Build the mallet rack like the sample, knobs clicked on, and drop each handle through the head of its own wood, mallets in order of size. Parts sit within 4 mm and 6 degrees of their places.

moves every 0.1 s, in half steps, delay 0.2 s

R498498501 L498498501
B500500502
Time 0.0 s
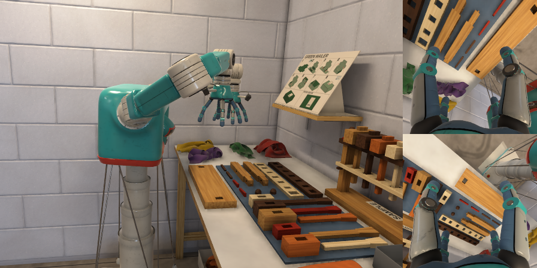C513 R517549516500600500497500600126t500427623i572500623m500572623r428500623e491508450 L536558583500600499503499400126t500573623i573500623m500427623r427500623e515516653

B499500508
B498500517
B497500526
B495501534
B494502541
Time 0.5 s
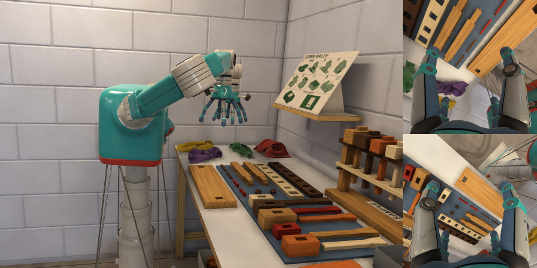C513 R519549518500600500494500600126t500427623i572500623m500572623r428500623e493508451 L535558586500600499506499400126t500573623i573500623m500427623r427500623e513516654

L498496501 B494503549
R501498502 B493505556
L501498502 B492506563
B491507571
L498498501 B490509578
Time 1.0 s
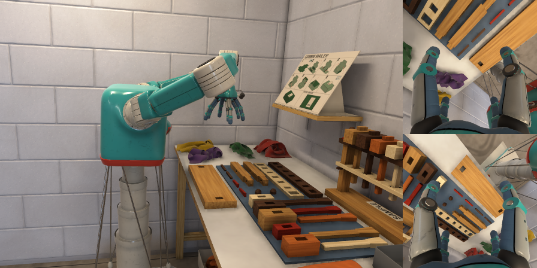C513 R523549530500600500478500598126t500427623i572500623m500572623r428500623e507508459 L529558600500600499521499402126t500573623i573500623m500427623r427500623e498516663

B490511584
R500498500 B490513591
R501498502 L501498502 B490515595
B490517600
R498498501 L498498501 B490520603
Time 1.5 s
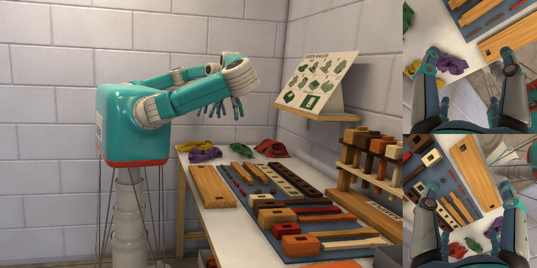C513 R527549551500600500455500589126t500427623i572500623m500572623r428500623e528508477 L515558619501600500545499411126t500573623i573500623m500427623r427500623e470516673

B491522606
L498498501500498500500 B492524609
R501498502500498500500 B493526607
B494528602
B494531595
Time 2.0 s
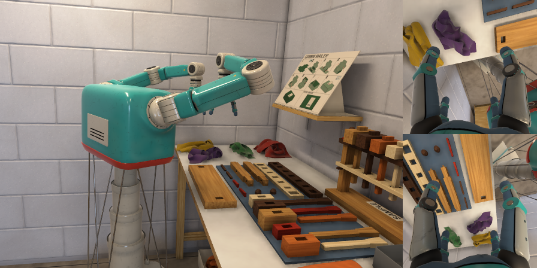C513 R525549577500600500431500572126t500427623i572500623m500572623r428500623e547508506 L493558639501600500570499428126t500573623i573500623m500427623r427500623e435516677

B494534585
B494536582
B494538577
R498498501 L501498502 B495540569
B495542562
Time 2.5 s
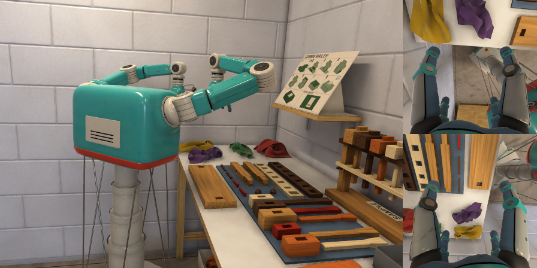C513 R518549601500600500413500550126t500427623i572500623m500572623r428500623e559509540 L470558651501600500587499450126t500573623i573500623m500427623r427500623e402516672

L500498500 B496544548
R501498497500502500500 L501498497500502500500 B496546538
L501496497 B497548529
R501496497 B498549520
L500498500 B498550508
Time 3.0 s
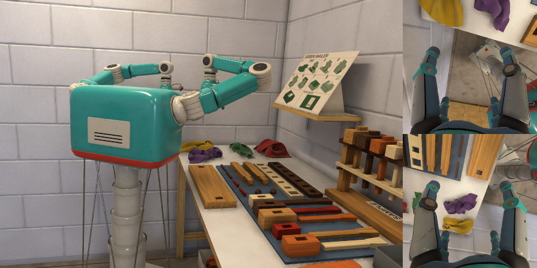C513 R510549615500600500406500534126t500427623i572500623m500572623r428500623e562508565 L455558657501600500594499465126t500573623i573500623m500427623r427500623e383516665

B497552491
L503496492 B492552486
R500496491 B485549493
B478547496
B473546486
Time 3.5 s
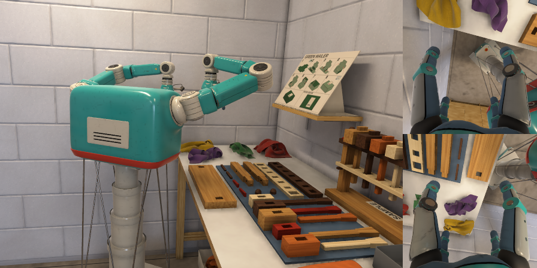C513 R512549611500600500407500537126t500427623i572500623m500572623r428500623e561508562 L457558654501600500593499463126t500573623i573500623m500427623r427500623e384516664

R502498495 B467545477
B462542470
L498496496 B458540463
B454537456
R502498499 B451535450
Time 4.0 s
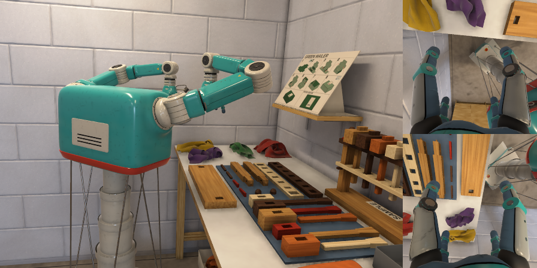C513 R509549582500600500414500552126t500427623i572500623m500572623r428500623e552509528 L463558633501600500586499448126t500573623i573500623m500427623r427500623e392516656

L501498497 B449532447
B447528445
B446525441
R499498498 B447521442
B448518442
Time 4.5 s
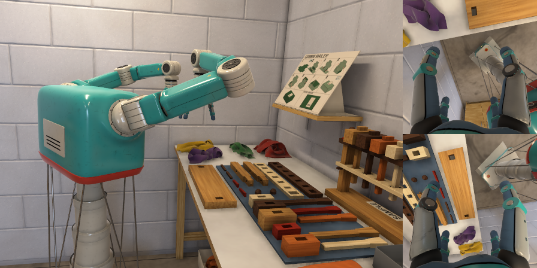C513 R497549534500600500432500573126t500427623i572500623m500572623r428500623e524509473 L466558597501600500568499427126t500573623i573500623m500427623r427500623e404516638

B451514445
L500498500 B454511447
B458508452
B462505458
B467503462
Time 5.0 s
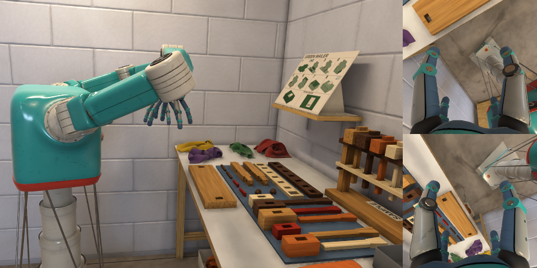C513 R472549492500600500454500589126t500427623i572500623m500572623r428500623e481509424 L460558560501600500546499411126t500573623i573500623m500427623r427500623e412516617

B473502465
B478501469
R503498501 B483500476
B489499483
L499498503 B495498489
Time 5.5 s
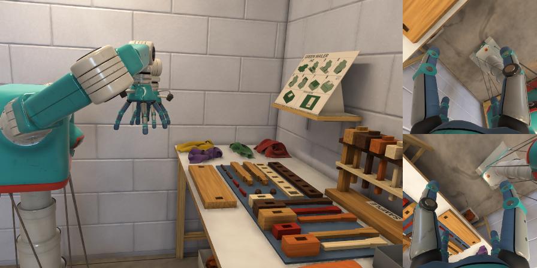C513 R453549472500600500468500595126t500427623i572500623m500572623r428500623e449509402 L451558541501600500532499405126t500573623i573500623m500427623r427500623e412516603

B502497488
R498498501 B511497479
R500498500 B520496465
L504500498 B529495452
R503500496 L504500495 B537494444
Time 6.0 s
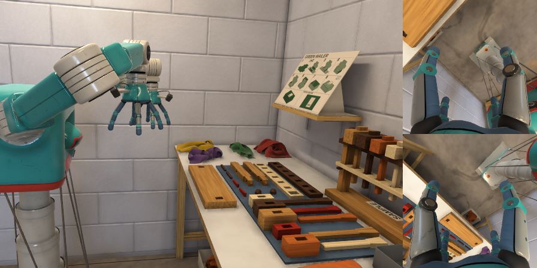C513 R452548468500600500473500596126t500427623i572500623m500572623r428500623e443509398 L453558537501600499527499404126t500573623i573500623m500427623r427500623e415516600

B542493441
B545491442
B546489447
R502498499 B545488452
B542486457
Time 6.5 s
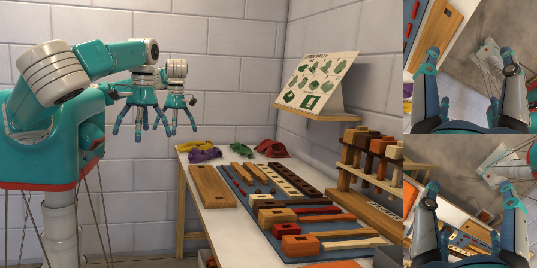C513 R460549448500600500499500600126t500427623i572500623m500572623r428500623e433509384 L480558515500600499501499400126t500573623i573500623m500427623r427500623e457516587

B537485466
B530483477
B522482491
R495496503 L495494503 B514480506
L493494504
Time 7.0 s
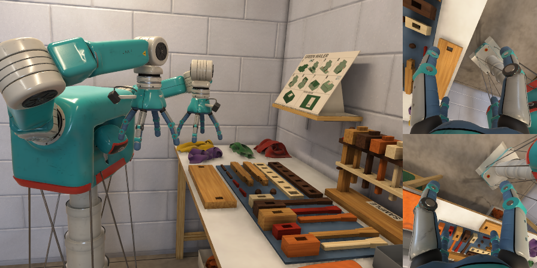C513 R467549432499600500520500598126t500427623i572500623m500572623r428500623e425509375 L500559493500600499480499402126t500573623i573500623m500427623r427500623e494516567

L496496505
hold
hold
hold
hold
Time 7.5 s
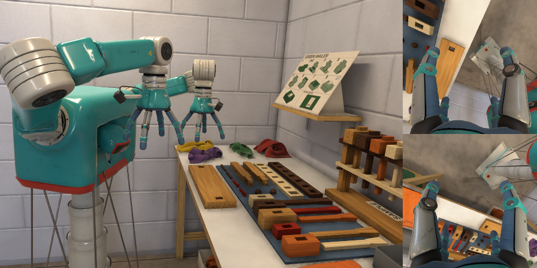C513 R469549434500600500518500598126t500427623i572500623m500572623r428500623e429509375 L501558496500600499482499402126t500573623i573500623m500427623r427500623e496516568

hold
hold
R491498487499500498500 L506506515500494500500t500492500i491500500m500509500r509500500 B500500500
R481500472500500496500 L515514533500488500500t500488500i488500500m500512500r512500500
R465502453499500494500 L520522553500482500500t500489500i489500500m500511500r511500500
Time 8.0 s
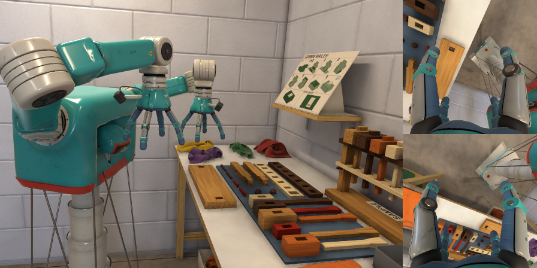C513 R469549433500600500517500598126t500427623i572500623m500572623r428500623e429509375 L501558496500600499483499402126t500572623i572500623m500428623r428500623e496516568

R461504441498500492500 L535530568500476500500t500491499i490500499m500510499r510500499
R462508430498500492500 L546542580500472500500t500494500i489500500m500511500r511500500
R452506424498500492500 L544542585500472500500t500495500i489500500m500511500r511500500
R445506418497500490500 L539540585500470500500t500495500i489500500m500511500r511500500
R447506419497500490500 L544540585500470500500t500493500i495500500m500505500r505500500
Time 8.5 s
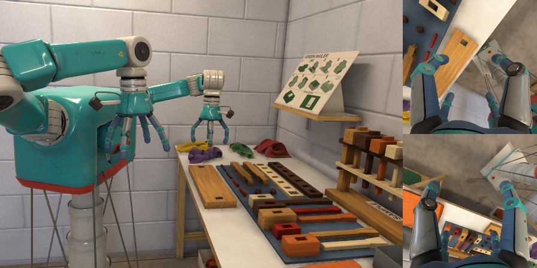C513 R460551418506600499518500598126t500427623i572500623m500572623r428500623e411511368 L511567512500600499503499400097t500557623i554500623m500446623r446500623e497521582

R455506426497500490500 L546542585502470499500t500492500i495500500m500505500r505500500
R460504435498500492500 L546542585502470499500i499500500m500501500r501500500
R466504450499500494500 L543542584500470500500t500498500i489500499m500511499r511500499
R475500468498500496500 L543540584500470500500t500501500i498500500m500502500r502500500
R487500484 L545542583500470500500t500498500i496500500m500504500r504500500
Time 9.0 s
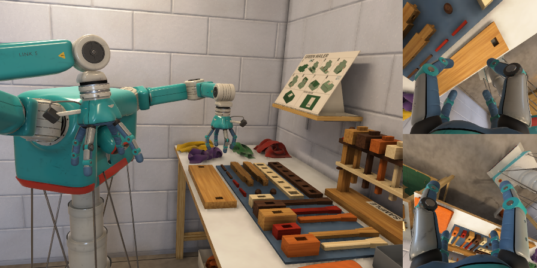C513 R449553398515599498517500598126t500427623i572500623m500572623r428500623e380514367 L523579536500600500531500405080t500547623i546500623m500454623r454500623e494527601

L546542582500472500500t500497500i503500500m500497500r497500500
R499498498 L546542585500470500500
L544542585502470499500
L546542585501470497500t500499500
L545540583499470498500e489514519
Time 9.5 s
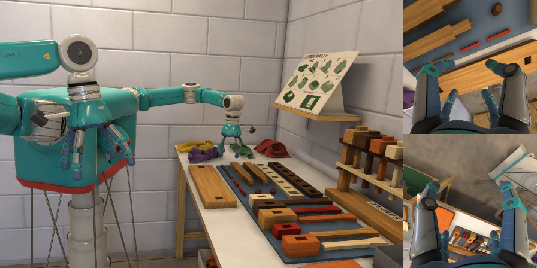C513 R447553395516599497517500598126t500427623i572500623m500572623r428500623e373515368 L536591559500600499556500417075t500545623i543500623m500457623r457500623e489533614

L545540583500470500500
L545542583500472500500
L540546574500474500500
L531548561500478500500
L518544536502488499500
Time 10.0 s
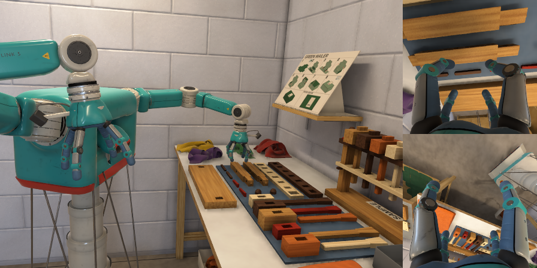C513 R447553395516599497517500598126t500427623i572500623m500572623r428500623e373515368 L548604581500600499577500436075t500544623i544500623m500456623r456500623e486538619

L507536514501496497500
L502520504
hold
L498496501500500500500
L497496499
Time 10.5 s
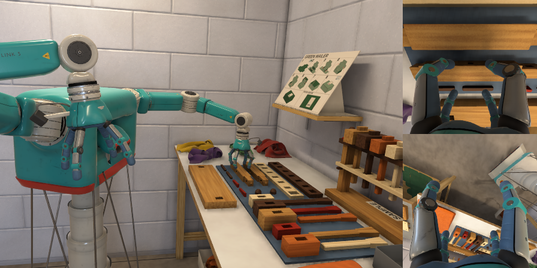C513 R447553395516599497517500598126t500427623i572500623m500572623r428500623e373515368 L552613588501600500582499442075t500544623i544500623m500456623r456500623e487544618

hold
hold
R498496501
L497494499
R498496501
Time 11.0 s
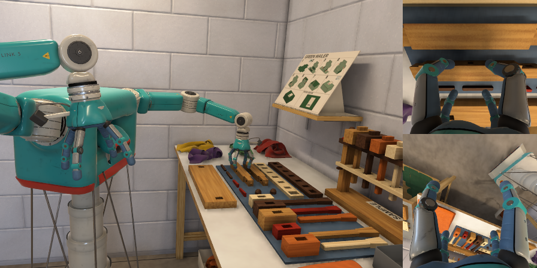C513 R447553395516599497517500598126t500427623i572500623m500572623r428500623e373515368 L552613588500600500582499442075t500544623i544500623m500456623r456500623e487544618

hold
hold
L501510502
L503522501
L501530502
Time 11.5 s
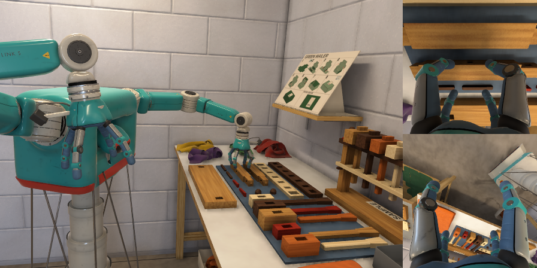C513 R447553395516599497517500598126t500427623i572500623m500572623r428500623e373515368 L552613588501600500582499442075t500544623i544500623m500456623r456500623e487544618

L500530500500498500500
L500522500
L500514500
L500508500
hold
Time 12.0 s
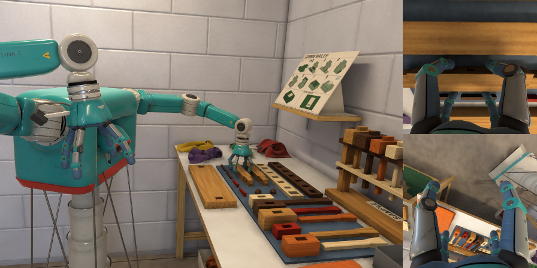C513 R447553395516599497517500598126t500427623i572500623m500572623r428500623e373515368 L552620588500600500582500443075t500544623i544500623m500456623r456500623e487548617

hold
L498496501
Lt500496500i496500500m500504500r504500500
Lt500495500i495500500m500505500r505500500
Lt500495500i495500500m500505500r505500500
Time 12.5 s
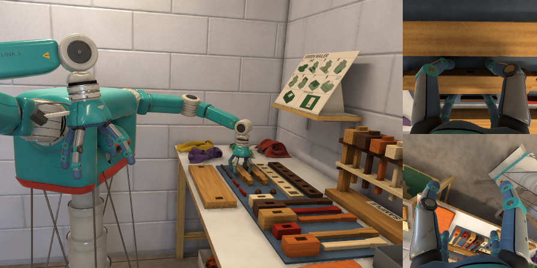C513 R447553395516599497517500598126t500427623i572500623m500572623r428500623e373515368 L552621588500600500582500443074t500544623i544500623m500456623r456500623e487548616

Lt500495500i495500500m500505500r505500500
Lt500495500i495500500m500505500r505500500
Lt500495500i495500500m500505500r505500500
Lt500494500i495500500m500505500r505500500
Lt500494500i495500500m500505500r505500500
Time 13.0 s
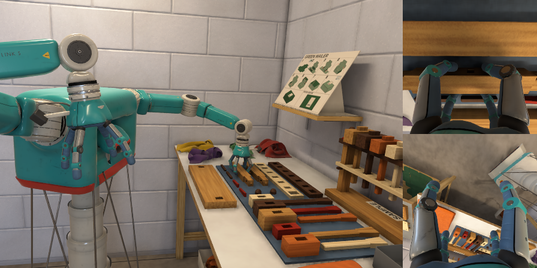C513 R447553395516599497517500598126t500427623i572500623m500572623r428500623e373515368 L552621588500600500582500443060t500536623i537500623m500463623r463500623e487548617

Lt500496499i495500499m500505499r505500499
Lt500489496i484500495m500517495r517500495
Lt500481492i473500489m500527489r527500489
Lt500479491i471500487m500530487r530500487
L499492498t500480492i472500488m500528488
L498476496i473500489r528500488
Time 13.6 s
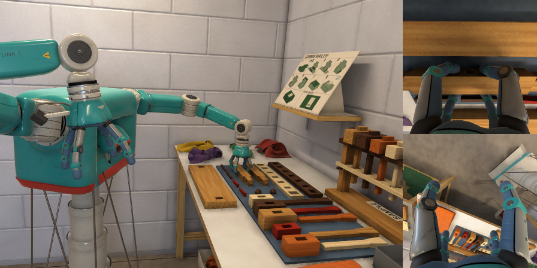C513 R447553395516599497517500598126t500427623i572500623m500572623r428500623e373515368 L552621588500600500582500443051t500532623i532500622m500468622r467500622e487548617

L496456493496500500500
L490440476486500498500
L482434455478500496500
L478440439470500493500
L475450430465500493500
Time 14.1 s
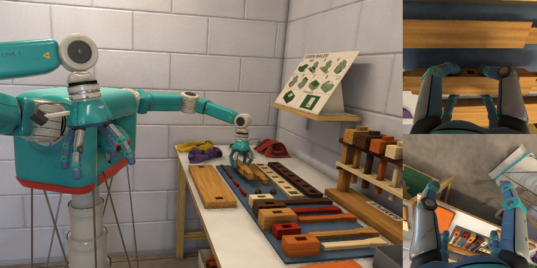C513 R447553395516599497517500598126t500427623i572500623m500572623r428500623e373515368 L551612584501600493582495443050t500531622i532500622m500468622r467500622e486545619

L473456426461500495500
L473456426461500493500
L472458429462500492500
L472458429462500492500
L473460430461500495500
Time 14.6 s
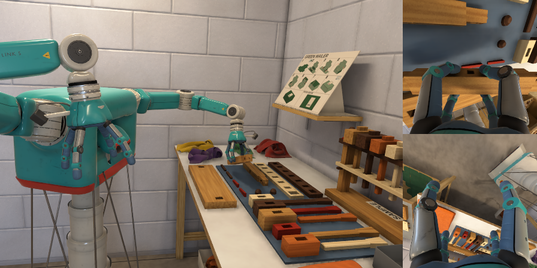C513 R447553395516599497517500598126t500427623i572500623m500572623r428500623e373515368 L545600564507592460581471449050t500531622i532500622m500468622r467500622e481543626

L473464430461500495500e487510514
L473468430462500492500e487512514
L473470433462500492500
L472476436463500494500
L473476438461500493500
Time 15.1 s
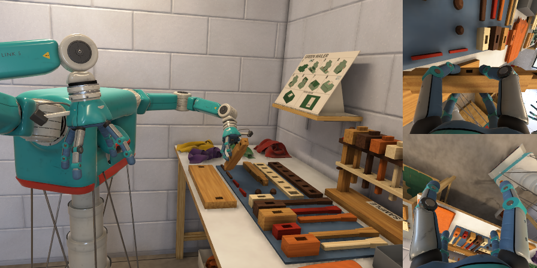C513 R447553395516599497517500598126t500427623i572500623m500572623r428500623e373515368 L538590544512572431579451463050t500531622i531500622m500468622r468500622e477545630

L473480438461500493500
L471484439462500492500
L471488439462500492500
L470490441463500494500
L472492445463500494500
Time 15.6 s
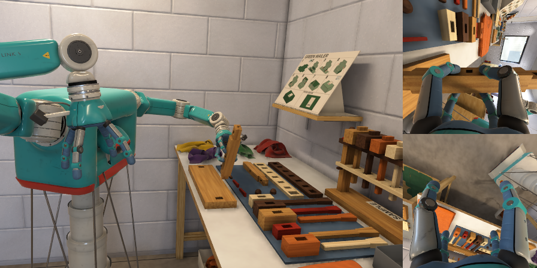C513 R447553395516599497517500598126t500427623i572500623m500572623r428500623e373515368 L531585527516542411575436483050t500531622i531500622m500468622r468500622e475555631

L470496446462502492500
L472502449463502494500
L475506455468500494500
L482518469478498496500
L489528483487500497500
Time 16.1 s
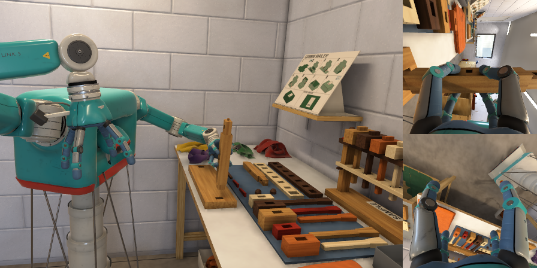C513 R447553395516599497517500598126t500427623i572500623m500572623r428500623e373515368 L523584512517509402571430506050t500531622i531500622m500468622r468500622e472578625

L495518494495500498500i474499489m499528488r528499488
L497504499497500499500i474499489m499528488r528499488
Li474499489m499528488r528499488
Li474499489m499528488r528499488
Li474499489m499528488r528499488
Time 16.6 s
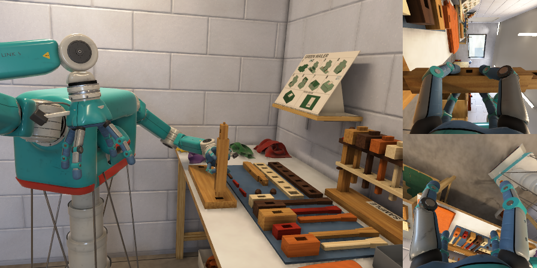C513 R447553395516599497517500598126t500427623i572500623m500572623r428500623e373515368 L522588509518500402570430513050t500531622i531500622m500468622r468500622e467591619

L500498500i474499489m498528488r528499488
L498500501497500499500i474499489m498528488r528499488
L496502502496500500500i474499489m498528488r528499488
L497504504496500500500i474499489m498528488r528499488
L499504503i474499489m498528488r528499488
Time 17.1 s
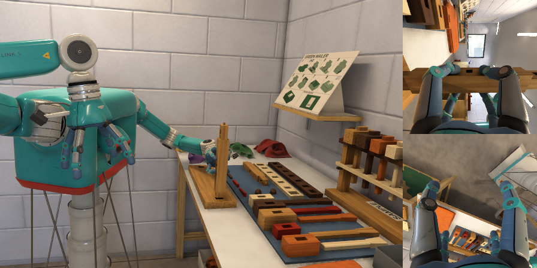C513 R447553395516599497517500598126t500427623i572500623m500572623r428500623e373515368 L521589509518499402570430514050t500531622i531500622m500468622r468500622e466592618

L500506500t500482493i474499489m498528488r528499488
L499506498i474498489m498528488r528499488
L498510501i474498489m498528488r528498488
L498516501i474498489m498528488r528498488
L498518501i474498489m498528488r528498488
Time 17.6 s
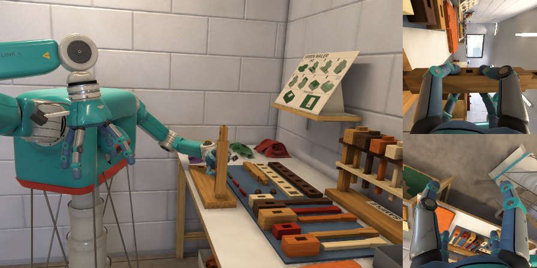C513 R447553395516599497517500598126t500427623i572500623m500572623r428500623e373515368 L521591509518498402570430515050t500531622i532500622m500468622r468500622e464595617

L497518499i474498489m498528488r528498488
L500516500i474498489m498528488r528498488
L500510500i474498489m498528488r528498488
Li474498489m498528488r528498488
Li474498489m498528488r528498488
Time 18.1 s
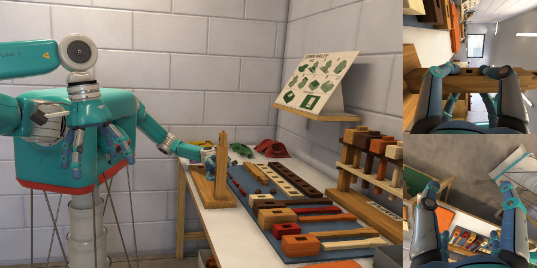C513 R447553395516599497517500598126t500427623i572500623m500572623r428500623e373515368 L521596509518498402570430514050t500531622i532500622m500468622r468500622e462598615

Li474498489m498528488r528498488
L498498501t500486495i480499493m498522492r522499492
Lt500495498i493499498m499508498r508499498
L499498503t500501500i501500500m500499500r499500500
Lt500502500i502500500m500498500r498500500
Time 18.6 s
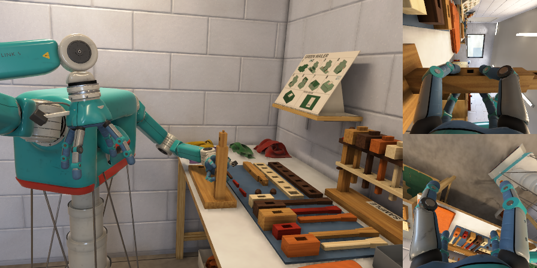C513 R447553395516599497517500598126t500427623i572500623m500572623r428500623e373515368 L521596509518498402570430514050t500531622i532500622m500468622r468500622e462598615

L499498503t500503500i503500500m500497500r497500500
Lt500504500i503500500m500497500r497500500
L497498504t500511500i511500500m500489500r489500500
L497498511t500510500i511500500m500489500r488500500
L496496518i508500500m500493500r493500500
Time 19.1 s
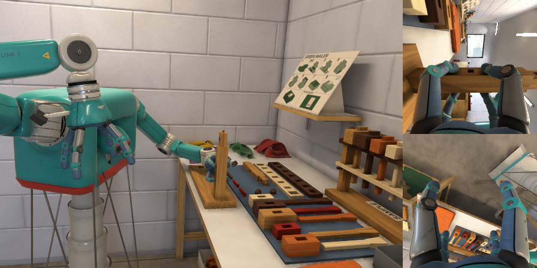C513 R447553395516599497517500598126t500427623i572500623m500572623r428500623e373515368 L521596510518498402570430514060t500537623i536500622m500464623r463500623e462598615

L493496530t500502500i503500500
L492498538
L493498535i500500501
L494498528
L497498515
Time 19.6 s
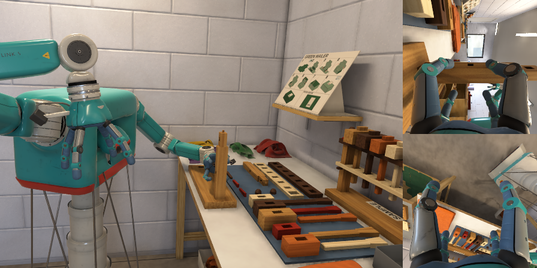C513 R447553395516599497517500598126t500427623i572500623m500572623r428500623e373515368 L520597517518498402570430515077t500545623i545500623m500455623r454500623e458598619

hold
hold
hold
hold
hold
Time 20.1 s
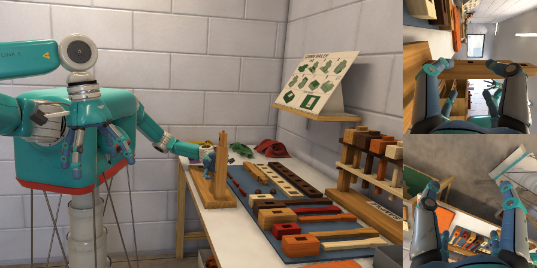C513 R447553395516599497517500598126t500427623i572500623m500572623r428500623e373515368 L520597520518498402570430515076t500545623i545500623m500455623r454500623e456598621

hold
L501498506504504495500t500495501i495500500m500505501r505500501
L505500513510508493500t500488501i488500500m500512501r512500501
L508502520515512490500t500488500i488500499m500512500r512500500
L509504527520516485500t500488500i488500500m500512500r512500500
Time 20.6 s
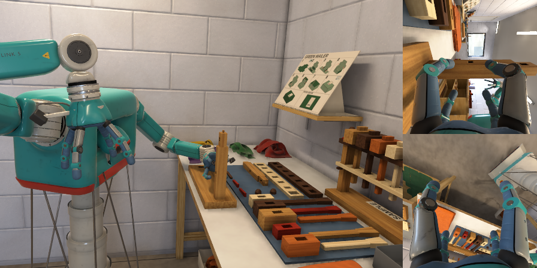C513 R447553395516599497517500598126t500427623i572500623m500572623r428500623e373515368 L520597521516499401569428512072t500542623i543500623m500457623r457500623e457597622

L511502530521520485500t500488500i488500500m500513500r513500500
L512504532523522484500t500498499i497500499m500504499r504500499
L513504534525522483500t500490496i486500495m500515495r515500495
L512504532525520483500t500498500i496500500m500503500r503500500
L513502534525520483500t500491497i488500496m500512496r512500496
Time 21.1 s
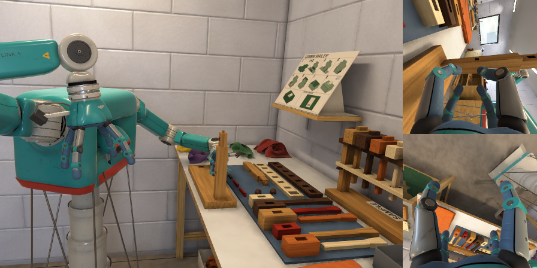C513 R447553395516599497517500598126t500427623i572500623m500572623r428500623e373515368 L523599528500517401558420486041t500527623i528500623m500473623r472500623e463589624

L512504532525522483500t500501502i502500502m500498502r499500502
L512504532525522483500t500497500i495500499m500506499r505500499
L512502532525520483500t500490496i486500494m500515493r515500493
L512502532525520483500t500502501i502500502m500497502r497500502
L512504532525520483500t500505502m500492503r493500503
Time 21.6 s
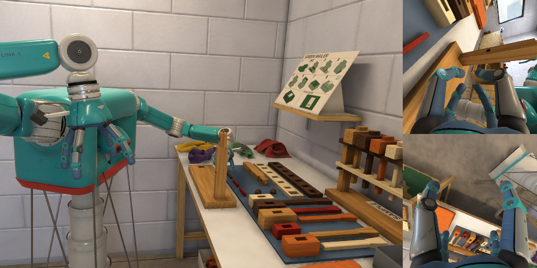C513 R447553395516599497517500598126t500427623i572500623m500572623r428500623e373515368 L526601537486541410539418457025t500520622i519500621m500482621r481500621e471579625

L512504532525522483500i510500504
L512502532525522483500
L512504532525520483500
L511504530524520481500
L511504530524522481500
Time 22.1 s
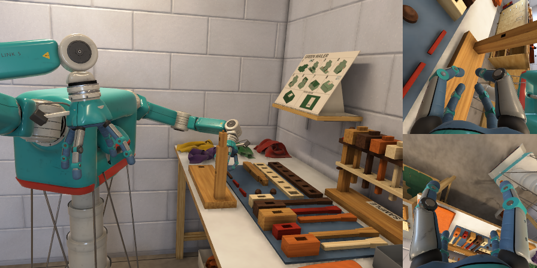C513 R447553395516599497517500598126t500427623i572500623m500572623r428500623e373515368 L529603546478563425516427434032t500523623i522500623m500478623r478500623e477570623

L511502530525522483500
L511504530525520483500
L509504531525520483500
L509504531525520483500
L511504530525522483500
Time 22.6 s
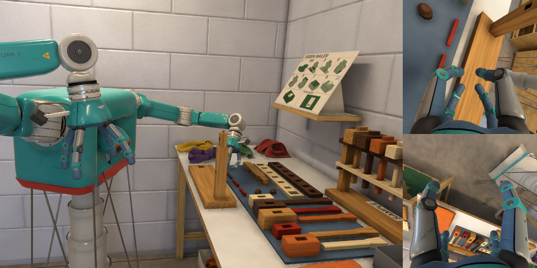C513 R447553395516599497517500598126t500427623i572500623m500572623r428500623e373515368 L532605555478581446490443418032t500523623i523500623m500477623r478500623e481563621

L510504529525522483500
L508504529525520483500
L509504531525520483500
L509506531525522483500
L511506530525522483500
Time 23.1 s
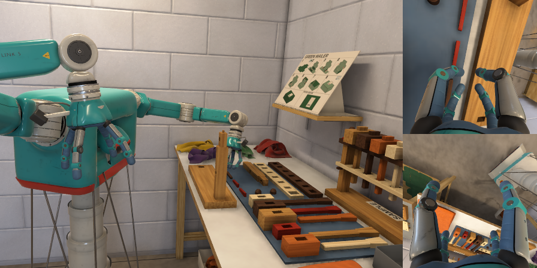C513 R447553395516599497517500598126t500427623i572500623m500572623r428500623e373515368 L535607563484594471466467412032t500523623i523500623m500477623r478500623e484558620

L511506530524520481500
L508512529523518484500
L506520524520518485500
L504528516513512491500
L500532509506506495500
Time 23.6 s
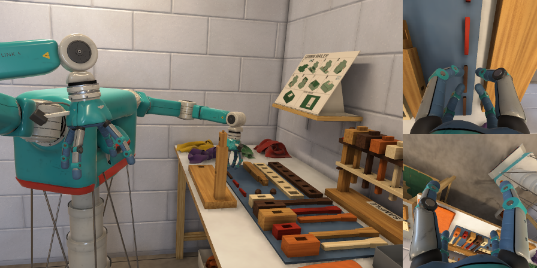C513 R447553395516599497517500598126t500427623i572500623m500572623r428500623e373515368 L539611572496600495446494416032t500523623i523500623m500477623r478500623e484555621

L500520504
hold
hold
L499498498
L499500498
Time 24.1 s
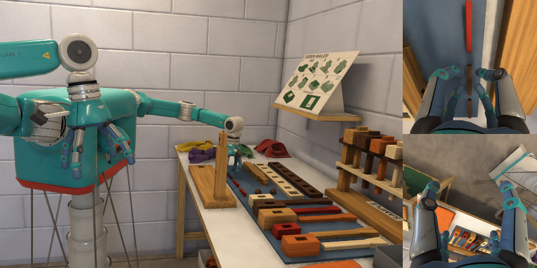C513 R447553395516599497517500598126t500427623i572500623m500572623r428500623e373515368 L539616574500600499442499418032t500523623i523500623m500477623r478500623e483556621

L498508501
L498518501
L500522500502500499500
L500520500
L500516500
L498512501
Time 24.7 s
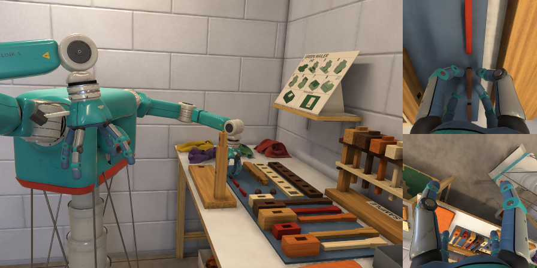C513 R447553395516599497517500598126t500427623i572500623m500572623r428500623e373515368 L539620574500600500442500418032t500523623i523500623m500477623r478500623e483558620

L498506501
hold
hold
Lt500496500i497500500m500504500r504500500
Lt500495500i496500500m500505500
Li496500500r505500500
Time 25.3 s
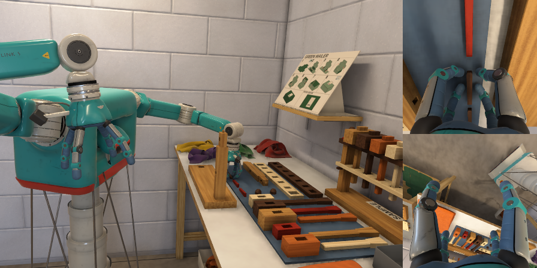C513 R447553395516599497517500598126t500427623i572500623m500572623r428500623e373515368 L540623574500600500442500418032t500523623i523500623m500477623r478500623e483560620

Lt500495500i496500500m500505500r505500500
Lt500495500i496500500m500505500r505500500
Lt500495500i496500500m500505500r505500500
Lt500495500i495500500m500505500r505500500
Lt500495500i495500500m500501500r501500500
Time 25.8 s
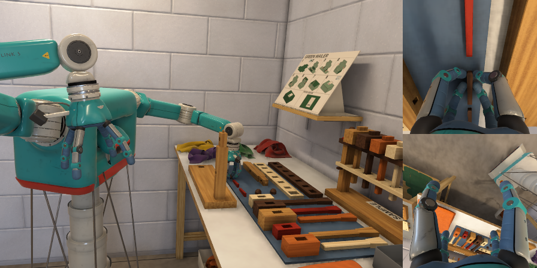C513 R447553395516599497517500598126t500427623i572500623m500572623r428500623e373515368 L540623574501600500442500418018t500515623i517500623m500484623r484500623e483560620

L500500500t500497498i495500497m500506497r505500497
Lt500492495i488500493m500513493r513500493
Lt500488492i482500489m500520488r519500489
hold
L498496501t500488493m500517490
L499480498498498501500
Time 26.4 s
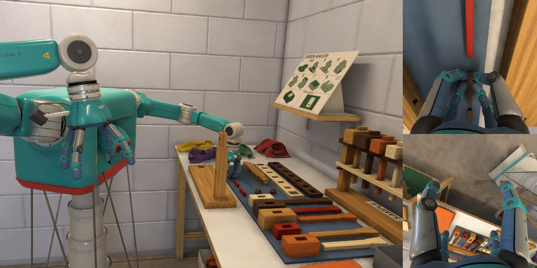C513 R447553395516599497517500598126t500427623i572500623m500572623r428500623e373515368 L540623574500600500442500418012t500512622i513500622m500487622r487500622e483560620

L500462496496496502500
L502460486490492507500
L503466476482486514500
L506476468477480516500
L507482465475478517500
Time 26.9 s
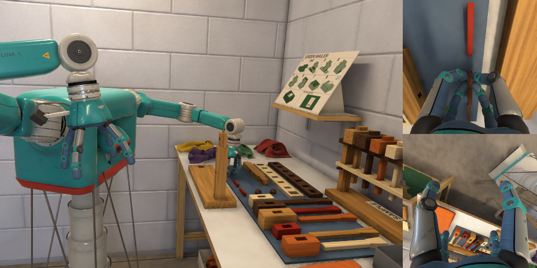C513 R447553395516599497517500598126t500427623i572500623m500572623r428500623e373515368 L540617572498600496445496417012t500512622i513500622m500487622r487500622e484558620

L505486466475480517500
L505486466475480517500
L503486467477478516500
L503486467477478516500
L505486466475478517500
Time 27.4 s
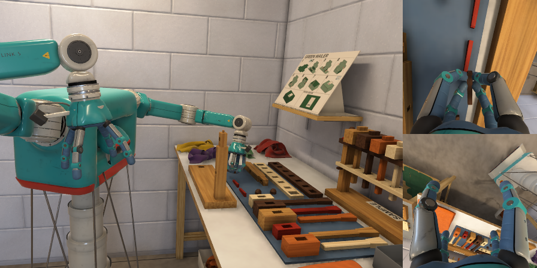C513 R447553395516599497517500598126t500427623i572500623m500572623r428500623e373515368 L541613563485595472464469412012t500512622i513500622m500487622r487500622e487560615

L504488464475478517500
L505486466475480517500
L505486466474480515500i485500492m499517490
L503486467474478515500
L502486465475478517500
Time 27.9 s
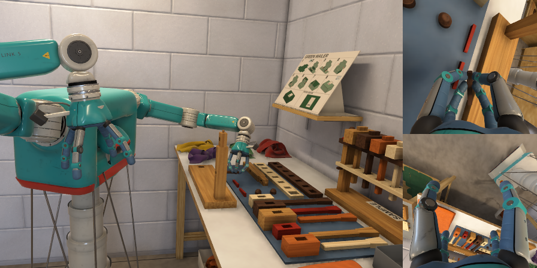C513 R447553395516599497517500598126t500427623i572500623m500572623r428500623e373515368 L542610553478583448489445417012t500512622i513500622m500487622r488500622e488564611

L502486465475480517500
L504486464477480516500
L503488467477478516500
L503486467475478517500
L502486465475478517500
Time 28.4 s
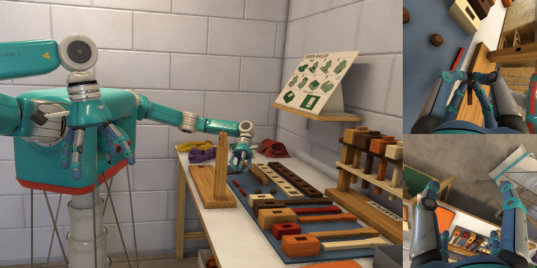C513 R447553395516599497517500598126t500427623i572500623m500572623r428500623e373515368 L543606543478565427514428432012t500512622i513500622m500487622r488500622e487569609

L502488465475478517500
L502488465475480517500
L501488463475480517500
L501488463475478517500
L501486463475478517500
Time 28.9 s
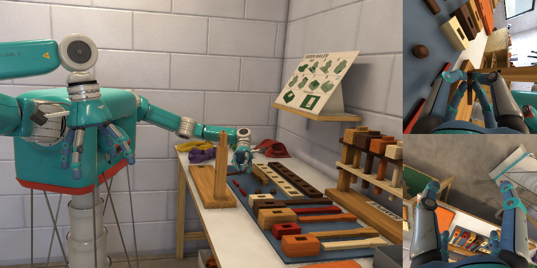C513 R447553395516599497517500598126t500427623i572500623m500572623r428500623e373515368 L545603533486543411539419456012t500512622i513500622m500487622r488500622e484576607

L501486463474480515500
L502486465476480515500m499517490
L501488463475478517500m499517490
L502486465475478517500m499517490
L501488466477480516500m499517490
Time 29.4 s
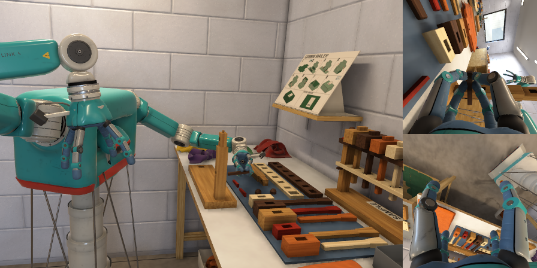C513 R447553395516599497517500598126t500427623i572500623m500572623r428500623e373515368 L546599523500520402558420484012t500512622i513500622m500487622r488500622e480585606

L498488470480482515500m499517490
L487492475485488510500m499517490
L477494482489492505500m498517490
L483496493i486500492m498517490
Lm498517490
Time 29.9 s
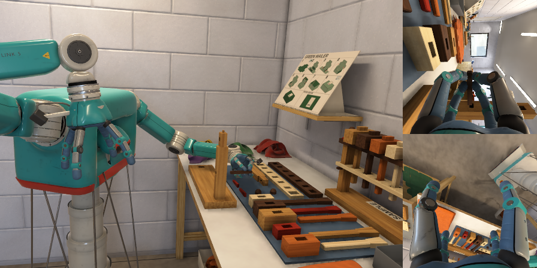C513 R447553395516599497517500598126t500427623i572500623m500572623r428500623e373515368 L546596514515501401569428510012t500512622i513500622m500487622r488500622e475594603

L500498500m498517490
Lm498517490
Lm498517490
Lm498517490
Lm498517490
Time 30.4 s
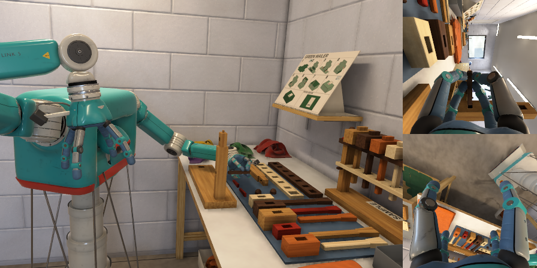C513 R447553395516599497517500598126t500427623i572500623m500572623r428500623e373515368 L544596513517499401570429512012t500512622i513500622m500487622r488500622e473595604

L498498501m498517490
Lm498517490
Lm498517490
Lm498517490
Lm498517490
L496498500501500502500m498517490
L490496498501498502500i486501493m498517490
L486496498500496500500m498517490
L485498497m498517490
L483498497m498517490
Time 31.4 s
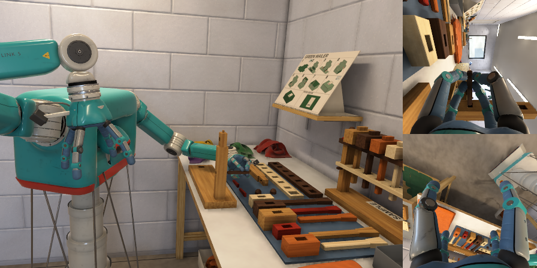C513 R447553395516599497517500598126t500427623i572500623m500572623r428500623e373515368 L543596513518500402570430512012t500512622i513500622m500487622r488500622e472595605

L483498497m498517490r518501489
L478498496m498517490
L472498494m498517490
L469498496m498517490
L469498496m498517490
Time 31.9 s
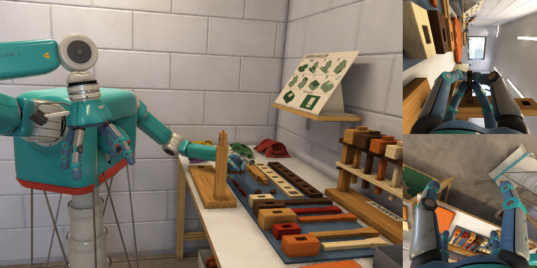C513 R447553395516599497517500598126t500427623i572500623m500572623r428500623e373515368 L539596512519500402570430514012t500512622i513500622m500487622r488500622e470597607

L476498497i486501492m498517490r517501490
Li486501492m498517490
Li486501492m498517490r517501490
Li486501492m498517490r517501490
Lm498517490r517501490
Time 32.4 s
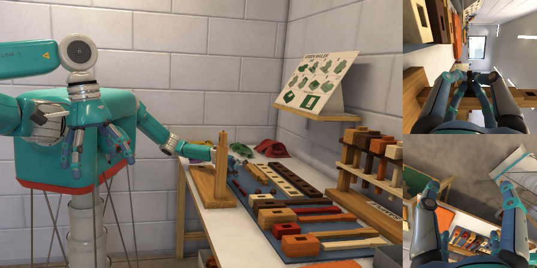C513 R447553395516599497517500598126t500427623i572500623m500572623r428500623e373515368 L533596511519500402570430514012t500512622i513500622m500487622r488500622e466598610

Lt500494497i493500497m499509496r509500496
Lt500499500i499500500m500501500r501500500
Lt500501500i501500500m500499500r499500500
Lt500502500i503500500m500497500r498500500
Lt500503499i504500499m500497499r497500499
Lt500506500i506500500m500494500r494500500
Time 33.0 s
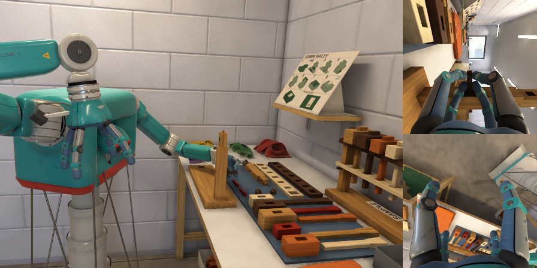C513 R447553395516599497517500598126t500427623i572500623m500572623r428500623e373515368 L533596512519500402570430514015t500514623i515500623m500485623r486500623e466598610

Lt500507500i507500500m500493500r493500500
Li504500501m500492501
Lt500502500m500493501
Lr499500500
Lm500495501
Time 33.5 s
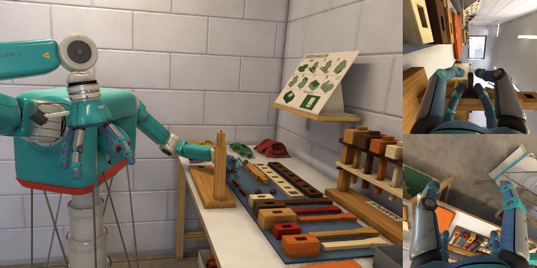C513 R447553395516599497517500598126t500427623i572500623m500572623r428500623e373515368 L533596512519500402570429514029t500522623i522500623m500480622r479500623e466598610

hold
L507498501
L522498504m500497501
L538496508m500501500
L545496509m500503500
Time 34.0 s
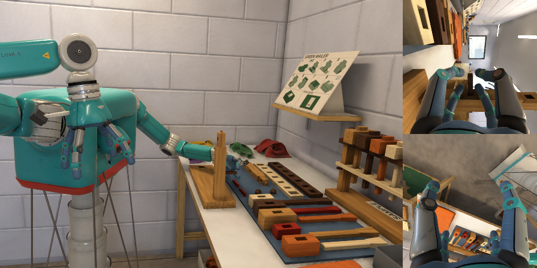C513 R447553395516599497517500598126t500427623i572500623m500572623r428500623e373515368 L534596512519500402570429513033t500522623i522500623m500475623r478500623e467598610

L539492507
L528482506m500503500
L510478502
L492482497m500501500
L478488496
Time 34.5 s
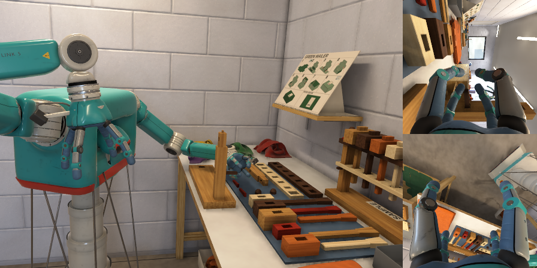C513 R447553395516599497517500598126t500427623i572500623m500572623r428500623e373515368 L544594513519500402570429513031t500522623i522500623m500478623r478500623e472595605

L474494498
L476498497
L482498496
L487498497
hold
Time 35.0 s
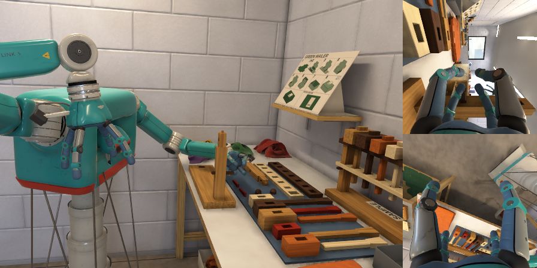C513 R447553395516599497517500598126t500427623i572500623m500572623r428500623e373515368 L539593512519500402570430514030t500522623i522500623m500478623r478500623e471595608

hold
hold
L496498500
L493498499
hold
hold
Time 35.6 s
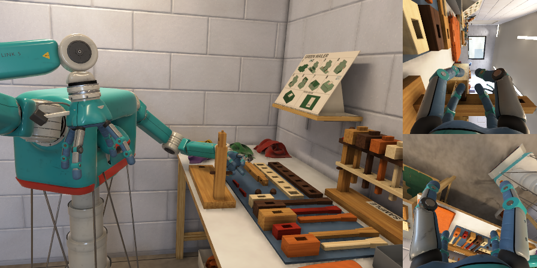C513 R447553395516599497517500598126t500427623i572500623m500572623r428500623e373515368 L537593512519500402570429514030t500522623i522500623m500479623r478500623e470595609

Lm500499500
hold
hold
L508496512
L516496528501500502500
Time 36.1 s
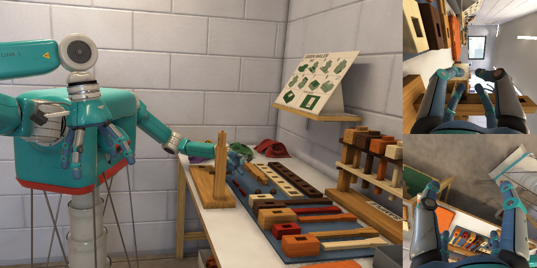C513 R447553395516599497517500598126t500427623i572500623m500572623r428500623e373515368 L537593512519500402570429514029t500522623i522500623m500479623r478500623e469595609

L514498549505500502500
L506500560512502501500
L504504556521502502500
L510506546531502504500
L513508543536504504500
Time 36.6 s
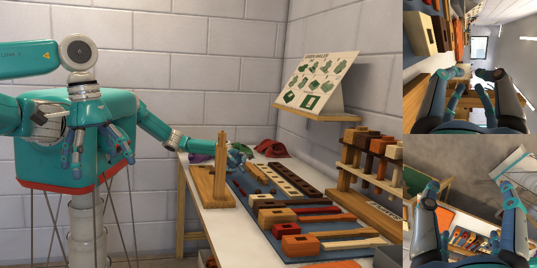C513 R447553395516599497517500598126t500427623i572500623m500572623r428500623e373515368 L540593521518504402570430510030t500522623i522500623m500478623r478500623e469592614

L514508545536504504500
L513508543538502503500
L513506543538502503500
L513508543536502504500
L515508542536502504500
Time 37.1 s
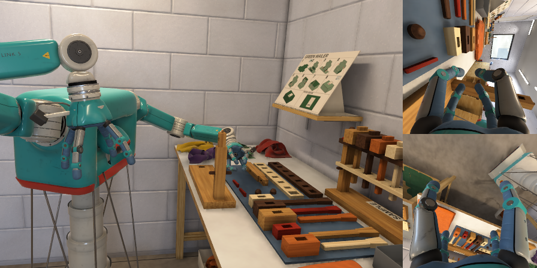C513 R447553395516599497517500598126t500427623i572500623m500572623r428500623e373515368 L543597534515535408573433486030t500522623i522500623m500478623r478500623e474576623

L515508542538504503500
L513508543539504505500
L513508543537502506500
L514508540536502504500
L514508540538502503500
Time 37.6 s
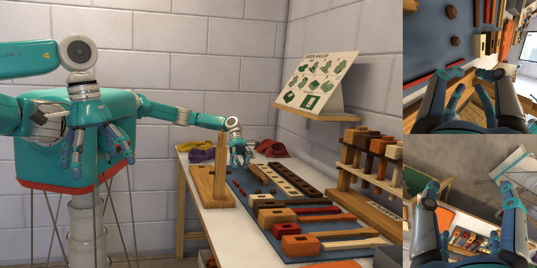C513 R447553395516599497517500598126t500427623i572500623m500572623r428500623e373515368 L547600545511565425574445463030t500522623i522500623m500478623r478500623e479563624

L512508541536502504500
L511506539533502503500
L511506535530502502500
L508504525523502502500
L504502516517502503500
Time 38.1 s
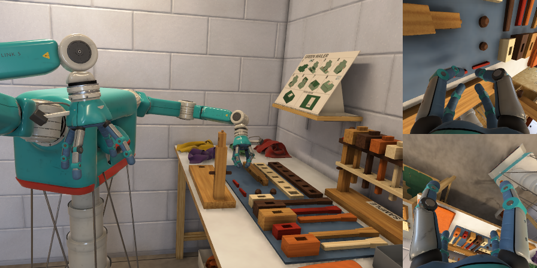C513 R447553395516599497517500598126t500427623i572500623m500572623r428500623e373515368 L550604557507586450575463446030t500522623i522500623m500478623r478500623e484554621

L503500510
hold
hold
hold
B504500503
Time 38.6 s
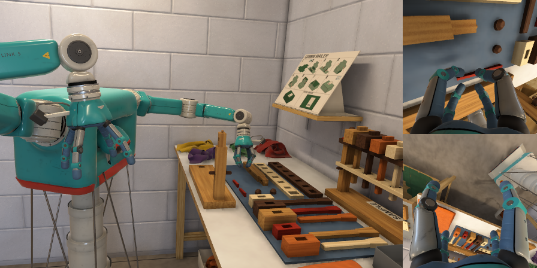C513 R447553395516599497517500598126t500427623i572500623m500572623r428500623e373515368 L552605561505592462575471441030t500522623i522500623m500478623r478500623e486552618

B517500513
B532501527
L507506501 B541501536
B543501538
L496494500 B536501532
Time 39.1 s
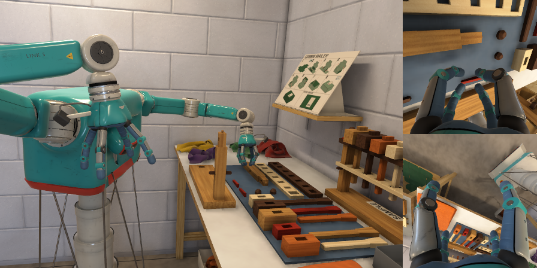C513 R461553397516599498513500599126t500427623i572500623m500572623r428500623e385515367 L559605567507592462578471444030t500522623i522500623m500478623r478500623e490552620

R496496500 B522503515
L495494498
hold
hold
hold
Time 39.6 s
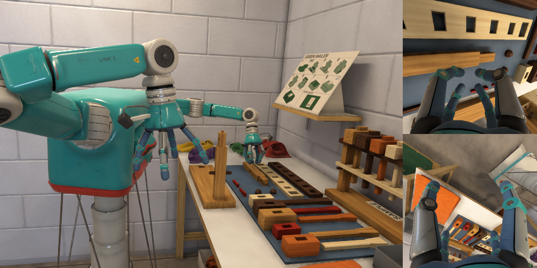C513 R483553399516599499505500600126t500427623i572500623m500572623r428500623e414515363 L566605577509592462582471451030t500522623i522500623m500478623r478500623e493552625

hold
hold
hold
hold
R500498500
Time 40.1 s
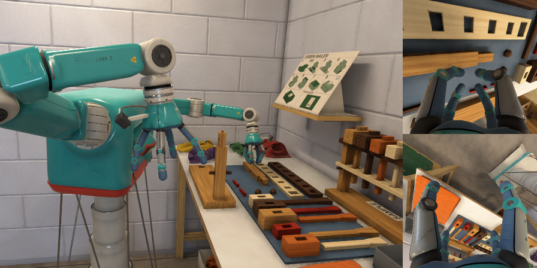C513 R482553399516599499505500600126t500427623i572500623m500572623r428500623e413515363 L566605576509592462582471450030t500522623i522500623m500478623r478500623e494552625

hold
L499496503503500501500t500509500i509500500m500491500r491500500 B500500500
L501498511508500503500t500518500i517500500m500483500r483500500
L503500519515500503500t500521500i521500500m500479500r479500500
L505502527522502504500
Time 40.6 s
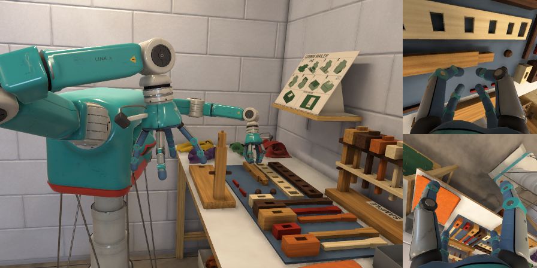C513 R482553399516599499505500600126t500427623i572500623m500572623r428500623e413515363 L567605577509593464582472450039t500526623i526500623m500474623r474500623e494552625

L506502533527502504500r491500500
L508504537530502507500
L508508537530502507500
L507516535528502506500
L502526526522502504500
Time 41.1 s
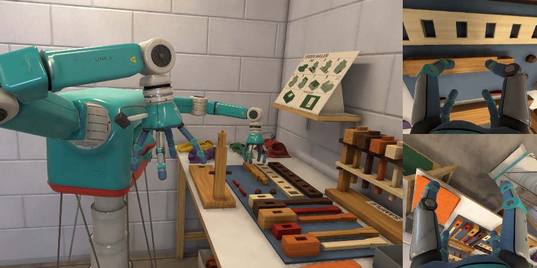C513 R482553399516599499505500600126t500427623i572500623m500572623r428500623e413515363 L568607585504599486582489444075t500544623i544500623m500456623r456500623e498549620

L501530515513500503500
L501524506505500502500
L499510503
hold
hold
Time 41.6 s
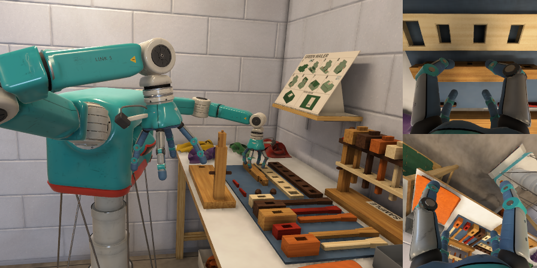C513 R482553399516599499505500600126t500427623i572500623m500572623r428500623e413515363 L569613591500600500582500443075t500544623i544500623m500456623r456500623e501550616

hold
L500510500
L500522500
L499528498
L499526498
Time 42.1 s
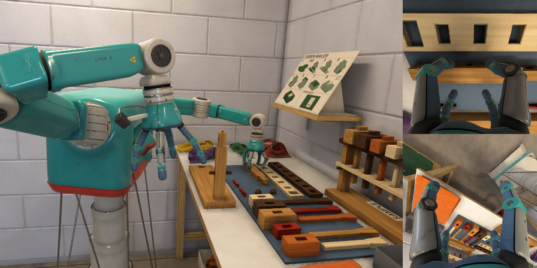C513 R482553399516599499505500600126t500427623i572500623m500572623r428500623e413515363 L569615591500600500582500443075t500544623i544500623m500456623r456500623e501551616

L498520501
L498514501
hold
L500500500
hold
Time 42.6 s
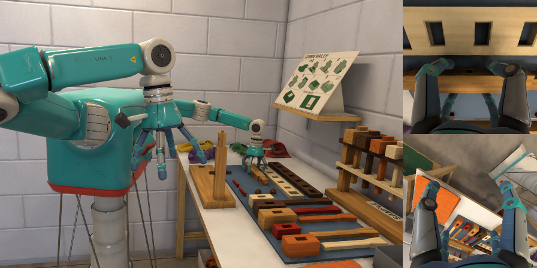C513 R482553399516599499505500600126t500427623i572500623m500572623r428500623e413515363 L569621591500600500582500443075t500544623i544500623m500456623r456500623e501554615

hold
Lt500496500i496500500m500504500r504500500
Lt500495500i495500500m500505500r505500500
Lt500495500i495500500m500505500r505500500
Lt500495500i495500500m500505500r505500500
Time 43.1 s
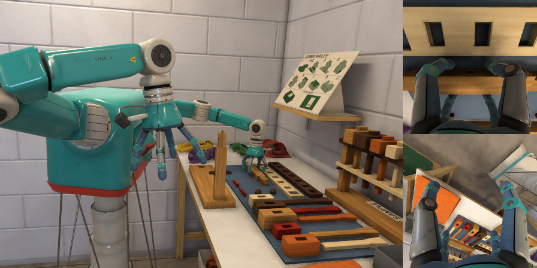C513 R482553399516599499505500600126t500427623i572500623m500572623r428500623e413515363 L569621591500600500582500443072t500542623i543500623m500457623r457500623e501554614

Lt500495500i495500500m500505500r505500500
Lt500495500i495500500m500505500r505500500
L498498501t500495500i495500500m500505500r505500500
Lt500495500i495500500m500505500r505500500
Lt500499500i499500500m500501500r501500500
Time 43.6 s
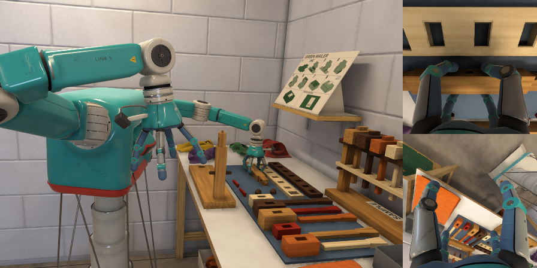C513 R482553399516599499505500600126t500427623i572500623m500572623r428500623e413515363 L569621591500600500582499442057t500535623i536500623m500464623r464500623e501554614

Lt500492498i488500497m500512497r512500497
Lt500484495i477500492m500523492r524500492
Lt500479492i470500487m500530487r531500487
L497494499
L497480499i472500488m500528488r528500488
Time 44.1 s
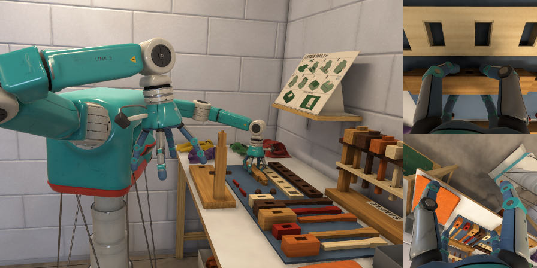C513 R482553399516599499505500600126t500427623i572500623m500572623r428500623e413515363 L569621591500600500582500442051t500532623i532500623m500467623r467500623e501554614

L494460501497500499500
L475444504490502498500
L450436508481504498500
L429444511472504498500
L421456513465504498500
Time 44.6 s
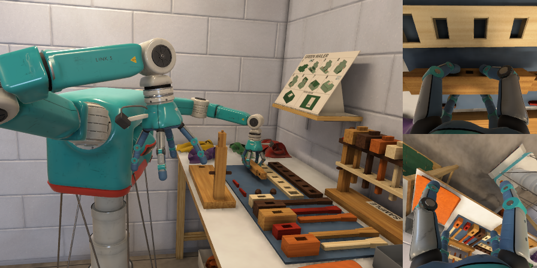C513 R483553399516599499505500600126t500427623i572500623m500572623r428500623e413515363 L566613591501600495581496442051t500532623i532500623m500468622r468500623e499551619

L417462513462506497500
L414462512464506496500
L416462512465504498500
L420464510463504499500
L427468511462504497500
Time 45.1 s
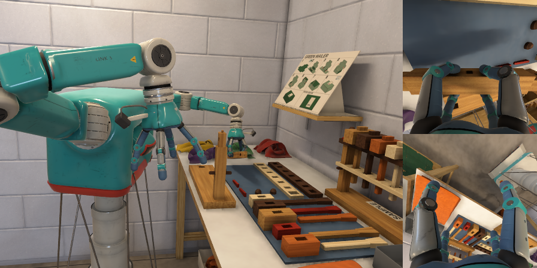C513 R482553399516599499505500600126t500427623i572500623m500572623r428500623e413515363 L545602594503593464578475442050t500532623i532500623m500468622r468500623e478545639

L429470511464504496500
L435470509464502496500
L441472508462502497500
L447474507462502497500
L452476507464500496500
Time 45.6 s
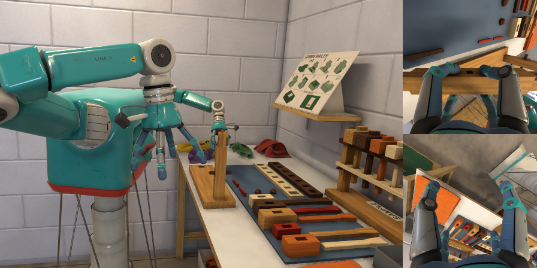C513 R482553399516599499505500600126t500427623i572500623m500572623r428500623e413515363 L526594596505576436575455452050t500532623i532500623m500468622r468500623e457537649

L457478504464498496500
L462480504464498496500
L466482504464498496500
L471482504462498497500
L474484502464496496500
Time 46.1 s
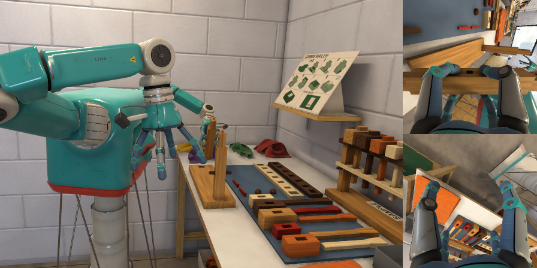C513 R482553399516599499505500600126t500427623i572500623m500572623r428500623e413515363 L514589597508551414573439470050t500532623i532500622m500468622r468500623e445529650

L477486503464496496500
L480488501464496496500
L485490501464494496500
L489494501467494497500
L491502500471494497500
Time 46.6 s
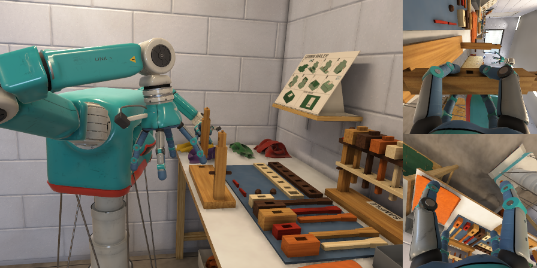C513 R482553399516599499505500600126t500427623i572500623m500572623r428500623e413515363 L508585598512520403571430495050t500532623i532500622m500468622r468500623e443529651

L493516499480496497500
L496524500487498497500
L497516499
hold
L499498498
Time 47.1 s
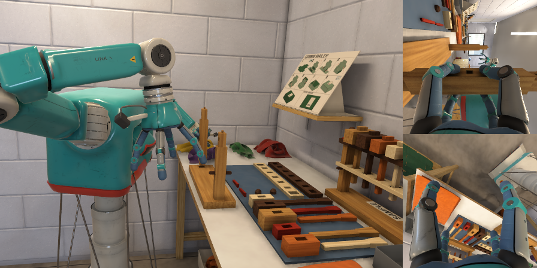C513 R482553399516599499505500600126t500427623i572500623m500572623r428500623e413515363 L506588598517500401570429512050t500532623i532500622m500468622r468500623e443538652

hold
L500498500
L500502500500502500500
L500508500
L500510500
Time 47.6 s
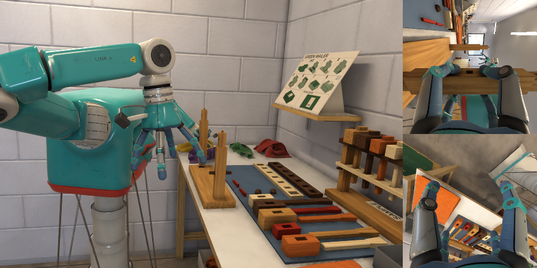C513 R482553399516599499505500600126t500427623i572500623m500572623r428500623e413515363 L506589598516500401570429512050t500532623i532500622m500468622r468500623e443539652

L498512501
L498516501
L498520501
L500522500
L500522500
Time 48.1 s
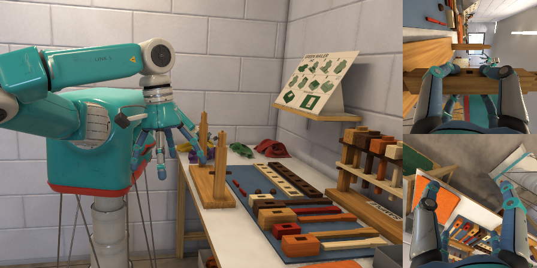C513 R482553399516599499505500600126t500427623i572500623m500572623r428500623e413515363 L506593598516500401570429511050t500532623i532500622m500468622r468500623e444543653

L500512500
hold
hold
hold
L498502501t500490497i486500496m500515496r515500495
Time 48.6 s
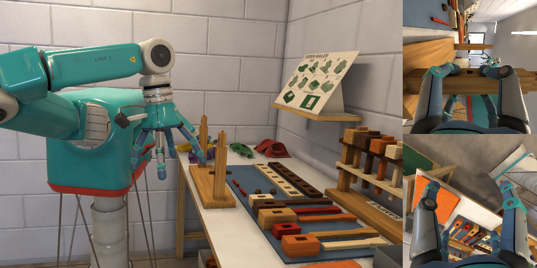C513 R482553399516599499505500600126t500427623i572500623m500572623r428500623e413515363 L506597598516500401570429511050t500532623i532500622m500468622r468500623e444547652

L499502503t500501500i499500500m500501500r501500500
Lt500501500i501500500m500499500r499500500
L499500503t500502500i502500500m500498500r498500500
Lt500503500i503500500m500497500r497500500
L497500504t500507500i508500500m500493500r493500500
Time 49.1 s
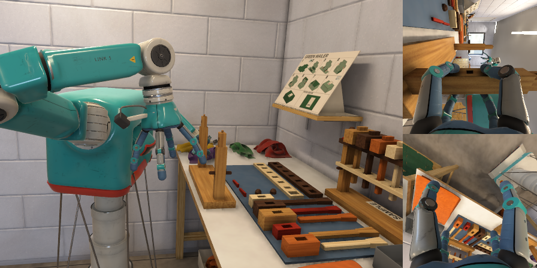C513 R482553399516599499505500600126t500427623i572500623m500572623r428500623e413515363 L506597598516500401570429511055t500534623i534500623m500466623r465500623e444547652

L497498511t500511500i512500500m500488500r489500500
L497496520t500508500i509500500m500491500r492500500
L496496531i505500500m500495500
L493498539i501500500m500499500r499500500
L493498535
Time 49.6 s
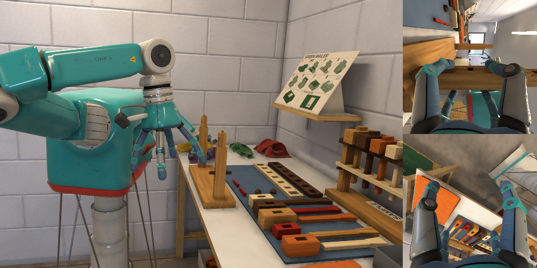C513 R482553399516599499505500600126t500427623i572500623m500572623r428500623e413515363 L506597601516500401570429511076t500545623i545500623m500455623r456500623e444547653

L495498525
L496498513
L498498505
hold
hold
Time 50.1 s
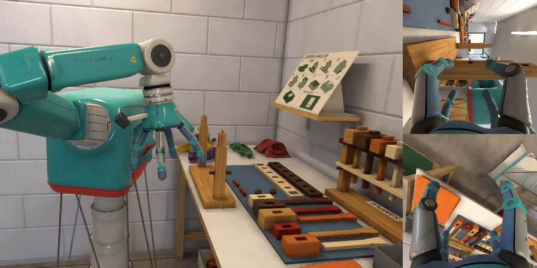C513 R482553399516599499505500600126t500427623i572500623m500572623r428500623e413515363 L505597608516500401570429511077t500545623i545500623m500455623r455500623e443547653

L502498499504504498500t500496500i496500500m500504500r504500500
L506498499508508494500t500488500i488500500m500512500r512500500
L512500501514512488500t500488500i488500500m500512500r512500500
L514500502520516485500t500488500i488500500m500512500r512500500
L516502501521520485500t500488500i488500500m500512500r512500500
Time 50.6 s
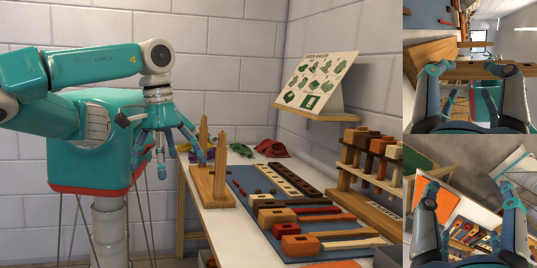C513 R482553399516599499505500600126t500427623i572500623m500572623r428500623e413515363 L505597608512504401568427505063t500538623i539500623m500461623r461500623e444547652

L516502501523520484500t500497499i497500499m500503499r504500499e527498495
L516502501525520483500t500491497i486500495m500514495r515500495
L516500501525520483500t500496500i495500500m500505500r505500500
L518502500525520483500t500498501i498500501m500502501
L518502500525522483500t500502501r498500501
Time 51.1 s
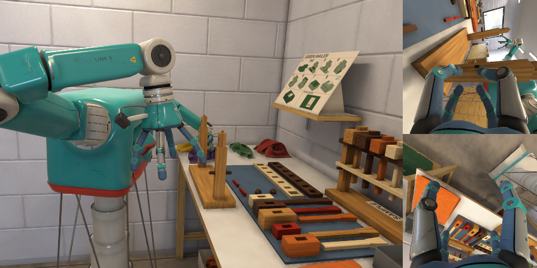C513 R482553399516599499505500600126t500427623i572500623m500572623r428500623e413515363 L510599608496524403554419478035t500524621i524500621m500476621r477500621e450547651

L517502498525522483500t500491497i487500495m500513495r513500495
L518502495525520483500t500499500i499500500m500501500r500500501
L518502495524520481500t500494498i491500497m500509497r509500497
L518502495524520481500t500504502i506500503m500495503r494500503
L518504495525520483500i505500502
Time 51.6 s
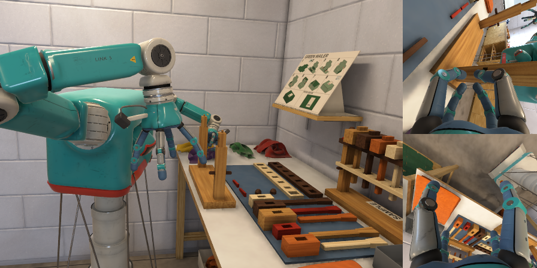C513 R482553399516599499505500600126t500427623i572500623m500572623r428500623e413515363 L515600608484547413534420450025t500520622i518500621m500482621r482500622e456547650

L517504494523520484500r494500502
L517504494523522484500
L517504494525522483500
L517504494525520483500m500499500r499500500
L518504491524520481500
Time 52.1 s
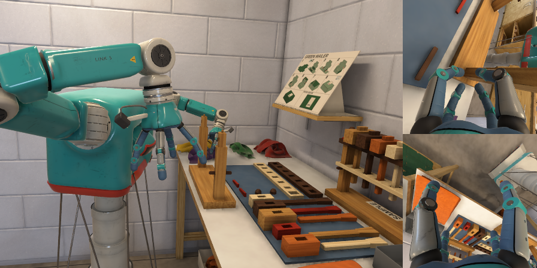C513 R482553399516599499505500600126t500427623i572500623m500572623r428500623e413515363 L520603607477568430510430429032t500523623i523500623m500478623r478500623e461546648

L518506491524520481500
L518506491525520483500
L518506491523520484500
L517506489523520484500
L517506489525520483500
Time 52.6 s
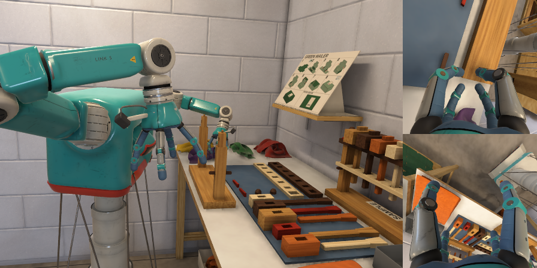C513 R482553399516599499505500600126t500427623i572500623m500572623r428500623e413515363 L525605605479585452484449415032t500523623i523500623m500477623r477500623e465545646

L517506489525520483500
L517508489525520483500
L519508488524522481500
L519506488522522482500
L517508489523520484500e516494492
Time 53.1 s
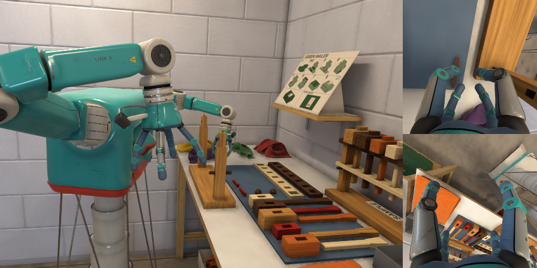C513 R482553399516599499505500600126t500427623i572500623m500572623r428500623e413515363 L530608603487596477461474412032t500523623i523500623m500477623r477500623e470545644

L517514489523518484500e520498490
Re500498500 L515522490520516485500e515510490
L508530494513512491500
L502532499506506495500
L499524498
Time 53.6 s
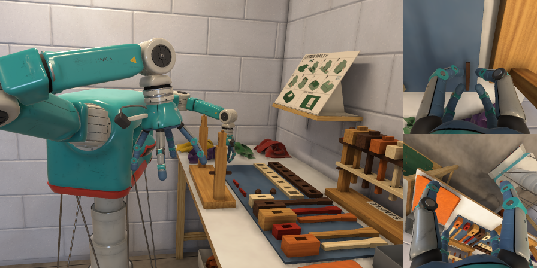C513 R482553399516599499505500600126t500427623i572500623m500572623r428500623e413516363 L535612600499600497444497417032t500523623i523500623m500477623r477500623e475546642

L500506500502500499500
hold
hold
L500506500
L500516500
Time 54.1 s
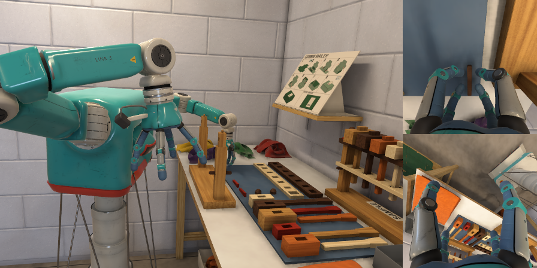C513 R482553399516599499505500600126t500427623i572500623m500572623r428500623e413515363 L535617600501600500443500418032t500523623i523500623m500477623r477500623e476548641

L500522500
L500520500
L500516500
L498512501
L498506501
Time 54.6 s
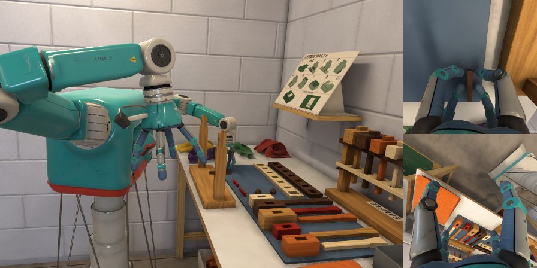C513 R482553399516599499505500600126t500427623i572500623m500572623r428500623e413515363 L536621600501600500443500418032t500523623i523500623m500477623r477500623e476550640

hold
L499500498
hold
Lt500496500i496500500m500504500r504500500
Lt500495500m500505500r505500500
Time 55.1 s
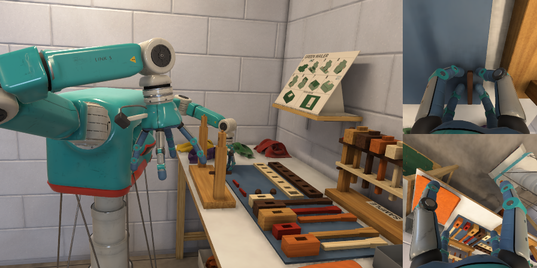C513 R482553399516599499505500600126t500427623i572500623m500572623r428500623e413515363 L536623600501600500443500418032t500523623i523500623m500477623r477500623e476551640

L500498500t500495500i495500500m500505500r505500500
Lt500495500i495500500m500505500r505500500
Lt500495500i495500500m500505500r505500500
Lt500495500i495500500m500505500r505500500
Lt500495500i495500500m500505500r505500500
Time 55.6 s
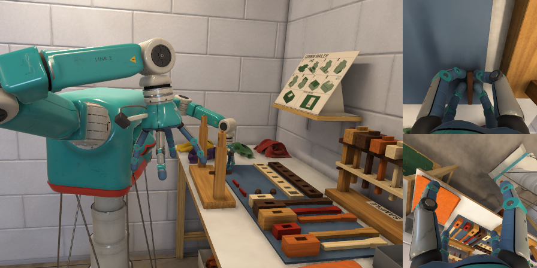C513 R482553399516599499505500600126t500427623i572500623m500572623r428500623e413515363 L536623600501600500443500418021t500516623i517500623m500483623r483500623e476551640

Lt500500499i500500499m500501500
Lt500495497i492500496m500508496r508500496
Lt500490494i485500491m500515491r515500491
L497496499t500486493i480500489m500520488r519500488
L497480499498498501500t500487493
L500462500496496502500m500518490r517500490
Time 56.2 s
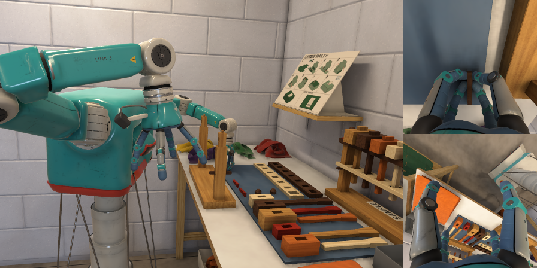C513 R482553399516599499505500600126t500427623i572500623m500572623r428500623e413515363 L536623600501600500443500418013t500513622i514500622m500487623r487500623e476551640

L501460502490492507500
L499468503481486512500
L498476505477480516500
L497484504475480517500
L499486503475480517500
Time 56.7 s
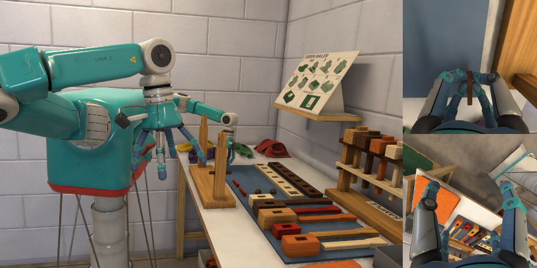C513 R482553399516599499505500600126t500427623i572500623m500572623r428500623e413515363 L535615600495599490450488414012t500512622i513500622m500487622r488500622e476549641

L499486503475480517500
L497486504475478517500
L497486504477478516500
L498486505477480516500
L497488504475480517500
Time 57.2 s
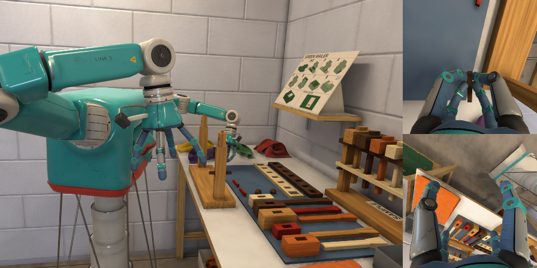C513 R482553399516599499505500600126t500427623i572500623m500572623r428500623e413515363 L535612601483592465472461412012t500512622i513500622m500487622r488500622e475550641

L497488504476478519500
L497486504475478517500
L497486504475480517500
L497488504475480517500
L497488504475480517500
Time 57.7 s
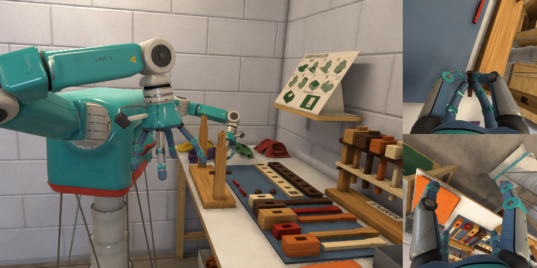C513 R482553399516599499505500600126t500427623i572500623m500572623r428500623e413515363 L534609601478578441497439421011t500512622i513500622m500487622r488500622e474553641

L497486504475478517500
L497486504477478516500
L496488505477480516500
L495488503475480517500
L496488502475480517500
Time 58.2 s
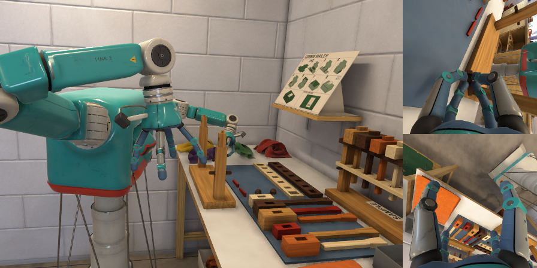C513 R482553399516599499505500600126t500427623i572500623m500572623r428500623e413515363 L534605602481559421522424438011t500512622i513500622m500488622r488500622e473557641

L496488502476478519500
L496488502475478517500
L495488503475478517500i483501491r517501490
L495486503475480517500
L496486502475480517500
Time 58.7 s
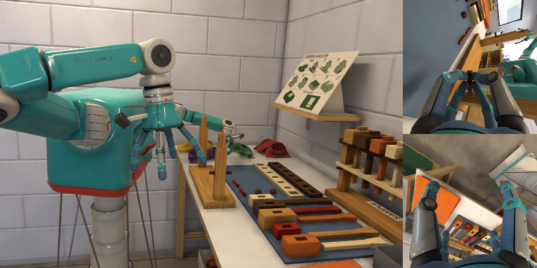C513 R482553399516599499505500600126t500427623i572500623m500572623r428500623e413515363 L533602602490536407545418464011t500512622i513500622m500488622r488500622e470561642

L496488502475480517500
L496488502475480517500
L496488502475478517500
L496488500477480516500
L491488500480482515500
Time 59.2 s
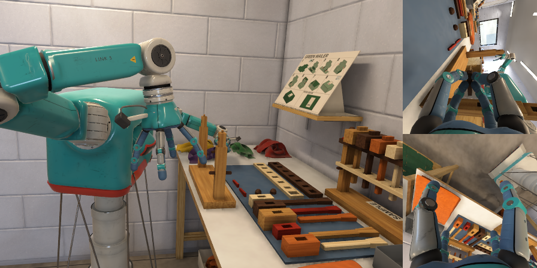C513 R482553399516599499505500600126t500427623i572500623m500572623r428500623e413515363 L533599603505513401563422493011t500512622i513500622m500488622r488500622e464565644

L483490497485488510500
L478494496491492505500
L483496497496496502500
hold
hold
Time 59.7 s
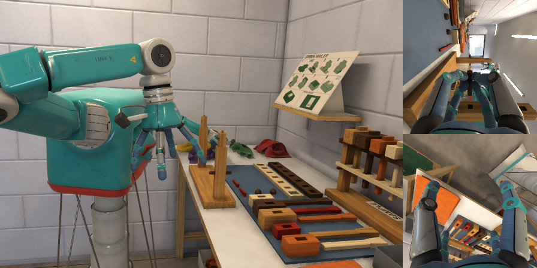C513 R482553399516599499505500600126t500427623i572500623m500572623r428500623e413515363 L529597602517500401570429512011t500512622i513500622m500488622r488500622e455565647

Li483501490m501517490r517501490
L500498500500502500500
L500498500501506502500
L501498502503512501500
L502498504504518498500i483501490m501517490r517501490
L502498504504524500500i483501490m501517490r517501490
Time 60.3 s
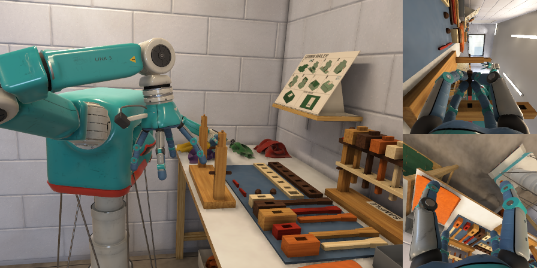C513 R482553399516599499505500600126t500427623i572500623m500572623r428500623e413515363 L529597602515500401570430510011t500512622i513500622m500488622r488500622e456565647

L502498504504526500500i483501490m501517490r517501490
L504496503504524500500i483501490m501517490r517501490
L502498504503520501500i483501490m501517490r517501490
L501498502503514501500i483501490m501517490r517501490
L500498500i483502490m501517490r517502490
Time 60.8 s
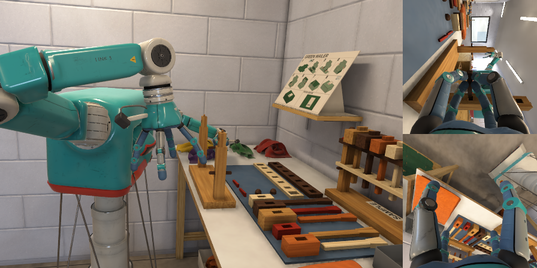C513 R482553399516599499505500600126t500427623i572500623m500572623r428500623e413515363 L529597603494504400570429493011t500512622i513500622m500488622r488500622e466568642

L498496501500502500500i483502490m501517490r517502490
Li483502490m501517490r517502490
Li483502490m501517490r517502490
Li483502490m501517490r517502490
L497498499i483502490m501517490r517502490
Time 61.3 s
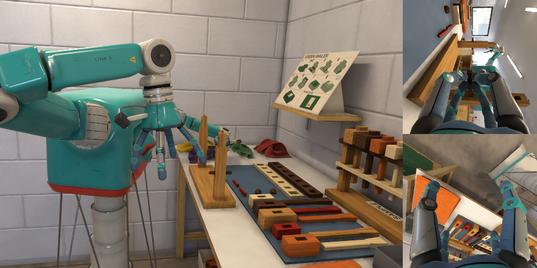C513 R482553399516599499505500600126t500427623i572500623m500572623r428500623e413515363 L529597603488505401570430488011t500512622i513500622m500488622r488500622e469568640

L496498497497500499500i483502490m501517490r517502490
L495498498496500500500i483502490m501517490r517502490
L495498498496500500500i483502490m501517490r517502490
L490498498i483502490m501517490r517502490
L487498497i483502490m501517490r517502490
L487496497i483502490m501517490r517502490
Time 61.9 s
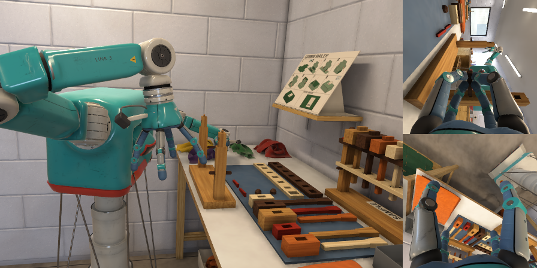C513 R482553399516599499505500600126t500427623i572500623m500572623r428500623e413515363 L529597603488502401570430490011t500512622i513500622m500488622r488500622e469569640

L487496497i483502490m501517490r517502490e488490508
L483498497i483502490m501517490r517502490e488488511
L479498498i483502490m501517490r517502490
L474498498i483502490m501517490r517502490
L473498496i483502490m501517490r517502490
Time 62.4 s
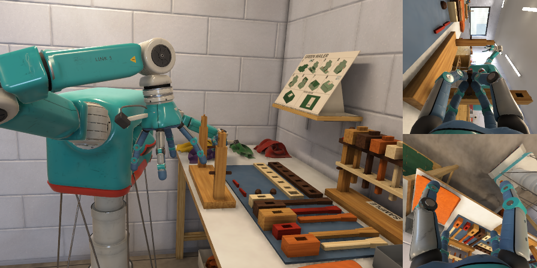C513 R482553399516599499505500600126t500427623i572500623m500572623r428500623e413515363 L525597602488502401570429490011t500512622i513500622m500488622r488500622e466567643

L473498496i483502490m501517490r517502490
L478498496i483502490m501517490r517502490
L487498497i483502490m501517490r517502490
L495498498i483502490m501517490r517502490
Li483502490m501517490r517502490
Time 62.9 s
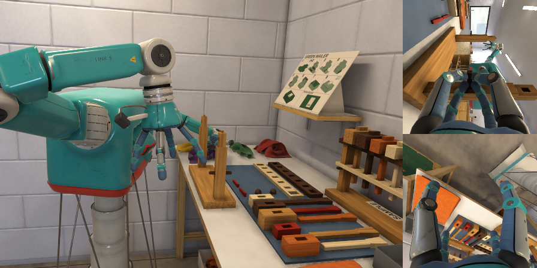C513 R482553399516599499505500600126t500427623i572500623m500572623r428500623e413515363 L519597601488502401570429490011t500512622i513500622m500488622r488500622e459564646

Li483502490m501517490r517502490
Lt500491495i487502493m501513493r513502493
Lt500497499i495501498m500505498r505501498
Lt500501500i501500500m500499500r499500500
Lt500502500i502500500m500498500r498500500
Lt500503499i503500499m500496500r496500500
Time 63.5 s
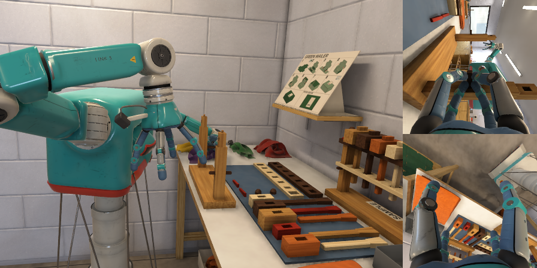C513 R482553399516599499505500600126t500427623i572500623m500572623r428500623e413515363 L518597601488502401570429490012t500513623i514500623m500487622r488500622e459564646

Lt500503499i504500499m500495500r495500500
Lt500506500i506500500m500493501r493500501
hold
Lr496500501
Lm500498500
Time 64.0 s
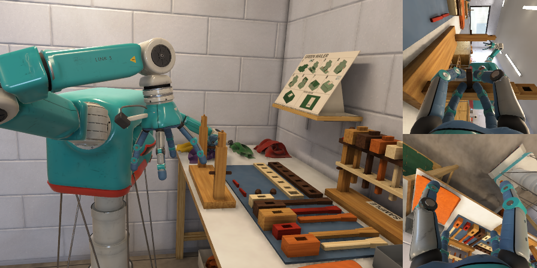C513 R482553399516599499505500600126t500427623i572500623m500572623r428500623e413515363 L518597601488502401570429490024t500519623i519500622m500482623r482500623e459564646

Lr498500500
Lm500499500
L501496502
L515496503
L531498504
L544498507
L547500508
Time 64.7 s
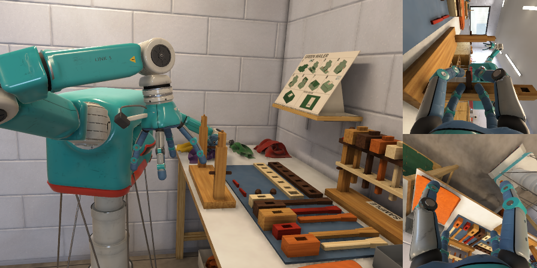C513 R482553399516599499505500600126t500427623i572500623m500572623r428500623e413515363 L520596602488502401570429490029t500521623i522500623m500479623r478500623e460565646

L534508501
L518516491
L499516489
L486512489
L478506491
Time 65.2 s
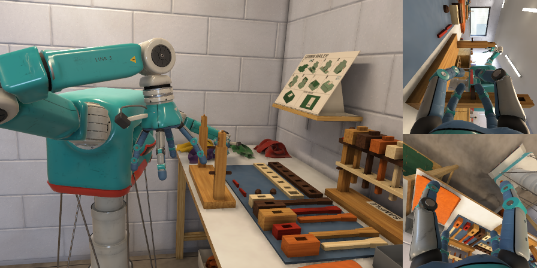C513 R482553399516599499505500600126t500427623i572500623m500572623r428500623e413515363 L529599601488502401570429490029t500521623i522500623m500479623r478500623e470570640

L475502495500500500500
L479496498
L483496497
hold
hold
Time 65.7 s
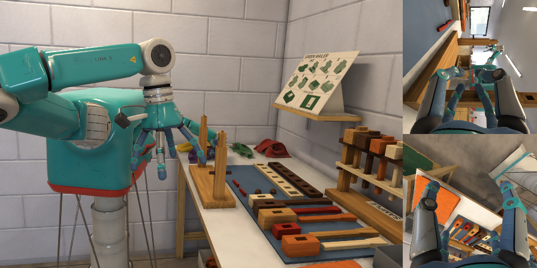C513 R482553399516599499505500600126t500427623i572500623m500572623r428500623e413515363 L524601600488502401570429490029t500521623i522500623m500479623r478500623e465569642

hold
L497498499
L496498500
hold
hold
hold
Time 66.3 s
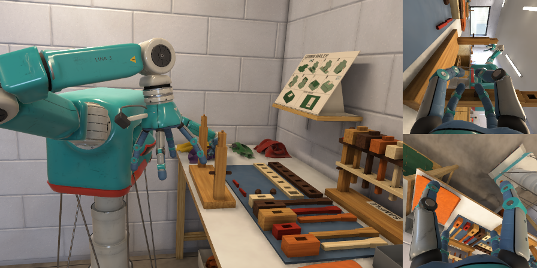C513 R482553399516599499505500600126t500427623i572500623m500572623r428500623e413515363 L523601599488502401570429490029t500521623i522500623m500479623r478500623e464569643

L510496511
L522494525
L523486540502500499500
L513470547506500499500
L500436531514498497500
L490404507522496495500
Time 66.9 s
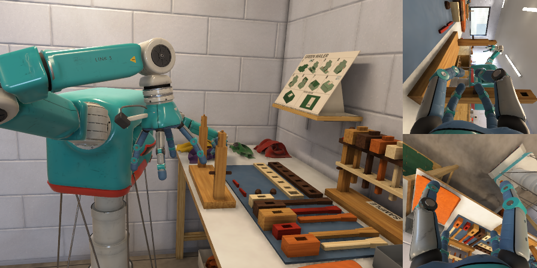C513 R482553399516599499505500600126t500427623i572500623m500572623r428500623e413515363 L526600604488502401570429490029t500521623i522500623m500479623r478500623e468569641

L486390494525496496500e455396539
L487390493526496498500
L487390496528496497500
L484392495529496496500
L479396495531494495500
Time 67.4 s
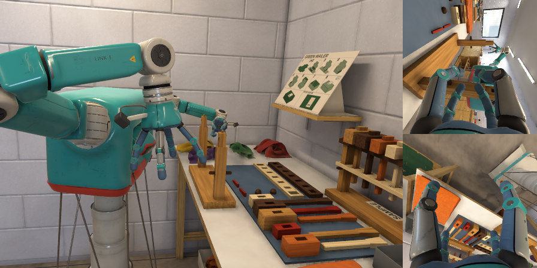C513 R482553399516599499505500600126t500427623i572500623m500572623r428500623e413515363 L525576608491522403569431478029t500521623i522500623m500479623r478500623e460548649

L475406495535494493500
L470426493536494495500
L468448494536494495500
L466476495532494497500
L466498495528496497500
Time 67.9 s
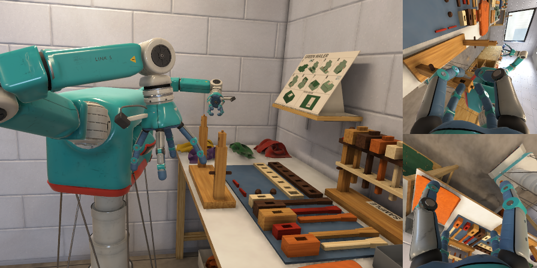C513 R482553399516599499505500600126t500427623i572500623m500572623r428500623e413515363 L520552607498551414567437461029t500521623i522500623m500479623r478500623e448525649

L471510497523498497500
L479514499517498498500
L488508499
L496502500
L498498501
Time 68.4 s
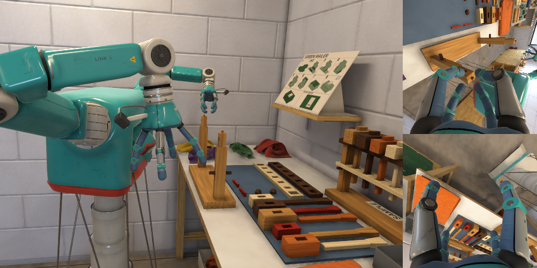C513 R482553399516599499505500600126t500427623i572500623m500572623r428500623e413515363 L512551606503570429567446449029t500521623i522500623m500479623r478500623e438512646

hold
hold
hold
B500500502
B501500508
B503500518
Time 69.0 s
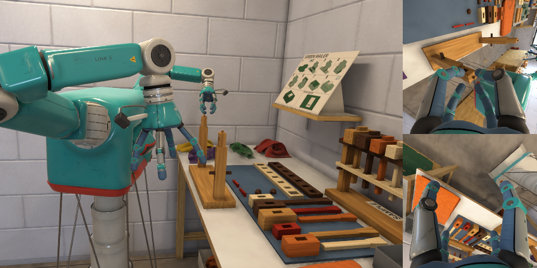C513 R482553399516599499505500600126t500427623i572500623m500572623r428500623e413515363 L511552606503571429567446449029t500521623i522500623m500479623r478500623e437511645

B504500530
R501498502 L499498503 B506501539
B507502547
B508502554
L498498501 B509503560
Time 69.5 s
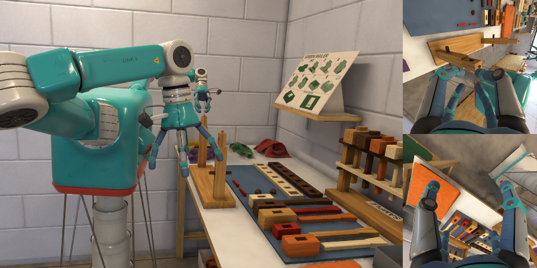C513 R494553404516599500496500600126t500427623i572500623m500572623r428500623e425515362 L504552614509571430571446455029t500521623i522500623m500479623r478500623e429511646

R500498500 B511505565
B511506569
B512507570
B512508571
B512510569
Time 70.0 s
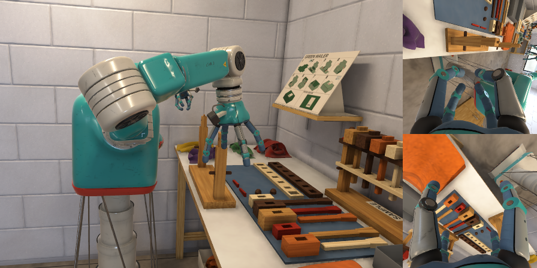C513 R523553426515599504471500596126t500427623i572500623m500572623r428500623e465515367 L480552631526570434580446475029t500521623i522500623m500479623r478500623e400511643

R501498502 B512511570
B513513572
B513515570
B513516564
B513517557
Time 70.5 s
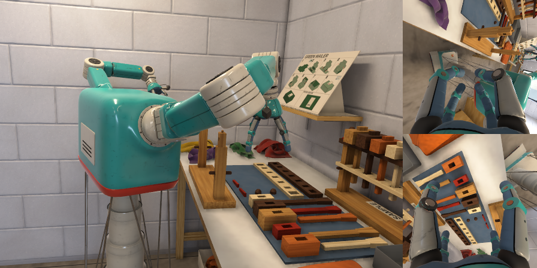C513 R550553459513599509443500583126t500427623i572500623m500572623r428500623e512515386 L446552641545571445584446500029t500521623i522500623m500479623r478500623e367511629

L499498498 B514519553
B514520547
B512521539
R499498498 B511522530
L501496497 B509523521
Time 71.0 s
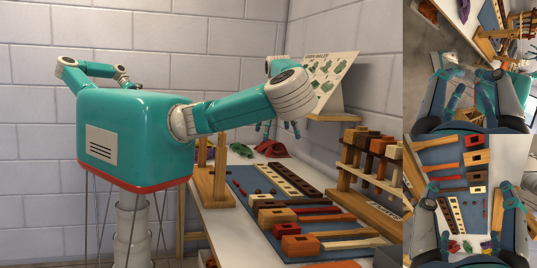C513 R564553494511599512424500565126t500427623i572500623m500572623r428500623e548515414 L417552643558570459581446522029t500521623i522500623m500479623r478500623e342510610

B507524513
R498496496 B505525509
L498496496 B503525505
hold
hold
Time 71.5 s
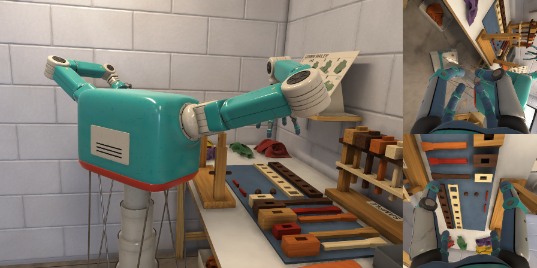C513 R568553508509599513418500558126t500427623i572500623m500572623r428500623e561515430 L408552643561571464579446530029t500521623i522500623m500479623r478500623e335511600

hold
hold
R499498498
hold
hold
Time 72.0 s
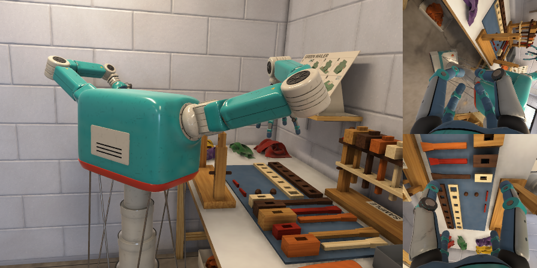C513 R568553507509599513418500558126t500427623i572500623m500572623r428500623e561515430 L408552643561571464579446529029t500521623i522500623m500479623r478500623e335511601

R503506510500506500500t500502500i498500500m500498500r502500500 L499498494505498504500 B500500500
R506516521501514502500t500511500i489500500m500489500r511500500 L496498488510498511500
R512528532499522503500t500512500i488500500m500488500r512500500 L494498483514496518500
R516536544499530503500t500510499i489500499m500489499r511500499 L493498477519496524500
R518542552500534504500t500507499i497500499m500497499r503500499 L493498472523494527500
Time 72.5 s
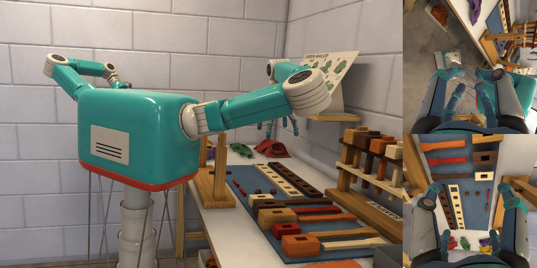C513 R569555510510599512423500563118t500434624i566500624m500565624r435500624e563515431 L407552641558575469581449528029t500521623i522500623m500479623r478500623e335509599

R518546553500536504500t500504500i496500500m500496500r504500500 L492498471524494528500
R518546556500538504500t500500501i491500501m500491501r509500501 L492498471524494528500
R518546556500538504500t500497500i498500500m500498500r502500500 L492500471524494528500
R518546556499536503500t500501500i499500500m500499500r501500500 L490500471523494531500e506474463
R518546553499536503500t500510501i487500500m500487500r513500500 L490500471522494529500e496492475
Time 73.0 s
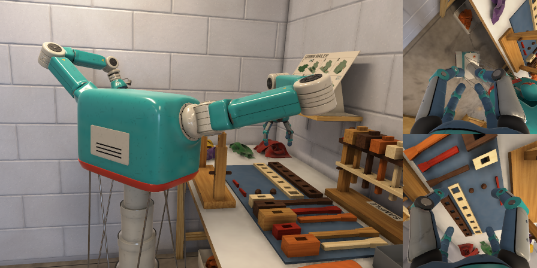C513 R573568525509599508447498585099t500442624i554500624m500554624r446500624e574516446 L405553635538592489591466524029t500521623i522500623m500479623r478500623e337497587

R519546555500538504500t500502500i502500500m500502500r498500500 L492500475523494527500e495498482
R519546555500538504500 L493500477521494523500e498498487
R518546553499536503500 L494498480515496520500e499500494
R517546554501536502500i503500499m500503499r497500499 L495498487511498512500e499500498
R518544556502538504500 L496500493505500506500e498502501
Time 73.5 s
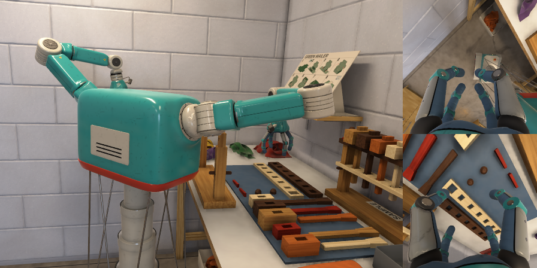C513 R579581540507600504480497598096t500445623i554500624m500554624r446500624e582522464 L402553628514598510596484524029t500521623i522500623m500479623r478500623e337494580

R518546553500538504500
R518548553500536504500
R518544556499536503500 L500496500
R517544554499536503500e500522561
R517546554500536504500
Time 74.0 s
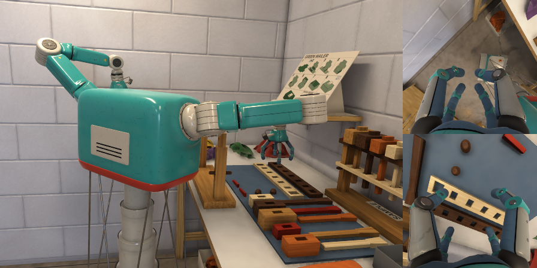C513 R584594555504600502514498599099t500444623i556500623m500556623r444500623e585530480 L402553627510599514596487523029t500521623i522500623m500479623r478500623e336494580

R519546555502538504500
R518548553500538504500
R517550550499534503500
R513552543501528502500
R509548527501518502500
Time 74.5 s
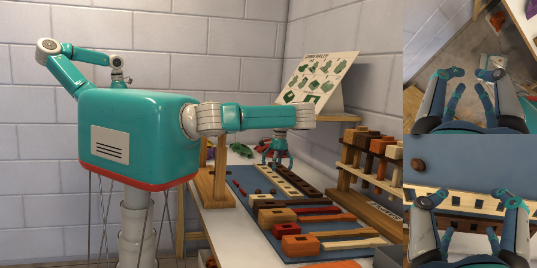C513 R589608570500600500548500588099t500444623i556500623m500556623r444500623e584538497 L402553627510599514596487523029t500521623i522500623m500479623r478500623e336494580

R504538512500508500500
R501520502
hold
hold
hold
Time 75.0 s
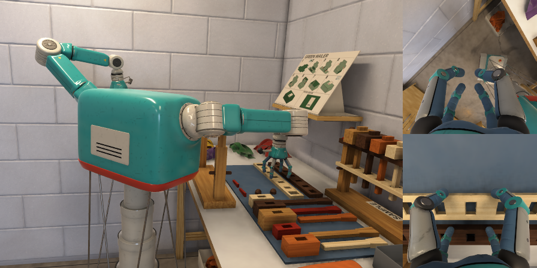C513 R590618575500600499557500582099t500444623i556500623m500556623r444500623e582546505 L402553627510599514596487523029t500521623i522500623m500479623r478500623e336494580

R496508502
R495520503
R496522500
R497516499
R499508498
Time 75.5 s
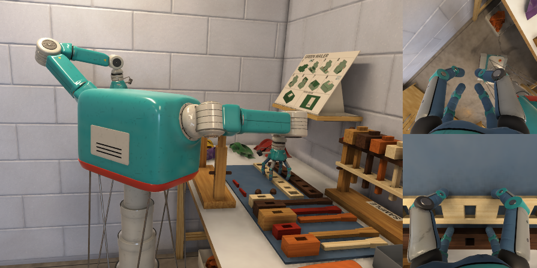C513 R590621575500600500557500582099t500444623i556500623m500556623r444500623e581547506 L402553627510599514596487523029t500521623i522500623m500479623r478500623e336494580

hold
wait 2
Rt500507500i494500500m500494500r506500500
hold
Ri494500500m500494500r506500500
Ri494500500m500494500r506500500
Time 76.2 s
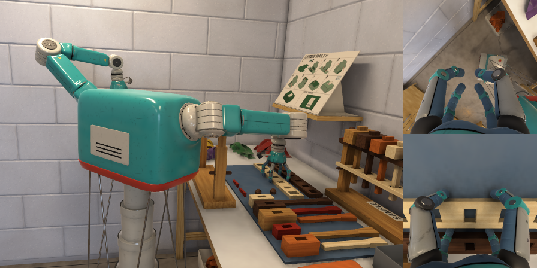C513 R590623575500600500557500582093t500447623i553500623m500553623r447500623e581549506 L402553627510599514596487523029t500521623i522500623m500479623r478500623e336494580

Ri495500500m500495500r505500500
Rt500501500i499500500m500499500r501500500
Rt500503500
hold
Rt500503500i493500500m500493500r507500500
Rt500513498i477500497m500477497r523500497
Rt500523495i464500491m500464491r536500491
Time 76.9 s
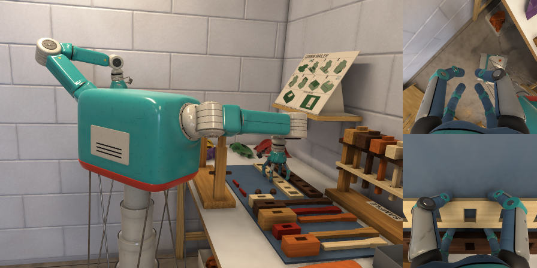C513 R590623575500600500557500582085t500451623i549500623m500549623r451500623e581549506 L402553627510599514596487523029t500521623i522500623m500479623r478500623e336494580

Rt500527494i461500488m500461488r539500488
R497486499r538500489
R496468497
R487446496
R469430489e508458480
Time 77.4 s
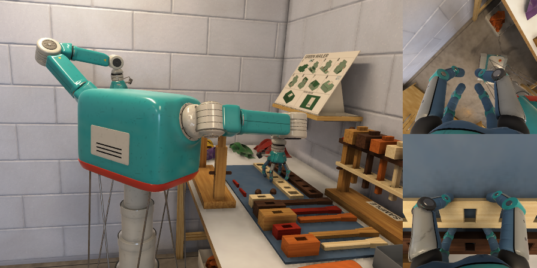C513 R589622575500600500557500582078t500454623i546500623m500546623r454500623e581549506 L402553627510599514596487523029t500521623i522500623m500479623r478500623e336494580

R452420484e508450476
R440416479e507450474
R433416478
R432416477
R433414478
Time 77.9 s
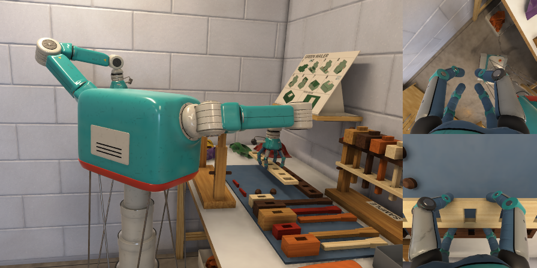C513 R580605572500600500557500582078t500454623i546500623m500546623r454500623e583538501 L402553627510599514596487523029t500521623i522500623m500479623r478500623e336494580

R433416478
R432416477
R434418476
R434416477
R433416478e489454501
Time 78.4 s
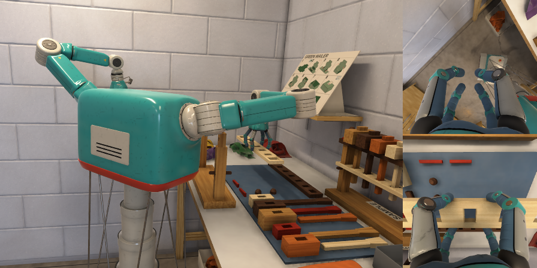C513 R562583566500600500557500582078t500454623i546500623m500546623r454500623e583527496 L402553627510599513596487523029t500521623i522500623m500479623r478500623e336494580

R430416477e487454505
R430418477501500502500e485454506
R427422477
R425424476
R418432477
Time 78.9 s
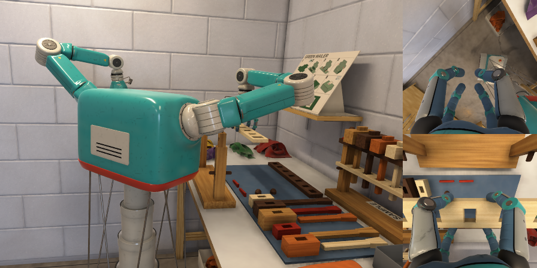C513 R544561560500600500557500582078t500454623i546500623m500546623r454500623e580515497 L402553627510599514596487523029t500521623i522500623m500479623r478500623e336494580

R412444478
R409468481
R414498486500502500500
R435520491
R464532496
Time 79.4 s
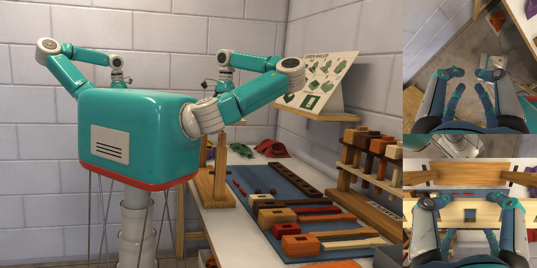C513 R522546554500600500558500582078t500454623i546500623m500546623r454500623e573504504 L402553627510599514596487523029t500521623i522500623m500479623r478500623e336494580

R486526498
hold
hold
hold
R501504497499500503500
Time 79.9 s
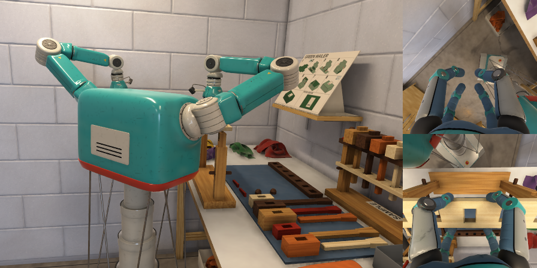C513 R512553552500600500558500581078t500454623i546500623m500546623r454500623e571504510 L402553627510599514596487523029t500521623i522500623m500479623r478500623e336494580

R503512496
R503514496
R501512497
R501510497
R500512500
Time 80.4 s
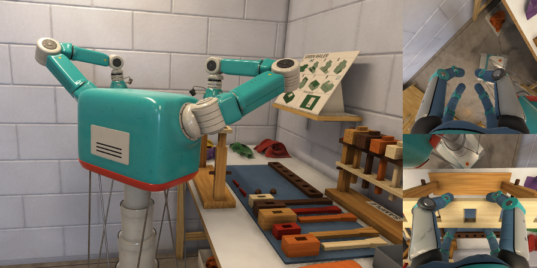C513 R513555552499600499558501581078t500454623i546500623m500546623r454500623e572506510 L402553627510599514596487523029t500521623i522500623m500479623r478500623e336494580

R500520500
R499530498
R499536498e503514505
R500536500e501512506
R499528498
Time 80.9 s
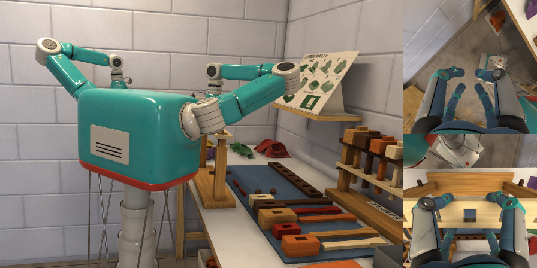C513 R513561552499600499558501581078t500454623i546500623m500546623r454500623e573509510 L402553627510599514596487523029t500521623i522500623m500479623r478500623e336494580

R497520499t500525495m501463489
R500514500m501463489
R500512500m501463489
R499520498m501463489
R499530498m501463489
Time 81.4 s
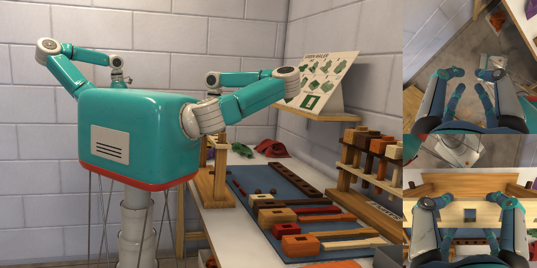C513 R513569552499600499558501581078t500454623i546500623m500545623r455500623e573512512 L402553627510599514596487523029t500521623i522500623m500479623r478500623e336494580

R500538500m501463489
R500546500m501463489
R499550498m502463489r536500489
R499552498t500521496m502463489
R500548500m502463489
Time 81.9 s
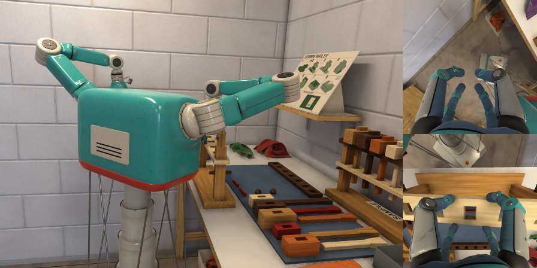C513 R513578552499600499558501581075t500457623i546500623m500545623r457500623e574517514 L402553627510599514596487523029t500521623i522500623m500479623r478500623e336494580

R500542500m502463489
R498532501502502499500t500521495m502463488
R499522498
R499522498
hold
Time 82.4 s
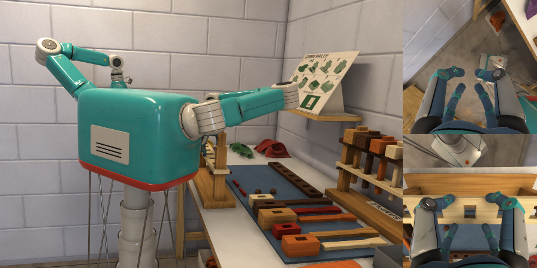C513 R513589552499600499558501581073t500457623i545500623m500543623r457500623e575524516 L402553627510599514596487523029t500521623i522500623m500479623r478500623e336494580

hold
hold
R500504500500500500500t500519496i467500491m500469491r531500491
R502484499t500506500i484500499m500485498r514500499
R514464502t500492501i504500501m500505501r494500501
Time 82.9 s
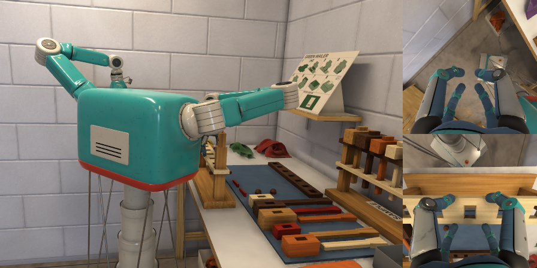C513 R513589552499600500558501581073t500457623i545500623m500543623r457500623e575524516 L402553627510599514596487523029t500521623i522500623m500479623r478500623e336494580

R530452505501502497500t500487500i511500500m500513500r487500500
R561468514t500486499i513500499m500516499r484500499
R590494521500500496500t500492499i510500499m500510499r489500499
R605508525501500493500t500498500i504500500r496500500e521506449
R605510525
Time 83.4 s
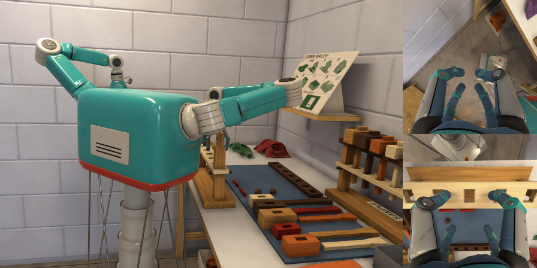C513 R520583554500600500558500581093t500446623i553500623m500553624r448500623e577520510 L402553627510599514596487523029t500521623i522500623m500479623r478500623e336494580

R600512525502500495500 L497498499
R602516524501498493500
R600520525501500493500
R599524526503500492500
R597532527503500492500
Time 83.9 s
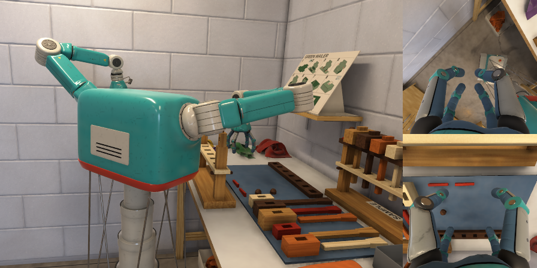C513 R548587561505600500558497582099t500444623i557500623m500556623r444500623e582524499 L402553627510599514596487523029t500521623i522500623m500479623r478500623e336494580

R594538526503500492500
R591544525503500492500e502522508
R590548526503500492500e500522513
R585552526503498492500
R583558525501498493500
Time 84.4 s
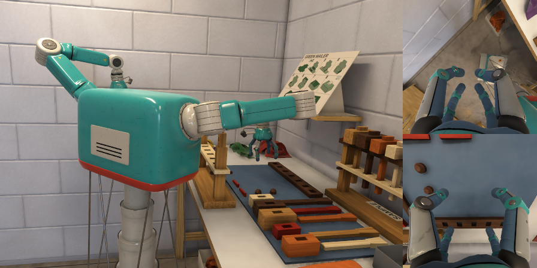C513 R574596569512599502557492581099t500444623i557500623m500556623r444500623e583530498 L402553627510599514596487523029t500521623i522500623m500479623r478500623e336494580

R578560525501500493500
R575560524503500492500
R570548518503500492500
R565536514
R553522511
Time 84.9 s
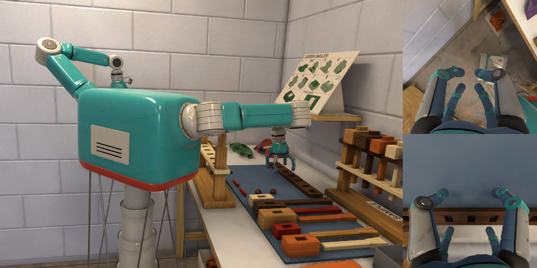C513 R597612576518598503556487582099t500444623i557500623m500556623r444500623e582540505 L402553627510599514596487523029t500521623i522500623m500479623r478500623e336494580

R539512507
R521502502
hold
hold
hold
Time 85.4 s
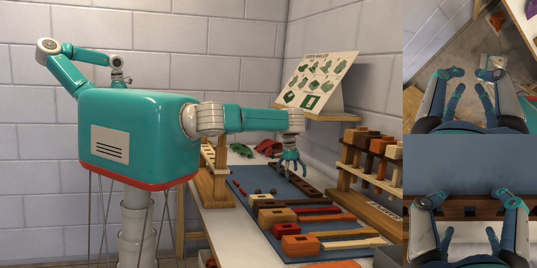C513 R610619579520598504556485582099t500444623i557500623m500556623r444500623e580546510 L402553627510599514596487523029t500521623i522500623m500479623r478500623e336494580

R500502500499500507500
R500506500498500514500
R498512501497500520500
R501514502496498522500
R501512502497498520500
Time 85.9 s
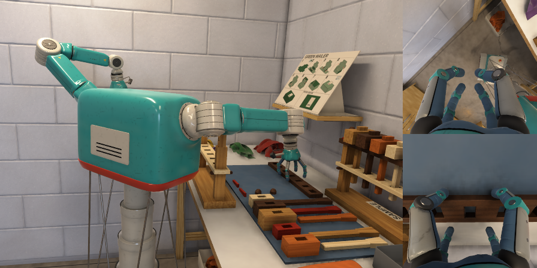C513 R610620579515599503557489582099t500444623i557500623m500556623r444500623e579547511 L402553627510599514596487523029t500521623i522500623m500479623r478500623e336494580

R499508498497500515500
R499502498
R499498498501500502500
hold
hold
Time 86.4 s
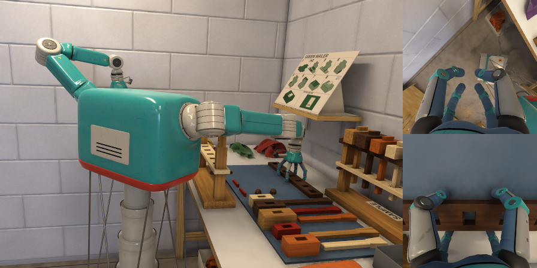C513 R610623579500600500557500582099t500444623i557500623m500556623r444500623e576552517 L402553627510599514596487523029t500521623i522500623m500479623r478500623e336494580

Rt500507500i496500500m500496500r503500500
Rt500508500m500495500r504500500
Rt500506500i496500500m500495500r504500500
Rt500501500i495500500m500495500r504500500
Ri495500500m500500501r504500500
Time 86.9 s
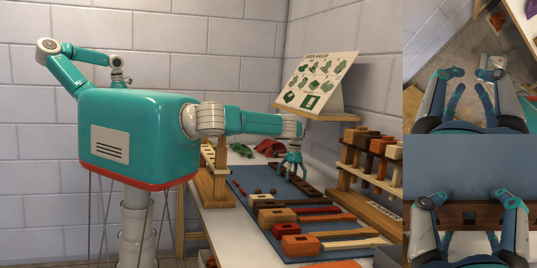C513 R610623579500600500557500582091t500449623i554500623m500554623r446500623e576552517 L402553627510599514596487523029t500521623i522500623m500479623r478500623e336494580

Ri495500500m500501500r504500500
Rt500501500i495500500r500500499
Rt500502500i495500500r499500500
Rt500503500i495500500r499500500
Rt500503500i501500500
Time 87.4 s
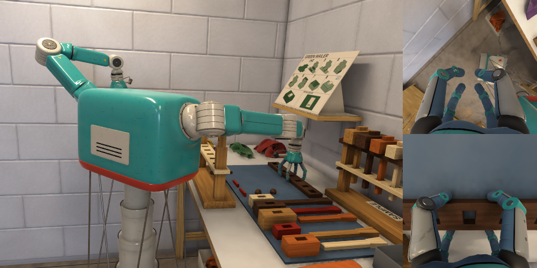C513 R610623579500600500557500582089t500450623i548500623m500553623r449500623e576552517 L402553627510599514596487523029t500521623i522500623m500479623r478500623e336494580

Rt500503500
hold
Rt500503500i492500499m500492500r508500500
Rt500513498i477500496m500476498r524500498
Rt500523495i464500490m500463493r537500492
Rt500526494i462500488m500462491r538500490
R497496499t500525494
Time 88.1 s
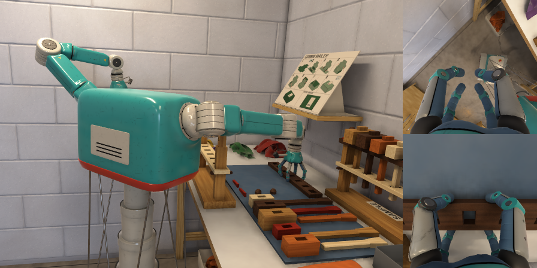C513 R610623579500600500557500582080t500455623i544500623m500549623r452500623e576552517 L402553627510599514596487523029t500521623i522500623m500479623r478500623e336494580

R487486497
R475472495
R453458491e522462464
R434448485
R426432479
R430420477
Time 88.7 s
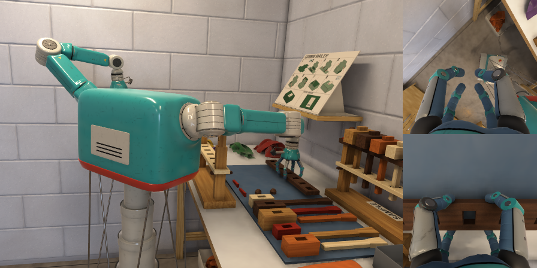C513 R604618578500600500557499582079t500456623i544500623m500548623r452500623e579547512 L402553627510599513596487523029t500521623i522500623m500479623r478500623e336494580

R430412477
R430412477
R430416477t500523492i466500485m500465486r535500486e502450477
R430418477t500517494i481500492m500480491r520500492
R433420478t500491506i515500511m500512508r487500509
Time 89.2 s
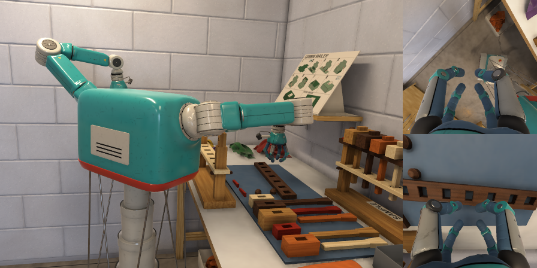C513 R585598572500600501557499582030t500477618i515500615m500520618r480500617e583534500 L402553627510599514596487523029t500521623i522500623m500479623r478500623e336494580

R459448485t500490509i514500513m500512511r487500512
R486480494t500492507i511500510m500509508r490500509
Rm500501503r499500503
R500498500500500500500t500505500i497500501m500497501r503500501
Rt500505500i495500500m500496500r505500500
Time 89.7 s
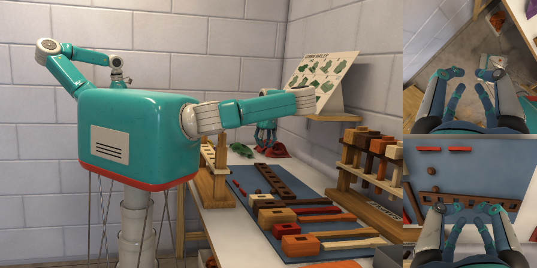C513 R572583568500600501557499582029t500477623i517500622m500520622r481500622e583526496 L402553627510599514596487523029t500521623i522500623m500479623r478500623e336494580

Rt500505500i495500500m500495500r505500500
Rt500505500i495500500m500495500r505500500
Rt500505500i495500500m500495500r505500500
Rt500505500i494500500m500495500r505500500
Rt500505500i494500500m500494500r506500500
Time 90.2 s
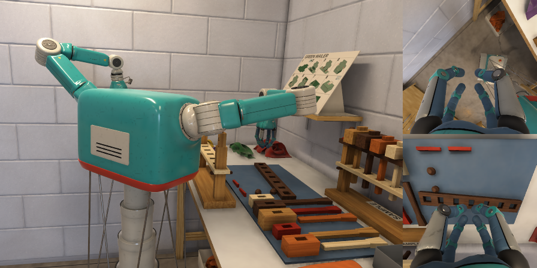C513 R572583568500600501557499582017t500484623i512500623m500515623r486500623e583526496 L402553627510599514596487523029t500521623i522500623m500479623r478500623e336494580

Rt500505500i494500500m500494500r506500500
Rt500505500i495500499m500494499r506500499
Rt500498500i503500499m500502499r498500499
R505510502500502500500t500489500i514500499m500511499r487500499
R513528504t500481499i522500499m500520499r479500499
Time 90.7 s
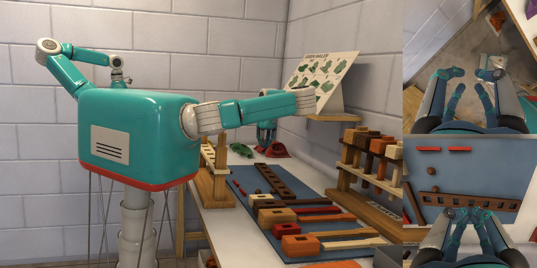C513 R572583568500600500557499582005t500491624i506500624m500509624r493500624e583526496 L402553627510599514596487523029t500521623i522500623m500479623r478500623e336494580

R523548506500504500500t500475500i528500500m500526500r473500500
R531562509500508500500t500473499i529500500m500528500r471500500
R537574510500510500500t500473500i529500500m500529500r471500500
R540582513500508500500t500479500i523500500m500523500r477500500
R535580511500506500500
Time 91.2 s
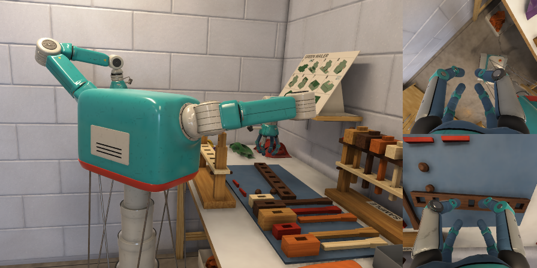C513 R577593570500600500560500580056t500464624i533500624m500533624r467500623e583531498 L402553627510599514596487523029t500521623i522500623m500479623r478500623e336494580

R526574507500506500500i507500499
R515558503e497528513
R507540501e497514508
R500520500
hold
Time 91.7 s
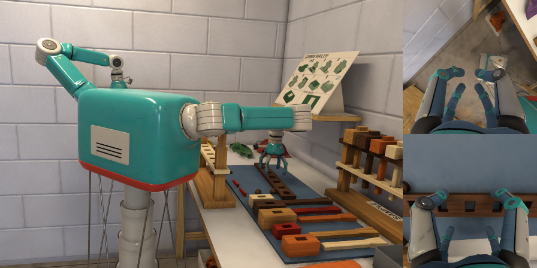C513 R585614572499600500565501576099t500444624i556500623m500556624r444500623e583542502 L402553627510599514596487523029t500521623i522500623m500479623r478500623e336494580

hold
hold
R502510499500502500500
R502524499
R499528498
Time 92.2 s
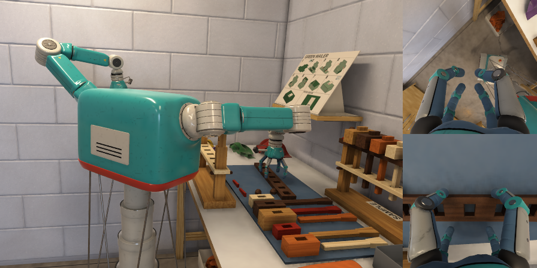C513 R585617572500600500565500576099t500443624i556500623m500556624r444500623e583542503 L402553627510599514596487523029t500521623i522500623m500479623r478500623e336494580

R499520498
R500510500
hold
hold
hold
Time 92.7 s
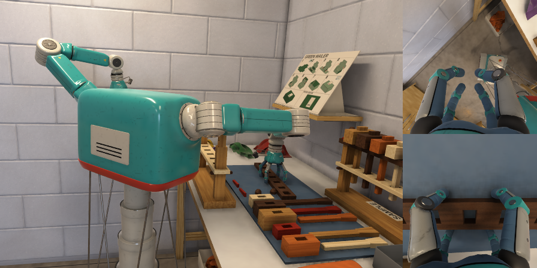C513 R585623572499600500565500576099t500443624i556500623m500556624r444500623e582546504 L402553627510599514596487523029t500521623i522500623m500479623r478500623e336494580

Rt500506500i495500500m500496500r504500500
hold
Ri495500500r504500500
Ri495500500m500496500r504500500
Ri495500500m500496500r504500500
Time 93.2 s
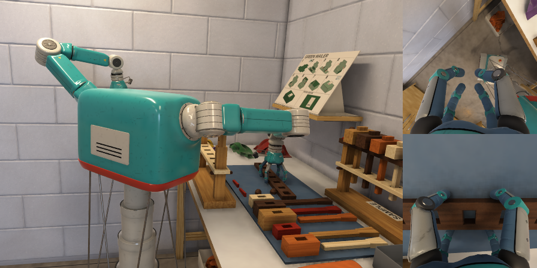C513 R585623572500600500565500576092t500448624i553500623m500554624r447500623e582546504 L402553627510599514596487523029t500521623i522500623m500479623r478500623e336494580

R499498498t500501500i495500500m500496500r505500500
Rt500502500i495500500m500496500
Rt500503500i500500501m500501500r499500500
Rt500503500i501500500m500501500r499500500
Rt500503500
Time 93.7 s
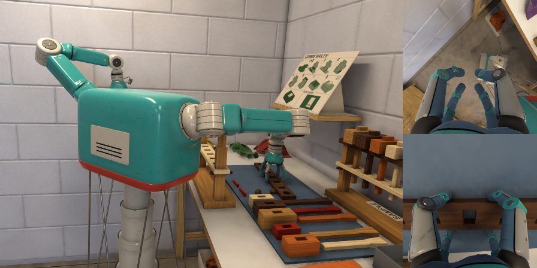C513 R585623572500600500565500576086t500450624i548500623m500550623r450500623e582546504 L402553627510599514596487523029t500521623i522500623m500479623r478500623e336494580

Ri494500500m500494500r506500500
Rt500513498i478500497m500478497r523500497
Rt500523495i465500491m500464491r536500491
Rt500526494i462500489m500462489r539500489
R493490499
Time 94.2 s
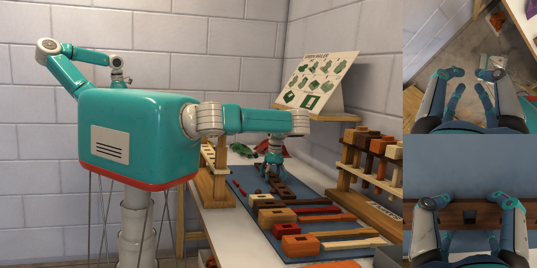C513 R585623572500600500565500576081t500453623i547500623m500548623r452500623e582546503 L402553627510599514596487523029t500521623i522500623m500479623r478500623e336494580

R480478497r537500490
R464460496
R448446495
R445428499
R454410506500498500500
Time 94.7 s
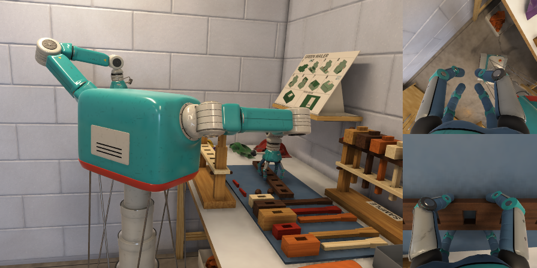C513 R581619572499600500565500576078t500455623i546500623m500546623r453500623e583544502 L402553627510599514596487523029t500521623i522500623m500479623r478500623e336494580

R463398510
R465394511500498500500e493448508
R465394511e490448512
R465394511500498500500e488452513
R465394511500496500500e487454514
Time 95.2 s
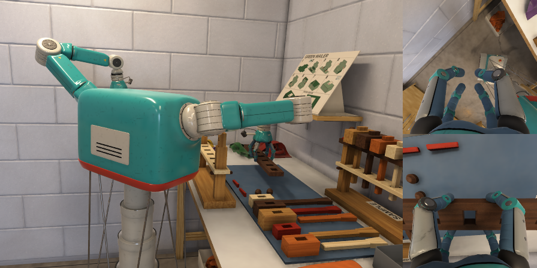C513 R570596573500600500564500577078t500455623i546500623m500546623r453500623e582532502 L402553627510599514596487523029t500521623i522500623m500479623r478500623e336494580

R465394511e484454517
R464394509500498500500e481452516
R461398507e480454517
R454400501501498502500e479454515
R443406493500496500500
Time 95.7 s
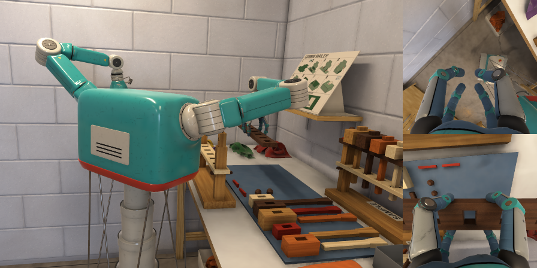C513 R561569576500600500563500578078t500455623i546500623m500546623r453500623e578519506 L402553627510599514596487523029t500521623i522500623m500479623r478500623e336494580

R433418483500496500500
R422434470
R415454461500498500500
R410474452
R409494445500498500500e492478493
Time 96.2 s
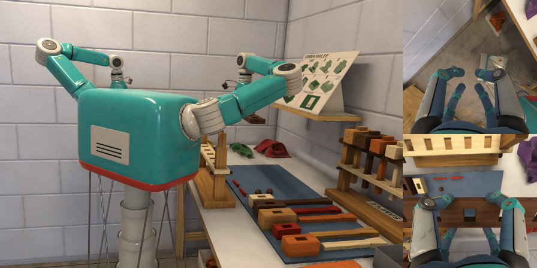C513 R544546573500600500561500579078t500455623i545500623m500546623r454500623e573508508 L402553627510599514596487523029t500521623i522500623m500479623r478500623e336494580

R411508440e494480492
R418518441499498503500e494486496
R424522444
R441526459500498500500
R465530475500498500500
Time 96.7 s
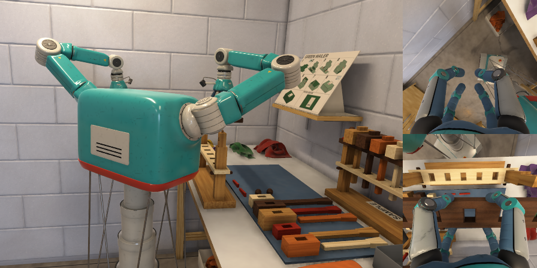C513 R521546559500600500560500580078t500455623i545500623m500546623r454500623e571502507 L402553627510599514596487523029t500521623i522500623m500479623r478500623e336494580

R486524489
hold
R499500498
hold
hold
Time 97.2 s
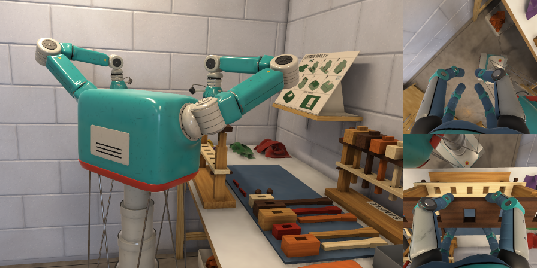C513 R512553552500600500559500581078t500455623i545500623m500546623r454500623e570503509 L402553627510599513596487523029t500521623i522500623m500479623r478500623e336494580

R502498499
R501502497
R501506497
R499508498
R499510498
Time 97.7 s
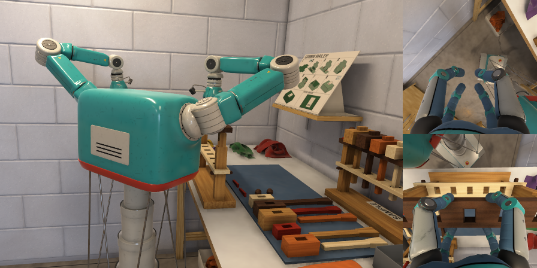C513 R513553552500600500559501581078t500455623i545500623m500546623r454500623e570503509 L402553627510599514596487523029t500521623i522500623m500479623r478500623e336494580

R500512500
R500520500
R499532498
R499538498
R500538500
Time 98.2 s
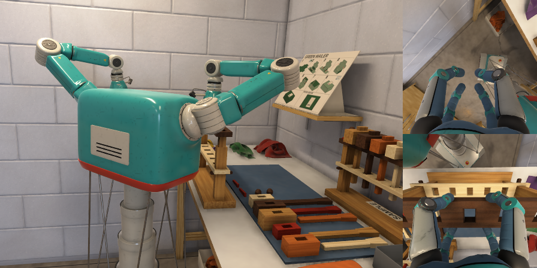C513 R513558552500600500559501581078t500455623i545500623m500546623r454500623e571505509 L402553627510599514596487523029t500521623i522500623m500479623r478500623e336494580

R498530501
R500518500
R499508498
R499500498
Ri464499489m500464490r536499490
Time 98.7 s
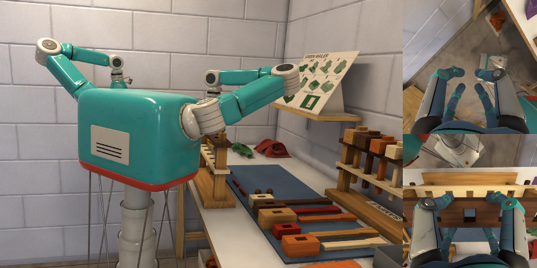C513 R513567552500600500558501581078t500455623i545500623m500546623r454500623e572509511 L402553627510599514596487523029t500521623i522500623m500479623r478500623e336494580

hold
Rt500519496i472499493m500472494r528499494
Rt500506499i490500499m500490499r510500499
Rt500499500i501500500m500501500r499500500
R499498498t500498500i502500500m500502500r498500500
Rt500497500i503500500m500503500r497500500
Rt500497500i503500500m500503500r497500500
R500494500t500489500i511500500m500511500r489500500
R500484500t500489500i512500500m500512500r488500500
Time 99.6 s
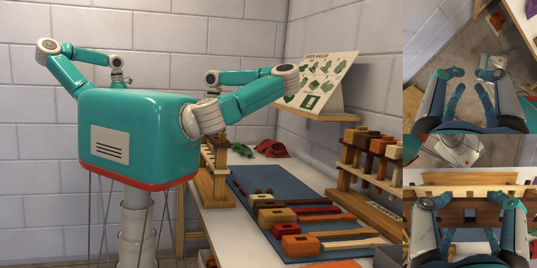C513 R513567552500600500559501581085t500451623i549500623m500550623r450500623e572509511 L402553627510599514596487523029t500521623i522500623m500479623r478500623e336494580

R499472498t500493500i508500500m500507500r493500500
R499466498t500499500i502500500m500501500r499500500
R499466498
R499478498
hold
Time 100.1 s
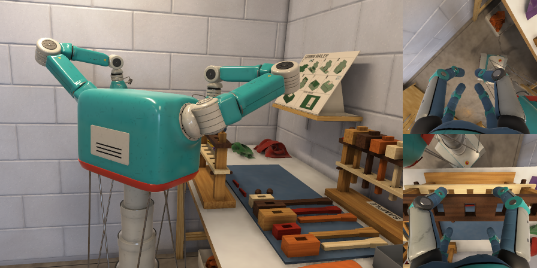C513 R513562552500600500559500581105t500441623i559500623m500559623r441500623e572507510 L402553627510599514596487523029t500521623i522500623m500479623r478500623e336494580

R500496500
hold
R502496499500498500500t500505500i496500500m500496500r504500500
R513490498500492500500t500513500i488500500m500488500r512500500
R528484497500486500500i488500500m500488500r512500500
R545476495500478500500i488500500m500488500r512500500
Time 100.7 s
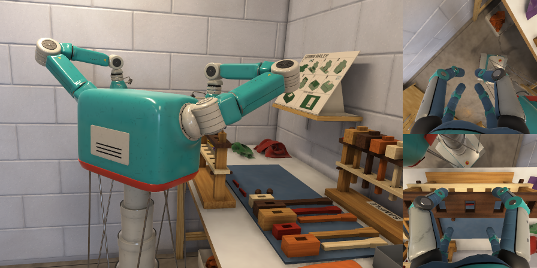C513 R513560552500600500557501582099t500444623i557500623m500557623r443500623e572506510 L402553627510599514596487523029t500521623i522500623m500479623r478500623e336494580

R559470492500470500500t500503500i488500500m500488500r512500500e520504452
R563472492500464500500t500503500i488500500m500488500r512500500
R562478493500462500500t500504500i488500500m500488500r512500500
R556488496500462500500t500508500i488500500m500488500r512500500
R552496496500462500500t500512500i488500500m500488500r512500500
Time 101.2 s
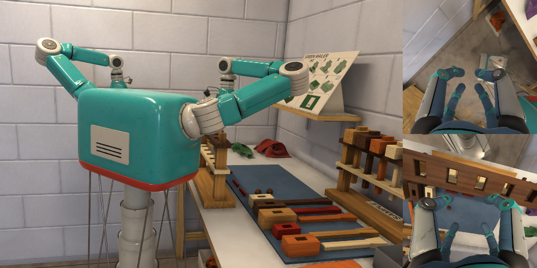C513 R527554551499600500535501594069t500456623i539500623m500538623r462500623e576508500 L402553627510599514596487523029t500521623i522500623m500479623r478500623e336494580

R545506495502462499500t500512500i489500500m500490500r510500500
R540516495502462499500t500512500i494500500m500495500r505500500
R534526496500462500500t500503500i496500499m500496499r504500499
R528534497500462500500t500509497i485500494m500485494r515500494
R521542498499462498500t500504500i498500500m500499500r501500500
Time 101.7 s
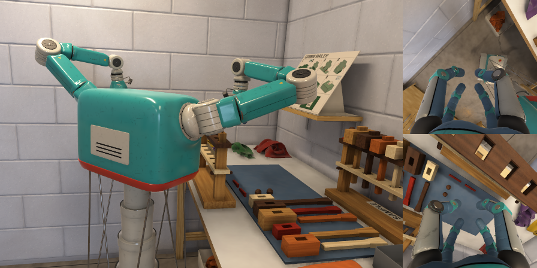C513 R540555550499600500500500600040t500472623i524500623m500525623r475500623e580513492 L402553627510599514596487523029t500521623i522500623m500479623r478500623e336494580

R517550498499462498500t500509497i489500496m500490496r510500496
R511562499500462500500t500500501i506500502m500506502r494500502
R504570500502462499500t500500501m500505502r495500502e510532493
R499578498502462499500t500498502e508534498
R497582499500462500500e507542505
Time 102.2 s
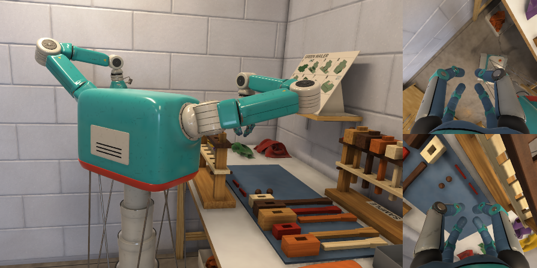C513 R545570550499600499465500594027t500478622i517500621m500518621r482500621e583522489 L402553627510599514596487523029t500521623i522500623m500479623r478500623e336494580

R496586500500462500500e505546511
R494588501500464500500e505548511
R493588499502464499500e505548509
R495588498502464499500e502548508
R495586498500466500500
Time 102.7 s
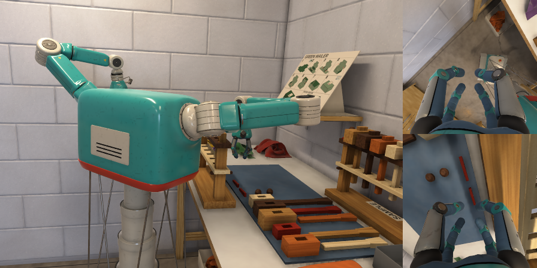C513 R543593550499600500435500576032t500477623i522500623m500523623r477500623e585533490 L402553627510599514596487523029t500521623i522500623m500479623r478500623e336494580

R496582500500472500500
R498564501500482500500
R499546498
R499522498
R499506498502500499500
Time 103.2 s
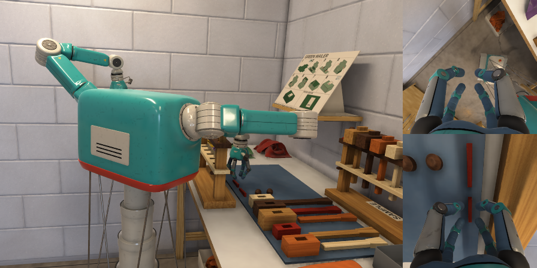C513 R542614550499600499418500557032t500477623i523500623m500523623r477500623e585545493 L402553627510599514596487523029t500521623i522500623m500479623r478500623e336494579

hold
hold
R500512500
R502526499
R502530499
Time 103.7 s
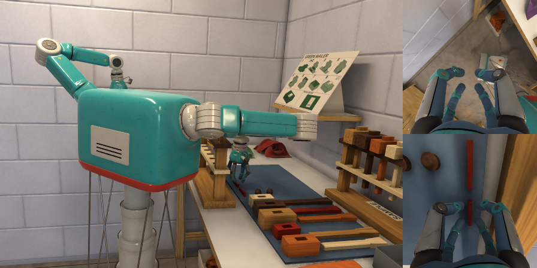C513 R542617550499600500418499557032t500477623i523500623m500523623r477500623e585547493 L402553627510599514596487523029t500521623i522500623m500479623r478500623e336494579

R500522500
R497510499
R499502498
hold
hold
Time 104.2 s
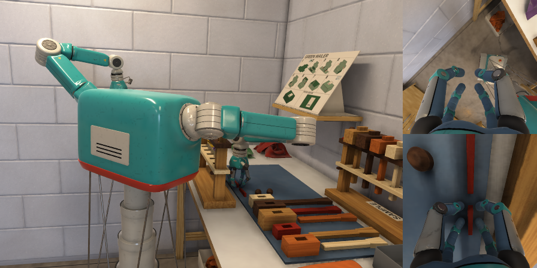C513 R542623550499600500418499557032t500477623i523500623m500523623r477500623e584551493 L402553627510599514596487523029t500521623i522500623m500479623r478500623e336494579

Rt500505500i496500501m500495500r505500500
hold
Rt500505500i496500500m500495500r505500500
Rt500505500i494500500m500495500r505500500
Rt500505500m500495500r505500500
Rt500505500i495500500m500495500r505500500
Rt500505500i494500500m500495500r505500500
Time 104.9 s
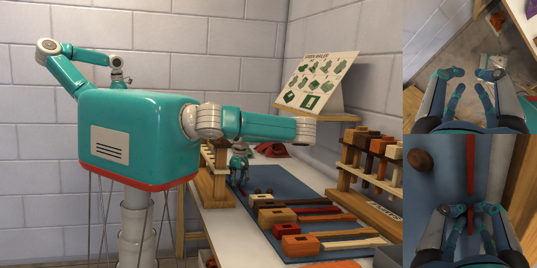C513 R542623550499600500418499557021t500483623i518500623m500518623r482500623e584551493 L402553627510599514596487523029t500521623i522500623m500479623r478500623e336494579

Rt500501500i499500500m500494500r506500500
Rt500503498i495500497m500495497r505500497
R500500500t500509495i487500493m500488493r512500493
Rt500514492i481500489m500482488r518500488
Ri481500489m500481488r518500488
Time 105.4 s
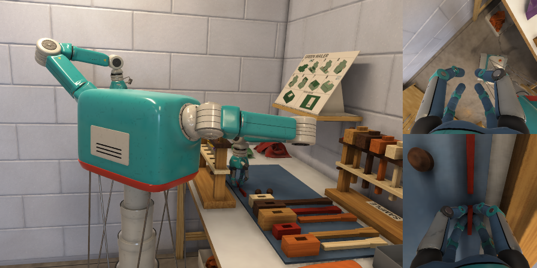C513 R543623550499600500418499557013t500487623i514500623m500513624r487500624e585551493 L402553627510599514596487523029t500521623i522500623m500479623r478500623e336494579

R500488500r518500490
R498468501500502500500m500483490r517500490
R499444507500506500500i483500490
R497422517500510500500
R497408524498516501500
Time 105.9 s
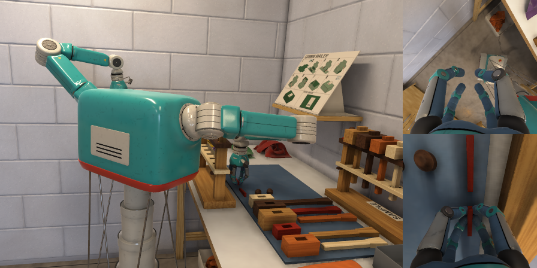C513 R542619550499600500419499558010t500489623i513500622m500512622r488500622e585549493 L402553627510599514596487523029t500521623i522500623m500479623r478500623e336494579

R497402533498522501500e494448528
R495398539500524500500
R495396539500526500500
R495396539498526501500
R492398538499526498500
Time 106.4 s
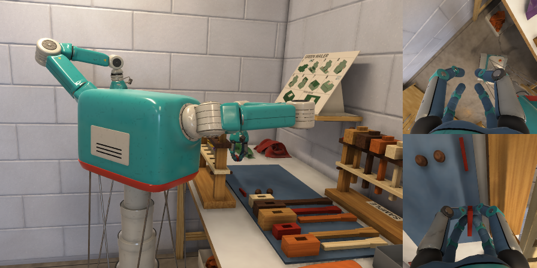C513 R542594558499600500430500572010t500489623i513500622m500512622r488500622e584537498 L402553627510599514596487523029t500521623i522500623m500479623r478500623e336494579

R483400538499528498500
R474400538500532500500
R464406534500534500500e469446545
R455414530499536498500e465444545
R443424525501536497500
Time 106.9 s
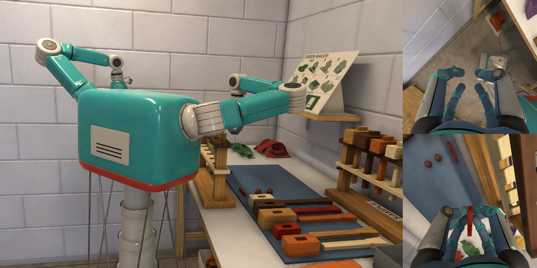C513 R538567569500600499453501588010t500489623i513500622m500512622r488500622e579524508 L402553627510599514596487523029t500521623i522500623m500479623r478500623e336494579

R432436521502536499500
R423448517502538499500
R418458511501538497500
R412468507501538497500
R408478504502538499500
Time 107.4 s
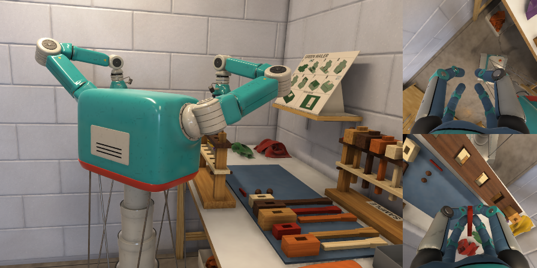C513 R521550575501600499485501599010t500489623i513500622m500512622r488500622e568511521 L402553627510599514596487523029t500521623i522500623m500479623r478500623e336494580

R407486507502538499500
R413492511502538499500e440468537
R421498516500538500500
R429504523501536502500
R442518532501536502500
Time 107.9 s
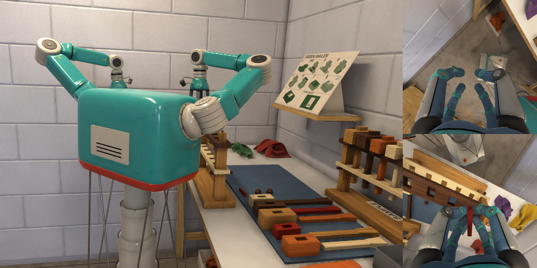C513 R497546578503600499521500598010t500489623i513500622m500512622r488500622e553502532 L402553627510599514596487523029t500521623i522500623m500479623r478500623e336494580

R457530542501538502500
R475542551501536502500
R495552556502530504500
R510554546502522504500
R515546526501512502500
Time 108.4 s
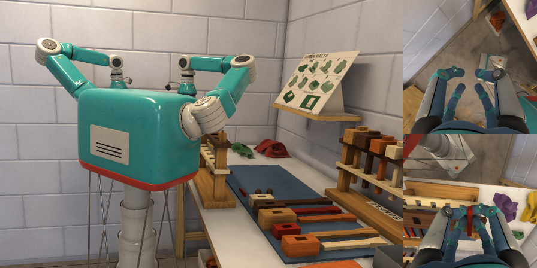C513 R485554589501600499552500586010t500489623i513500622m500512622r488500622e540503541 L402553627510599514596487523029t500521623i522500623m500479623r478500623e336494580

R512528510
R505510502502500499500
hold
hold
R501500497
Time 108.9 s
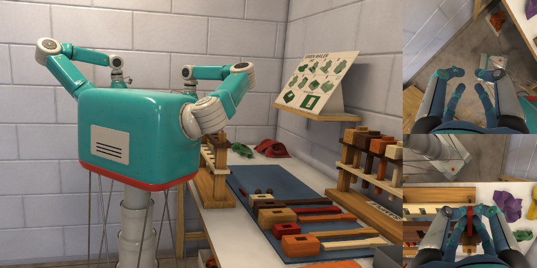C513 R488563594500600499558500581010t500489623i513500622m500512622r488500622e540509545 L402553627510599514596487523029t500521623i522500623m500479623r478500623e336494580

R501504497501498502500
R506504499
R509500500
R512498501
R512498501
R516498501e508496494
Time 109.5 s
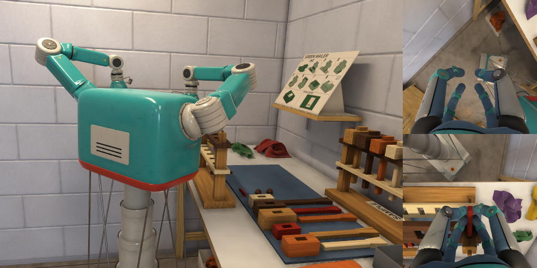C513 R489564594499600500558500582010t500489623i513500622m500512622r488500622e542510544 L402553627510599514596487523029t500521623i522500623m500479623r478500623e336494580

R521498501
R521496501
R517498503t500513492i483499490r517499490
R510498502i483499490r517499490
Ri483499490r517499490
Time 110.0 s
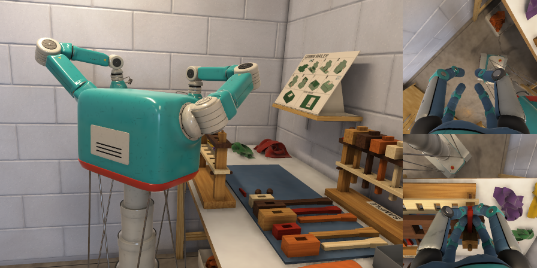C513 R494564595499600500558500582010t500489623i513500622m500512622r488500622e544509543 L402553627510599514596487523029t500521623i522500623m500479623r478500623e336494580

Ri483499490r517499490
R499496498i483499490r517499490
Rt500510495i487499493m500487493r513499493
Rt500503498i495500498m500495498r505500498
Rt500499500i501500500m500501500r499500500
Rt500498500i502500500m500502500r498500500
Rt500497500i503500500m500503500r497500500
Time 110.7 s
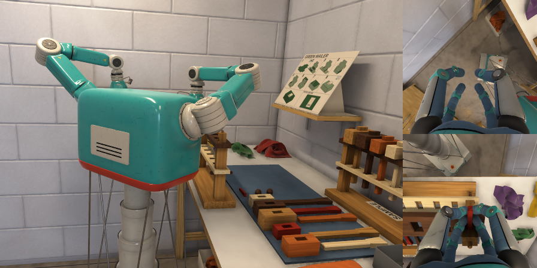C513 R495564595499600500558500582011t500488623i513500622m500513623r488500622e545510542 L402553627510599514596487523029t500521623i522500623m500479623r478500623e336494580

Rt500496500i504500500m500504500r496500500
Rt500487500i513500500m500513500r487500500
Rt500485500i514500500m500514500r485500500
Rt500489500i511500500m500511500r489500500
hold
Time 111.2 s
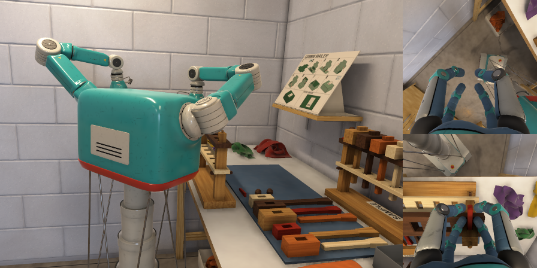C513 R495564595499600500558500582030t500478623i522500623m500521623r479500623e545509542 L402553627510599514596487523029t500521623i522500623m500479623r478500623e336494580

hold
Rr499500500
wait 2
R499498498500498500500
R496498497500492500500
R494498496500486500500
R488496495500478500500
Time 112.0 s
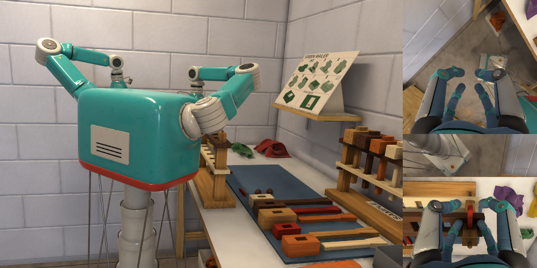C513 R495564595499600500557500582046t500470623i530500623m500530623r471500623e545510542 L402553627510599514596487523029t500521623i522500623m500479623r478500623e336494580

R485496492500470500500
R484498490500464500500
R482498491500462500500
R481496489500462500500
R483496489500462500500
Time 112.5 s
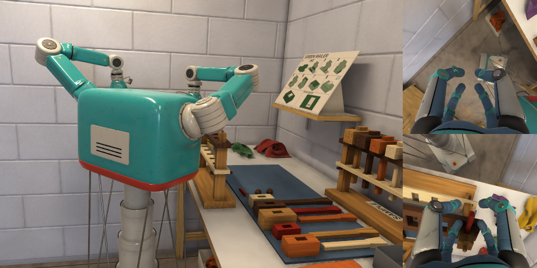C513 R492564593499600500534501594046t500470623i530500623m500530623r471500623e544511543 L402553627510599514596487523029t500521623i522500623m500479623r478500623e336494580

R492498484500462500500
R499498480500464500500e510498493
R505496479502466499500
R507496478502468499500
R510498484500476500500
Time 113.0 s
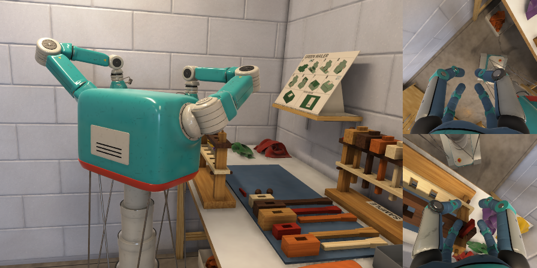C513 R489563589500600500499500600046t500470623i530500623m500530623r471500623e545512543 L402553627510599513596487523029t500521623i522500623m500479623r478500623e336494580

R516498492500486500500
R521498498500494500500
R522498500
R521498501
R517498503
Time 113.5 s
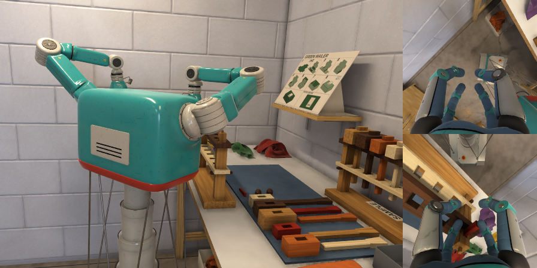C513 R493563587500600500483500599046t500470623i530500623m500530623r471500623e549512541 L402553627510599514596487523029t500521623i522500623m500479623r478500623e336494580

hold
R500494500
R489484497
R484470495
R487462496
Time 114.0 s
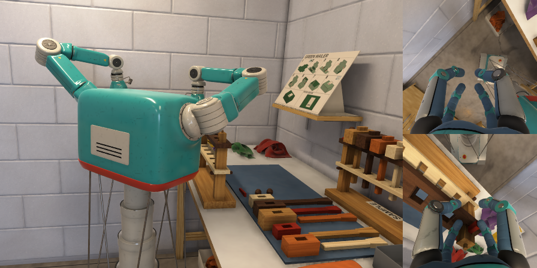C513 R496563587500600500483500599046t500470623i530500623m500530623r471500623e551513540 L402553627510599514596487523029t500521623i522500623m500479623r478500623e336494580

R493460499
R497474499
R499490498
hold
hold
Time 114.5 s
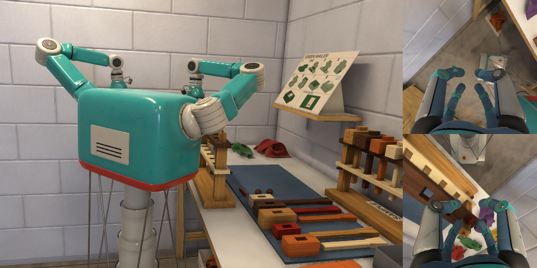C513 R494555587500600500483500599046t500470623i530500623m500530623r471500623e548509540 L402553627510599514596487523029t500521623i522500623m500479623r478500623e336494580

B496500496
B485500484
B470501467
L495494491 B456501453
R495494491 B449500445
R498496496500500500500 L499498498 B448499440
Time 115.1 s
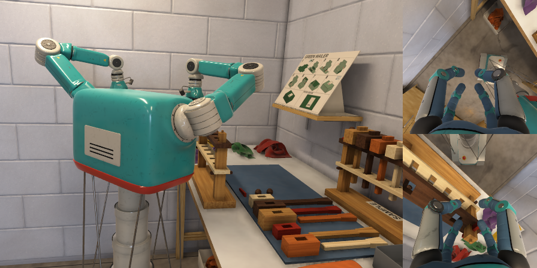C513 R492556577500600500489500599046t500470623i530500623m500530623r471500623e545509530 L403553623510599513598487518029t500521623i522500623m500479623r478500623e335494579

B452499439
R504500503 B462498444
B477497458
hold
L506500504
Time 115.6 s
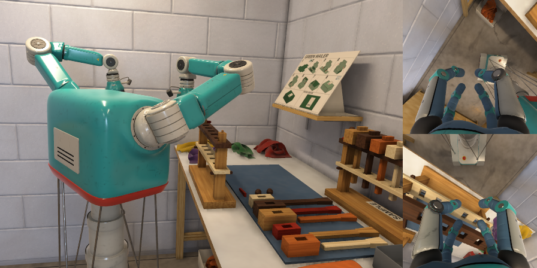C513 R485555551500600500503500600046t500470623i530500623m500530623r471500623e530509497 L403553609513599512599487504029t500521623i522500623m500479623r478500623e329494576

R500500504 L499500503
hold
hold
hold
hold
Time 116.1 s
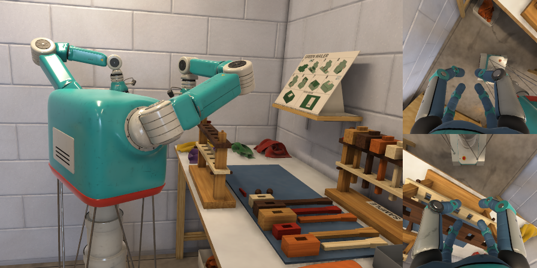C513 R487555548500600500507500600046t500470623i530500623m500530623r471500623e529509490 L407553609513599511599487500029t500521623i522500623m500479623r478500623e333494579

hold
hold
hold
R517490498500494500500t500505500i496500500m500496500r504500500 B500500500
R538482496500488500500
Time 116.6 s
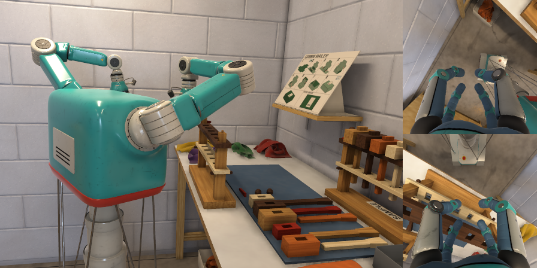C513 R487555548500600500507500600046t500470623i530500623m500530623r471500623e529509490 L408553610513599511599487500029t500521623i522500623m500479623r478500623e333494579

R563470492500482500500i496500500m500496500r504500500
R579462488500476500500t500503500i496500500m500496500r504500500
R592458487500472500500t500502499i497500499m500497499r503500499
R599458487500470500500t500510496i487500495m500486495r513500495
R603466486500466500500t500503499i496500499m500496499r504500499e518490461
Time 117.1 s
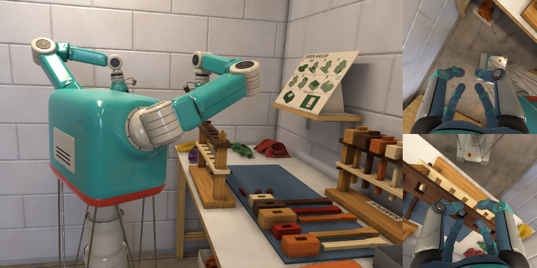C513 R502549547500600500492500600035t500476623i525500623m500525623r476500623e534509485 L408553610513599511599487500029t500521623i522500623m500479623r478500623e333494579

R603478481500464500500t500509497i487500495m500487495r513500495e517488460
R597498479502462499500t500495503i505500503m500505503r495500503e521502462
R589522477502462499500m500506503
R578552473499464498500
R562574473499466498500
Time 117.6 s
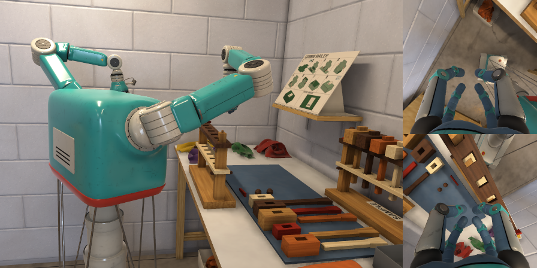C513 R529545543499600500460500592022t500481622i517500621m500517621r483500621e539509474 L408553610513599511599487500029t500521623i522500623m500479623r478500623e333494579

R541592475502470499500
R527598473502474499500r499500500e528550463
R516604474499478498500e522546468
R511604477499480498500
R509604478500480500500
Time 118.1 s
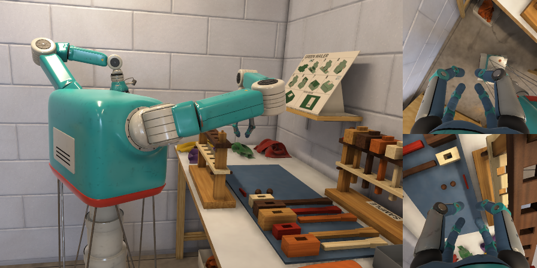C513 R543568536500600500436500577032t500477624i523500623m500522623r478500623e548521465 L408553610513599511599487500029t500521623i522500623m500479623r478500623e333494579

R511604477500480500500
R511604477500480500500
R509602478500482500500
R507598478502484499500
R507588483502486499500
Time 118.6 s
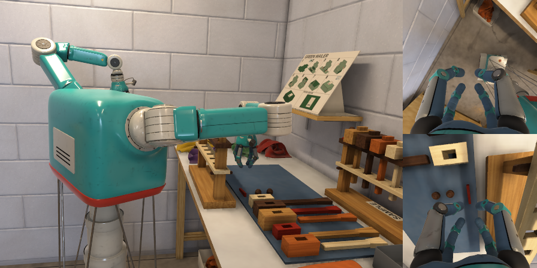C513 R545597530500600500423500564032t500477624i523500623m500522623r477500623e552536458 L408553610513599511599487500029t500521623i522500623m500479623r478500623e333494579

R503568489500492500500
R500548496
R499524498
hold
R500496500
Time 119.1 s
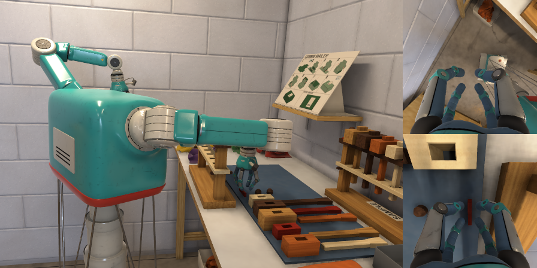C513 R546616526499600500418500557032t500477624i523500623m500522623r477500623e552547456 L408553610513599511599487500029t500521623i522500623m500479623r478500623e333494579

hold
R500498500
R498512501
R498524501
R500526500
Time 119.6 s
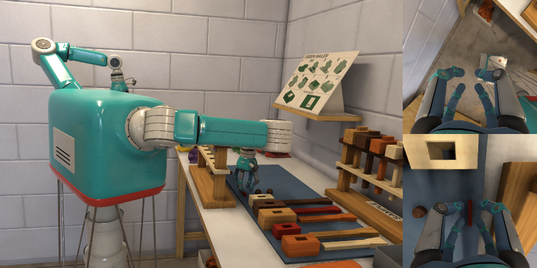C513 R547617527500600500418500557032t500477624i523500623m500522623r477500623e552548456 L408553610513599511599487500029t500521623i522500623m500479623r478500623e333494579

R502522499
R500512500
hold
hold
hold
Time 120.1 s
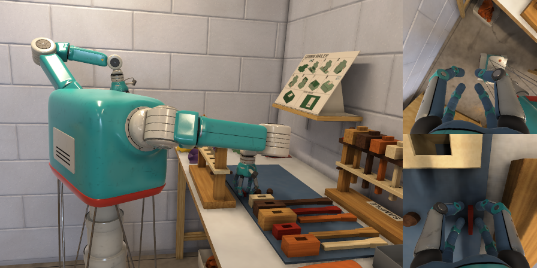C513 R547623527499600500418500557032t500477624i523500623m500522623r477500623e552551457 L408553610513599511599487500029t500521623i522500623m500479623r478500623e333494579

Rt500506500i495500500m500495500r505500500
hold
Rt500506500i495500500m500495500r505500500
Rt500506500i495500500m500495500r505500500
Rt500506500i495500500m500495500r505500500
Rt500506500i495500500m500494500r505500500
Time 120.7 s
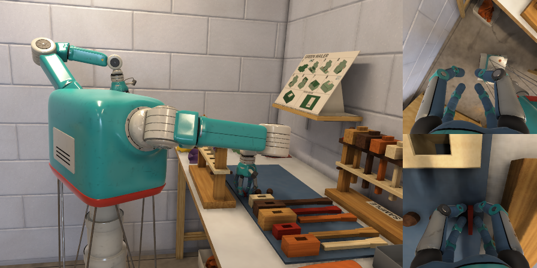C513 R547623527499600500418500557021t500483624i518500623m500518623r482500623e552551457 L408553610513599511599487500029t500521623i522500623m500479623r478500623e333494579

Ri494500500m500494500r505500500
Rt500501499i500500499m500499500
Rt500507496i491500495m500491495r508500496
Rt500512493i484500491m500484490r515500491
Rt500516491i479500488m500479487r519500487
Ri481500489m500481488r518500489
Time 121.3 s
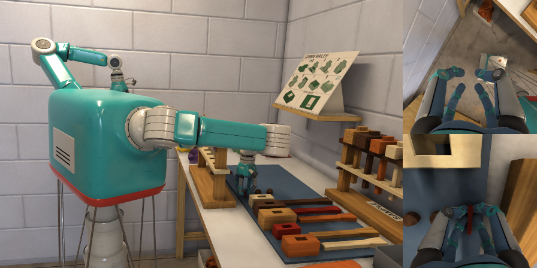C513 R547622527500600500418500557012t500488624i515500623m500514624r487500624e552551457 L408553610513599511599487500029t500521623i522500623m500479623r478500623e333494579

R499486498t500514492
R497468499r517500490
R498442501500506500500
R499418498500516500500
R498402496499526498500
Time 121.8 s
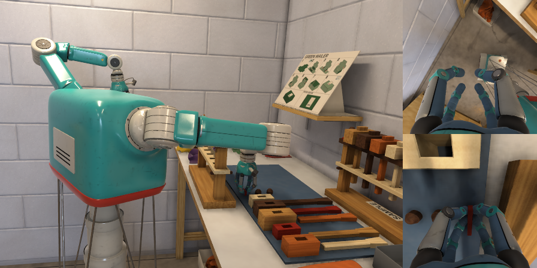C513 R547620527500600500418500557009t500489623i513500623m500512623r488500622e552550456 L408553610513599511599487500029t500521623i522500623m500479623r478500623e333494579

R496392497499532498500
R496388497500536500500e500440496
R496386497500538500500e496438497
R495388496498538501500e495444498
R495390496498536501500e492446502
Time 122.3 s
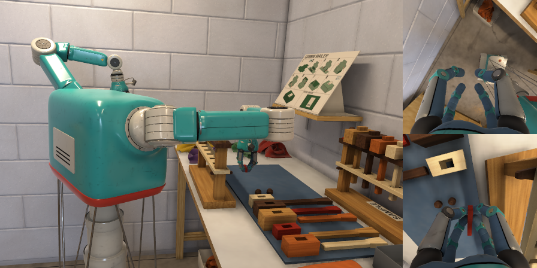C513 R546594526500600500434500575009t500489623i513500623m500512623r488500622e553537454 L408553610513599511599487500029t500521623i522500623m500479623r478500623e333494579

R490392494499538498500
R480398492499538498500
R470404490499536498500
R460410487498538496500
R444420484497538495500
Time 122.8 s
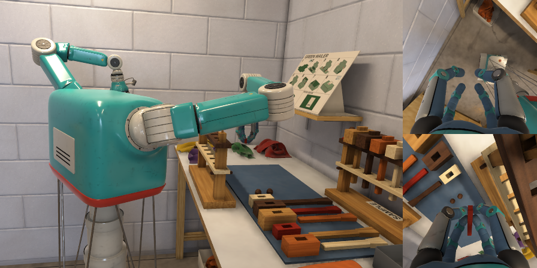C513 R544566525501600499465502594009t500489623i513500622m500512623r488500622e550522454 L408553610513599511599487500029t500521623i522500623m500479623r478500623e333494579

R430432482497536495500e480446501
R415446478499534494500e474434498
R404462475498534492500e472438498
R396478472498532492500e474452507
R394492469496530493500e476462515
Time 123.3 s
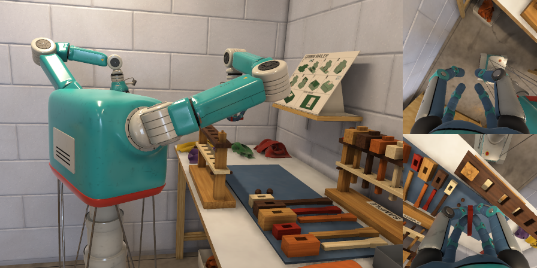C513 R528546521505600496498504600009t500489623i513500622m500512623r488500622e545507454 L408553610513599511599487500029t500521623i522500623m500479623r478500623e333494579

R402502467500532496500
R415514465502536499500
R437528465504538503500
R463538467507538505500
R488546472508536507500
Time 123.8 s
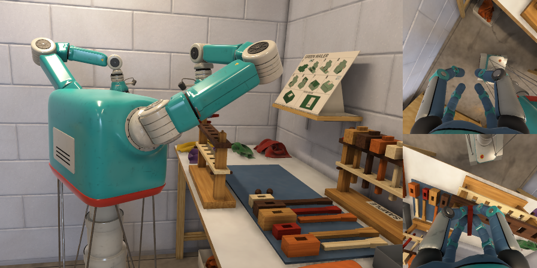C513 R502545512509599493529504596009t500489623i513500622m500512623r488500622e539497457 L408553610513599511599487500029t500521623i522500623m500479623r478500623e333494579

R510554475509532509500
R519552481509524509500
R522544491507514505500
R514528497
R506512499
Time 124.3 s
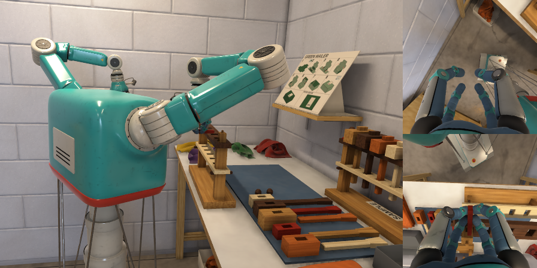C513 R499558505502600499556500583009t500489623i513500622m500512623r488500622e543501449 L408553610513599511599487500029t500521623i522500623m500479623r478500623e333494579

hold
R500498500500500500500
hold
R500498500
R502500499500498500500i482499490m501481489r517499490
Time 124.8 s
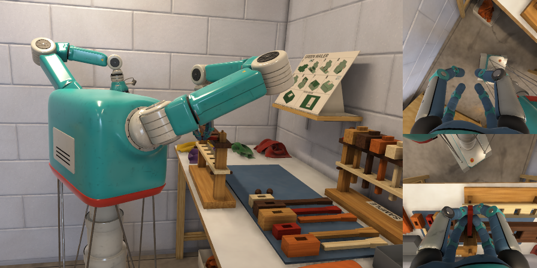C513 R501563504501600500558500582009t500489623i513500622m500512623r488500622e545504447 L408553610513599511599487500029t500521623i522500623m500479623r478500623e333494579

R504502500500496500500i482499490m501481489r517499490
R506504499500496500500i482499490m501481489r517499490
R507502501500496500500i482499490m501481489r517499490
R509500500i482499490m501481489r517499490
R510498502i482499490m501481489r517499490
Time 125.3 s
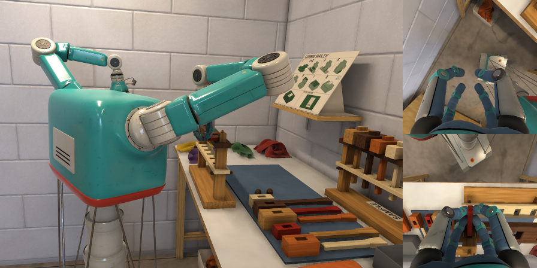C513 R502563505500600500556500583009t500489623i513500623m500512623r488500622e545505447 L408553610513599511599487500029t500521623i522500623m500479623r478500623e333494579

R512498501i482499490m501481489r517499490
R514498502i482499490m502481489r517499490
R517498503i482499490m502481489r517499490
R519498502i482499490m502481489r517499490
R519498502i482499490m502481489r517499490
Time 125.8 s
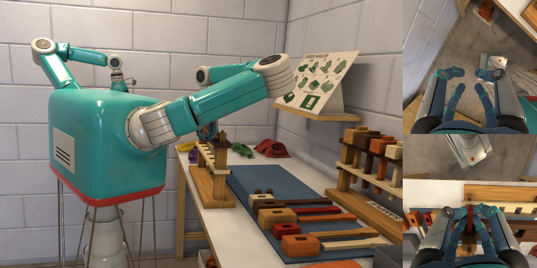C513 R505564505500600500555500583009t500489623i513500623m500512623r488500622e546506445 L408553610513599511599487500029t500521623i522500623m500479623r478500623e333494579

R514496502i482499490m502481489r517499490
R507496501i482499490m502481489r517499490
Ri482499490m502481489r517499490
Ri482499490m502481489r517499490
Ri482499490m502481489r517499490
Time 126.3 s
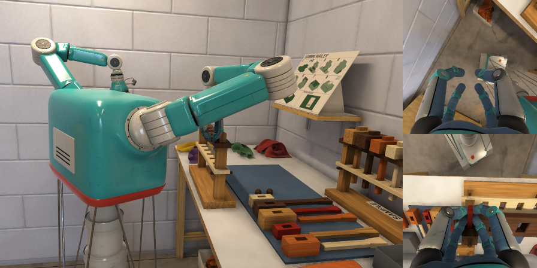C513 R510564506500600500555500583009t500489623i513500623m500512623r488500622e546507444 L408553610513599511599487500029t500521623i522500623m500479623r478500623e333494579

Rt500507496i490499495m501490495r509499495
Rt500501500i499500500m500499500r501500500
Rt500499500i501500500m500501500r499500500
Rt500497500i503500500m500502500r498500500
Rt500497499i503500499m500503499r497500499
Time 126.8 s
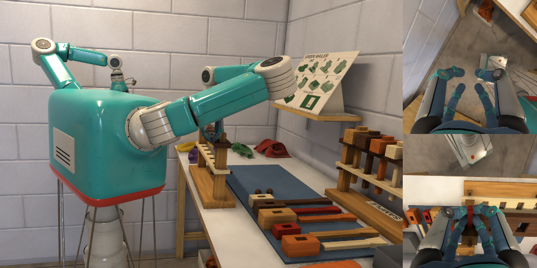C513 R510564506500600500555500583011t500488623i514500623m500513623r487500623e546507444 L408553610513599511599487500029t500521623i522500623m500479623r478500623e333494579

Rt500491499i508500499m500508499r492500499
Rt500482499i517500500m500518499r482500500
Rt500486500i513500501m500514500r486500501
Ri508500501m500509501r491500501
Rt500499500i502500500
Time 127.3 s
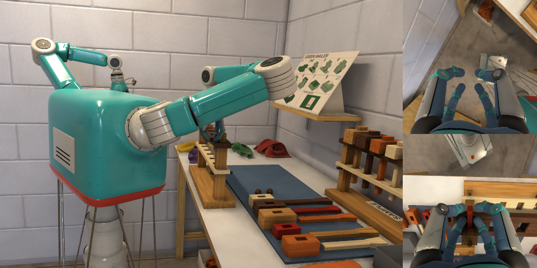C513 R510564506500600500555500583030t500478623i522500622m500521622r479500622e546507444 L408553610513599511599487500029t500521623i522500623m500479623r478500623e333494579

hold
hold
R497498499500504500500m500499500
R496498500500510500500
R491498500500516500500
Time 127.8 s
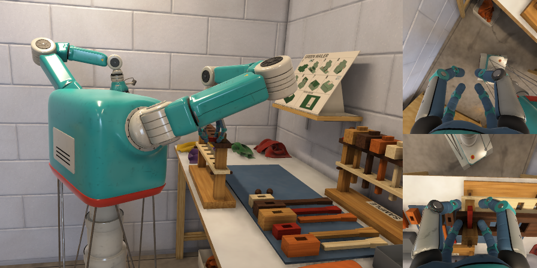C513 R510564506500600500555500583046t500470623i530500623m500530623r470500623e546507444 L408553610513599511599487500029t500521623i522500623m500479623r478500623e333494579

R487496500500524500500
R483496502500530500500
R481496503500534500500
R480496501500536500500
R480496501500536500500
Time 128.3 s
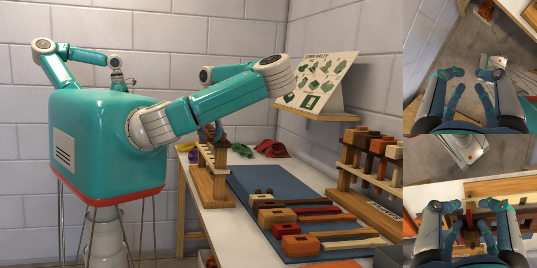C513 R507564506501600500569500572046t500471623i530500623m500530623r470500623e546505445 L408553610513599511599487500029t500521623i522500623m500479623r478500623e333494579

R481498503500534500500
R485498506501534502500
R489496510501536502500
R495496516500536500500
R499498521500532500500
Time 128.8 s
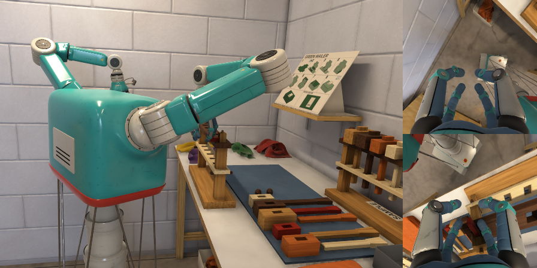C513 R502563507500600500589500546046t500471623i530500623m500530623r470500623e544503448 L408553610513599511599487500029t500521623i522500623m500479623r478500623e333494579

R499498521500528500500
R504498516500522500500
R512498510500514500500
R518498504
R521496502
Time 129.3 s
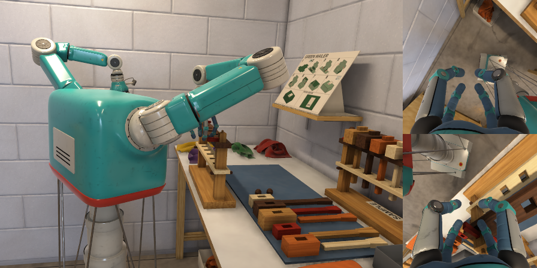C513 R502563512500600499598500519046t500471623i530500623m500530623r470500623e543501453 L408553610513599511599487500029t500521623i522500623m500479623r478500623e333494579

R521496502
R517498503
R512498501
hold
R495490498
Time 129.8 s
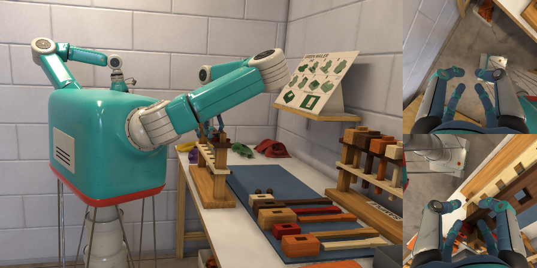C513 R507563513500600500599500517046t500471623i530500623m500530623r470500623e544502451 L408553610513599511599487500029t500521623i522500623m500479623r478500623e333494579

R485478497
R483466497
R489460497
R496466497
R499482498
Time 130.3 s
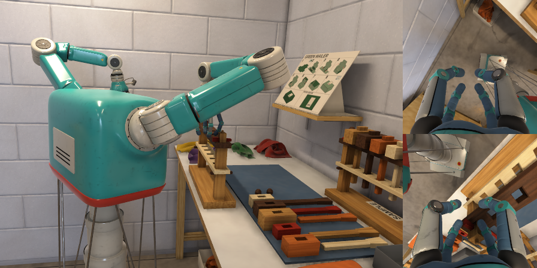C513 R506559513500600500599500517045t500471623i530500623m500530623r470500623e543501451 L408553610513599511599487500029t500521623i522500623m500479623r478500623e333494579

R500494500
hold
hold
B501500504
B502500517
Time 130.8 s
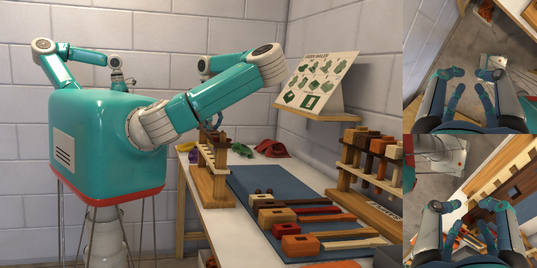C513 R506555513500600500599500517045t500471623i530500623m500530623r470500623e542499450 L408553610513599511599487500029t500521623i522500623m500479623r478500623e333494579

R498498501 B504500537
L495498498 B506501552
B508502560
B508503562
B507504555
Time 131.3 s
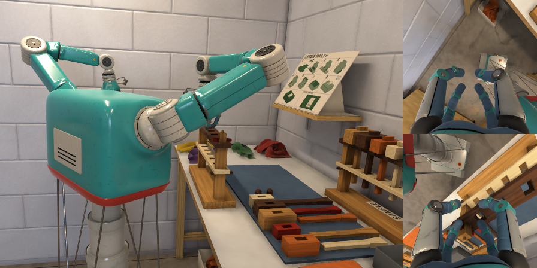C513 R504555523500600500596500528045t500471623i530500623m500530623r470500623e546499462 L396553608512599512599487511029t500521623i522500623m500479623r478500623e327494571

B506506541
B504508522
L501498502
L502496499
hold
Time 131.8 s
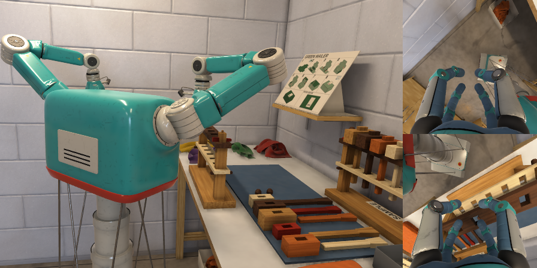C513 R501555537500600499591500542045t500471623i530500623m500530623r470500623e552499486 L381553605510599514596487526029t500521623i522500623m500479623r478500623e317494554

hold
hold
hold
hold
L499498498
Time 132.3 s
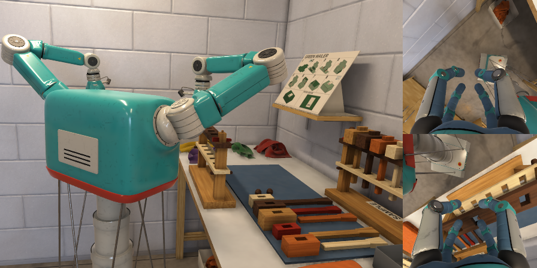C513 R501555537500600499591500542045t500471623i530500623m500530623r470500623e552499486 L381553604510599514596487526029t500521623i522500623m500479623r478500623e317494555

hold
hold
R514498497502494499500t500504500i495500500m500495500r505500500 B500500500
R535498493504486500500
R562498489504482500500t500502500i498500500m500498500r502500500
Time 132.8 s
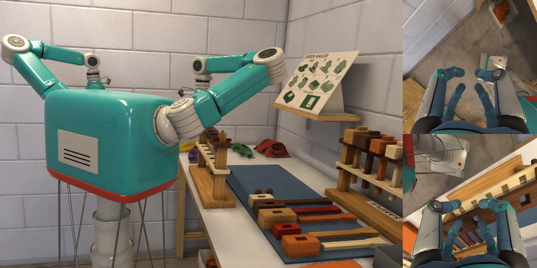C513 R501555537500600500590500543045t500471623i530500623m500529623r470500623e552499486 L381553604510599514596487526029t500521623i522500623m500479623r478500623e317494555

R587500485502482499500t500506498i492500497m500491497r509500497
R601500482500484500500t500501500i499500500m500499500r501500500
R604502480498486501500t500506498i490500497m500489496r510500496
R604514480497486499500t500498501i502500501m500502501r498500501
R602528484497486499500t500498501m500503501r497500501
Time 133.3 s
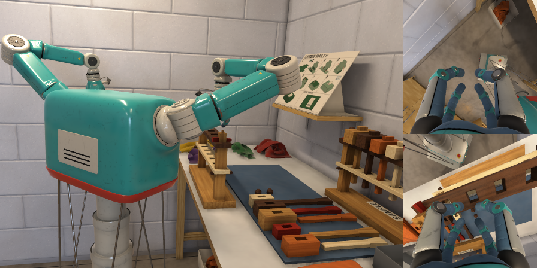C513 R522556534500600502583499556032t500476622i523500622m500522622r478500622e559505473 L381553604510599514596487526029t500521623i522500623m500479623r478500623e317494555

R593548488497484499500i505500502e513526460
R581566492499484498500
R567582495499484498500
R555590499500484500500
R546598501500482500500
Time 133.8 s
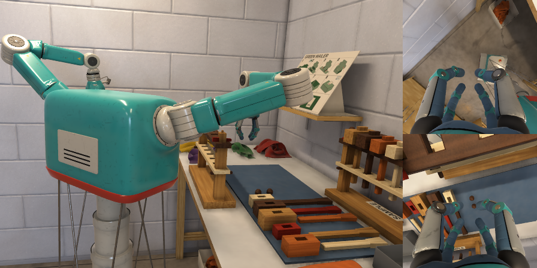C513 R547568530500600500574500567035t500475623i525500623m500524623r476500623e564513460 L381553604510599514596487526029t500521623i522500623m500479623r478500623e317494555

R540600504500482500500
R534602505502484499500
R530602505502486499500e508540516
R524598503500488500500e506536517
R520588503500490500500
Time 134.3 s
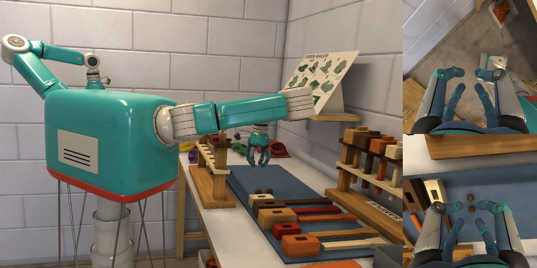C513 R558596531499600500563501578035t500475623i525500623m500524623r476500623e567525461 L381553604510599514596487526029t500521623i522500623m500479623r478500623e317494555

R510570502501492497500
R504546500
R500522500500500500500
hold
hold
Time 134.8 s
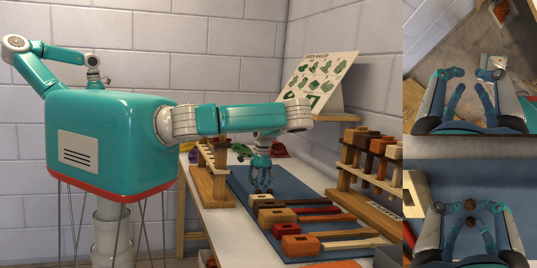C513 R562615532500600500557500582035t500475623i525500623m500524623r476500623e568534465 L381553604510599514596487526029t500521623i522500623m500479623r478500623e317494555

hold
hold
R499512498
R499528498
R498532496
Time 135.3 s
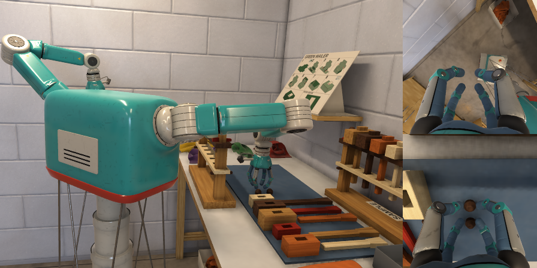C513 R562616532499600500557501582035t500475623i525500623m500524623r476500623e568534465 L381553604510599514596487526029t500521623i522500623m500479623r478500623e317494555

R499524498
R499512498
hold
hold
hold
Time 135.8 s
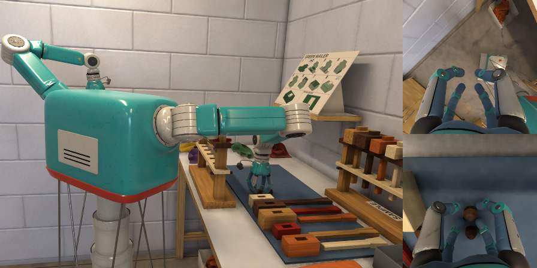C513 R562622532499600500557501582035t500475623i525500623m500524623r476500623e569538467 L381553604510599514596487526029t500521623i522500623m500479623r478500623e317494555

Rt500504500i495500500m500495500r504500500
hold
Rt500505500i495500500r504500500
Rt500504500i495500500m500495500r504500500
Rt500504500i495500500m500495500r504500500
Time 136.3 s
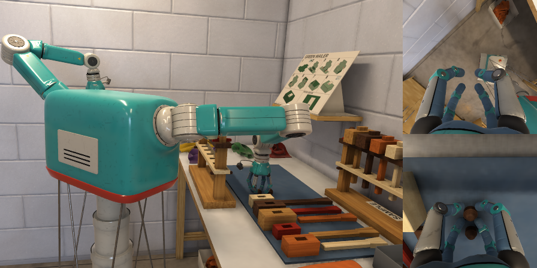C513 R561622532499600500557501582029t500478623i521500623m500521623r478500623e569538467 L381553604510599514596487526029t500521623i522500623m500479623r478500623e317494555

Rt500504500i495500500m500495500r504500500
Rt500501500i498500500m500499500r501500500
Rt500513493i480500489m500480489r519500490
Rt500525483i465500473m500465473r534500475
Rt500532474i458500458m500458458r542500460
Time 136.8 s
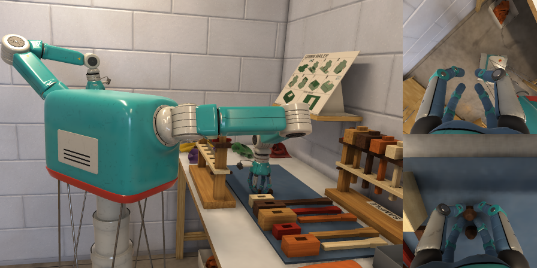C513 R561622532499600500557501582023t500481624i518500624m500518624r481500623e569538467 L381553604510599514596487526029t500521623i522500623m500479623r478500623e317494555

R500488500t500531475i459500460m500459460r541500461
R498472501t500531476i460500462m500460462r541500462
R495450507i461500463m500460463
R488432520
R481422537e495468521
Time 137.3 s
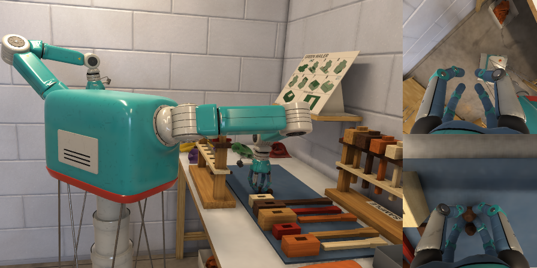C513 R561619532499600500557501582018t500483622i515500622m500515622r483500622e569537466 L381553604510599514596487526029t500521623i522500623m500479623r478500623e317494555

R474420549e491464536
R472418555
R468418557
R468418557501500502500
R469418554
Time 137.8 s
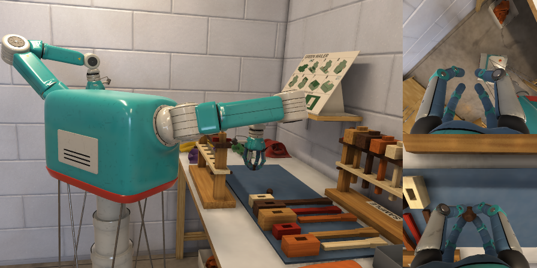C513 R555598544500600500557501582018t500483622i515500622m500515622r483500622e567528473 L381553604510599514596487526029t500521623i522500623m500479623r478500623e317494555

R469418554
R468416557
R468420557
R466420556e465464558
R461424556
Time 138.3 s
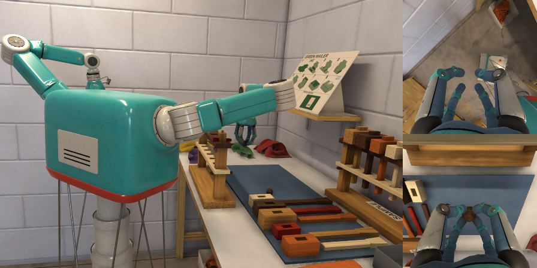C513 R547576559499600500557501582018t500483622i515500622m500515622r483500622e562521486 L381553604510599514596487526029t500521623i522500623m500479623r478500623e317494555

R455428557
R447436559
R441442560i461500464m499460463r541500461
R435448558
R429454559
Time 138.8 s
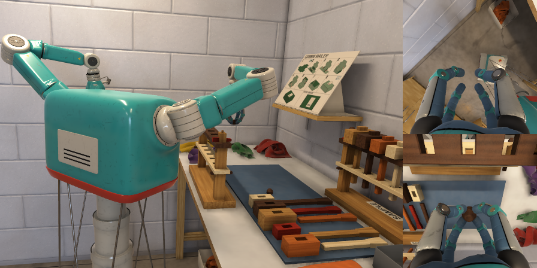C513 R535558575499600500558501582018t500483622i515500622m500515622r483500622e550513503 L381553604510599514596487526029t500521623i522500623m500479623r478500623e317494555

R424462557500500500500
R420472554e417486558
R420482550
R424492544499500498500
R442506532
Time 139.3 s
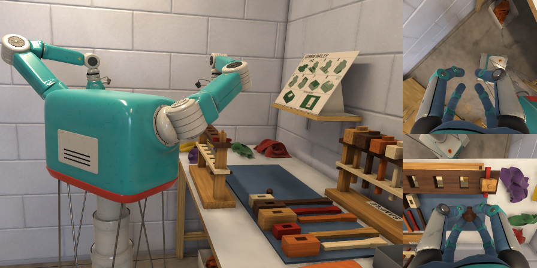C513 R516548591499600499558501582018t500483622i515500622m500515622r483500622e531509520 L381553604509599514596487526029t500521623i522500623m500479623r478500623e317494555

R468520516m499460464
R489522505
Ri461500465m499460464
Rm499460464
Rm499460464
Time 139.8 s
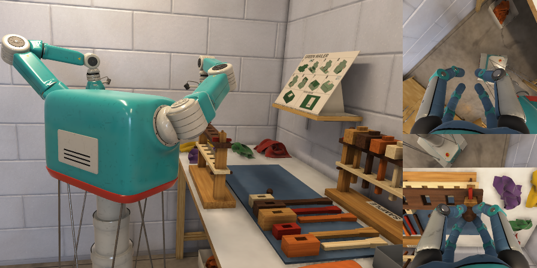C513 R505552597500600499558501582018t500483622i515500622m500515622r483500622e519511528 L381553604509599514596487526029t500521623i522500623m500479623r478500623e317494555

Rm499460464
R500500500m499460464
R501506502m499460464
R501508502m498460464
R500510500i461499465m498460464
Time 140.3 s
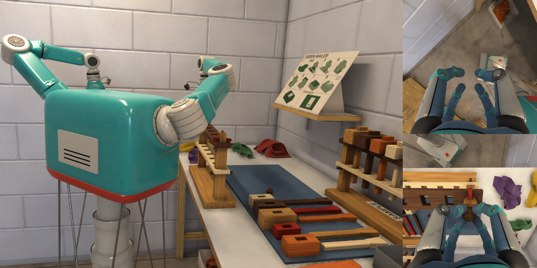C513 R505552597500600499558501582018t500483622i515500622m500515622r483500622e519512528 L381553604510599514596487526029t500521623i522500623m500479623r478500623e317494555

R499512498t500531475i461499465m498460464
R499512498i461499465m498460464
R500512500i461499465m498460464
R500514500i461499465m498460464r541499461
R500520500i461499465m498460464r541499461
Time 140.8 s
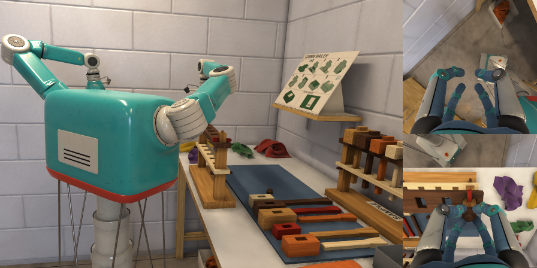C513 R505555597500600499558501582018t500484622i515500622m500515622r483500622e520513528 L381553604510599514596487526029t500521623i522500623m500479623r478500623e317494555

R500526500i461499465m498460464
R500528500t500530477i460500462m500460462r540500463
hold
hold
hold
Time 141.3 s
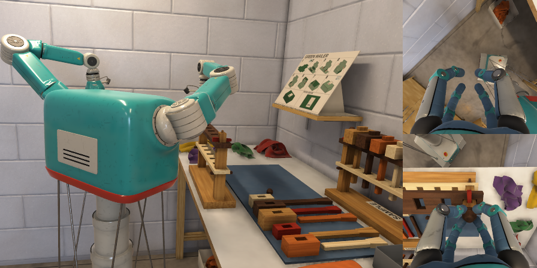C513 R505556597500600500558500582018t500484621i515500621m500516622r483500621e521514528 L381553604510599514596487526029t500521623i522500623m500479623r478500623e317494555

R502520499t500526482i464500471m500464471r536500472
R502514499t500521487i470500479m500470479r530500480
R500508500t500515492i478500487m500477487r522500488
R500502500t500510496i486500493m500485493r515500493
R500498500t500507497i489500495m500489495r511500495
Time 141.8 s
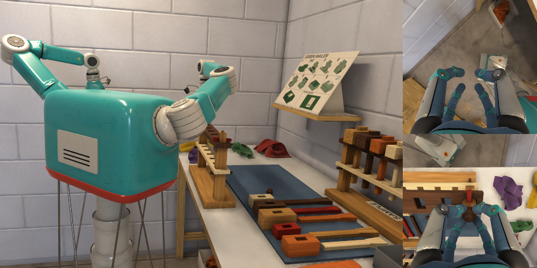C513 R505556597500600500558500582019t500483622i515500622m500515622r483500622e521514528 L381553604510599514596487526029t500521623i522500623m500479623r478500623e317494555

R499496498t500506498i491500497m500492497r509500497
R499492498t500505498i493500497m500493497r507500497
R499490498t500504499i494500498m500494498r506500498
Rt500503499i495500498m500495498r505500498
R499492498i496500498m500496498r504500499
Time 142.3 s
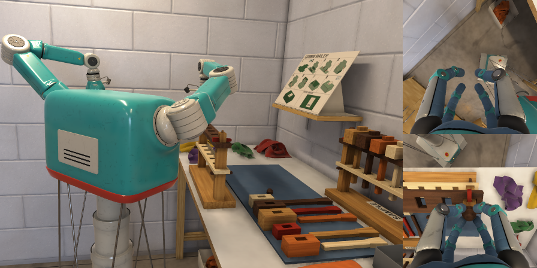C513 R505555597500600499558501582022t500482623i517500623m500517623r482500623e520514528 L381553604510599514596487526029t500521623i522500623m500479623r478500623e317494555

Rt500503499r503500499
Rm500497499
Rt500502499i497500499m500498499r503500499
Rt500501500i499500500m500499500r501500500
Rt500499500i501500500m500501500r499500500
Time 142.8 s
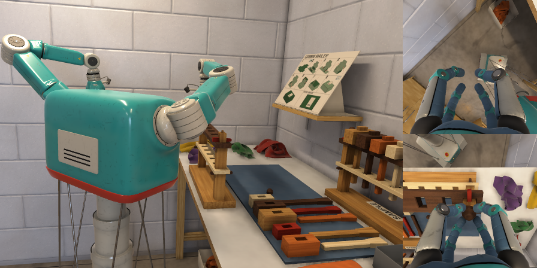C513 R505555597500600499558501582023t500481623i517500623m500517623r481500623e520514528 L381553604510599514596487526029t500521623i522500623m500479623r478500623e317494555

Rt500498500i502500500m500502500r498500500
Rt500497500i503500500m500503500r497500500
Rt500495500i505500500m500505500r495500500
Ri506500500m500505500r496500500
Rm500504500
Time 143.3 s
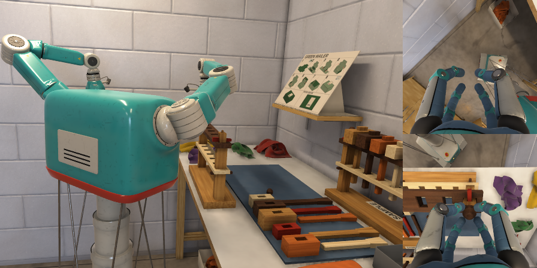C513 R505554597500600499558501582028t500478623i520500623m500520623r478500623e520513528 L381553604510599514596487526029t500521623i522500623m500479623r478500623e317494555

hold
Ri501500500
R499496498
R499478498
R504462495500496500500
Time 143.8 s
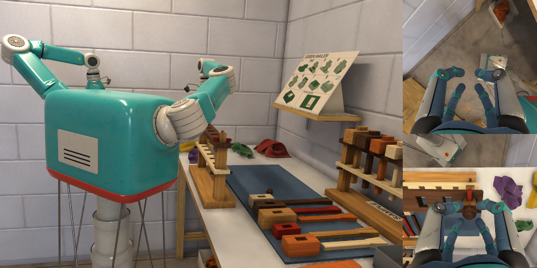C513 R505555597500600499558501582036t500475623i525500623m500524623r475500623e520513528 L381553604510599514596487526029t500521623i522500623m500479623r478500623e317494555

R525464483500486500500e514478484
R550476470500474500500
R566488462500466500500
R569496460500462500500
R568500458501462502500
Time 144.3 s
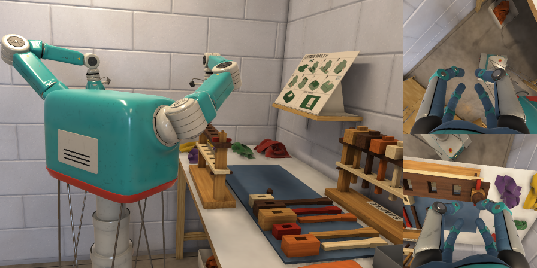C513 R513548593500600499546501589036t500475623i525500623m500524623r475500623e523510525 L381553604510599514596487526029t500521623i522500623m500479623r478500623e317494555

R568502456500462500500
R568508456500462500500e555504454
R565512456500462500500e553506450
R564518454500462500500e553512450
R563524452500462500500e550516449
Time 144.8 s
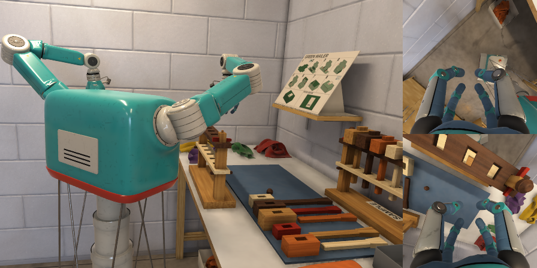C513 R531550582500600499512501599036t500475623i525500623m500524623r475500623e540510513 L381553604510599514596487526029t500521623i522500623m500479623r478500623e317494555

R562532450500464500500
R559540449500464500500
R556548447500462500500
R555556445500462500500
R552566444500462500500
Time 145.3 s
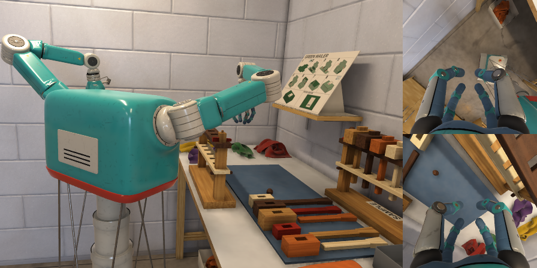C513 R548559569500600499477501597036t500475623i525500623m500524623r475500623e554515499 L381553604510599514596487526029t500521623i522500623m500479623r478500623e317494555

R547574442500464500500
R542580442500466500500e529530438
R539584444500468500500
R536584443500468500500
R537584445500468500500
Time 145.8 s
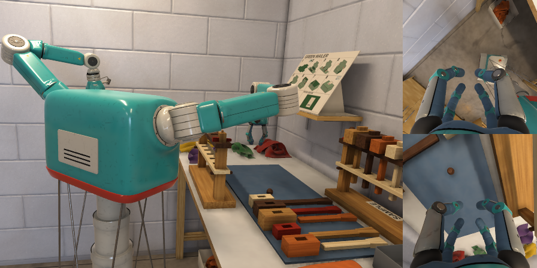C513 R561579554500600500445500584036t500475623i525500623m500524623r475500623e564524483 L381553604510599514596487526029t500521623i522500623m500479623r478500623e317494555

R539586444500468500500
R537586445500470500500
R531582451500472500500
R526576459500478500500e504524473
R515562477500486500500
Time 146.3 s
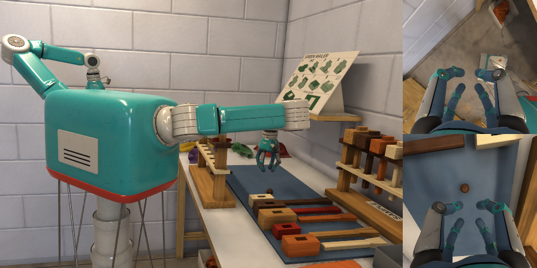C513 R571603539500600499424500564036t500475623i525500623m500524623r475500623e568534469 L381553604510599514596487526029t500521623i522500623m500479623r478500623e317494555

R508544489
R501522497
hold
hold
hold
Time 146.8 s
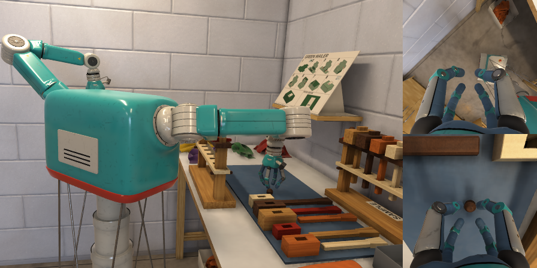C513 R574616534500600499418500557036t500475623i525500623m500524623r475500623e569539466 L381553604510599514596487526029t500521623i522500623m500479623r478500623e317494555

hold
R500508500
R500520500
R500524500
R500522500
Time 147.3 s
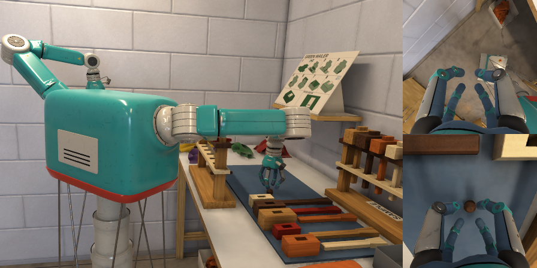C513 R574617535500600500418500558036t500475623i525500623m500524623r475500623e569540466 L381553604510599514596487526029t500521623i522500623m500479623r478500623e317494555

R499518498
R499514498
R500508500
hold
R499498498
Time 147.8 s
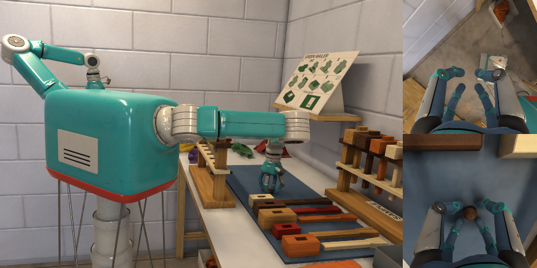C513 R574623535500600500418500558036t500475623i525500623m500524623r475500623e569543467 L381553604510599514596487526029t500521623i522500623m500479623r478500623e317494555

hold
Rt500505500i496500500m500495500r505500500
Rt500506500i495500500r506500500
Rt500506500i495500500m500494500
Rt500506500i495500500m500494500r506500500
Rt500506500i495500500m500494500r506500500
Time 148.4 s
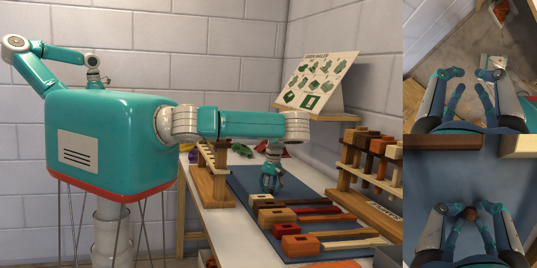C513 R574623535500600500418500558028t500480623i521500623m500521623r479500624e569543467 L381553604510599514596487526029t500521623i522500623m500479623r478500623e317494555

Rt500501500i494500500m500499500r506500500
Rt500508496i490500495m500489495r510500495
Rt500521487i472500482m500470481r528500481
Rt500531477i460500465m500458464r540500464
Rt500533474i457500459m500456458r542500459
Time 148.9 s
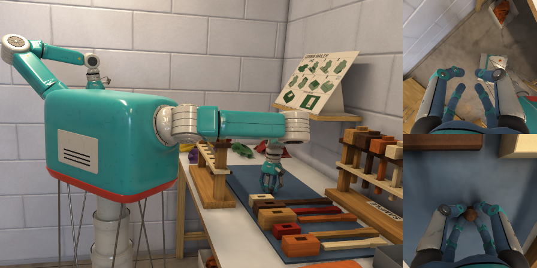C513 R574623535500600500418500558021t500483624i518500624m500518624r483500624e569543467 L381553604510599514596487526029t500521623i522500623m500479623r478500623e317494555

R500494500t500531475r541500461
R499478498m500457458r540500462
R498458496
R492436493t500530476m500456457
R484416486
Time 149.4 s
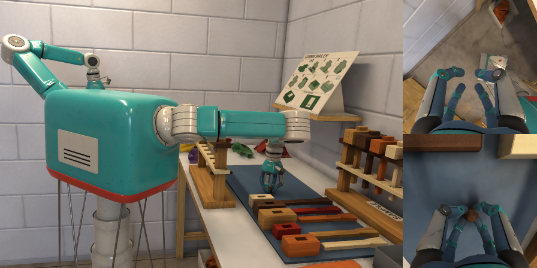C513 R574620535500600499418500557018t500486622i517500623m500517623r485500622e569543467 L381553604510599514596487526029t500521623i522500623m500479623r478500623e317494555

R477404478e498450465
R475400473e495446464
R472400472
R470400473
R469400471
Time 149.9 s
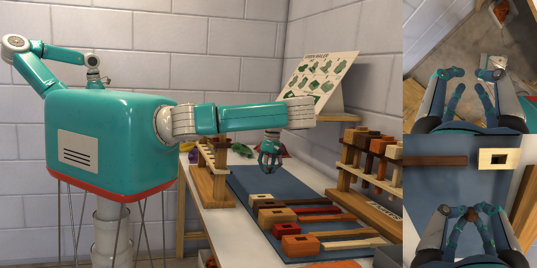C513 R569597529500600500418500558018t500486622i517500623m500517623r485500622e568531459 L381553604510599514596487526029t500521623i522500623m500479623r478500623e317494555

R467402470
R458406470
R451410469
R441416467
R432424468
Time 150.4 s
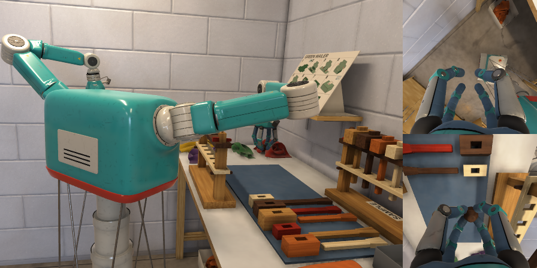C513 R559571522500600500418500558018t500486622i517500623m500517623r485500622e566521450 L381553604510599514596487526029t500521623i522500623m500479623r478500623e317494555

R424432469
R417440470t500530477i458501459m501456457r540501463e487470493
R411450471
R407460471
R410472474i458501459m501456457r540501463
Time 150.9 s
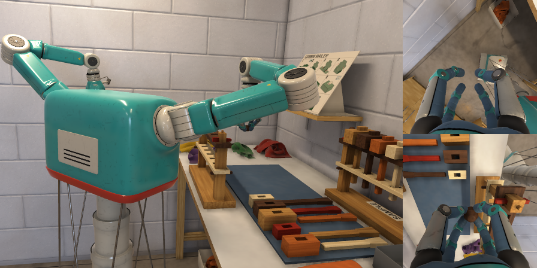C513 R540553513500600500418501558018t500486622i517500623m500517623r485500622e562513446 L381553604509599514596487526029t500521623i522500623m500479623r478500623e317494555

R419484478i458501459m501456457r540501463
R446506487i458501459m501456456r540501463
R475522495i458501459m501456456r540501463
R492518497i458501459m501456456r540501463
R497506499501500502500i458501459m501456456r540502463
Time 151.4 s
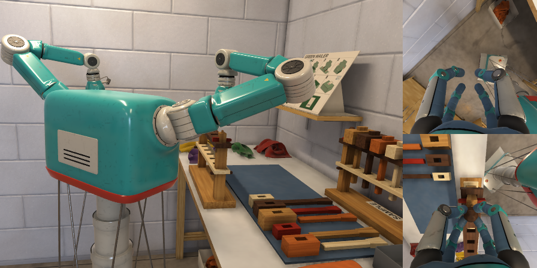C513 R520550508501600499418501558018t500486622i517500623m500517623r485500622e561508449 L381553604510599514596487526029t500521623i522500623m500479623r478500623e317494555

Ri458501459m501456456r540502463
Ri458502458m501456456r540502463
Ri458502458m501456456r540502463
R502502499i458502459m501456456r540502463
R504508498i458502459m501456456r540502463
R504510498t501530478i458502459m501456456r540502463
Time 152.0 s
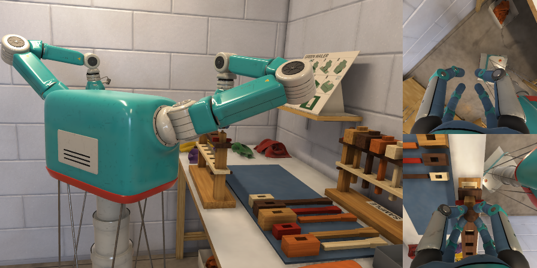C513 R520552508500600500418500558018t500485622i517500623m500517623r485500622e561509449 L381553604510599514596487526029t500521623i522500623m500479623r478500623e317494555

R502510499i458502459m501456456r540502464
R500512500i458502458m501456455r540502463
R499514498i458502458m501456456r540502463
R499516498i458502458m501456456r540502463
R499516498i458502459m501457457r540502463
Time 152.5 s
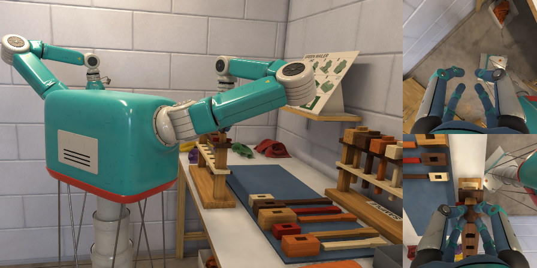C513 R520555508499600500418500558018t500485622i517500623m500517623r485500622e562510449 L381553604510599514596487526029t500521623i522500623m500479623r478500623e317494555

R501522497i458502460m501457458r540502464
R501528497t500531475i459500462m500457460r540500461
R501530497
hold
hold
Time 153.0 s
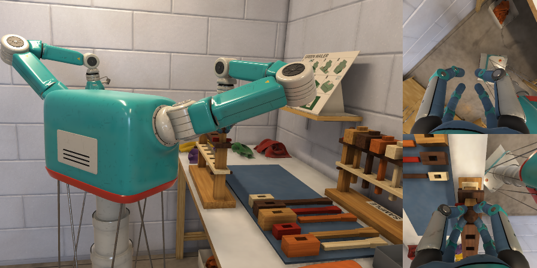C513 R520556508500600501419499558018t500485622i517500622m500517622r485500622e562511449 L380553604510599514596487526029t500521623i522500623m500479623r478500623e317494555

R501522497t500527481i463500470m500461469r536500470
R501516497t500522487i469500479m500467478r530500479
R501510497t500516492i476500487m500475486r523500487
R501504497t500510496i484500493m500483492r515500493
R501500497t500508497i487500495m500486494r511500495
R501496497t500505498i493500497m500491497r506500497
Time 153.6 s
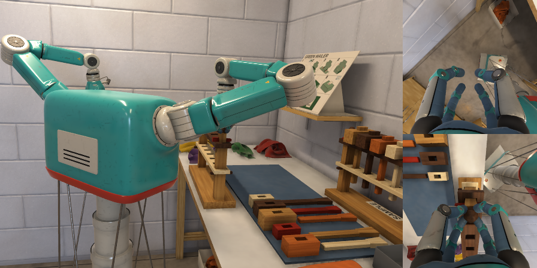C513 R520556508499600500419499558019t500485622i518500622m500517623r485500622e562511449 L381553604510599514596487526029t500521623i522500623m500479623r478500623e317494555

R501494497t500502499i498500499m500496499r502500499
R500492500
hold
hold
hold
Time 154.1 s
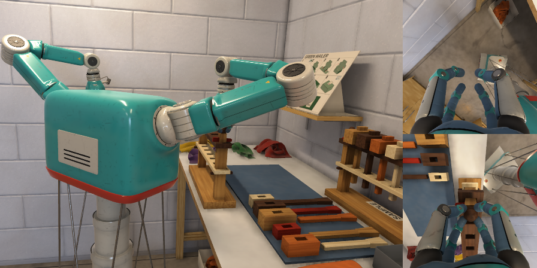C513 R520555508499600500418500558022t500483623i519500623m500519624r483500623e562510449 L381553604510599514596487526029t500521623i522500623m500479623r478500623e317494555

R499492498
R499488498
hold
hold
hold
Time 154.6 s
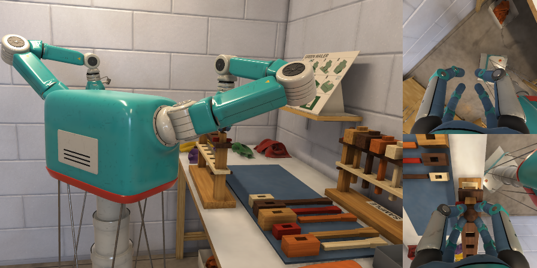C513 R520554508500600500418500558022t500483623i519500623m500519624r483500623e562510449 L381553604510599514596487526029t500521623i522500623m500479623r478500623e317494555

R499492498t500505498i493500497m500492496r506500497
R499488498t500506498i492500497m500491496r507500497
R500490500
hold
hold
hold
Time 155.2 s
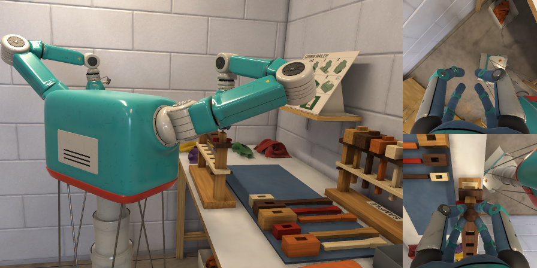C513 R520552508500600500418500558021t500484623i519500623m500518623r483500623e562510449 L381553604510599514596487526029t500521623i522500623m500479623r478500623e317494555

R499498498500494500500t500514492i481500490m500480489r518500490
R499498498500486500500t500524484i466500477m500465476r532500477e497494499
R500498500500476500500t500533474i457500461m500456459r541500461
R500498500500470500500i457500460
R499498498500466500500t500531475m500456459
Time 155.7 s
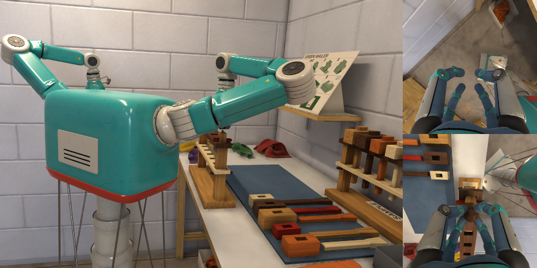C513 R520552508500600499415500552019t500485622i518500623m500518623r485500622e561509449 L381553604510599514596487526029t500521623i522500623m500479623r478500623e317494555

R499498498500464500500
R497498499500462500500
R500498500500462500500
R500498500500462500500
R500498500500464500500
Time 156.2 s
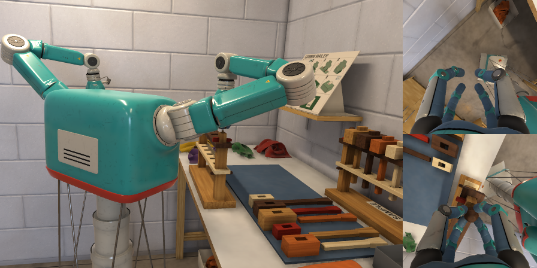C513 R520552508500600499402500521018t500486622i518500622m500518623r486500622e562510450 L381553604510599514596487526029t500521623i522500623m500479623r478500623e317494555

R499498498500466500500
R499498498500468500500
R499498498500474500500
R500498500502482499500
hold
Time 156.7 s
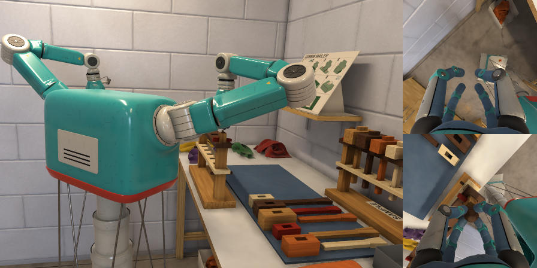C513 R520552508500600499401500489018t500486622i518500622m500518623r486500622e562511450 L381553604510599514596487526029t500521623i522500623m500479623r478500623e317494555

hold
R500502500
R499506503
R499510503
R501510502m500456458r539500463
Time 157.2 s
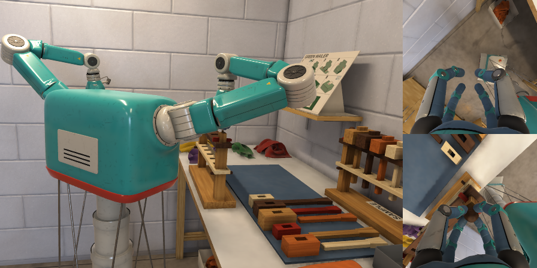C513 R520553508500600500401500484018t500486622i518500622m500518623r486500622e563512450 L381553604510599514596487526029t500521623i522500623m500479623r478500623e317494555

R500510500
R500510500
R500512500
R500514500e498500496
R499518498
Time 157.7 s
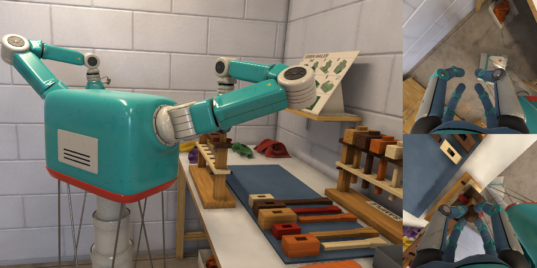C513 R520556508500600500401500484018t500486622i518500622m500518623r486500622e563513451 L381553604510599514596487526029t500521623i522500623m500479623r478500623e317494555

R501524497i458500462m500457460r540500463
R502530499
R502534499
R502536499
Ri459500465r540500462
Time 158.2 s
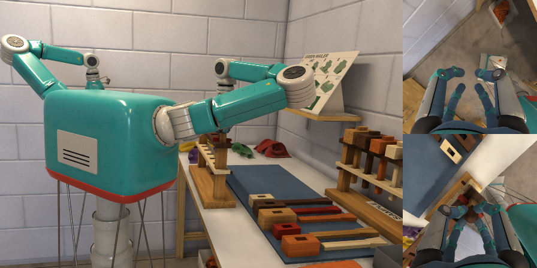C513 R520557508500600500401500484018t500486622i517500621m500518622r486500621e563512450 L380553604510599514596487526029t500521623i522500623m500479623r478500623e317494555

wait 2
R502526499t500526481i463500474m500461469r536500471
R502520499t500521487i469500482m500467478r530500479
R502512499t500515492i476500489m500474486r522500487
R501506497t500510496i484500495m500482492r514500493
R501502497t500507497i487500496m500485494r511500495
R501496497t500506497i489500496m500488495r508500496
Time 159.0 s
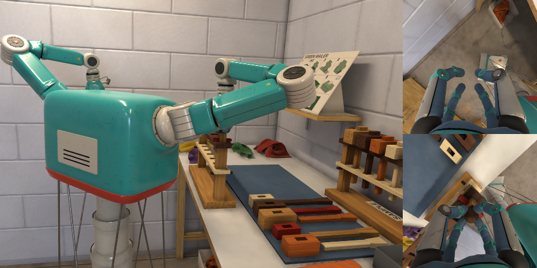C513 R520557509500600500401500484019t500486622i518500621m500518623r485500622e563512450 L381553604510599514596487526029t500521623i522500623m500479623r478500623e317494555

R502494499t500505498i491500497m500490497r507500498
R500492500t500504498i492500497m500492497r506500498
Ri493500497m500493497r505500498
Rt500503499i494500498m500493497r504500498
Ri495500498m500494498
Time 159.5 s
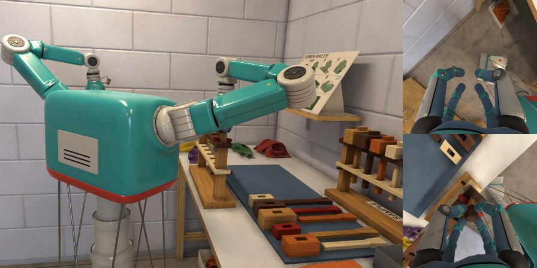C513 R520556508500600499401500484021t500484623i519500623m500519624r484500623e563512451 L381553604510599514596487526029t500521623i522500623m500479623r478500623e317494555

Rt500503499r503500498
Rt500502499i496500499m500496499r503500499
Rt500501500i499500500m500498500r501500500
Rt500499500i501500500m500501500r499500500
Rt500498500i502500500m500502500r498500500
Rt500496500i503500500m500503499r497500500
Rt500495500i504500500m500504499r495500500
Ri502500500r496500500
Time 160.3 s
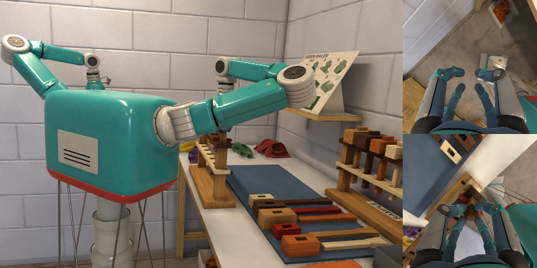C513 R520555508500600500401500484026t500482624i521500624m500521625r482500623e563512451 L381553604510599514596487526029t500521623i522500623m500479623r478500623e317494555

Rm500501500
Rm500499500
hold
R499496498i499500499m500499499
R499484498
R500472500
R500468500
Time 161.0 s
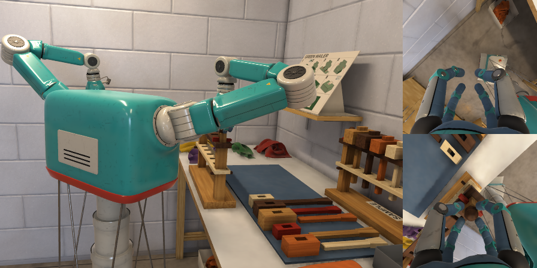C513 R520555508500600500401500484032t500477624i523500624m500523624r478500623e563512451 L381553604510599514596487526029t500521623i522500623m500479623r478500623e317494555

R499472498
R499482498
R499492498
hold
hold
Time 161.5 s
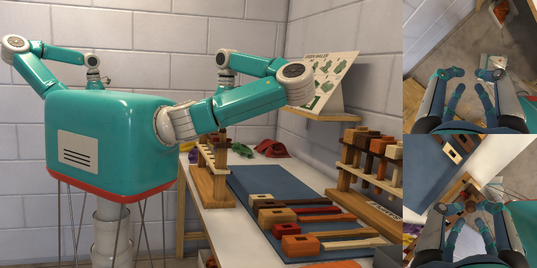C513 R520549508500600500401500484032t500477624i522500623m500523623r477500623e562510451 L381553604510599514596487526029t500521623i522500623m500479623r478500623e317494555

Rt500487500i494500501m500508501r493500500
Rt500485501i488500495m500511502
Rt500484501i488500495m500511502r493500500
Rt500484500i488500495m500510501r495500500
Rt500485499i489500494m500509500
Ri489500493m500509499
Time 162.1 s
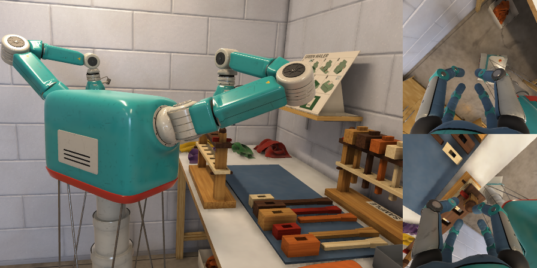C513 R520549508500600500401500484055t500463625i513500620m500532625r471500623e562510451 L381553604510599514596487526029t500521623i522500623m500479623r478500623e317494555

Rt500495499i490500493m500509499
Ri490500492m500509499
Ri491500492m500509499
Ri491500491m500507499
Ri492500491
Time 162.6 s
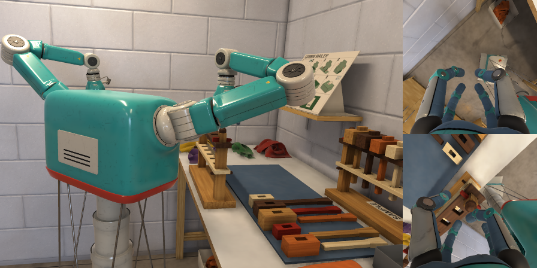C513 R520549508500600500401500484082t500449623i498500611m500544624r468500623e562510451 L381553604510599514596487526029t500521623i522500623m500479623r478500623e317494555

Ri492500491
Ri493500491r508500500
Ri494500490r505500501
Ri496500492r512500496
Ri498500494r512500496
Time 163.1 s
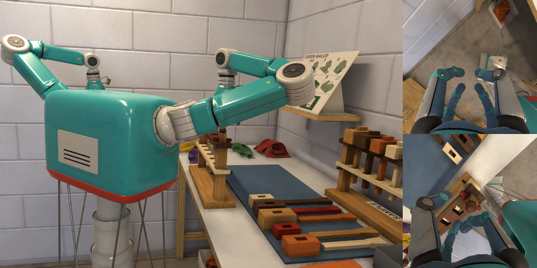C513 R520549508500600500401500484089t500449623i486500598m500551623r470500623e562510451 L381553604510599514596487526029t500521623i522500623m500479623r478500623e317494555

Ri499500495r512500496
Ri499500495r511500495
Ri500500495r511500494
Ri500500496r511500494
Ri500500496r510500493
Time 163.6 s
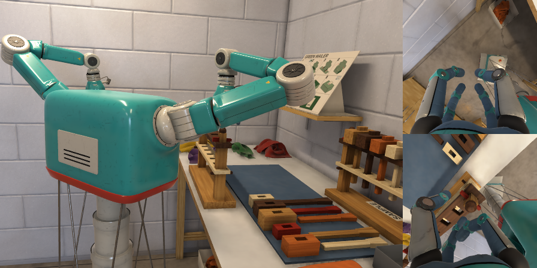C513 R520549508500600500401500484089t500449623i482500588m500551623r486500619e562510451 L381553604510599514596487526029t500521623i522500623m500479623r478500623e317494555

Ri501500496r510500493
Ri501500496r509500492
Ri501500497r509500493
Ri500500498r508500494
R501496497r507500495
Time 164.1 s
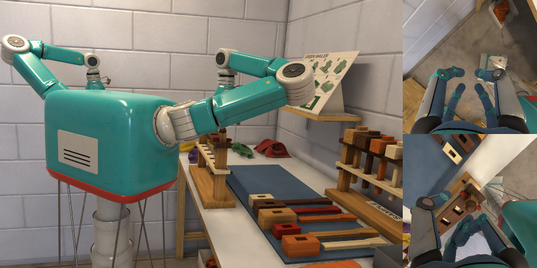C513 R520549508500600500401500484089t500449623i482500581m500551623r501500609e562510451 L381553604510599514596487526029t500521623i522500623m500479623r478500623e317494555

R513490491r507500494
R530484480500498500500r506500495
R552482465
R566486453500498500500r504500496
R574500442500496500500
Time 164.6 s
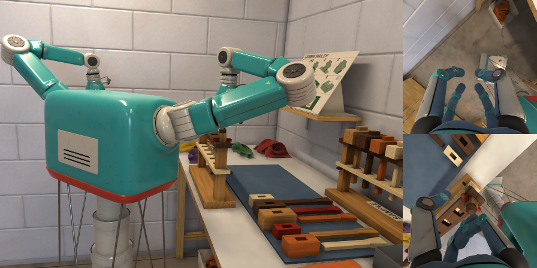C513 R523547506500600500401500483089t500449623i483500579m500551623r510500602e562511447 L381553604510599514596487526029t500521623i522500623m500479623r478500623e317494555

R574518435
R567540434500498500500
R559554436
R550566440499498498500
R543574444
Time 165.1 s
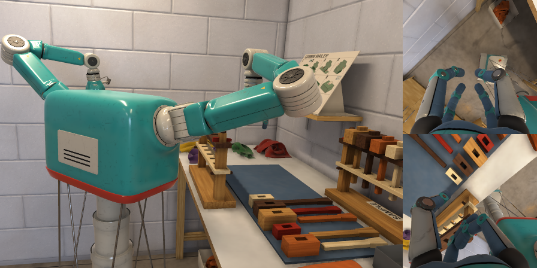C513 R542551491499600500402499481089t500449623i483500579m500551623r511500602e553514422 L381553604510599514596487526029t500521623i522500623m500479623r478500623e317494555

R539580444e452502446
R535582446500498500500e457504452
R533582447
R533584447
R533582450
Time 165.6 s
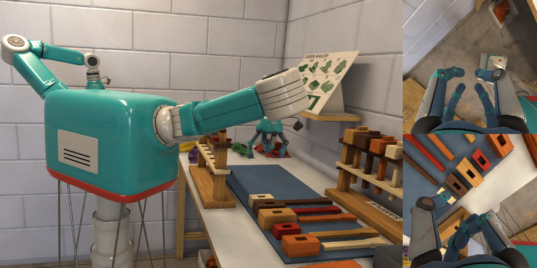C513 R554571476499600500402499479089t500449623i483500579m500551623r511500602e540515405 L381553604510599514596487526029t500521623i522500623m500479623r478500623e317494555

R533584447501498497500
R533582447
R533582450
R527580457
R522574464
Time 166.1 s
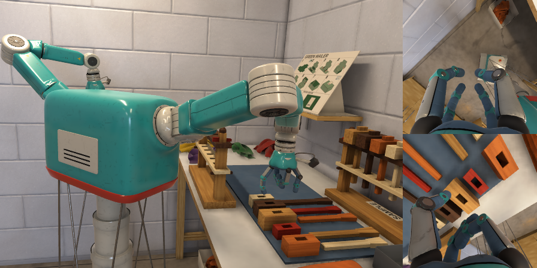C513 R563594462499600501402499478089t500449623i483500579m500551623r511500602e534513401 L381553604510599514596487526029t500521623i522500623m500479623r478500623e317494555

R513560478
R506542490500498500500
R501520497
R500504500
hold
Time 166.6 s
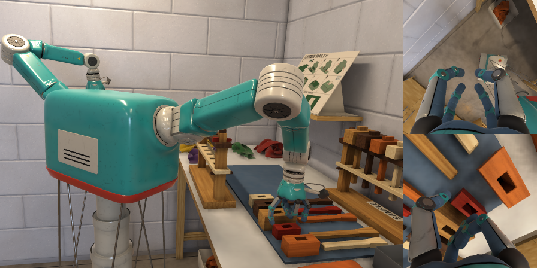C513 R568613454499600501403499478089t500449623i483500579m500551623r511500602e539514405 L381553604510599514596487526029t500521623i522500623m500479623r478500623e317494555

hold
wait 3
R501498502
hold
hold
hold
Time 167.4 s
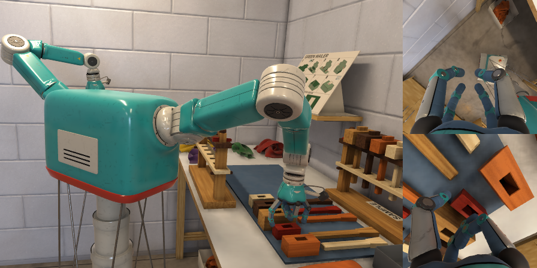C513 R568614454499600501403499477089t500449623i483500579m500551623r511500602e540514406 L381553604510599514596487526029t500521623i522500623m500479623r478500623e317494555

R497510499500502500500
R496522500
R497524499
R500518500
R499510498
hold
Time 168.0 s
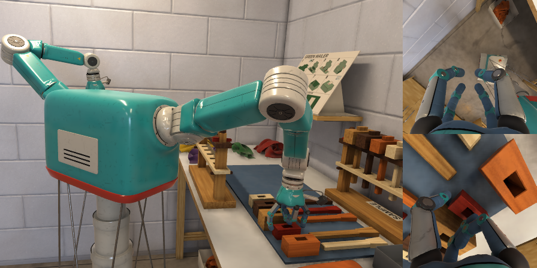C513 R567617454499600501402499478089t500449623i483500579m500551623r511500602e542515407 L381553604510599514596487526029t500521623i522500623m500479623r478500623e317494555

hold
hold
Rt500510500m500487500
Rm500489501
Rm500490501
Rm500491501
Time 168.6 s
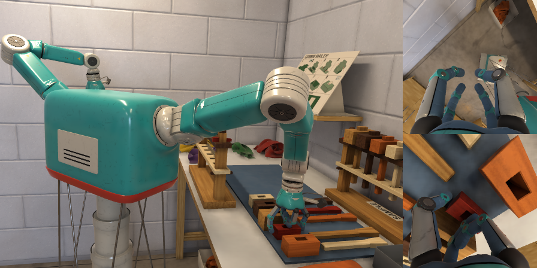C513 R567619454499600501402499478079t500454624i483500579m500546623r511500602e543515408 L381553604510599514596487526029t500521623i522500623m500479623r478500623e317494555

Rt500505499m500491500
Rt500507498m500490500
R500498500t500510498
Rt500513498
Rt500514498
Rt500515498
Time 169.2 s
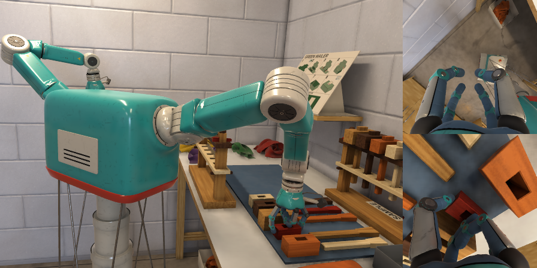C513 R567619454499600501402499478071t500457623i483500579m500542625r511500602e543515408 L381553604510599514596487526029t500521623i522500623m500479623r478500623e317494555

hold
hold
R500480500e487498488
R504458498e476496479
R511432495497494499500e468490476
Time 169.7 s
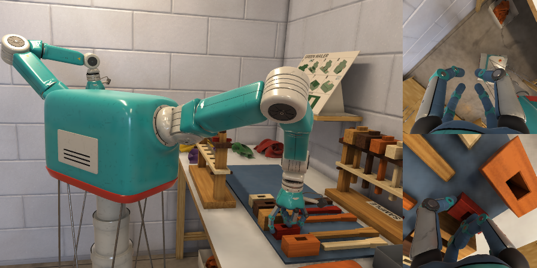C513 R567618454499600501402499478071t500461623i483500579m500546625r511500602e543515408 L381553604510599514596487526029t500521623i522500623m500479623r478500623e317494555

R518412491493490499500e468492478
R522400500491488500500
R521398514492486502500
R514402536496486505500
R508408554499488507500
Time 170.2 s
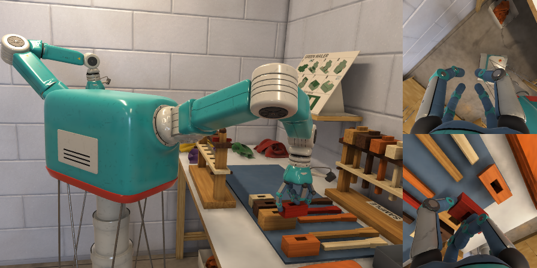C513 R572598454500600496404498471071t500462623i483500579m500546625r511500602e535513402 L381553604510599514596487526029t500521623i522500623m500479623r478500623e317494555

R500416570502488508500
R494424580503490510500
R489434584505492511500
R487440588508494512500
R484444591508496512500
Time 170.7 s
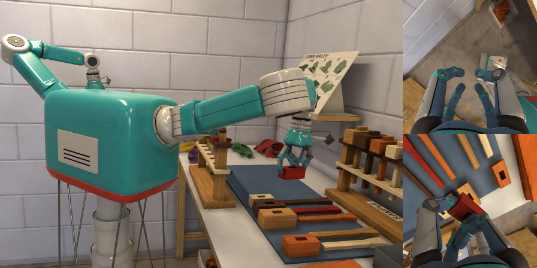C513 R572575471493600495408492461071t500462623i483500579m500546625r511500602e542514407 L381553604510599514596487526029t500521623i522500623m500479623r478500623e317494555

R484446591507496510500
R482446592507494510500
R482444592508494512500
R484444591508496512500
R484446591508496512500
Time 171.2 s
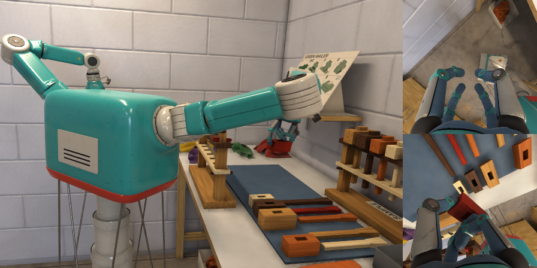C513 R568560496484599501412486455071t500462623i483500579m500546625r511500602e555516424 L381553604510599514596487526029t500521623i522500623m500479623r478500623e317494555

R484448591508494512500e524492587
R482446592507494510500
R478448592506496508500
R473454592506498508500
R466460592505500506500
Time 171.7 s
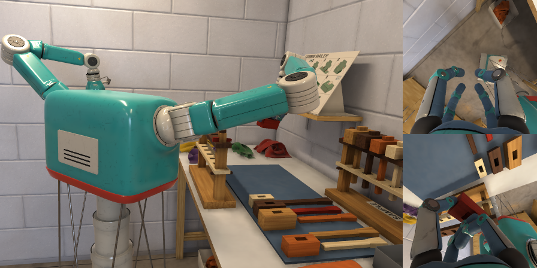C513 R563546521474596507416480450071t500462623i483500579m500546625r511500602e563516447 L381553604510599514596487526029t500521623i522500623m500479623r478500623e317494555

R457466592504502503500
R450474591502506499500e487482583
R442482588498508496500e480480580
R435494583497512495500e478484579
R427502580495514491500e473488575
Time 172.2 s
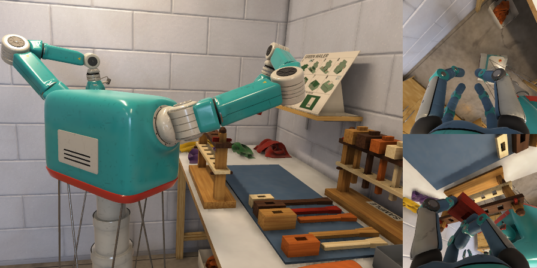C513 R552538546471595510415479452071t500462623i483500579m500546625r511500602e563513471 L381553604510599514596487526029t500521623i522500623m500479623r478500623e317494555

R423512573494516488500e468486573
R418516569493516486500e461486574
R416522563492518484500e457488574
R415526562492520484500e450490577
R414530560491520482500e441492578
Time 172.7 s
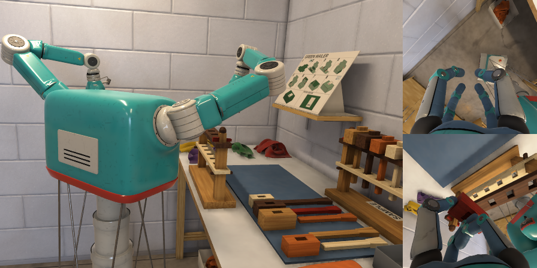C513 R532541567482598507407486465071t500462623i483500579m500546625r511500602e554508492 L381553604510599514596487526029t500521623i522500623m500479623r478500623e317494555

R416530559491518482500e432494578
R425536552493516486500e436502569
R441542539495514489500e449510553
R468542521497508495500
R488536506499502498500
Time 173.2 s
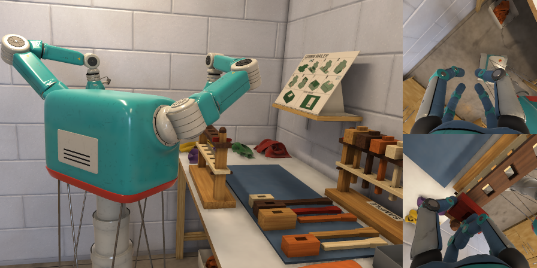C513 R511551582498600501402498482071t500462623i483500579m500546625r511500602e538507513 L381553604510599514596487526029t500521623i522500623m500479623r478500623e317494555

R499522498
hold
hold
hold
hold
hold
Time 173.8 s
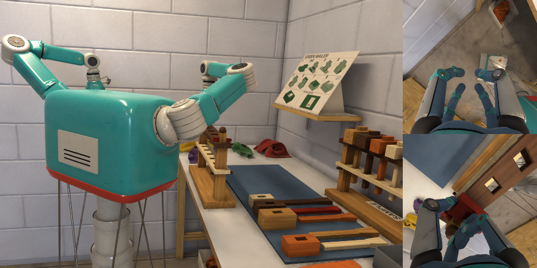C513 R508557584500600500401500484071t500462623i483500579m500546625r511500602e535510517 L381553604510599514596487526029t500521623i522500623m500479623r478500623e317494555

R499496498
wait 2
R501500497
R500502496501502502500
R500504496
R501504497501502502500
R501506497501500502500
R499508498
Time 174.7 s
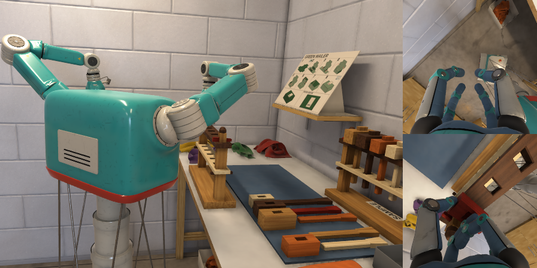C513 R508558583499600500401499485071t500462623i483500579m500546625r511500602e536510516 L381553604510599514596487526029t500521623i522500623m500479623r478500623e317494555

hold
R499500498
hold
hold
Rt500479499m500511499
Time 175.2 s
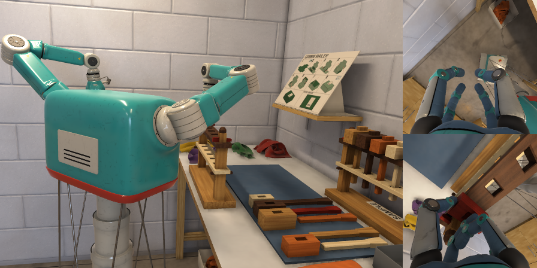C513 R508560583498600501401498485071t500462623i483500579m500546625r511500602e537511516 L381553604510599514596487526029t500521623i522500623m500479623r478500623e317494555

R500498500t500478499m500515499
Rt500478498
Rt500490499m500507499
Rt500501501m500499499
Rt500506501m500498499
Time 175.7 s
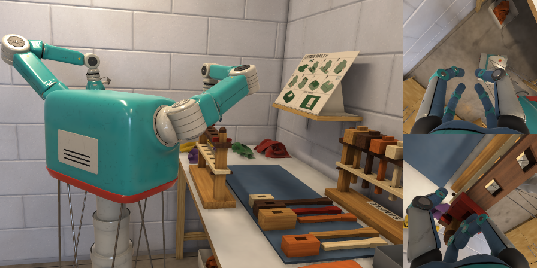C513 R509560583498600501401498485106t500440622i483500579m500559625r511500602e537512516 L381553604510599514596487526029t500521623i522500623m500479623r478500623e317494555

Rm500498499
Rm500498499
hold
Rt500501500
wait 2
R499484498
R500470496
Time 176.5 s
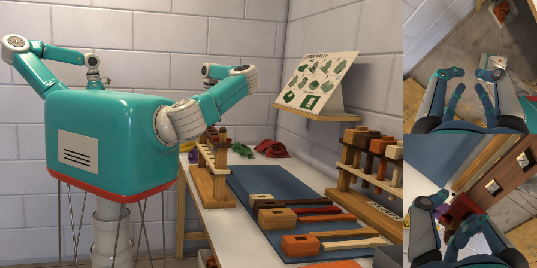C513 R509560583498600501401498485097t500445623i483500579m500556623r511500602e537512516 L381553604510599514596487526029t500521623i522500623m500479623r478500623e317494555

R505462488502498499500
R511462478502494499500
R520476465500488500500e523484470
R525494456499486498500
R523502461499488498500
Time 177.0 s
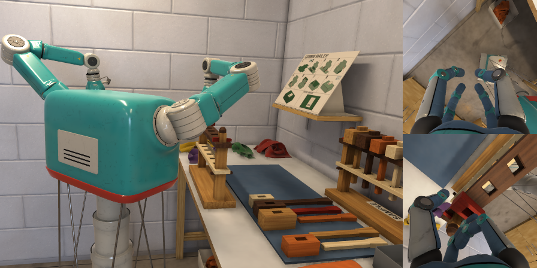C513 R510553581498600501402499483097t500445623i483500579m500556623r511500602e538509514 L381553604510599514596487526029t500521623i522500623m500479623r478500623e317494555

R517502471500490500500
R508500485
R502498495
hold
hold
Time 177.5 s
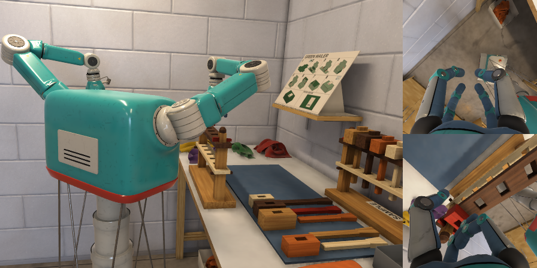C513 R515553573499600501404499473097t500445623i483500579m500556623r511500602e545508506 L381553604510599514596487526029t500521623i522500623m500479623r478500623e317494555

B501500496
B504500486
B508500470
R502498499 L503498501 B513499454
R504500498 B516498442
R504500500 B518497434
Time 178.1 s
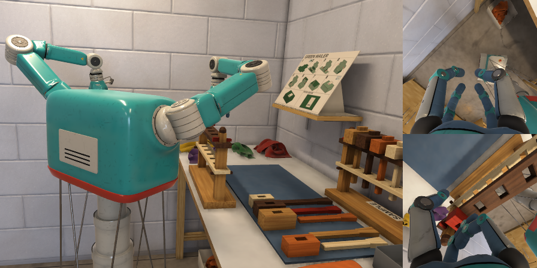C513 R518553571499600501403499477097t500445623i483500579m500556623r511500602e546508504 L385553607510599514597487523029t500521623i522500623m500479623r478500623e320494560

B520496432
B521493437
B520492445
B518490454
B515488469
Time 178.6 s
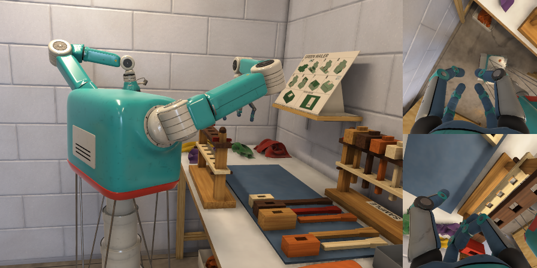C513 R542553553499600501400499503097t500445623i483500579m500556623r511500602e551508480 L424553623513599510599487496029t500521623i522500623m500479623r478500623e348494595

B511487482
R498498501 L497498499 B505485496
hold
hold
hold
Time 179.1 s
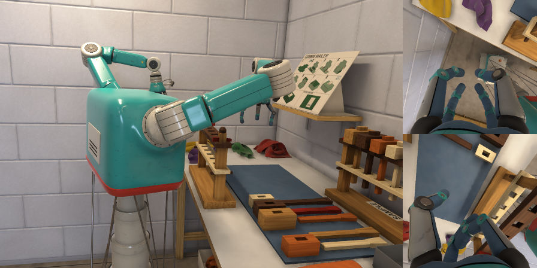C513 R556554541499600501402498519097t500445623i483500579m500556623r511500602e553508468 L450553629514599508597488481029t500521623i522500623m500479623r478500623e370494614

hold
L500498500
hold
hold
hold
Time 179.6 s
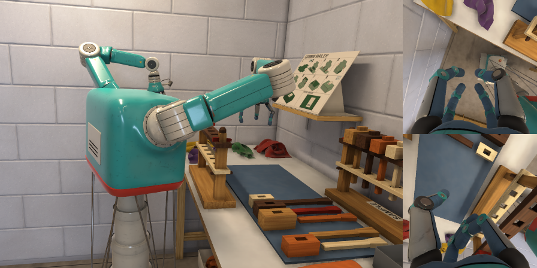C513 R556553543499600501402499518097t500445623i483500579m500556623r511500602e553508470 L448553629514599508598487482029t500521623i522500623m500479623r478500623e369494612

hold
R500500500 L500500500 B500500500
R499510498e513544504 L499510498e499518507
R503528501e523588511 L501526502e498538510
R498544496e524608512 L500540500e501550511
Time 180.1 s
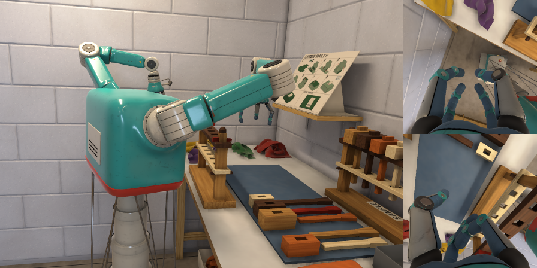C513 R555553543499600501402499517097t500445623i483500579m500556623r511500602e554508470 L448553629515599508598487482029t500521623i522500623m500479623r478500623e369494613

R495548496500500500500e520604512 L499548498e503550510
R501548497e514594513 L499548498e502548508
R502538499e509576513 L500538500e501542502
R499530498e506568512 L499530498e502540499
R496522497e504564516 L497522499e501540497
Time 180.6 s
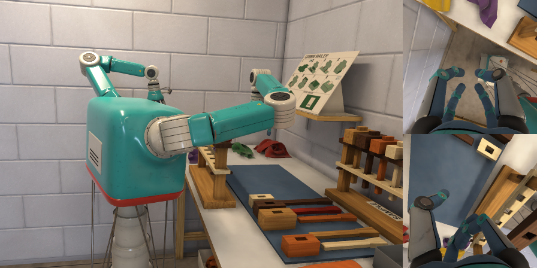C513 R556565543499600501402499517097t500445623i483500579m500556623r511500602e559533473 L448565629515599508598487482029t500521623i522500623m500479623r478500623e368506615

R496508497e503544514 L497508499e498526496
Re501518511
L496496497
R497500499
R499500503 L497500499
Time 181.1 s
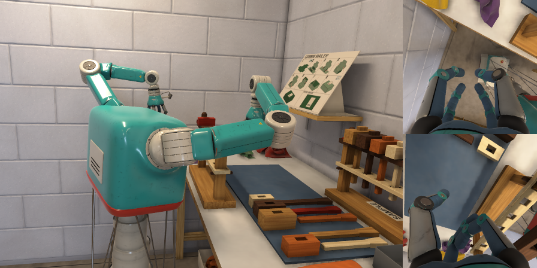C513 R555570542499600502402499518097t500445623i483500579m500556623r511500602e560547476 L449569629515599508597487482029t500521623i522500623m500479623r478500623e368513614

R500502500
R500510487500496500500e503496480 L497498499
R502524472499492498500e509492461
R503538458499490498500e513496442
R504550446500486500500e513494428
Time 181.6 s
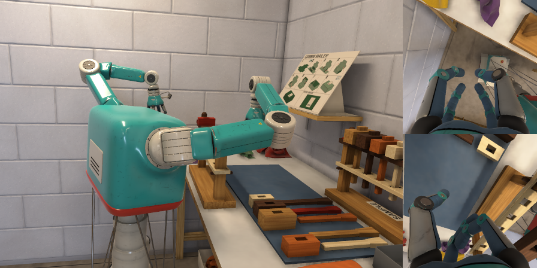C513 R555571541499600501401499516097t500445623i483500579m500556623r511500602e560546474 L448570629515599508598487482029t500521623i522500623m500479623r478500623e368513614

R506560436500482500500e510490419
R507564431500482500500e507500413
R506566429500482500500e505516421
R506568429500480500500
R506568429497480499500
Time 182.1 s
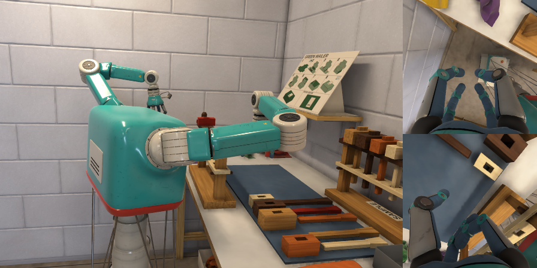C513 R557585527500600501400500503097t500445623i483500579m500556623r511500602e563545455 L448570629515599508597487482029t500521623i522500623m500479623r478500623e368513614

R507566431497482499500
R505564444500486500500
R503560458500488500500
R502550474
R501536488
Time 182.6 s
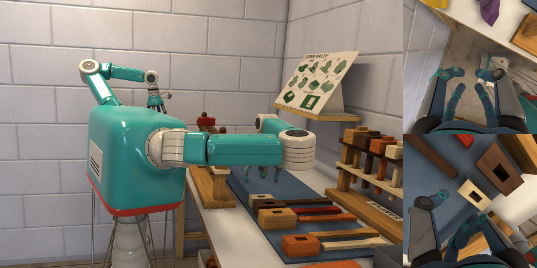C513 R559604509499600500401499486097t500445623i483500579m500556623r511500602e562553436 L448570629515599508598487482029t500521623i522500623m500479623r478500623e368513614

R499516498
R498502501
hold
hold
R499510498502498499500
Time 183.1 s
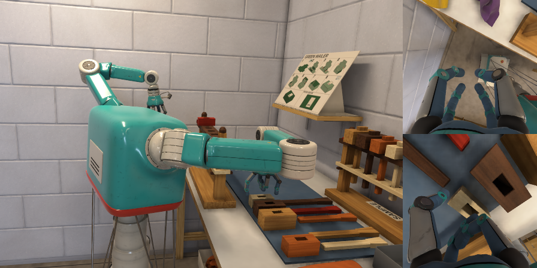C513 R559613505499600500401499483097t500445623i483500579m500556623r511500602e562557433 L448570629515599508598487482029t500521623i522500623m500479623r478500623e368513614

R499520498
R499524498
R499518498
R499508498
hold
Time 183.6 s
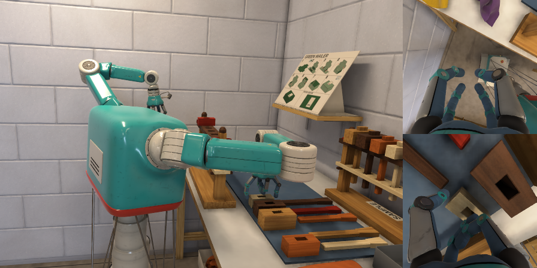C513 R559616505500600500402500482097t500445623i483500579m500556623r511500602e562559433 L448570629515599508598487482029t500521623i522500623m500479623r478500623e368513614

hold
Rt500510500m500483500
hold
Rm500484500
Rt500505500m500486499
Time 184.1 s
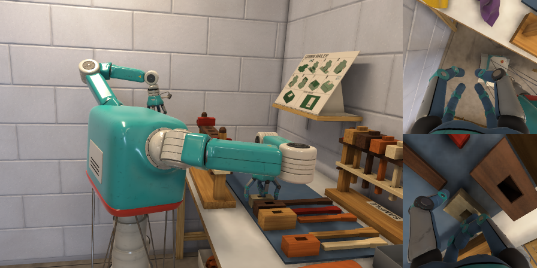C513 R559618505500600500402500482092t500447623i483500579m500553623r511500602e562560432 L448570629515599508598487482029t500521623i522500623m500479623r478500623e368513614

Rt500509500m500485499
Rt500513500
Rt500517499
Rt500520498
Rt500521496
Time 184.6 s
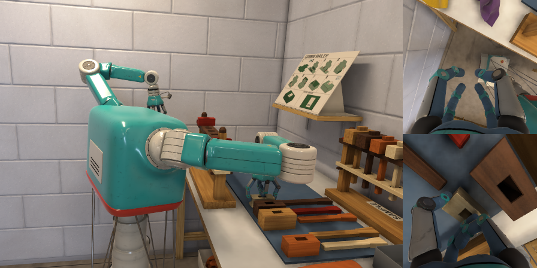C513 R559618505500600500402500482079t500451623i483500579m500544624r511500602e562560432 L448570629515599508598487482029t500521623i522500623m500479623r478500623e368513614

hold
hold
hold
hold
hold
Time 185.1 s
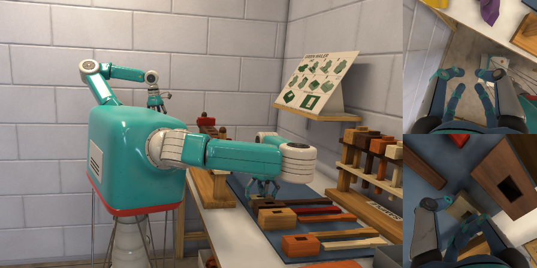C513 R559618505500600500402500482078t500458623i483500579m500550624r511500602e562560432 L448570629515599508598487482029t500521623i522500623m500479623r478500623e368513614

R500500500
hold
R498500501
hold
hold
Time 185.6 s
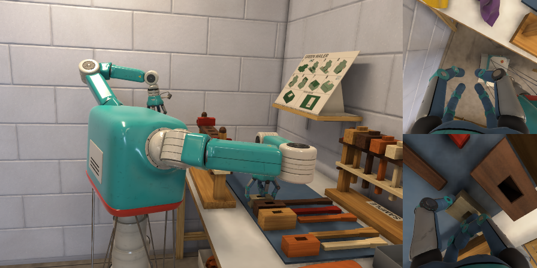C513 R559618505500600500402500482078t500458623i483500579m500550624r511500602e562560433 L448570629515599508598487482029t500521623i522500623m500479623r478500623e368513614

R498480501
R496460506
R495436521
R491420539
R488412551
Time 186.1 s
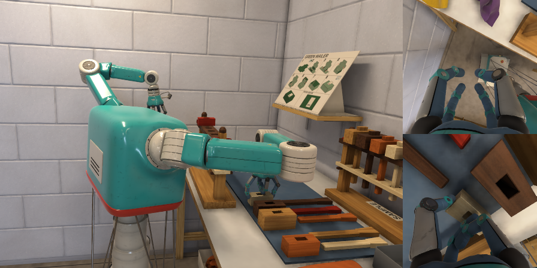C513 R559614506500600500402500482078t500458623i483500579m500550624r511500602e562558433 L448570629515599508598487482029t500521623i522500623m500479623r478500623e368513614

R487410558e508456563
R486408561
R485408562
R484410560
R482410561e486444565
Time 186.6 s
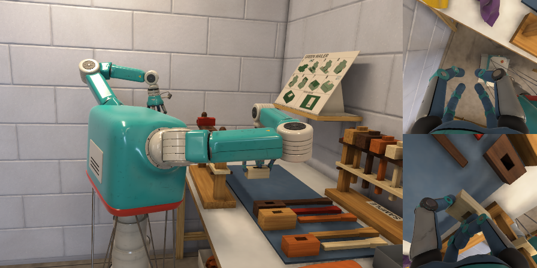C513 R556592519500600500402500482078t500458623i483500579m500550624r511500602e563548448 L448570629515599508598487482029t500521623i522500623m500479623r478500623e368513614

R478414563e477430566
R470416565e470428565
R459422566e464432566
R452430565e461446569
R441438564e459456568
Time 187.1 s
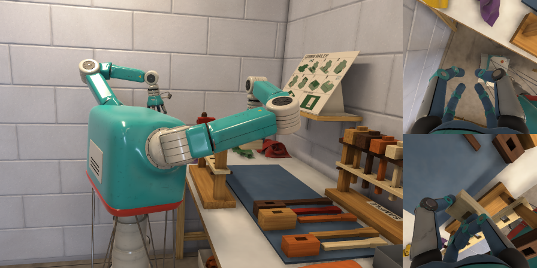C513 R551569536500600500402500482078t500458623i483500579m500550624r511500602e559532466 L448570629515599508598487482029t500521623i522500623m500479623r478500623e368513614

R432446564e451452566
R424454562500502500500e445454564
R417464558e447468563
R412474556e447480563
R410484553e447486559
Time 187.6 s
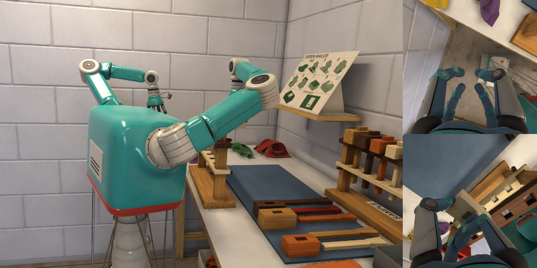C513 R534553554500600500401500483078t500458623i483500579m500550624r511500602e546518485 L448570629515599508598487482029t500521623i522500623m500479623r478500623e368513614

R415500546e454494551
R431514536e465500541
R459526521
R486530507
R498520501
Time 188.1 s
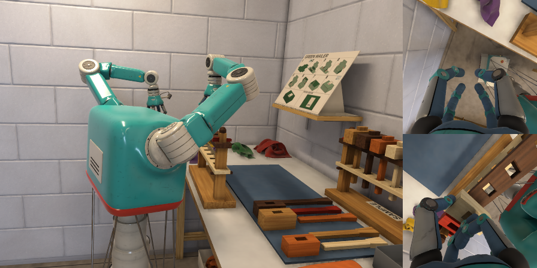C513 R512552567501600500401500483078t500458623i483500579m500550624r511500602e533515500 L448570629515599508598487482029t500521623i522500623m500479623r478500623e368513614

R501506497
hold
hold
R500498500502500504500
R503500501501500506500
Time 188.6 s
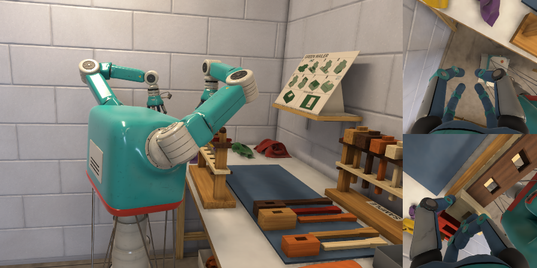C513 R511557568500600500401500483078t500458623i483500579m500550624r511500602e534517501 L448570629515599508598487482029t500521623i522500623m500479623r478500623e368513614

R502500499501500506500
R502500499501500506500
R501504497
R499508498
R499506498
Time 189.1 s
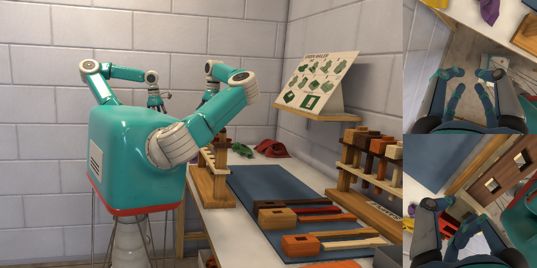C513 R511557568496600501401496483078t500458623i483500579m500550624r511500602e535518500 L448570629515599508598487482029t500521623i522500623m500479623r478500623e368513614

hold
hold
Rt500489500m500508500
Rt500477498m500512499
Rt500473496m500515498
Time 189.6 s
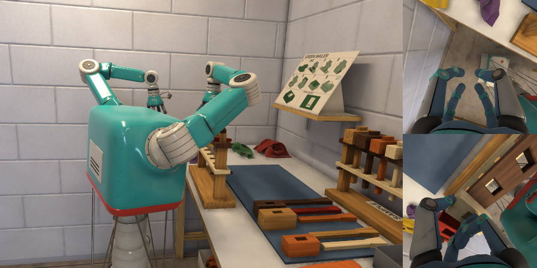C513 R511559568495600501401495483078t500459623i483500579m500551624r511500602e536519500 L448570629515599508598487482029t500521623i522500623m500479623r478500623e368513614

Rt500483498m500509499
Rt500499501m500501500
Rt500507503m500496500
Rt500508502
hold
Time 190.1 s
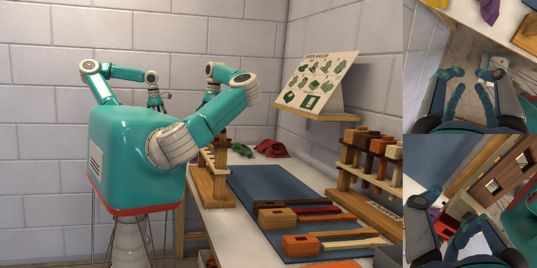C513 R511559568495600501401495483117t500434621i483500579m500564623r511500602e536519500 L448570629515599508598487482029t500521623i522500623m500479623r478500623e368513614

hold
hold
R498480501
R501462497
R516460478
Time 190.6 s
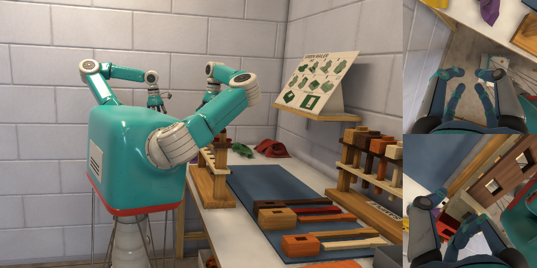C513 R511559568495600501402495483104t500441623i483500579m500559623r511500602e536519500 L448570629515599508598487482029t500521623i522500623m500479623r478500623e368513614

R534472456
R552488435e544494437
R563500425e552500422
R566506419499500498500e553508419
R566508419e547512417
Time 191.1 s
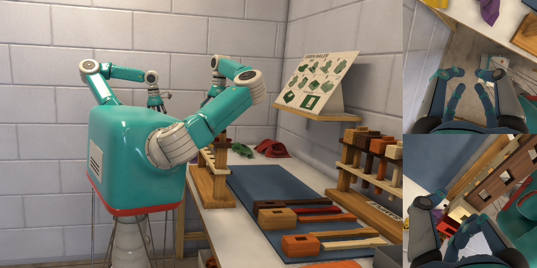C513 R518552560495600501401495483104t500442623i483500579m500559623r511500602e541516492 L448570629515599508598487482029t500521623i522500623m500479623r478500623e368513614

R566506419e540512416
R565508420499500498500
R562510419
R561512417
R558516416499498498500e517518410
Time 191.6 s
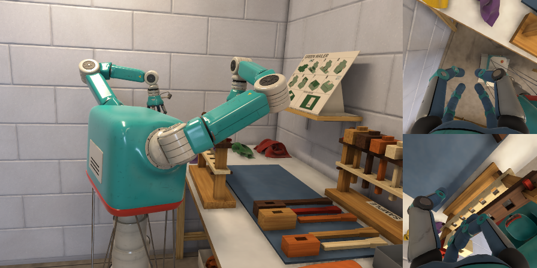C513 R536554538496600501401496483104t500442623i483500579m500559623r511500602e553519469 L448570629515599508598487482029t500521623i522500623m500479623r478500623e368513614

R555520414
R549524412
R545528412
R540532412501500497500
R535536410e483520405
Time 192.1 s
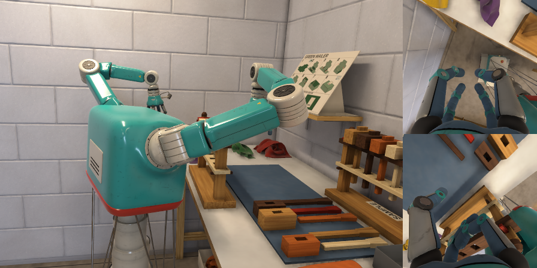C513 R552560515497600500402497483104t500442623i483500579m500559623r511500602e557525445 L448570629515599508598487482029t500521623i522500623m500479623r478500623e368513614

R530540410
R526544410
R522548412
R518550412499500498500
R515550411
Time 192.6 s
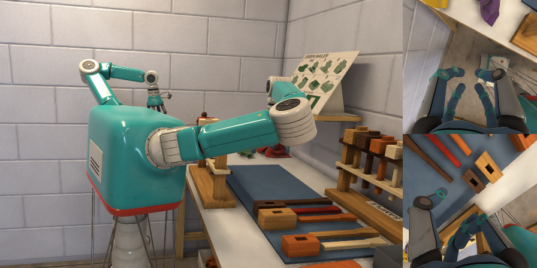C513 R561571491498600501402498482104t500442623i483500579m500559623r511500602e552532420 L448570629515599508598487482029t500521623i522500623m500479623r478500623e368513614

R515550411
R516552413
R515552411499500498500
R515552411
R515552411
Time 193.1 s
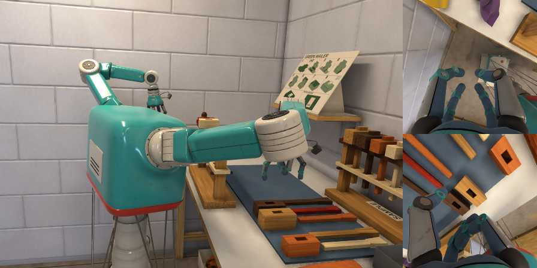C513 R566585467498600501402499482104t500442623i483500579m500559623r511500602e539536400 L448570629515599508598487482029t500521623i522500623m500479623r478500623e368513614

R515552411
R514552414
R513554424499500498500
R510554436
R505548461
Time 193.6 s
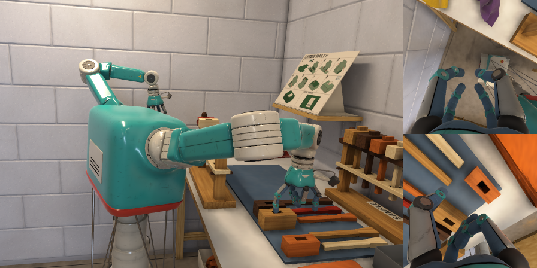C513 R570600444499600501402499482104t500442623i483500579m500559623r511500602e524534389 L448570629515599508598487482029t500521623i522500623m500479623r478500623e368513614

R503538485
R501520497
R500506500
hold
hold
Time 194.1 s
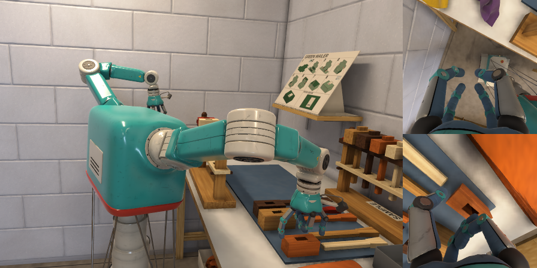C513 R572612435499600501402500482104t500442623i483500579m500559623r511500602e522534388 L448570629515599508598487482029t500521623i522500623m500479623r478500623e368513614

R497508499
R497520499
R497524499
R497518499
R500508500
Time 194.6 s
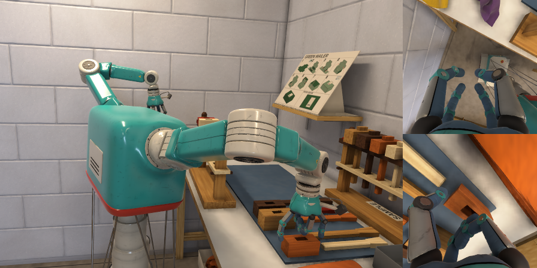C513 R571614435499600501402500482104t500442623i483500579m500559623r511500602e523534388 L448570629515599508598487482029t500521623i522500623m500479623r478500623e368513614

hold
hold
hold
Rt500510500m500484500
Rm500480501
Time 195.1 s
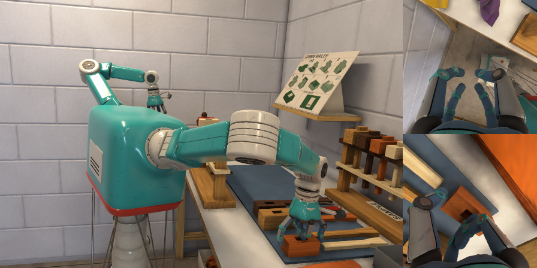C513 R571617435500600501402500482104t500442623i483500579m500559623r511500602e523535388 L448570629515599508598487482029t500521623i522500623m500479623r478500623e368513614

Rt500508500m500480500
Rt500506500m500481498
Rt500511500m500481498
Rt500516500m500481498
Rt500521499m500481498
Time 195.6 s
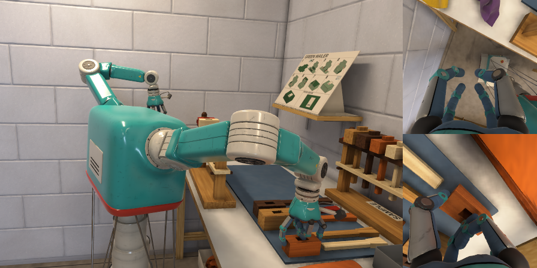C513 R571617435499600501402500482087t500446623i483500579m500547624r511500602e523535388 L448570629515599508598487482029t500521623i522500623m500479623r478500623e368513614

Rt500525498
Rt500528496
hold
hold
hold
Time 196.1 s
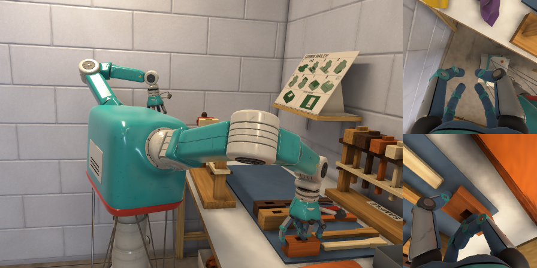C513 R571617435500600501402500482086t500452624i483500579m500551624r511500602e523535388 L448570629515599508598487482029t500521623i522500623m500479623r478500623e368513614

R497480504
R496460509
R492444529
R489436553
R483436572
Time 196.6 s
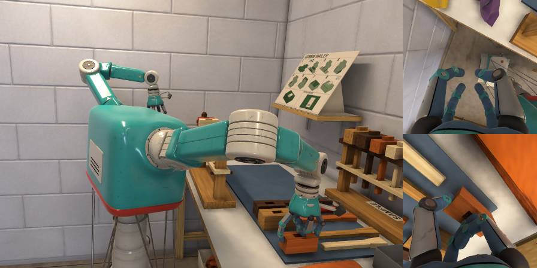C513 R571613436499600501402500482086t500455623i483500579m500555624r511500602e523534388 L448570629515599508598487482029t500521623i522500623m500479623r478500623e368513614

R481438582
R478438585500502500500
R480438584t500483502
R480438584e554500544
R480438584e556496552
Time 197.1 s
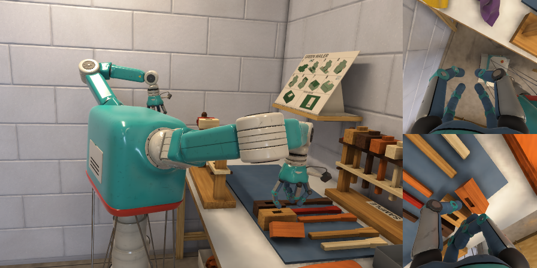C513 R567597454500600500401500483044t500474620i483500579m500532623r511500602e530535392 L448570629515599508598487482029t500521623i522500623m500479623r478500623e368513614

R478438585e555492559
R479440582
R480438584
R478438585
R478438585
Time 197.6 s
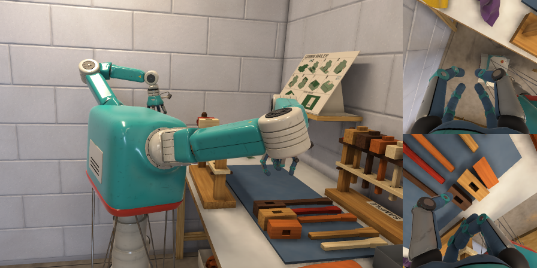C513 R561581477500600500401500483062t500452623i483500579m500528622r511500602e545534407 L448570629515599508598487482029t500521623i522500623m500479623r478500623e368513614

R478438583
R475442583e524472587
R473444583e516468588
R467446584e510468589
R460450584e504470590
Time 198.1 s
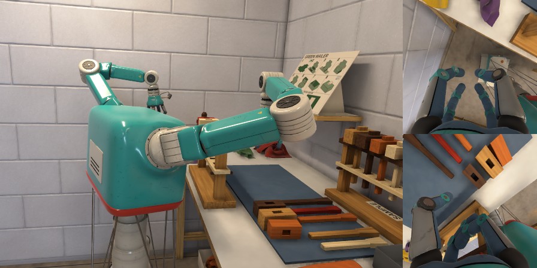C513 R556565500500600500401500483062t500452623i483500579m500528622r511500602e555529430 L448570629515599508598487482029t500521623i522500623m500479623r478500623e368513614

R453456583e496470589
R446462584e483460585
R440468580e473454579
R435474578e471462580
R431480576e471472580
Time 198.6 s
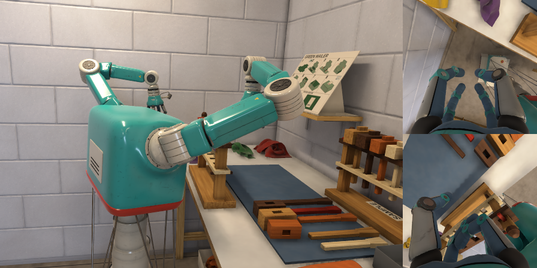C513 R545552523500600500401500483062t500452623i483500579m500528622r511500602e555519454 L448570629514599508598487482029t500521623i522500623m500479623r478500623e368513614

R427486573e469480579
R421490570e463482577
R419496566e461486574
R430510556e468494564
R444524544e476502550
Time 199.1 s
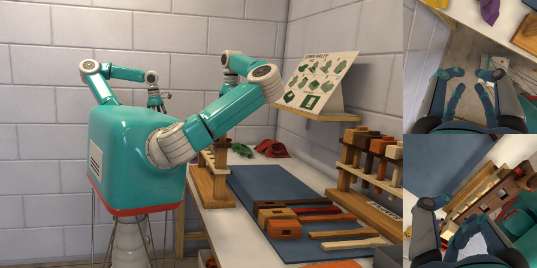C513 R526548543501600500401500483062t500452623i483500579m500528622r511500602e546512476 L448570629514599508598487482029t500521623i522500623m500479623r478500623e368513614

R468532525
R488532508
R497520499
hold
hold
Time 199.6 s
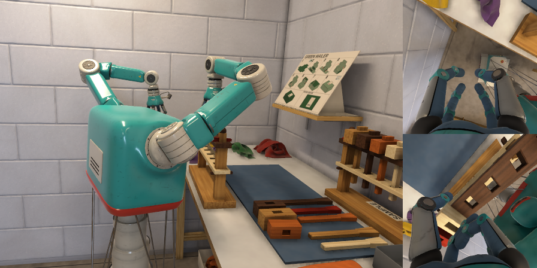C513 R514555553501600500401501483062t500452623i483500579m500528622r511500602e541512487 L448570629515599508598487482029t500521623i522500623m500479623r478500623e368513614

hold
hold
R513500486500502500500
R527502470
R545502452500502500500
R558504439500502500500e535508433
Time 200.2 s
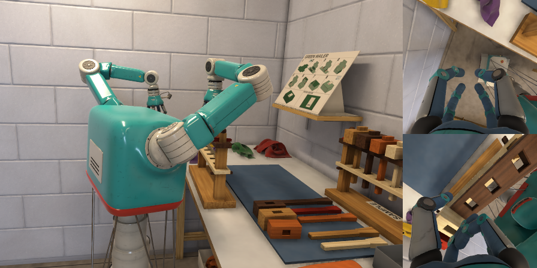C513 R514556552501600500401501484062t500452623i483500579m500528622r511500602e542513486 L448570629515599508598487482029t500521623i522500623m500479623r478500623e368513614

R567506430500502500500e535510419
R571506423500504500500e534516413
R572508421e529518411
R571512419500504500500
R566518419
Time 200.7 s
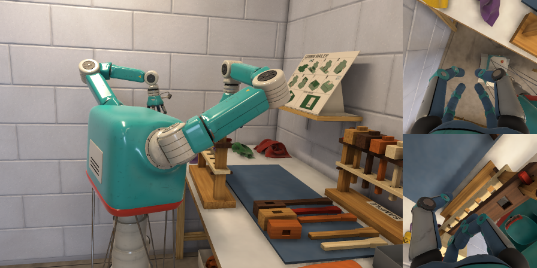C513 R530558536500600500401500486062t500452623i483500579m500528622r511500602e551516467 L448570629515599508598487482029t500521623i522500623m500479623r478500623e368513614

R561522417500502500500
R556528415499502498500
R551534415497504499500e496524410
R547540415498504501500e490524411
R541544414e486528411
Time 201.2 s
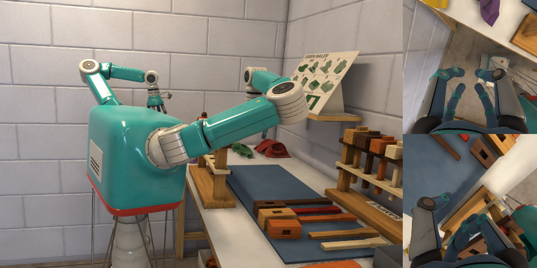C513 R548563513500600501401500489062t500452623i483500579m500528622r511500602e556524442 L448570629515599508598487482029t500521623i522500623m500479623r478500623e368513614

R534550413500502500500e479530412
R529554416e472526415
R522560417500504500500
R518562417
R516564418
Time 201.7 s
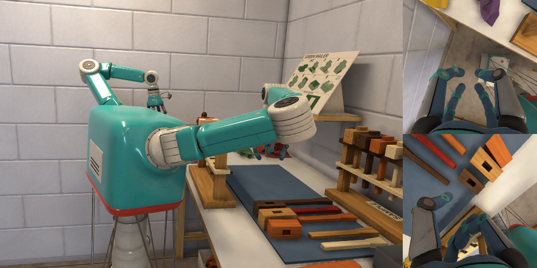C513 R559577490500600500400500491062t500452623i483500579m500528622r511500602e551531418 L448570629515599508598487482029t500521623i522500623m500479623r478500623e368513614

R516564418500502500500
R516564418
R514564418499502498500
R513566428499502498500
R510564441500502500500
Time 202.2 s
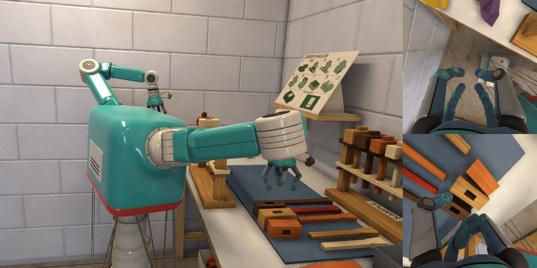C513 R563595468499600501400499494062t500452623i483500579m500528622r511500602e539536400 L448570629515599508598487482029t500521623i522500623m500479623r478500623e368513614

R507554465500502500500
R503540485
R500522496
hold
hold
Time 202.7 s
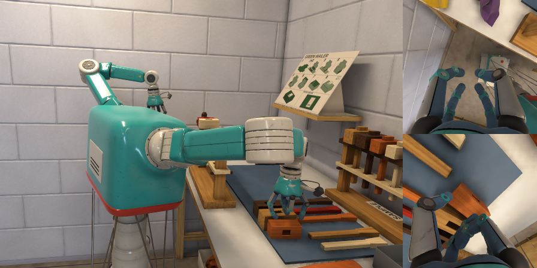C513 R566611455499600501400499495062t500452623i483500579m500528622r511500602e533537393 L448570629515599508598487482029t500521623i522500623m500479623r478500623e368513614

R498496501
Rt500490500m500510501
Rm500519502
Rm500519502
Rm500520500
Rm500517499
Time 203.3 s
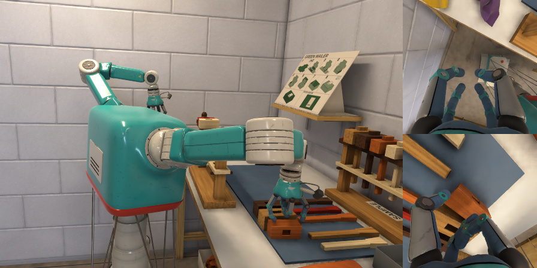C513 R566611455499600501400500495077t500445623i483500579m500536623r511500602e533538393 L448570629515599508598487482029t500521623i522500623m500479623r478500623e368513614

hold
hold
hold
hold
hold
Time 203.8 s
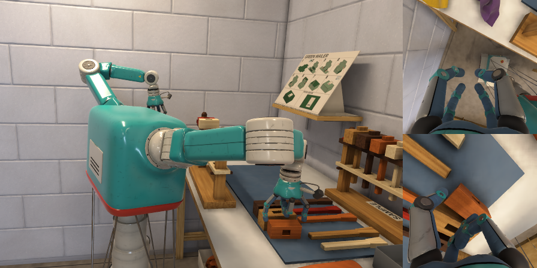C513 R566611455499600501400500495103t500442623i483500579m500559623r511500602e533538393 L448570629515599508598487482029t500521623i522500623m500479623r478500623e368513614

R501510502
R502522504
R501524502
R498518501
R497510499
hold
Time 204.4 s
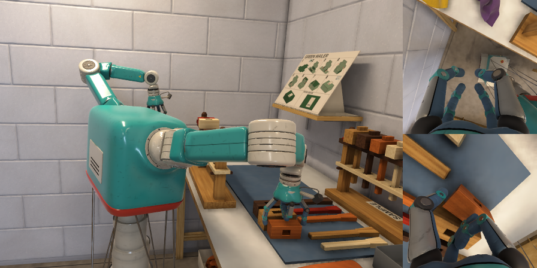C513 R566615456499600501400499495103t500442623i483500579m500559623r511500602e534539394 L448570629515599508598487482029t500521623i522500623m500479623r478500623e368513614

R500498500
hold
Rt500508500m500490500
Rm500480501
Rm500480501
Rt500503500m500482500
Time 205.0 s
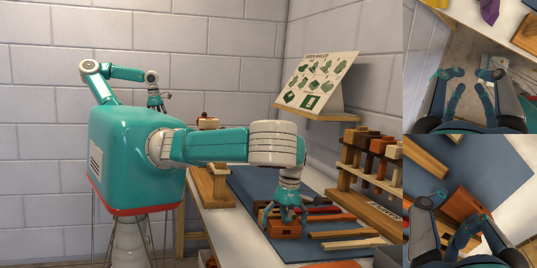C513 R566617456499600501400499495100t500444623i483500579m500558623r511500602e535539394 L448570629515599508598487482029t500521623i522500623m500479623r478500623e368513614

Rt500506500m500481498
Rt500511500m500481498
Rt500516499m500481497
Rt500521498m500481497
Rt500525497
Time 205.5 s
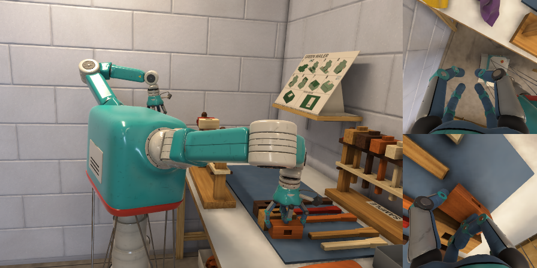C513 R566617456499600501400499495087t500445623i483500579m500546624r511500602e535539394 L448570629515599508598487482029t500521623i522500623m500479623r478500623e368513614

Rt500527497
hold
hold
R501478497
R502454495499502498500
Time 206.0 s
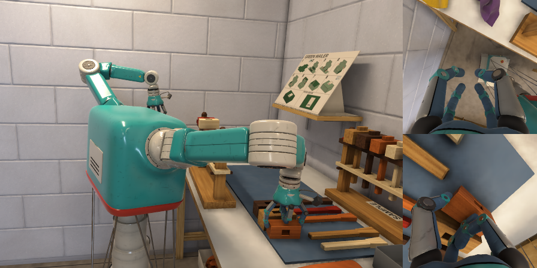C513 R566617456499600501400499495086t500453623i483500579m500552624r511500602e535539394 L448570629515599508598487482029t500521623i522500623m500479623r478500623e368513614

R510432484498508496500
R516418483495514496500
R519422519494512492500
R519436564491508491500
R517456595489502492500e577502571
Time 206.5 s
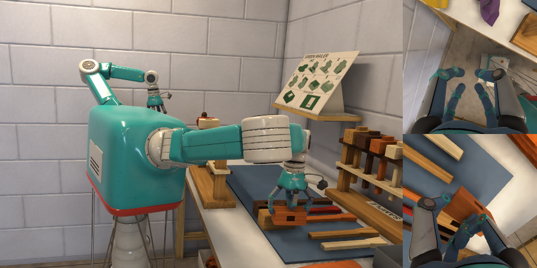C513 R569602453503600498400503502086t500453623i483500579m500553624r511500602e531536393 L448570629515599508598487482029t500521623i522500623m500479623r478500623e368513614

R514472605489498492500e580502587
R507482611491496491500e575500599
R506490612492494493500
R506494612493492495500
R505496610494492496500
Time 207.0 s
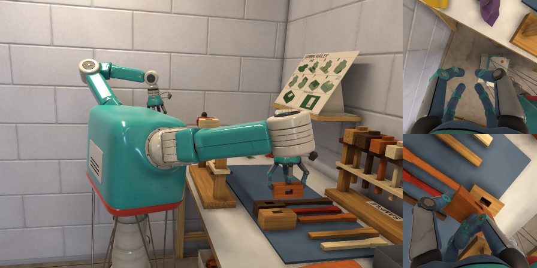C513 R573593480510599489401511501086t500453623i483500579m500553624r511500602e549537412 L448570629515599508598487482029t500521623i522500623m500479623r478500623e368513614

R505502610497492499500
R506506609500492500500
R506514607502492504500
R506522605505490506500e510516594
R507532602509488509500
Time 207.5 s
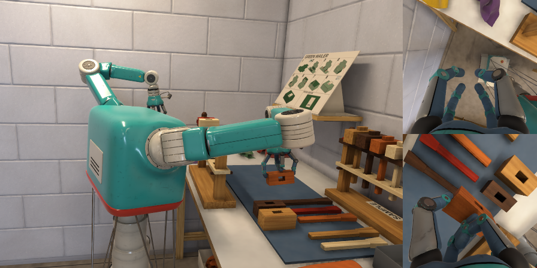C513 R575594510513598486401512493086t500453623i483500579m500553624r511500602e561539442 L448570629515599508598487482029t500521623i522500623m500479623r478500623e368513614

R508540595513488512500
R507552580516490514500
R506560560516492514500
R501556533511496508500
R499546512504498503500
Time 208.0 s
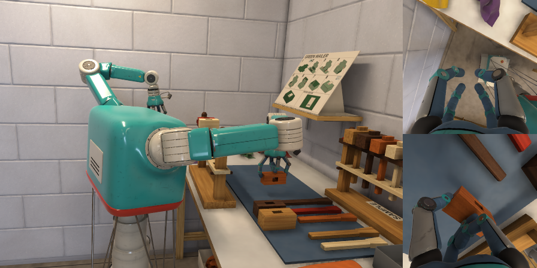C513 R576606535502600497401502485086t500453623i483500579m500553624r511500602e563547464 L448570629515599508598487482029t500521623i522500623m500479623r478500623e368513614

R500532500
R499522498
R500508500502500499500
R497500499
hold
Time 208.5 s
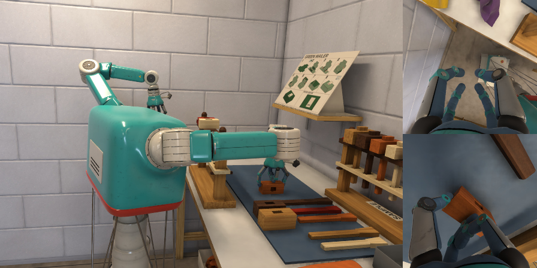C513 R577617538500600500401500483086t500453623i483500579m500553624r511500602e563555467 L448570629515599508598487482029t500521623i522500623m500479623r478500623e368513614

hold
Rt500490500m500501501
Rt500481498m500511499
Rt500477496m500514498
Rt500485497m500512498
Rt500501501m500501500
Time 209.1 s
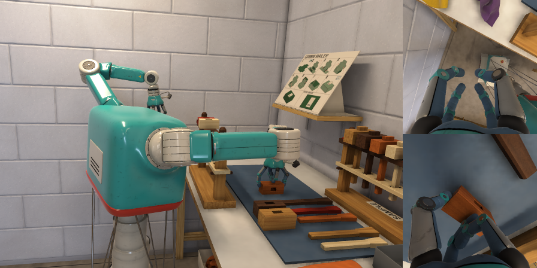C513 R576617538500600500401500483096t500445623i483500579m500555624r511500602e563556467 L448570629515599508598487482029t500521623i522500623m500479623r478500623e368513614

Rt500509503m500496501
Rt500509502
Rt500506501m500497500
Rm500498500
hold
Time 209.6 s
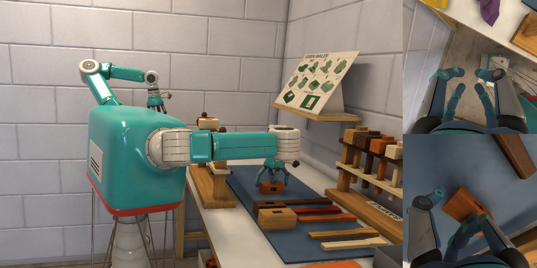C513 R576617538500600500401500483109t500439623i483500579m500562624r511500602e563556467 L448570629515599508598487482029t500521623i522500623m500479623r478500623e368513614

hold
R500482500
R500466500
R500458500
R497462499e499478503
R499476498e499482503
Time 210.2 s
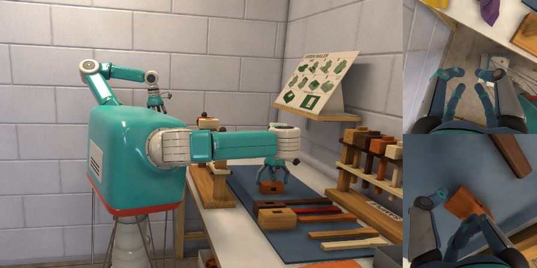C513 R577614538500600500401500483104t500442623i483500579m500560624r511500602e563554467 L448570629515599508598487482029t500521623i522500623m500479623r478500623e368513614

hold
hold
hold
R497492499 L499494498
R497480499e500510500 L497482499e497488504
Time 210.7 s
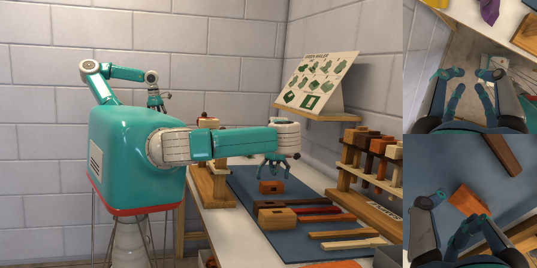C513 R577609538500600500401500483104t500442623i483500579m500560624r511500602e563551467 L448570629515599508598487482029t500521623i522500623m500479623r478500623e368513614

R499464498e498510501 L497464499e496472506
R499454498e496496502 L497452499e496462506
R497446499e495486503 L499446498e498462505
R500450500e495482503 L500450500e498464505
R500458500e495480503 L500456500e498466505
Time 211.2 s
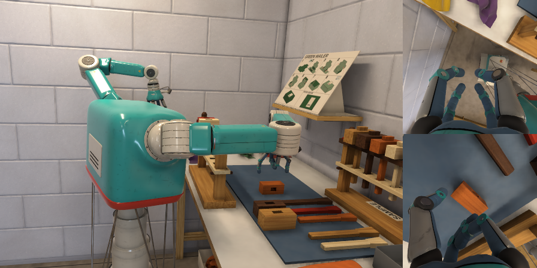C513 R577601538500600500401500483104t500442623i483500579m500560624r511500602e562551467 L448562629515599508598487482029t500521623i522500623m500479623r478500623e368508615

R497462499e495480503 L500462500e498466505
R499460498e495478503 L499460498e498466505
R499462498e495478503 L499460498e498466505
R497464499e496480505 L498462501e498466505
R497466499e494482505 L498466501e500464504
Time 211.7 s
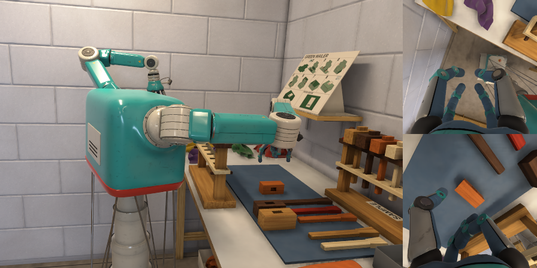C513 R577589538500600500401500483104t500442623i483500579m500560624r511500602e561545467 L448550629515599508597487482029t500521623i522500623m500479623r478500623e368499616

R499476498e494490505 L499476498e500466504
R499490498498500501500e496500505
Re497506504
R500498500500500500500
hold
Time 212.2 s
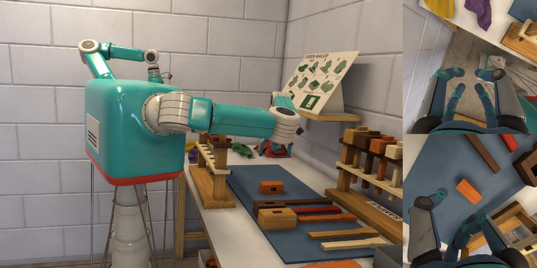C513 R576584538500600500401500483104t500442623i483500579m500560624r511500602e560542468 L448545629515599508598487482029t500521623i522500623m500479623r478500623e368491617

hold
B500500503
B500500515
B500500534
R496496502 L496498500 B500501550
L496498500 B500502554
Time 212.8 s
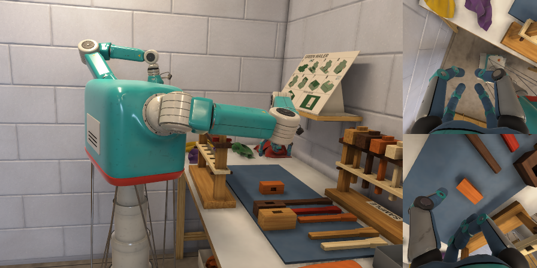C513 R577584539500600500402500482104t500442623i483500579m500560624r511500602e560542470 L447545629514599508598487483029t500521623i522500623m500479623r478500623e366491616

R499498503 B500504550
B500505538
B500506519
hold
R501498497 L502496499
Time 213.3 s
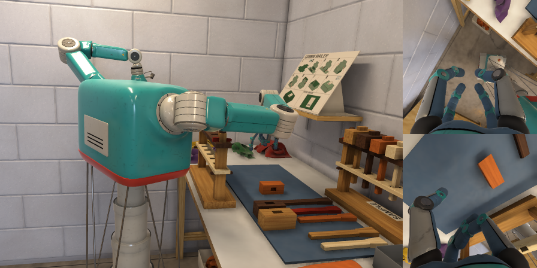C513 R569584561500600500406500465104t500442623i483500579m500560624r511500602e565542490 L426545627513599511599487500029t500521623i522500623m500479623r478500623e350491601

L499496498
hold
hold
hold
R505514493495502498500 B500500500
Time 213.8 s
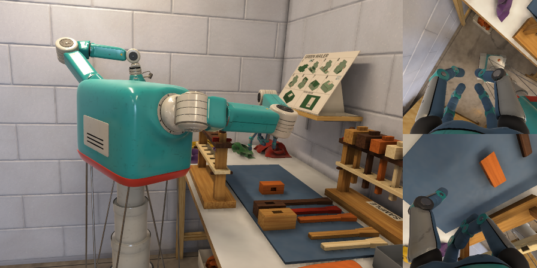C513 R569584562500600500406500465104t500442623i483500579m500560624r511500602e565542490 L425545627513599511599487501029t500521623i522500623m500479623r478500623e349491600

R512532485488504499500
R517550476481506498500
R526564471476506497500
R528572468471508497500
R526570464468510494500
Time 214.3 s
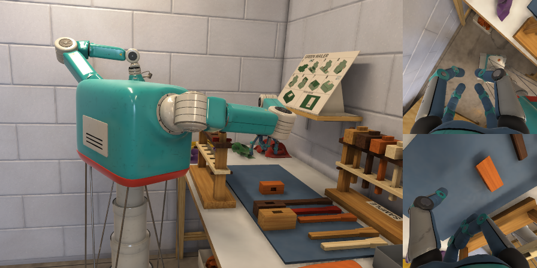C513 R571591558501600492406498467104t500442623i483500579m500560624r511500602e564545491 L425545626513599511599487501029t500521623i522500623m500479623r478500623e348491600

R521560462467510492500
R515546463467508492500
R506524468468506490500e482500530
R496504471469506487500e485490532
R488488477470506486500e485482528
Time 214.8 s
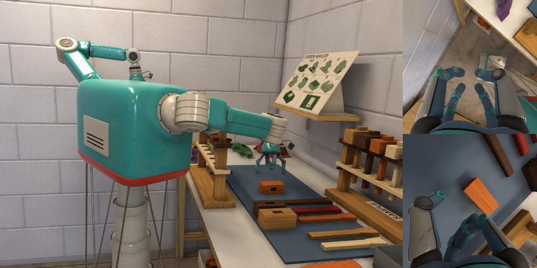C513 R578608549504593463403494476104t500442623i483500579m500560624r511500602e560551498 L425545627513599511599487501029t500521623i522500623m500479623r478500623e349491600

R485486480474504489500e486484525
R488500486482504491500e488492520
R491518491490502494500e489500514
R495516496
R497504499498500501500
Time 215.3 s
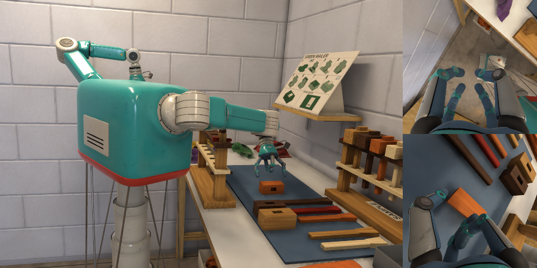C513 R576608542511580441402500482104t500442623i483500579m500560624r511500602e556547505 L425545627513599511599487501029t500521623i522500623m500479623r478500623e349491600

hold
hold
R499512498t500499500
R499526498
R499528498
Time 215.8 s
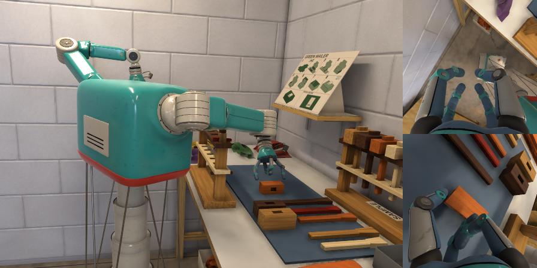C513 R576611542511579439402500482104t500442623i483500579m500560624r511500602e555548506 L425545627513599511599487501029t500521623i522500623m500479623r478500623e349491600

R500520500
R499510498
hold
hold
hold
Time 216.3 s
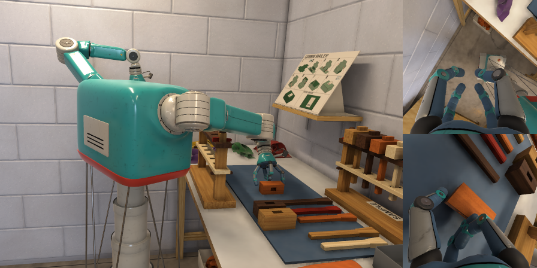C513 R576617542511579439402500482105t500441623i483500579m500560624r511500602e553552507 L425545627513599511599487501029t500521623i522500623m500479623r478500623e349491600

Rt500509500m500491501
hold
Rm500491501
Rt500503500m500491501
Rt500503500m500491501
Rt500504500m500492500
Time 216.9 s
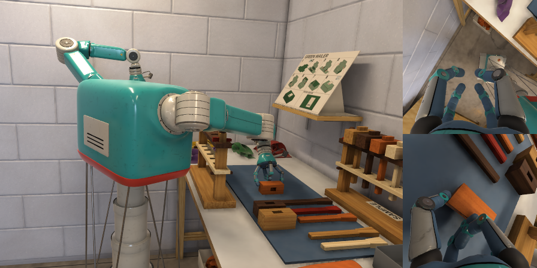C513 R576617541511579439402500482090t500449623i483500579m500553624r511500602e553552507 L425545627513599511599487501029t500521623i522500623m500479623r478500623e349491600

Rt500506500
Rt500508500
Rt500509500
Rt500509499
hold
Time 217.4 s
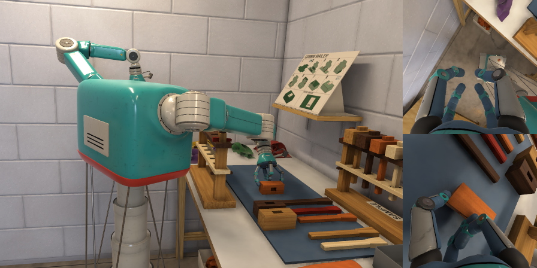C513 R576617541511579439402500482088t500449623i483500579m500551625r511500602e553552507 L425545627513599511599487501029t500521623i522500623m500479623r478500623e349491600

hold
R501496497506500499500
R501492493514500502500
R503490487522500504500
R503488485530500505500
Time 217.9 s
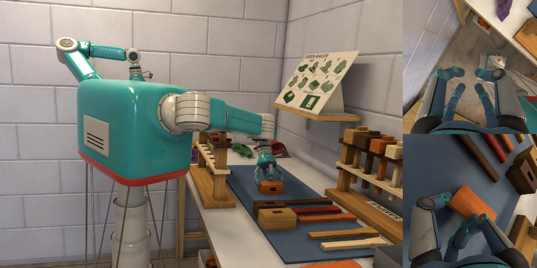C513 R576617542511580441402500482088t500451623i483500579m500553624r511500602e554551506 L425545627513599511599487501029t500521623i522500623m500479623r478500623e349491600

R504486482534500505500
R503486480536500504500
R502488479537500506500
R504490478537500506500e530488413
R504492478537500506500
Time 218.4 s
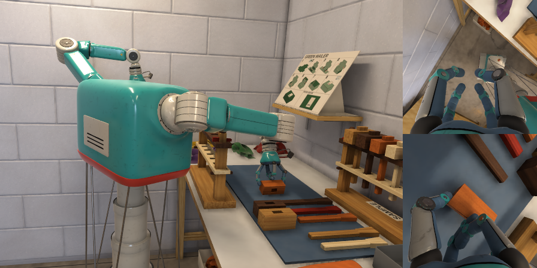C513 R577615538508593464402501482088t500452623i483500579m500553624r511500602e566547487 L425545627513599511599487501029t500521623i522500623m500479623r478500623e349491600

R503494476537500506500
R503496476538500508500
R505498475538500508500
R504500478535500507500
R504502478537500506500
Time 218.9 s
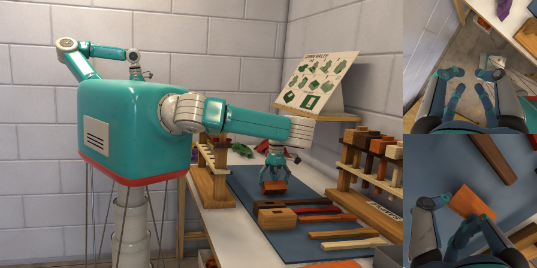C513 R577613533501600499402501482088t500452623i483500579m500553624r511500602e571546463 L425545627513599511599487501029t500521623i522500623m500479623r478500623e349491600

R504506478537500506500
R504508478537500506500
R504508478537500506500
R503510480537498506500
R503512483534498505500
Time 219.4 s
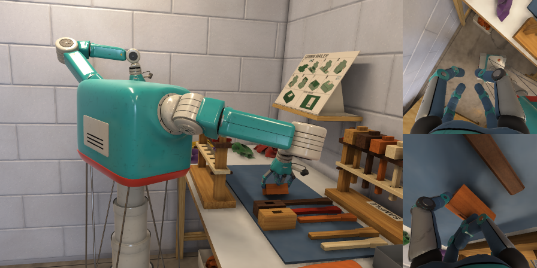C513 R578614528494595532402500483088t500452623i483500578m500553624r511500601e569548441 L425545627513599511599487501029t500521623i522500623m500479623r478500623e349491600

R502510486531500504500
R501506488524500503500
R502504490517500503500
hold
hold
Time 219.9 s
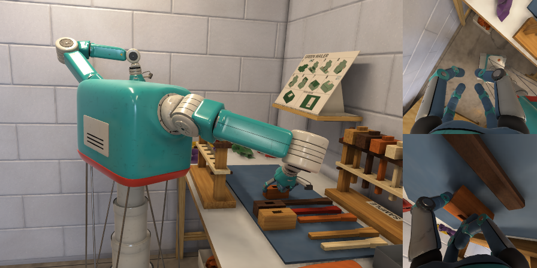C513 R579617524490581558402500482088t500452623i483500578m500553624r511500602e564551427 L425545627513599511599487501029t500521623i522500623m500479623r478500623e349491600

hold
Rt500492500m500505500
Rt500488499m500507500
Rt500487498m500508499
Rt500492499m500507499
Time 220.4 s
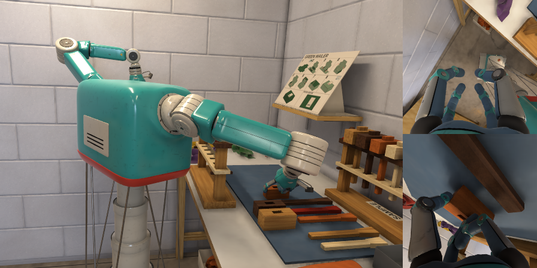C513 R579617524489579561402500482089t500451623i483500578m500554624r511500602e563552426 L425545627513599511599487501029t500521623i522500623m500479623r478500623e349491600

Rt500498501m500503499
Rt500501502
Rt500503502
Rt500502501
hold
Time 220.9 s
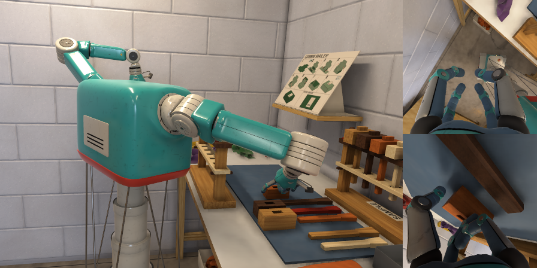C513 R579617524489579561402501482109t500439623i483500578m500562623r511500602e563552426 L425545627513599511599487501029t500521623i522500623m500479623r478500623e349491600

hold
R500482500
R500466500
R499458498
R499462498
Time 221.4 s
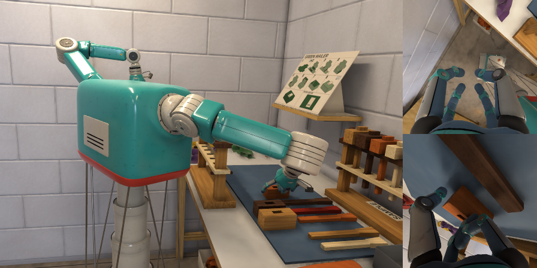C513 R579616524489579561402500482107t500441624i483500578m500562623r511500602e564551426 L425545627513599511599487501029t500521623i522500623m500479623r478500623e349491600

R500476500e503484501
Re502488499
hold
hold
R498498501496500500500
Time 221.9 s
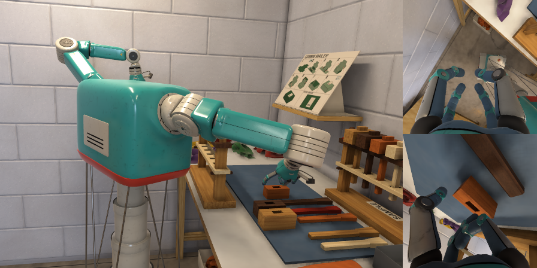C513 R579609524490579561402501482107t500441624i483500578m500562623r511500602e564546425 L425545627513599511599487501029t500521623i522500623m500479623r478500623e349491600

R496498502488500499500
R496498506480500497500
R496496506476500497500
R497496508473500496500
R497496508469500496500
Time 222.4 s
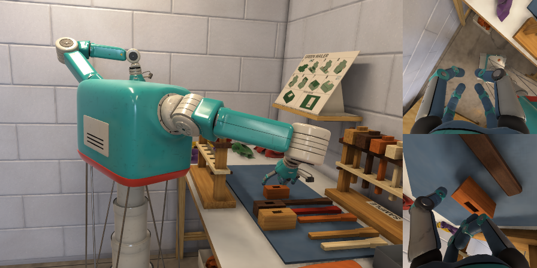C513 R579609524490583554402500482107t500441624i483500578m500562623r511500602e565546428 L425545627513599511599487501029t500521623i522500623m500479623r478500623e349491600

R497496508466500495500
R496496509466500495500
R496498509468500494500
R496498509468500494500
R497498508470500495500
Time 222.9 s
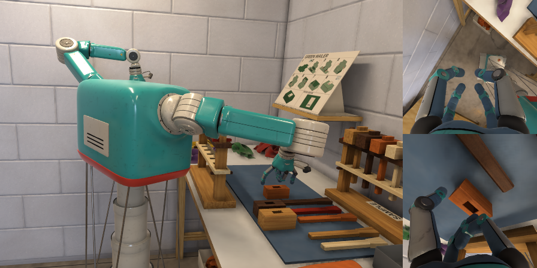C513 R578609526494596528402499482107t500441624i483500578m500562623r511500602e570544440 L425545627513599511599487501029t500521623i522500623m500479623r478500623e349491600

R496500506473500496500
R497504504480500497500
R497508504487500497500
R498506501
hold
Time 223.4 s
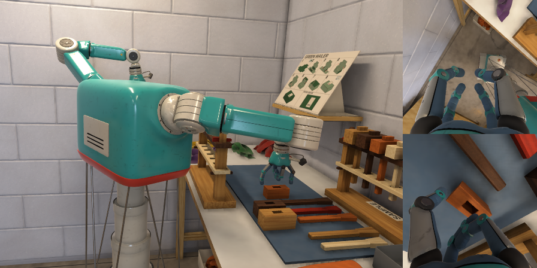C513 R578610527499600503402499482107t500441624i483500578m500562623r511500602e572544454 L425545627513599511599487501029t500521623i522500623m500479623r478500623e349491600

R499498498500500500500
hold
R499500498t500501500
R502510499
R501522497
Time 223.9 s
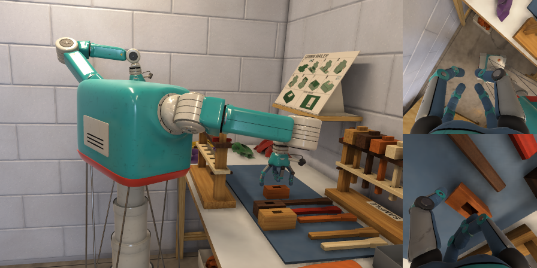C513 R578611527499600500402499482107t500441624i483500578m500562623r511500602e572544456 L425545627513599511599487501029t500521623i522500623m500479623r478500623e349491600

R501524497
R500518500
R500510500
R499502498499500498500
hold
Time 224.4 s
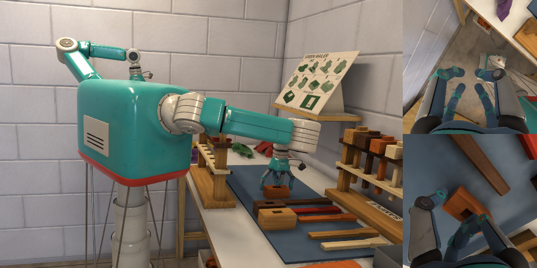C513 R578616527499600501402499482107t500441624i483500578m500562623r511500602e571547456 L425545627513599511599487501029t500521623i522500623m500479623r478500623e349491600

hold
Rt500511500m500491500
Rm500480502
Rm500480501
Rt500504499m500480499
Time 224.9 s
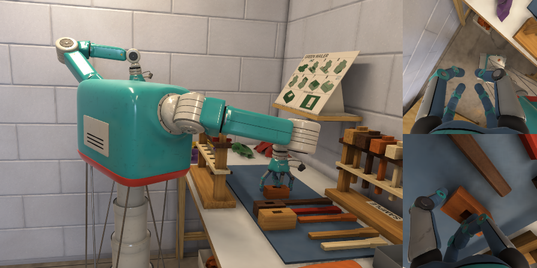C513 R578617527500600500402500482102t500444624i483500578m500560623r511500602e571547456 L425545627513599511599487501029t500521623i522500623m500479623r478500623e349491600

Rt500506499m500480499
Rt500511498m500480498
Rt500517498m500481498
Rt500522498m500481498
Rt500526498
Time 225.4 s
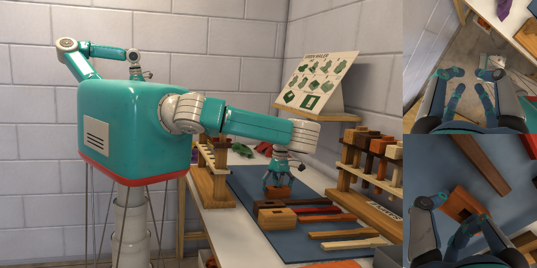C513 R578617527500600500402500482087t500446623i483500578m500547625r511500602e571547456 L425545627513599511599487501029t500521623i522500623m500479623r478500623e349491600

Rt500529497
hold
hold
R498478501
R495456503
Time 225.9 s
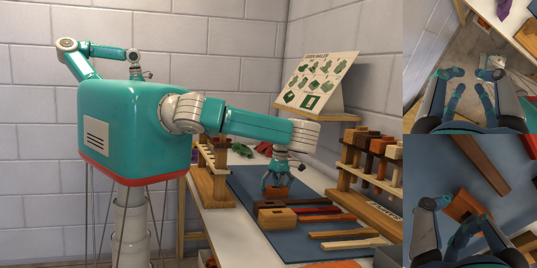C513 R578617527500600500402500482086t500455623i483500578m500554624r511500602e571547456 L425545627513599511599487501029t500521623i522500623m500479623r478500623e349491600

R485430510
R475412517
R466402522
R463398524e503452519
R459396525e501448524
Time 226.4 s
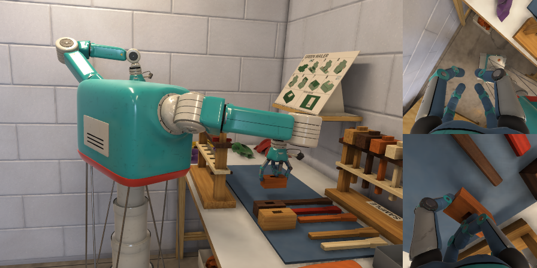C513 R575604529500600500402500482086t500456624i483500578m500555624r511500602e572541457 L425545627513599511599487501029t500521623i522500623m500479623r478500623e349491600

R459398525
R453400526
R448404526
R440410528
R432416530
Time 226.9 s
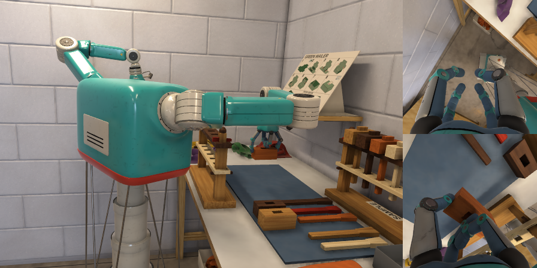C513 R565577536500600500402500482086t500456624i483500578m500555624r511500602e572529464 L425545627513599511599487501029t500521623i522500623m500479623r478500623e349490600

R423426530500502500500
R416434529e482456552
R409446529e476444550
R402454528e473448552
R397464528e469458558
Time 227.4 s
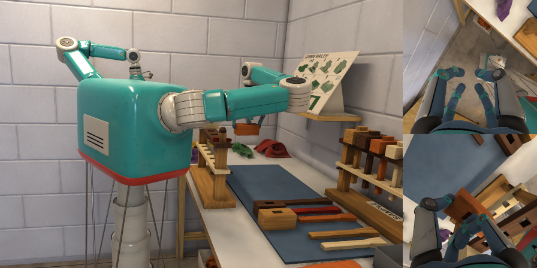C513 R546556544501600500401501483086t500456624i483500578m500555624r511500602e569518477 L425545627513599511599487501029t500521623i522500623m500479623r478500623e349490600

R396478526
R406496523501502502500
R421512520
R454526510
R484532504500500500500
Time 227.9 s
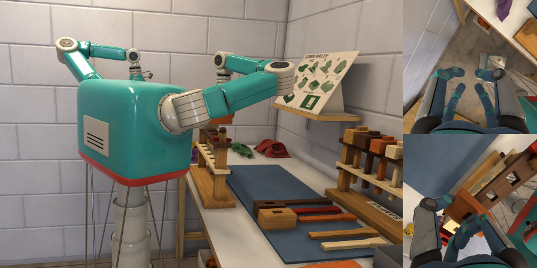C513 R519549551500600500401500484086t500456624i483500578m500556624r511500602e561508493 L425545627513599511599487501029t500521623i522500623m500479623r478500623e349491600

R497522499
hold
hold
hold
R502502499
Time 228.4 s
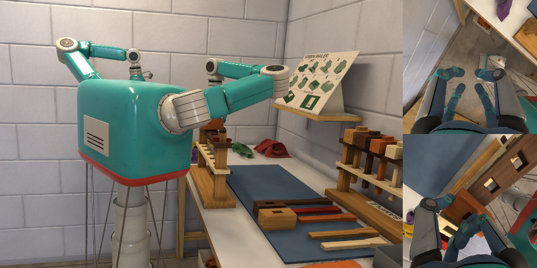C513 R513555552500600500401500484086t500456624i483500578m500556624r511500602e559511497 L425545627513599511599487501029t500521623i522500623m500479623r478500623e349491600

R504508500
R502510499
R500508500
hold
hold
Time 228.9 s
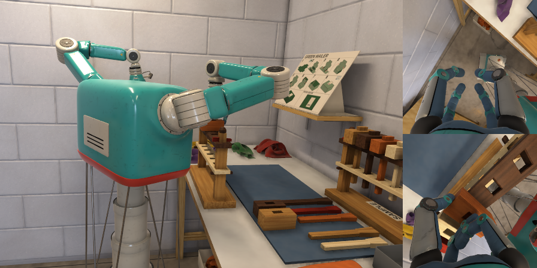C513 R514557552500600500401500484086t500456624i483500578m500556624r511500602e560512497 L425545627513599511599487501029t500521623i522500623m500479623r478500623e349491600

hold
Rt500482499m500509500
Rt500474497
R499498498t500469493m500511499
Rt500483496m500508498
Rt500502501m500502499
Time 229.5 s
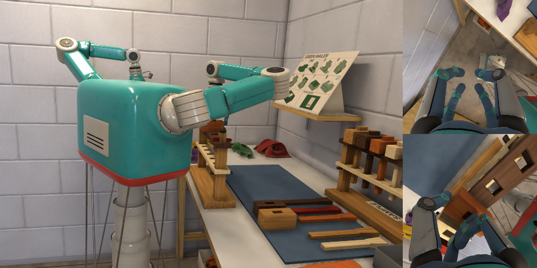C513 R514558553500600500401500484103t500443623i483500578m500560625r511500602e560512497 L425545627513599511599487501029t500521623i522500623m500479623r478500623e349491600

Rt500510504
Rt500510504m500498500
Rt500506502
hold
hold
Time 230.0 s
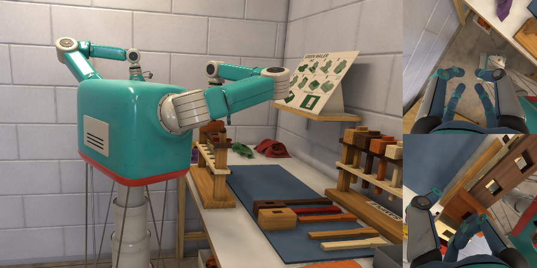C513 R514558552500600500401500484116t500436623i483500578m500565624r511500602e560512497 L425545627513599511599487501029t500521623i522500623m500479623r478500623e349491600

R497482499
R501466497
R512458487500496500500
R527458475502490499500
R546466458502484499500
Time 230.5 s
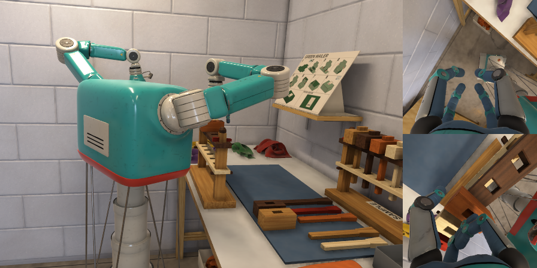C513 R514555552500600500401500484112t500439623i483500578m500564624r511500602e559511497 L425545627513599511599487501029t500521623i522500623m500479623r478500623e349491600

R561478444501478497500e529496429
R567482439501476497500
R567482439501476497500
R561484444499478498500e515488420
R554486452499480498500e508484428
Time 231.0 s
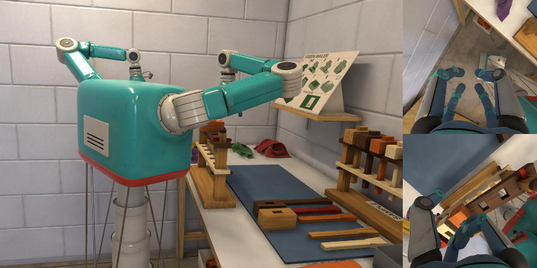C513 R527547541501600501405502469112t500439623i483500578m500564624r511500602e565509481 L425545627513599511599487501029t500521623i522500623m500479623r478500623e349491600

R540488464501484497500e504490446
R527492475501490497500
R513496486500496500500
R503498496
hold
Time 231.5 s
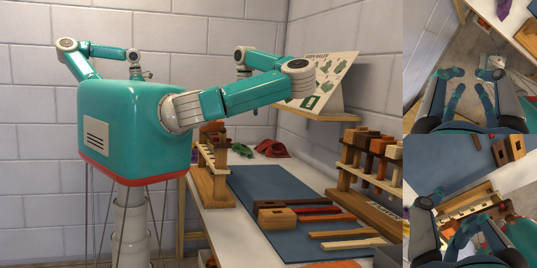C513 R540544530503600502411504454112t500439623i483500578m500564624r511500602e568507464 L425545627513599511599487501029t500521623i522500623m500479623r478500623e349491600

hold
B500500499
B502500492
B507500478
R502498499 B511499460
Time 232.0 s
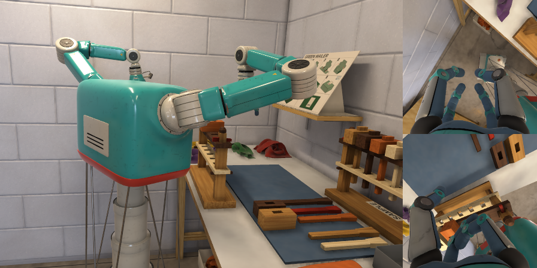C513 R541544529502600502411503454112t500439623i483500578m500564624r511500602e568507464 L425545627513599511599487501029t500521623i522500623m500479623r478500623e349491600

L505498502 B514499445
L504498500 B517498436
R499498498 B519496432
B520495433
L502498499 B519493439
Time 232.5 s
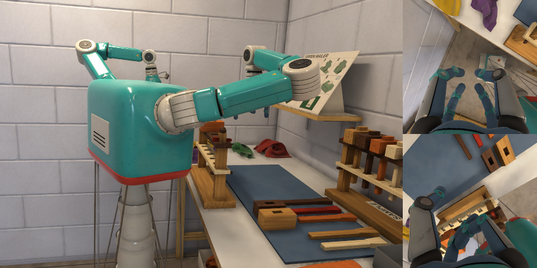C513 R548544518503600502405503468112t500439623i483500578m500564624r511500602e565507449 L449545632514599509598487486029t500521623i522500623m500479623r478500623e369491618

B517492450
B514490465
B511488479
L497498499 B506487494
R499496503 L496498500
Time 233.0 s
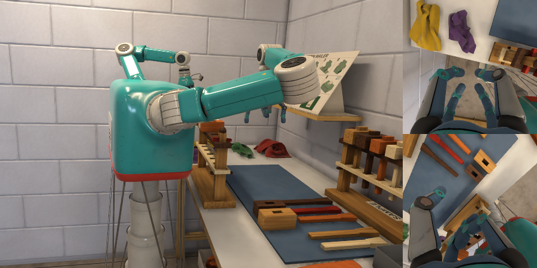C513 R555544498503600501400503493112t500439623i483500578m500564624r511500602e554507427 L488545633516599505591487461029t500521623i522500623m500479623r478500623e408491640

hold
R493496499
hold
hold
hold
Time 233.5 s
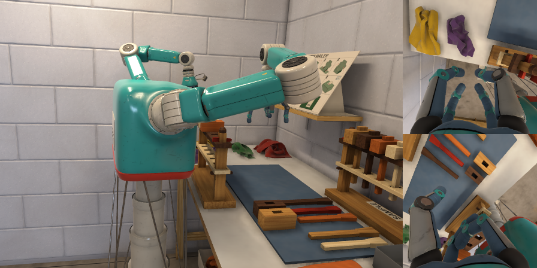C513 R557544498503600501400503494112t500439623i483500578m500564624r511500602e556507427 L491545634516599505591487460029t500521623i522500623m500479623r478500623e410491641

hold
L497496499
hold
hold
R498500501 L498500501 B500500500
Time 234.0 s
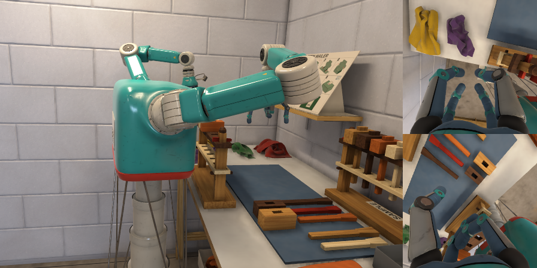C513 R557544498503600501400503494112t500439623i483500578m500564624r511500602e555507427 L491545634516599505591487460029t500521623i522500623m500479623r478500623e410491641

R497510499e509532504 L499510498e500512500
R502526499e516564510 L502526499e502528499
R499542498e517578511 L500540500e501540497
R497550499e516580510 L497548499e501542497
R498550501e514574509 L497550499e501540497
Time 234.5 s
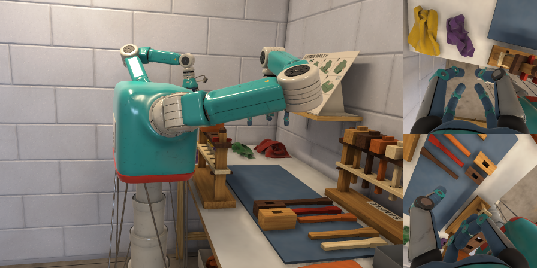C513 R557548498503600501400503494112t500439623i483500578m500564624r511500602e557514428 L492548634516599505591487461029t500521623i522500623m500479623r478500623e411494641

R500544500e511564508 L500544500e501538497
R500536500e508554507 L500536500e502536495
R499536498e508554507 L497536499e502536495
R499534498e508554507 L497536499e500536496
R497534499e509554509 L500534500e500536496
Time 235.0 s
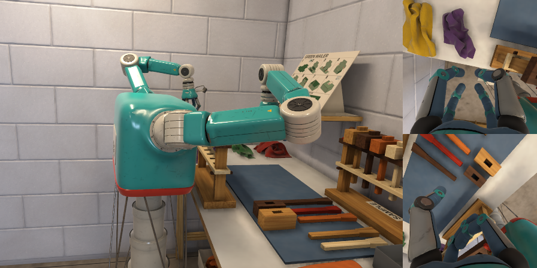C513 R557561498503600501400503494112t500439623i483500578m500564624r511500602e560533430 L491561634516599505591487460029t500521623i522500623m500479623r478500623e410504640

R497532499e510552511 L500530500e499536494
R497520499e508546512 L497520499e498534492
Re505524511
hold
hold
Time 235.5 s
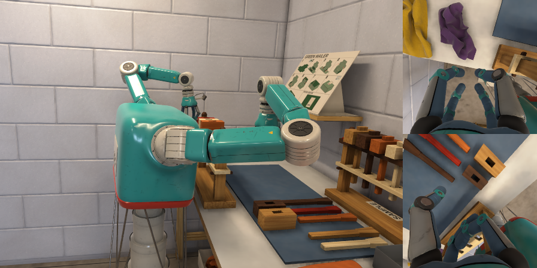C513 R557570498503600501400503494112t500439623i483500578m500564624r511500602e563547432 L491570634516599505591487460029t500521623i522500623m500479623r478500623e410514638

hold
R500500500
R499504498
R502516495500498500500e494496485
R504532491e490492471
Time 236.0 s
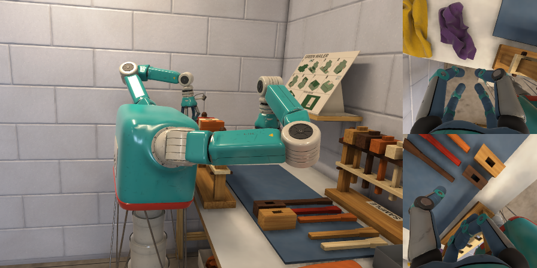C513 R557569498503600501400503494112t500439623i483500578m500564624r511500602e563547433 L491570634516599505591487460029t500521623i522500623m500479623r478500623e410514638

R508548485499496503500e486494460
R510562479499494503500e484500456
R512576476501492502500e484514456
R511584474501492502500e487530457
R511586474499492503500
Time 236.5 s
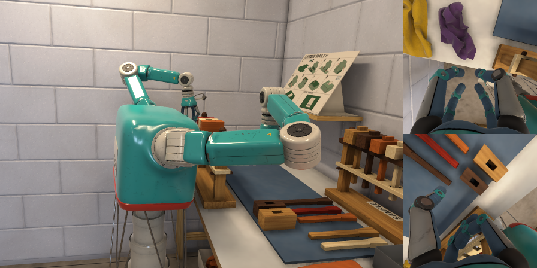C513 R559580495502600500400502491112t500439623i483500578m500564624r511500602e560547425 L491570634516599505591487460029t500521623i522500623m500479623r478500623e410514638

R511582474498492501500
R510576479500494500500
R506566486500496500500
R502548495
R499530498
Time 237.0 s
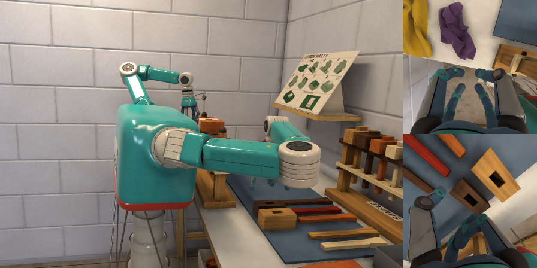C513 R562603488500600500401500483112t500439623i483500578m500564624r511500602e557556416 L491570634516599505591487460029t500521623i522500623m500479623r478500623e410514638

R500514500
hold
hold
hold
hold
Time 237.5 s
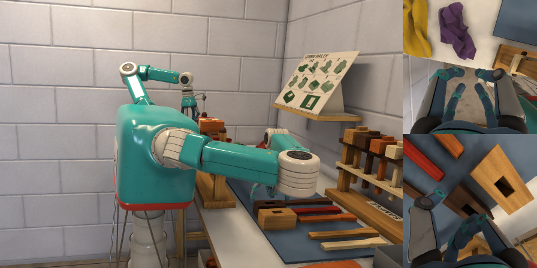C513 R562611487500600500402500482112t500439623i483500578m500564624r511500602e557561415 L491570634516599505591487460029t500521623i522500623m500479623r478500623e410514638

hold
R497496499
hold
R499496498
hold
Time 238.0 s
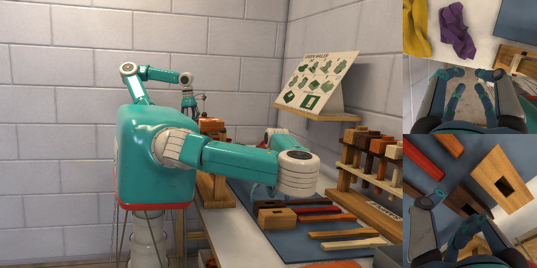C513 R562611487500600500402500482112t500439623i483500578m500564624r511500602e557561415 L491570634516599505591487460029t500521623i522500623m500479623r478500623e410514638

hold
R498510501
R498522501
R500524500
R499520498
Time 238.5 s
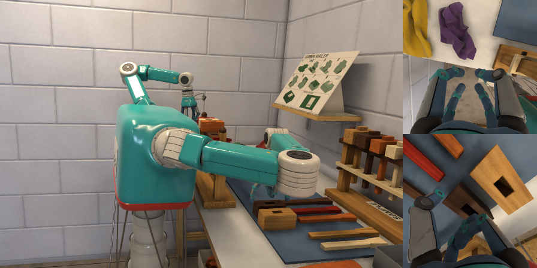C513 R562611487500600500402500483112t500439623i483500578m500564624r511500602e557561415 L491570634516599505591487460029t500521623i522500623m500479623r478500623e410514638

R497510499
R498502501
hold
hold
Rt500508500m500492500
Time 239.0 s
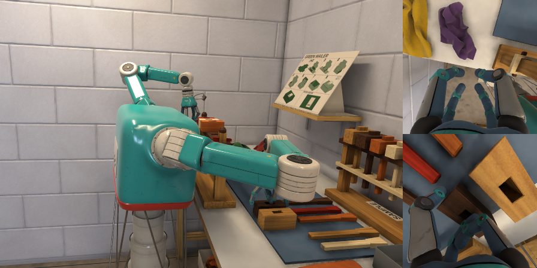C513 R562616487500600500402500482112t500439623i483500578m500564624r511500602e556563415 L491570634516599505591487460029t500521623i522500623m500479623r478500623e410514638

Rm500478503
Rm500479502
Rt500503500m500479500
Rt500507500m500479500
Rt500512499m500479499
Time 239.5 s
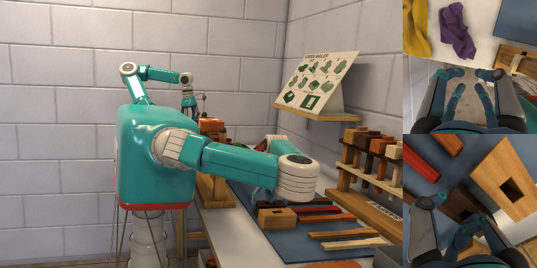C513 R562616487500600500402500482096t500444623i483500578m500553625r511500602e556563415 L491570634516599505591487460029t500521623i522500623m500479623r478500623e410514638

Rt500517499m500479499
Rt500520499
Rt500523500
Rt500524500
hold
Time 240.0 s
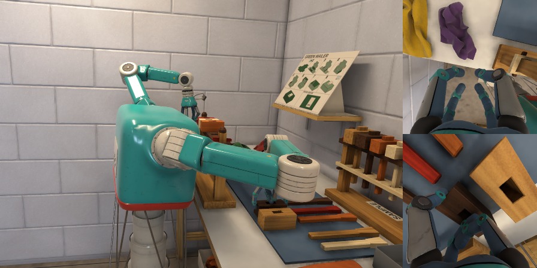C513 R562616487500600500402500483094t500443622i483500578m500551626r511500602e557563415 L491570634516599505591487460029t500521623i522500623m500479623r478500623e410514638

hold
R498480501
R497460504
R495438516
R492422529
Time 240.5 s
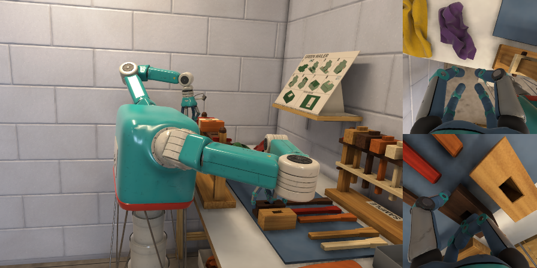C513 R562615488499600500402499483094t500448623i483500578m500556625r511500602e557563415 L491570634516599505591487460029t500521623i522500623m500479623r478500623e410514638

R490412541
R486410548
R485408550e520448557
R486408552e510426555
R486408552e504422552
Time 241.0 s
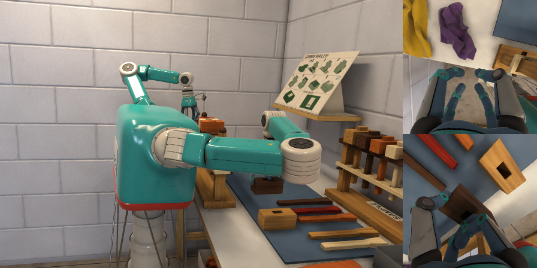C513 R560595496500600500402500483094t500449623i483500578m500556625r511500602e561554424 L491570634516599505591487460029t500521623i522500623m500479623r478500623e410514638

R485408550e498424553
R481412550e493428553
R473414552e485422555
R464418552500502500500e482430557
R455424552e484446560
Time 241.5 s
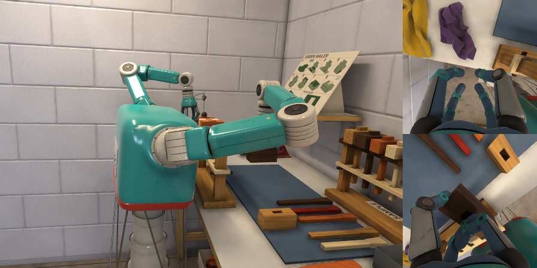C513 R556571510500600500401500483094t500449623i483500578m500556625r511500602e562534439 L491570634516599505591487460029t500521623i522500623m500479623r478500623e410514638

R442432554e483454563
R431442553e474446558
R422454549e466442551
R415464546e466450551
R410476544e469464554
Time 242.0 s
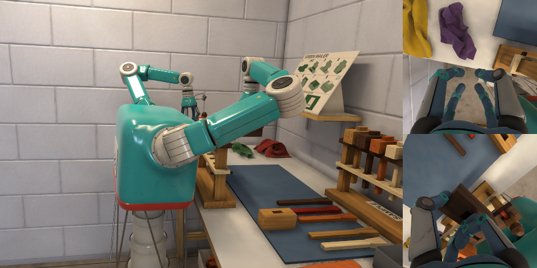C513 R543553524500600499401500484094t500449623i483500578m500556625r511500602e556518456 L491570634516599505591487460029t500521623i522500623m500479623r478500623e410514638

R408486540e471472553
R420504532e476482546
R435520522e484492535
R463532512e498504521
R487532505e505510509
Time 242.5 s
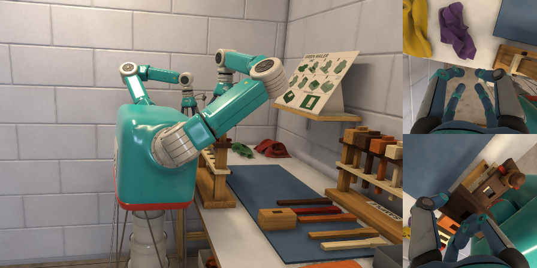C513 R520548535500600499401500484094t500449623i483500578m500556625r511500602e548508470 L491570634516599505591487460029t500521623i522500623m500479623r478500623e410514638

R498518501
hold
hold
hold
R501504497501502502500
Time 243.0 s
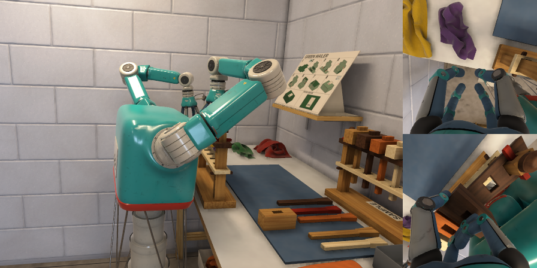C513 R515555537500600499401500484094t500449623i483500578m500556625r511500602e547509473 L491570634516599505591487460029t500521623i522500623m500479623r478500623e410514638

R501510497502502504500
R501510497
R500508500
hold
hold
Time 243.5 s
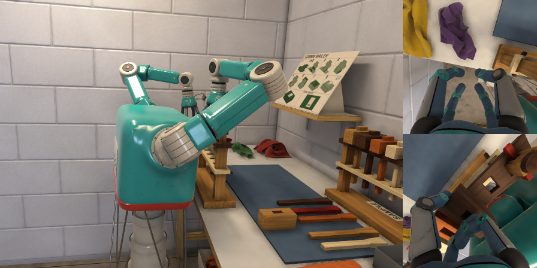C513 R516557537498600500401498485094t500449623i483500578m500556625r511500602e549510472 L491570634516599505591487460029t500521623i522500623m500479623r478500623e410514638

hold
Rt500487500m500507500
Rt500484498
Rt500480496m500507500
Rt500486498m500510499
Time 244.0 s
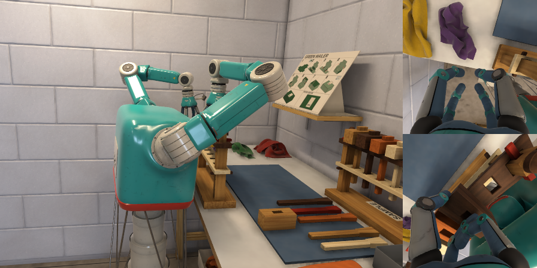C513 R516557537499600500401499485096t500447624i483500578m500557625r511500602e549510472 L491570634516599505591487460029t500521623i522500623m500479623r478500623e410514638

Rt500498501m500506498
R499498498t500505502
Rt500507502
hold
Rt500502500
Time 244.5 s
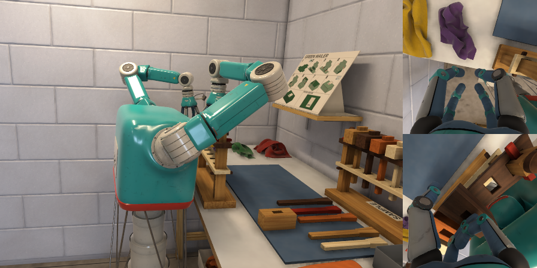C513 R516557537498600500401499485123t500431622i483500578m500567624r511500602e549511472 L491570634516599505591487460029t500521623i522500623m500479623r478500623e410514638

hold
hold
hold
R500480500
R501462497
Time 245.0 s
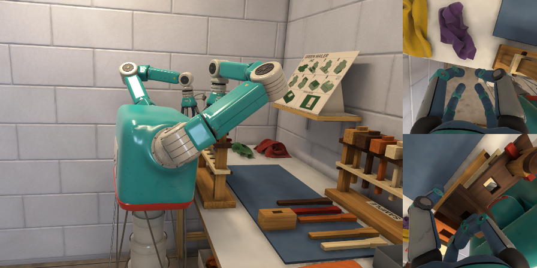C513 R516557537498600500401499485119t500435623i483500578m500568624r511500602e549511472 L491570634516599505591487460029t500521623i522500623m500479623r478500623e410514638

R511448481
R523442461
R540446441500498500500e506488436
R550456427499496498500e509496421
R555470418e513510415
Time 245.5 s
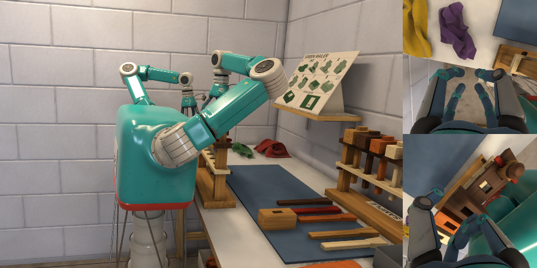C513 R518548533499600500401499485119t500435623i483500578m500568624r511500602e548508468 L491570634516599505591487460029t500521623i522500623m500479623r478500623e410514638

R557484414500498500500e513520412
R558500416500498500500e513528412
R556516417499498498500e510534414
R553538423e509542417
R549552430e505544421
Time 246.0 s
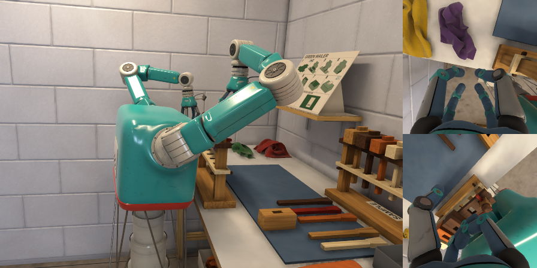C513 R533541512499600501402499483119t500435623i483500578m500568624r511500602e551511445 L491570634516599505591487460029t500521623i522500623m500479623r478500623e410514638

R545566439
R541576443
R535582450
R534584453
R533584454e486542446
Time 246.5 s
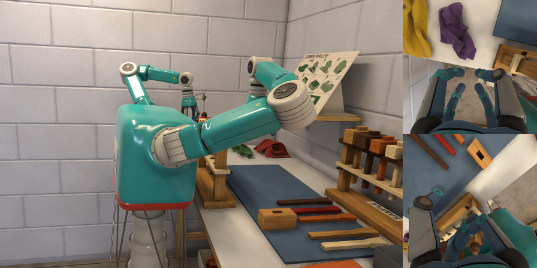C513 R547557493499600500402499482119t500435623i483500578m500568624r511500602e552524424 L491570634516599505591487460029t500521623i522500623m500479623r478500623e410514638

R533584454499498498500e482538448
R533586454e482540451
R533586454e480536456
R533586454
R531584455
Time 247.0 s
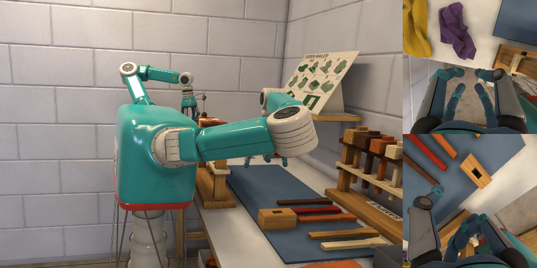C513 R556581481500600500402500481119t500435623i483500578m500568624r511500602e549536409 L491570634516599505591487460029t500521623i522500623m500479623r478500623e410514638

R526582462
R520576469
R513560482
R507542492
R501520497
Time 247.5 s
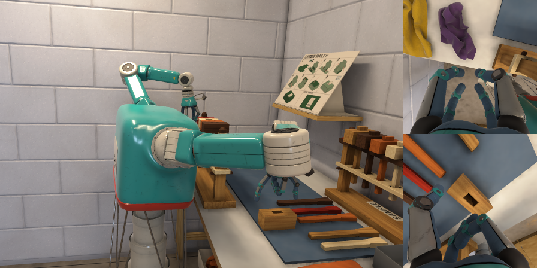C513 R563604470499600500402499480119t500435623i483500578m500568624r511500602e544545400 L491570634516599505591487460029t500521623i522500623m500479623r478500623e410514638

hold
hold
R498510501
R498522501500502500500
R497524499
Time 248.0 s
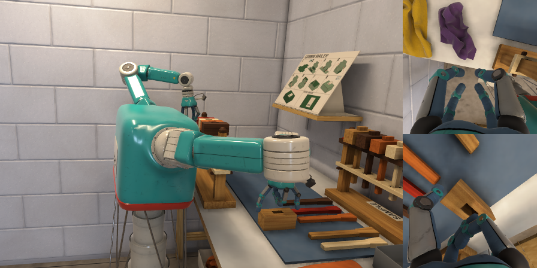C513 R564610469500600501402500481119t500435623i483500578m500568624r511500602e544547400 L491570634516599505591487460029t500521623i522500623m500479623r478500623e410514638

R497518499
R498508501
R500502500
hold
hold
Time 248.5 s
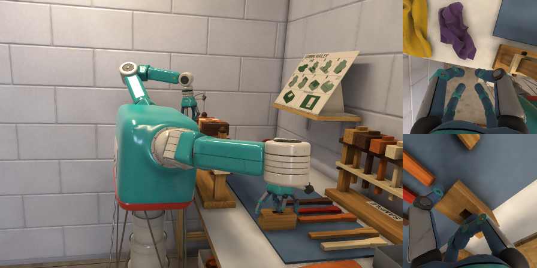C513 R564615469499600501402500481119t500435623i483500578m500568624r511500602e545550400 L491570634516599505591487460029t500521623i522500623m500479623r478500623e410514638

Rt500508500m500495500
Rt500509500m500483503
Rm500482503
Rt500505500m500483502
Rt500506500m500478501
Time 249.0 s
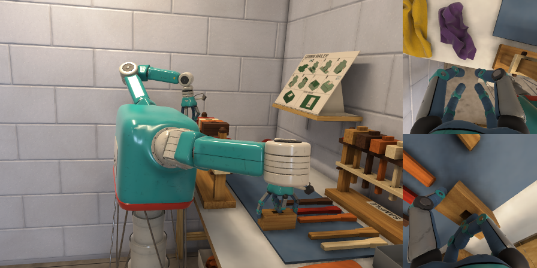C513 R564615469499600501402500481105t500441623i483500578m500560625r511500602e545550400 L491570634516599505591487460029t500521623i522500623m500479623r478500623e410514638

Rt500507501m500478501
Rt500508502
Rt500511503m500478500
Rt500513504
Rt500516503
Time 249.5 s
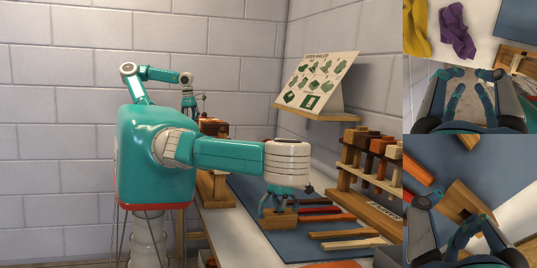C513 R564615469499600501402499481104t500438622i483500578m500555626r511500602e545550400 L491570634516599505591487460029t500521623i522500623m500479623r478500623e410514638

hold
hold
hold
R496480502
R496458505
R491434518503500501500
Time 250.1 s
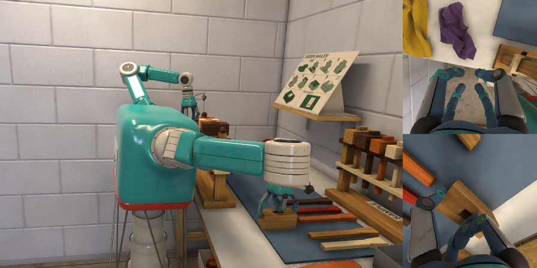C513 R564615469499600501402500481103t500440624i483500578m500557626r511500602e545550400 L491570634516599505591487460029t500521623i522500623m500479623r478500623e410514638

R484416531504500503500
R478408540504500503500e513462525
R477406548505500504500
R475404551505500504500
R474406549506502504500
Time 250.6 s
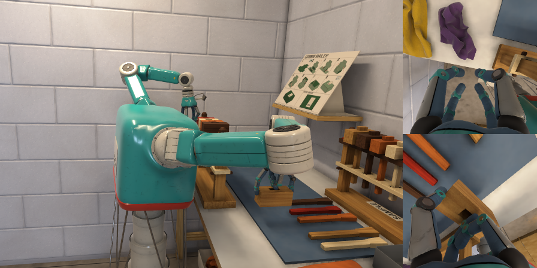C513 R560595476498600503402499481103t500440624i483500578m500557626r511500602e546543403 L491570634516599505591487460029t500521623i522500623m500479623r478500623e410514638

R474406549506502504500
R474406549506500504500
R474404549505500504500
R473406548505500504500e512458550
R473406548506500504500e506452551
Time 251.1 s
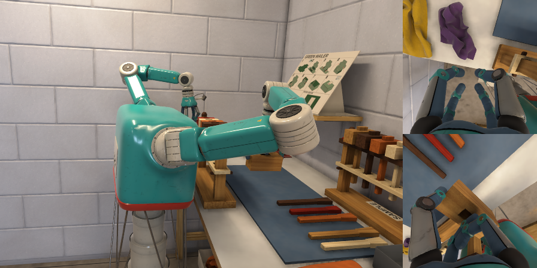C513 R554571490495600508402496482103t500440624i483500578m500557626r511500602e552534414 L491570634516599505591487460029t500521623i522500623m500479623r478500623e410514638

R474406549506502504500e504454552
R474406549506502504500e502456557
R474408549505500504500e499456559
R471408549505500504500e494454559
R467410550504500503500e489452562
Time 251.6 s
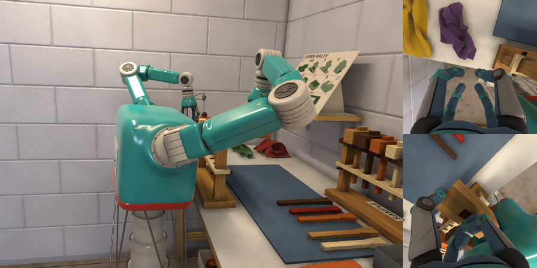C513 R547546503491599513402493483103t500440624i483500578m500557626r511500602e554522428 L491570634516599505591487460029t500521623i522500623m500479623r478500623e410514638

R456422554
R443440556499502498500
R428484548493502495500
R421528534489500492500
R425562520486500489500e490486534
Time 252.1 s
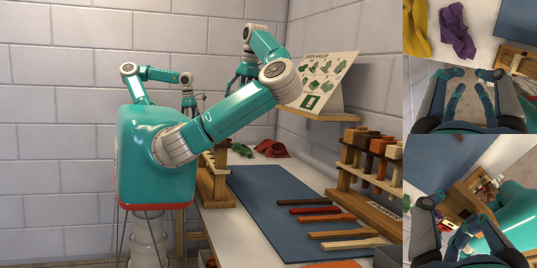C513 R535527518491599513402493484103t500440624i483500578m500557626r511500602e550509446 L491570634516599505591487460029t500521623i522500623m500479623r478500623e410514638

R437578508486500489500e494492528
R452580502487500493500e502502521
R468574499491500496500
R484560499
R495542498
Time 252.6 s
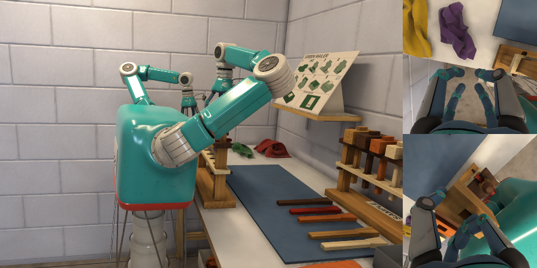C513 R518545521499600501401499484103t500440624i483500578m500557626r511500602e548506456 L491570634516599505591487460029t500521623i522500623m500479623r478500623e410514638

R499520498
hold
R498496501
hold
hold
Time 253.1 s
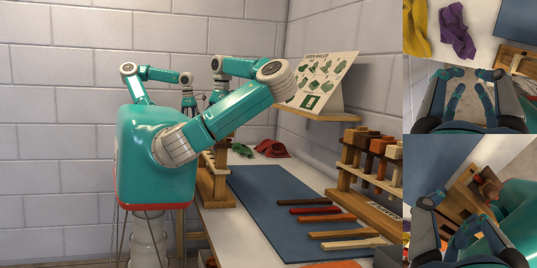C513 R517554521499600500401499484103t500440624i483500578m500557626r511500602e551509457 L491570634516599505591487460029t500521623i522500623m500479623r478500623e410514638

hold
R499502498501500497500
R500506500
R500508500502502499500
R500506500
R499502498
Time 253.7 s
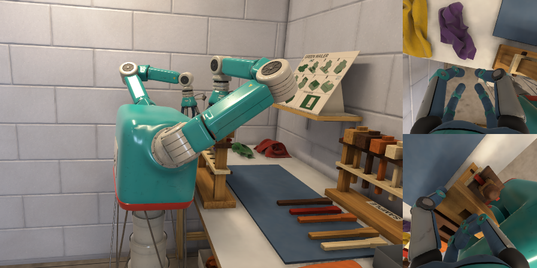C513 R517555521500600500401500484103t500440624i483500578m500557626r511500602e551509457 L491570634516599505591487460029t500521623i522500623m500479623r478500623e410514638

hold
hold
Rt500495499m500505500
Rt500487497m500507500
R498498501t500485496m500507500
Rt500488497m500508499
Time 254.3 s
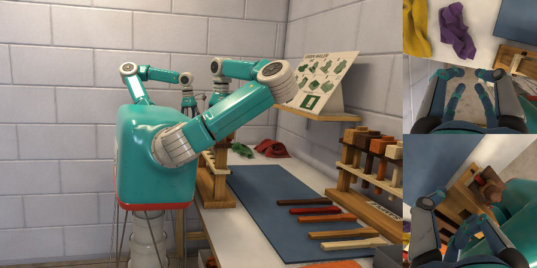C513 R517556521500600501401500485105t500440624i483500578m500558626r511500602e551510457 L491570634516599505591487460029t500521623i522500623m500479623r478500623e410514638

Rt500499500m500506498
Rt500506502m500503498
Rt500509502
Rm500500499
Rt500504501
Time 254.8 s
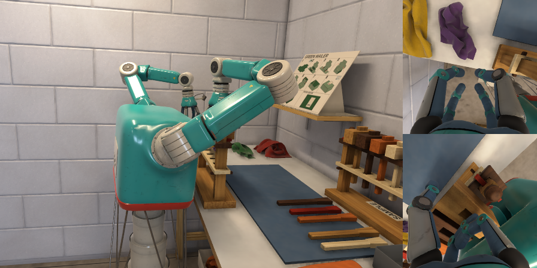C513 R517556521500600501401500485126t500428622i483500578m500568624r511500602e551510457 L491570634516599505591487460029t500521623i522500623m500479623r478500623e410514638

hold
hold
R499480498
R504460498
R524448494502508499500e488484481
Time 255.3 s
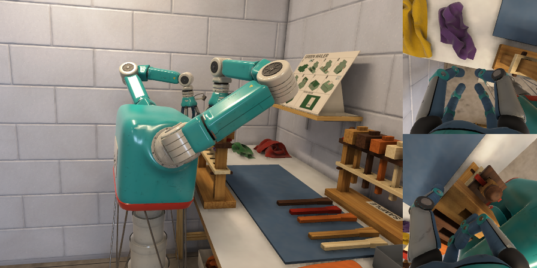C513 R517556521500600501401500485119t500435623i483500578m500568623r511500602e551510457 L491570634516599505591487460029t500521623i522500623m500479623r478500623e410514638

R549448491504516498500e491488469
R577452488504524498500e497496463
R594458486503530496500
R601468482504534495500
R603480481504536495500
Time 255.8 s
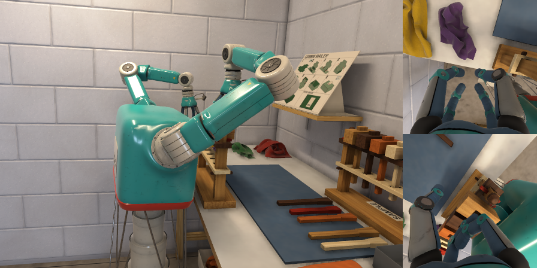C513 R530543519502600503400502499119t500435623i483500578m500568623r511500602e549507451 L491570634516599505591487460029t500521623i522500623m500479623r478500623e410514638

R603492481504536495500
R599504483506536495500e505514475
R596516482506538495500e507516474
R594528481504536495500e511522478
R589544481504536495500e514528479
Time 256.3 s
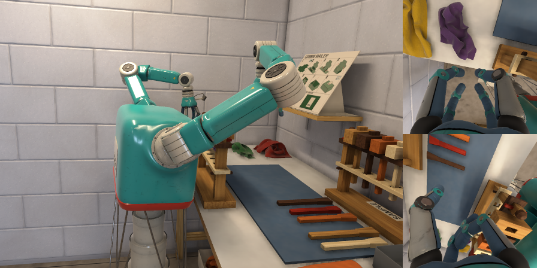C513 R558541515507600506405505532119t500435623i483500578m500568623r511500602e551511444 L491570634516599505591487460029t500521623i522500623m500479623r478500623e410514638

R585558481504536495500e514532479
R579566482506534495500
R572572483506534495500
R568576483504532495500
R568578483505532497500
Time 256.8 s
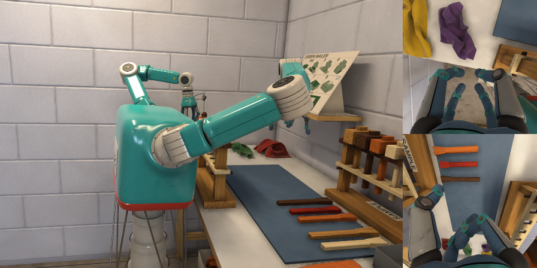C513 R582556510513599508421505561119t500435623i483500578m500568623r511500602e555519438 L491570634516599505591487460029t500521623i522500623m500479623r478500623e410514638

R566578484505532497500
R565580482504532495500e513534495
R565580482504530495500e513534500
R566578484504530495500e513536504
R566580484504530495500
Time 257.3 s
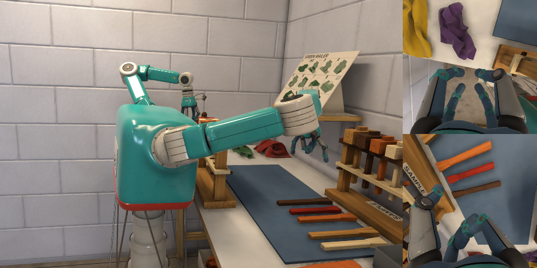C513 R600578505518598507443504582119t500435623i483500578m500568623r511500602e559529436 L491570634516599505591487460029t500521623i522500623m500479623r478500623e410514638

R566578484504532495500
R565578482505532497500
R563580483505530497500
R555578485504526495500
R544572489503522496500
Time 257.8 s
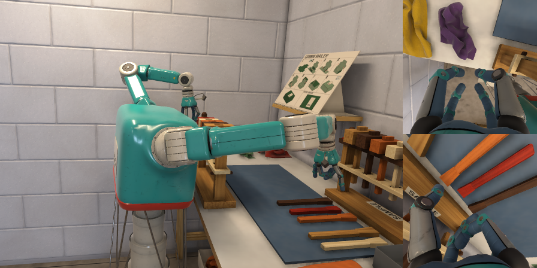C513 R618600501522597506469501595119t500435623i483500578m500568623r511500602e563541439 L491570634516599505591487460029t500521623i522500623m500479623r478500623e410514638

R526558493501514497500
R510542497e503518510
R504520498
hold
hold
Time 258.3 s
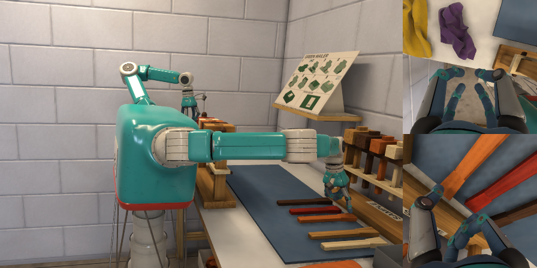C513 R627617499525597504482500598119t500435623i483500578m500568623r511500602e566551444 L491570634516599505591487460029t500521623i522500623m500479623r478500623e410514638

R497496499
Rt500508500m500494500
Rt500532500m500481503
Rt500535500m500478503
Rm500478502
Rm500479500
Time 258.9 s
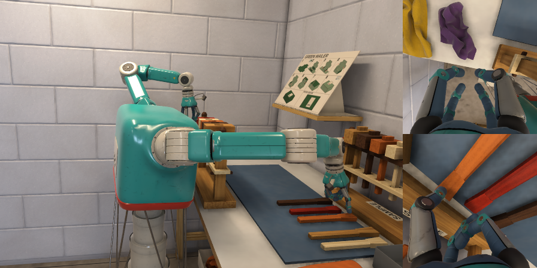C513 R627617499525597504482500598101t500446624i483500578m500561624r511500602e566551444 L491570634516599505591487460029t500521623i522500623m500479623r478500623e410514638

Rm500483498
Rm500488497
Rm500493498
hold
Rm500498499
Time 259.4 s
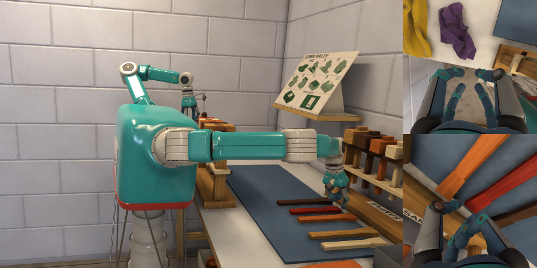C513 R627617499525597504482500598047t500472624i483500578m500532625r511500602e566551444 L491570634516599505591487460029t500521623i522500623m500479623r478500623e410514638

hold
hold
R498510501502502499500r503500497
R496520502
R496522500
R497516499
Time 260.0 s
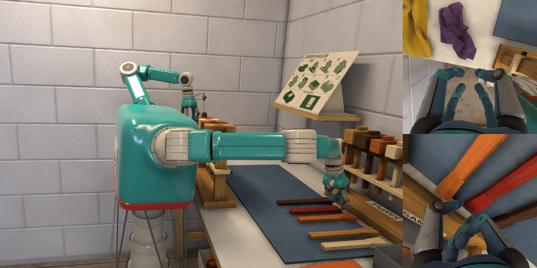C513 R627618499525597505483500599043t500472624i483500578m500528623r511500602e566552444 L491570634516599505591487460029t500521623i522500623m500479623r478500623e410514638

R500508500
R500500500
hold
hold
Rt500503501m500498501
Rt500502501
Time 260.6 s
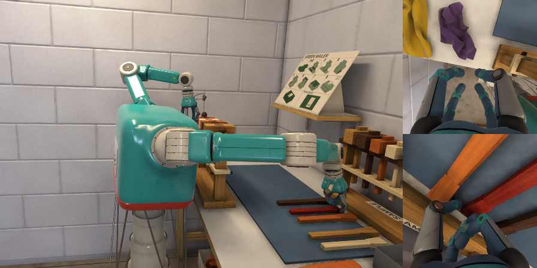C513 R627622499525597505483500598043t500472624i483500578m500528623r511500602e566554444 L491570634516599505591487460029t500521623i522500623m500479623r478500623e410514638

Rt500503501
Rt500504500m500498501
Rt500505500
Rt500505499m500498501
Rt500506499
Rt500505499m500498501
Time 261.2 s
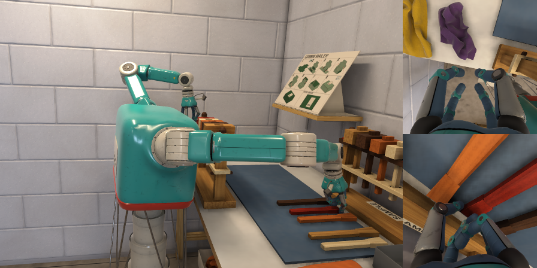C513 R627622499525597505483500598035t500477625i483500578m500526625r511500602e566554444 L491570634516599505591487460029t500521623i522500623m500479623r478500623e410514638

Rm500498500
Rt500504499
Rt500506498m500498501
hold
R497494499t500505498m500497500
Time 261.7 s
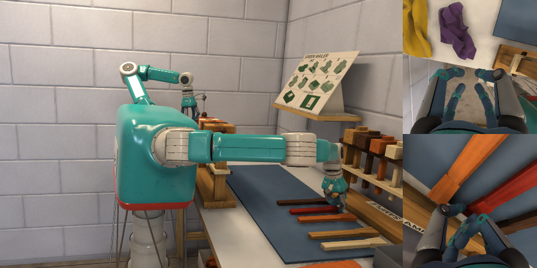C513 R627622499525597505483500598029t500482624i483500578m500525626r511500602e566554444 L491570634516599505591487460029t500521623i522500623m500479623r478500623e410514638

R495478498503500496500
R493460499505498493500t500502499
R487438497507498492500
R482424496509498491500
R470414495507500487500e481448454
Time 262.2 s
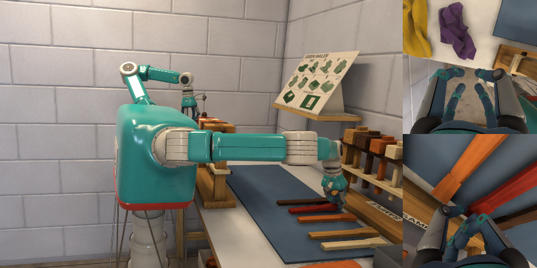C513 R626618499528596507482498598029t500485623i483500578m500527627r511500602e565552441 L491570634516599505591487460029t500521623i522500623m500479623r478500623e410514638

R458410492503500485500
R443410489503500485500
R433414487503500485500
R421426486503500485500
R415438487502500486500
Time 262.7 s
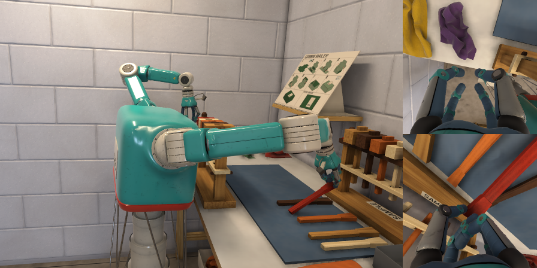C513 R617596497539591512481495598029t500484623i483500578m500527627r511500602e560539428 L491570634516599505591487460029t500521623i522500623m500479623r478500623e410515638

R412452487501500488500e467466458
R417464487501500493500e471472465
R424478487e476480472
R434488489500500500500
R448492491
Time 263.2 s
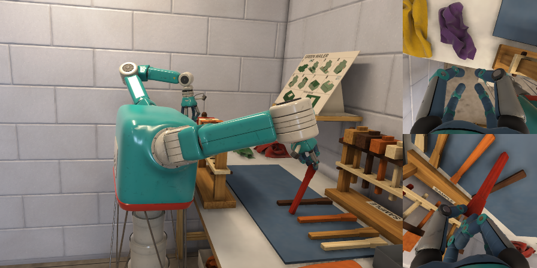C513 R595581494550586514481495598029t500484623i483500578m500527627r511500602e551529416 L491570634516599505591487460029t500521623i522500623m500479623r478500623e410514638

R459494494
R476494497
hold
hold
R500498500
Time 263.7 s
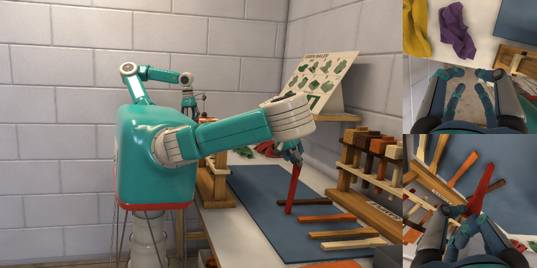C513 R582579492550585514481495598029t500484623i483500578m500527627r511500602e548527412 L491570634516599505591487460029t500521623i522500623m500479623r478500623e410514638

hold
hold
R500492500
R498484501
R496470502500498500500
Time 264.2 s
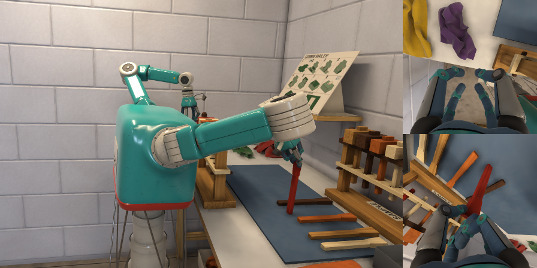C513 R582579492550586514481495598029t500484623i483500578m500527627r511500602e548527412 L491570634516599505591487460029t500521623i522500623m500479623r478500623e410514638

R496456505500496500500
R490440512502494499500
R483430520502490499500
R476422532502482499500
R469420545504478498500e496468522
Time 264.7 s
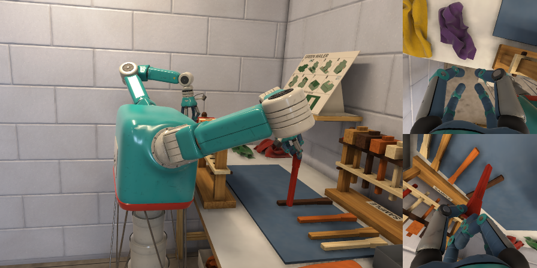C513 R582570493550585516478495597029t500484623i483500578m500527627r511500602e546524413 L491570634516599505591487460029t500521623i522500623m500479623r478500623e410514638

R463422555504472498500e497466529
R457424560504468498500
R455426566504466498500
R454426568504466498500
R454428568504466498500
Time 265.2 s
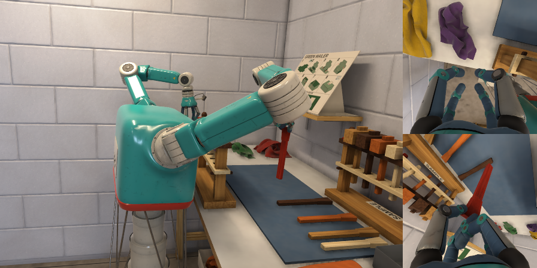C513 R573550506546584528457493590029t500484623i483500578m500527627r511500602e546516419 L491570634516599505591487460029t500521623i522500623m500479623r478500623e410514638

R453428567505466497500
R453428567505464497500e500472549
R453430567504464500500e498472553
R454428568504466500500
R454430568505466497500
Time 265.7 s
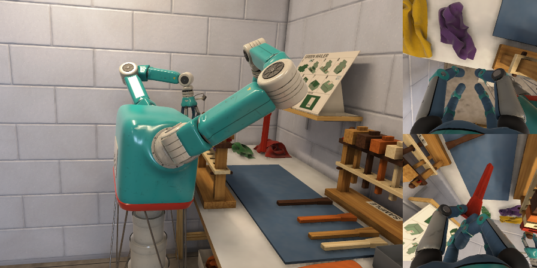C513 R561531524536582544431491571029t500484623i483500578m500527627r511500602e547509432 L491570634516599505591487460029t500521623i522500623m500479623r478500623e410514638

R451432568505464497500
R450434568505464497500
R446438570504464498500
R444446571504464498500e483482572
R440454571506464499500e480484571
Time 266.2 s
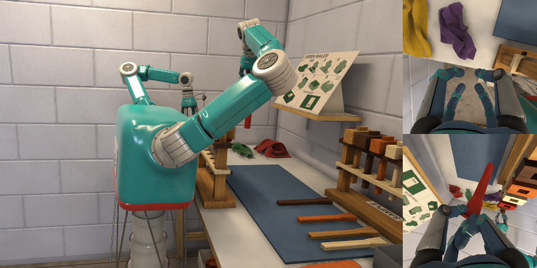C513 R548513544520580557411490544029t500484623i483500578m500527627r511500602e546503450 L491570634516599505591487460029t500521623i522500623m500479623r478500623e410514638

R434460570506464499500e478490572
R431470571505464497500e477494574
R426480571505464497500e477498573
R426492567504464498500e476502566
R428502562504468498500
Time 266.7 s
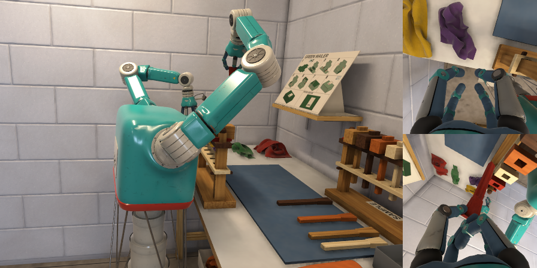C513 R531501563500578563401491512029t500484623i483500578m500527627r511500602e540500470 L491570634516599505591487460029t500521623i522500623m500479623r478500623e410514638

R437512552504474500500
R448520543504478500500
R464526527502484499500
R477526516502490499500
R487524509
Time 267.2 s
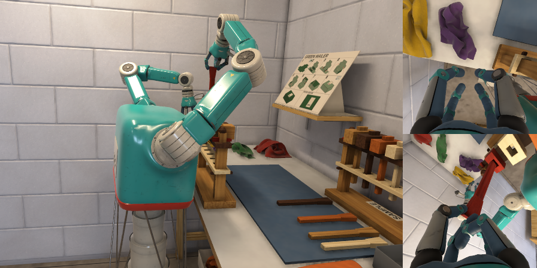C513 R512503579483576563402492484029t500484623i483500578m500527627r511500602e535502486 L491570634516599505591487460029t500521623i522500623m500479623r478500623e410514638

R495518503
R498512501
R500506500
R499502498
hold
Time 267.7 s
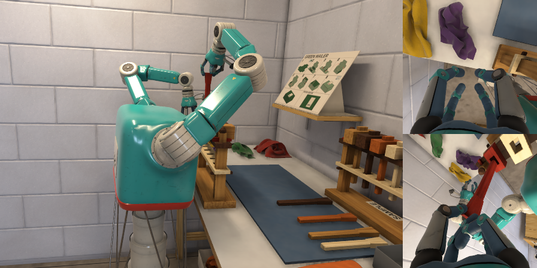C513 R509510581481575563402492479029t500484623i483500578m500527627r511500602e537505487 L491570634516599505591487460029t500521623i522500623m500479623r478500623e410514638

hold
hold
R499498503
R498500505
R496502506
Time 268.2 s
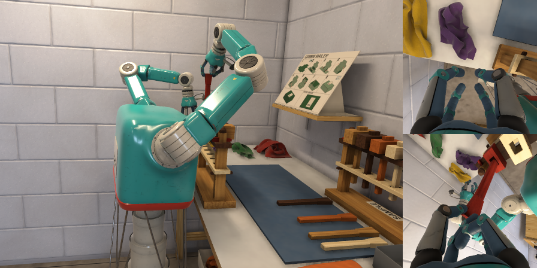C513 R509510581481575563402492479029t500484623i483500578m500527627r511500602e538505487 L491570634516599505591487460029t500521623i522500623m500479623r478500623e410514638

R498504505
R498506505
R498510505
R499510503
R498508501
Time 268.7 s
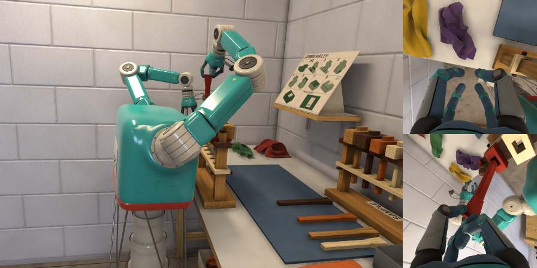C513 R509512583481575563402492479029t500484623i483500578m500527627r511500602e538506488 L491570634516599505591487460029t500521623i522500623m500479623r478500623e410514638

R500504500
R500502500
Re500496496
hold
R497498499
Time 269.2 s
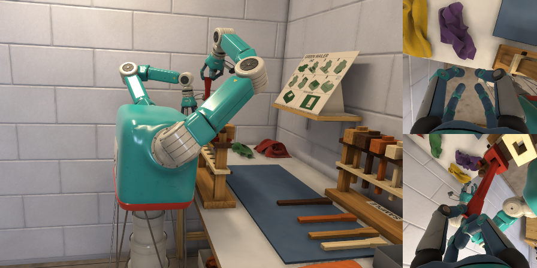C513 R509514584481575563402492479029t500484623i483500578m500527627r511500602e539507489 L491570634516599505591487460029t500521623i522500623m500479623r478500623e410514638

hold
hold
hold
R497510495
R500524491500502500500
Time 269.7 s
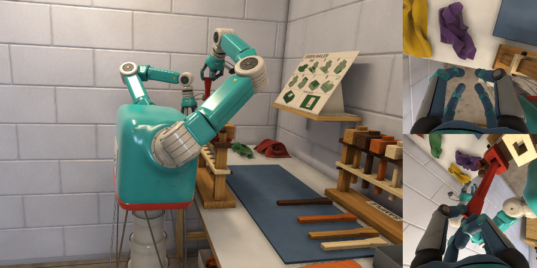C513 R509514584481575563402492479029t500484623i483500578m500527627r511500602e538506488 L491570634516599505591487460029t500521623i522500623m500479623r478500623e410514638

R503532492
R500536496
R498540496
R498542496e516514487
R501552497
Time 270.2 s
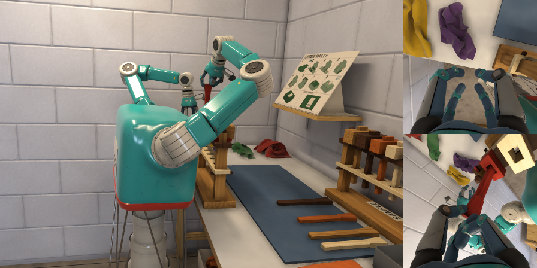C513 R509522582481575563402492480029t500484623i483500578m500527627r511500602e542509486 L491570634516599505591487460029t500521623i522500623m500479623r478500623e410514638

R499560498
R497564499
R497560499
R499548498
R500536500e509510495
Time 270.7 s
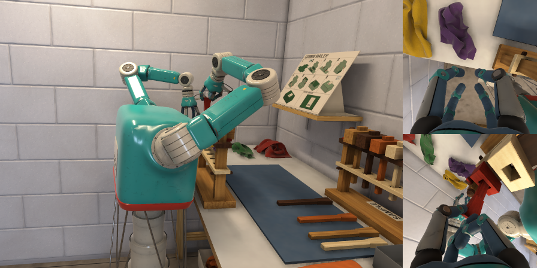C513 R509538582481575563402492480029t500484623i483500578m500527627r511500602e547515484 L491570634516599505591487460029t500521623i522500623m500479623r478500623e410514638

R498528501
R497522499
R499514498
hold
hold
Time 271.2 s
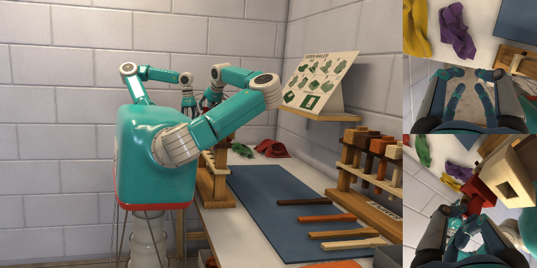C513 R509548581481575563402492480029t500484623i483500578m500527627r511500602e550519483 L491570634516599505591487460029t500521623i522500623m500479623r478500623e410514638

hold
R498506501
R496516502
R496520502
R498518501500498500500
R499516498
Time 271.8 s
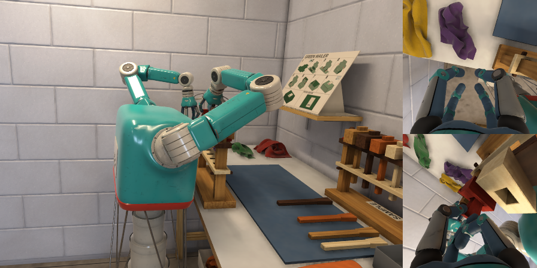C513 R509550582481575563402492480029t500484623i483500578m500527627r511500602e551520483 L491570634516599505591487460029t500521623i522500623m500479623r478500623e410514638

R499512498
hold
R498500501
hold
hold
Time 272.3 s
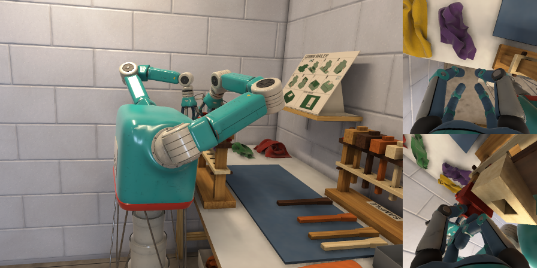C513 R509554582480575563403492479029t500484623i483500578m500527627r511500602e552522484 L491570634516599505591487460029t500521623i522500623m500479623r478500623e410514638

Rt500497499m500503500
hold
Rt500497500
Rt500497500m500503500
Rt500496500
hold
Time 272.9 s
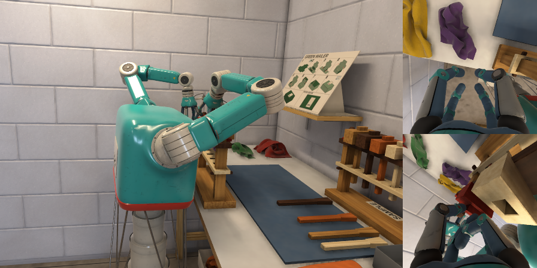C513 R509554582480575563403492479034t500481623i483500578m500529627r511500602e552522484 L491570634516599505591487460029t500521623i522500623m500479623r478500623e410514638

Rt500496500m500502500
Rt500495500
Rt500495501m500502500
Rt500495501
Rt500494501m500502500
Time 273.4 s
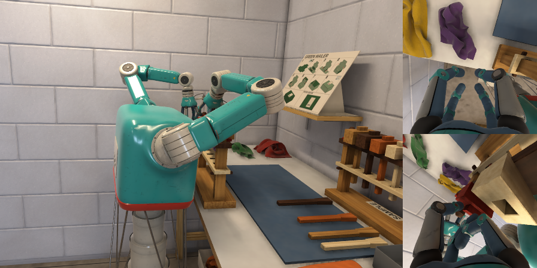C513 R509554582480575563403492479044t500475622i483500578m500532627r511500602e552522484 L491570634516599505591487460029t500521623i522500623m500479623r478500623e410514638

Rt500495500
R499494498t500495500m500502500
R499480498t500496500
R503464496500502500500m500502500
R519462484496510502500
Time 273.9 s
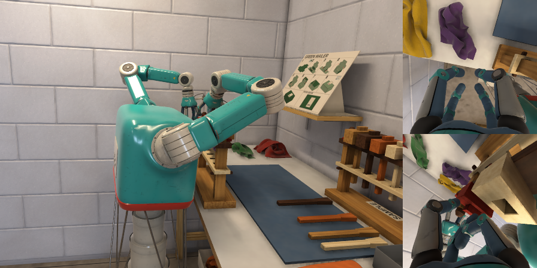C513 R509553582480575563403492479054t500467623i483500578m500534627r511500602e552522484 L491570634516599505591487460029t500521623i522500623m500479623r478500623e410514638

R539470467495518503500m500502500e503476462
R559484452493528504500e509478444
R571496441490532503500m500502500e513486437
R576506438488534504500e512490435
R576508438489534505500m500502499
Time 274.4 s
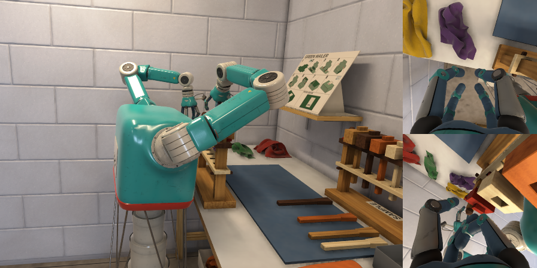C513 R519547574489578562401489496058t500465623i483500578m500537627r511500602e552517476 L491570634516599505591487460029t500521623i522500623m500479623r478500623e410514638

R576510434489534505500m500502499
R577512431488534504500m500502499
R577518431488532504500m500502499
R574520430490530503500e504504437
R572522430491530505500m500500499e501506436
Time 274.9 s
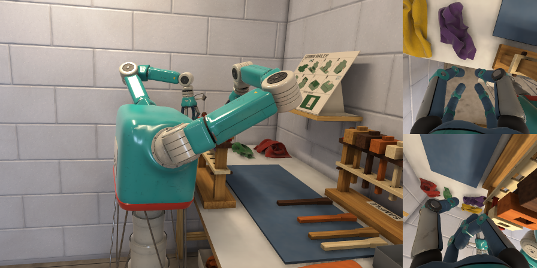C513 R541550556504583555405486528060t500465623i483500578m500539626r511500602e555516459 L491570634516599505591487460029t500521623i522500623m500479623r478500623e410514638

R569526429491528505500e500510439
R567530430490526503500m500499500
R567532430492524502500m500499500
R565536429493522504500
R564536427495520503500
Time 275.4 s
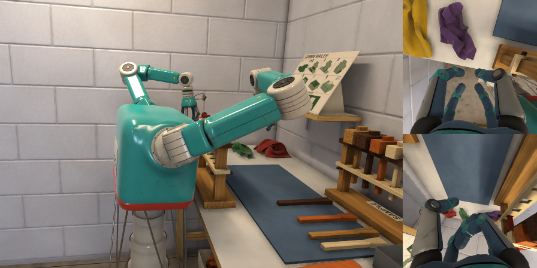C513 R560558537514588546416486553060t500465623i483500578m500539625r511500602e556519442 L491570634516599505591487460029t500521623i522500623m500479623r478500623e410514638

R563538425494520501500m500499499e492520446
R561540426494518501500e490518449
R561540426494518501500e490520454
R561540426495520503500m500499499e492524457
R561542426493520504500m500498499e492522462
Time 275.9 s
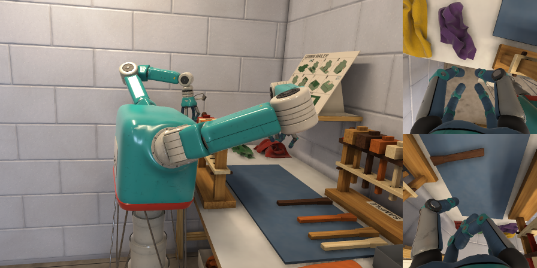C513 R578569517520590538428487568059t500465623i483500578m500537624r511500602e555525427 L491570634516599505591487460029t500521623i522500623m500479623r478500623e410514638

R560540429492518502500e492520466
R560540429494518501500e491520469
R561540426495520503500m500499500e492522471
R561540426495520503500e493518477
R561540426494518501500
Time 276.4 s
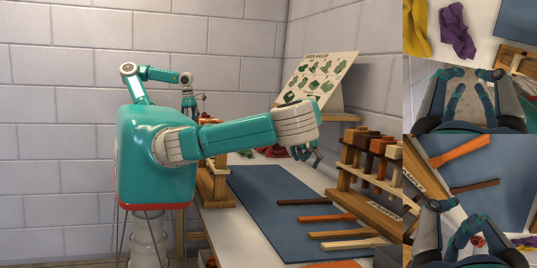C513 R595581497523593529441490580057t500465623i483500578m500536624r511500602e552531417 L491570634516599505591487460029t500521623i522500623m500479623r478500623e410514638

R560540429494518501500
R560540429495518503500
R561540426495520503500
R561542426494520501500
R559542427494518501500
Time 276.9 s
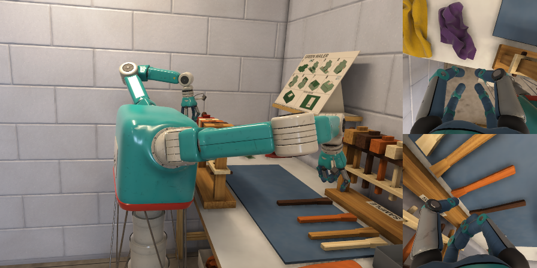C513 R612593477525595520456493590056t500465623i483500578m500535624r511500602e551537412 L491570634516599505591487460029t500521623i522500623m500479623r478500623e410514638

R559540427495518503500e511520508
R562538428495520503500e514520515
R560540429494520501500e519526519
R551546438494516501500e521528523
R543546449496514500500
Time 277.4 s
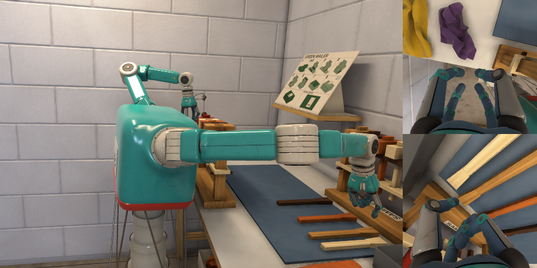C513 R629604457525596510473497596056t500465623i483500578m500535624r511500602e554543413 L491570634516599505591487460029t500521623i522500623m500479623r478500623e410514638

R526542467
R511536486498504501500
R503520496
hold
hold
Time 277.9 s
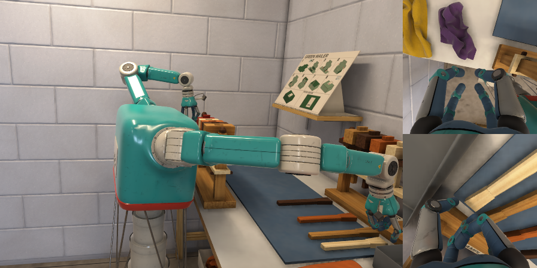C513 R637616447525597505482500598056t500465623i483500578m500535624r511500602e557550418 L491570634516599505591487460029t500521623i522500623m500479623r478500623e410514638

hold
Rt500505500m500496500
hold
Rt500505500
Rt500503500m500496500
hold
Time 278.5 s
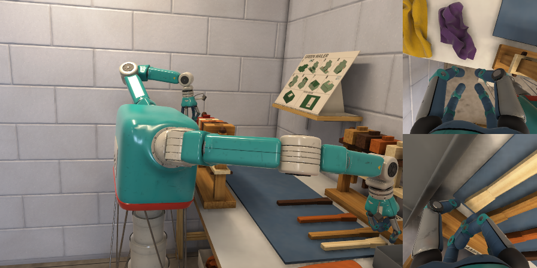C513 R637616447525597505482500598049t500469623i483500578m500532624r511500602e558551418 L491570634516599505591487460029t500521623i522500623m500479623r478500623e410514638

hold
hold
Rm500499500
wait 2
R495508496
R494520492501502497500
R495522494
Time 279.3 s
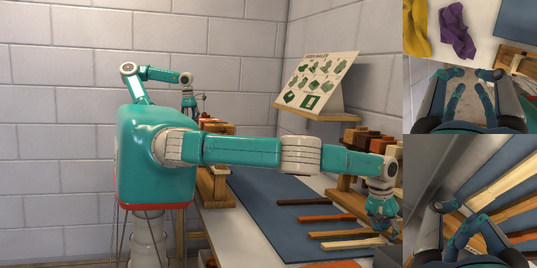C513 R637616447525597505482500598043t500472623i483500578m500528623r511500602e558551418 L491570634516599505591487460029t500521623i522500623m500479623r478500623e410514638

R497516499
R499510503
R500502500
hold
hold
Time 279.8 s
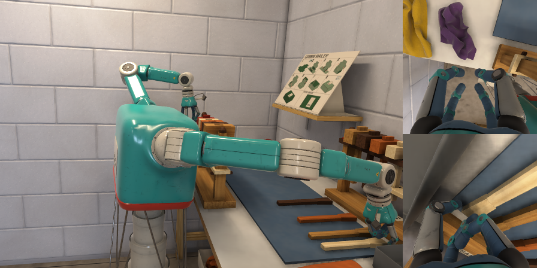C513 R636622447526596505483500599043t500472623i483500578m500528623r511500602e557553417 L491570634516599505591487460029t500521623i522500623m500479623r478500623e410514638

Rt500503501m500498501
Rt500502502
hold
Rt500503501m500498501
Rt500505500m500498501
Rt500505500
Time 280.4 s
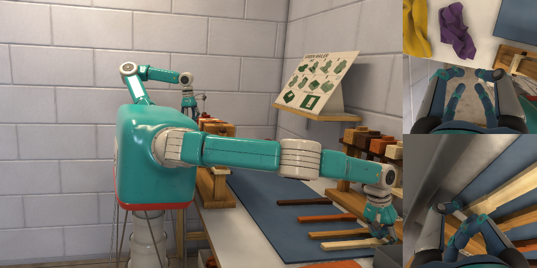C513 R636622446526596505483500599040t500474625i483500578m500527624r511500602e557553417 L491570634516599505591487460029t500521623i522500623m500479623r478500623e410514638

Rt500506499m500498501
Rt500506499m500498501
Rt500506498m500497500
Rt500507498m500496500
Rt500508497m500495499
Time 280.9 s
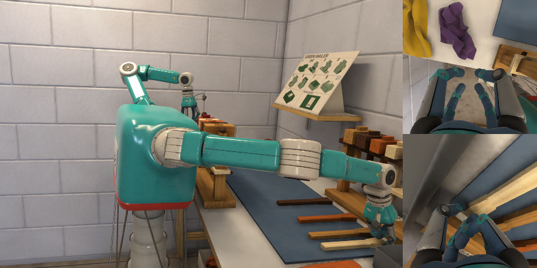C513 R636622446526596505483500599031t500481625i483500578m500525626r511500602e557553417 L491570634516599505591487460029t500521623i522500623m500479623r478500623e410514638

Rt500508497
R498494501t500508497
R497480499504498498500
R495462498506498499500t500508497
R489446497510498497500
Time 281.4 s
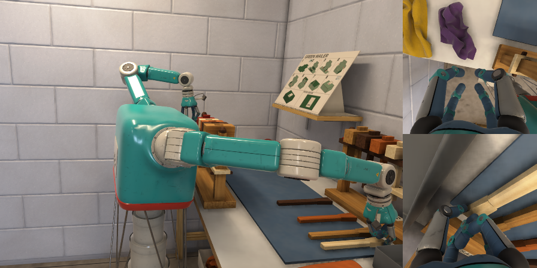C513 R636621446526596505483500598029t500485624i483500578m500527627r511500602e557553416 L491570634516599505591487460029t500521623i522500623m500479623r478500623e410514638

R485434497512496496500
R477424494509498495500e471462465
R468416494504498495500e469456466
R456414493502500495500e459456460
R445416490502500495500
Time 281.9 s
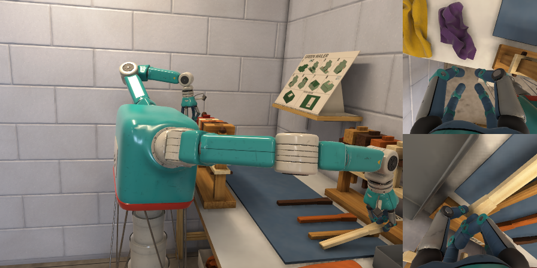C513 R633607446529595513480493598028t500487624i483500578m500529627r511500602e552546410 L491570634516599505591487460029t500521623i522500623m500479623r478500623e410514638

R435422486501500493500
R427430486501500493500
R421440486502500495500
R418452486502500495500
R421464486
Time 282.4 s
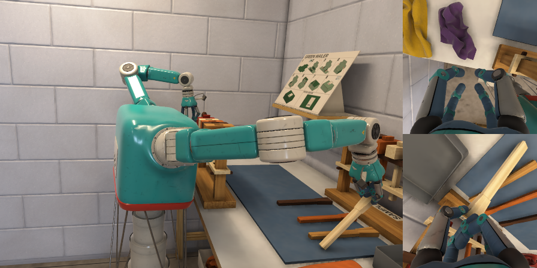C513 R618586443535593514480493598028t500487623i483500578m500529627r511500602e538536397 L491570634516599505591487460029t500521623i522500623m500479623r478500623e410514638

R426474486
R434482489500498500500
R444488491
R453492492
R463494494
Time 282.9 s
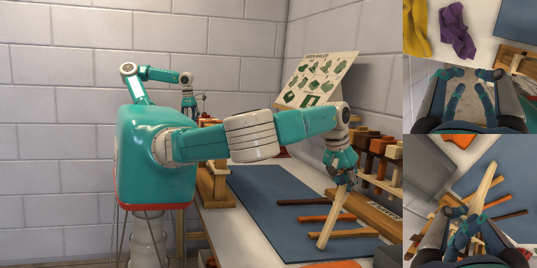C513 R598578440537592515479493598028t500487623i483500578m500529627r511500602e521533387 L491570634516599505591487460029t500521623i522500623m500479623r478500623e410514638

R480496497
hold
hold
hold
R497498499
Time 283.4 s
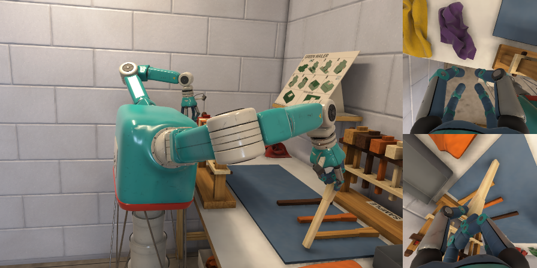C513 R590577438537592515479492597028t500487623i483500578m500529627r511500602e515533384 L491570634516599505591487460029t500521623i522500623m500479623r478500623e410514638

R497494499
R500488500
R498478501
R497464504
R494450510502496499500
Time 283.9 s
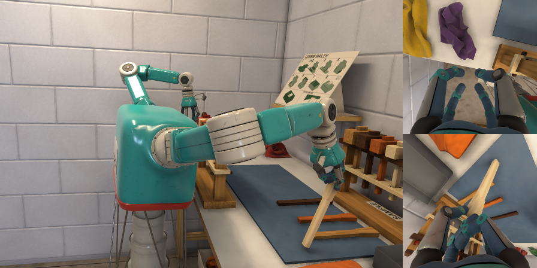C513 R590576438537592515479492597028t500487623i483500578m500529627r511500602e515533384 L491570634516599505591487460029t500521623i522500623m500479623r478500623e410514638

R490438521502492499500
R484430535502486499500
R479426551504480498500
R473430566504476498500
R469434575505472497500
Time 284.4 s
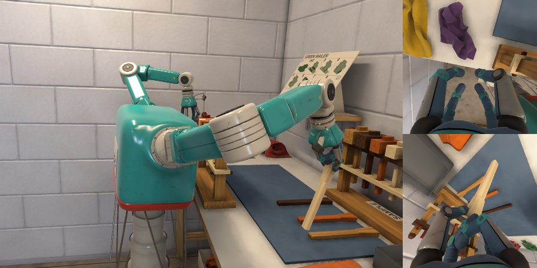C513 R588562443537591518473492596028t500487623i483500578m500529627r511500602e517532385 L491570634516599505591487460029t500521623i522500623m500479623r478500623e410514638

R467438580505468497500e531478525
R466440583504468495500e533474530
R465442585504468495500e535474534
R465442585505466497500
R465442585505466497500
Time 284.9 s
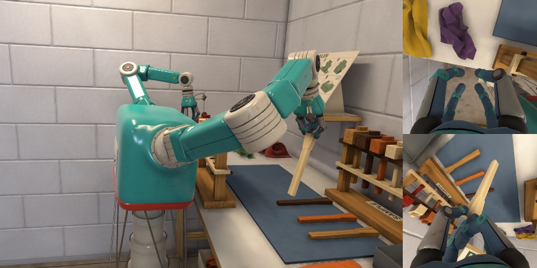C513 R580545463533589531449489585028t500487623i483500578m500529627r511500602e525527392 L491570634516599505591487460029t500521623i522500623m500479623r478500623e410514638

R467442584505466497500
R465442585505468497500
R465442585505468497500e534468557
R465442585504468495500e529466561
R465440585504466495500e529470566
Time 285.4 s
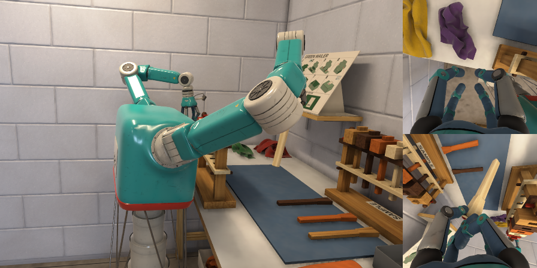C513 R571530487523587543425488565028t500487623i483500578m500529627r511500602e537520404 L491570634516599505591487460029t500521623i522500623m500479623r478500623e410514638

R464442584505466497500e528470571
R465444585505468497500e522470574
R462444584505468497500e518472579
R461446585505468497500e514474580
R458450584505470497500e508474581
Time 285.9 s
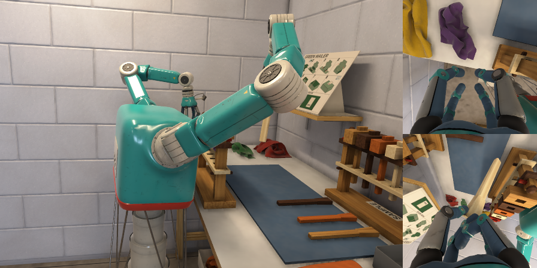C513 R561515510511584552408488538028t500487623i483500578m500529627r511500602e544510423 L491570634516599505591487460029t500521623i522500623m500479623r478500623e410514638

R453454585505470497500e502474582
R447460585505472497500e496476581
R442466584505474497500e492478581
R436472582504474495500e486482579
R434478581504476498500e481484577
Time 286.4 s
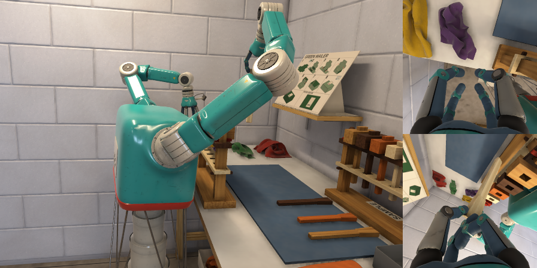C513 R549503533497582557401490511028t500487623i483500578m500529627r511500602e545503446 L491570634516599505591487460029t500521623i522500623m500479623r478500623e410514638

R430484579504480498500e477484573
R426492576504482498500e475486569
R423496573504484498500e473490566
R424502571504486498500e473492561
R431508562502488499500e475496553
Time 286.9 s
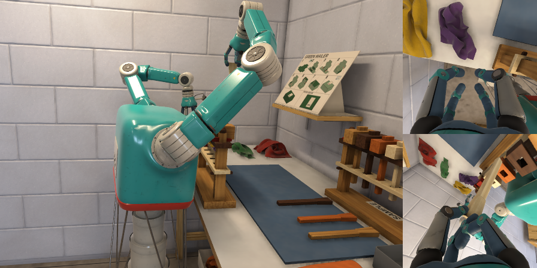C513 R531498555487581558401492489028t500487623i483500578m500529627r511500602e540499467 L491570634516599505591487460029t500521623i522500623m500479623r478500623e410514638

R441514551502490499500e481500541
R454520537502492499500
R468524525502494499500
R482524514
R492520506
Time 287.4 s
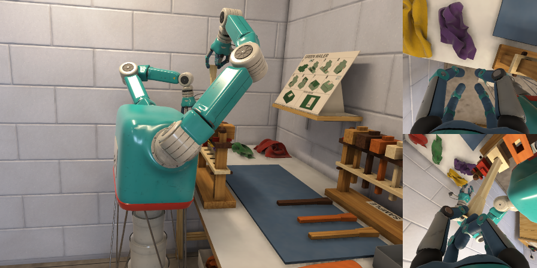C513 R513502571482580557403493479028t500487623i483500578m500529627r511500602e534498480 L491570634516599505591487460029t500521623i522500623m500479623r478500623e410514638

R498514501
R500510500
hold
R497500499
R497498499
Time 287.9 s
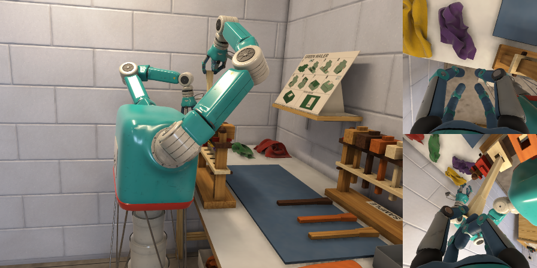C513 R511507573481580558403493477028t500487623i483500578m500529627r511500602e536500481 L491570634516599505591487460029t500521623i522500623m500479623r478500623e410514638

hold
hold
R499498498
R499500498
R499502498
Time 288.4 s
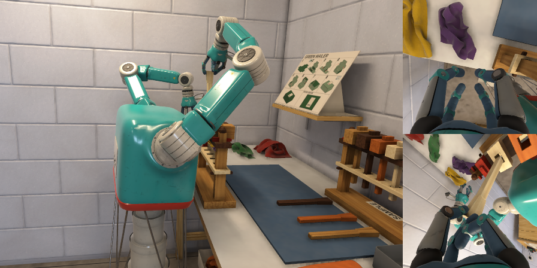C513 R511507573481580558403493477028t500487623i483500578m500529627r511500602e536500481 L491570634516599505591487460029t500521623i522500623m500479623r478500623e410514638

R500504500
R502506499
R501508497
R499508498
R498506501
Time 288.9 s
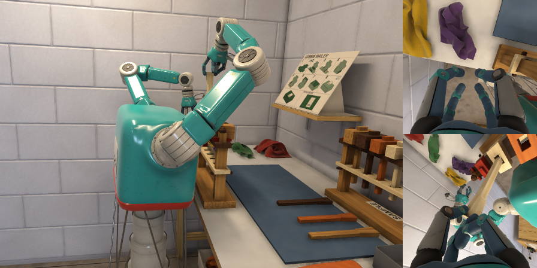C513 R511509573481580558403493477028t500487623i483500578m500529627r511500602e537500480 L491570634516599505591487460029t500521623i522500623m500479623r478500623e410514638

R498504501
hold
hold
hold
R499504494
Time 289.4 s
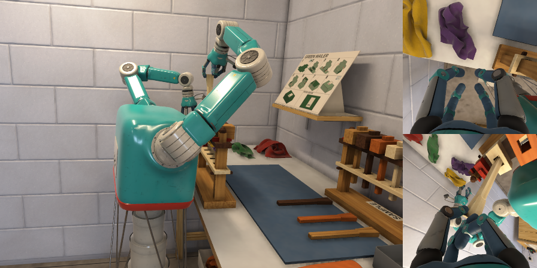C513 R511511573481580558403493477028t500487623i483500578m500529627r511500602e538501480 L491570634516599505591487460029t500521623i522500623m500479623r478500623e410514638

R501512488
R503514485e512504480
R504514487e511504481
R501518488501498502500e512506485
R502518490
R502518490500500500500
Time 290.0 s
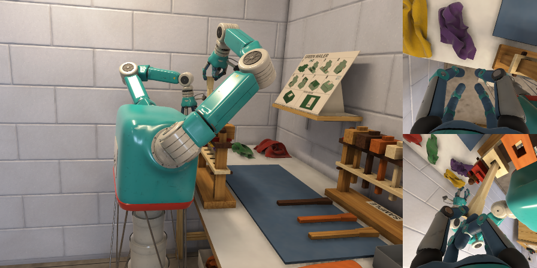C513 R512514570481579558403493477028t500488623i483500578m500529627r511500602e540502476 L491570634516599505591487460029t500521623i522500623m500479623r478500623e410514638

R502520490
R500522491
R498522492500502500500
R499526494
R500532496
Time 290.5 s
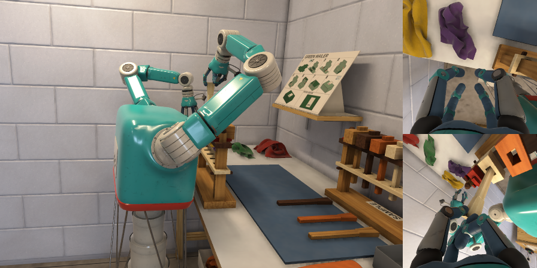C513 R512520567480579558403493477028t500488623i483500578m500529627r511500602e544504473 L491570634516599505591487460029t500521623i522500623m500479623r478500623e410514638

R500540496
R499546498e514514493
R497548499e512512494
R498546501e512514496
R500542500e512514496
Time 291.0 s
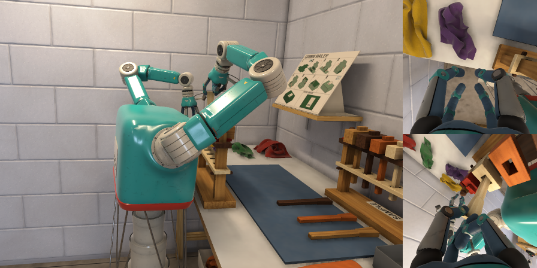C513 R513530566481579558403493477028t500488623i483500578m500529627r511500602e548508470 L491570634516599505591487460029t500521623i522500623m500479623r478500623e410514638

R500534500
R499516498
R499504498
hold
hold
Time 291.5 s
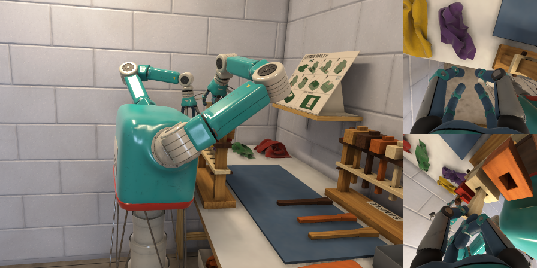C513 R512541566480579558403492477028t500488623i483500578m500529627r511500602e550511469 L491570634516599505591487460029t500521623i522500623m500479623r478500623e410514638

R499504498
R500510496
R501512497
R499512498
R497514499
R498514501
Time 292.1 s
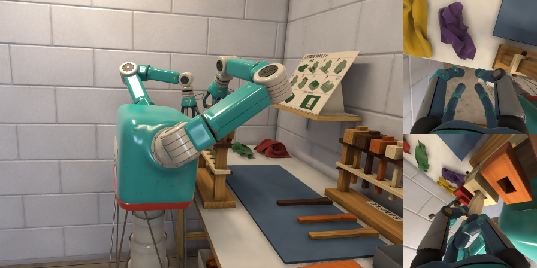C513 R513543566481579558403493477028t500488623i483500578m500529627r511500602e551512469 L491570634516599505591487460029t500521623i522500623m500479623r478500623e410514638

R500508500
hold
hold
hold
R498508501
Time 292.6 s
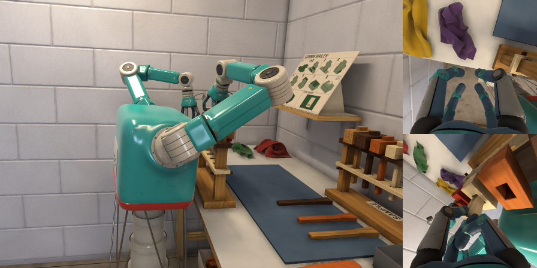C513 R513546566480579558403493477028t500488623i483500578m500529627r511500602e552513469 L491570634516599505591487460029t500521623i522500623m500479623r478500623e410514638

R498520501
R498524501
R500522500
R498518501
R498514501e500500500
hold
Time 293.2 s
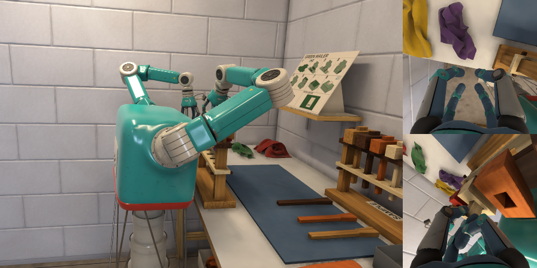C513 R513551566480579558403492477028t500488623i483500578m500529627r511500602e553515469 L491570634516599505591487460029t500521623i522500623m500479623r478500623e410514638

R499500498
hold
hold
Rt500497500m500504500
hold
Rt500497500
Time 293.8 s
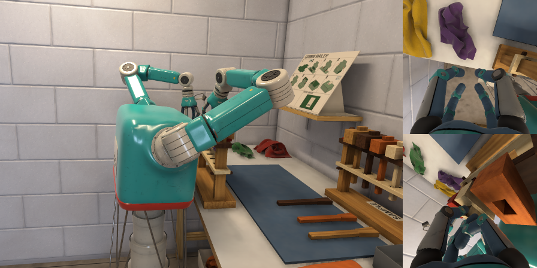C513 R513553566480579558403492477028t500487623i483500578m500529627r511500602e553515469 L491570634516599505591487460029t500521623i522500623m500479623r478500623e410514638

Rt500496500m500504500
Rm500502500
Rt500496500m500502500
Rt500496500m500502500
Rt500496500
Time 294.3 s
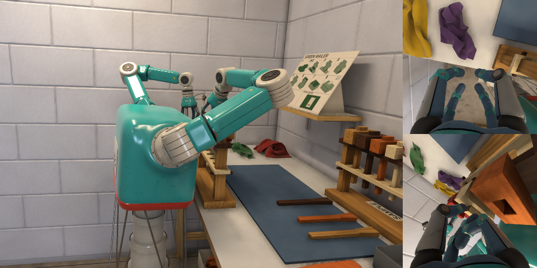C513 R513553566480579558403492477039t500482623i483500578m500534628r511500602e553515469 L491570634516599505591487460029t500521623i522500623m500479623r478500623e410514638

Rt500496500m500502500
Rt500496500m500502500
Rt500496500
Rt500496500m500502500
R500494500t500496500
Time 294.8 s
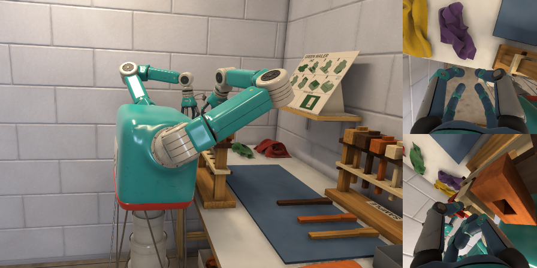C513 R513553566480579558403492477047t500476623i483500578m500537628r511500602e553515469 L491570634516599505591487460029t500521623i522500623m500479623r478500623e410514638

R497478499t500496500m500502500
R503464496t500495500m500502500
R525462487496510502500t500495500m500502499
R552470478495520503500t500495500m500502499
R576486468492528502500t500495500m500502499e500490457
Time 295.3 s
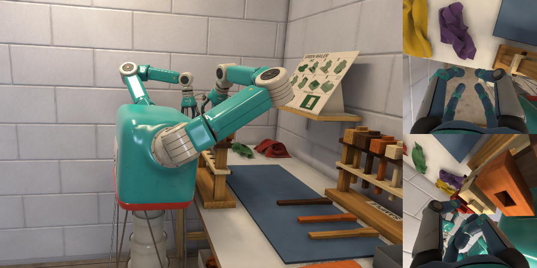C513 R514548566481579558403492478056t500469623i483500578m500539627r511500602e552514469 L491570634516599505591487460029t500521623i522500623m500479623r478500623e410514638

R588500462490534503500m500502499e503494449
R592504460491536505500m500502499e504500451
R594506459491536505500
R595506458490536503500
R594504461490536503500m500499500
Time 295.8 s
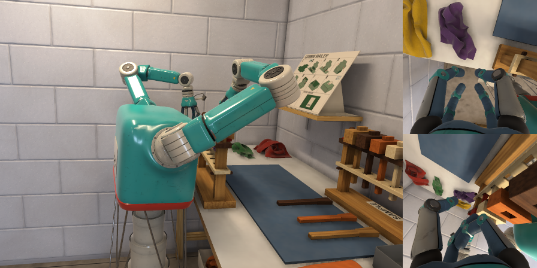C513 R536547556494583555401488508064t500463624i483500578m500541626r511500602e553513458 L491570634516599505591487460029t500521623i522500623m500479623r478500623e410514638

R592506460490536503500e500500473
R591510458490536503500m500499500e499498476
R592514455490536503500e500502478
R593520453490536503500
R590526452490536503500
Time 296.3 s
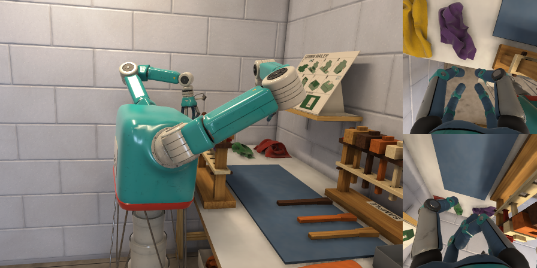C513 R562549545509588547410487541064t500463624i483500578m500541626r511500602e554514449 L491570634516599505591487460029t500521623i522500623m500479623r478500623e410514638

R586530449491534505500
R581536447493532504500
R578542446492530502500e506516481
R575548444492528502500e507516483
R570554444492526502500e509522482
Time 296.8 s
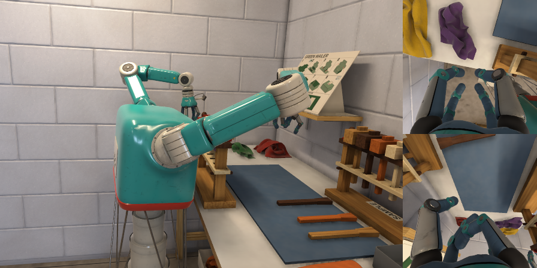C513 R586559531519592535428489568064t500463624i483500578m500541626r511500602e555518444 L491570634516599505591487460029t500521623i522500623m500479623r478500623e410514638

R565558442494526501500e509524482
R560562442495524503500
R558564441495524503500
R558564441494522501500
R558566441494522501500
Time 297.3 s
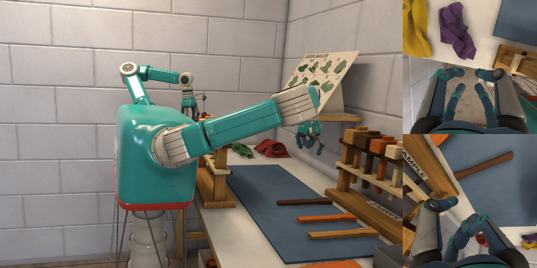C513 R604575516523594524446492584064t500463624i483500578m500541626r511500602e558524439 L491570634516599505591487460029t500521623i522500623m500479623r478500623e410514638

R556566442495522503500
R556566442495522503500e511530499
R556566442494522501500e511530503
R556566442494522501500e513536507
R556566442494522501500e514542511
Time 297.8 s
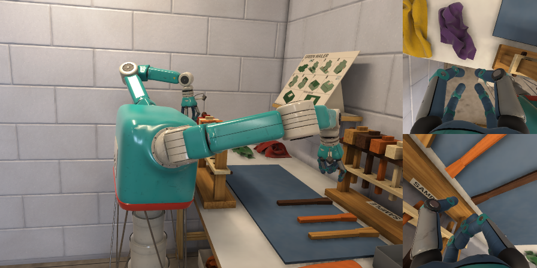C513 R620593500525596514465496594064t500463624i483500578m500541626r511500602e561533436 L491570634516599505591487460029t500521623i522500623m500479623r478500623e410514638

R550566448495518503500e512540514
R539564458496516502500e512542514
R523554475497510499500e510536511
R510540488
R501520497
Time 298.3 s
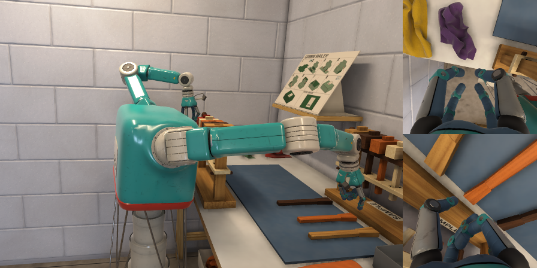C513 R634612486525597505482500598064t500463624i483500578m500541626r511500602e564544439 L491570634516599505591487460029t500521623i522500623m500479623r478500623e410514638

hold
hold
hold
Rt500506500m500496500
Rm500494500
Rt500506500
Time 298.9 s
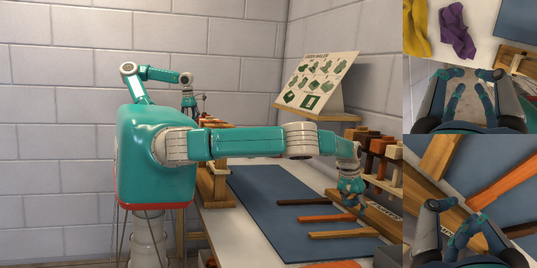C513 R634616485526597504482500598064t500464624i483500578m500541626r511500602e565547440 L491570634516599505591487460029t500521623i522500623m500479623r478500623e410514638

Rm500495500
R500498500m500497499
hold
Rm500498499
Rm500498499
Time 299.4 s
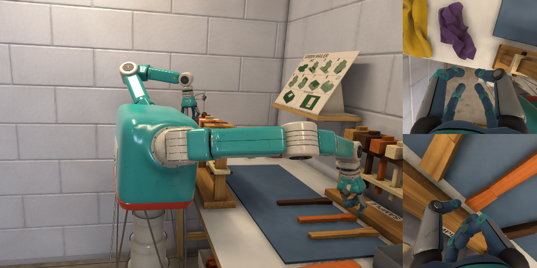C513 R634616485526597504482500598050t500470624i483500578m500534625r511500602e565547440 L491570634516599505591487460029t500521623i522500623m500479623r478500623e410514638

hold
Rm500498499
Rm500498499
hold
R497498499
R497510499500502500500
R497522499
R498524501
R498518501
R498510501
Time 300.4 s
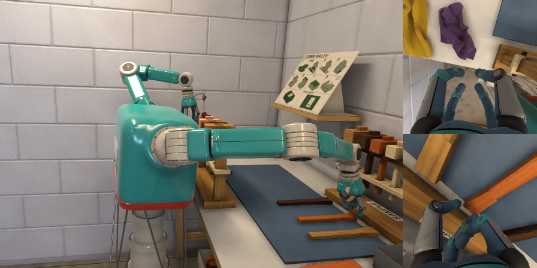C513 R634619485525597504483500599046t500470624i483500578m500530623r511500602e565549440 L491570634516599505591487460029t500521623i522500623m500479623r478500623e410514638

hold
hold
hold
Rt500503502m500498501
hold
Rt500504501m500498501
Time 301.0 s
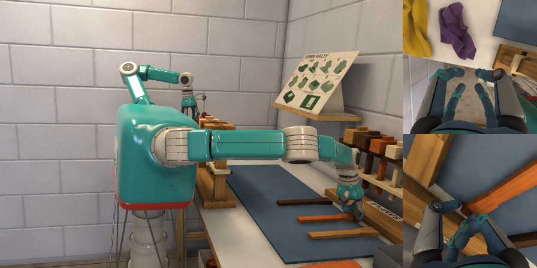C513 R634622486526597504483500599046t500471624i483500578m500530623r511500602e565550441 L491570634516599505591487460029t500521623i522500623m500479623r478500623e410514638

Rt500506499m500498501
Rt500507499m500498501
Rt500507499m500498501
Rt500506499m500498501
Rm500498501
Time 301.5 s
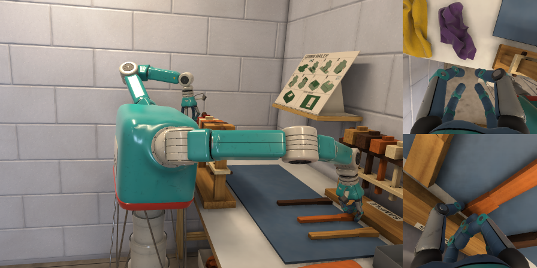C513 R634622486526597504483500599036t500479624i483500578m500528625r511500602e565550441 L491570634516599505591487460029t500521623i522500623m500479623r478500623e410514638

Rt500503499
Rt500504498
hold
Rt500504498
R497494499t500504498
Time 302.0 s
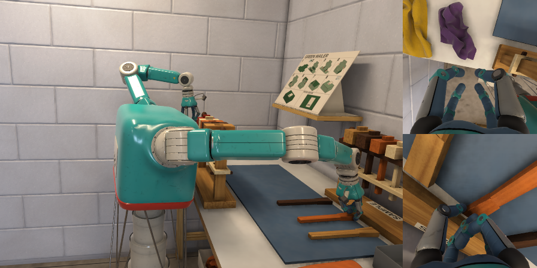C513 R634622486526597504483500599031t500483623i483500578m500528627r511500602e565550441 L491570634516599505591487460029t500521623i522500623m500479623r478500623e410514638

R496478497504500500500t500505498
R494460496508498498500m500497500
R489442497510496497500
R485430497510496497500e487464466
R478420496509498495500e480452461
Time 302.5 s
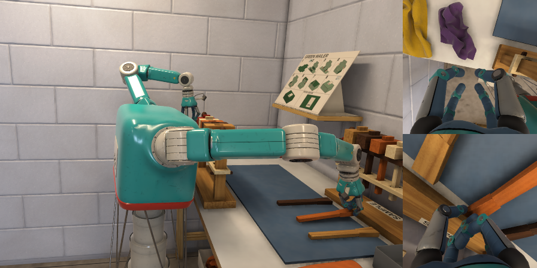C513 R633617485526596508482497598031t500485622i483500578m500530627r511500602e564548438 L491570634516599505591487460029t500521623i522500623m500479623r478500623e410514638

R468414494506500495500e476450458
R455410491504500494500e470446455
R444412491501500493500
R432418490501500493500
R424426487502500495500
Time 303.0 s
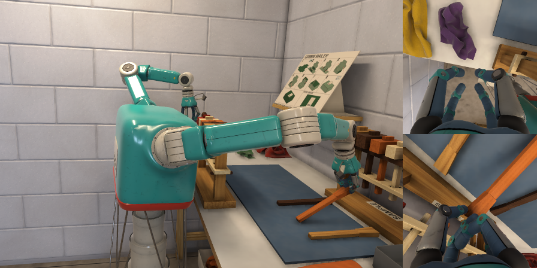C513 R625595484531594514480492598030t500486622i483500578m500530628r511500602e558536427 L491570634516599505591487460029t500521623i522500623m500479623r478500623e410514638

R418436486502500495500
R416448485500500496500
R418462486501500497500
R424472487e460482462
R432482490500500500500
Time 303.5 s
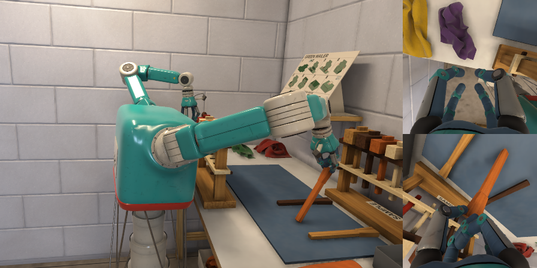C513 R604578480536592515480492598030t500486622i483500578m500530628r511500602e547526412 L491570634516599505591487460029t500521623i522500623m500479623r478500623e410514638

R439488491
R451492492
R462494492
R478496496
hold
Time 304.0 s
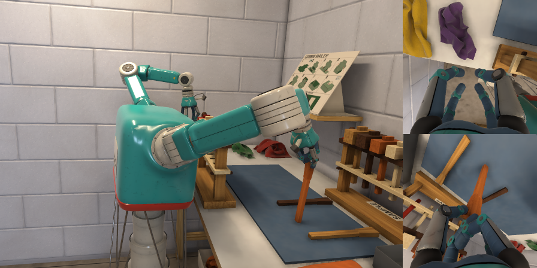C513 R587575478537592515480492598030t500486622i483500578m500530628r511500602e538523404 L491570634516599505591487460029t500521623i522500623m500479623r478500623e410514638

hold
hold
R500492500
R498484501
R496470502500498500500
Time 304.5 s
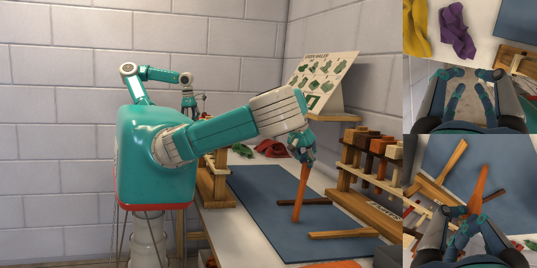C513 R586574477536592515480492598030t500486622i483500578m500530628r511500602e537523403 L491570634516599505591487460029t500521623i522500623m500479623r478500623e410514638

R497458504500496500500
R493442508502494499500
R487428518502490499500
R479420529502484499500e497472515
R474418538502478499500
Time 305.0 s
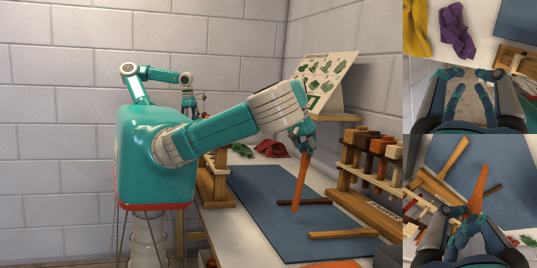C513 R585564479536592517477491597030t500486622i483500578m500530628r511500602e537521403 L491570634516599505591487460029t500521623i522500623m500479623r478500623e410514638

R467418546504474498500
R462418553504470498500
R459418557504466498500
R460422559504466498500
R461422560505466497500e505468540
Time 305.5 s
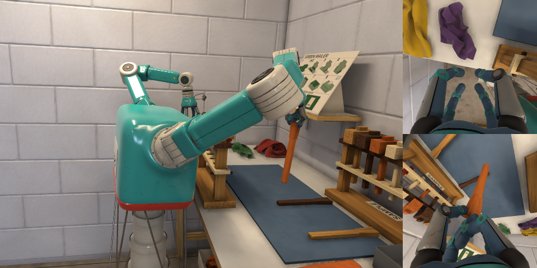C513 R577542491532591527455490589030t500486622i483500578m500530628r511500602e537514409 L491570634516599505591487460029t500521623i522500623m500479623r478500623e410514638

R459422559505464497500e502466544
R459422559504464498500
R459422559504466498500
R459424559505466497500
R457426560505464497500
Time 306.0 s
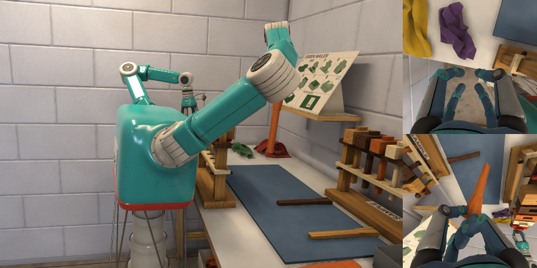C513 R566522508523589539428488569030t500486622i483500578m500530628r511500602e539506421 L491570634516599505591487460029t500521623i522500623m500479623r478500623e410514638

R454430559504464500500e498472562
R451434561504464500500e493472562
R447440559505464497500
R442448559505464497500
R440458558505464497500
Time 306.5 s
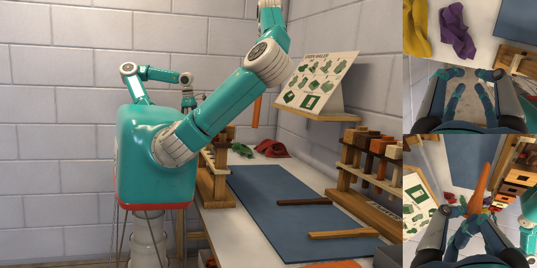C513 R553503524509587548410487541030t500486622i483500578m500530628r511500602e539498438 L491570634516599505591487460029t500521623i522500623m500479623r478500623e410514638

R434466556504464498500
R429474554504464498500e486486552
R425482554506464499500e486490548
R425492552506466499500e490496546
R428502548504468498500e492498542
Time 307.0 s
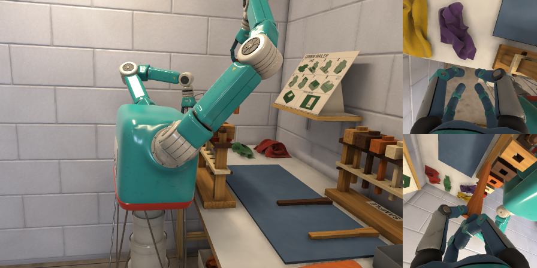C513 R536494540494585552401488508030t500486622i483500578m500530628r511500602e537494454 L491570634516599505591487460029t500521623i522500623m500479623r478500623e410514638

R435510540504472498500
R444518531504478498500
R461524520502484499500
R478524514500490500500
R488522506
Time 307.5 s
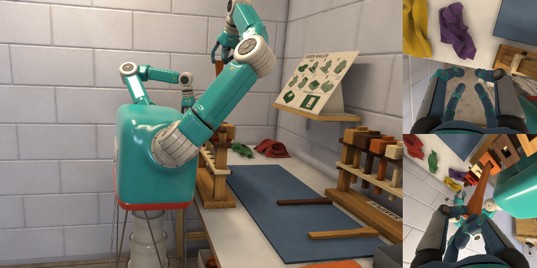C513 R518497551481584552402489482030t500486622i483500578m500530628r511500602e535494464 L491570634516599505591487460029t500521623i522500623m500479623r478500623e410514638

R494518501
R497512499503500501500
R500506500
R500502500500500500500
hold
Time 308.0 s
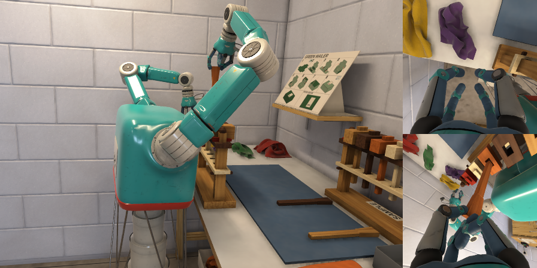C513 R516503552479583552403489479030t500486622i483500578m500530628r511500602e538496464 L491570634516599505591487460029t500521623i522500623m500479623r478500623e410514638

hold
hold
hold
R497500499
R496504500
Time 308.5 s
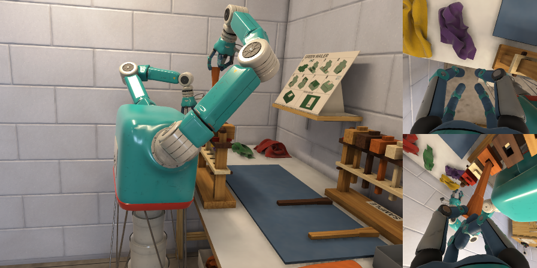C513 R516503552479583551403489479030t500486622i483500578m500530628r511500602e538496464 L491570634516599505591487460029t500521623i522500623m500479623r478500623e410514638

R496508500
R496510500
R496510500
R498508501
R498508501e499500494
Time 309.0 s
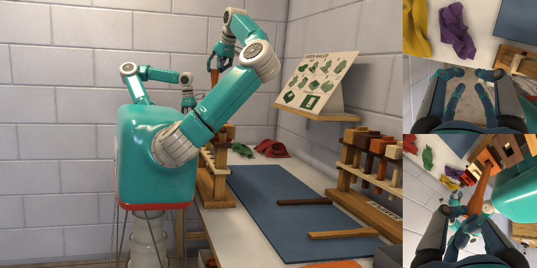C513 R515505552479583551403489479030t500486622i483500578m500530628r511500602e539497464 L491570634516599505591487460029t500521623i522500623m500479623r478500623e410514638

R500506500
R497502499
hold
hold
hold
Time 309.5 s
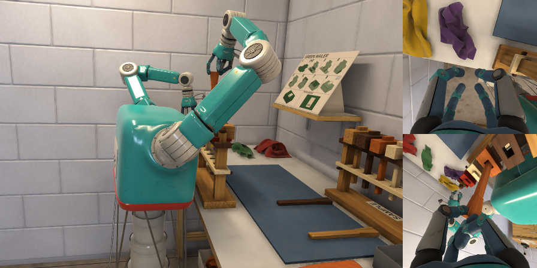C513 R515507553479583551403489479030t500486622i483500578m500530628r511500602e539497463 L491570634516599505591487460029t500521623i522500623m500479623r478500623e410514638

R501512497502500499500
R500528496504500500500
R502536495
R502538495503500501500
R501538497503500501500
R498542496503500501500e515514481
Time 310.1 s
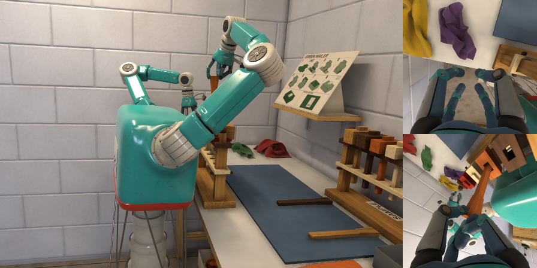C513 R515513552479582553403489479030t500486622i483500578m500530628r511500602e542500460 L491570634516599505591487460029t500521623i522500623m500479623r478500623e410514638

R499552498e515514481
R499562498e517518485
R497568499e519522488
R497566499e518522491
R499554498e514518493
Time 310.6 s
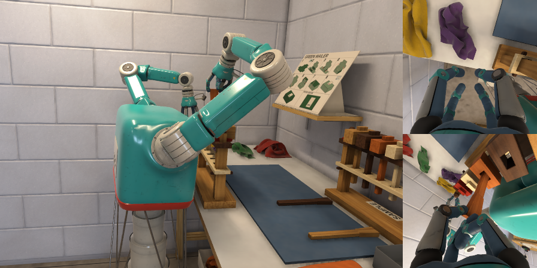C513 R515527551479581554403489478030t500486622i483500578m500530628r511500602e547504456 L491570634516599505591487460029t500521623i522500623m500479623r478500623e410514638

R500542500e511514495
R500532500
R497524499
R497512499
R500504500
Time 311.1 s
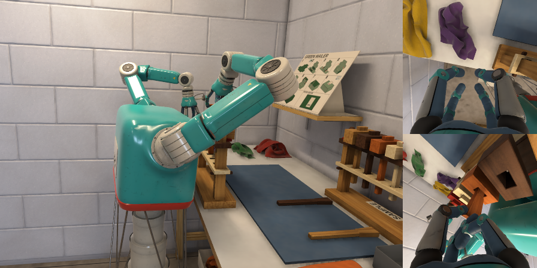C513 R515541551478581554403489478030t500486622i483500578m500530628r511500602e550508455 L491570634516599505591487460029t500521623i522500623m500479623r478500623e410514638

hold
hold
R497512499
R496526497
R496530497
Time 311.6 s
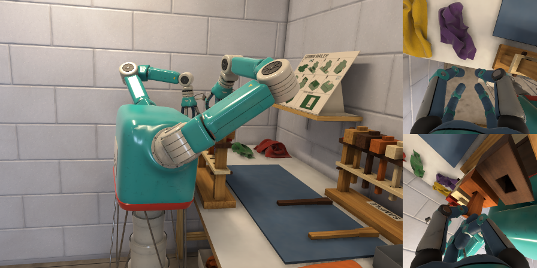C513 R515543551478581554403489478030t500486622i483500578m500530628r511500602e551509455 L491570634516599505591487460029t500521623i522500623m500479623r478500623e410514638

R497526499
R497522499
R498516501
R500508500e497496499
Re496494497
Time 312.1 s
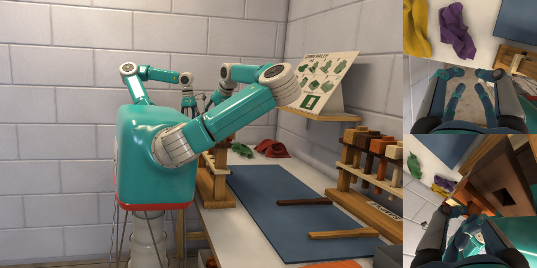C513 R515550551478581554403489478030t500486622i483500578m500530628r511500602e552512455 L491570634516599505591487460029t500521623i522500623m500479623r478500623e410514638

hold
hold
Rt500497499m500504500
Rm500503500
Rt500496500
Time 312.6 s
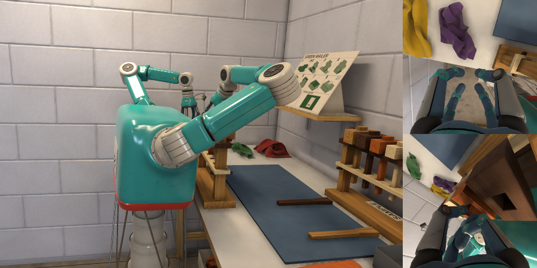C513 R515552551478581554403489478030t500486622i483500578m500530628r511500602e552511454 L491570634516599505591487460029t500521623i522500623m500479623r478500623e410514638

Rt500496500m500502500
Rt500495500m500502499
Rt500495501
R497498499t500494501m500502499
Rt500493501m500502499
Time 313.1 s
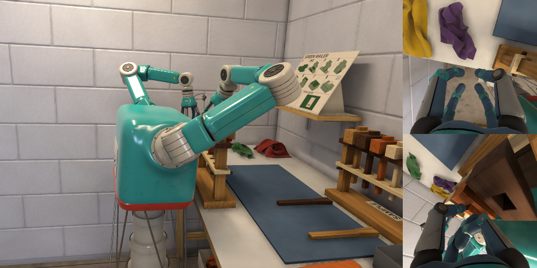C513 R515552551478581554403489478040t500480622i483500578m500533628r511500602e552511454 L491570634516599505591487460029t500521623i522500623m500479623r478500623e410514638

Rt500494501m500502500
Rt500494501m500502500
Rt500494500m500502499
Rt500494500m500502499
R500494500t500495500m500502499
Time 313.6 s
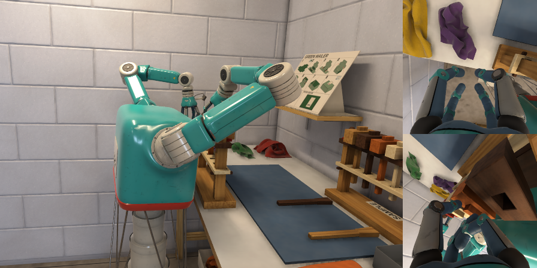C513 R515552551478581554403489478051t500471623i483500578m500536627r511500602e552511454 L491570634516599505591487460029t500521623i522500623m500479623r478500623e410514638

R500478500m500502499
R502462499500502500500t500498500m500502499
R523464493497512499500
R549476486494522501500
R569492481493530504500m500500499
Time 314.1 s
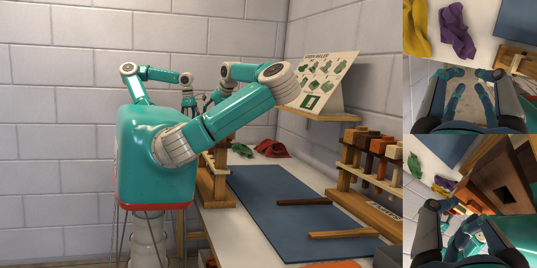C513 R515548551479581554403489479060t500464623i483500578m500538625r511500602e552510454 L491570634516599505591487460029t500521623i522500623m500479623r478500623e410514638

R579504480492534502500m500499499e496496471
R582510480490536503500e493494474
R581512479490538503500m500498499
R583516478490538503500
R583520478490536503500
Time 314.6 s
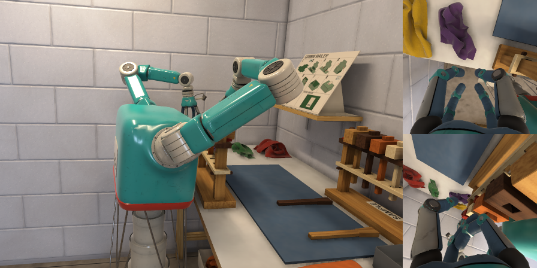C513 R534547546492585552401486506061t500464623i483500578m500538624r511500602e550509448 L491570634516599505591487460029t500521623i522500623m500479623r478500623e410514638

R586524479492538502500e502504490
R585528477491538500500e501502493
R586532474489536501500e504506498
R586540474490536503500e507510501
R588546475490538503500
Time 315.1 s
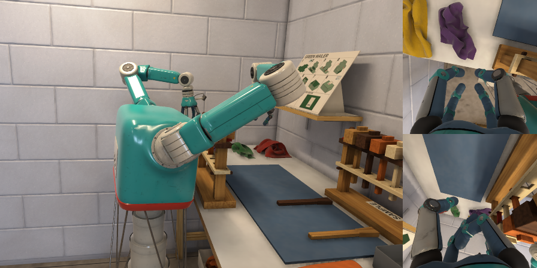C513 R557553540507589545410486541059t500464623i483500578m500536623r511500602e551510444 L491570634516599505591487460029t500521623i522500623m500479623r478500623e410514638

R587550476492536502500
R583558473492534502500
R580562472492534502500
R580566472492532502500e515524517
R577568474492530502500
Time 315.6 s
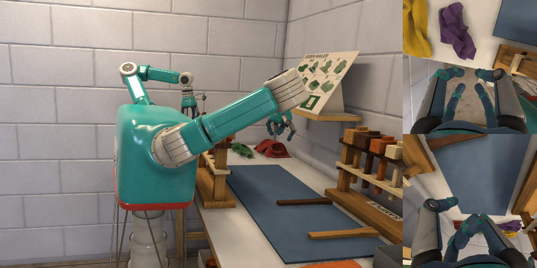C513 R581567533518593533429489570059t500464623i483500578m500536623r511500602e554515445 L491570634516599505591487460029t500521623i522500623m500479623r478500623e410514638

R575570475492530502500
R574572473494528501500
R576572472493528499500
R574572473492530502500
R574570473492530502500e517544541
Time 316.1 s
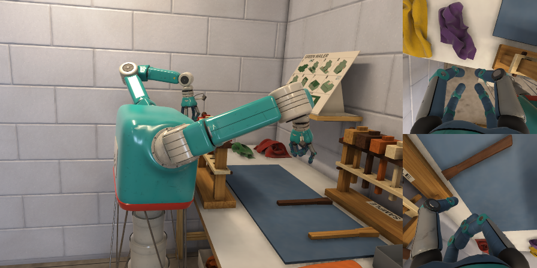C513 R602586526523595520452493587059t500464623i483500578m500536623r511500602e559524450 L491570634516599505591487460029t500521623i522500623m500479623r478500623e410514638

R572572474494528501500
R565568478494524501500
R553570480494520501500
R532556488497514499500
R512542494
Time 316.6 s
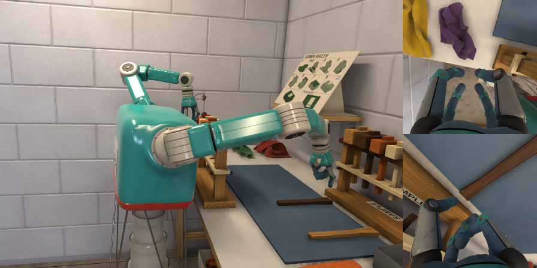C513 R622606519525597507476499597059t500464623i483500578m500536623r511500602e564538460 L491570634516599505591487460029t500521623i522500623m500479623r478500623e410514638

R502520499
hold
R500496500
hold
Rt500506500m500496500
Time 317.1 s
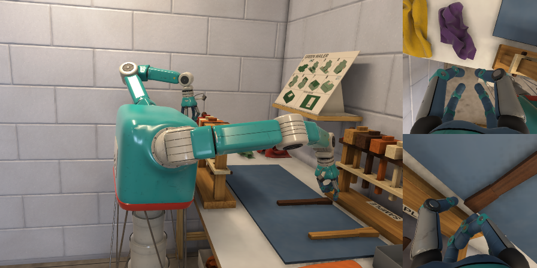C513 R627616517526597505482500598059t500464623i483500578m500536623r511500602e565546464 L491570634516599505591487460029t500521623i522500623m500479623r478500623e410514638

hold
Rt500505500
Rm500496500
hold
hold
hold
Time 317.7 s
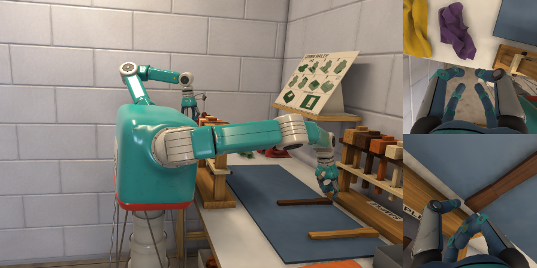C513 R627616517526597505482500598049t500470623i483500578m500532623r511500602e565546464 L491570634516599505591487460029t500521623i522500623m500479623r478500623e410514638

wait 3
R497510499
R497520499
R497524499
R500518500
R500508500
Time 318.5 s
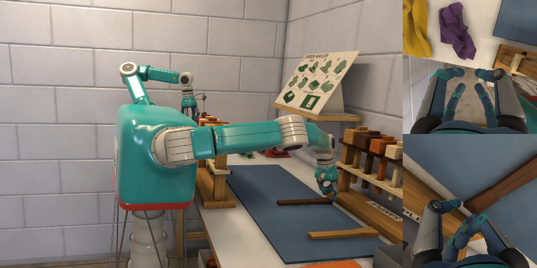C513 R627619517526597504482500598047t500470623i483500578m500530623r511500602e565547464 L491570634516599505591487460029t500521623i522500623m500479623r478500623e410514638

hold
hold
R497498499t500504501m500498501
Rt500502502
Rt500503502m500498501
Rt500505501m500498501
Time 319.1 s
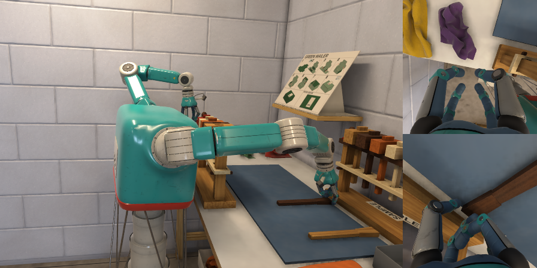C513 R627621517526597505482500598046t500471623i483500578m500530623r511500602e565549464 L491570634516599505591487460029t500521623i522500623m500479623r478500623e410514638

Rt500506500m500498501
Rt500507499m500497501
Rt500507498
Rm500497501
Rt500505499
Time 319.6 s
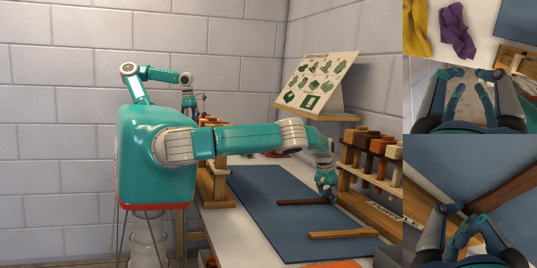C513 R627622517526597505482500598036t500478625i483500578m500527625r511500602e565549464 L491570634516599505591487460029t500521623i522500623m500479623r478500623e410514638

Rt500507497
Rt500508497m500497500
Rm500496500
R498494501t500507497
R497482499502500499500e500482496
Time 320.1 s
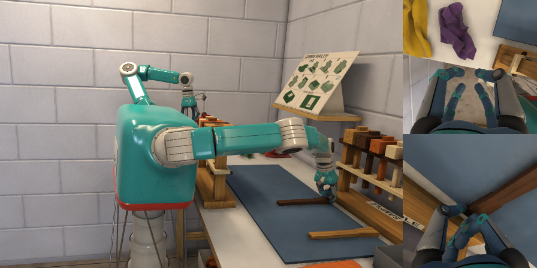C513 R627621517526597505482500598031t500483623i483500578m500528627r511500602e565549464 L491570634516599505591487460029t500521623i522500623m500479623r478500623e410514638

R495464498506500499500t500504498
R492446497508498498500
R487436497507498496500
R480428497507498496500
R473420496504498495500
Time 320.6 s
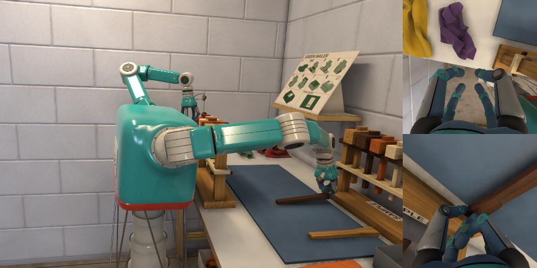C513 R626615517526596508482497598031t500486622i483500578m500530628r511500602e565544460 L491570634516599505591487460029t500521623i522500623m500479623r478500623e410514638

R465416493502500495500e482438464
R455414491502500495500e477432464
R444418491502500495500e475438459
R435424488502500495500e472442458
R428430487501500493500e467444458
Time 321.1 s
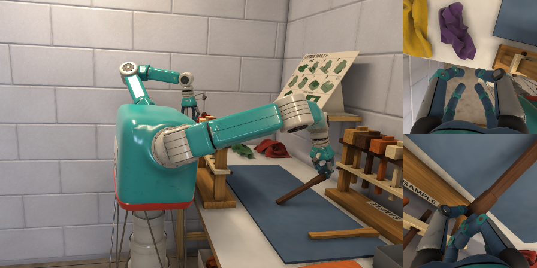C513 R618594515531594512480494598031t500486622i483500578m500530628r511500602e561529451 L491570634516599505591487460029t500521623i522500623m500479623r478500623e410514638

R423438486501500493500e466448459
R419450487
R421460486501500497500
R427470488
R431478488
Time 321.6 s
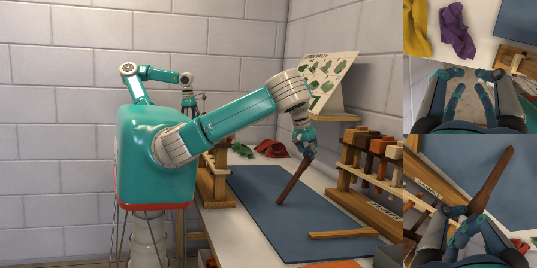C513 R599577512536592513480494598031t500486622i483500578m500530628r511500602e552514439 L491570634516599505591487460029t500521623i522500623m500479623r478500623e410514638

R438484489500500500500
R445490490e481482485
R456492493
R464494496
R480496497
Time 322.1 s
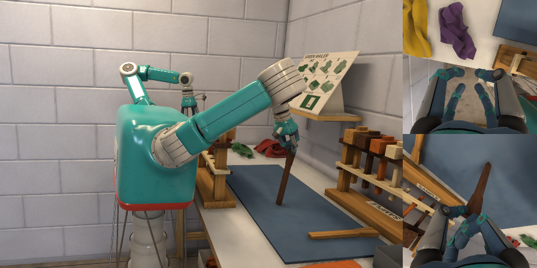C513 R581572509537592513480494598031t500486622i483500578m500530628r511500602e546509432 L491570634516599505591487460029t500521623i522500623m500479623r478500623e410514638

R492496497
hold
hold
R500492500
R500484500
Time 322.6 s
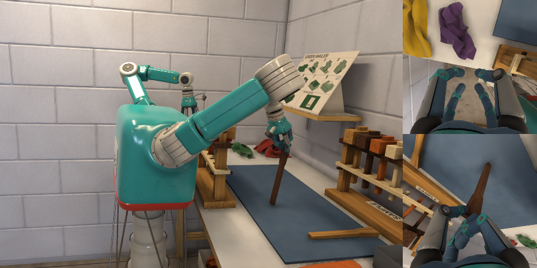C513 R577572508537592513480494598031t500486622i483500578m500530628r511500602e545507431 L491570634516599505591487460029t500521623i522500623m500479623r478500623e410514638

R498470501500498500500
R496456502
R493438504502494499500
R488422506502488499500e478480493
R483412511504480498500e477478494
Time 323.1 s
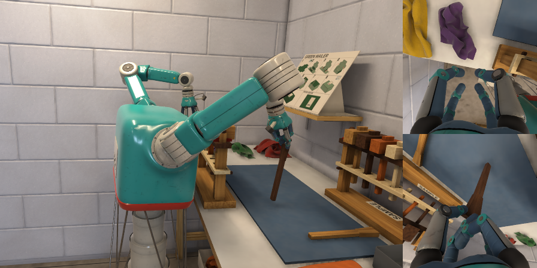C513 R577566508537592514479494598031t500486622i483500578m500530628r511500602e544506430 L491570634516599505591487460029t500521623i522500623m500479623r478500623e410514638

R479408515504476498500
R475406517505470497500
R472408521507466496500
R471410522507464496500
R471412522505464497500e488486506
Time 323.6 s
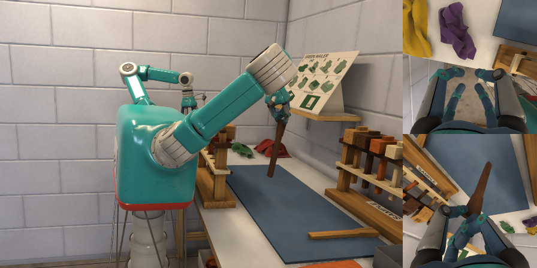C513 R572544512535591524461491592031t500486622i483500578m500530628r511500602e539502429 L491570634516599505591487460029t500521623i522500623m500479623r478500623e410514638

R471412522505462497500e488484511
R469414523507462496500
R467416524507464496500
R467420524507464496500
R463424524506462495500
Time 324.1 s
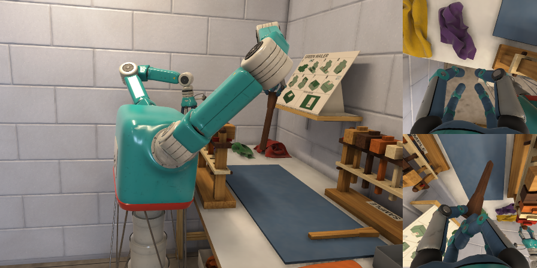C513 R564520519526588540432488572031t500486622i483500578m500530628r511500602e536499431 L491570634516599505591487460029t500521623i522500623m500479623r478500623e410514638

R460432523507462496500e494486523
R455438523507464496500
R450444521507464496500
R445454524507464496500
R442462523507464496500
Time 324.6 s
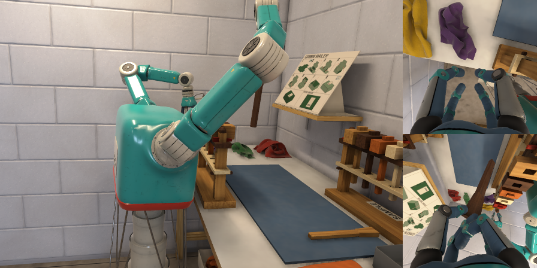C513 R554501525514584552411487544031t500486622i483500578m500530628r511500602e535495438 L491570634516599505591487460029t500521623i522500623m500479623r478500623e410514638

R436470524507464496500
R431478524507462496500e497496515
R429488523507464496500
R428498521507466496500
R433508519505470497500
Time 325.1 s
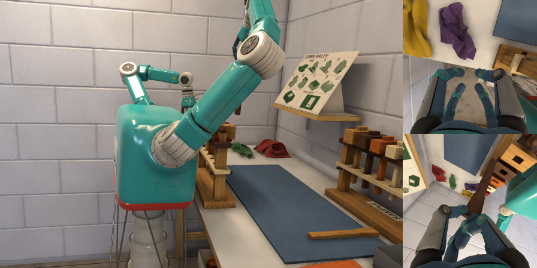C513 R537492532497581559401489510031t500486622i483500578m500530628r511500602e535493444 L491570634516599505591487460029t500521623i522500623m500479623r478500623e410514638

R443516516504476498500
R460522509502484499500
R471526506503488501500e507506492
R486524503
R494520501
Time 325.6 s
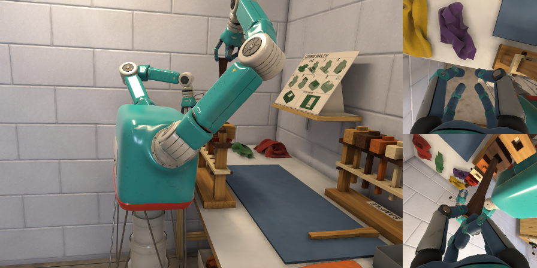C513 R521495537484578560401491485031t500486622i483500578m500530628r511500602e537495446 L491570634516599505591487460029t500521623i522500623m500479623r478500623e410514638

R498512501
R500506500
hold
hold
hold
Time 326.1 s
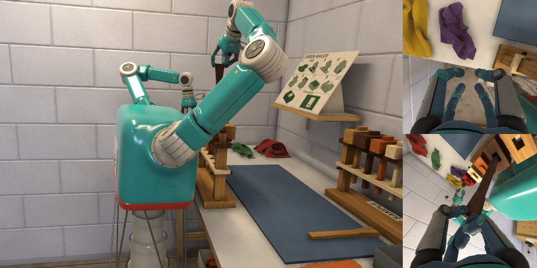C513 R519500537482578560402491482031t500486622i483500578m500530628r511500602e538496444 L491570634516599505591487460029t500521623i522500623m500479623r478500623e410514638

R497500499
R499502498
R501504497
R500506496
R498508496
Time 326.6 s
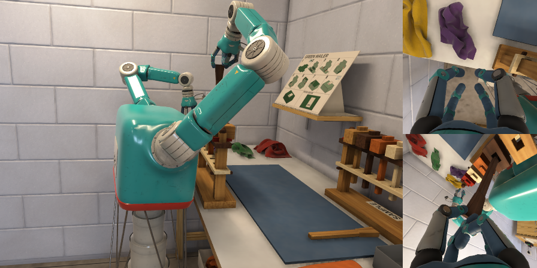C513 R519501537482578560402491483031t500486622i483500578m500530628r511500602e538496444 L491570634516599505591487460029t500521623i522500623m500479623r478500623e410514638

R499508498
R499508498
R497508499
R497504499
R497502499
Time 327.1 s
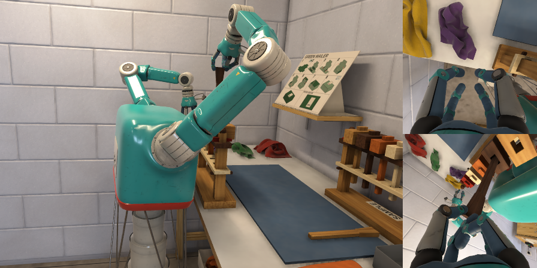C513 R519503537482578560402491483031t500486622i483500578m500530628r511500602e539497442 L491570634516599505591487460029t500521623i522500623m500479623r478500623e410514638

R500500500
hold
hold
R497498499
R497500499
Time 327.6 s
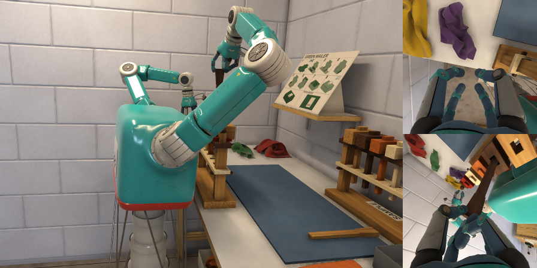C513 R519505537482578560402491483031t500486622i483500578m500530628r511500602e540498442 L491570634516599505591487460029t500521623i522500623m500479623r478500623e410514638

R497510499
R499524498499498498500
R499532498e506510486
R499532498502498499500e505510484
R499534498502496499500e508512485
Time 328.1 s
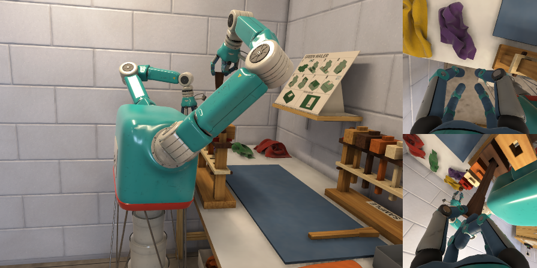C513 R519509536482578560402491482031t500486622i483500578m500530628r511500602e541499441 L491570634516599505591487460029t500521623i522500623m500479623r478500623e410514638

R501536497500496500500
R501540497500496500500
R499546498500496500500
R499552498
R499558498e512518487
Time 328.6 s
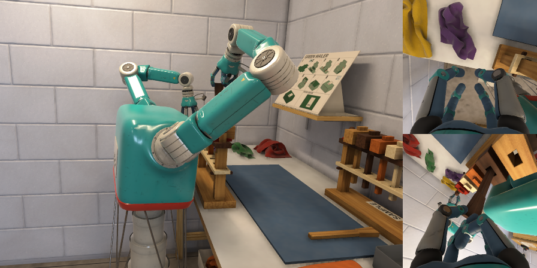C513 R519519536480577560403491478031t500486622i483500578m500530628r511500602e543502438 L491570634516599505591487460029t500521623i522500623m500479623r478500623e410514638

R499560498e509516486
R500556500e509516491
R498546501e508512494
R498534501
R499526498
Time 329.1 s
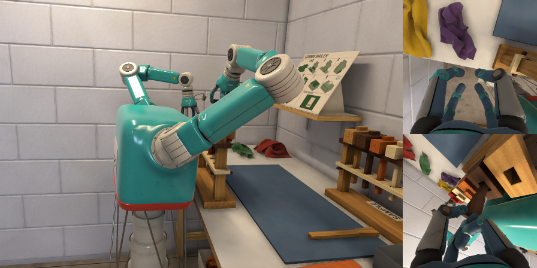C513 R519535536479577560403491478031t500486622i483500578m500530628r511500602e546507435 L491570634516599505591487460029t500521623i522500623m500479623r478500623e410514638

R499522498
R498512501
hold
hold
hold
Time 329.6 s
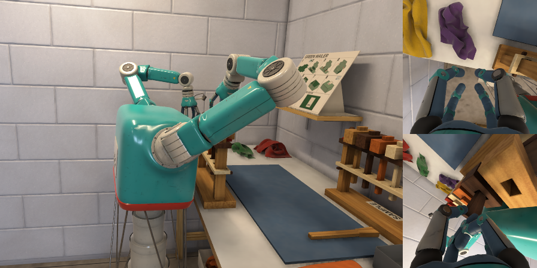C513 R519541536479577560403491478031t500486622i483500578m500530628r511500602e548509434 L491570634516599505591487460029t500521623i522500623m500479623r478500623e410514638

R497514499
R493530499
R493534499
R495532498e502502499
R497526499e499500498
R497518499
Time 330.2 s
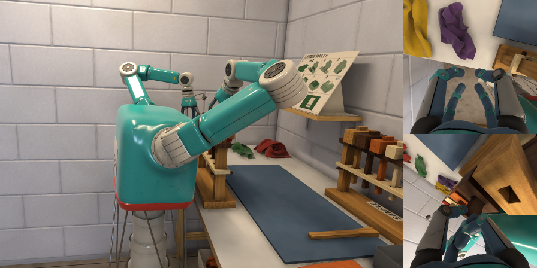C513 R518546536479577560403491478030t500486622i483500578m500530628r511500602e549511434 L491570634516599505591487460029t500521623i522500623m500479623r478500623e410514638

R497510499
hold
hold
Rt500497499m500504500
Rm500503500
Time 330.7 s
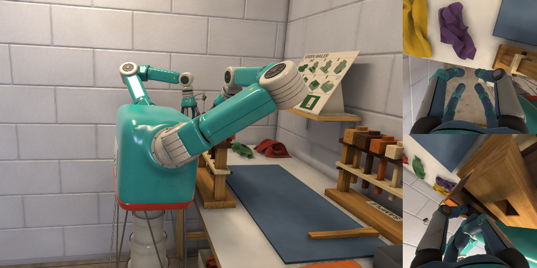C513 R517551535479577560403491477030t500486622i483500578m500530628r511500602e549511434 L491570634516599505591487460029t500521623i522500623m500479623r478500623e410514638

Rt500496500
Rt500496500m500503500
Rt500496500
Rt500495500m500502499
R500498500t500494501m500502500
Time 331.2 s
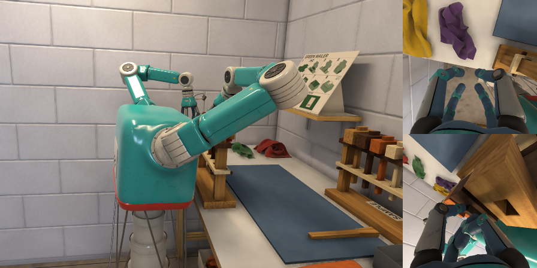C513 R517551535479577560403491477039t500481622i483500578m500533628r511500602e549511434 L491570634516599505591487460029t500521623i522500623m500479623r478500623e410514638

Rt500493501m500502499
Rt500493501m500502499
Rt500493501m500502500
Rt500493501m500502500
Rt500493500m500502499
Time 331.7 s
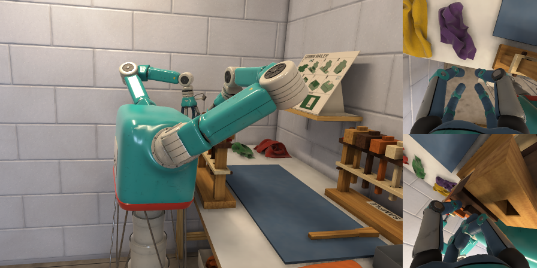C513 R518551535479577560403491477051t500471623i483500578m500536627r511500602e549511434 L491570634516599505591487460029t500521623i522500623m500479623r478500623e410514638

R497494499m500502499
R497478499m500502499
R504464498500502500500m500502499
R523464493496510502500m500502499
R547472487494520501500
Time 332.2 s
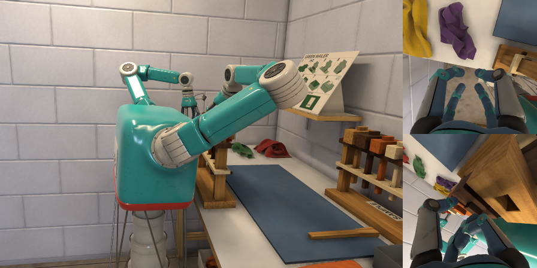C513 R518548536479577560403491478061t500464623i483500578m500538626r511500602e549511434 L491570634516599505591487460029t500521623i522500623m500479623r478500623e410514638

R566488480492528502500m500500499e487496475
R578502476491534505500e488500472
R582508476491536505500m500499499e493504477
R584512475490536503500m500499499e495504482
R583514473488536504500m500499499e497504486
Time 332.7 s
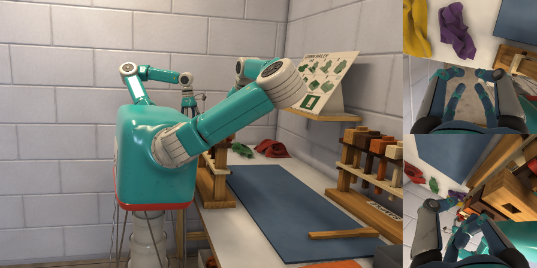C513 R534545531491581558401488501062t500463623i483500578m500539625r511500602e546510429 L491570634516599505591487460029t500521623i522500623m500479623r478500623e410514638

R584516471488536504500m500498499e498504487
R586522467490536503500e500508487
R586526462490536503500e500510487
R586530458490536503500e503512487
R587534455490534503500e503514489
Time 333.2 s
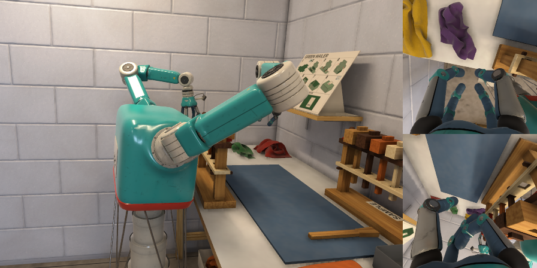C513 R557551523506586550407486535060t500463623i483500578m500537623r511500602e546512425 L491570634516599505591487460029t500521623i522500623m500479623r478500623e410514638

R584538453490532503500e505516488
R581544452490532503500e506516490
R577546449492530502500e505516488
R575550446493528504500
R570552444493526504500
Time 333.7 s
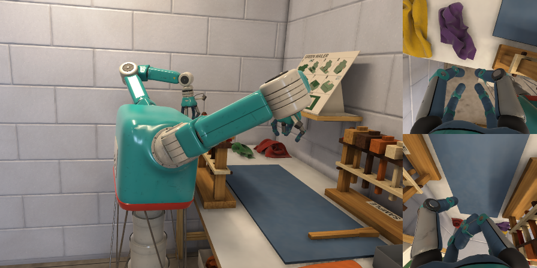C513 R581562510517591539423488563060t500463623i483500578m500537623r511500602e547516422 L491570634516599505591487460029t500521623i522500623m500479623r478500623e410514638

R567554443492524502500
R567554443494524501500
R567556443494524501500
R567556441494524501500e511522499
R567556441492524502500e512518505
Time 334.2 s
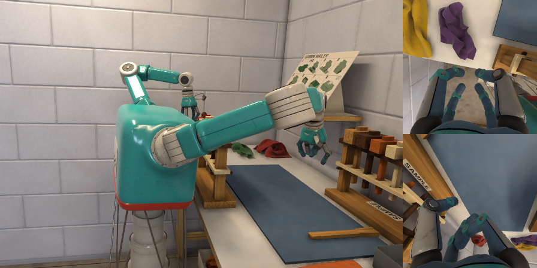C513 R600577495523593528440490580060t500463623i483500578m500537623r511500602e549522419 L491570634516599505591487460029t500521623i522500623m500479623r478500623e410514638

R567554443492524502500e516522510
R567556443495524503500e520528512
R567556443495522503500
R567556443494522501500
R566554444494524501500
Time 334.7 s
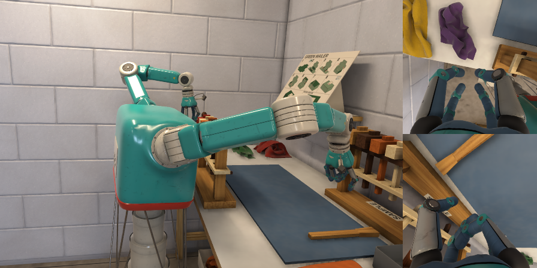C513 R619593479525595517460494591060t500463623i483500578m500537623r511500602e553529420 L491570634516599505591487460029t500521623i522500623m500479623r478500623e410514638

R564554445492524502500
R558558450494520501500
R547558460496516502500
R529550474498512501500e515532524
R512538487497506499500
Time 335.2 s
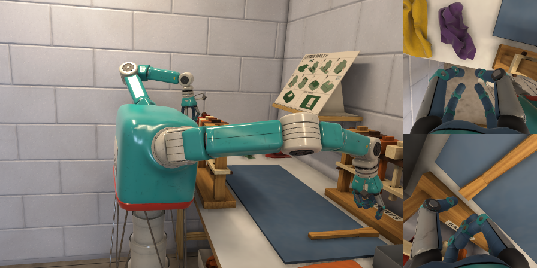C513 R636609464525596506479499598060t500463623i483500578m500537623r511500602e560540427 L491570634516599505591487460029t500521623i522500623m500479623r478500623e410514638

R503518496
hold
hold
hold
hold
Rt500506500m500496500
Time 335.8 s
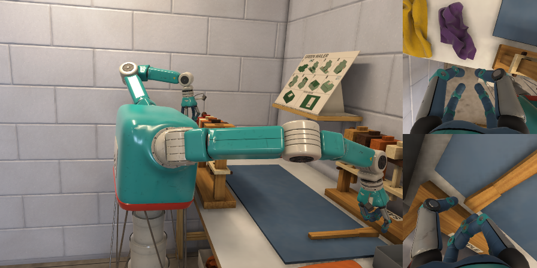C513 R639616462526597504483500598060t500463623i483500578m500537623r511500602e562545430 L491570634516599505591487460029t500521623i522500623m500479623r478500623e410514638

hold
Rt500506500m500496500
Rm500496500
Rt500501500m500496500
hold
hold
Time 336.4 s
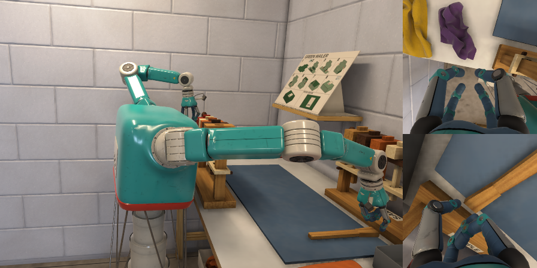C513 R639616462526597504483500598048t500470623i483500578m500532623r511500602e562545430 L491570634516599505591487460029t500521623i522500623m500479623r478500623e410514638

hold
hold
R497510499
R497524499503500501500
R497526499
R499518498
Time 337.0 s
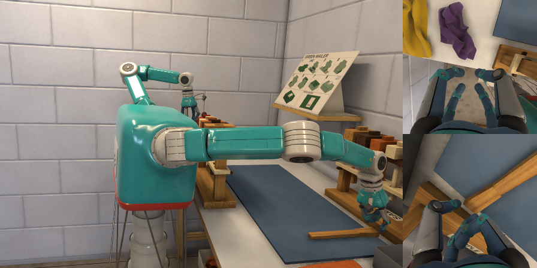C513 R639618462525597504483500598046t500470623i483500578m500530623r511500602e562546430 L491570634516599505591487460029t500521623i522500623m500479623r478500623e410514638

R497508499
hold
R499498498
hold
Rt500504501m500497501
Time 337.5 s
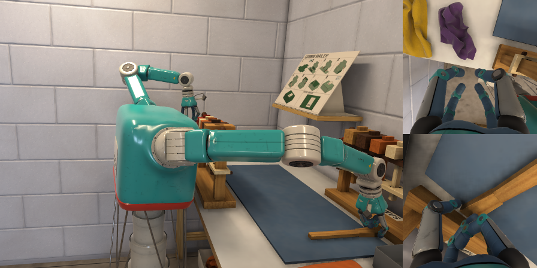C513 R639622462525597505483499598046t500470623i483500578m500530623r511500602e562548430 L491570634516599505591487460029t500521623i522500623m500479623r478500623e410514638

Rt500503502
Rt500504501
Rt500506500m500497501
Rt500507499
Rt500507499m500497501
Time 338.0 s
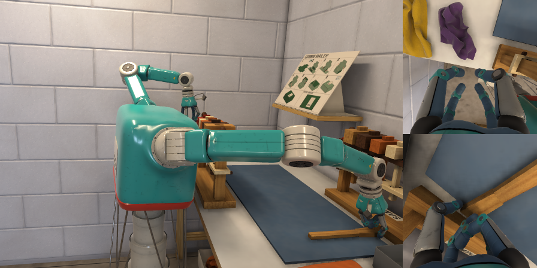C513 R639622462525597505483499598039t500474624i483500578m500527624r511500602e562548430 L491570634516599505591487460029t500521623i522500623m500479623r478500623e410514638

Rt500504499
Rt500506499
Rt500507497
Rt500508497m500497501
hold
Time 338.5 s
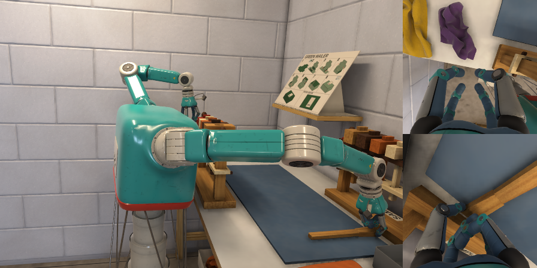C513 R639622462525597505483499598032t500481624i483500578m500526626r511500602e562548430 L491570634516599505591487460029t500521623i522500623m500479623r478500623e410514638

Rt500506497m500496500
Rt500504498
hold
hold
hold
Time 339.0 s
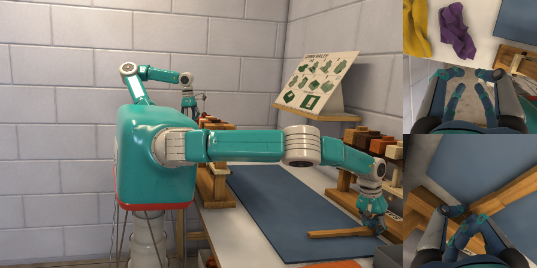C513 R639622462525597505483499598032t500484622i483500578m500529628r511500602e562548430 L491570634516599505591487460029t500521623i522500623m500479623r478500623e410514638

R498500501
hold
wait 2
R497480499504498500500
R495462498509498500500
R491444496513496498500
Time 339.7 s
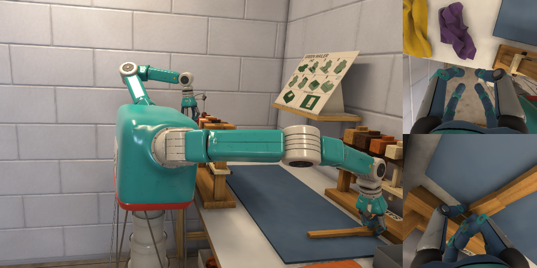C513 R639622462525597505483499598032t500484622i483500578m500529628r511500602e562548430 L491570634516599505591487460029t500521623i522500623m500479623r478500623e410514638

R487434496514496497500
R481422494513496495500e478460462
R472416494509498495500e471452461
R463412494504498495500e465454457
R453412492502500495500e458454454
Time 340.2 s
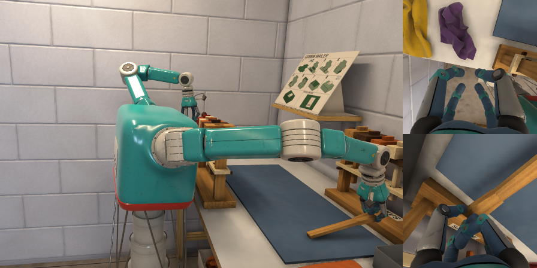C513 R636608461527595516479489597032t500484622i483500578m500529628r511500602e558542421 L491570634516599505591487460029t500521623i522500623m500479623r478500623e410514638

R443416489502500495500e451456449
R433420487502500495500e446460447
R426428486502500495500
R420436485502500495500
R418448486502500495500
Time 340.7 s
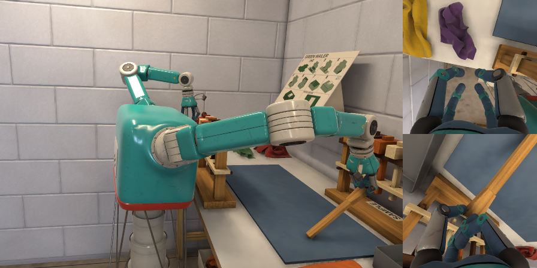C513 R623585459532593519478488597032t500484622i483500578m500529628r511500602e546529408 L491570634516599505591487460029t500521623i522500623m500479623r478500623e410514638

R418458486
R423470486
R428478487500500500500
R436486490
R445490490
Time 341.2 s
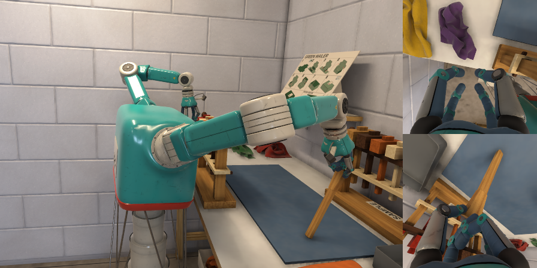C513 R601573455535591520478487597031t500484622i483500578m500529628r511500602e530527394 L491570634516599505591487460029t500521623i522500623m500479623r478500623e410514638

R455492491
R463494494
R479496498
hold
hold
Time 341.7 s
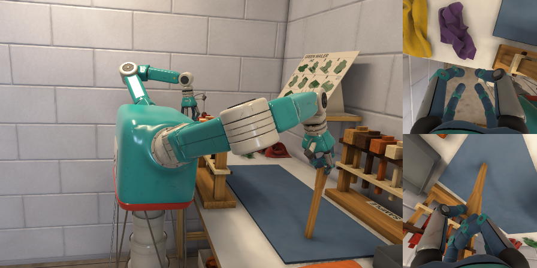C513 R587570453536591520478488597031t500484622i483500578m500529628r511500602e521529388 L491570634516599505591487460029t500521623i522500623m500479623r478500623e410514638

hold
R499492498
R497484499
R496470502
R496456505500496500500
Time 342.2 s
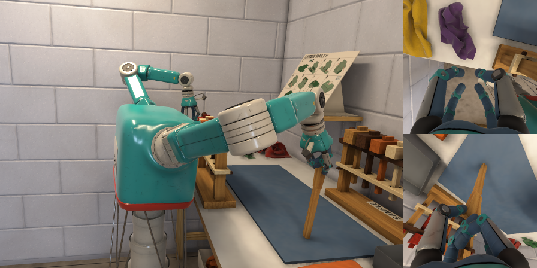C513 R587570453535591520478487597031t500484622i483500578m500529628r511500602e520529388 L491570634516599505591487460029t500521623i522500623m500479623r478500623e410514638

R490440512502492499500
R483426520501488497500
R475418531501482497500
R468416539504476498500e506472517
R462418549504470498500
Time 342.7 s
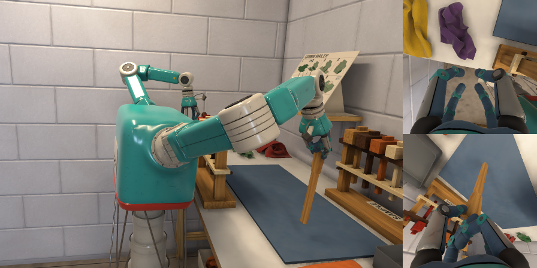C513 R585557455535591522473487595031t500484622i483500578m500529628r511500602e521527389 L491570634516599505591487460029t500521623i522500623m500479623r478500623e410514638

R456420554503464496500
R453424558503462496500
R452422560504462495500
R452424560505462497500
R452424560505462497500
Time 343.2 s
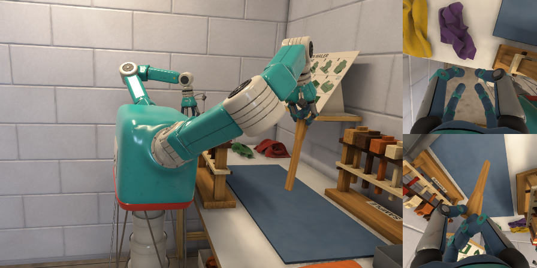C513 R574536468529590533446486583031t500484622i483500578m500529628r511500602e524519395 L491570634516599505591487460029t500521623i522500623m500479623r478500623e410514638

R452424560504464495500
R451424559503464496500e511460544
R451426559503462496500e511458548
R450428560504462495500e512462550
R450432560505462497500e511464553
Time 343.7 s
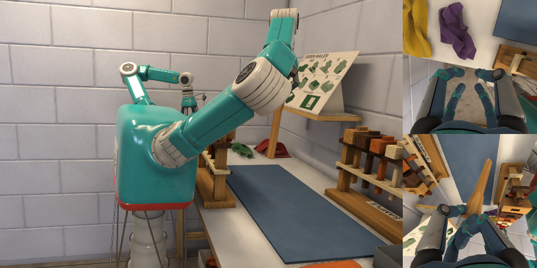C513 R561516485518587545421486560031t500484622i483500578m500529628r511500602e529510405 L491570634516599505591487460029t500521623i522500623m500479623r478500623e410514638

R449436558504462498500
R446440557503462496500
R441446555504462495500
R437454552505464497500
R436460551505464497500e498474548
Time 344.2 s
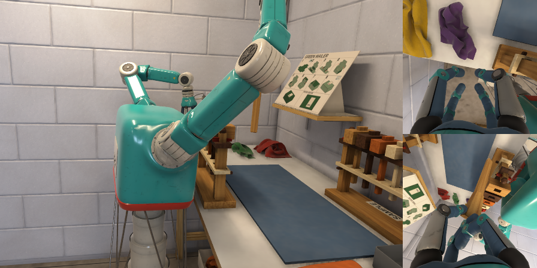C513 R547498501504586551405487528031t500484622i483500578m500529628r511500602e532500420 L491570634516599505591487460029t500521623i522500623m500479623r478500623e410514638

R433472550503464496500e496478545
R432482546503464496500e498484539
R439496538504470498500
R448506529504476498500
R461516520502482499500
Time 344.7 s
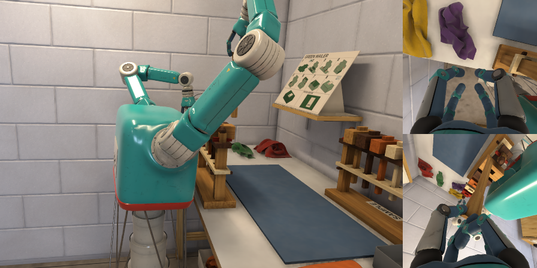C513 R529490515488584553401490493031t500484622i483500578m500529628r511500602e532494433 L491570634516599505591487460029t500521623i522500623m500479623r478500623e410514638

R473522514502488499500e520514508
R486522507502494499500e521516502
R495518503
R497512499
R499506498
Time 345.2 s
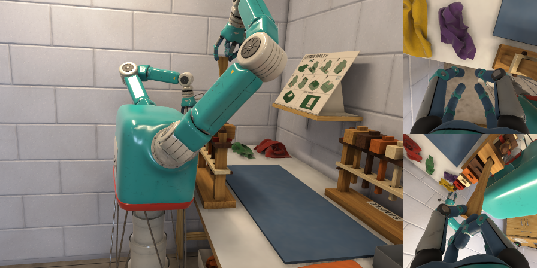C513 R520495521481583552403492478031t500484622i483500578m500529628r511500602e535495436 L491570634516599505591487460029t500521623i522500623m500479623r478500623e410514638

hold
R500500500
hold
hold
R497498499
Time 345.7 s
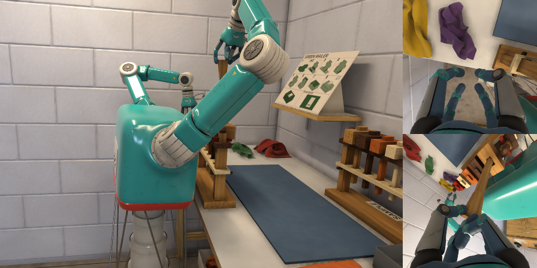C513 R520497521481583552403492478031t500484622i483500578m500529628r511500602e536496435 L491570634516599505591487460029t500521623i522500623m500479623r478500623e410514638

R496498500
R495500503
R493504504
R495508503
R496510500
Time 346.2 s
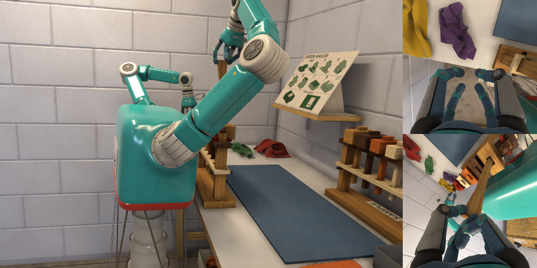C513 R519497521481583552403492478031t500484622i483500578m500529628r511500602e536496435 L491570634516599505591487460029t500521623i522500623m500479623r478500623e410514638

R496508500
R498506501
R498504501
R499504498
hold
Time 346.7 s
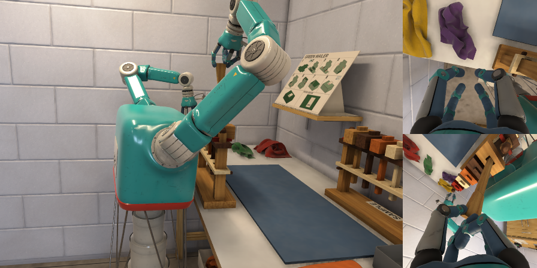C513 R518500521481583552403492478031t500484622i483500578m500529628r511500602e537497435 L491570634516599505591487460029t500521623i522500623m500479623r478500623e410514638

hold
hold
R500512500501500502500
R504526498502500504500
R507532496502500504500e506516477
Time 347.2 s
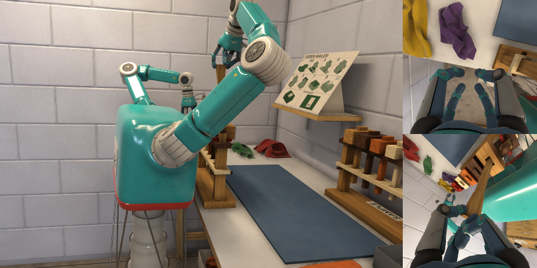C513 R518501521481583552403492478031t500484622i483500578m500529628r511500602e537497434 L491570634516599505591487460029t500521623i522500623m500479623r478500623e410514638

R506534495502500504500
R503536496
R501536497501500502500
R499538498
R499542498502500499500
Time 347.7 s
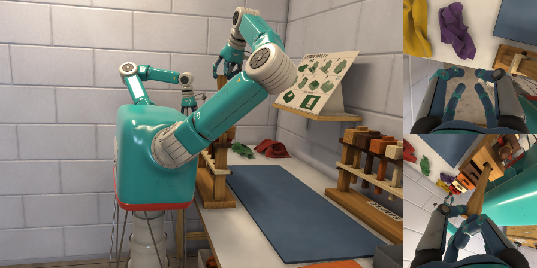C513 R520511520479582553403489478031t500484622i483500578m500529628r511500602e539502429 L491570634516599505591487460029t500521623i522500623m500479623r478500623e410514638

R499552498e506518477
R499562498e504518478
R499566498e508520480
R498562501e510520484
R498550501e507516487
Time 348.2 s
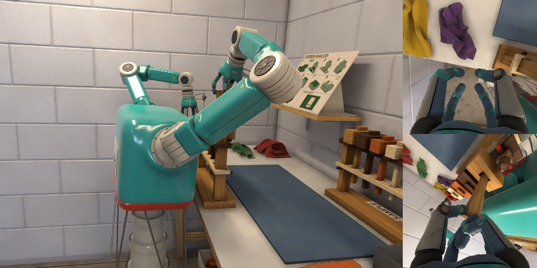C513 R520526520478581554403489478031t500484622i483500578m500529628r511500602e541507424 L491570634516599505591487460029t500521623i522500623m500479623r478500623e410514638

R500538500
R500528500
R499522498
R499512498
hold
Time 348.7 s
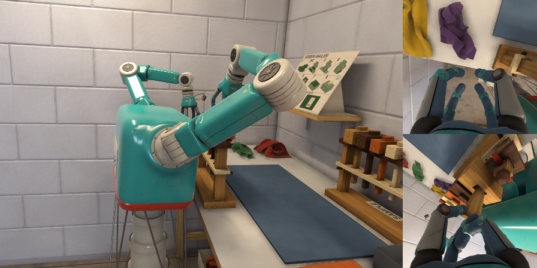C513 R520538520478581554403489478031t500484622i483500578m500529628r511500602e543511422 L491570634516599505591487460029t500521623i522500623m500479623r478500623e410514638

hold
hold
R498514501
R498532501
R498538501
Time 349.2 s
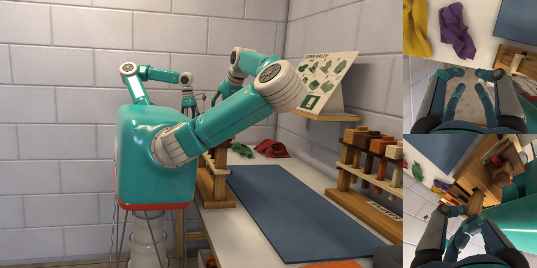C513 R520539520478581554403489478031t500484622i483500578m500529628r511500602e543511421 L491570634516599505591487460029t500521623i522500623m500479623r478500623e410514638

R498536501e502506495
R498528501
R497520499
R500510500
R500502500
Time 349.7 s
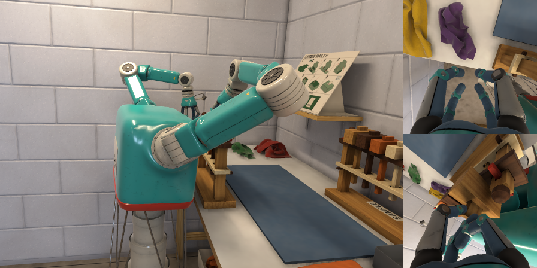C513 R519549520478581554403489478031t500484622i483500578m500529628r511500602e545513421 L491570634516599505591487460029t500521623i522500623m500479623r478500623e410514638

hold
hold
Rt500496499m500504500
Rm500503500
hold
Rt500496500m500503500
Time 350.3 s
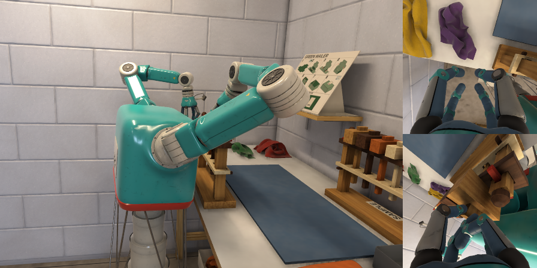C513 R519550520478581554403489478033t500483622i483500578m500530628r511500602e545514421 L491570634516599505591487460029t500521623i522500623m500479623r478500623e410514638

Rt500494501
Rt500493501m500503499
Rt500492501m500503499
Rt500492501
Rt500492501m500503499
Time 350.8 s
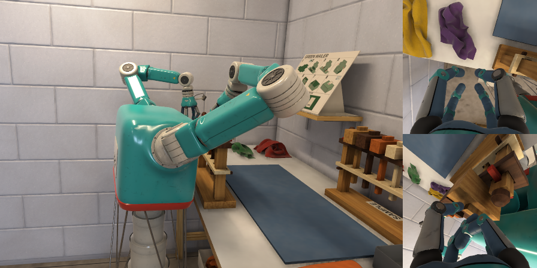C513 R519550520478581554403489478045t500475622i483500578m500534627r511500602e545514421 L491570634516599505591487460029t500521623i522500623m500479623r478500623e410514638

Rt500493501
Rm500503499
Rt500498500
R499494498t500504500i509500520m500495497r488500510
R499478498t500496500i545500543m500502498r453500521
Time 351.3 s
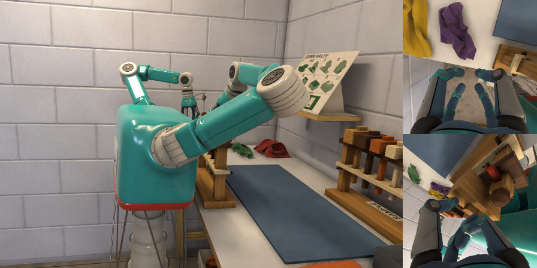C513 R519550520478581554403489478059t500464623i483500578m500537626r511500602e545514421 L491570634516599505591487460029t500521623i522500623m500479623r478500623e410514638

R504464498t500489500i562500542m500510498r447500519
R528464493498498505500r456500510
R557474484494494510500i534500507
R583498473489492514500e517530494
R592522469489492517500e519536493
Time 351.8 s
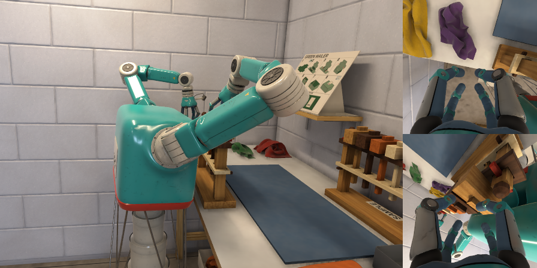C513 R522544520477581554403488477073t500456624i532500622m500543624r464500623e545514420 L491570634516599505591487460029t500521623i522500623m500479623r478500623e410514638

R588544466490492516500e520542492
R577560465490492516500
R559578465491494514500
R541590466492494511500
R523598466493496508500e506542481
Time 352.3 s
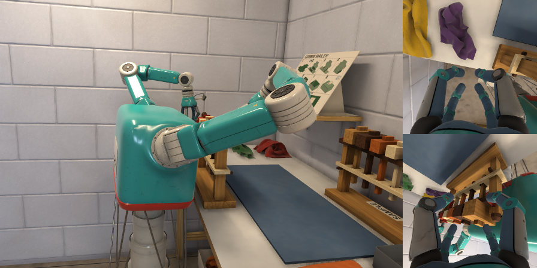C513 R544552511461581544408471472079t500454623i546500623m500547623r454500623e550524419 L491570634516599505591487460029t500521623i522500623m500479623r478500623e410514638

R508602471494498505500e502534481
R498602474497498504500e500538478
R490602476497498504500e501540479
R484598477e499540480
R477588482498498501500e500534487
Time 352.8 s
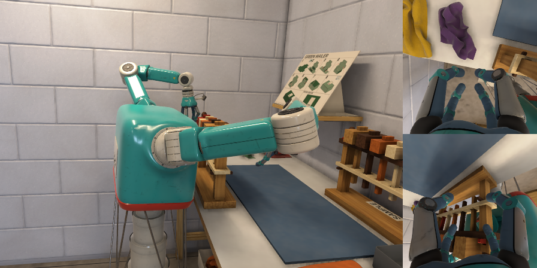C513 R549579503453580538412462470079t500454623i546500623m500547623r454500623e552536414 L491570634516599505591487460029t500521623i522500623m500479623r478500623e410514638

R468564490
R460538500498500501500
R459522503
R464512505
R479504504
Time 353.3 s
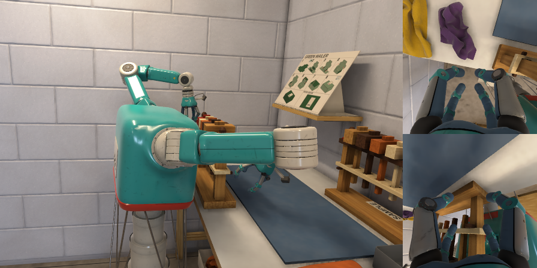C513 R542599499451579536413460470079t500454623i546500623m500547623r454500623e552544410 L491570634516599505591487460029t500521623i522500623m500479623r478500623e410514638

hold
hold
hold
R490496498
R481496498
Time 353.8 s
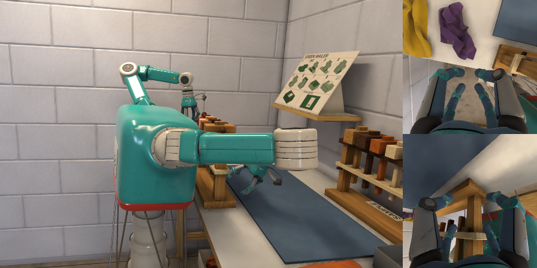C513 R537601500451579536413460470079t500454623i546500623m500547623r454500623e552545410 L491570634516599505591487460029t500521623i522500623m500479623r478500623e410514638

R481496498
R487498500
R490498498
R490498498
hold
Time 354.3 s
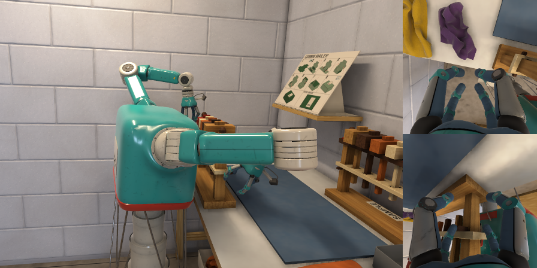C513 R534601500451579536413460470079t500454623i546500623m500547623r454500623e552544410 L491570634516599505591487460029t500521623i522500623m500479623r478500623e410514638

hold
Rr499500501
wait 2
R514498497
R532496493r501500500
R550486488502498499500e496492497
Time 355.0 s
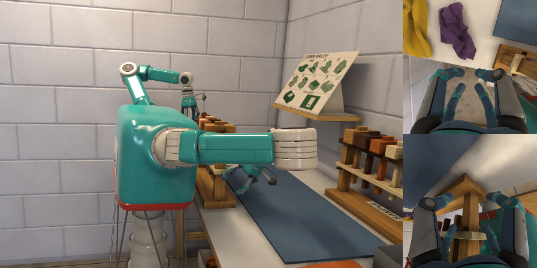C513 R533601499451579536413460470079t500454623i546500623m500547623r453500624e552544409 L491570634516599505591487460029t500521623i522500623m500479623r478500623e410514638

R565474482504496500500
R575462480507496501500
R579460480507494501500
R575460480504494500500
R565464482504496500500
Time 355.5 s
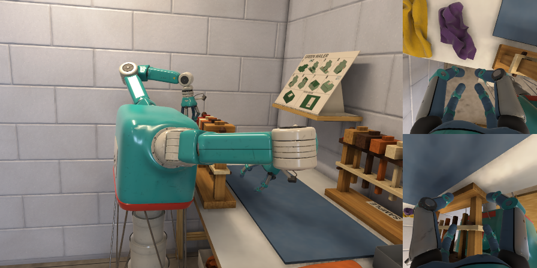C513 R550595495450578538414461467079t500454623i546500623m500547623r453500624e551544408 L491570634516599505591487460029t500521623i522500623m500479623r478500623e410514638

R549470486504496500500
R533480490
R516490496
R504496500502500499500
Re497492499
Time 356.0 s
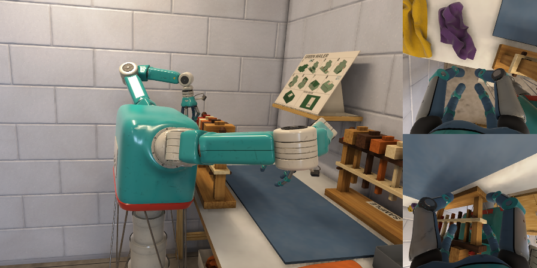C513 R564588492448577538416462462079t500454623i546500623m500547623r453500624e552544410 L491570634516599505591487460029t500521623i522500623m500479623r478500623e410514638

hold
hold
hold
R499498498
hold
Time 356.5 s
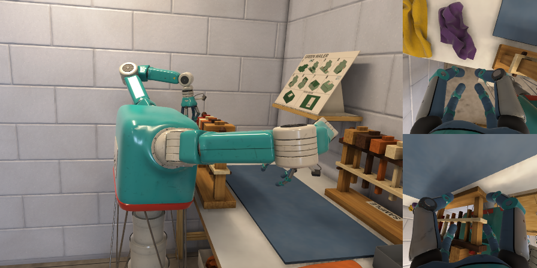C513 R564588492448576539416462462079t500454623i546500623m500547623r453500624e552543411 L491570634516599505591487460029t500521623i522500623m500479623r478500623e410515638

hold
hold
hold
hold
hold
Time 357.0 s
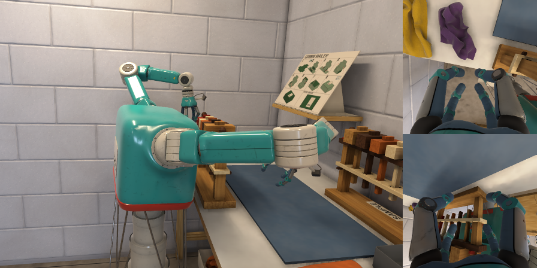C513 R564588492448576539416462462079t500454623i546500623m500547623r453500624e552543411 L491570634516599505591487460029t500521623i522500623m500479623r478500623e410515638

done
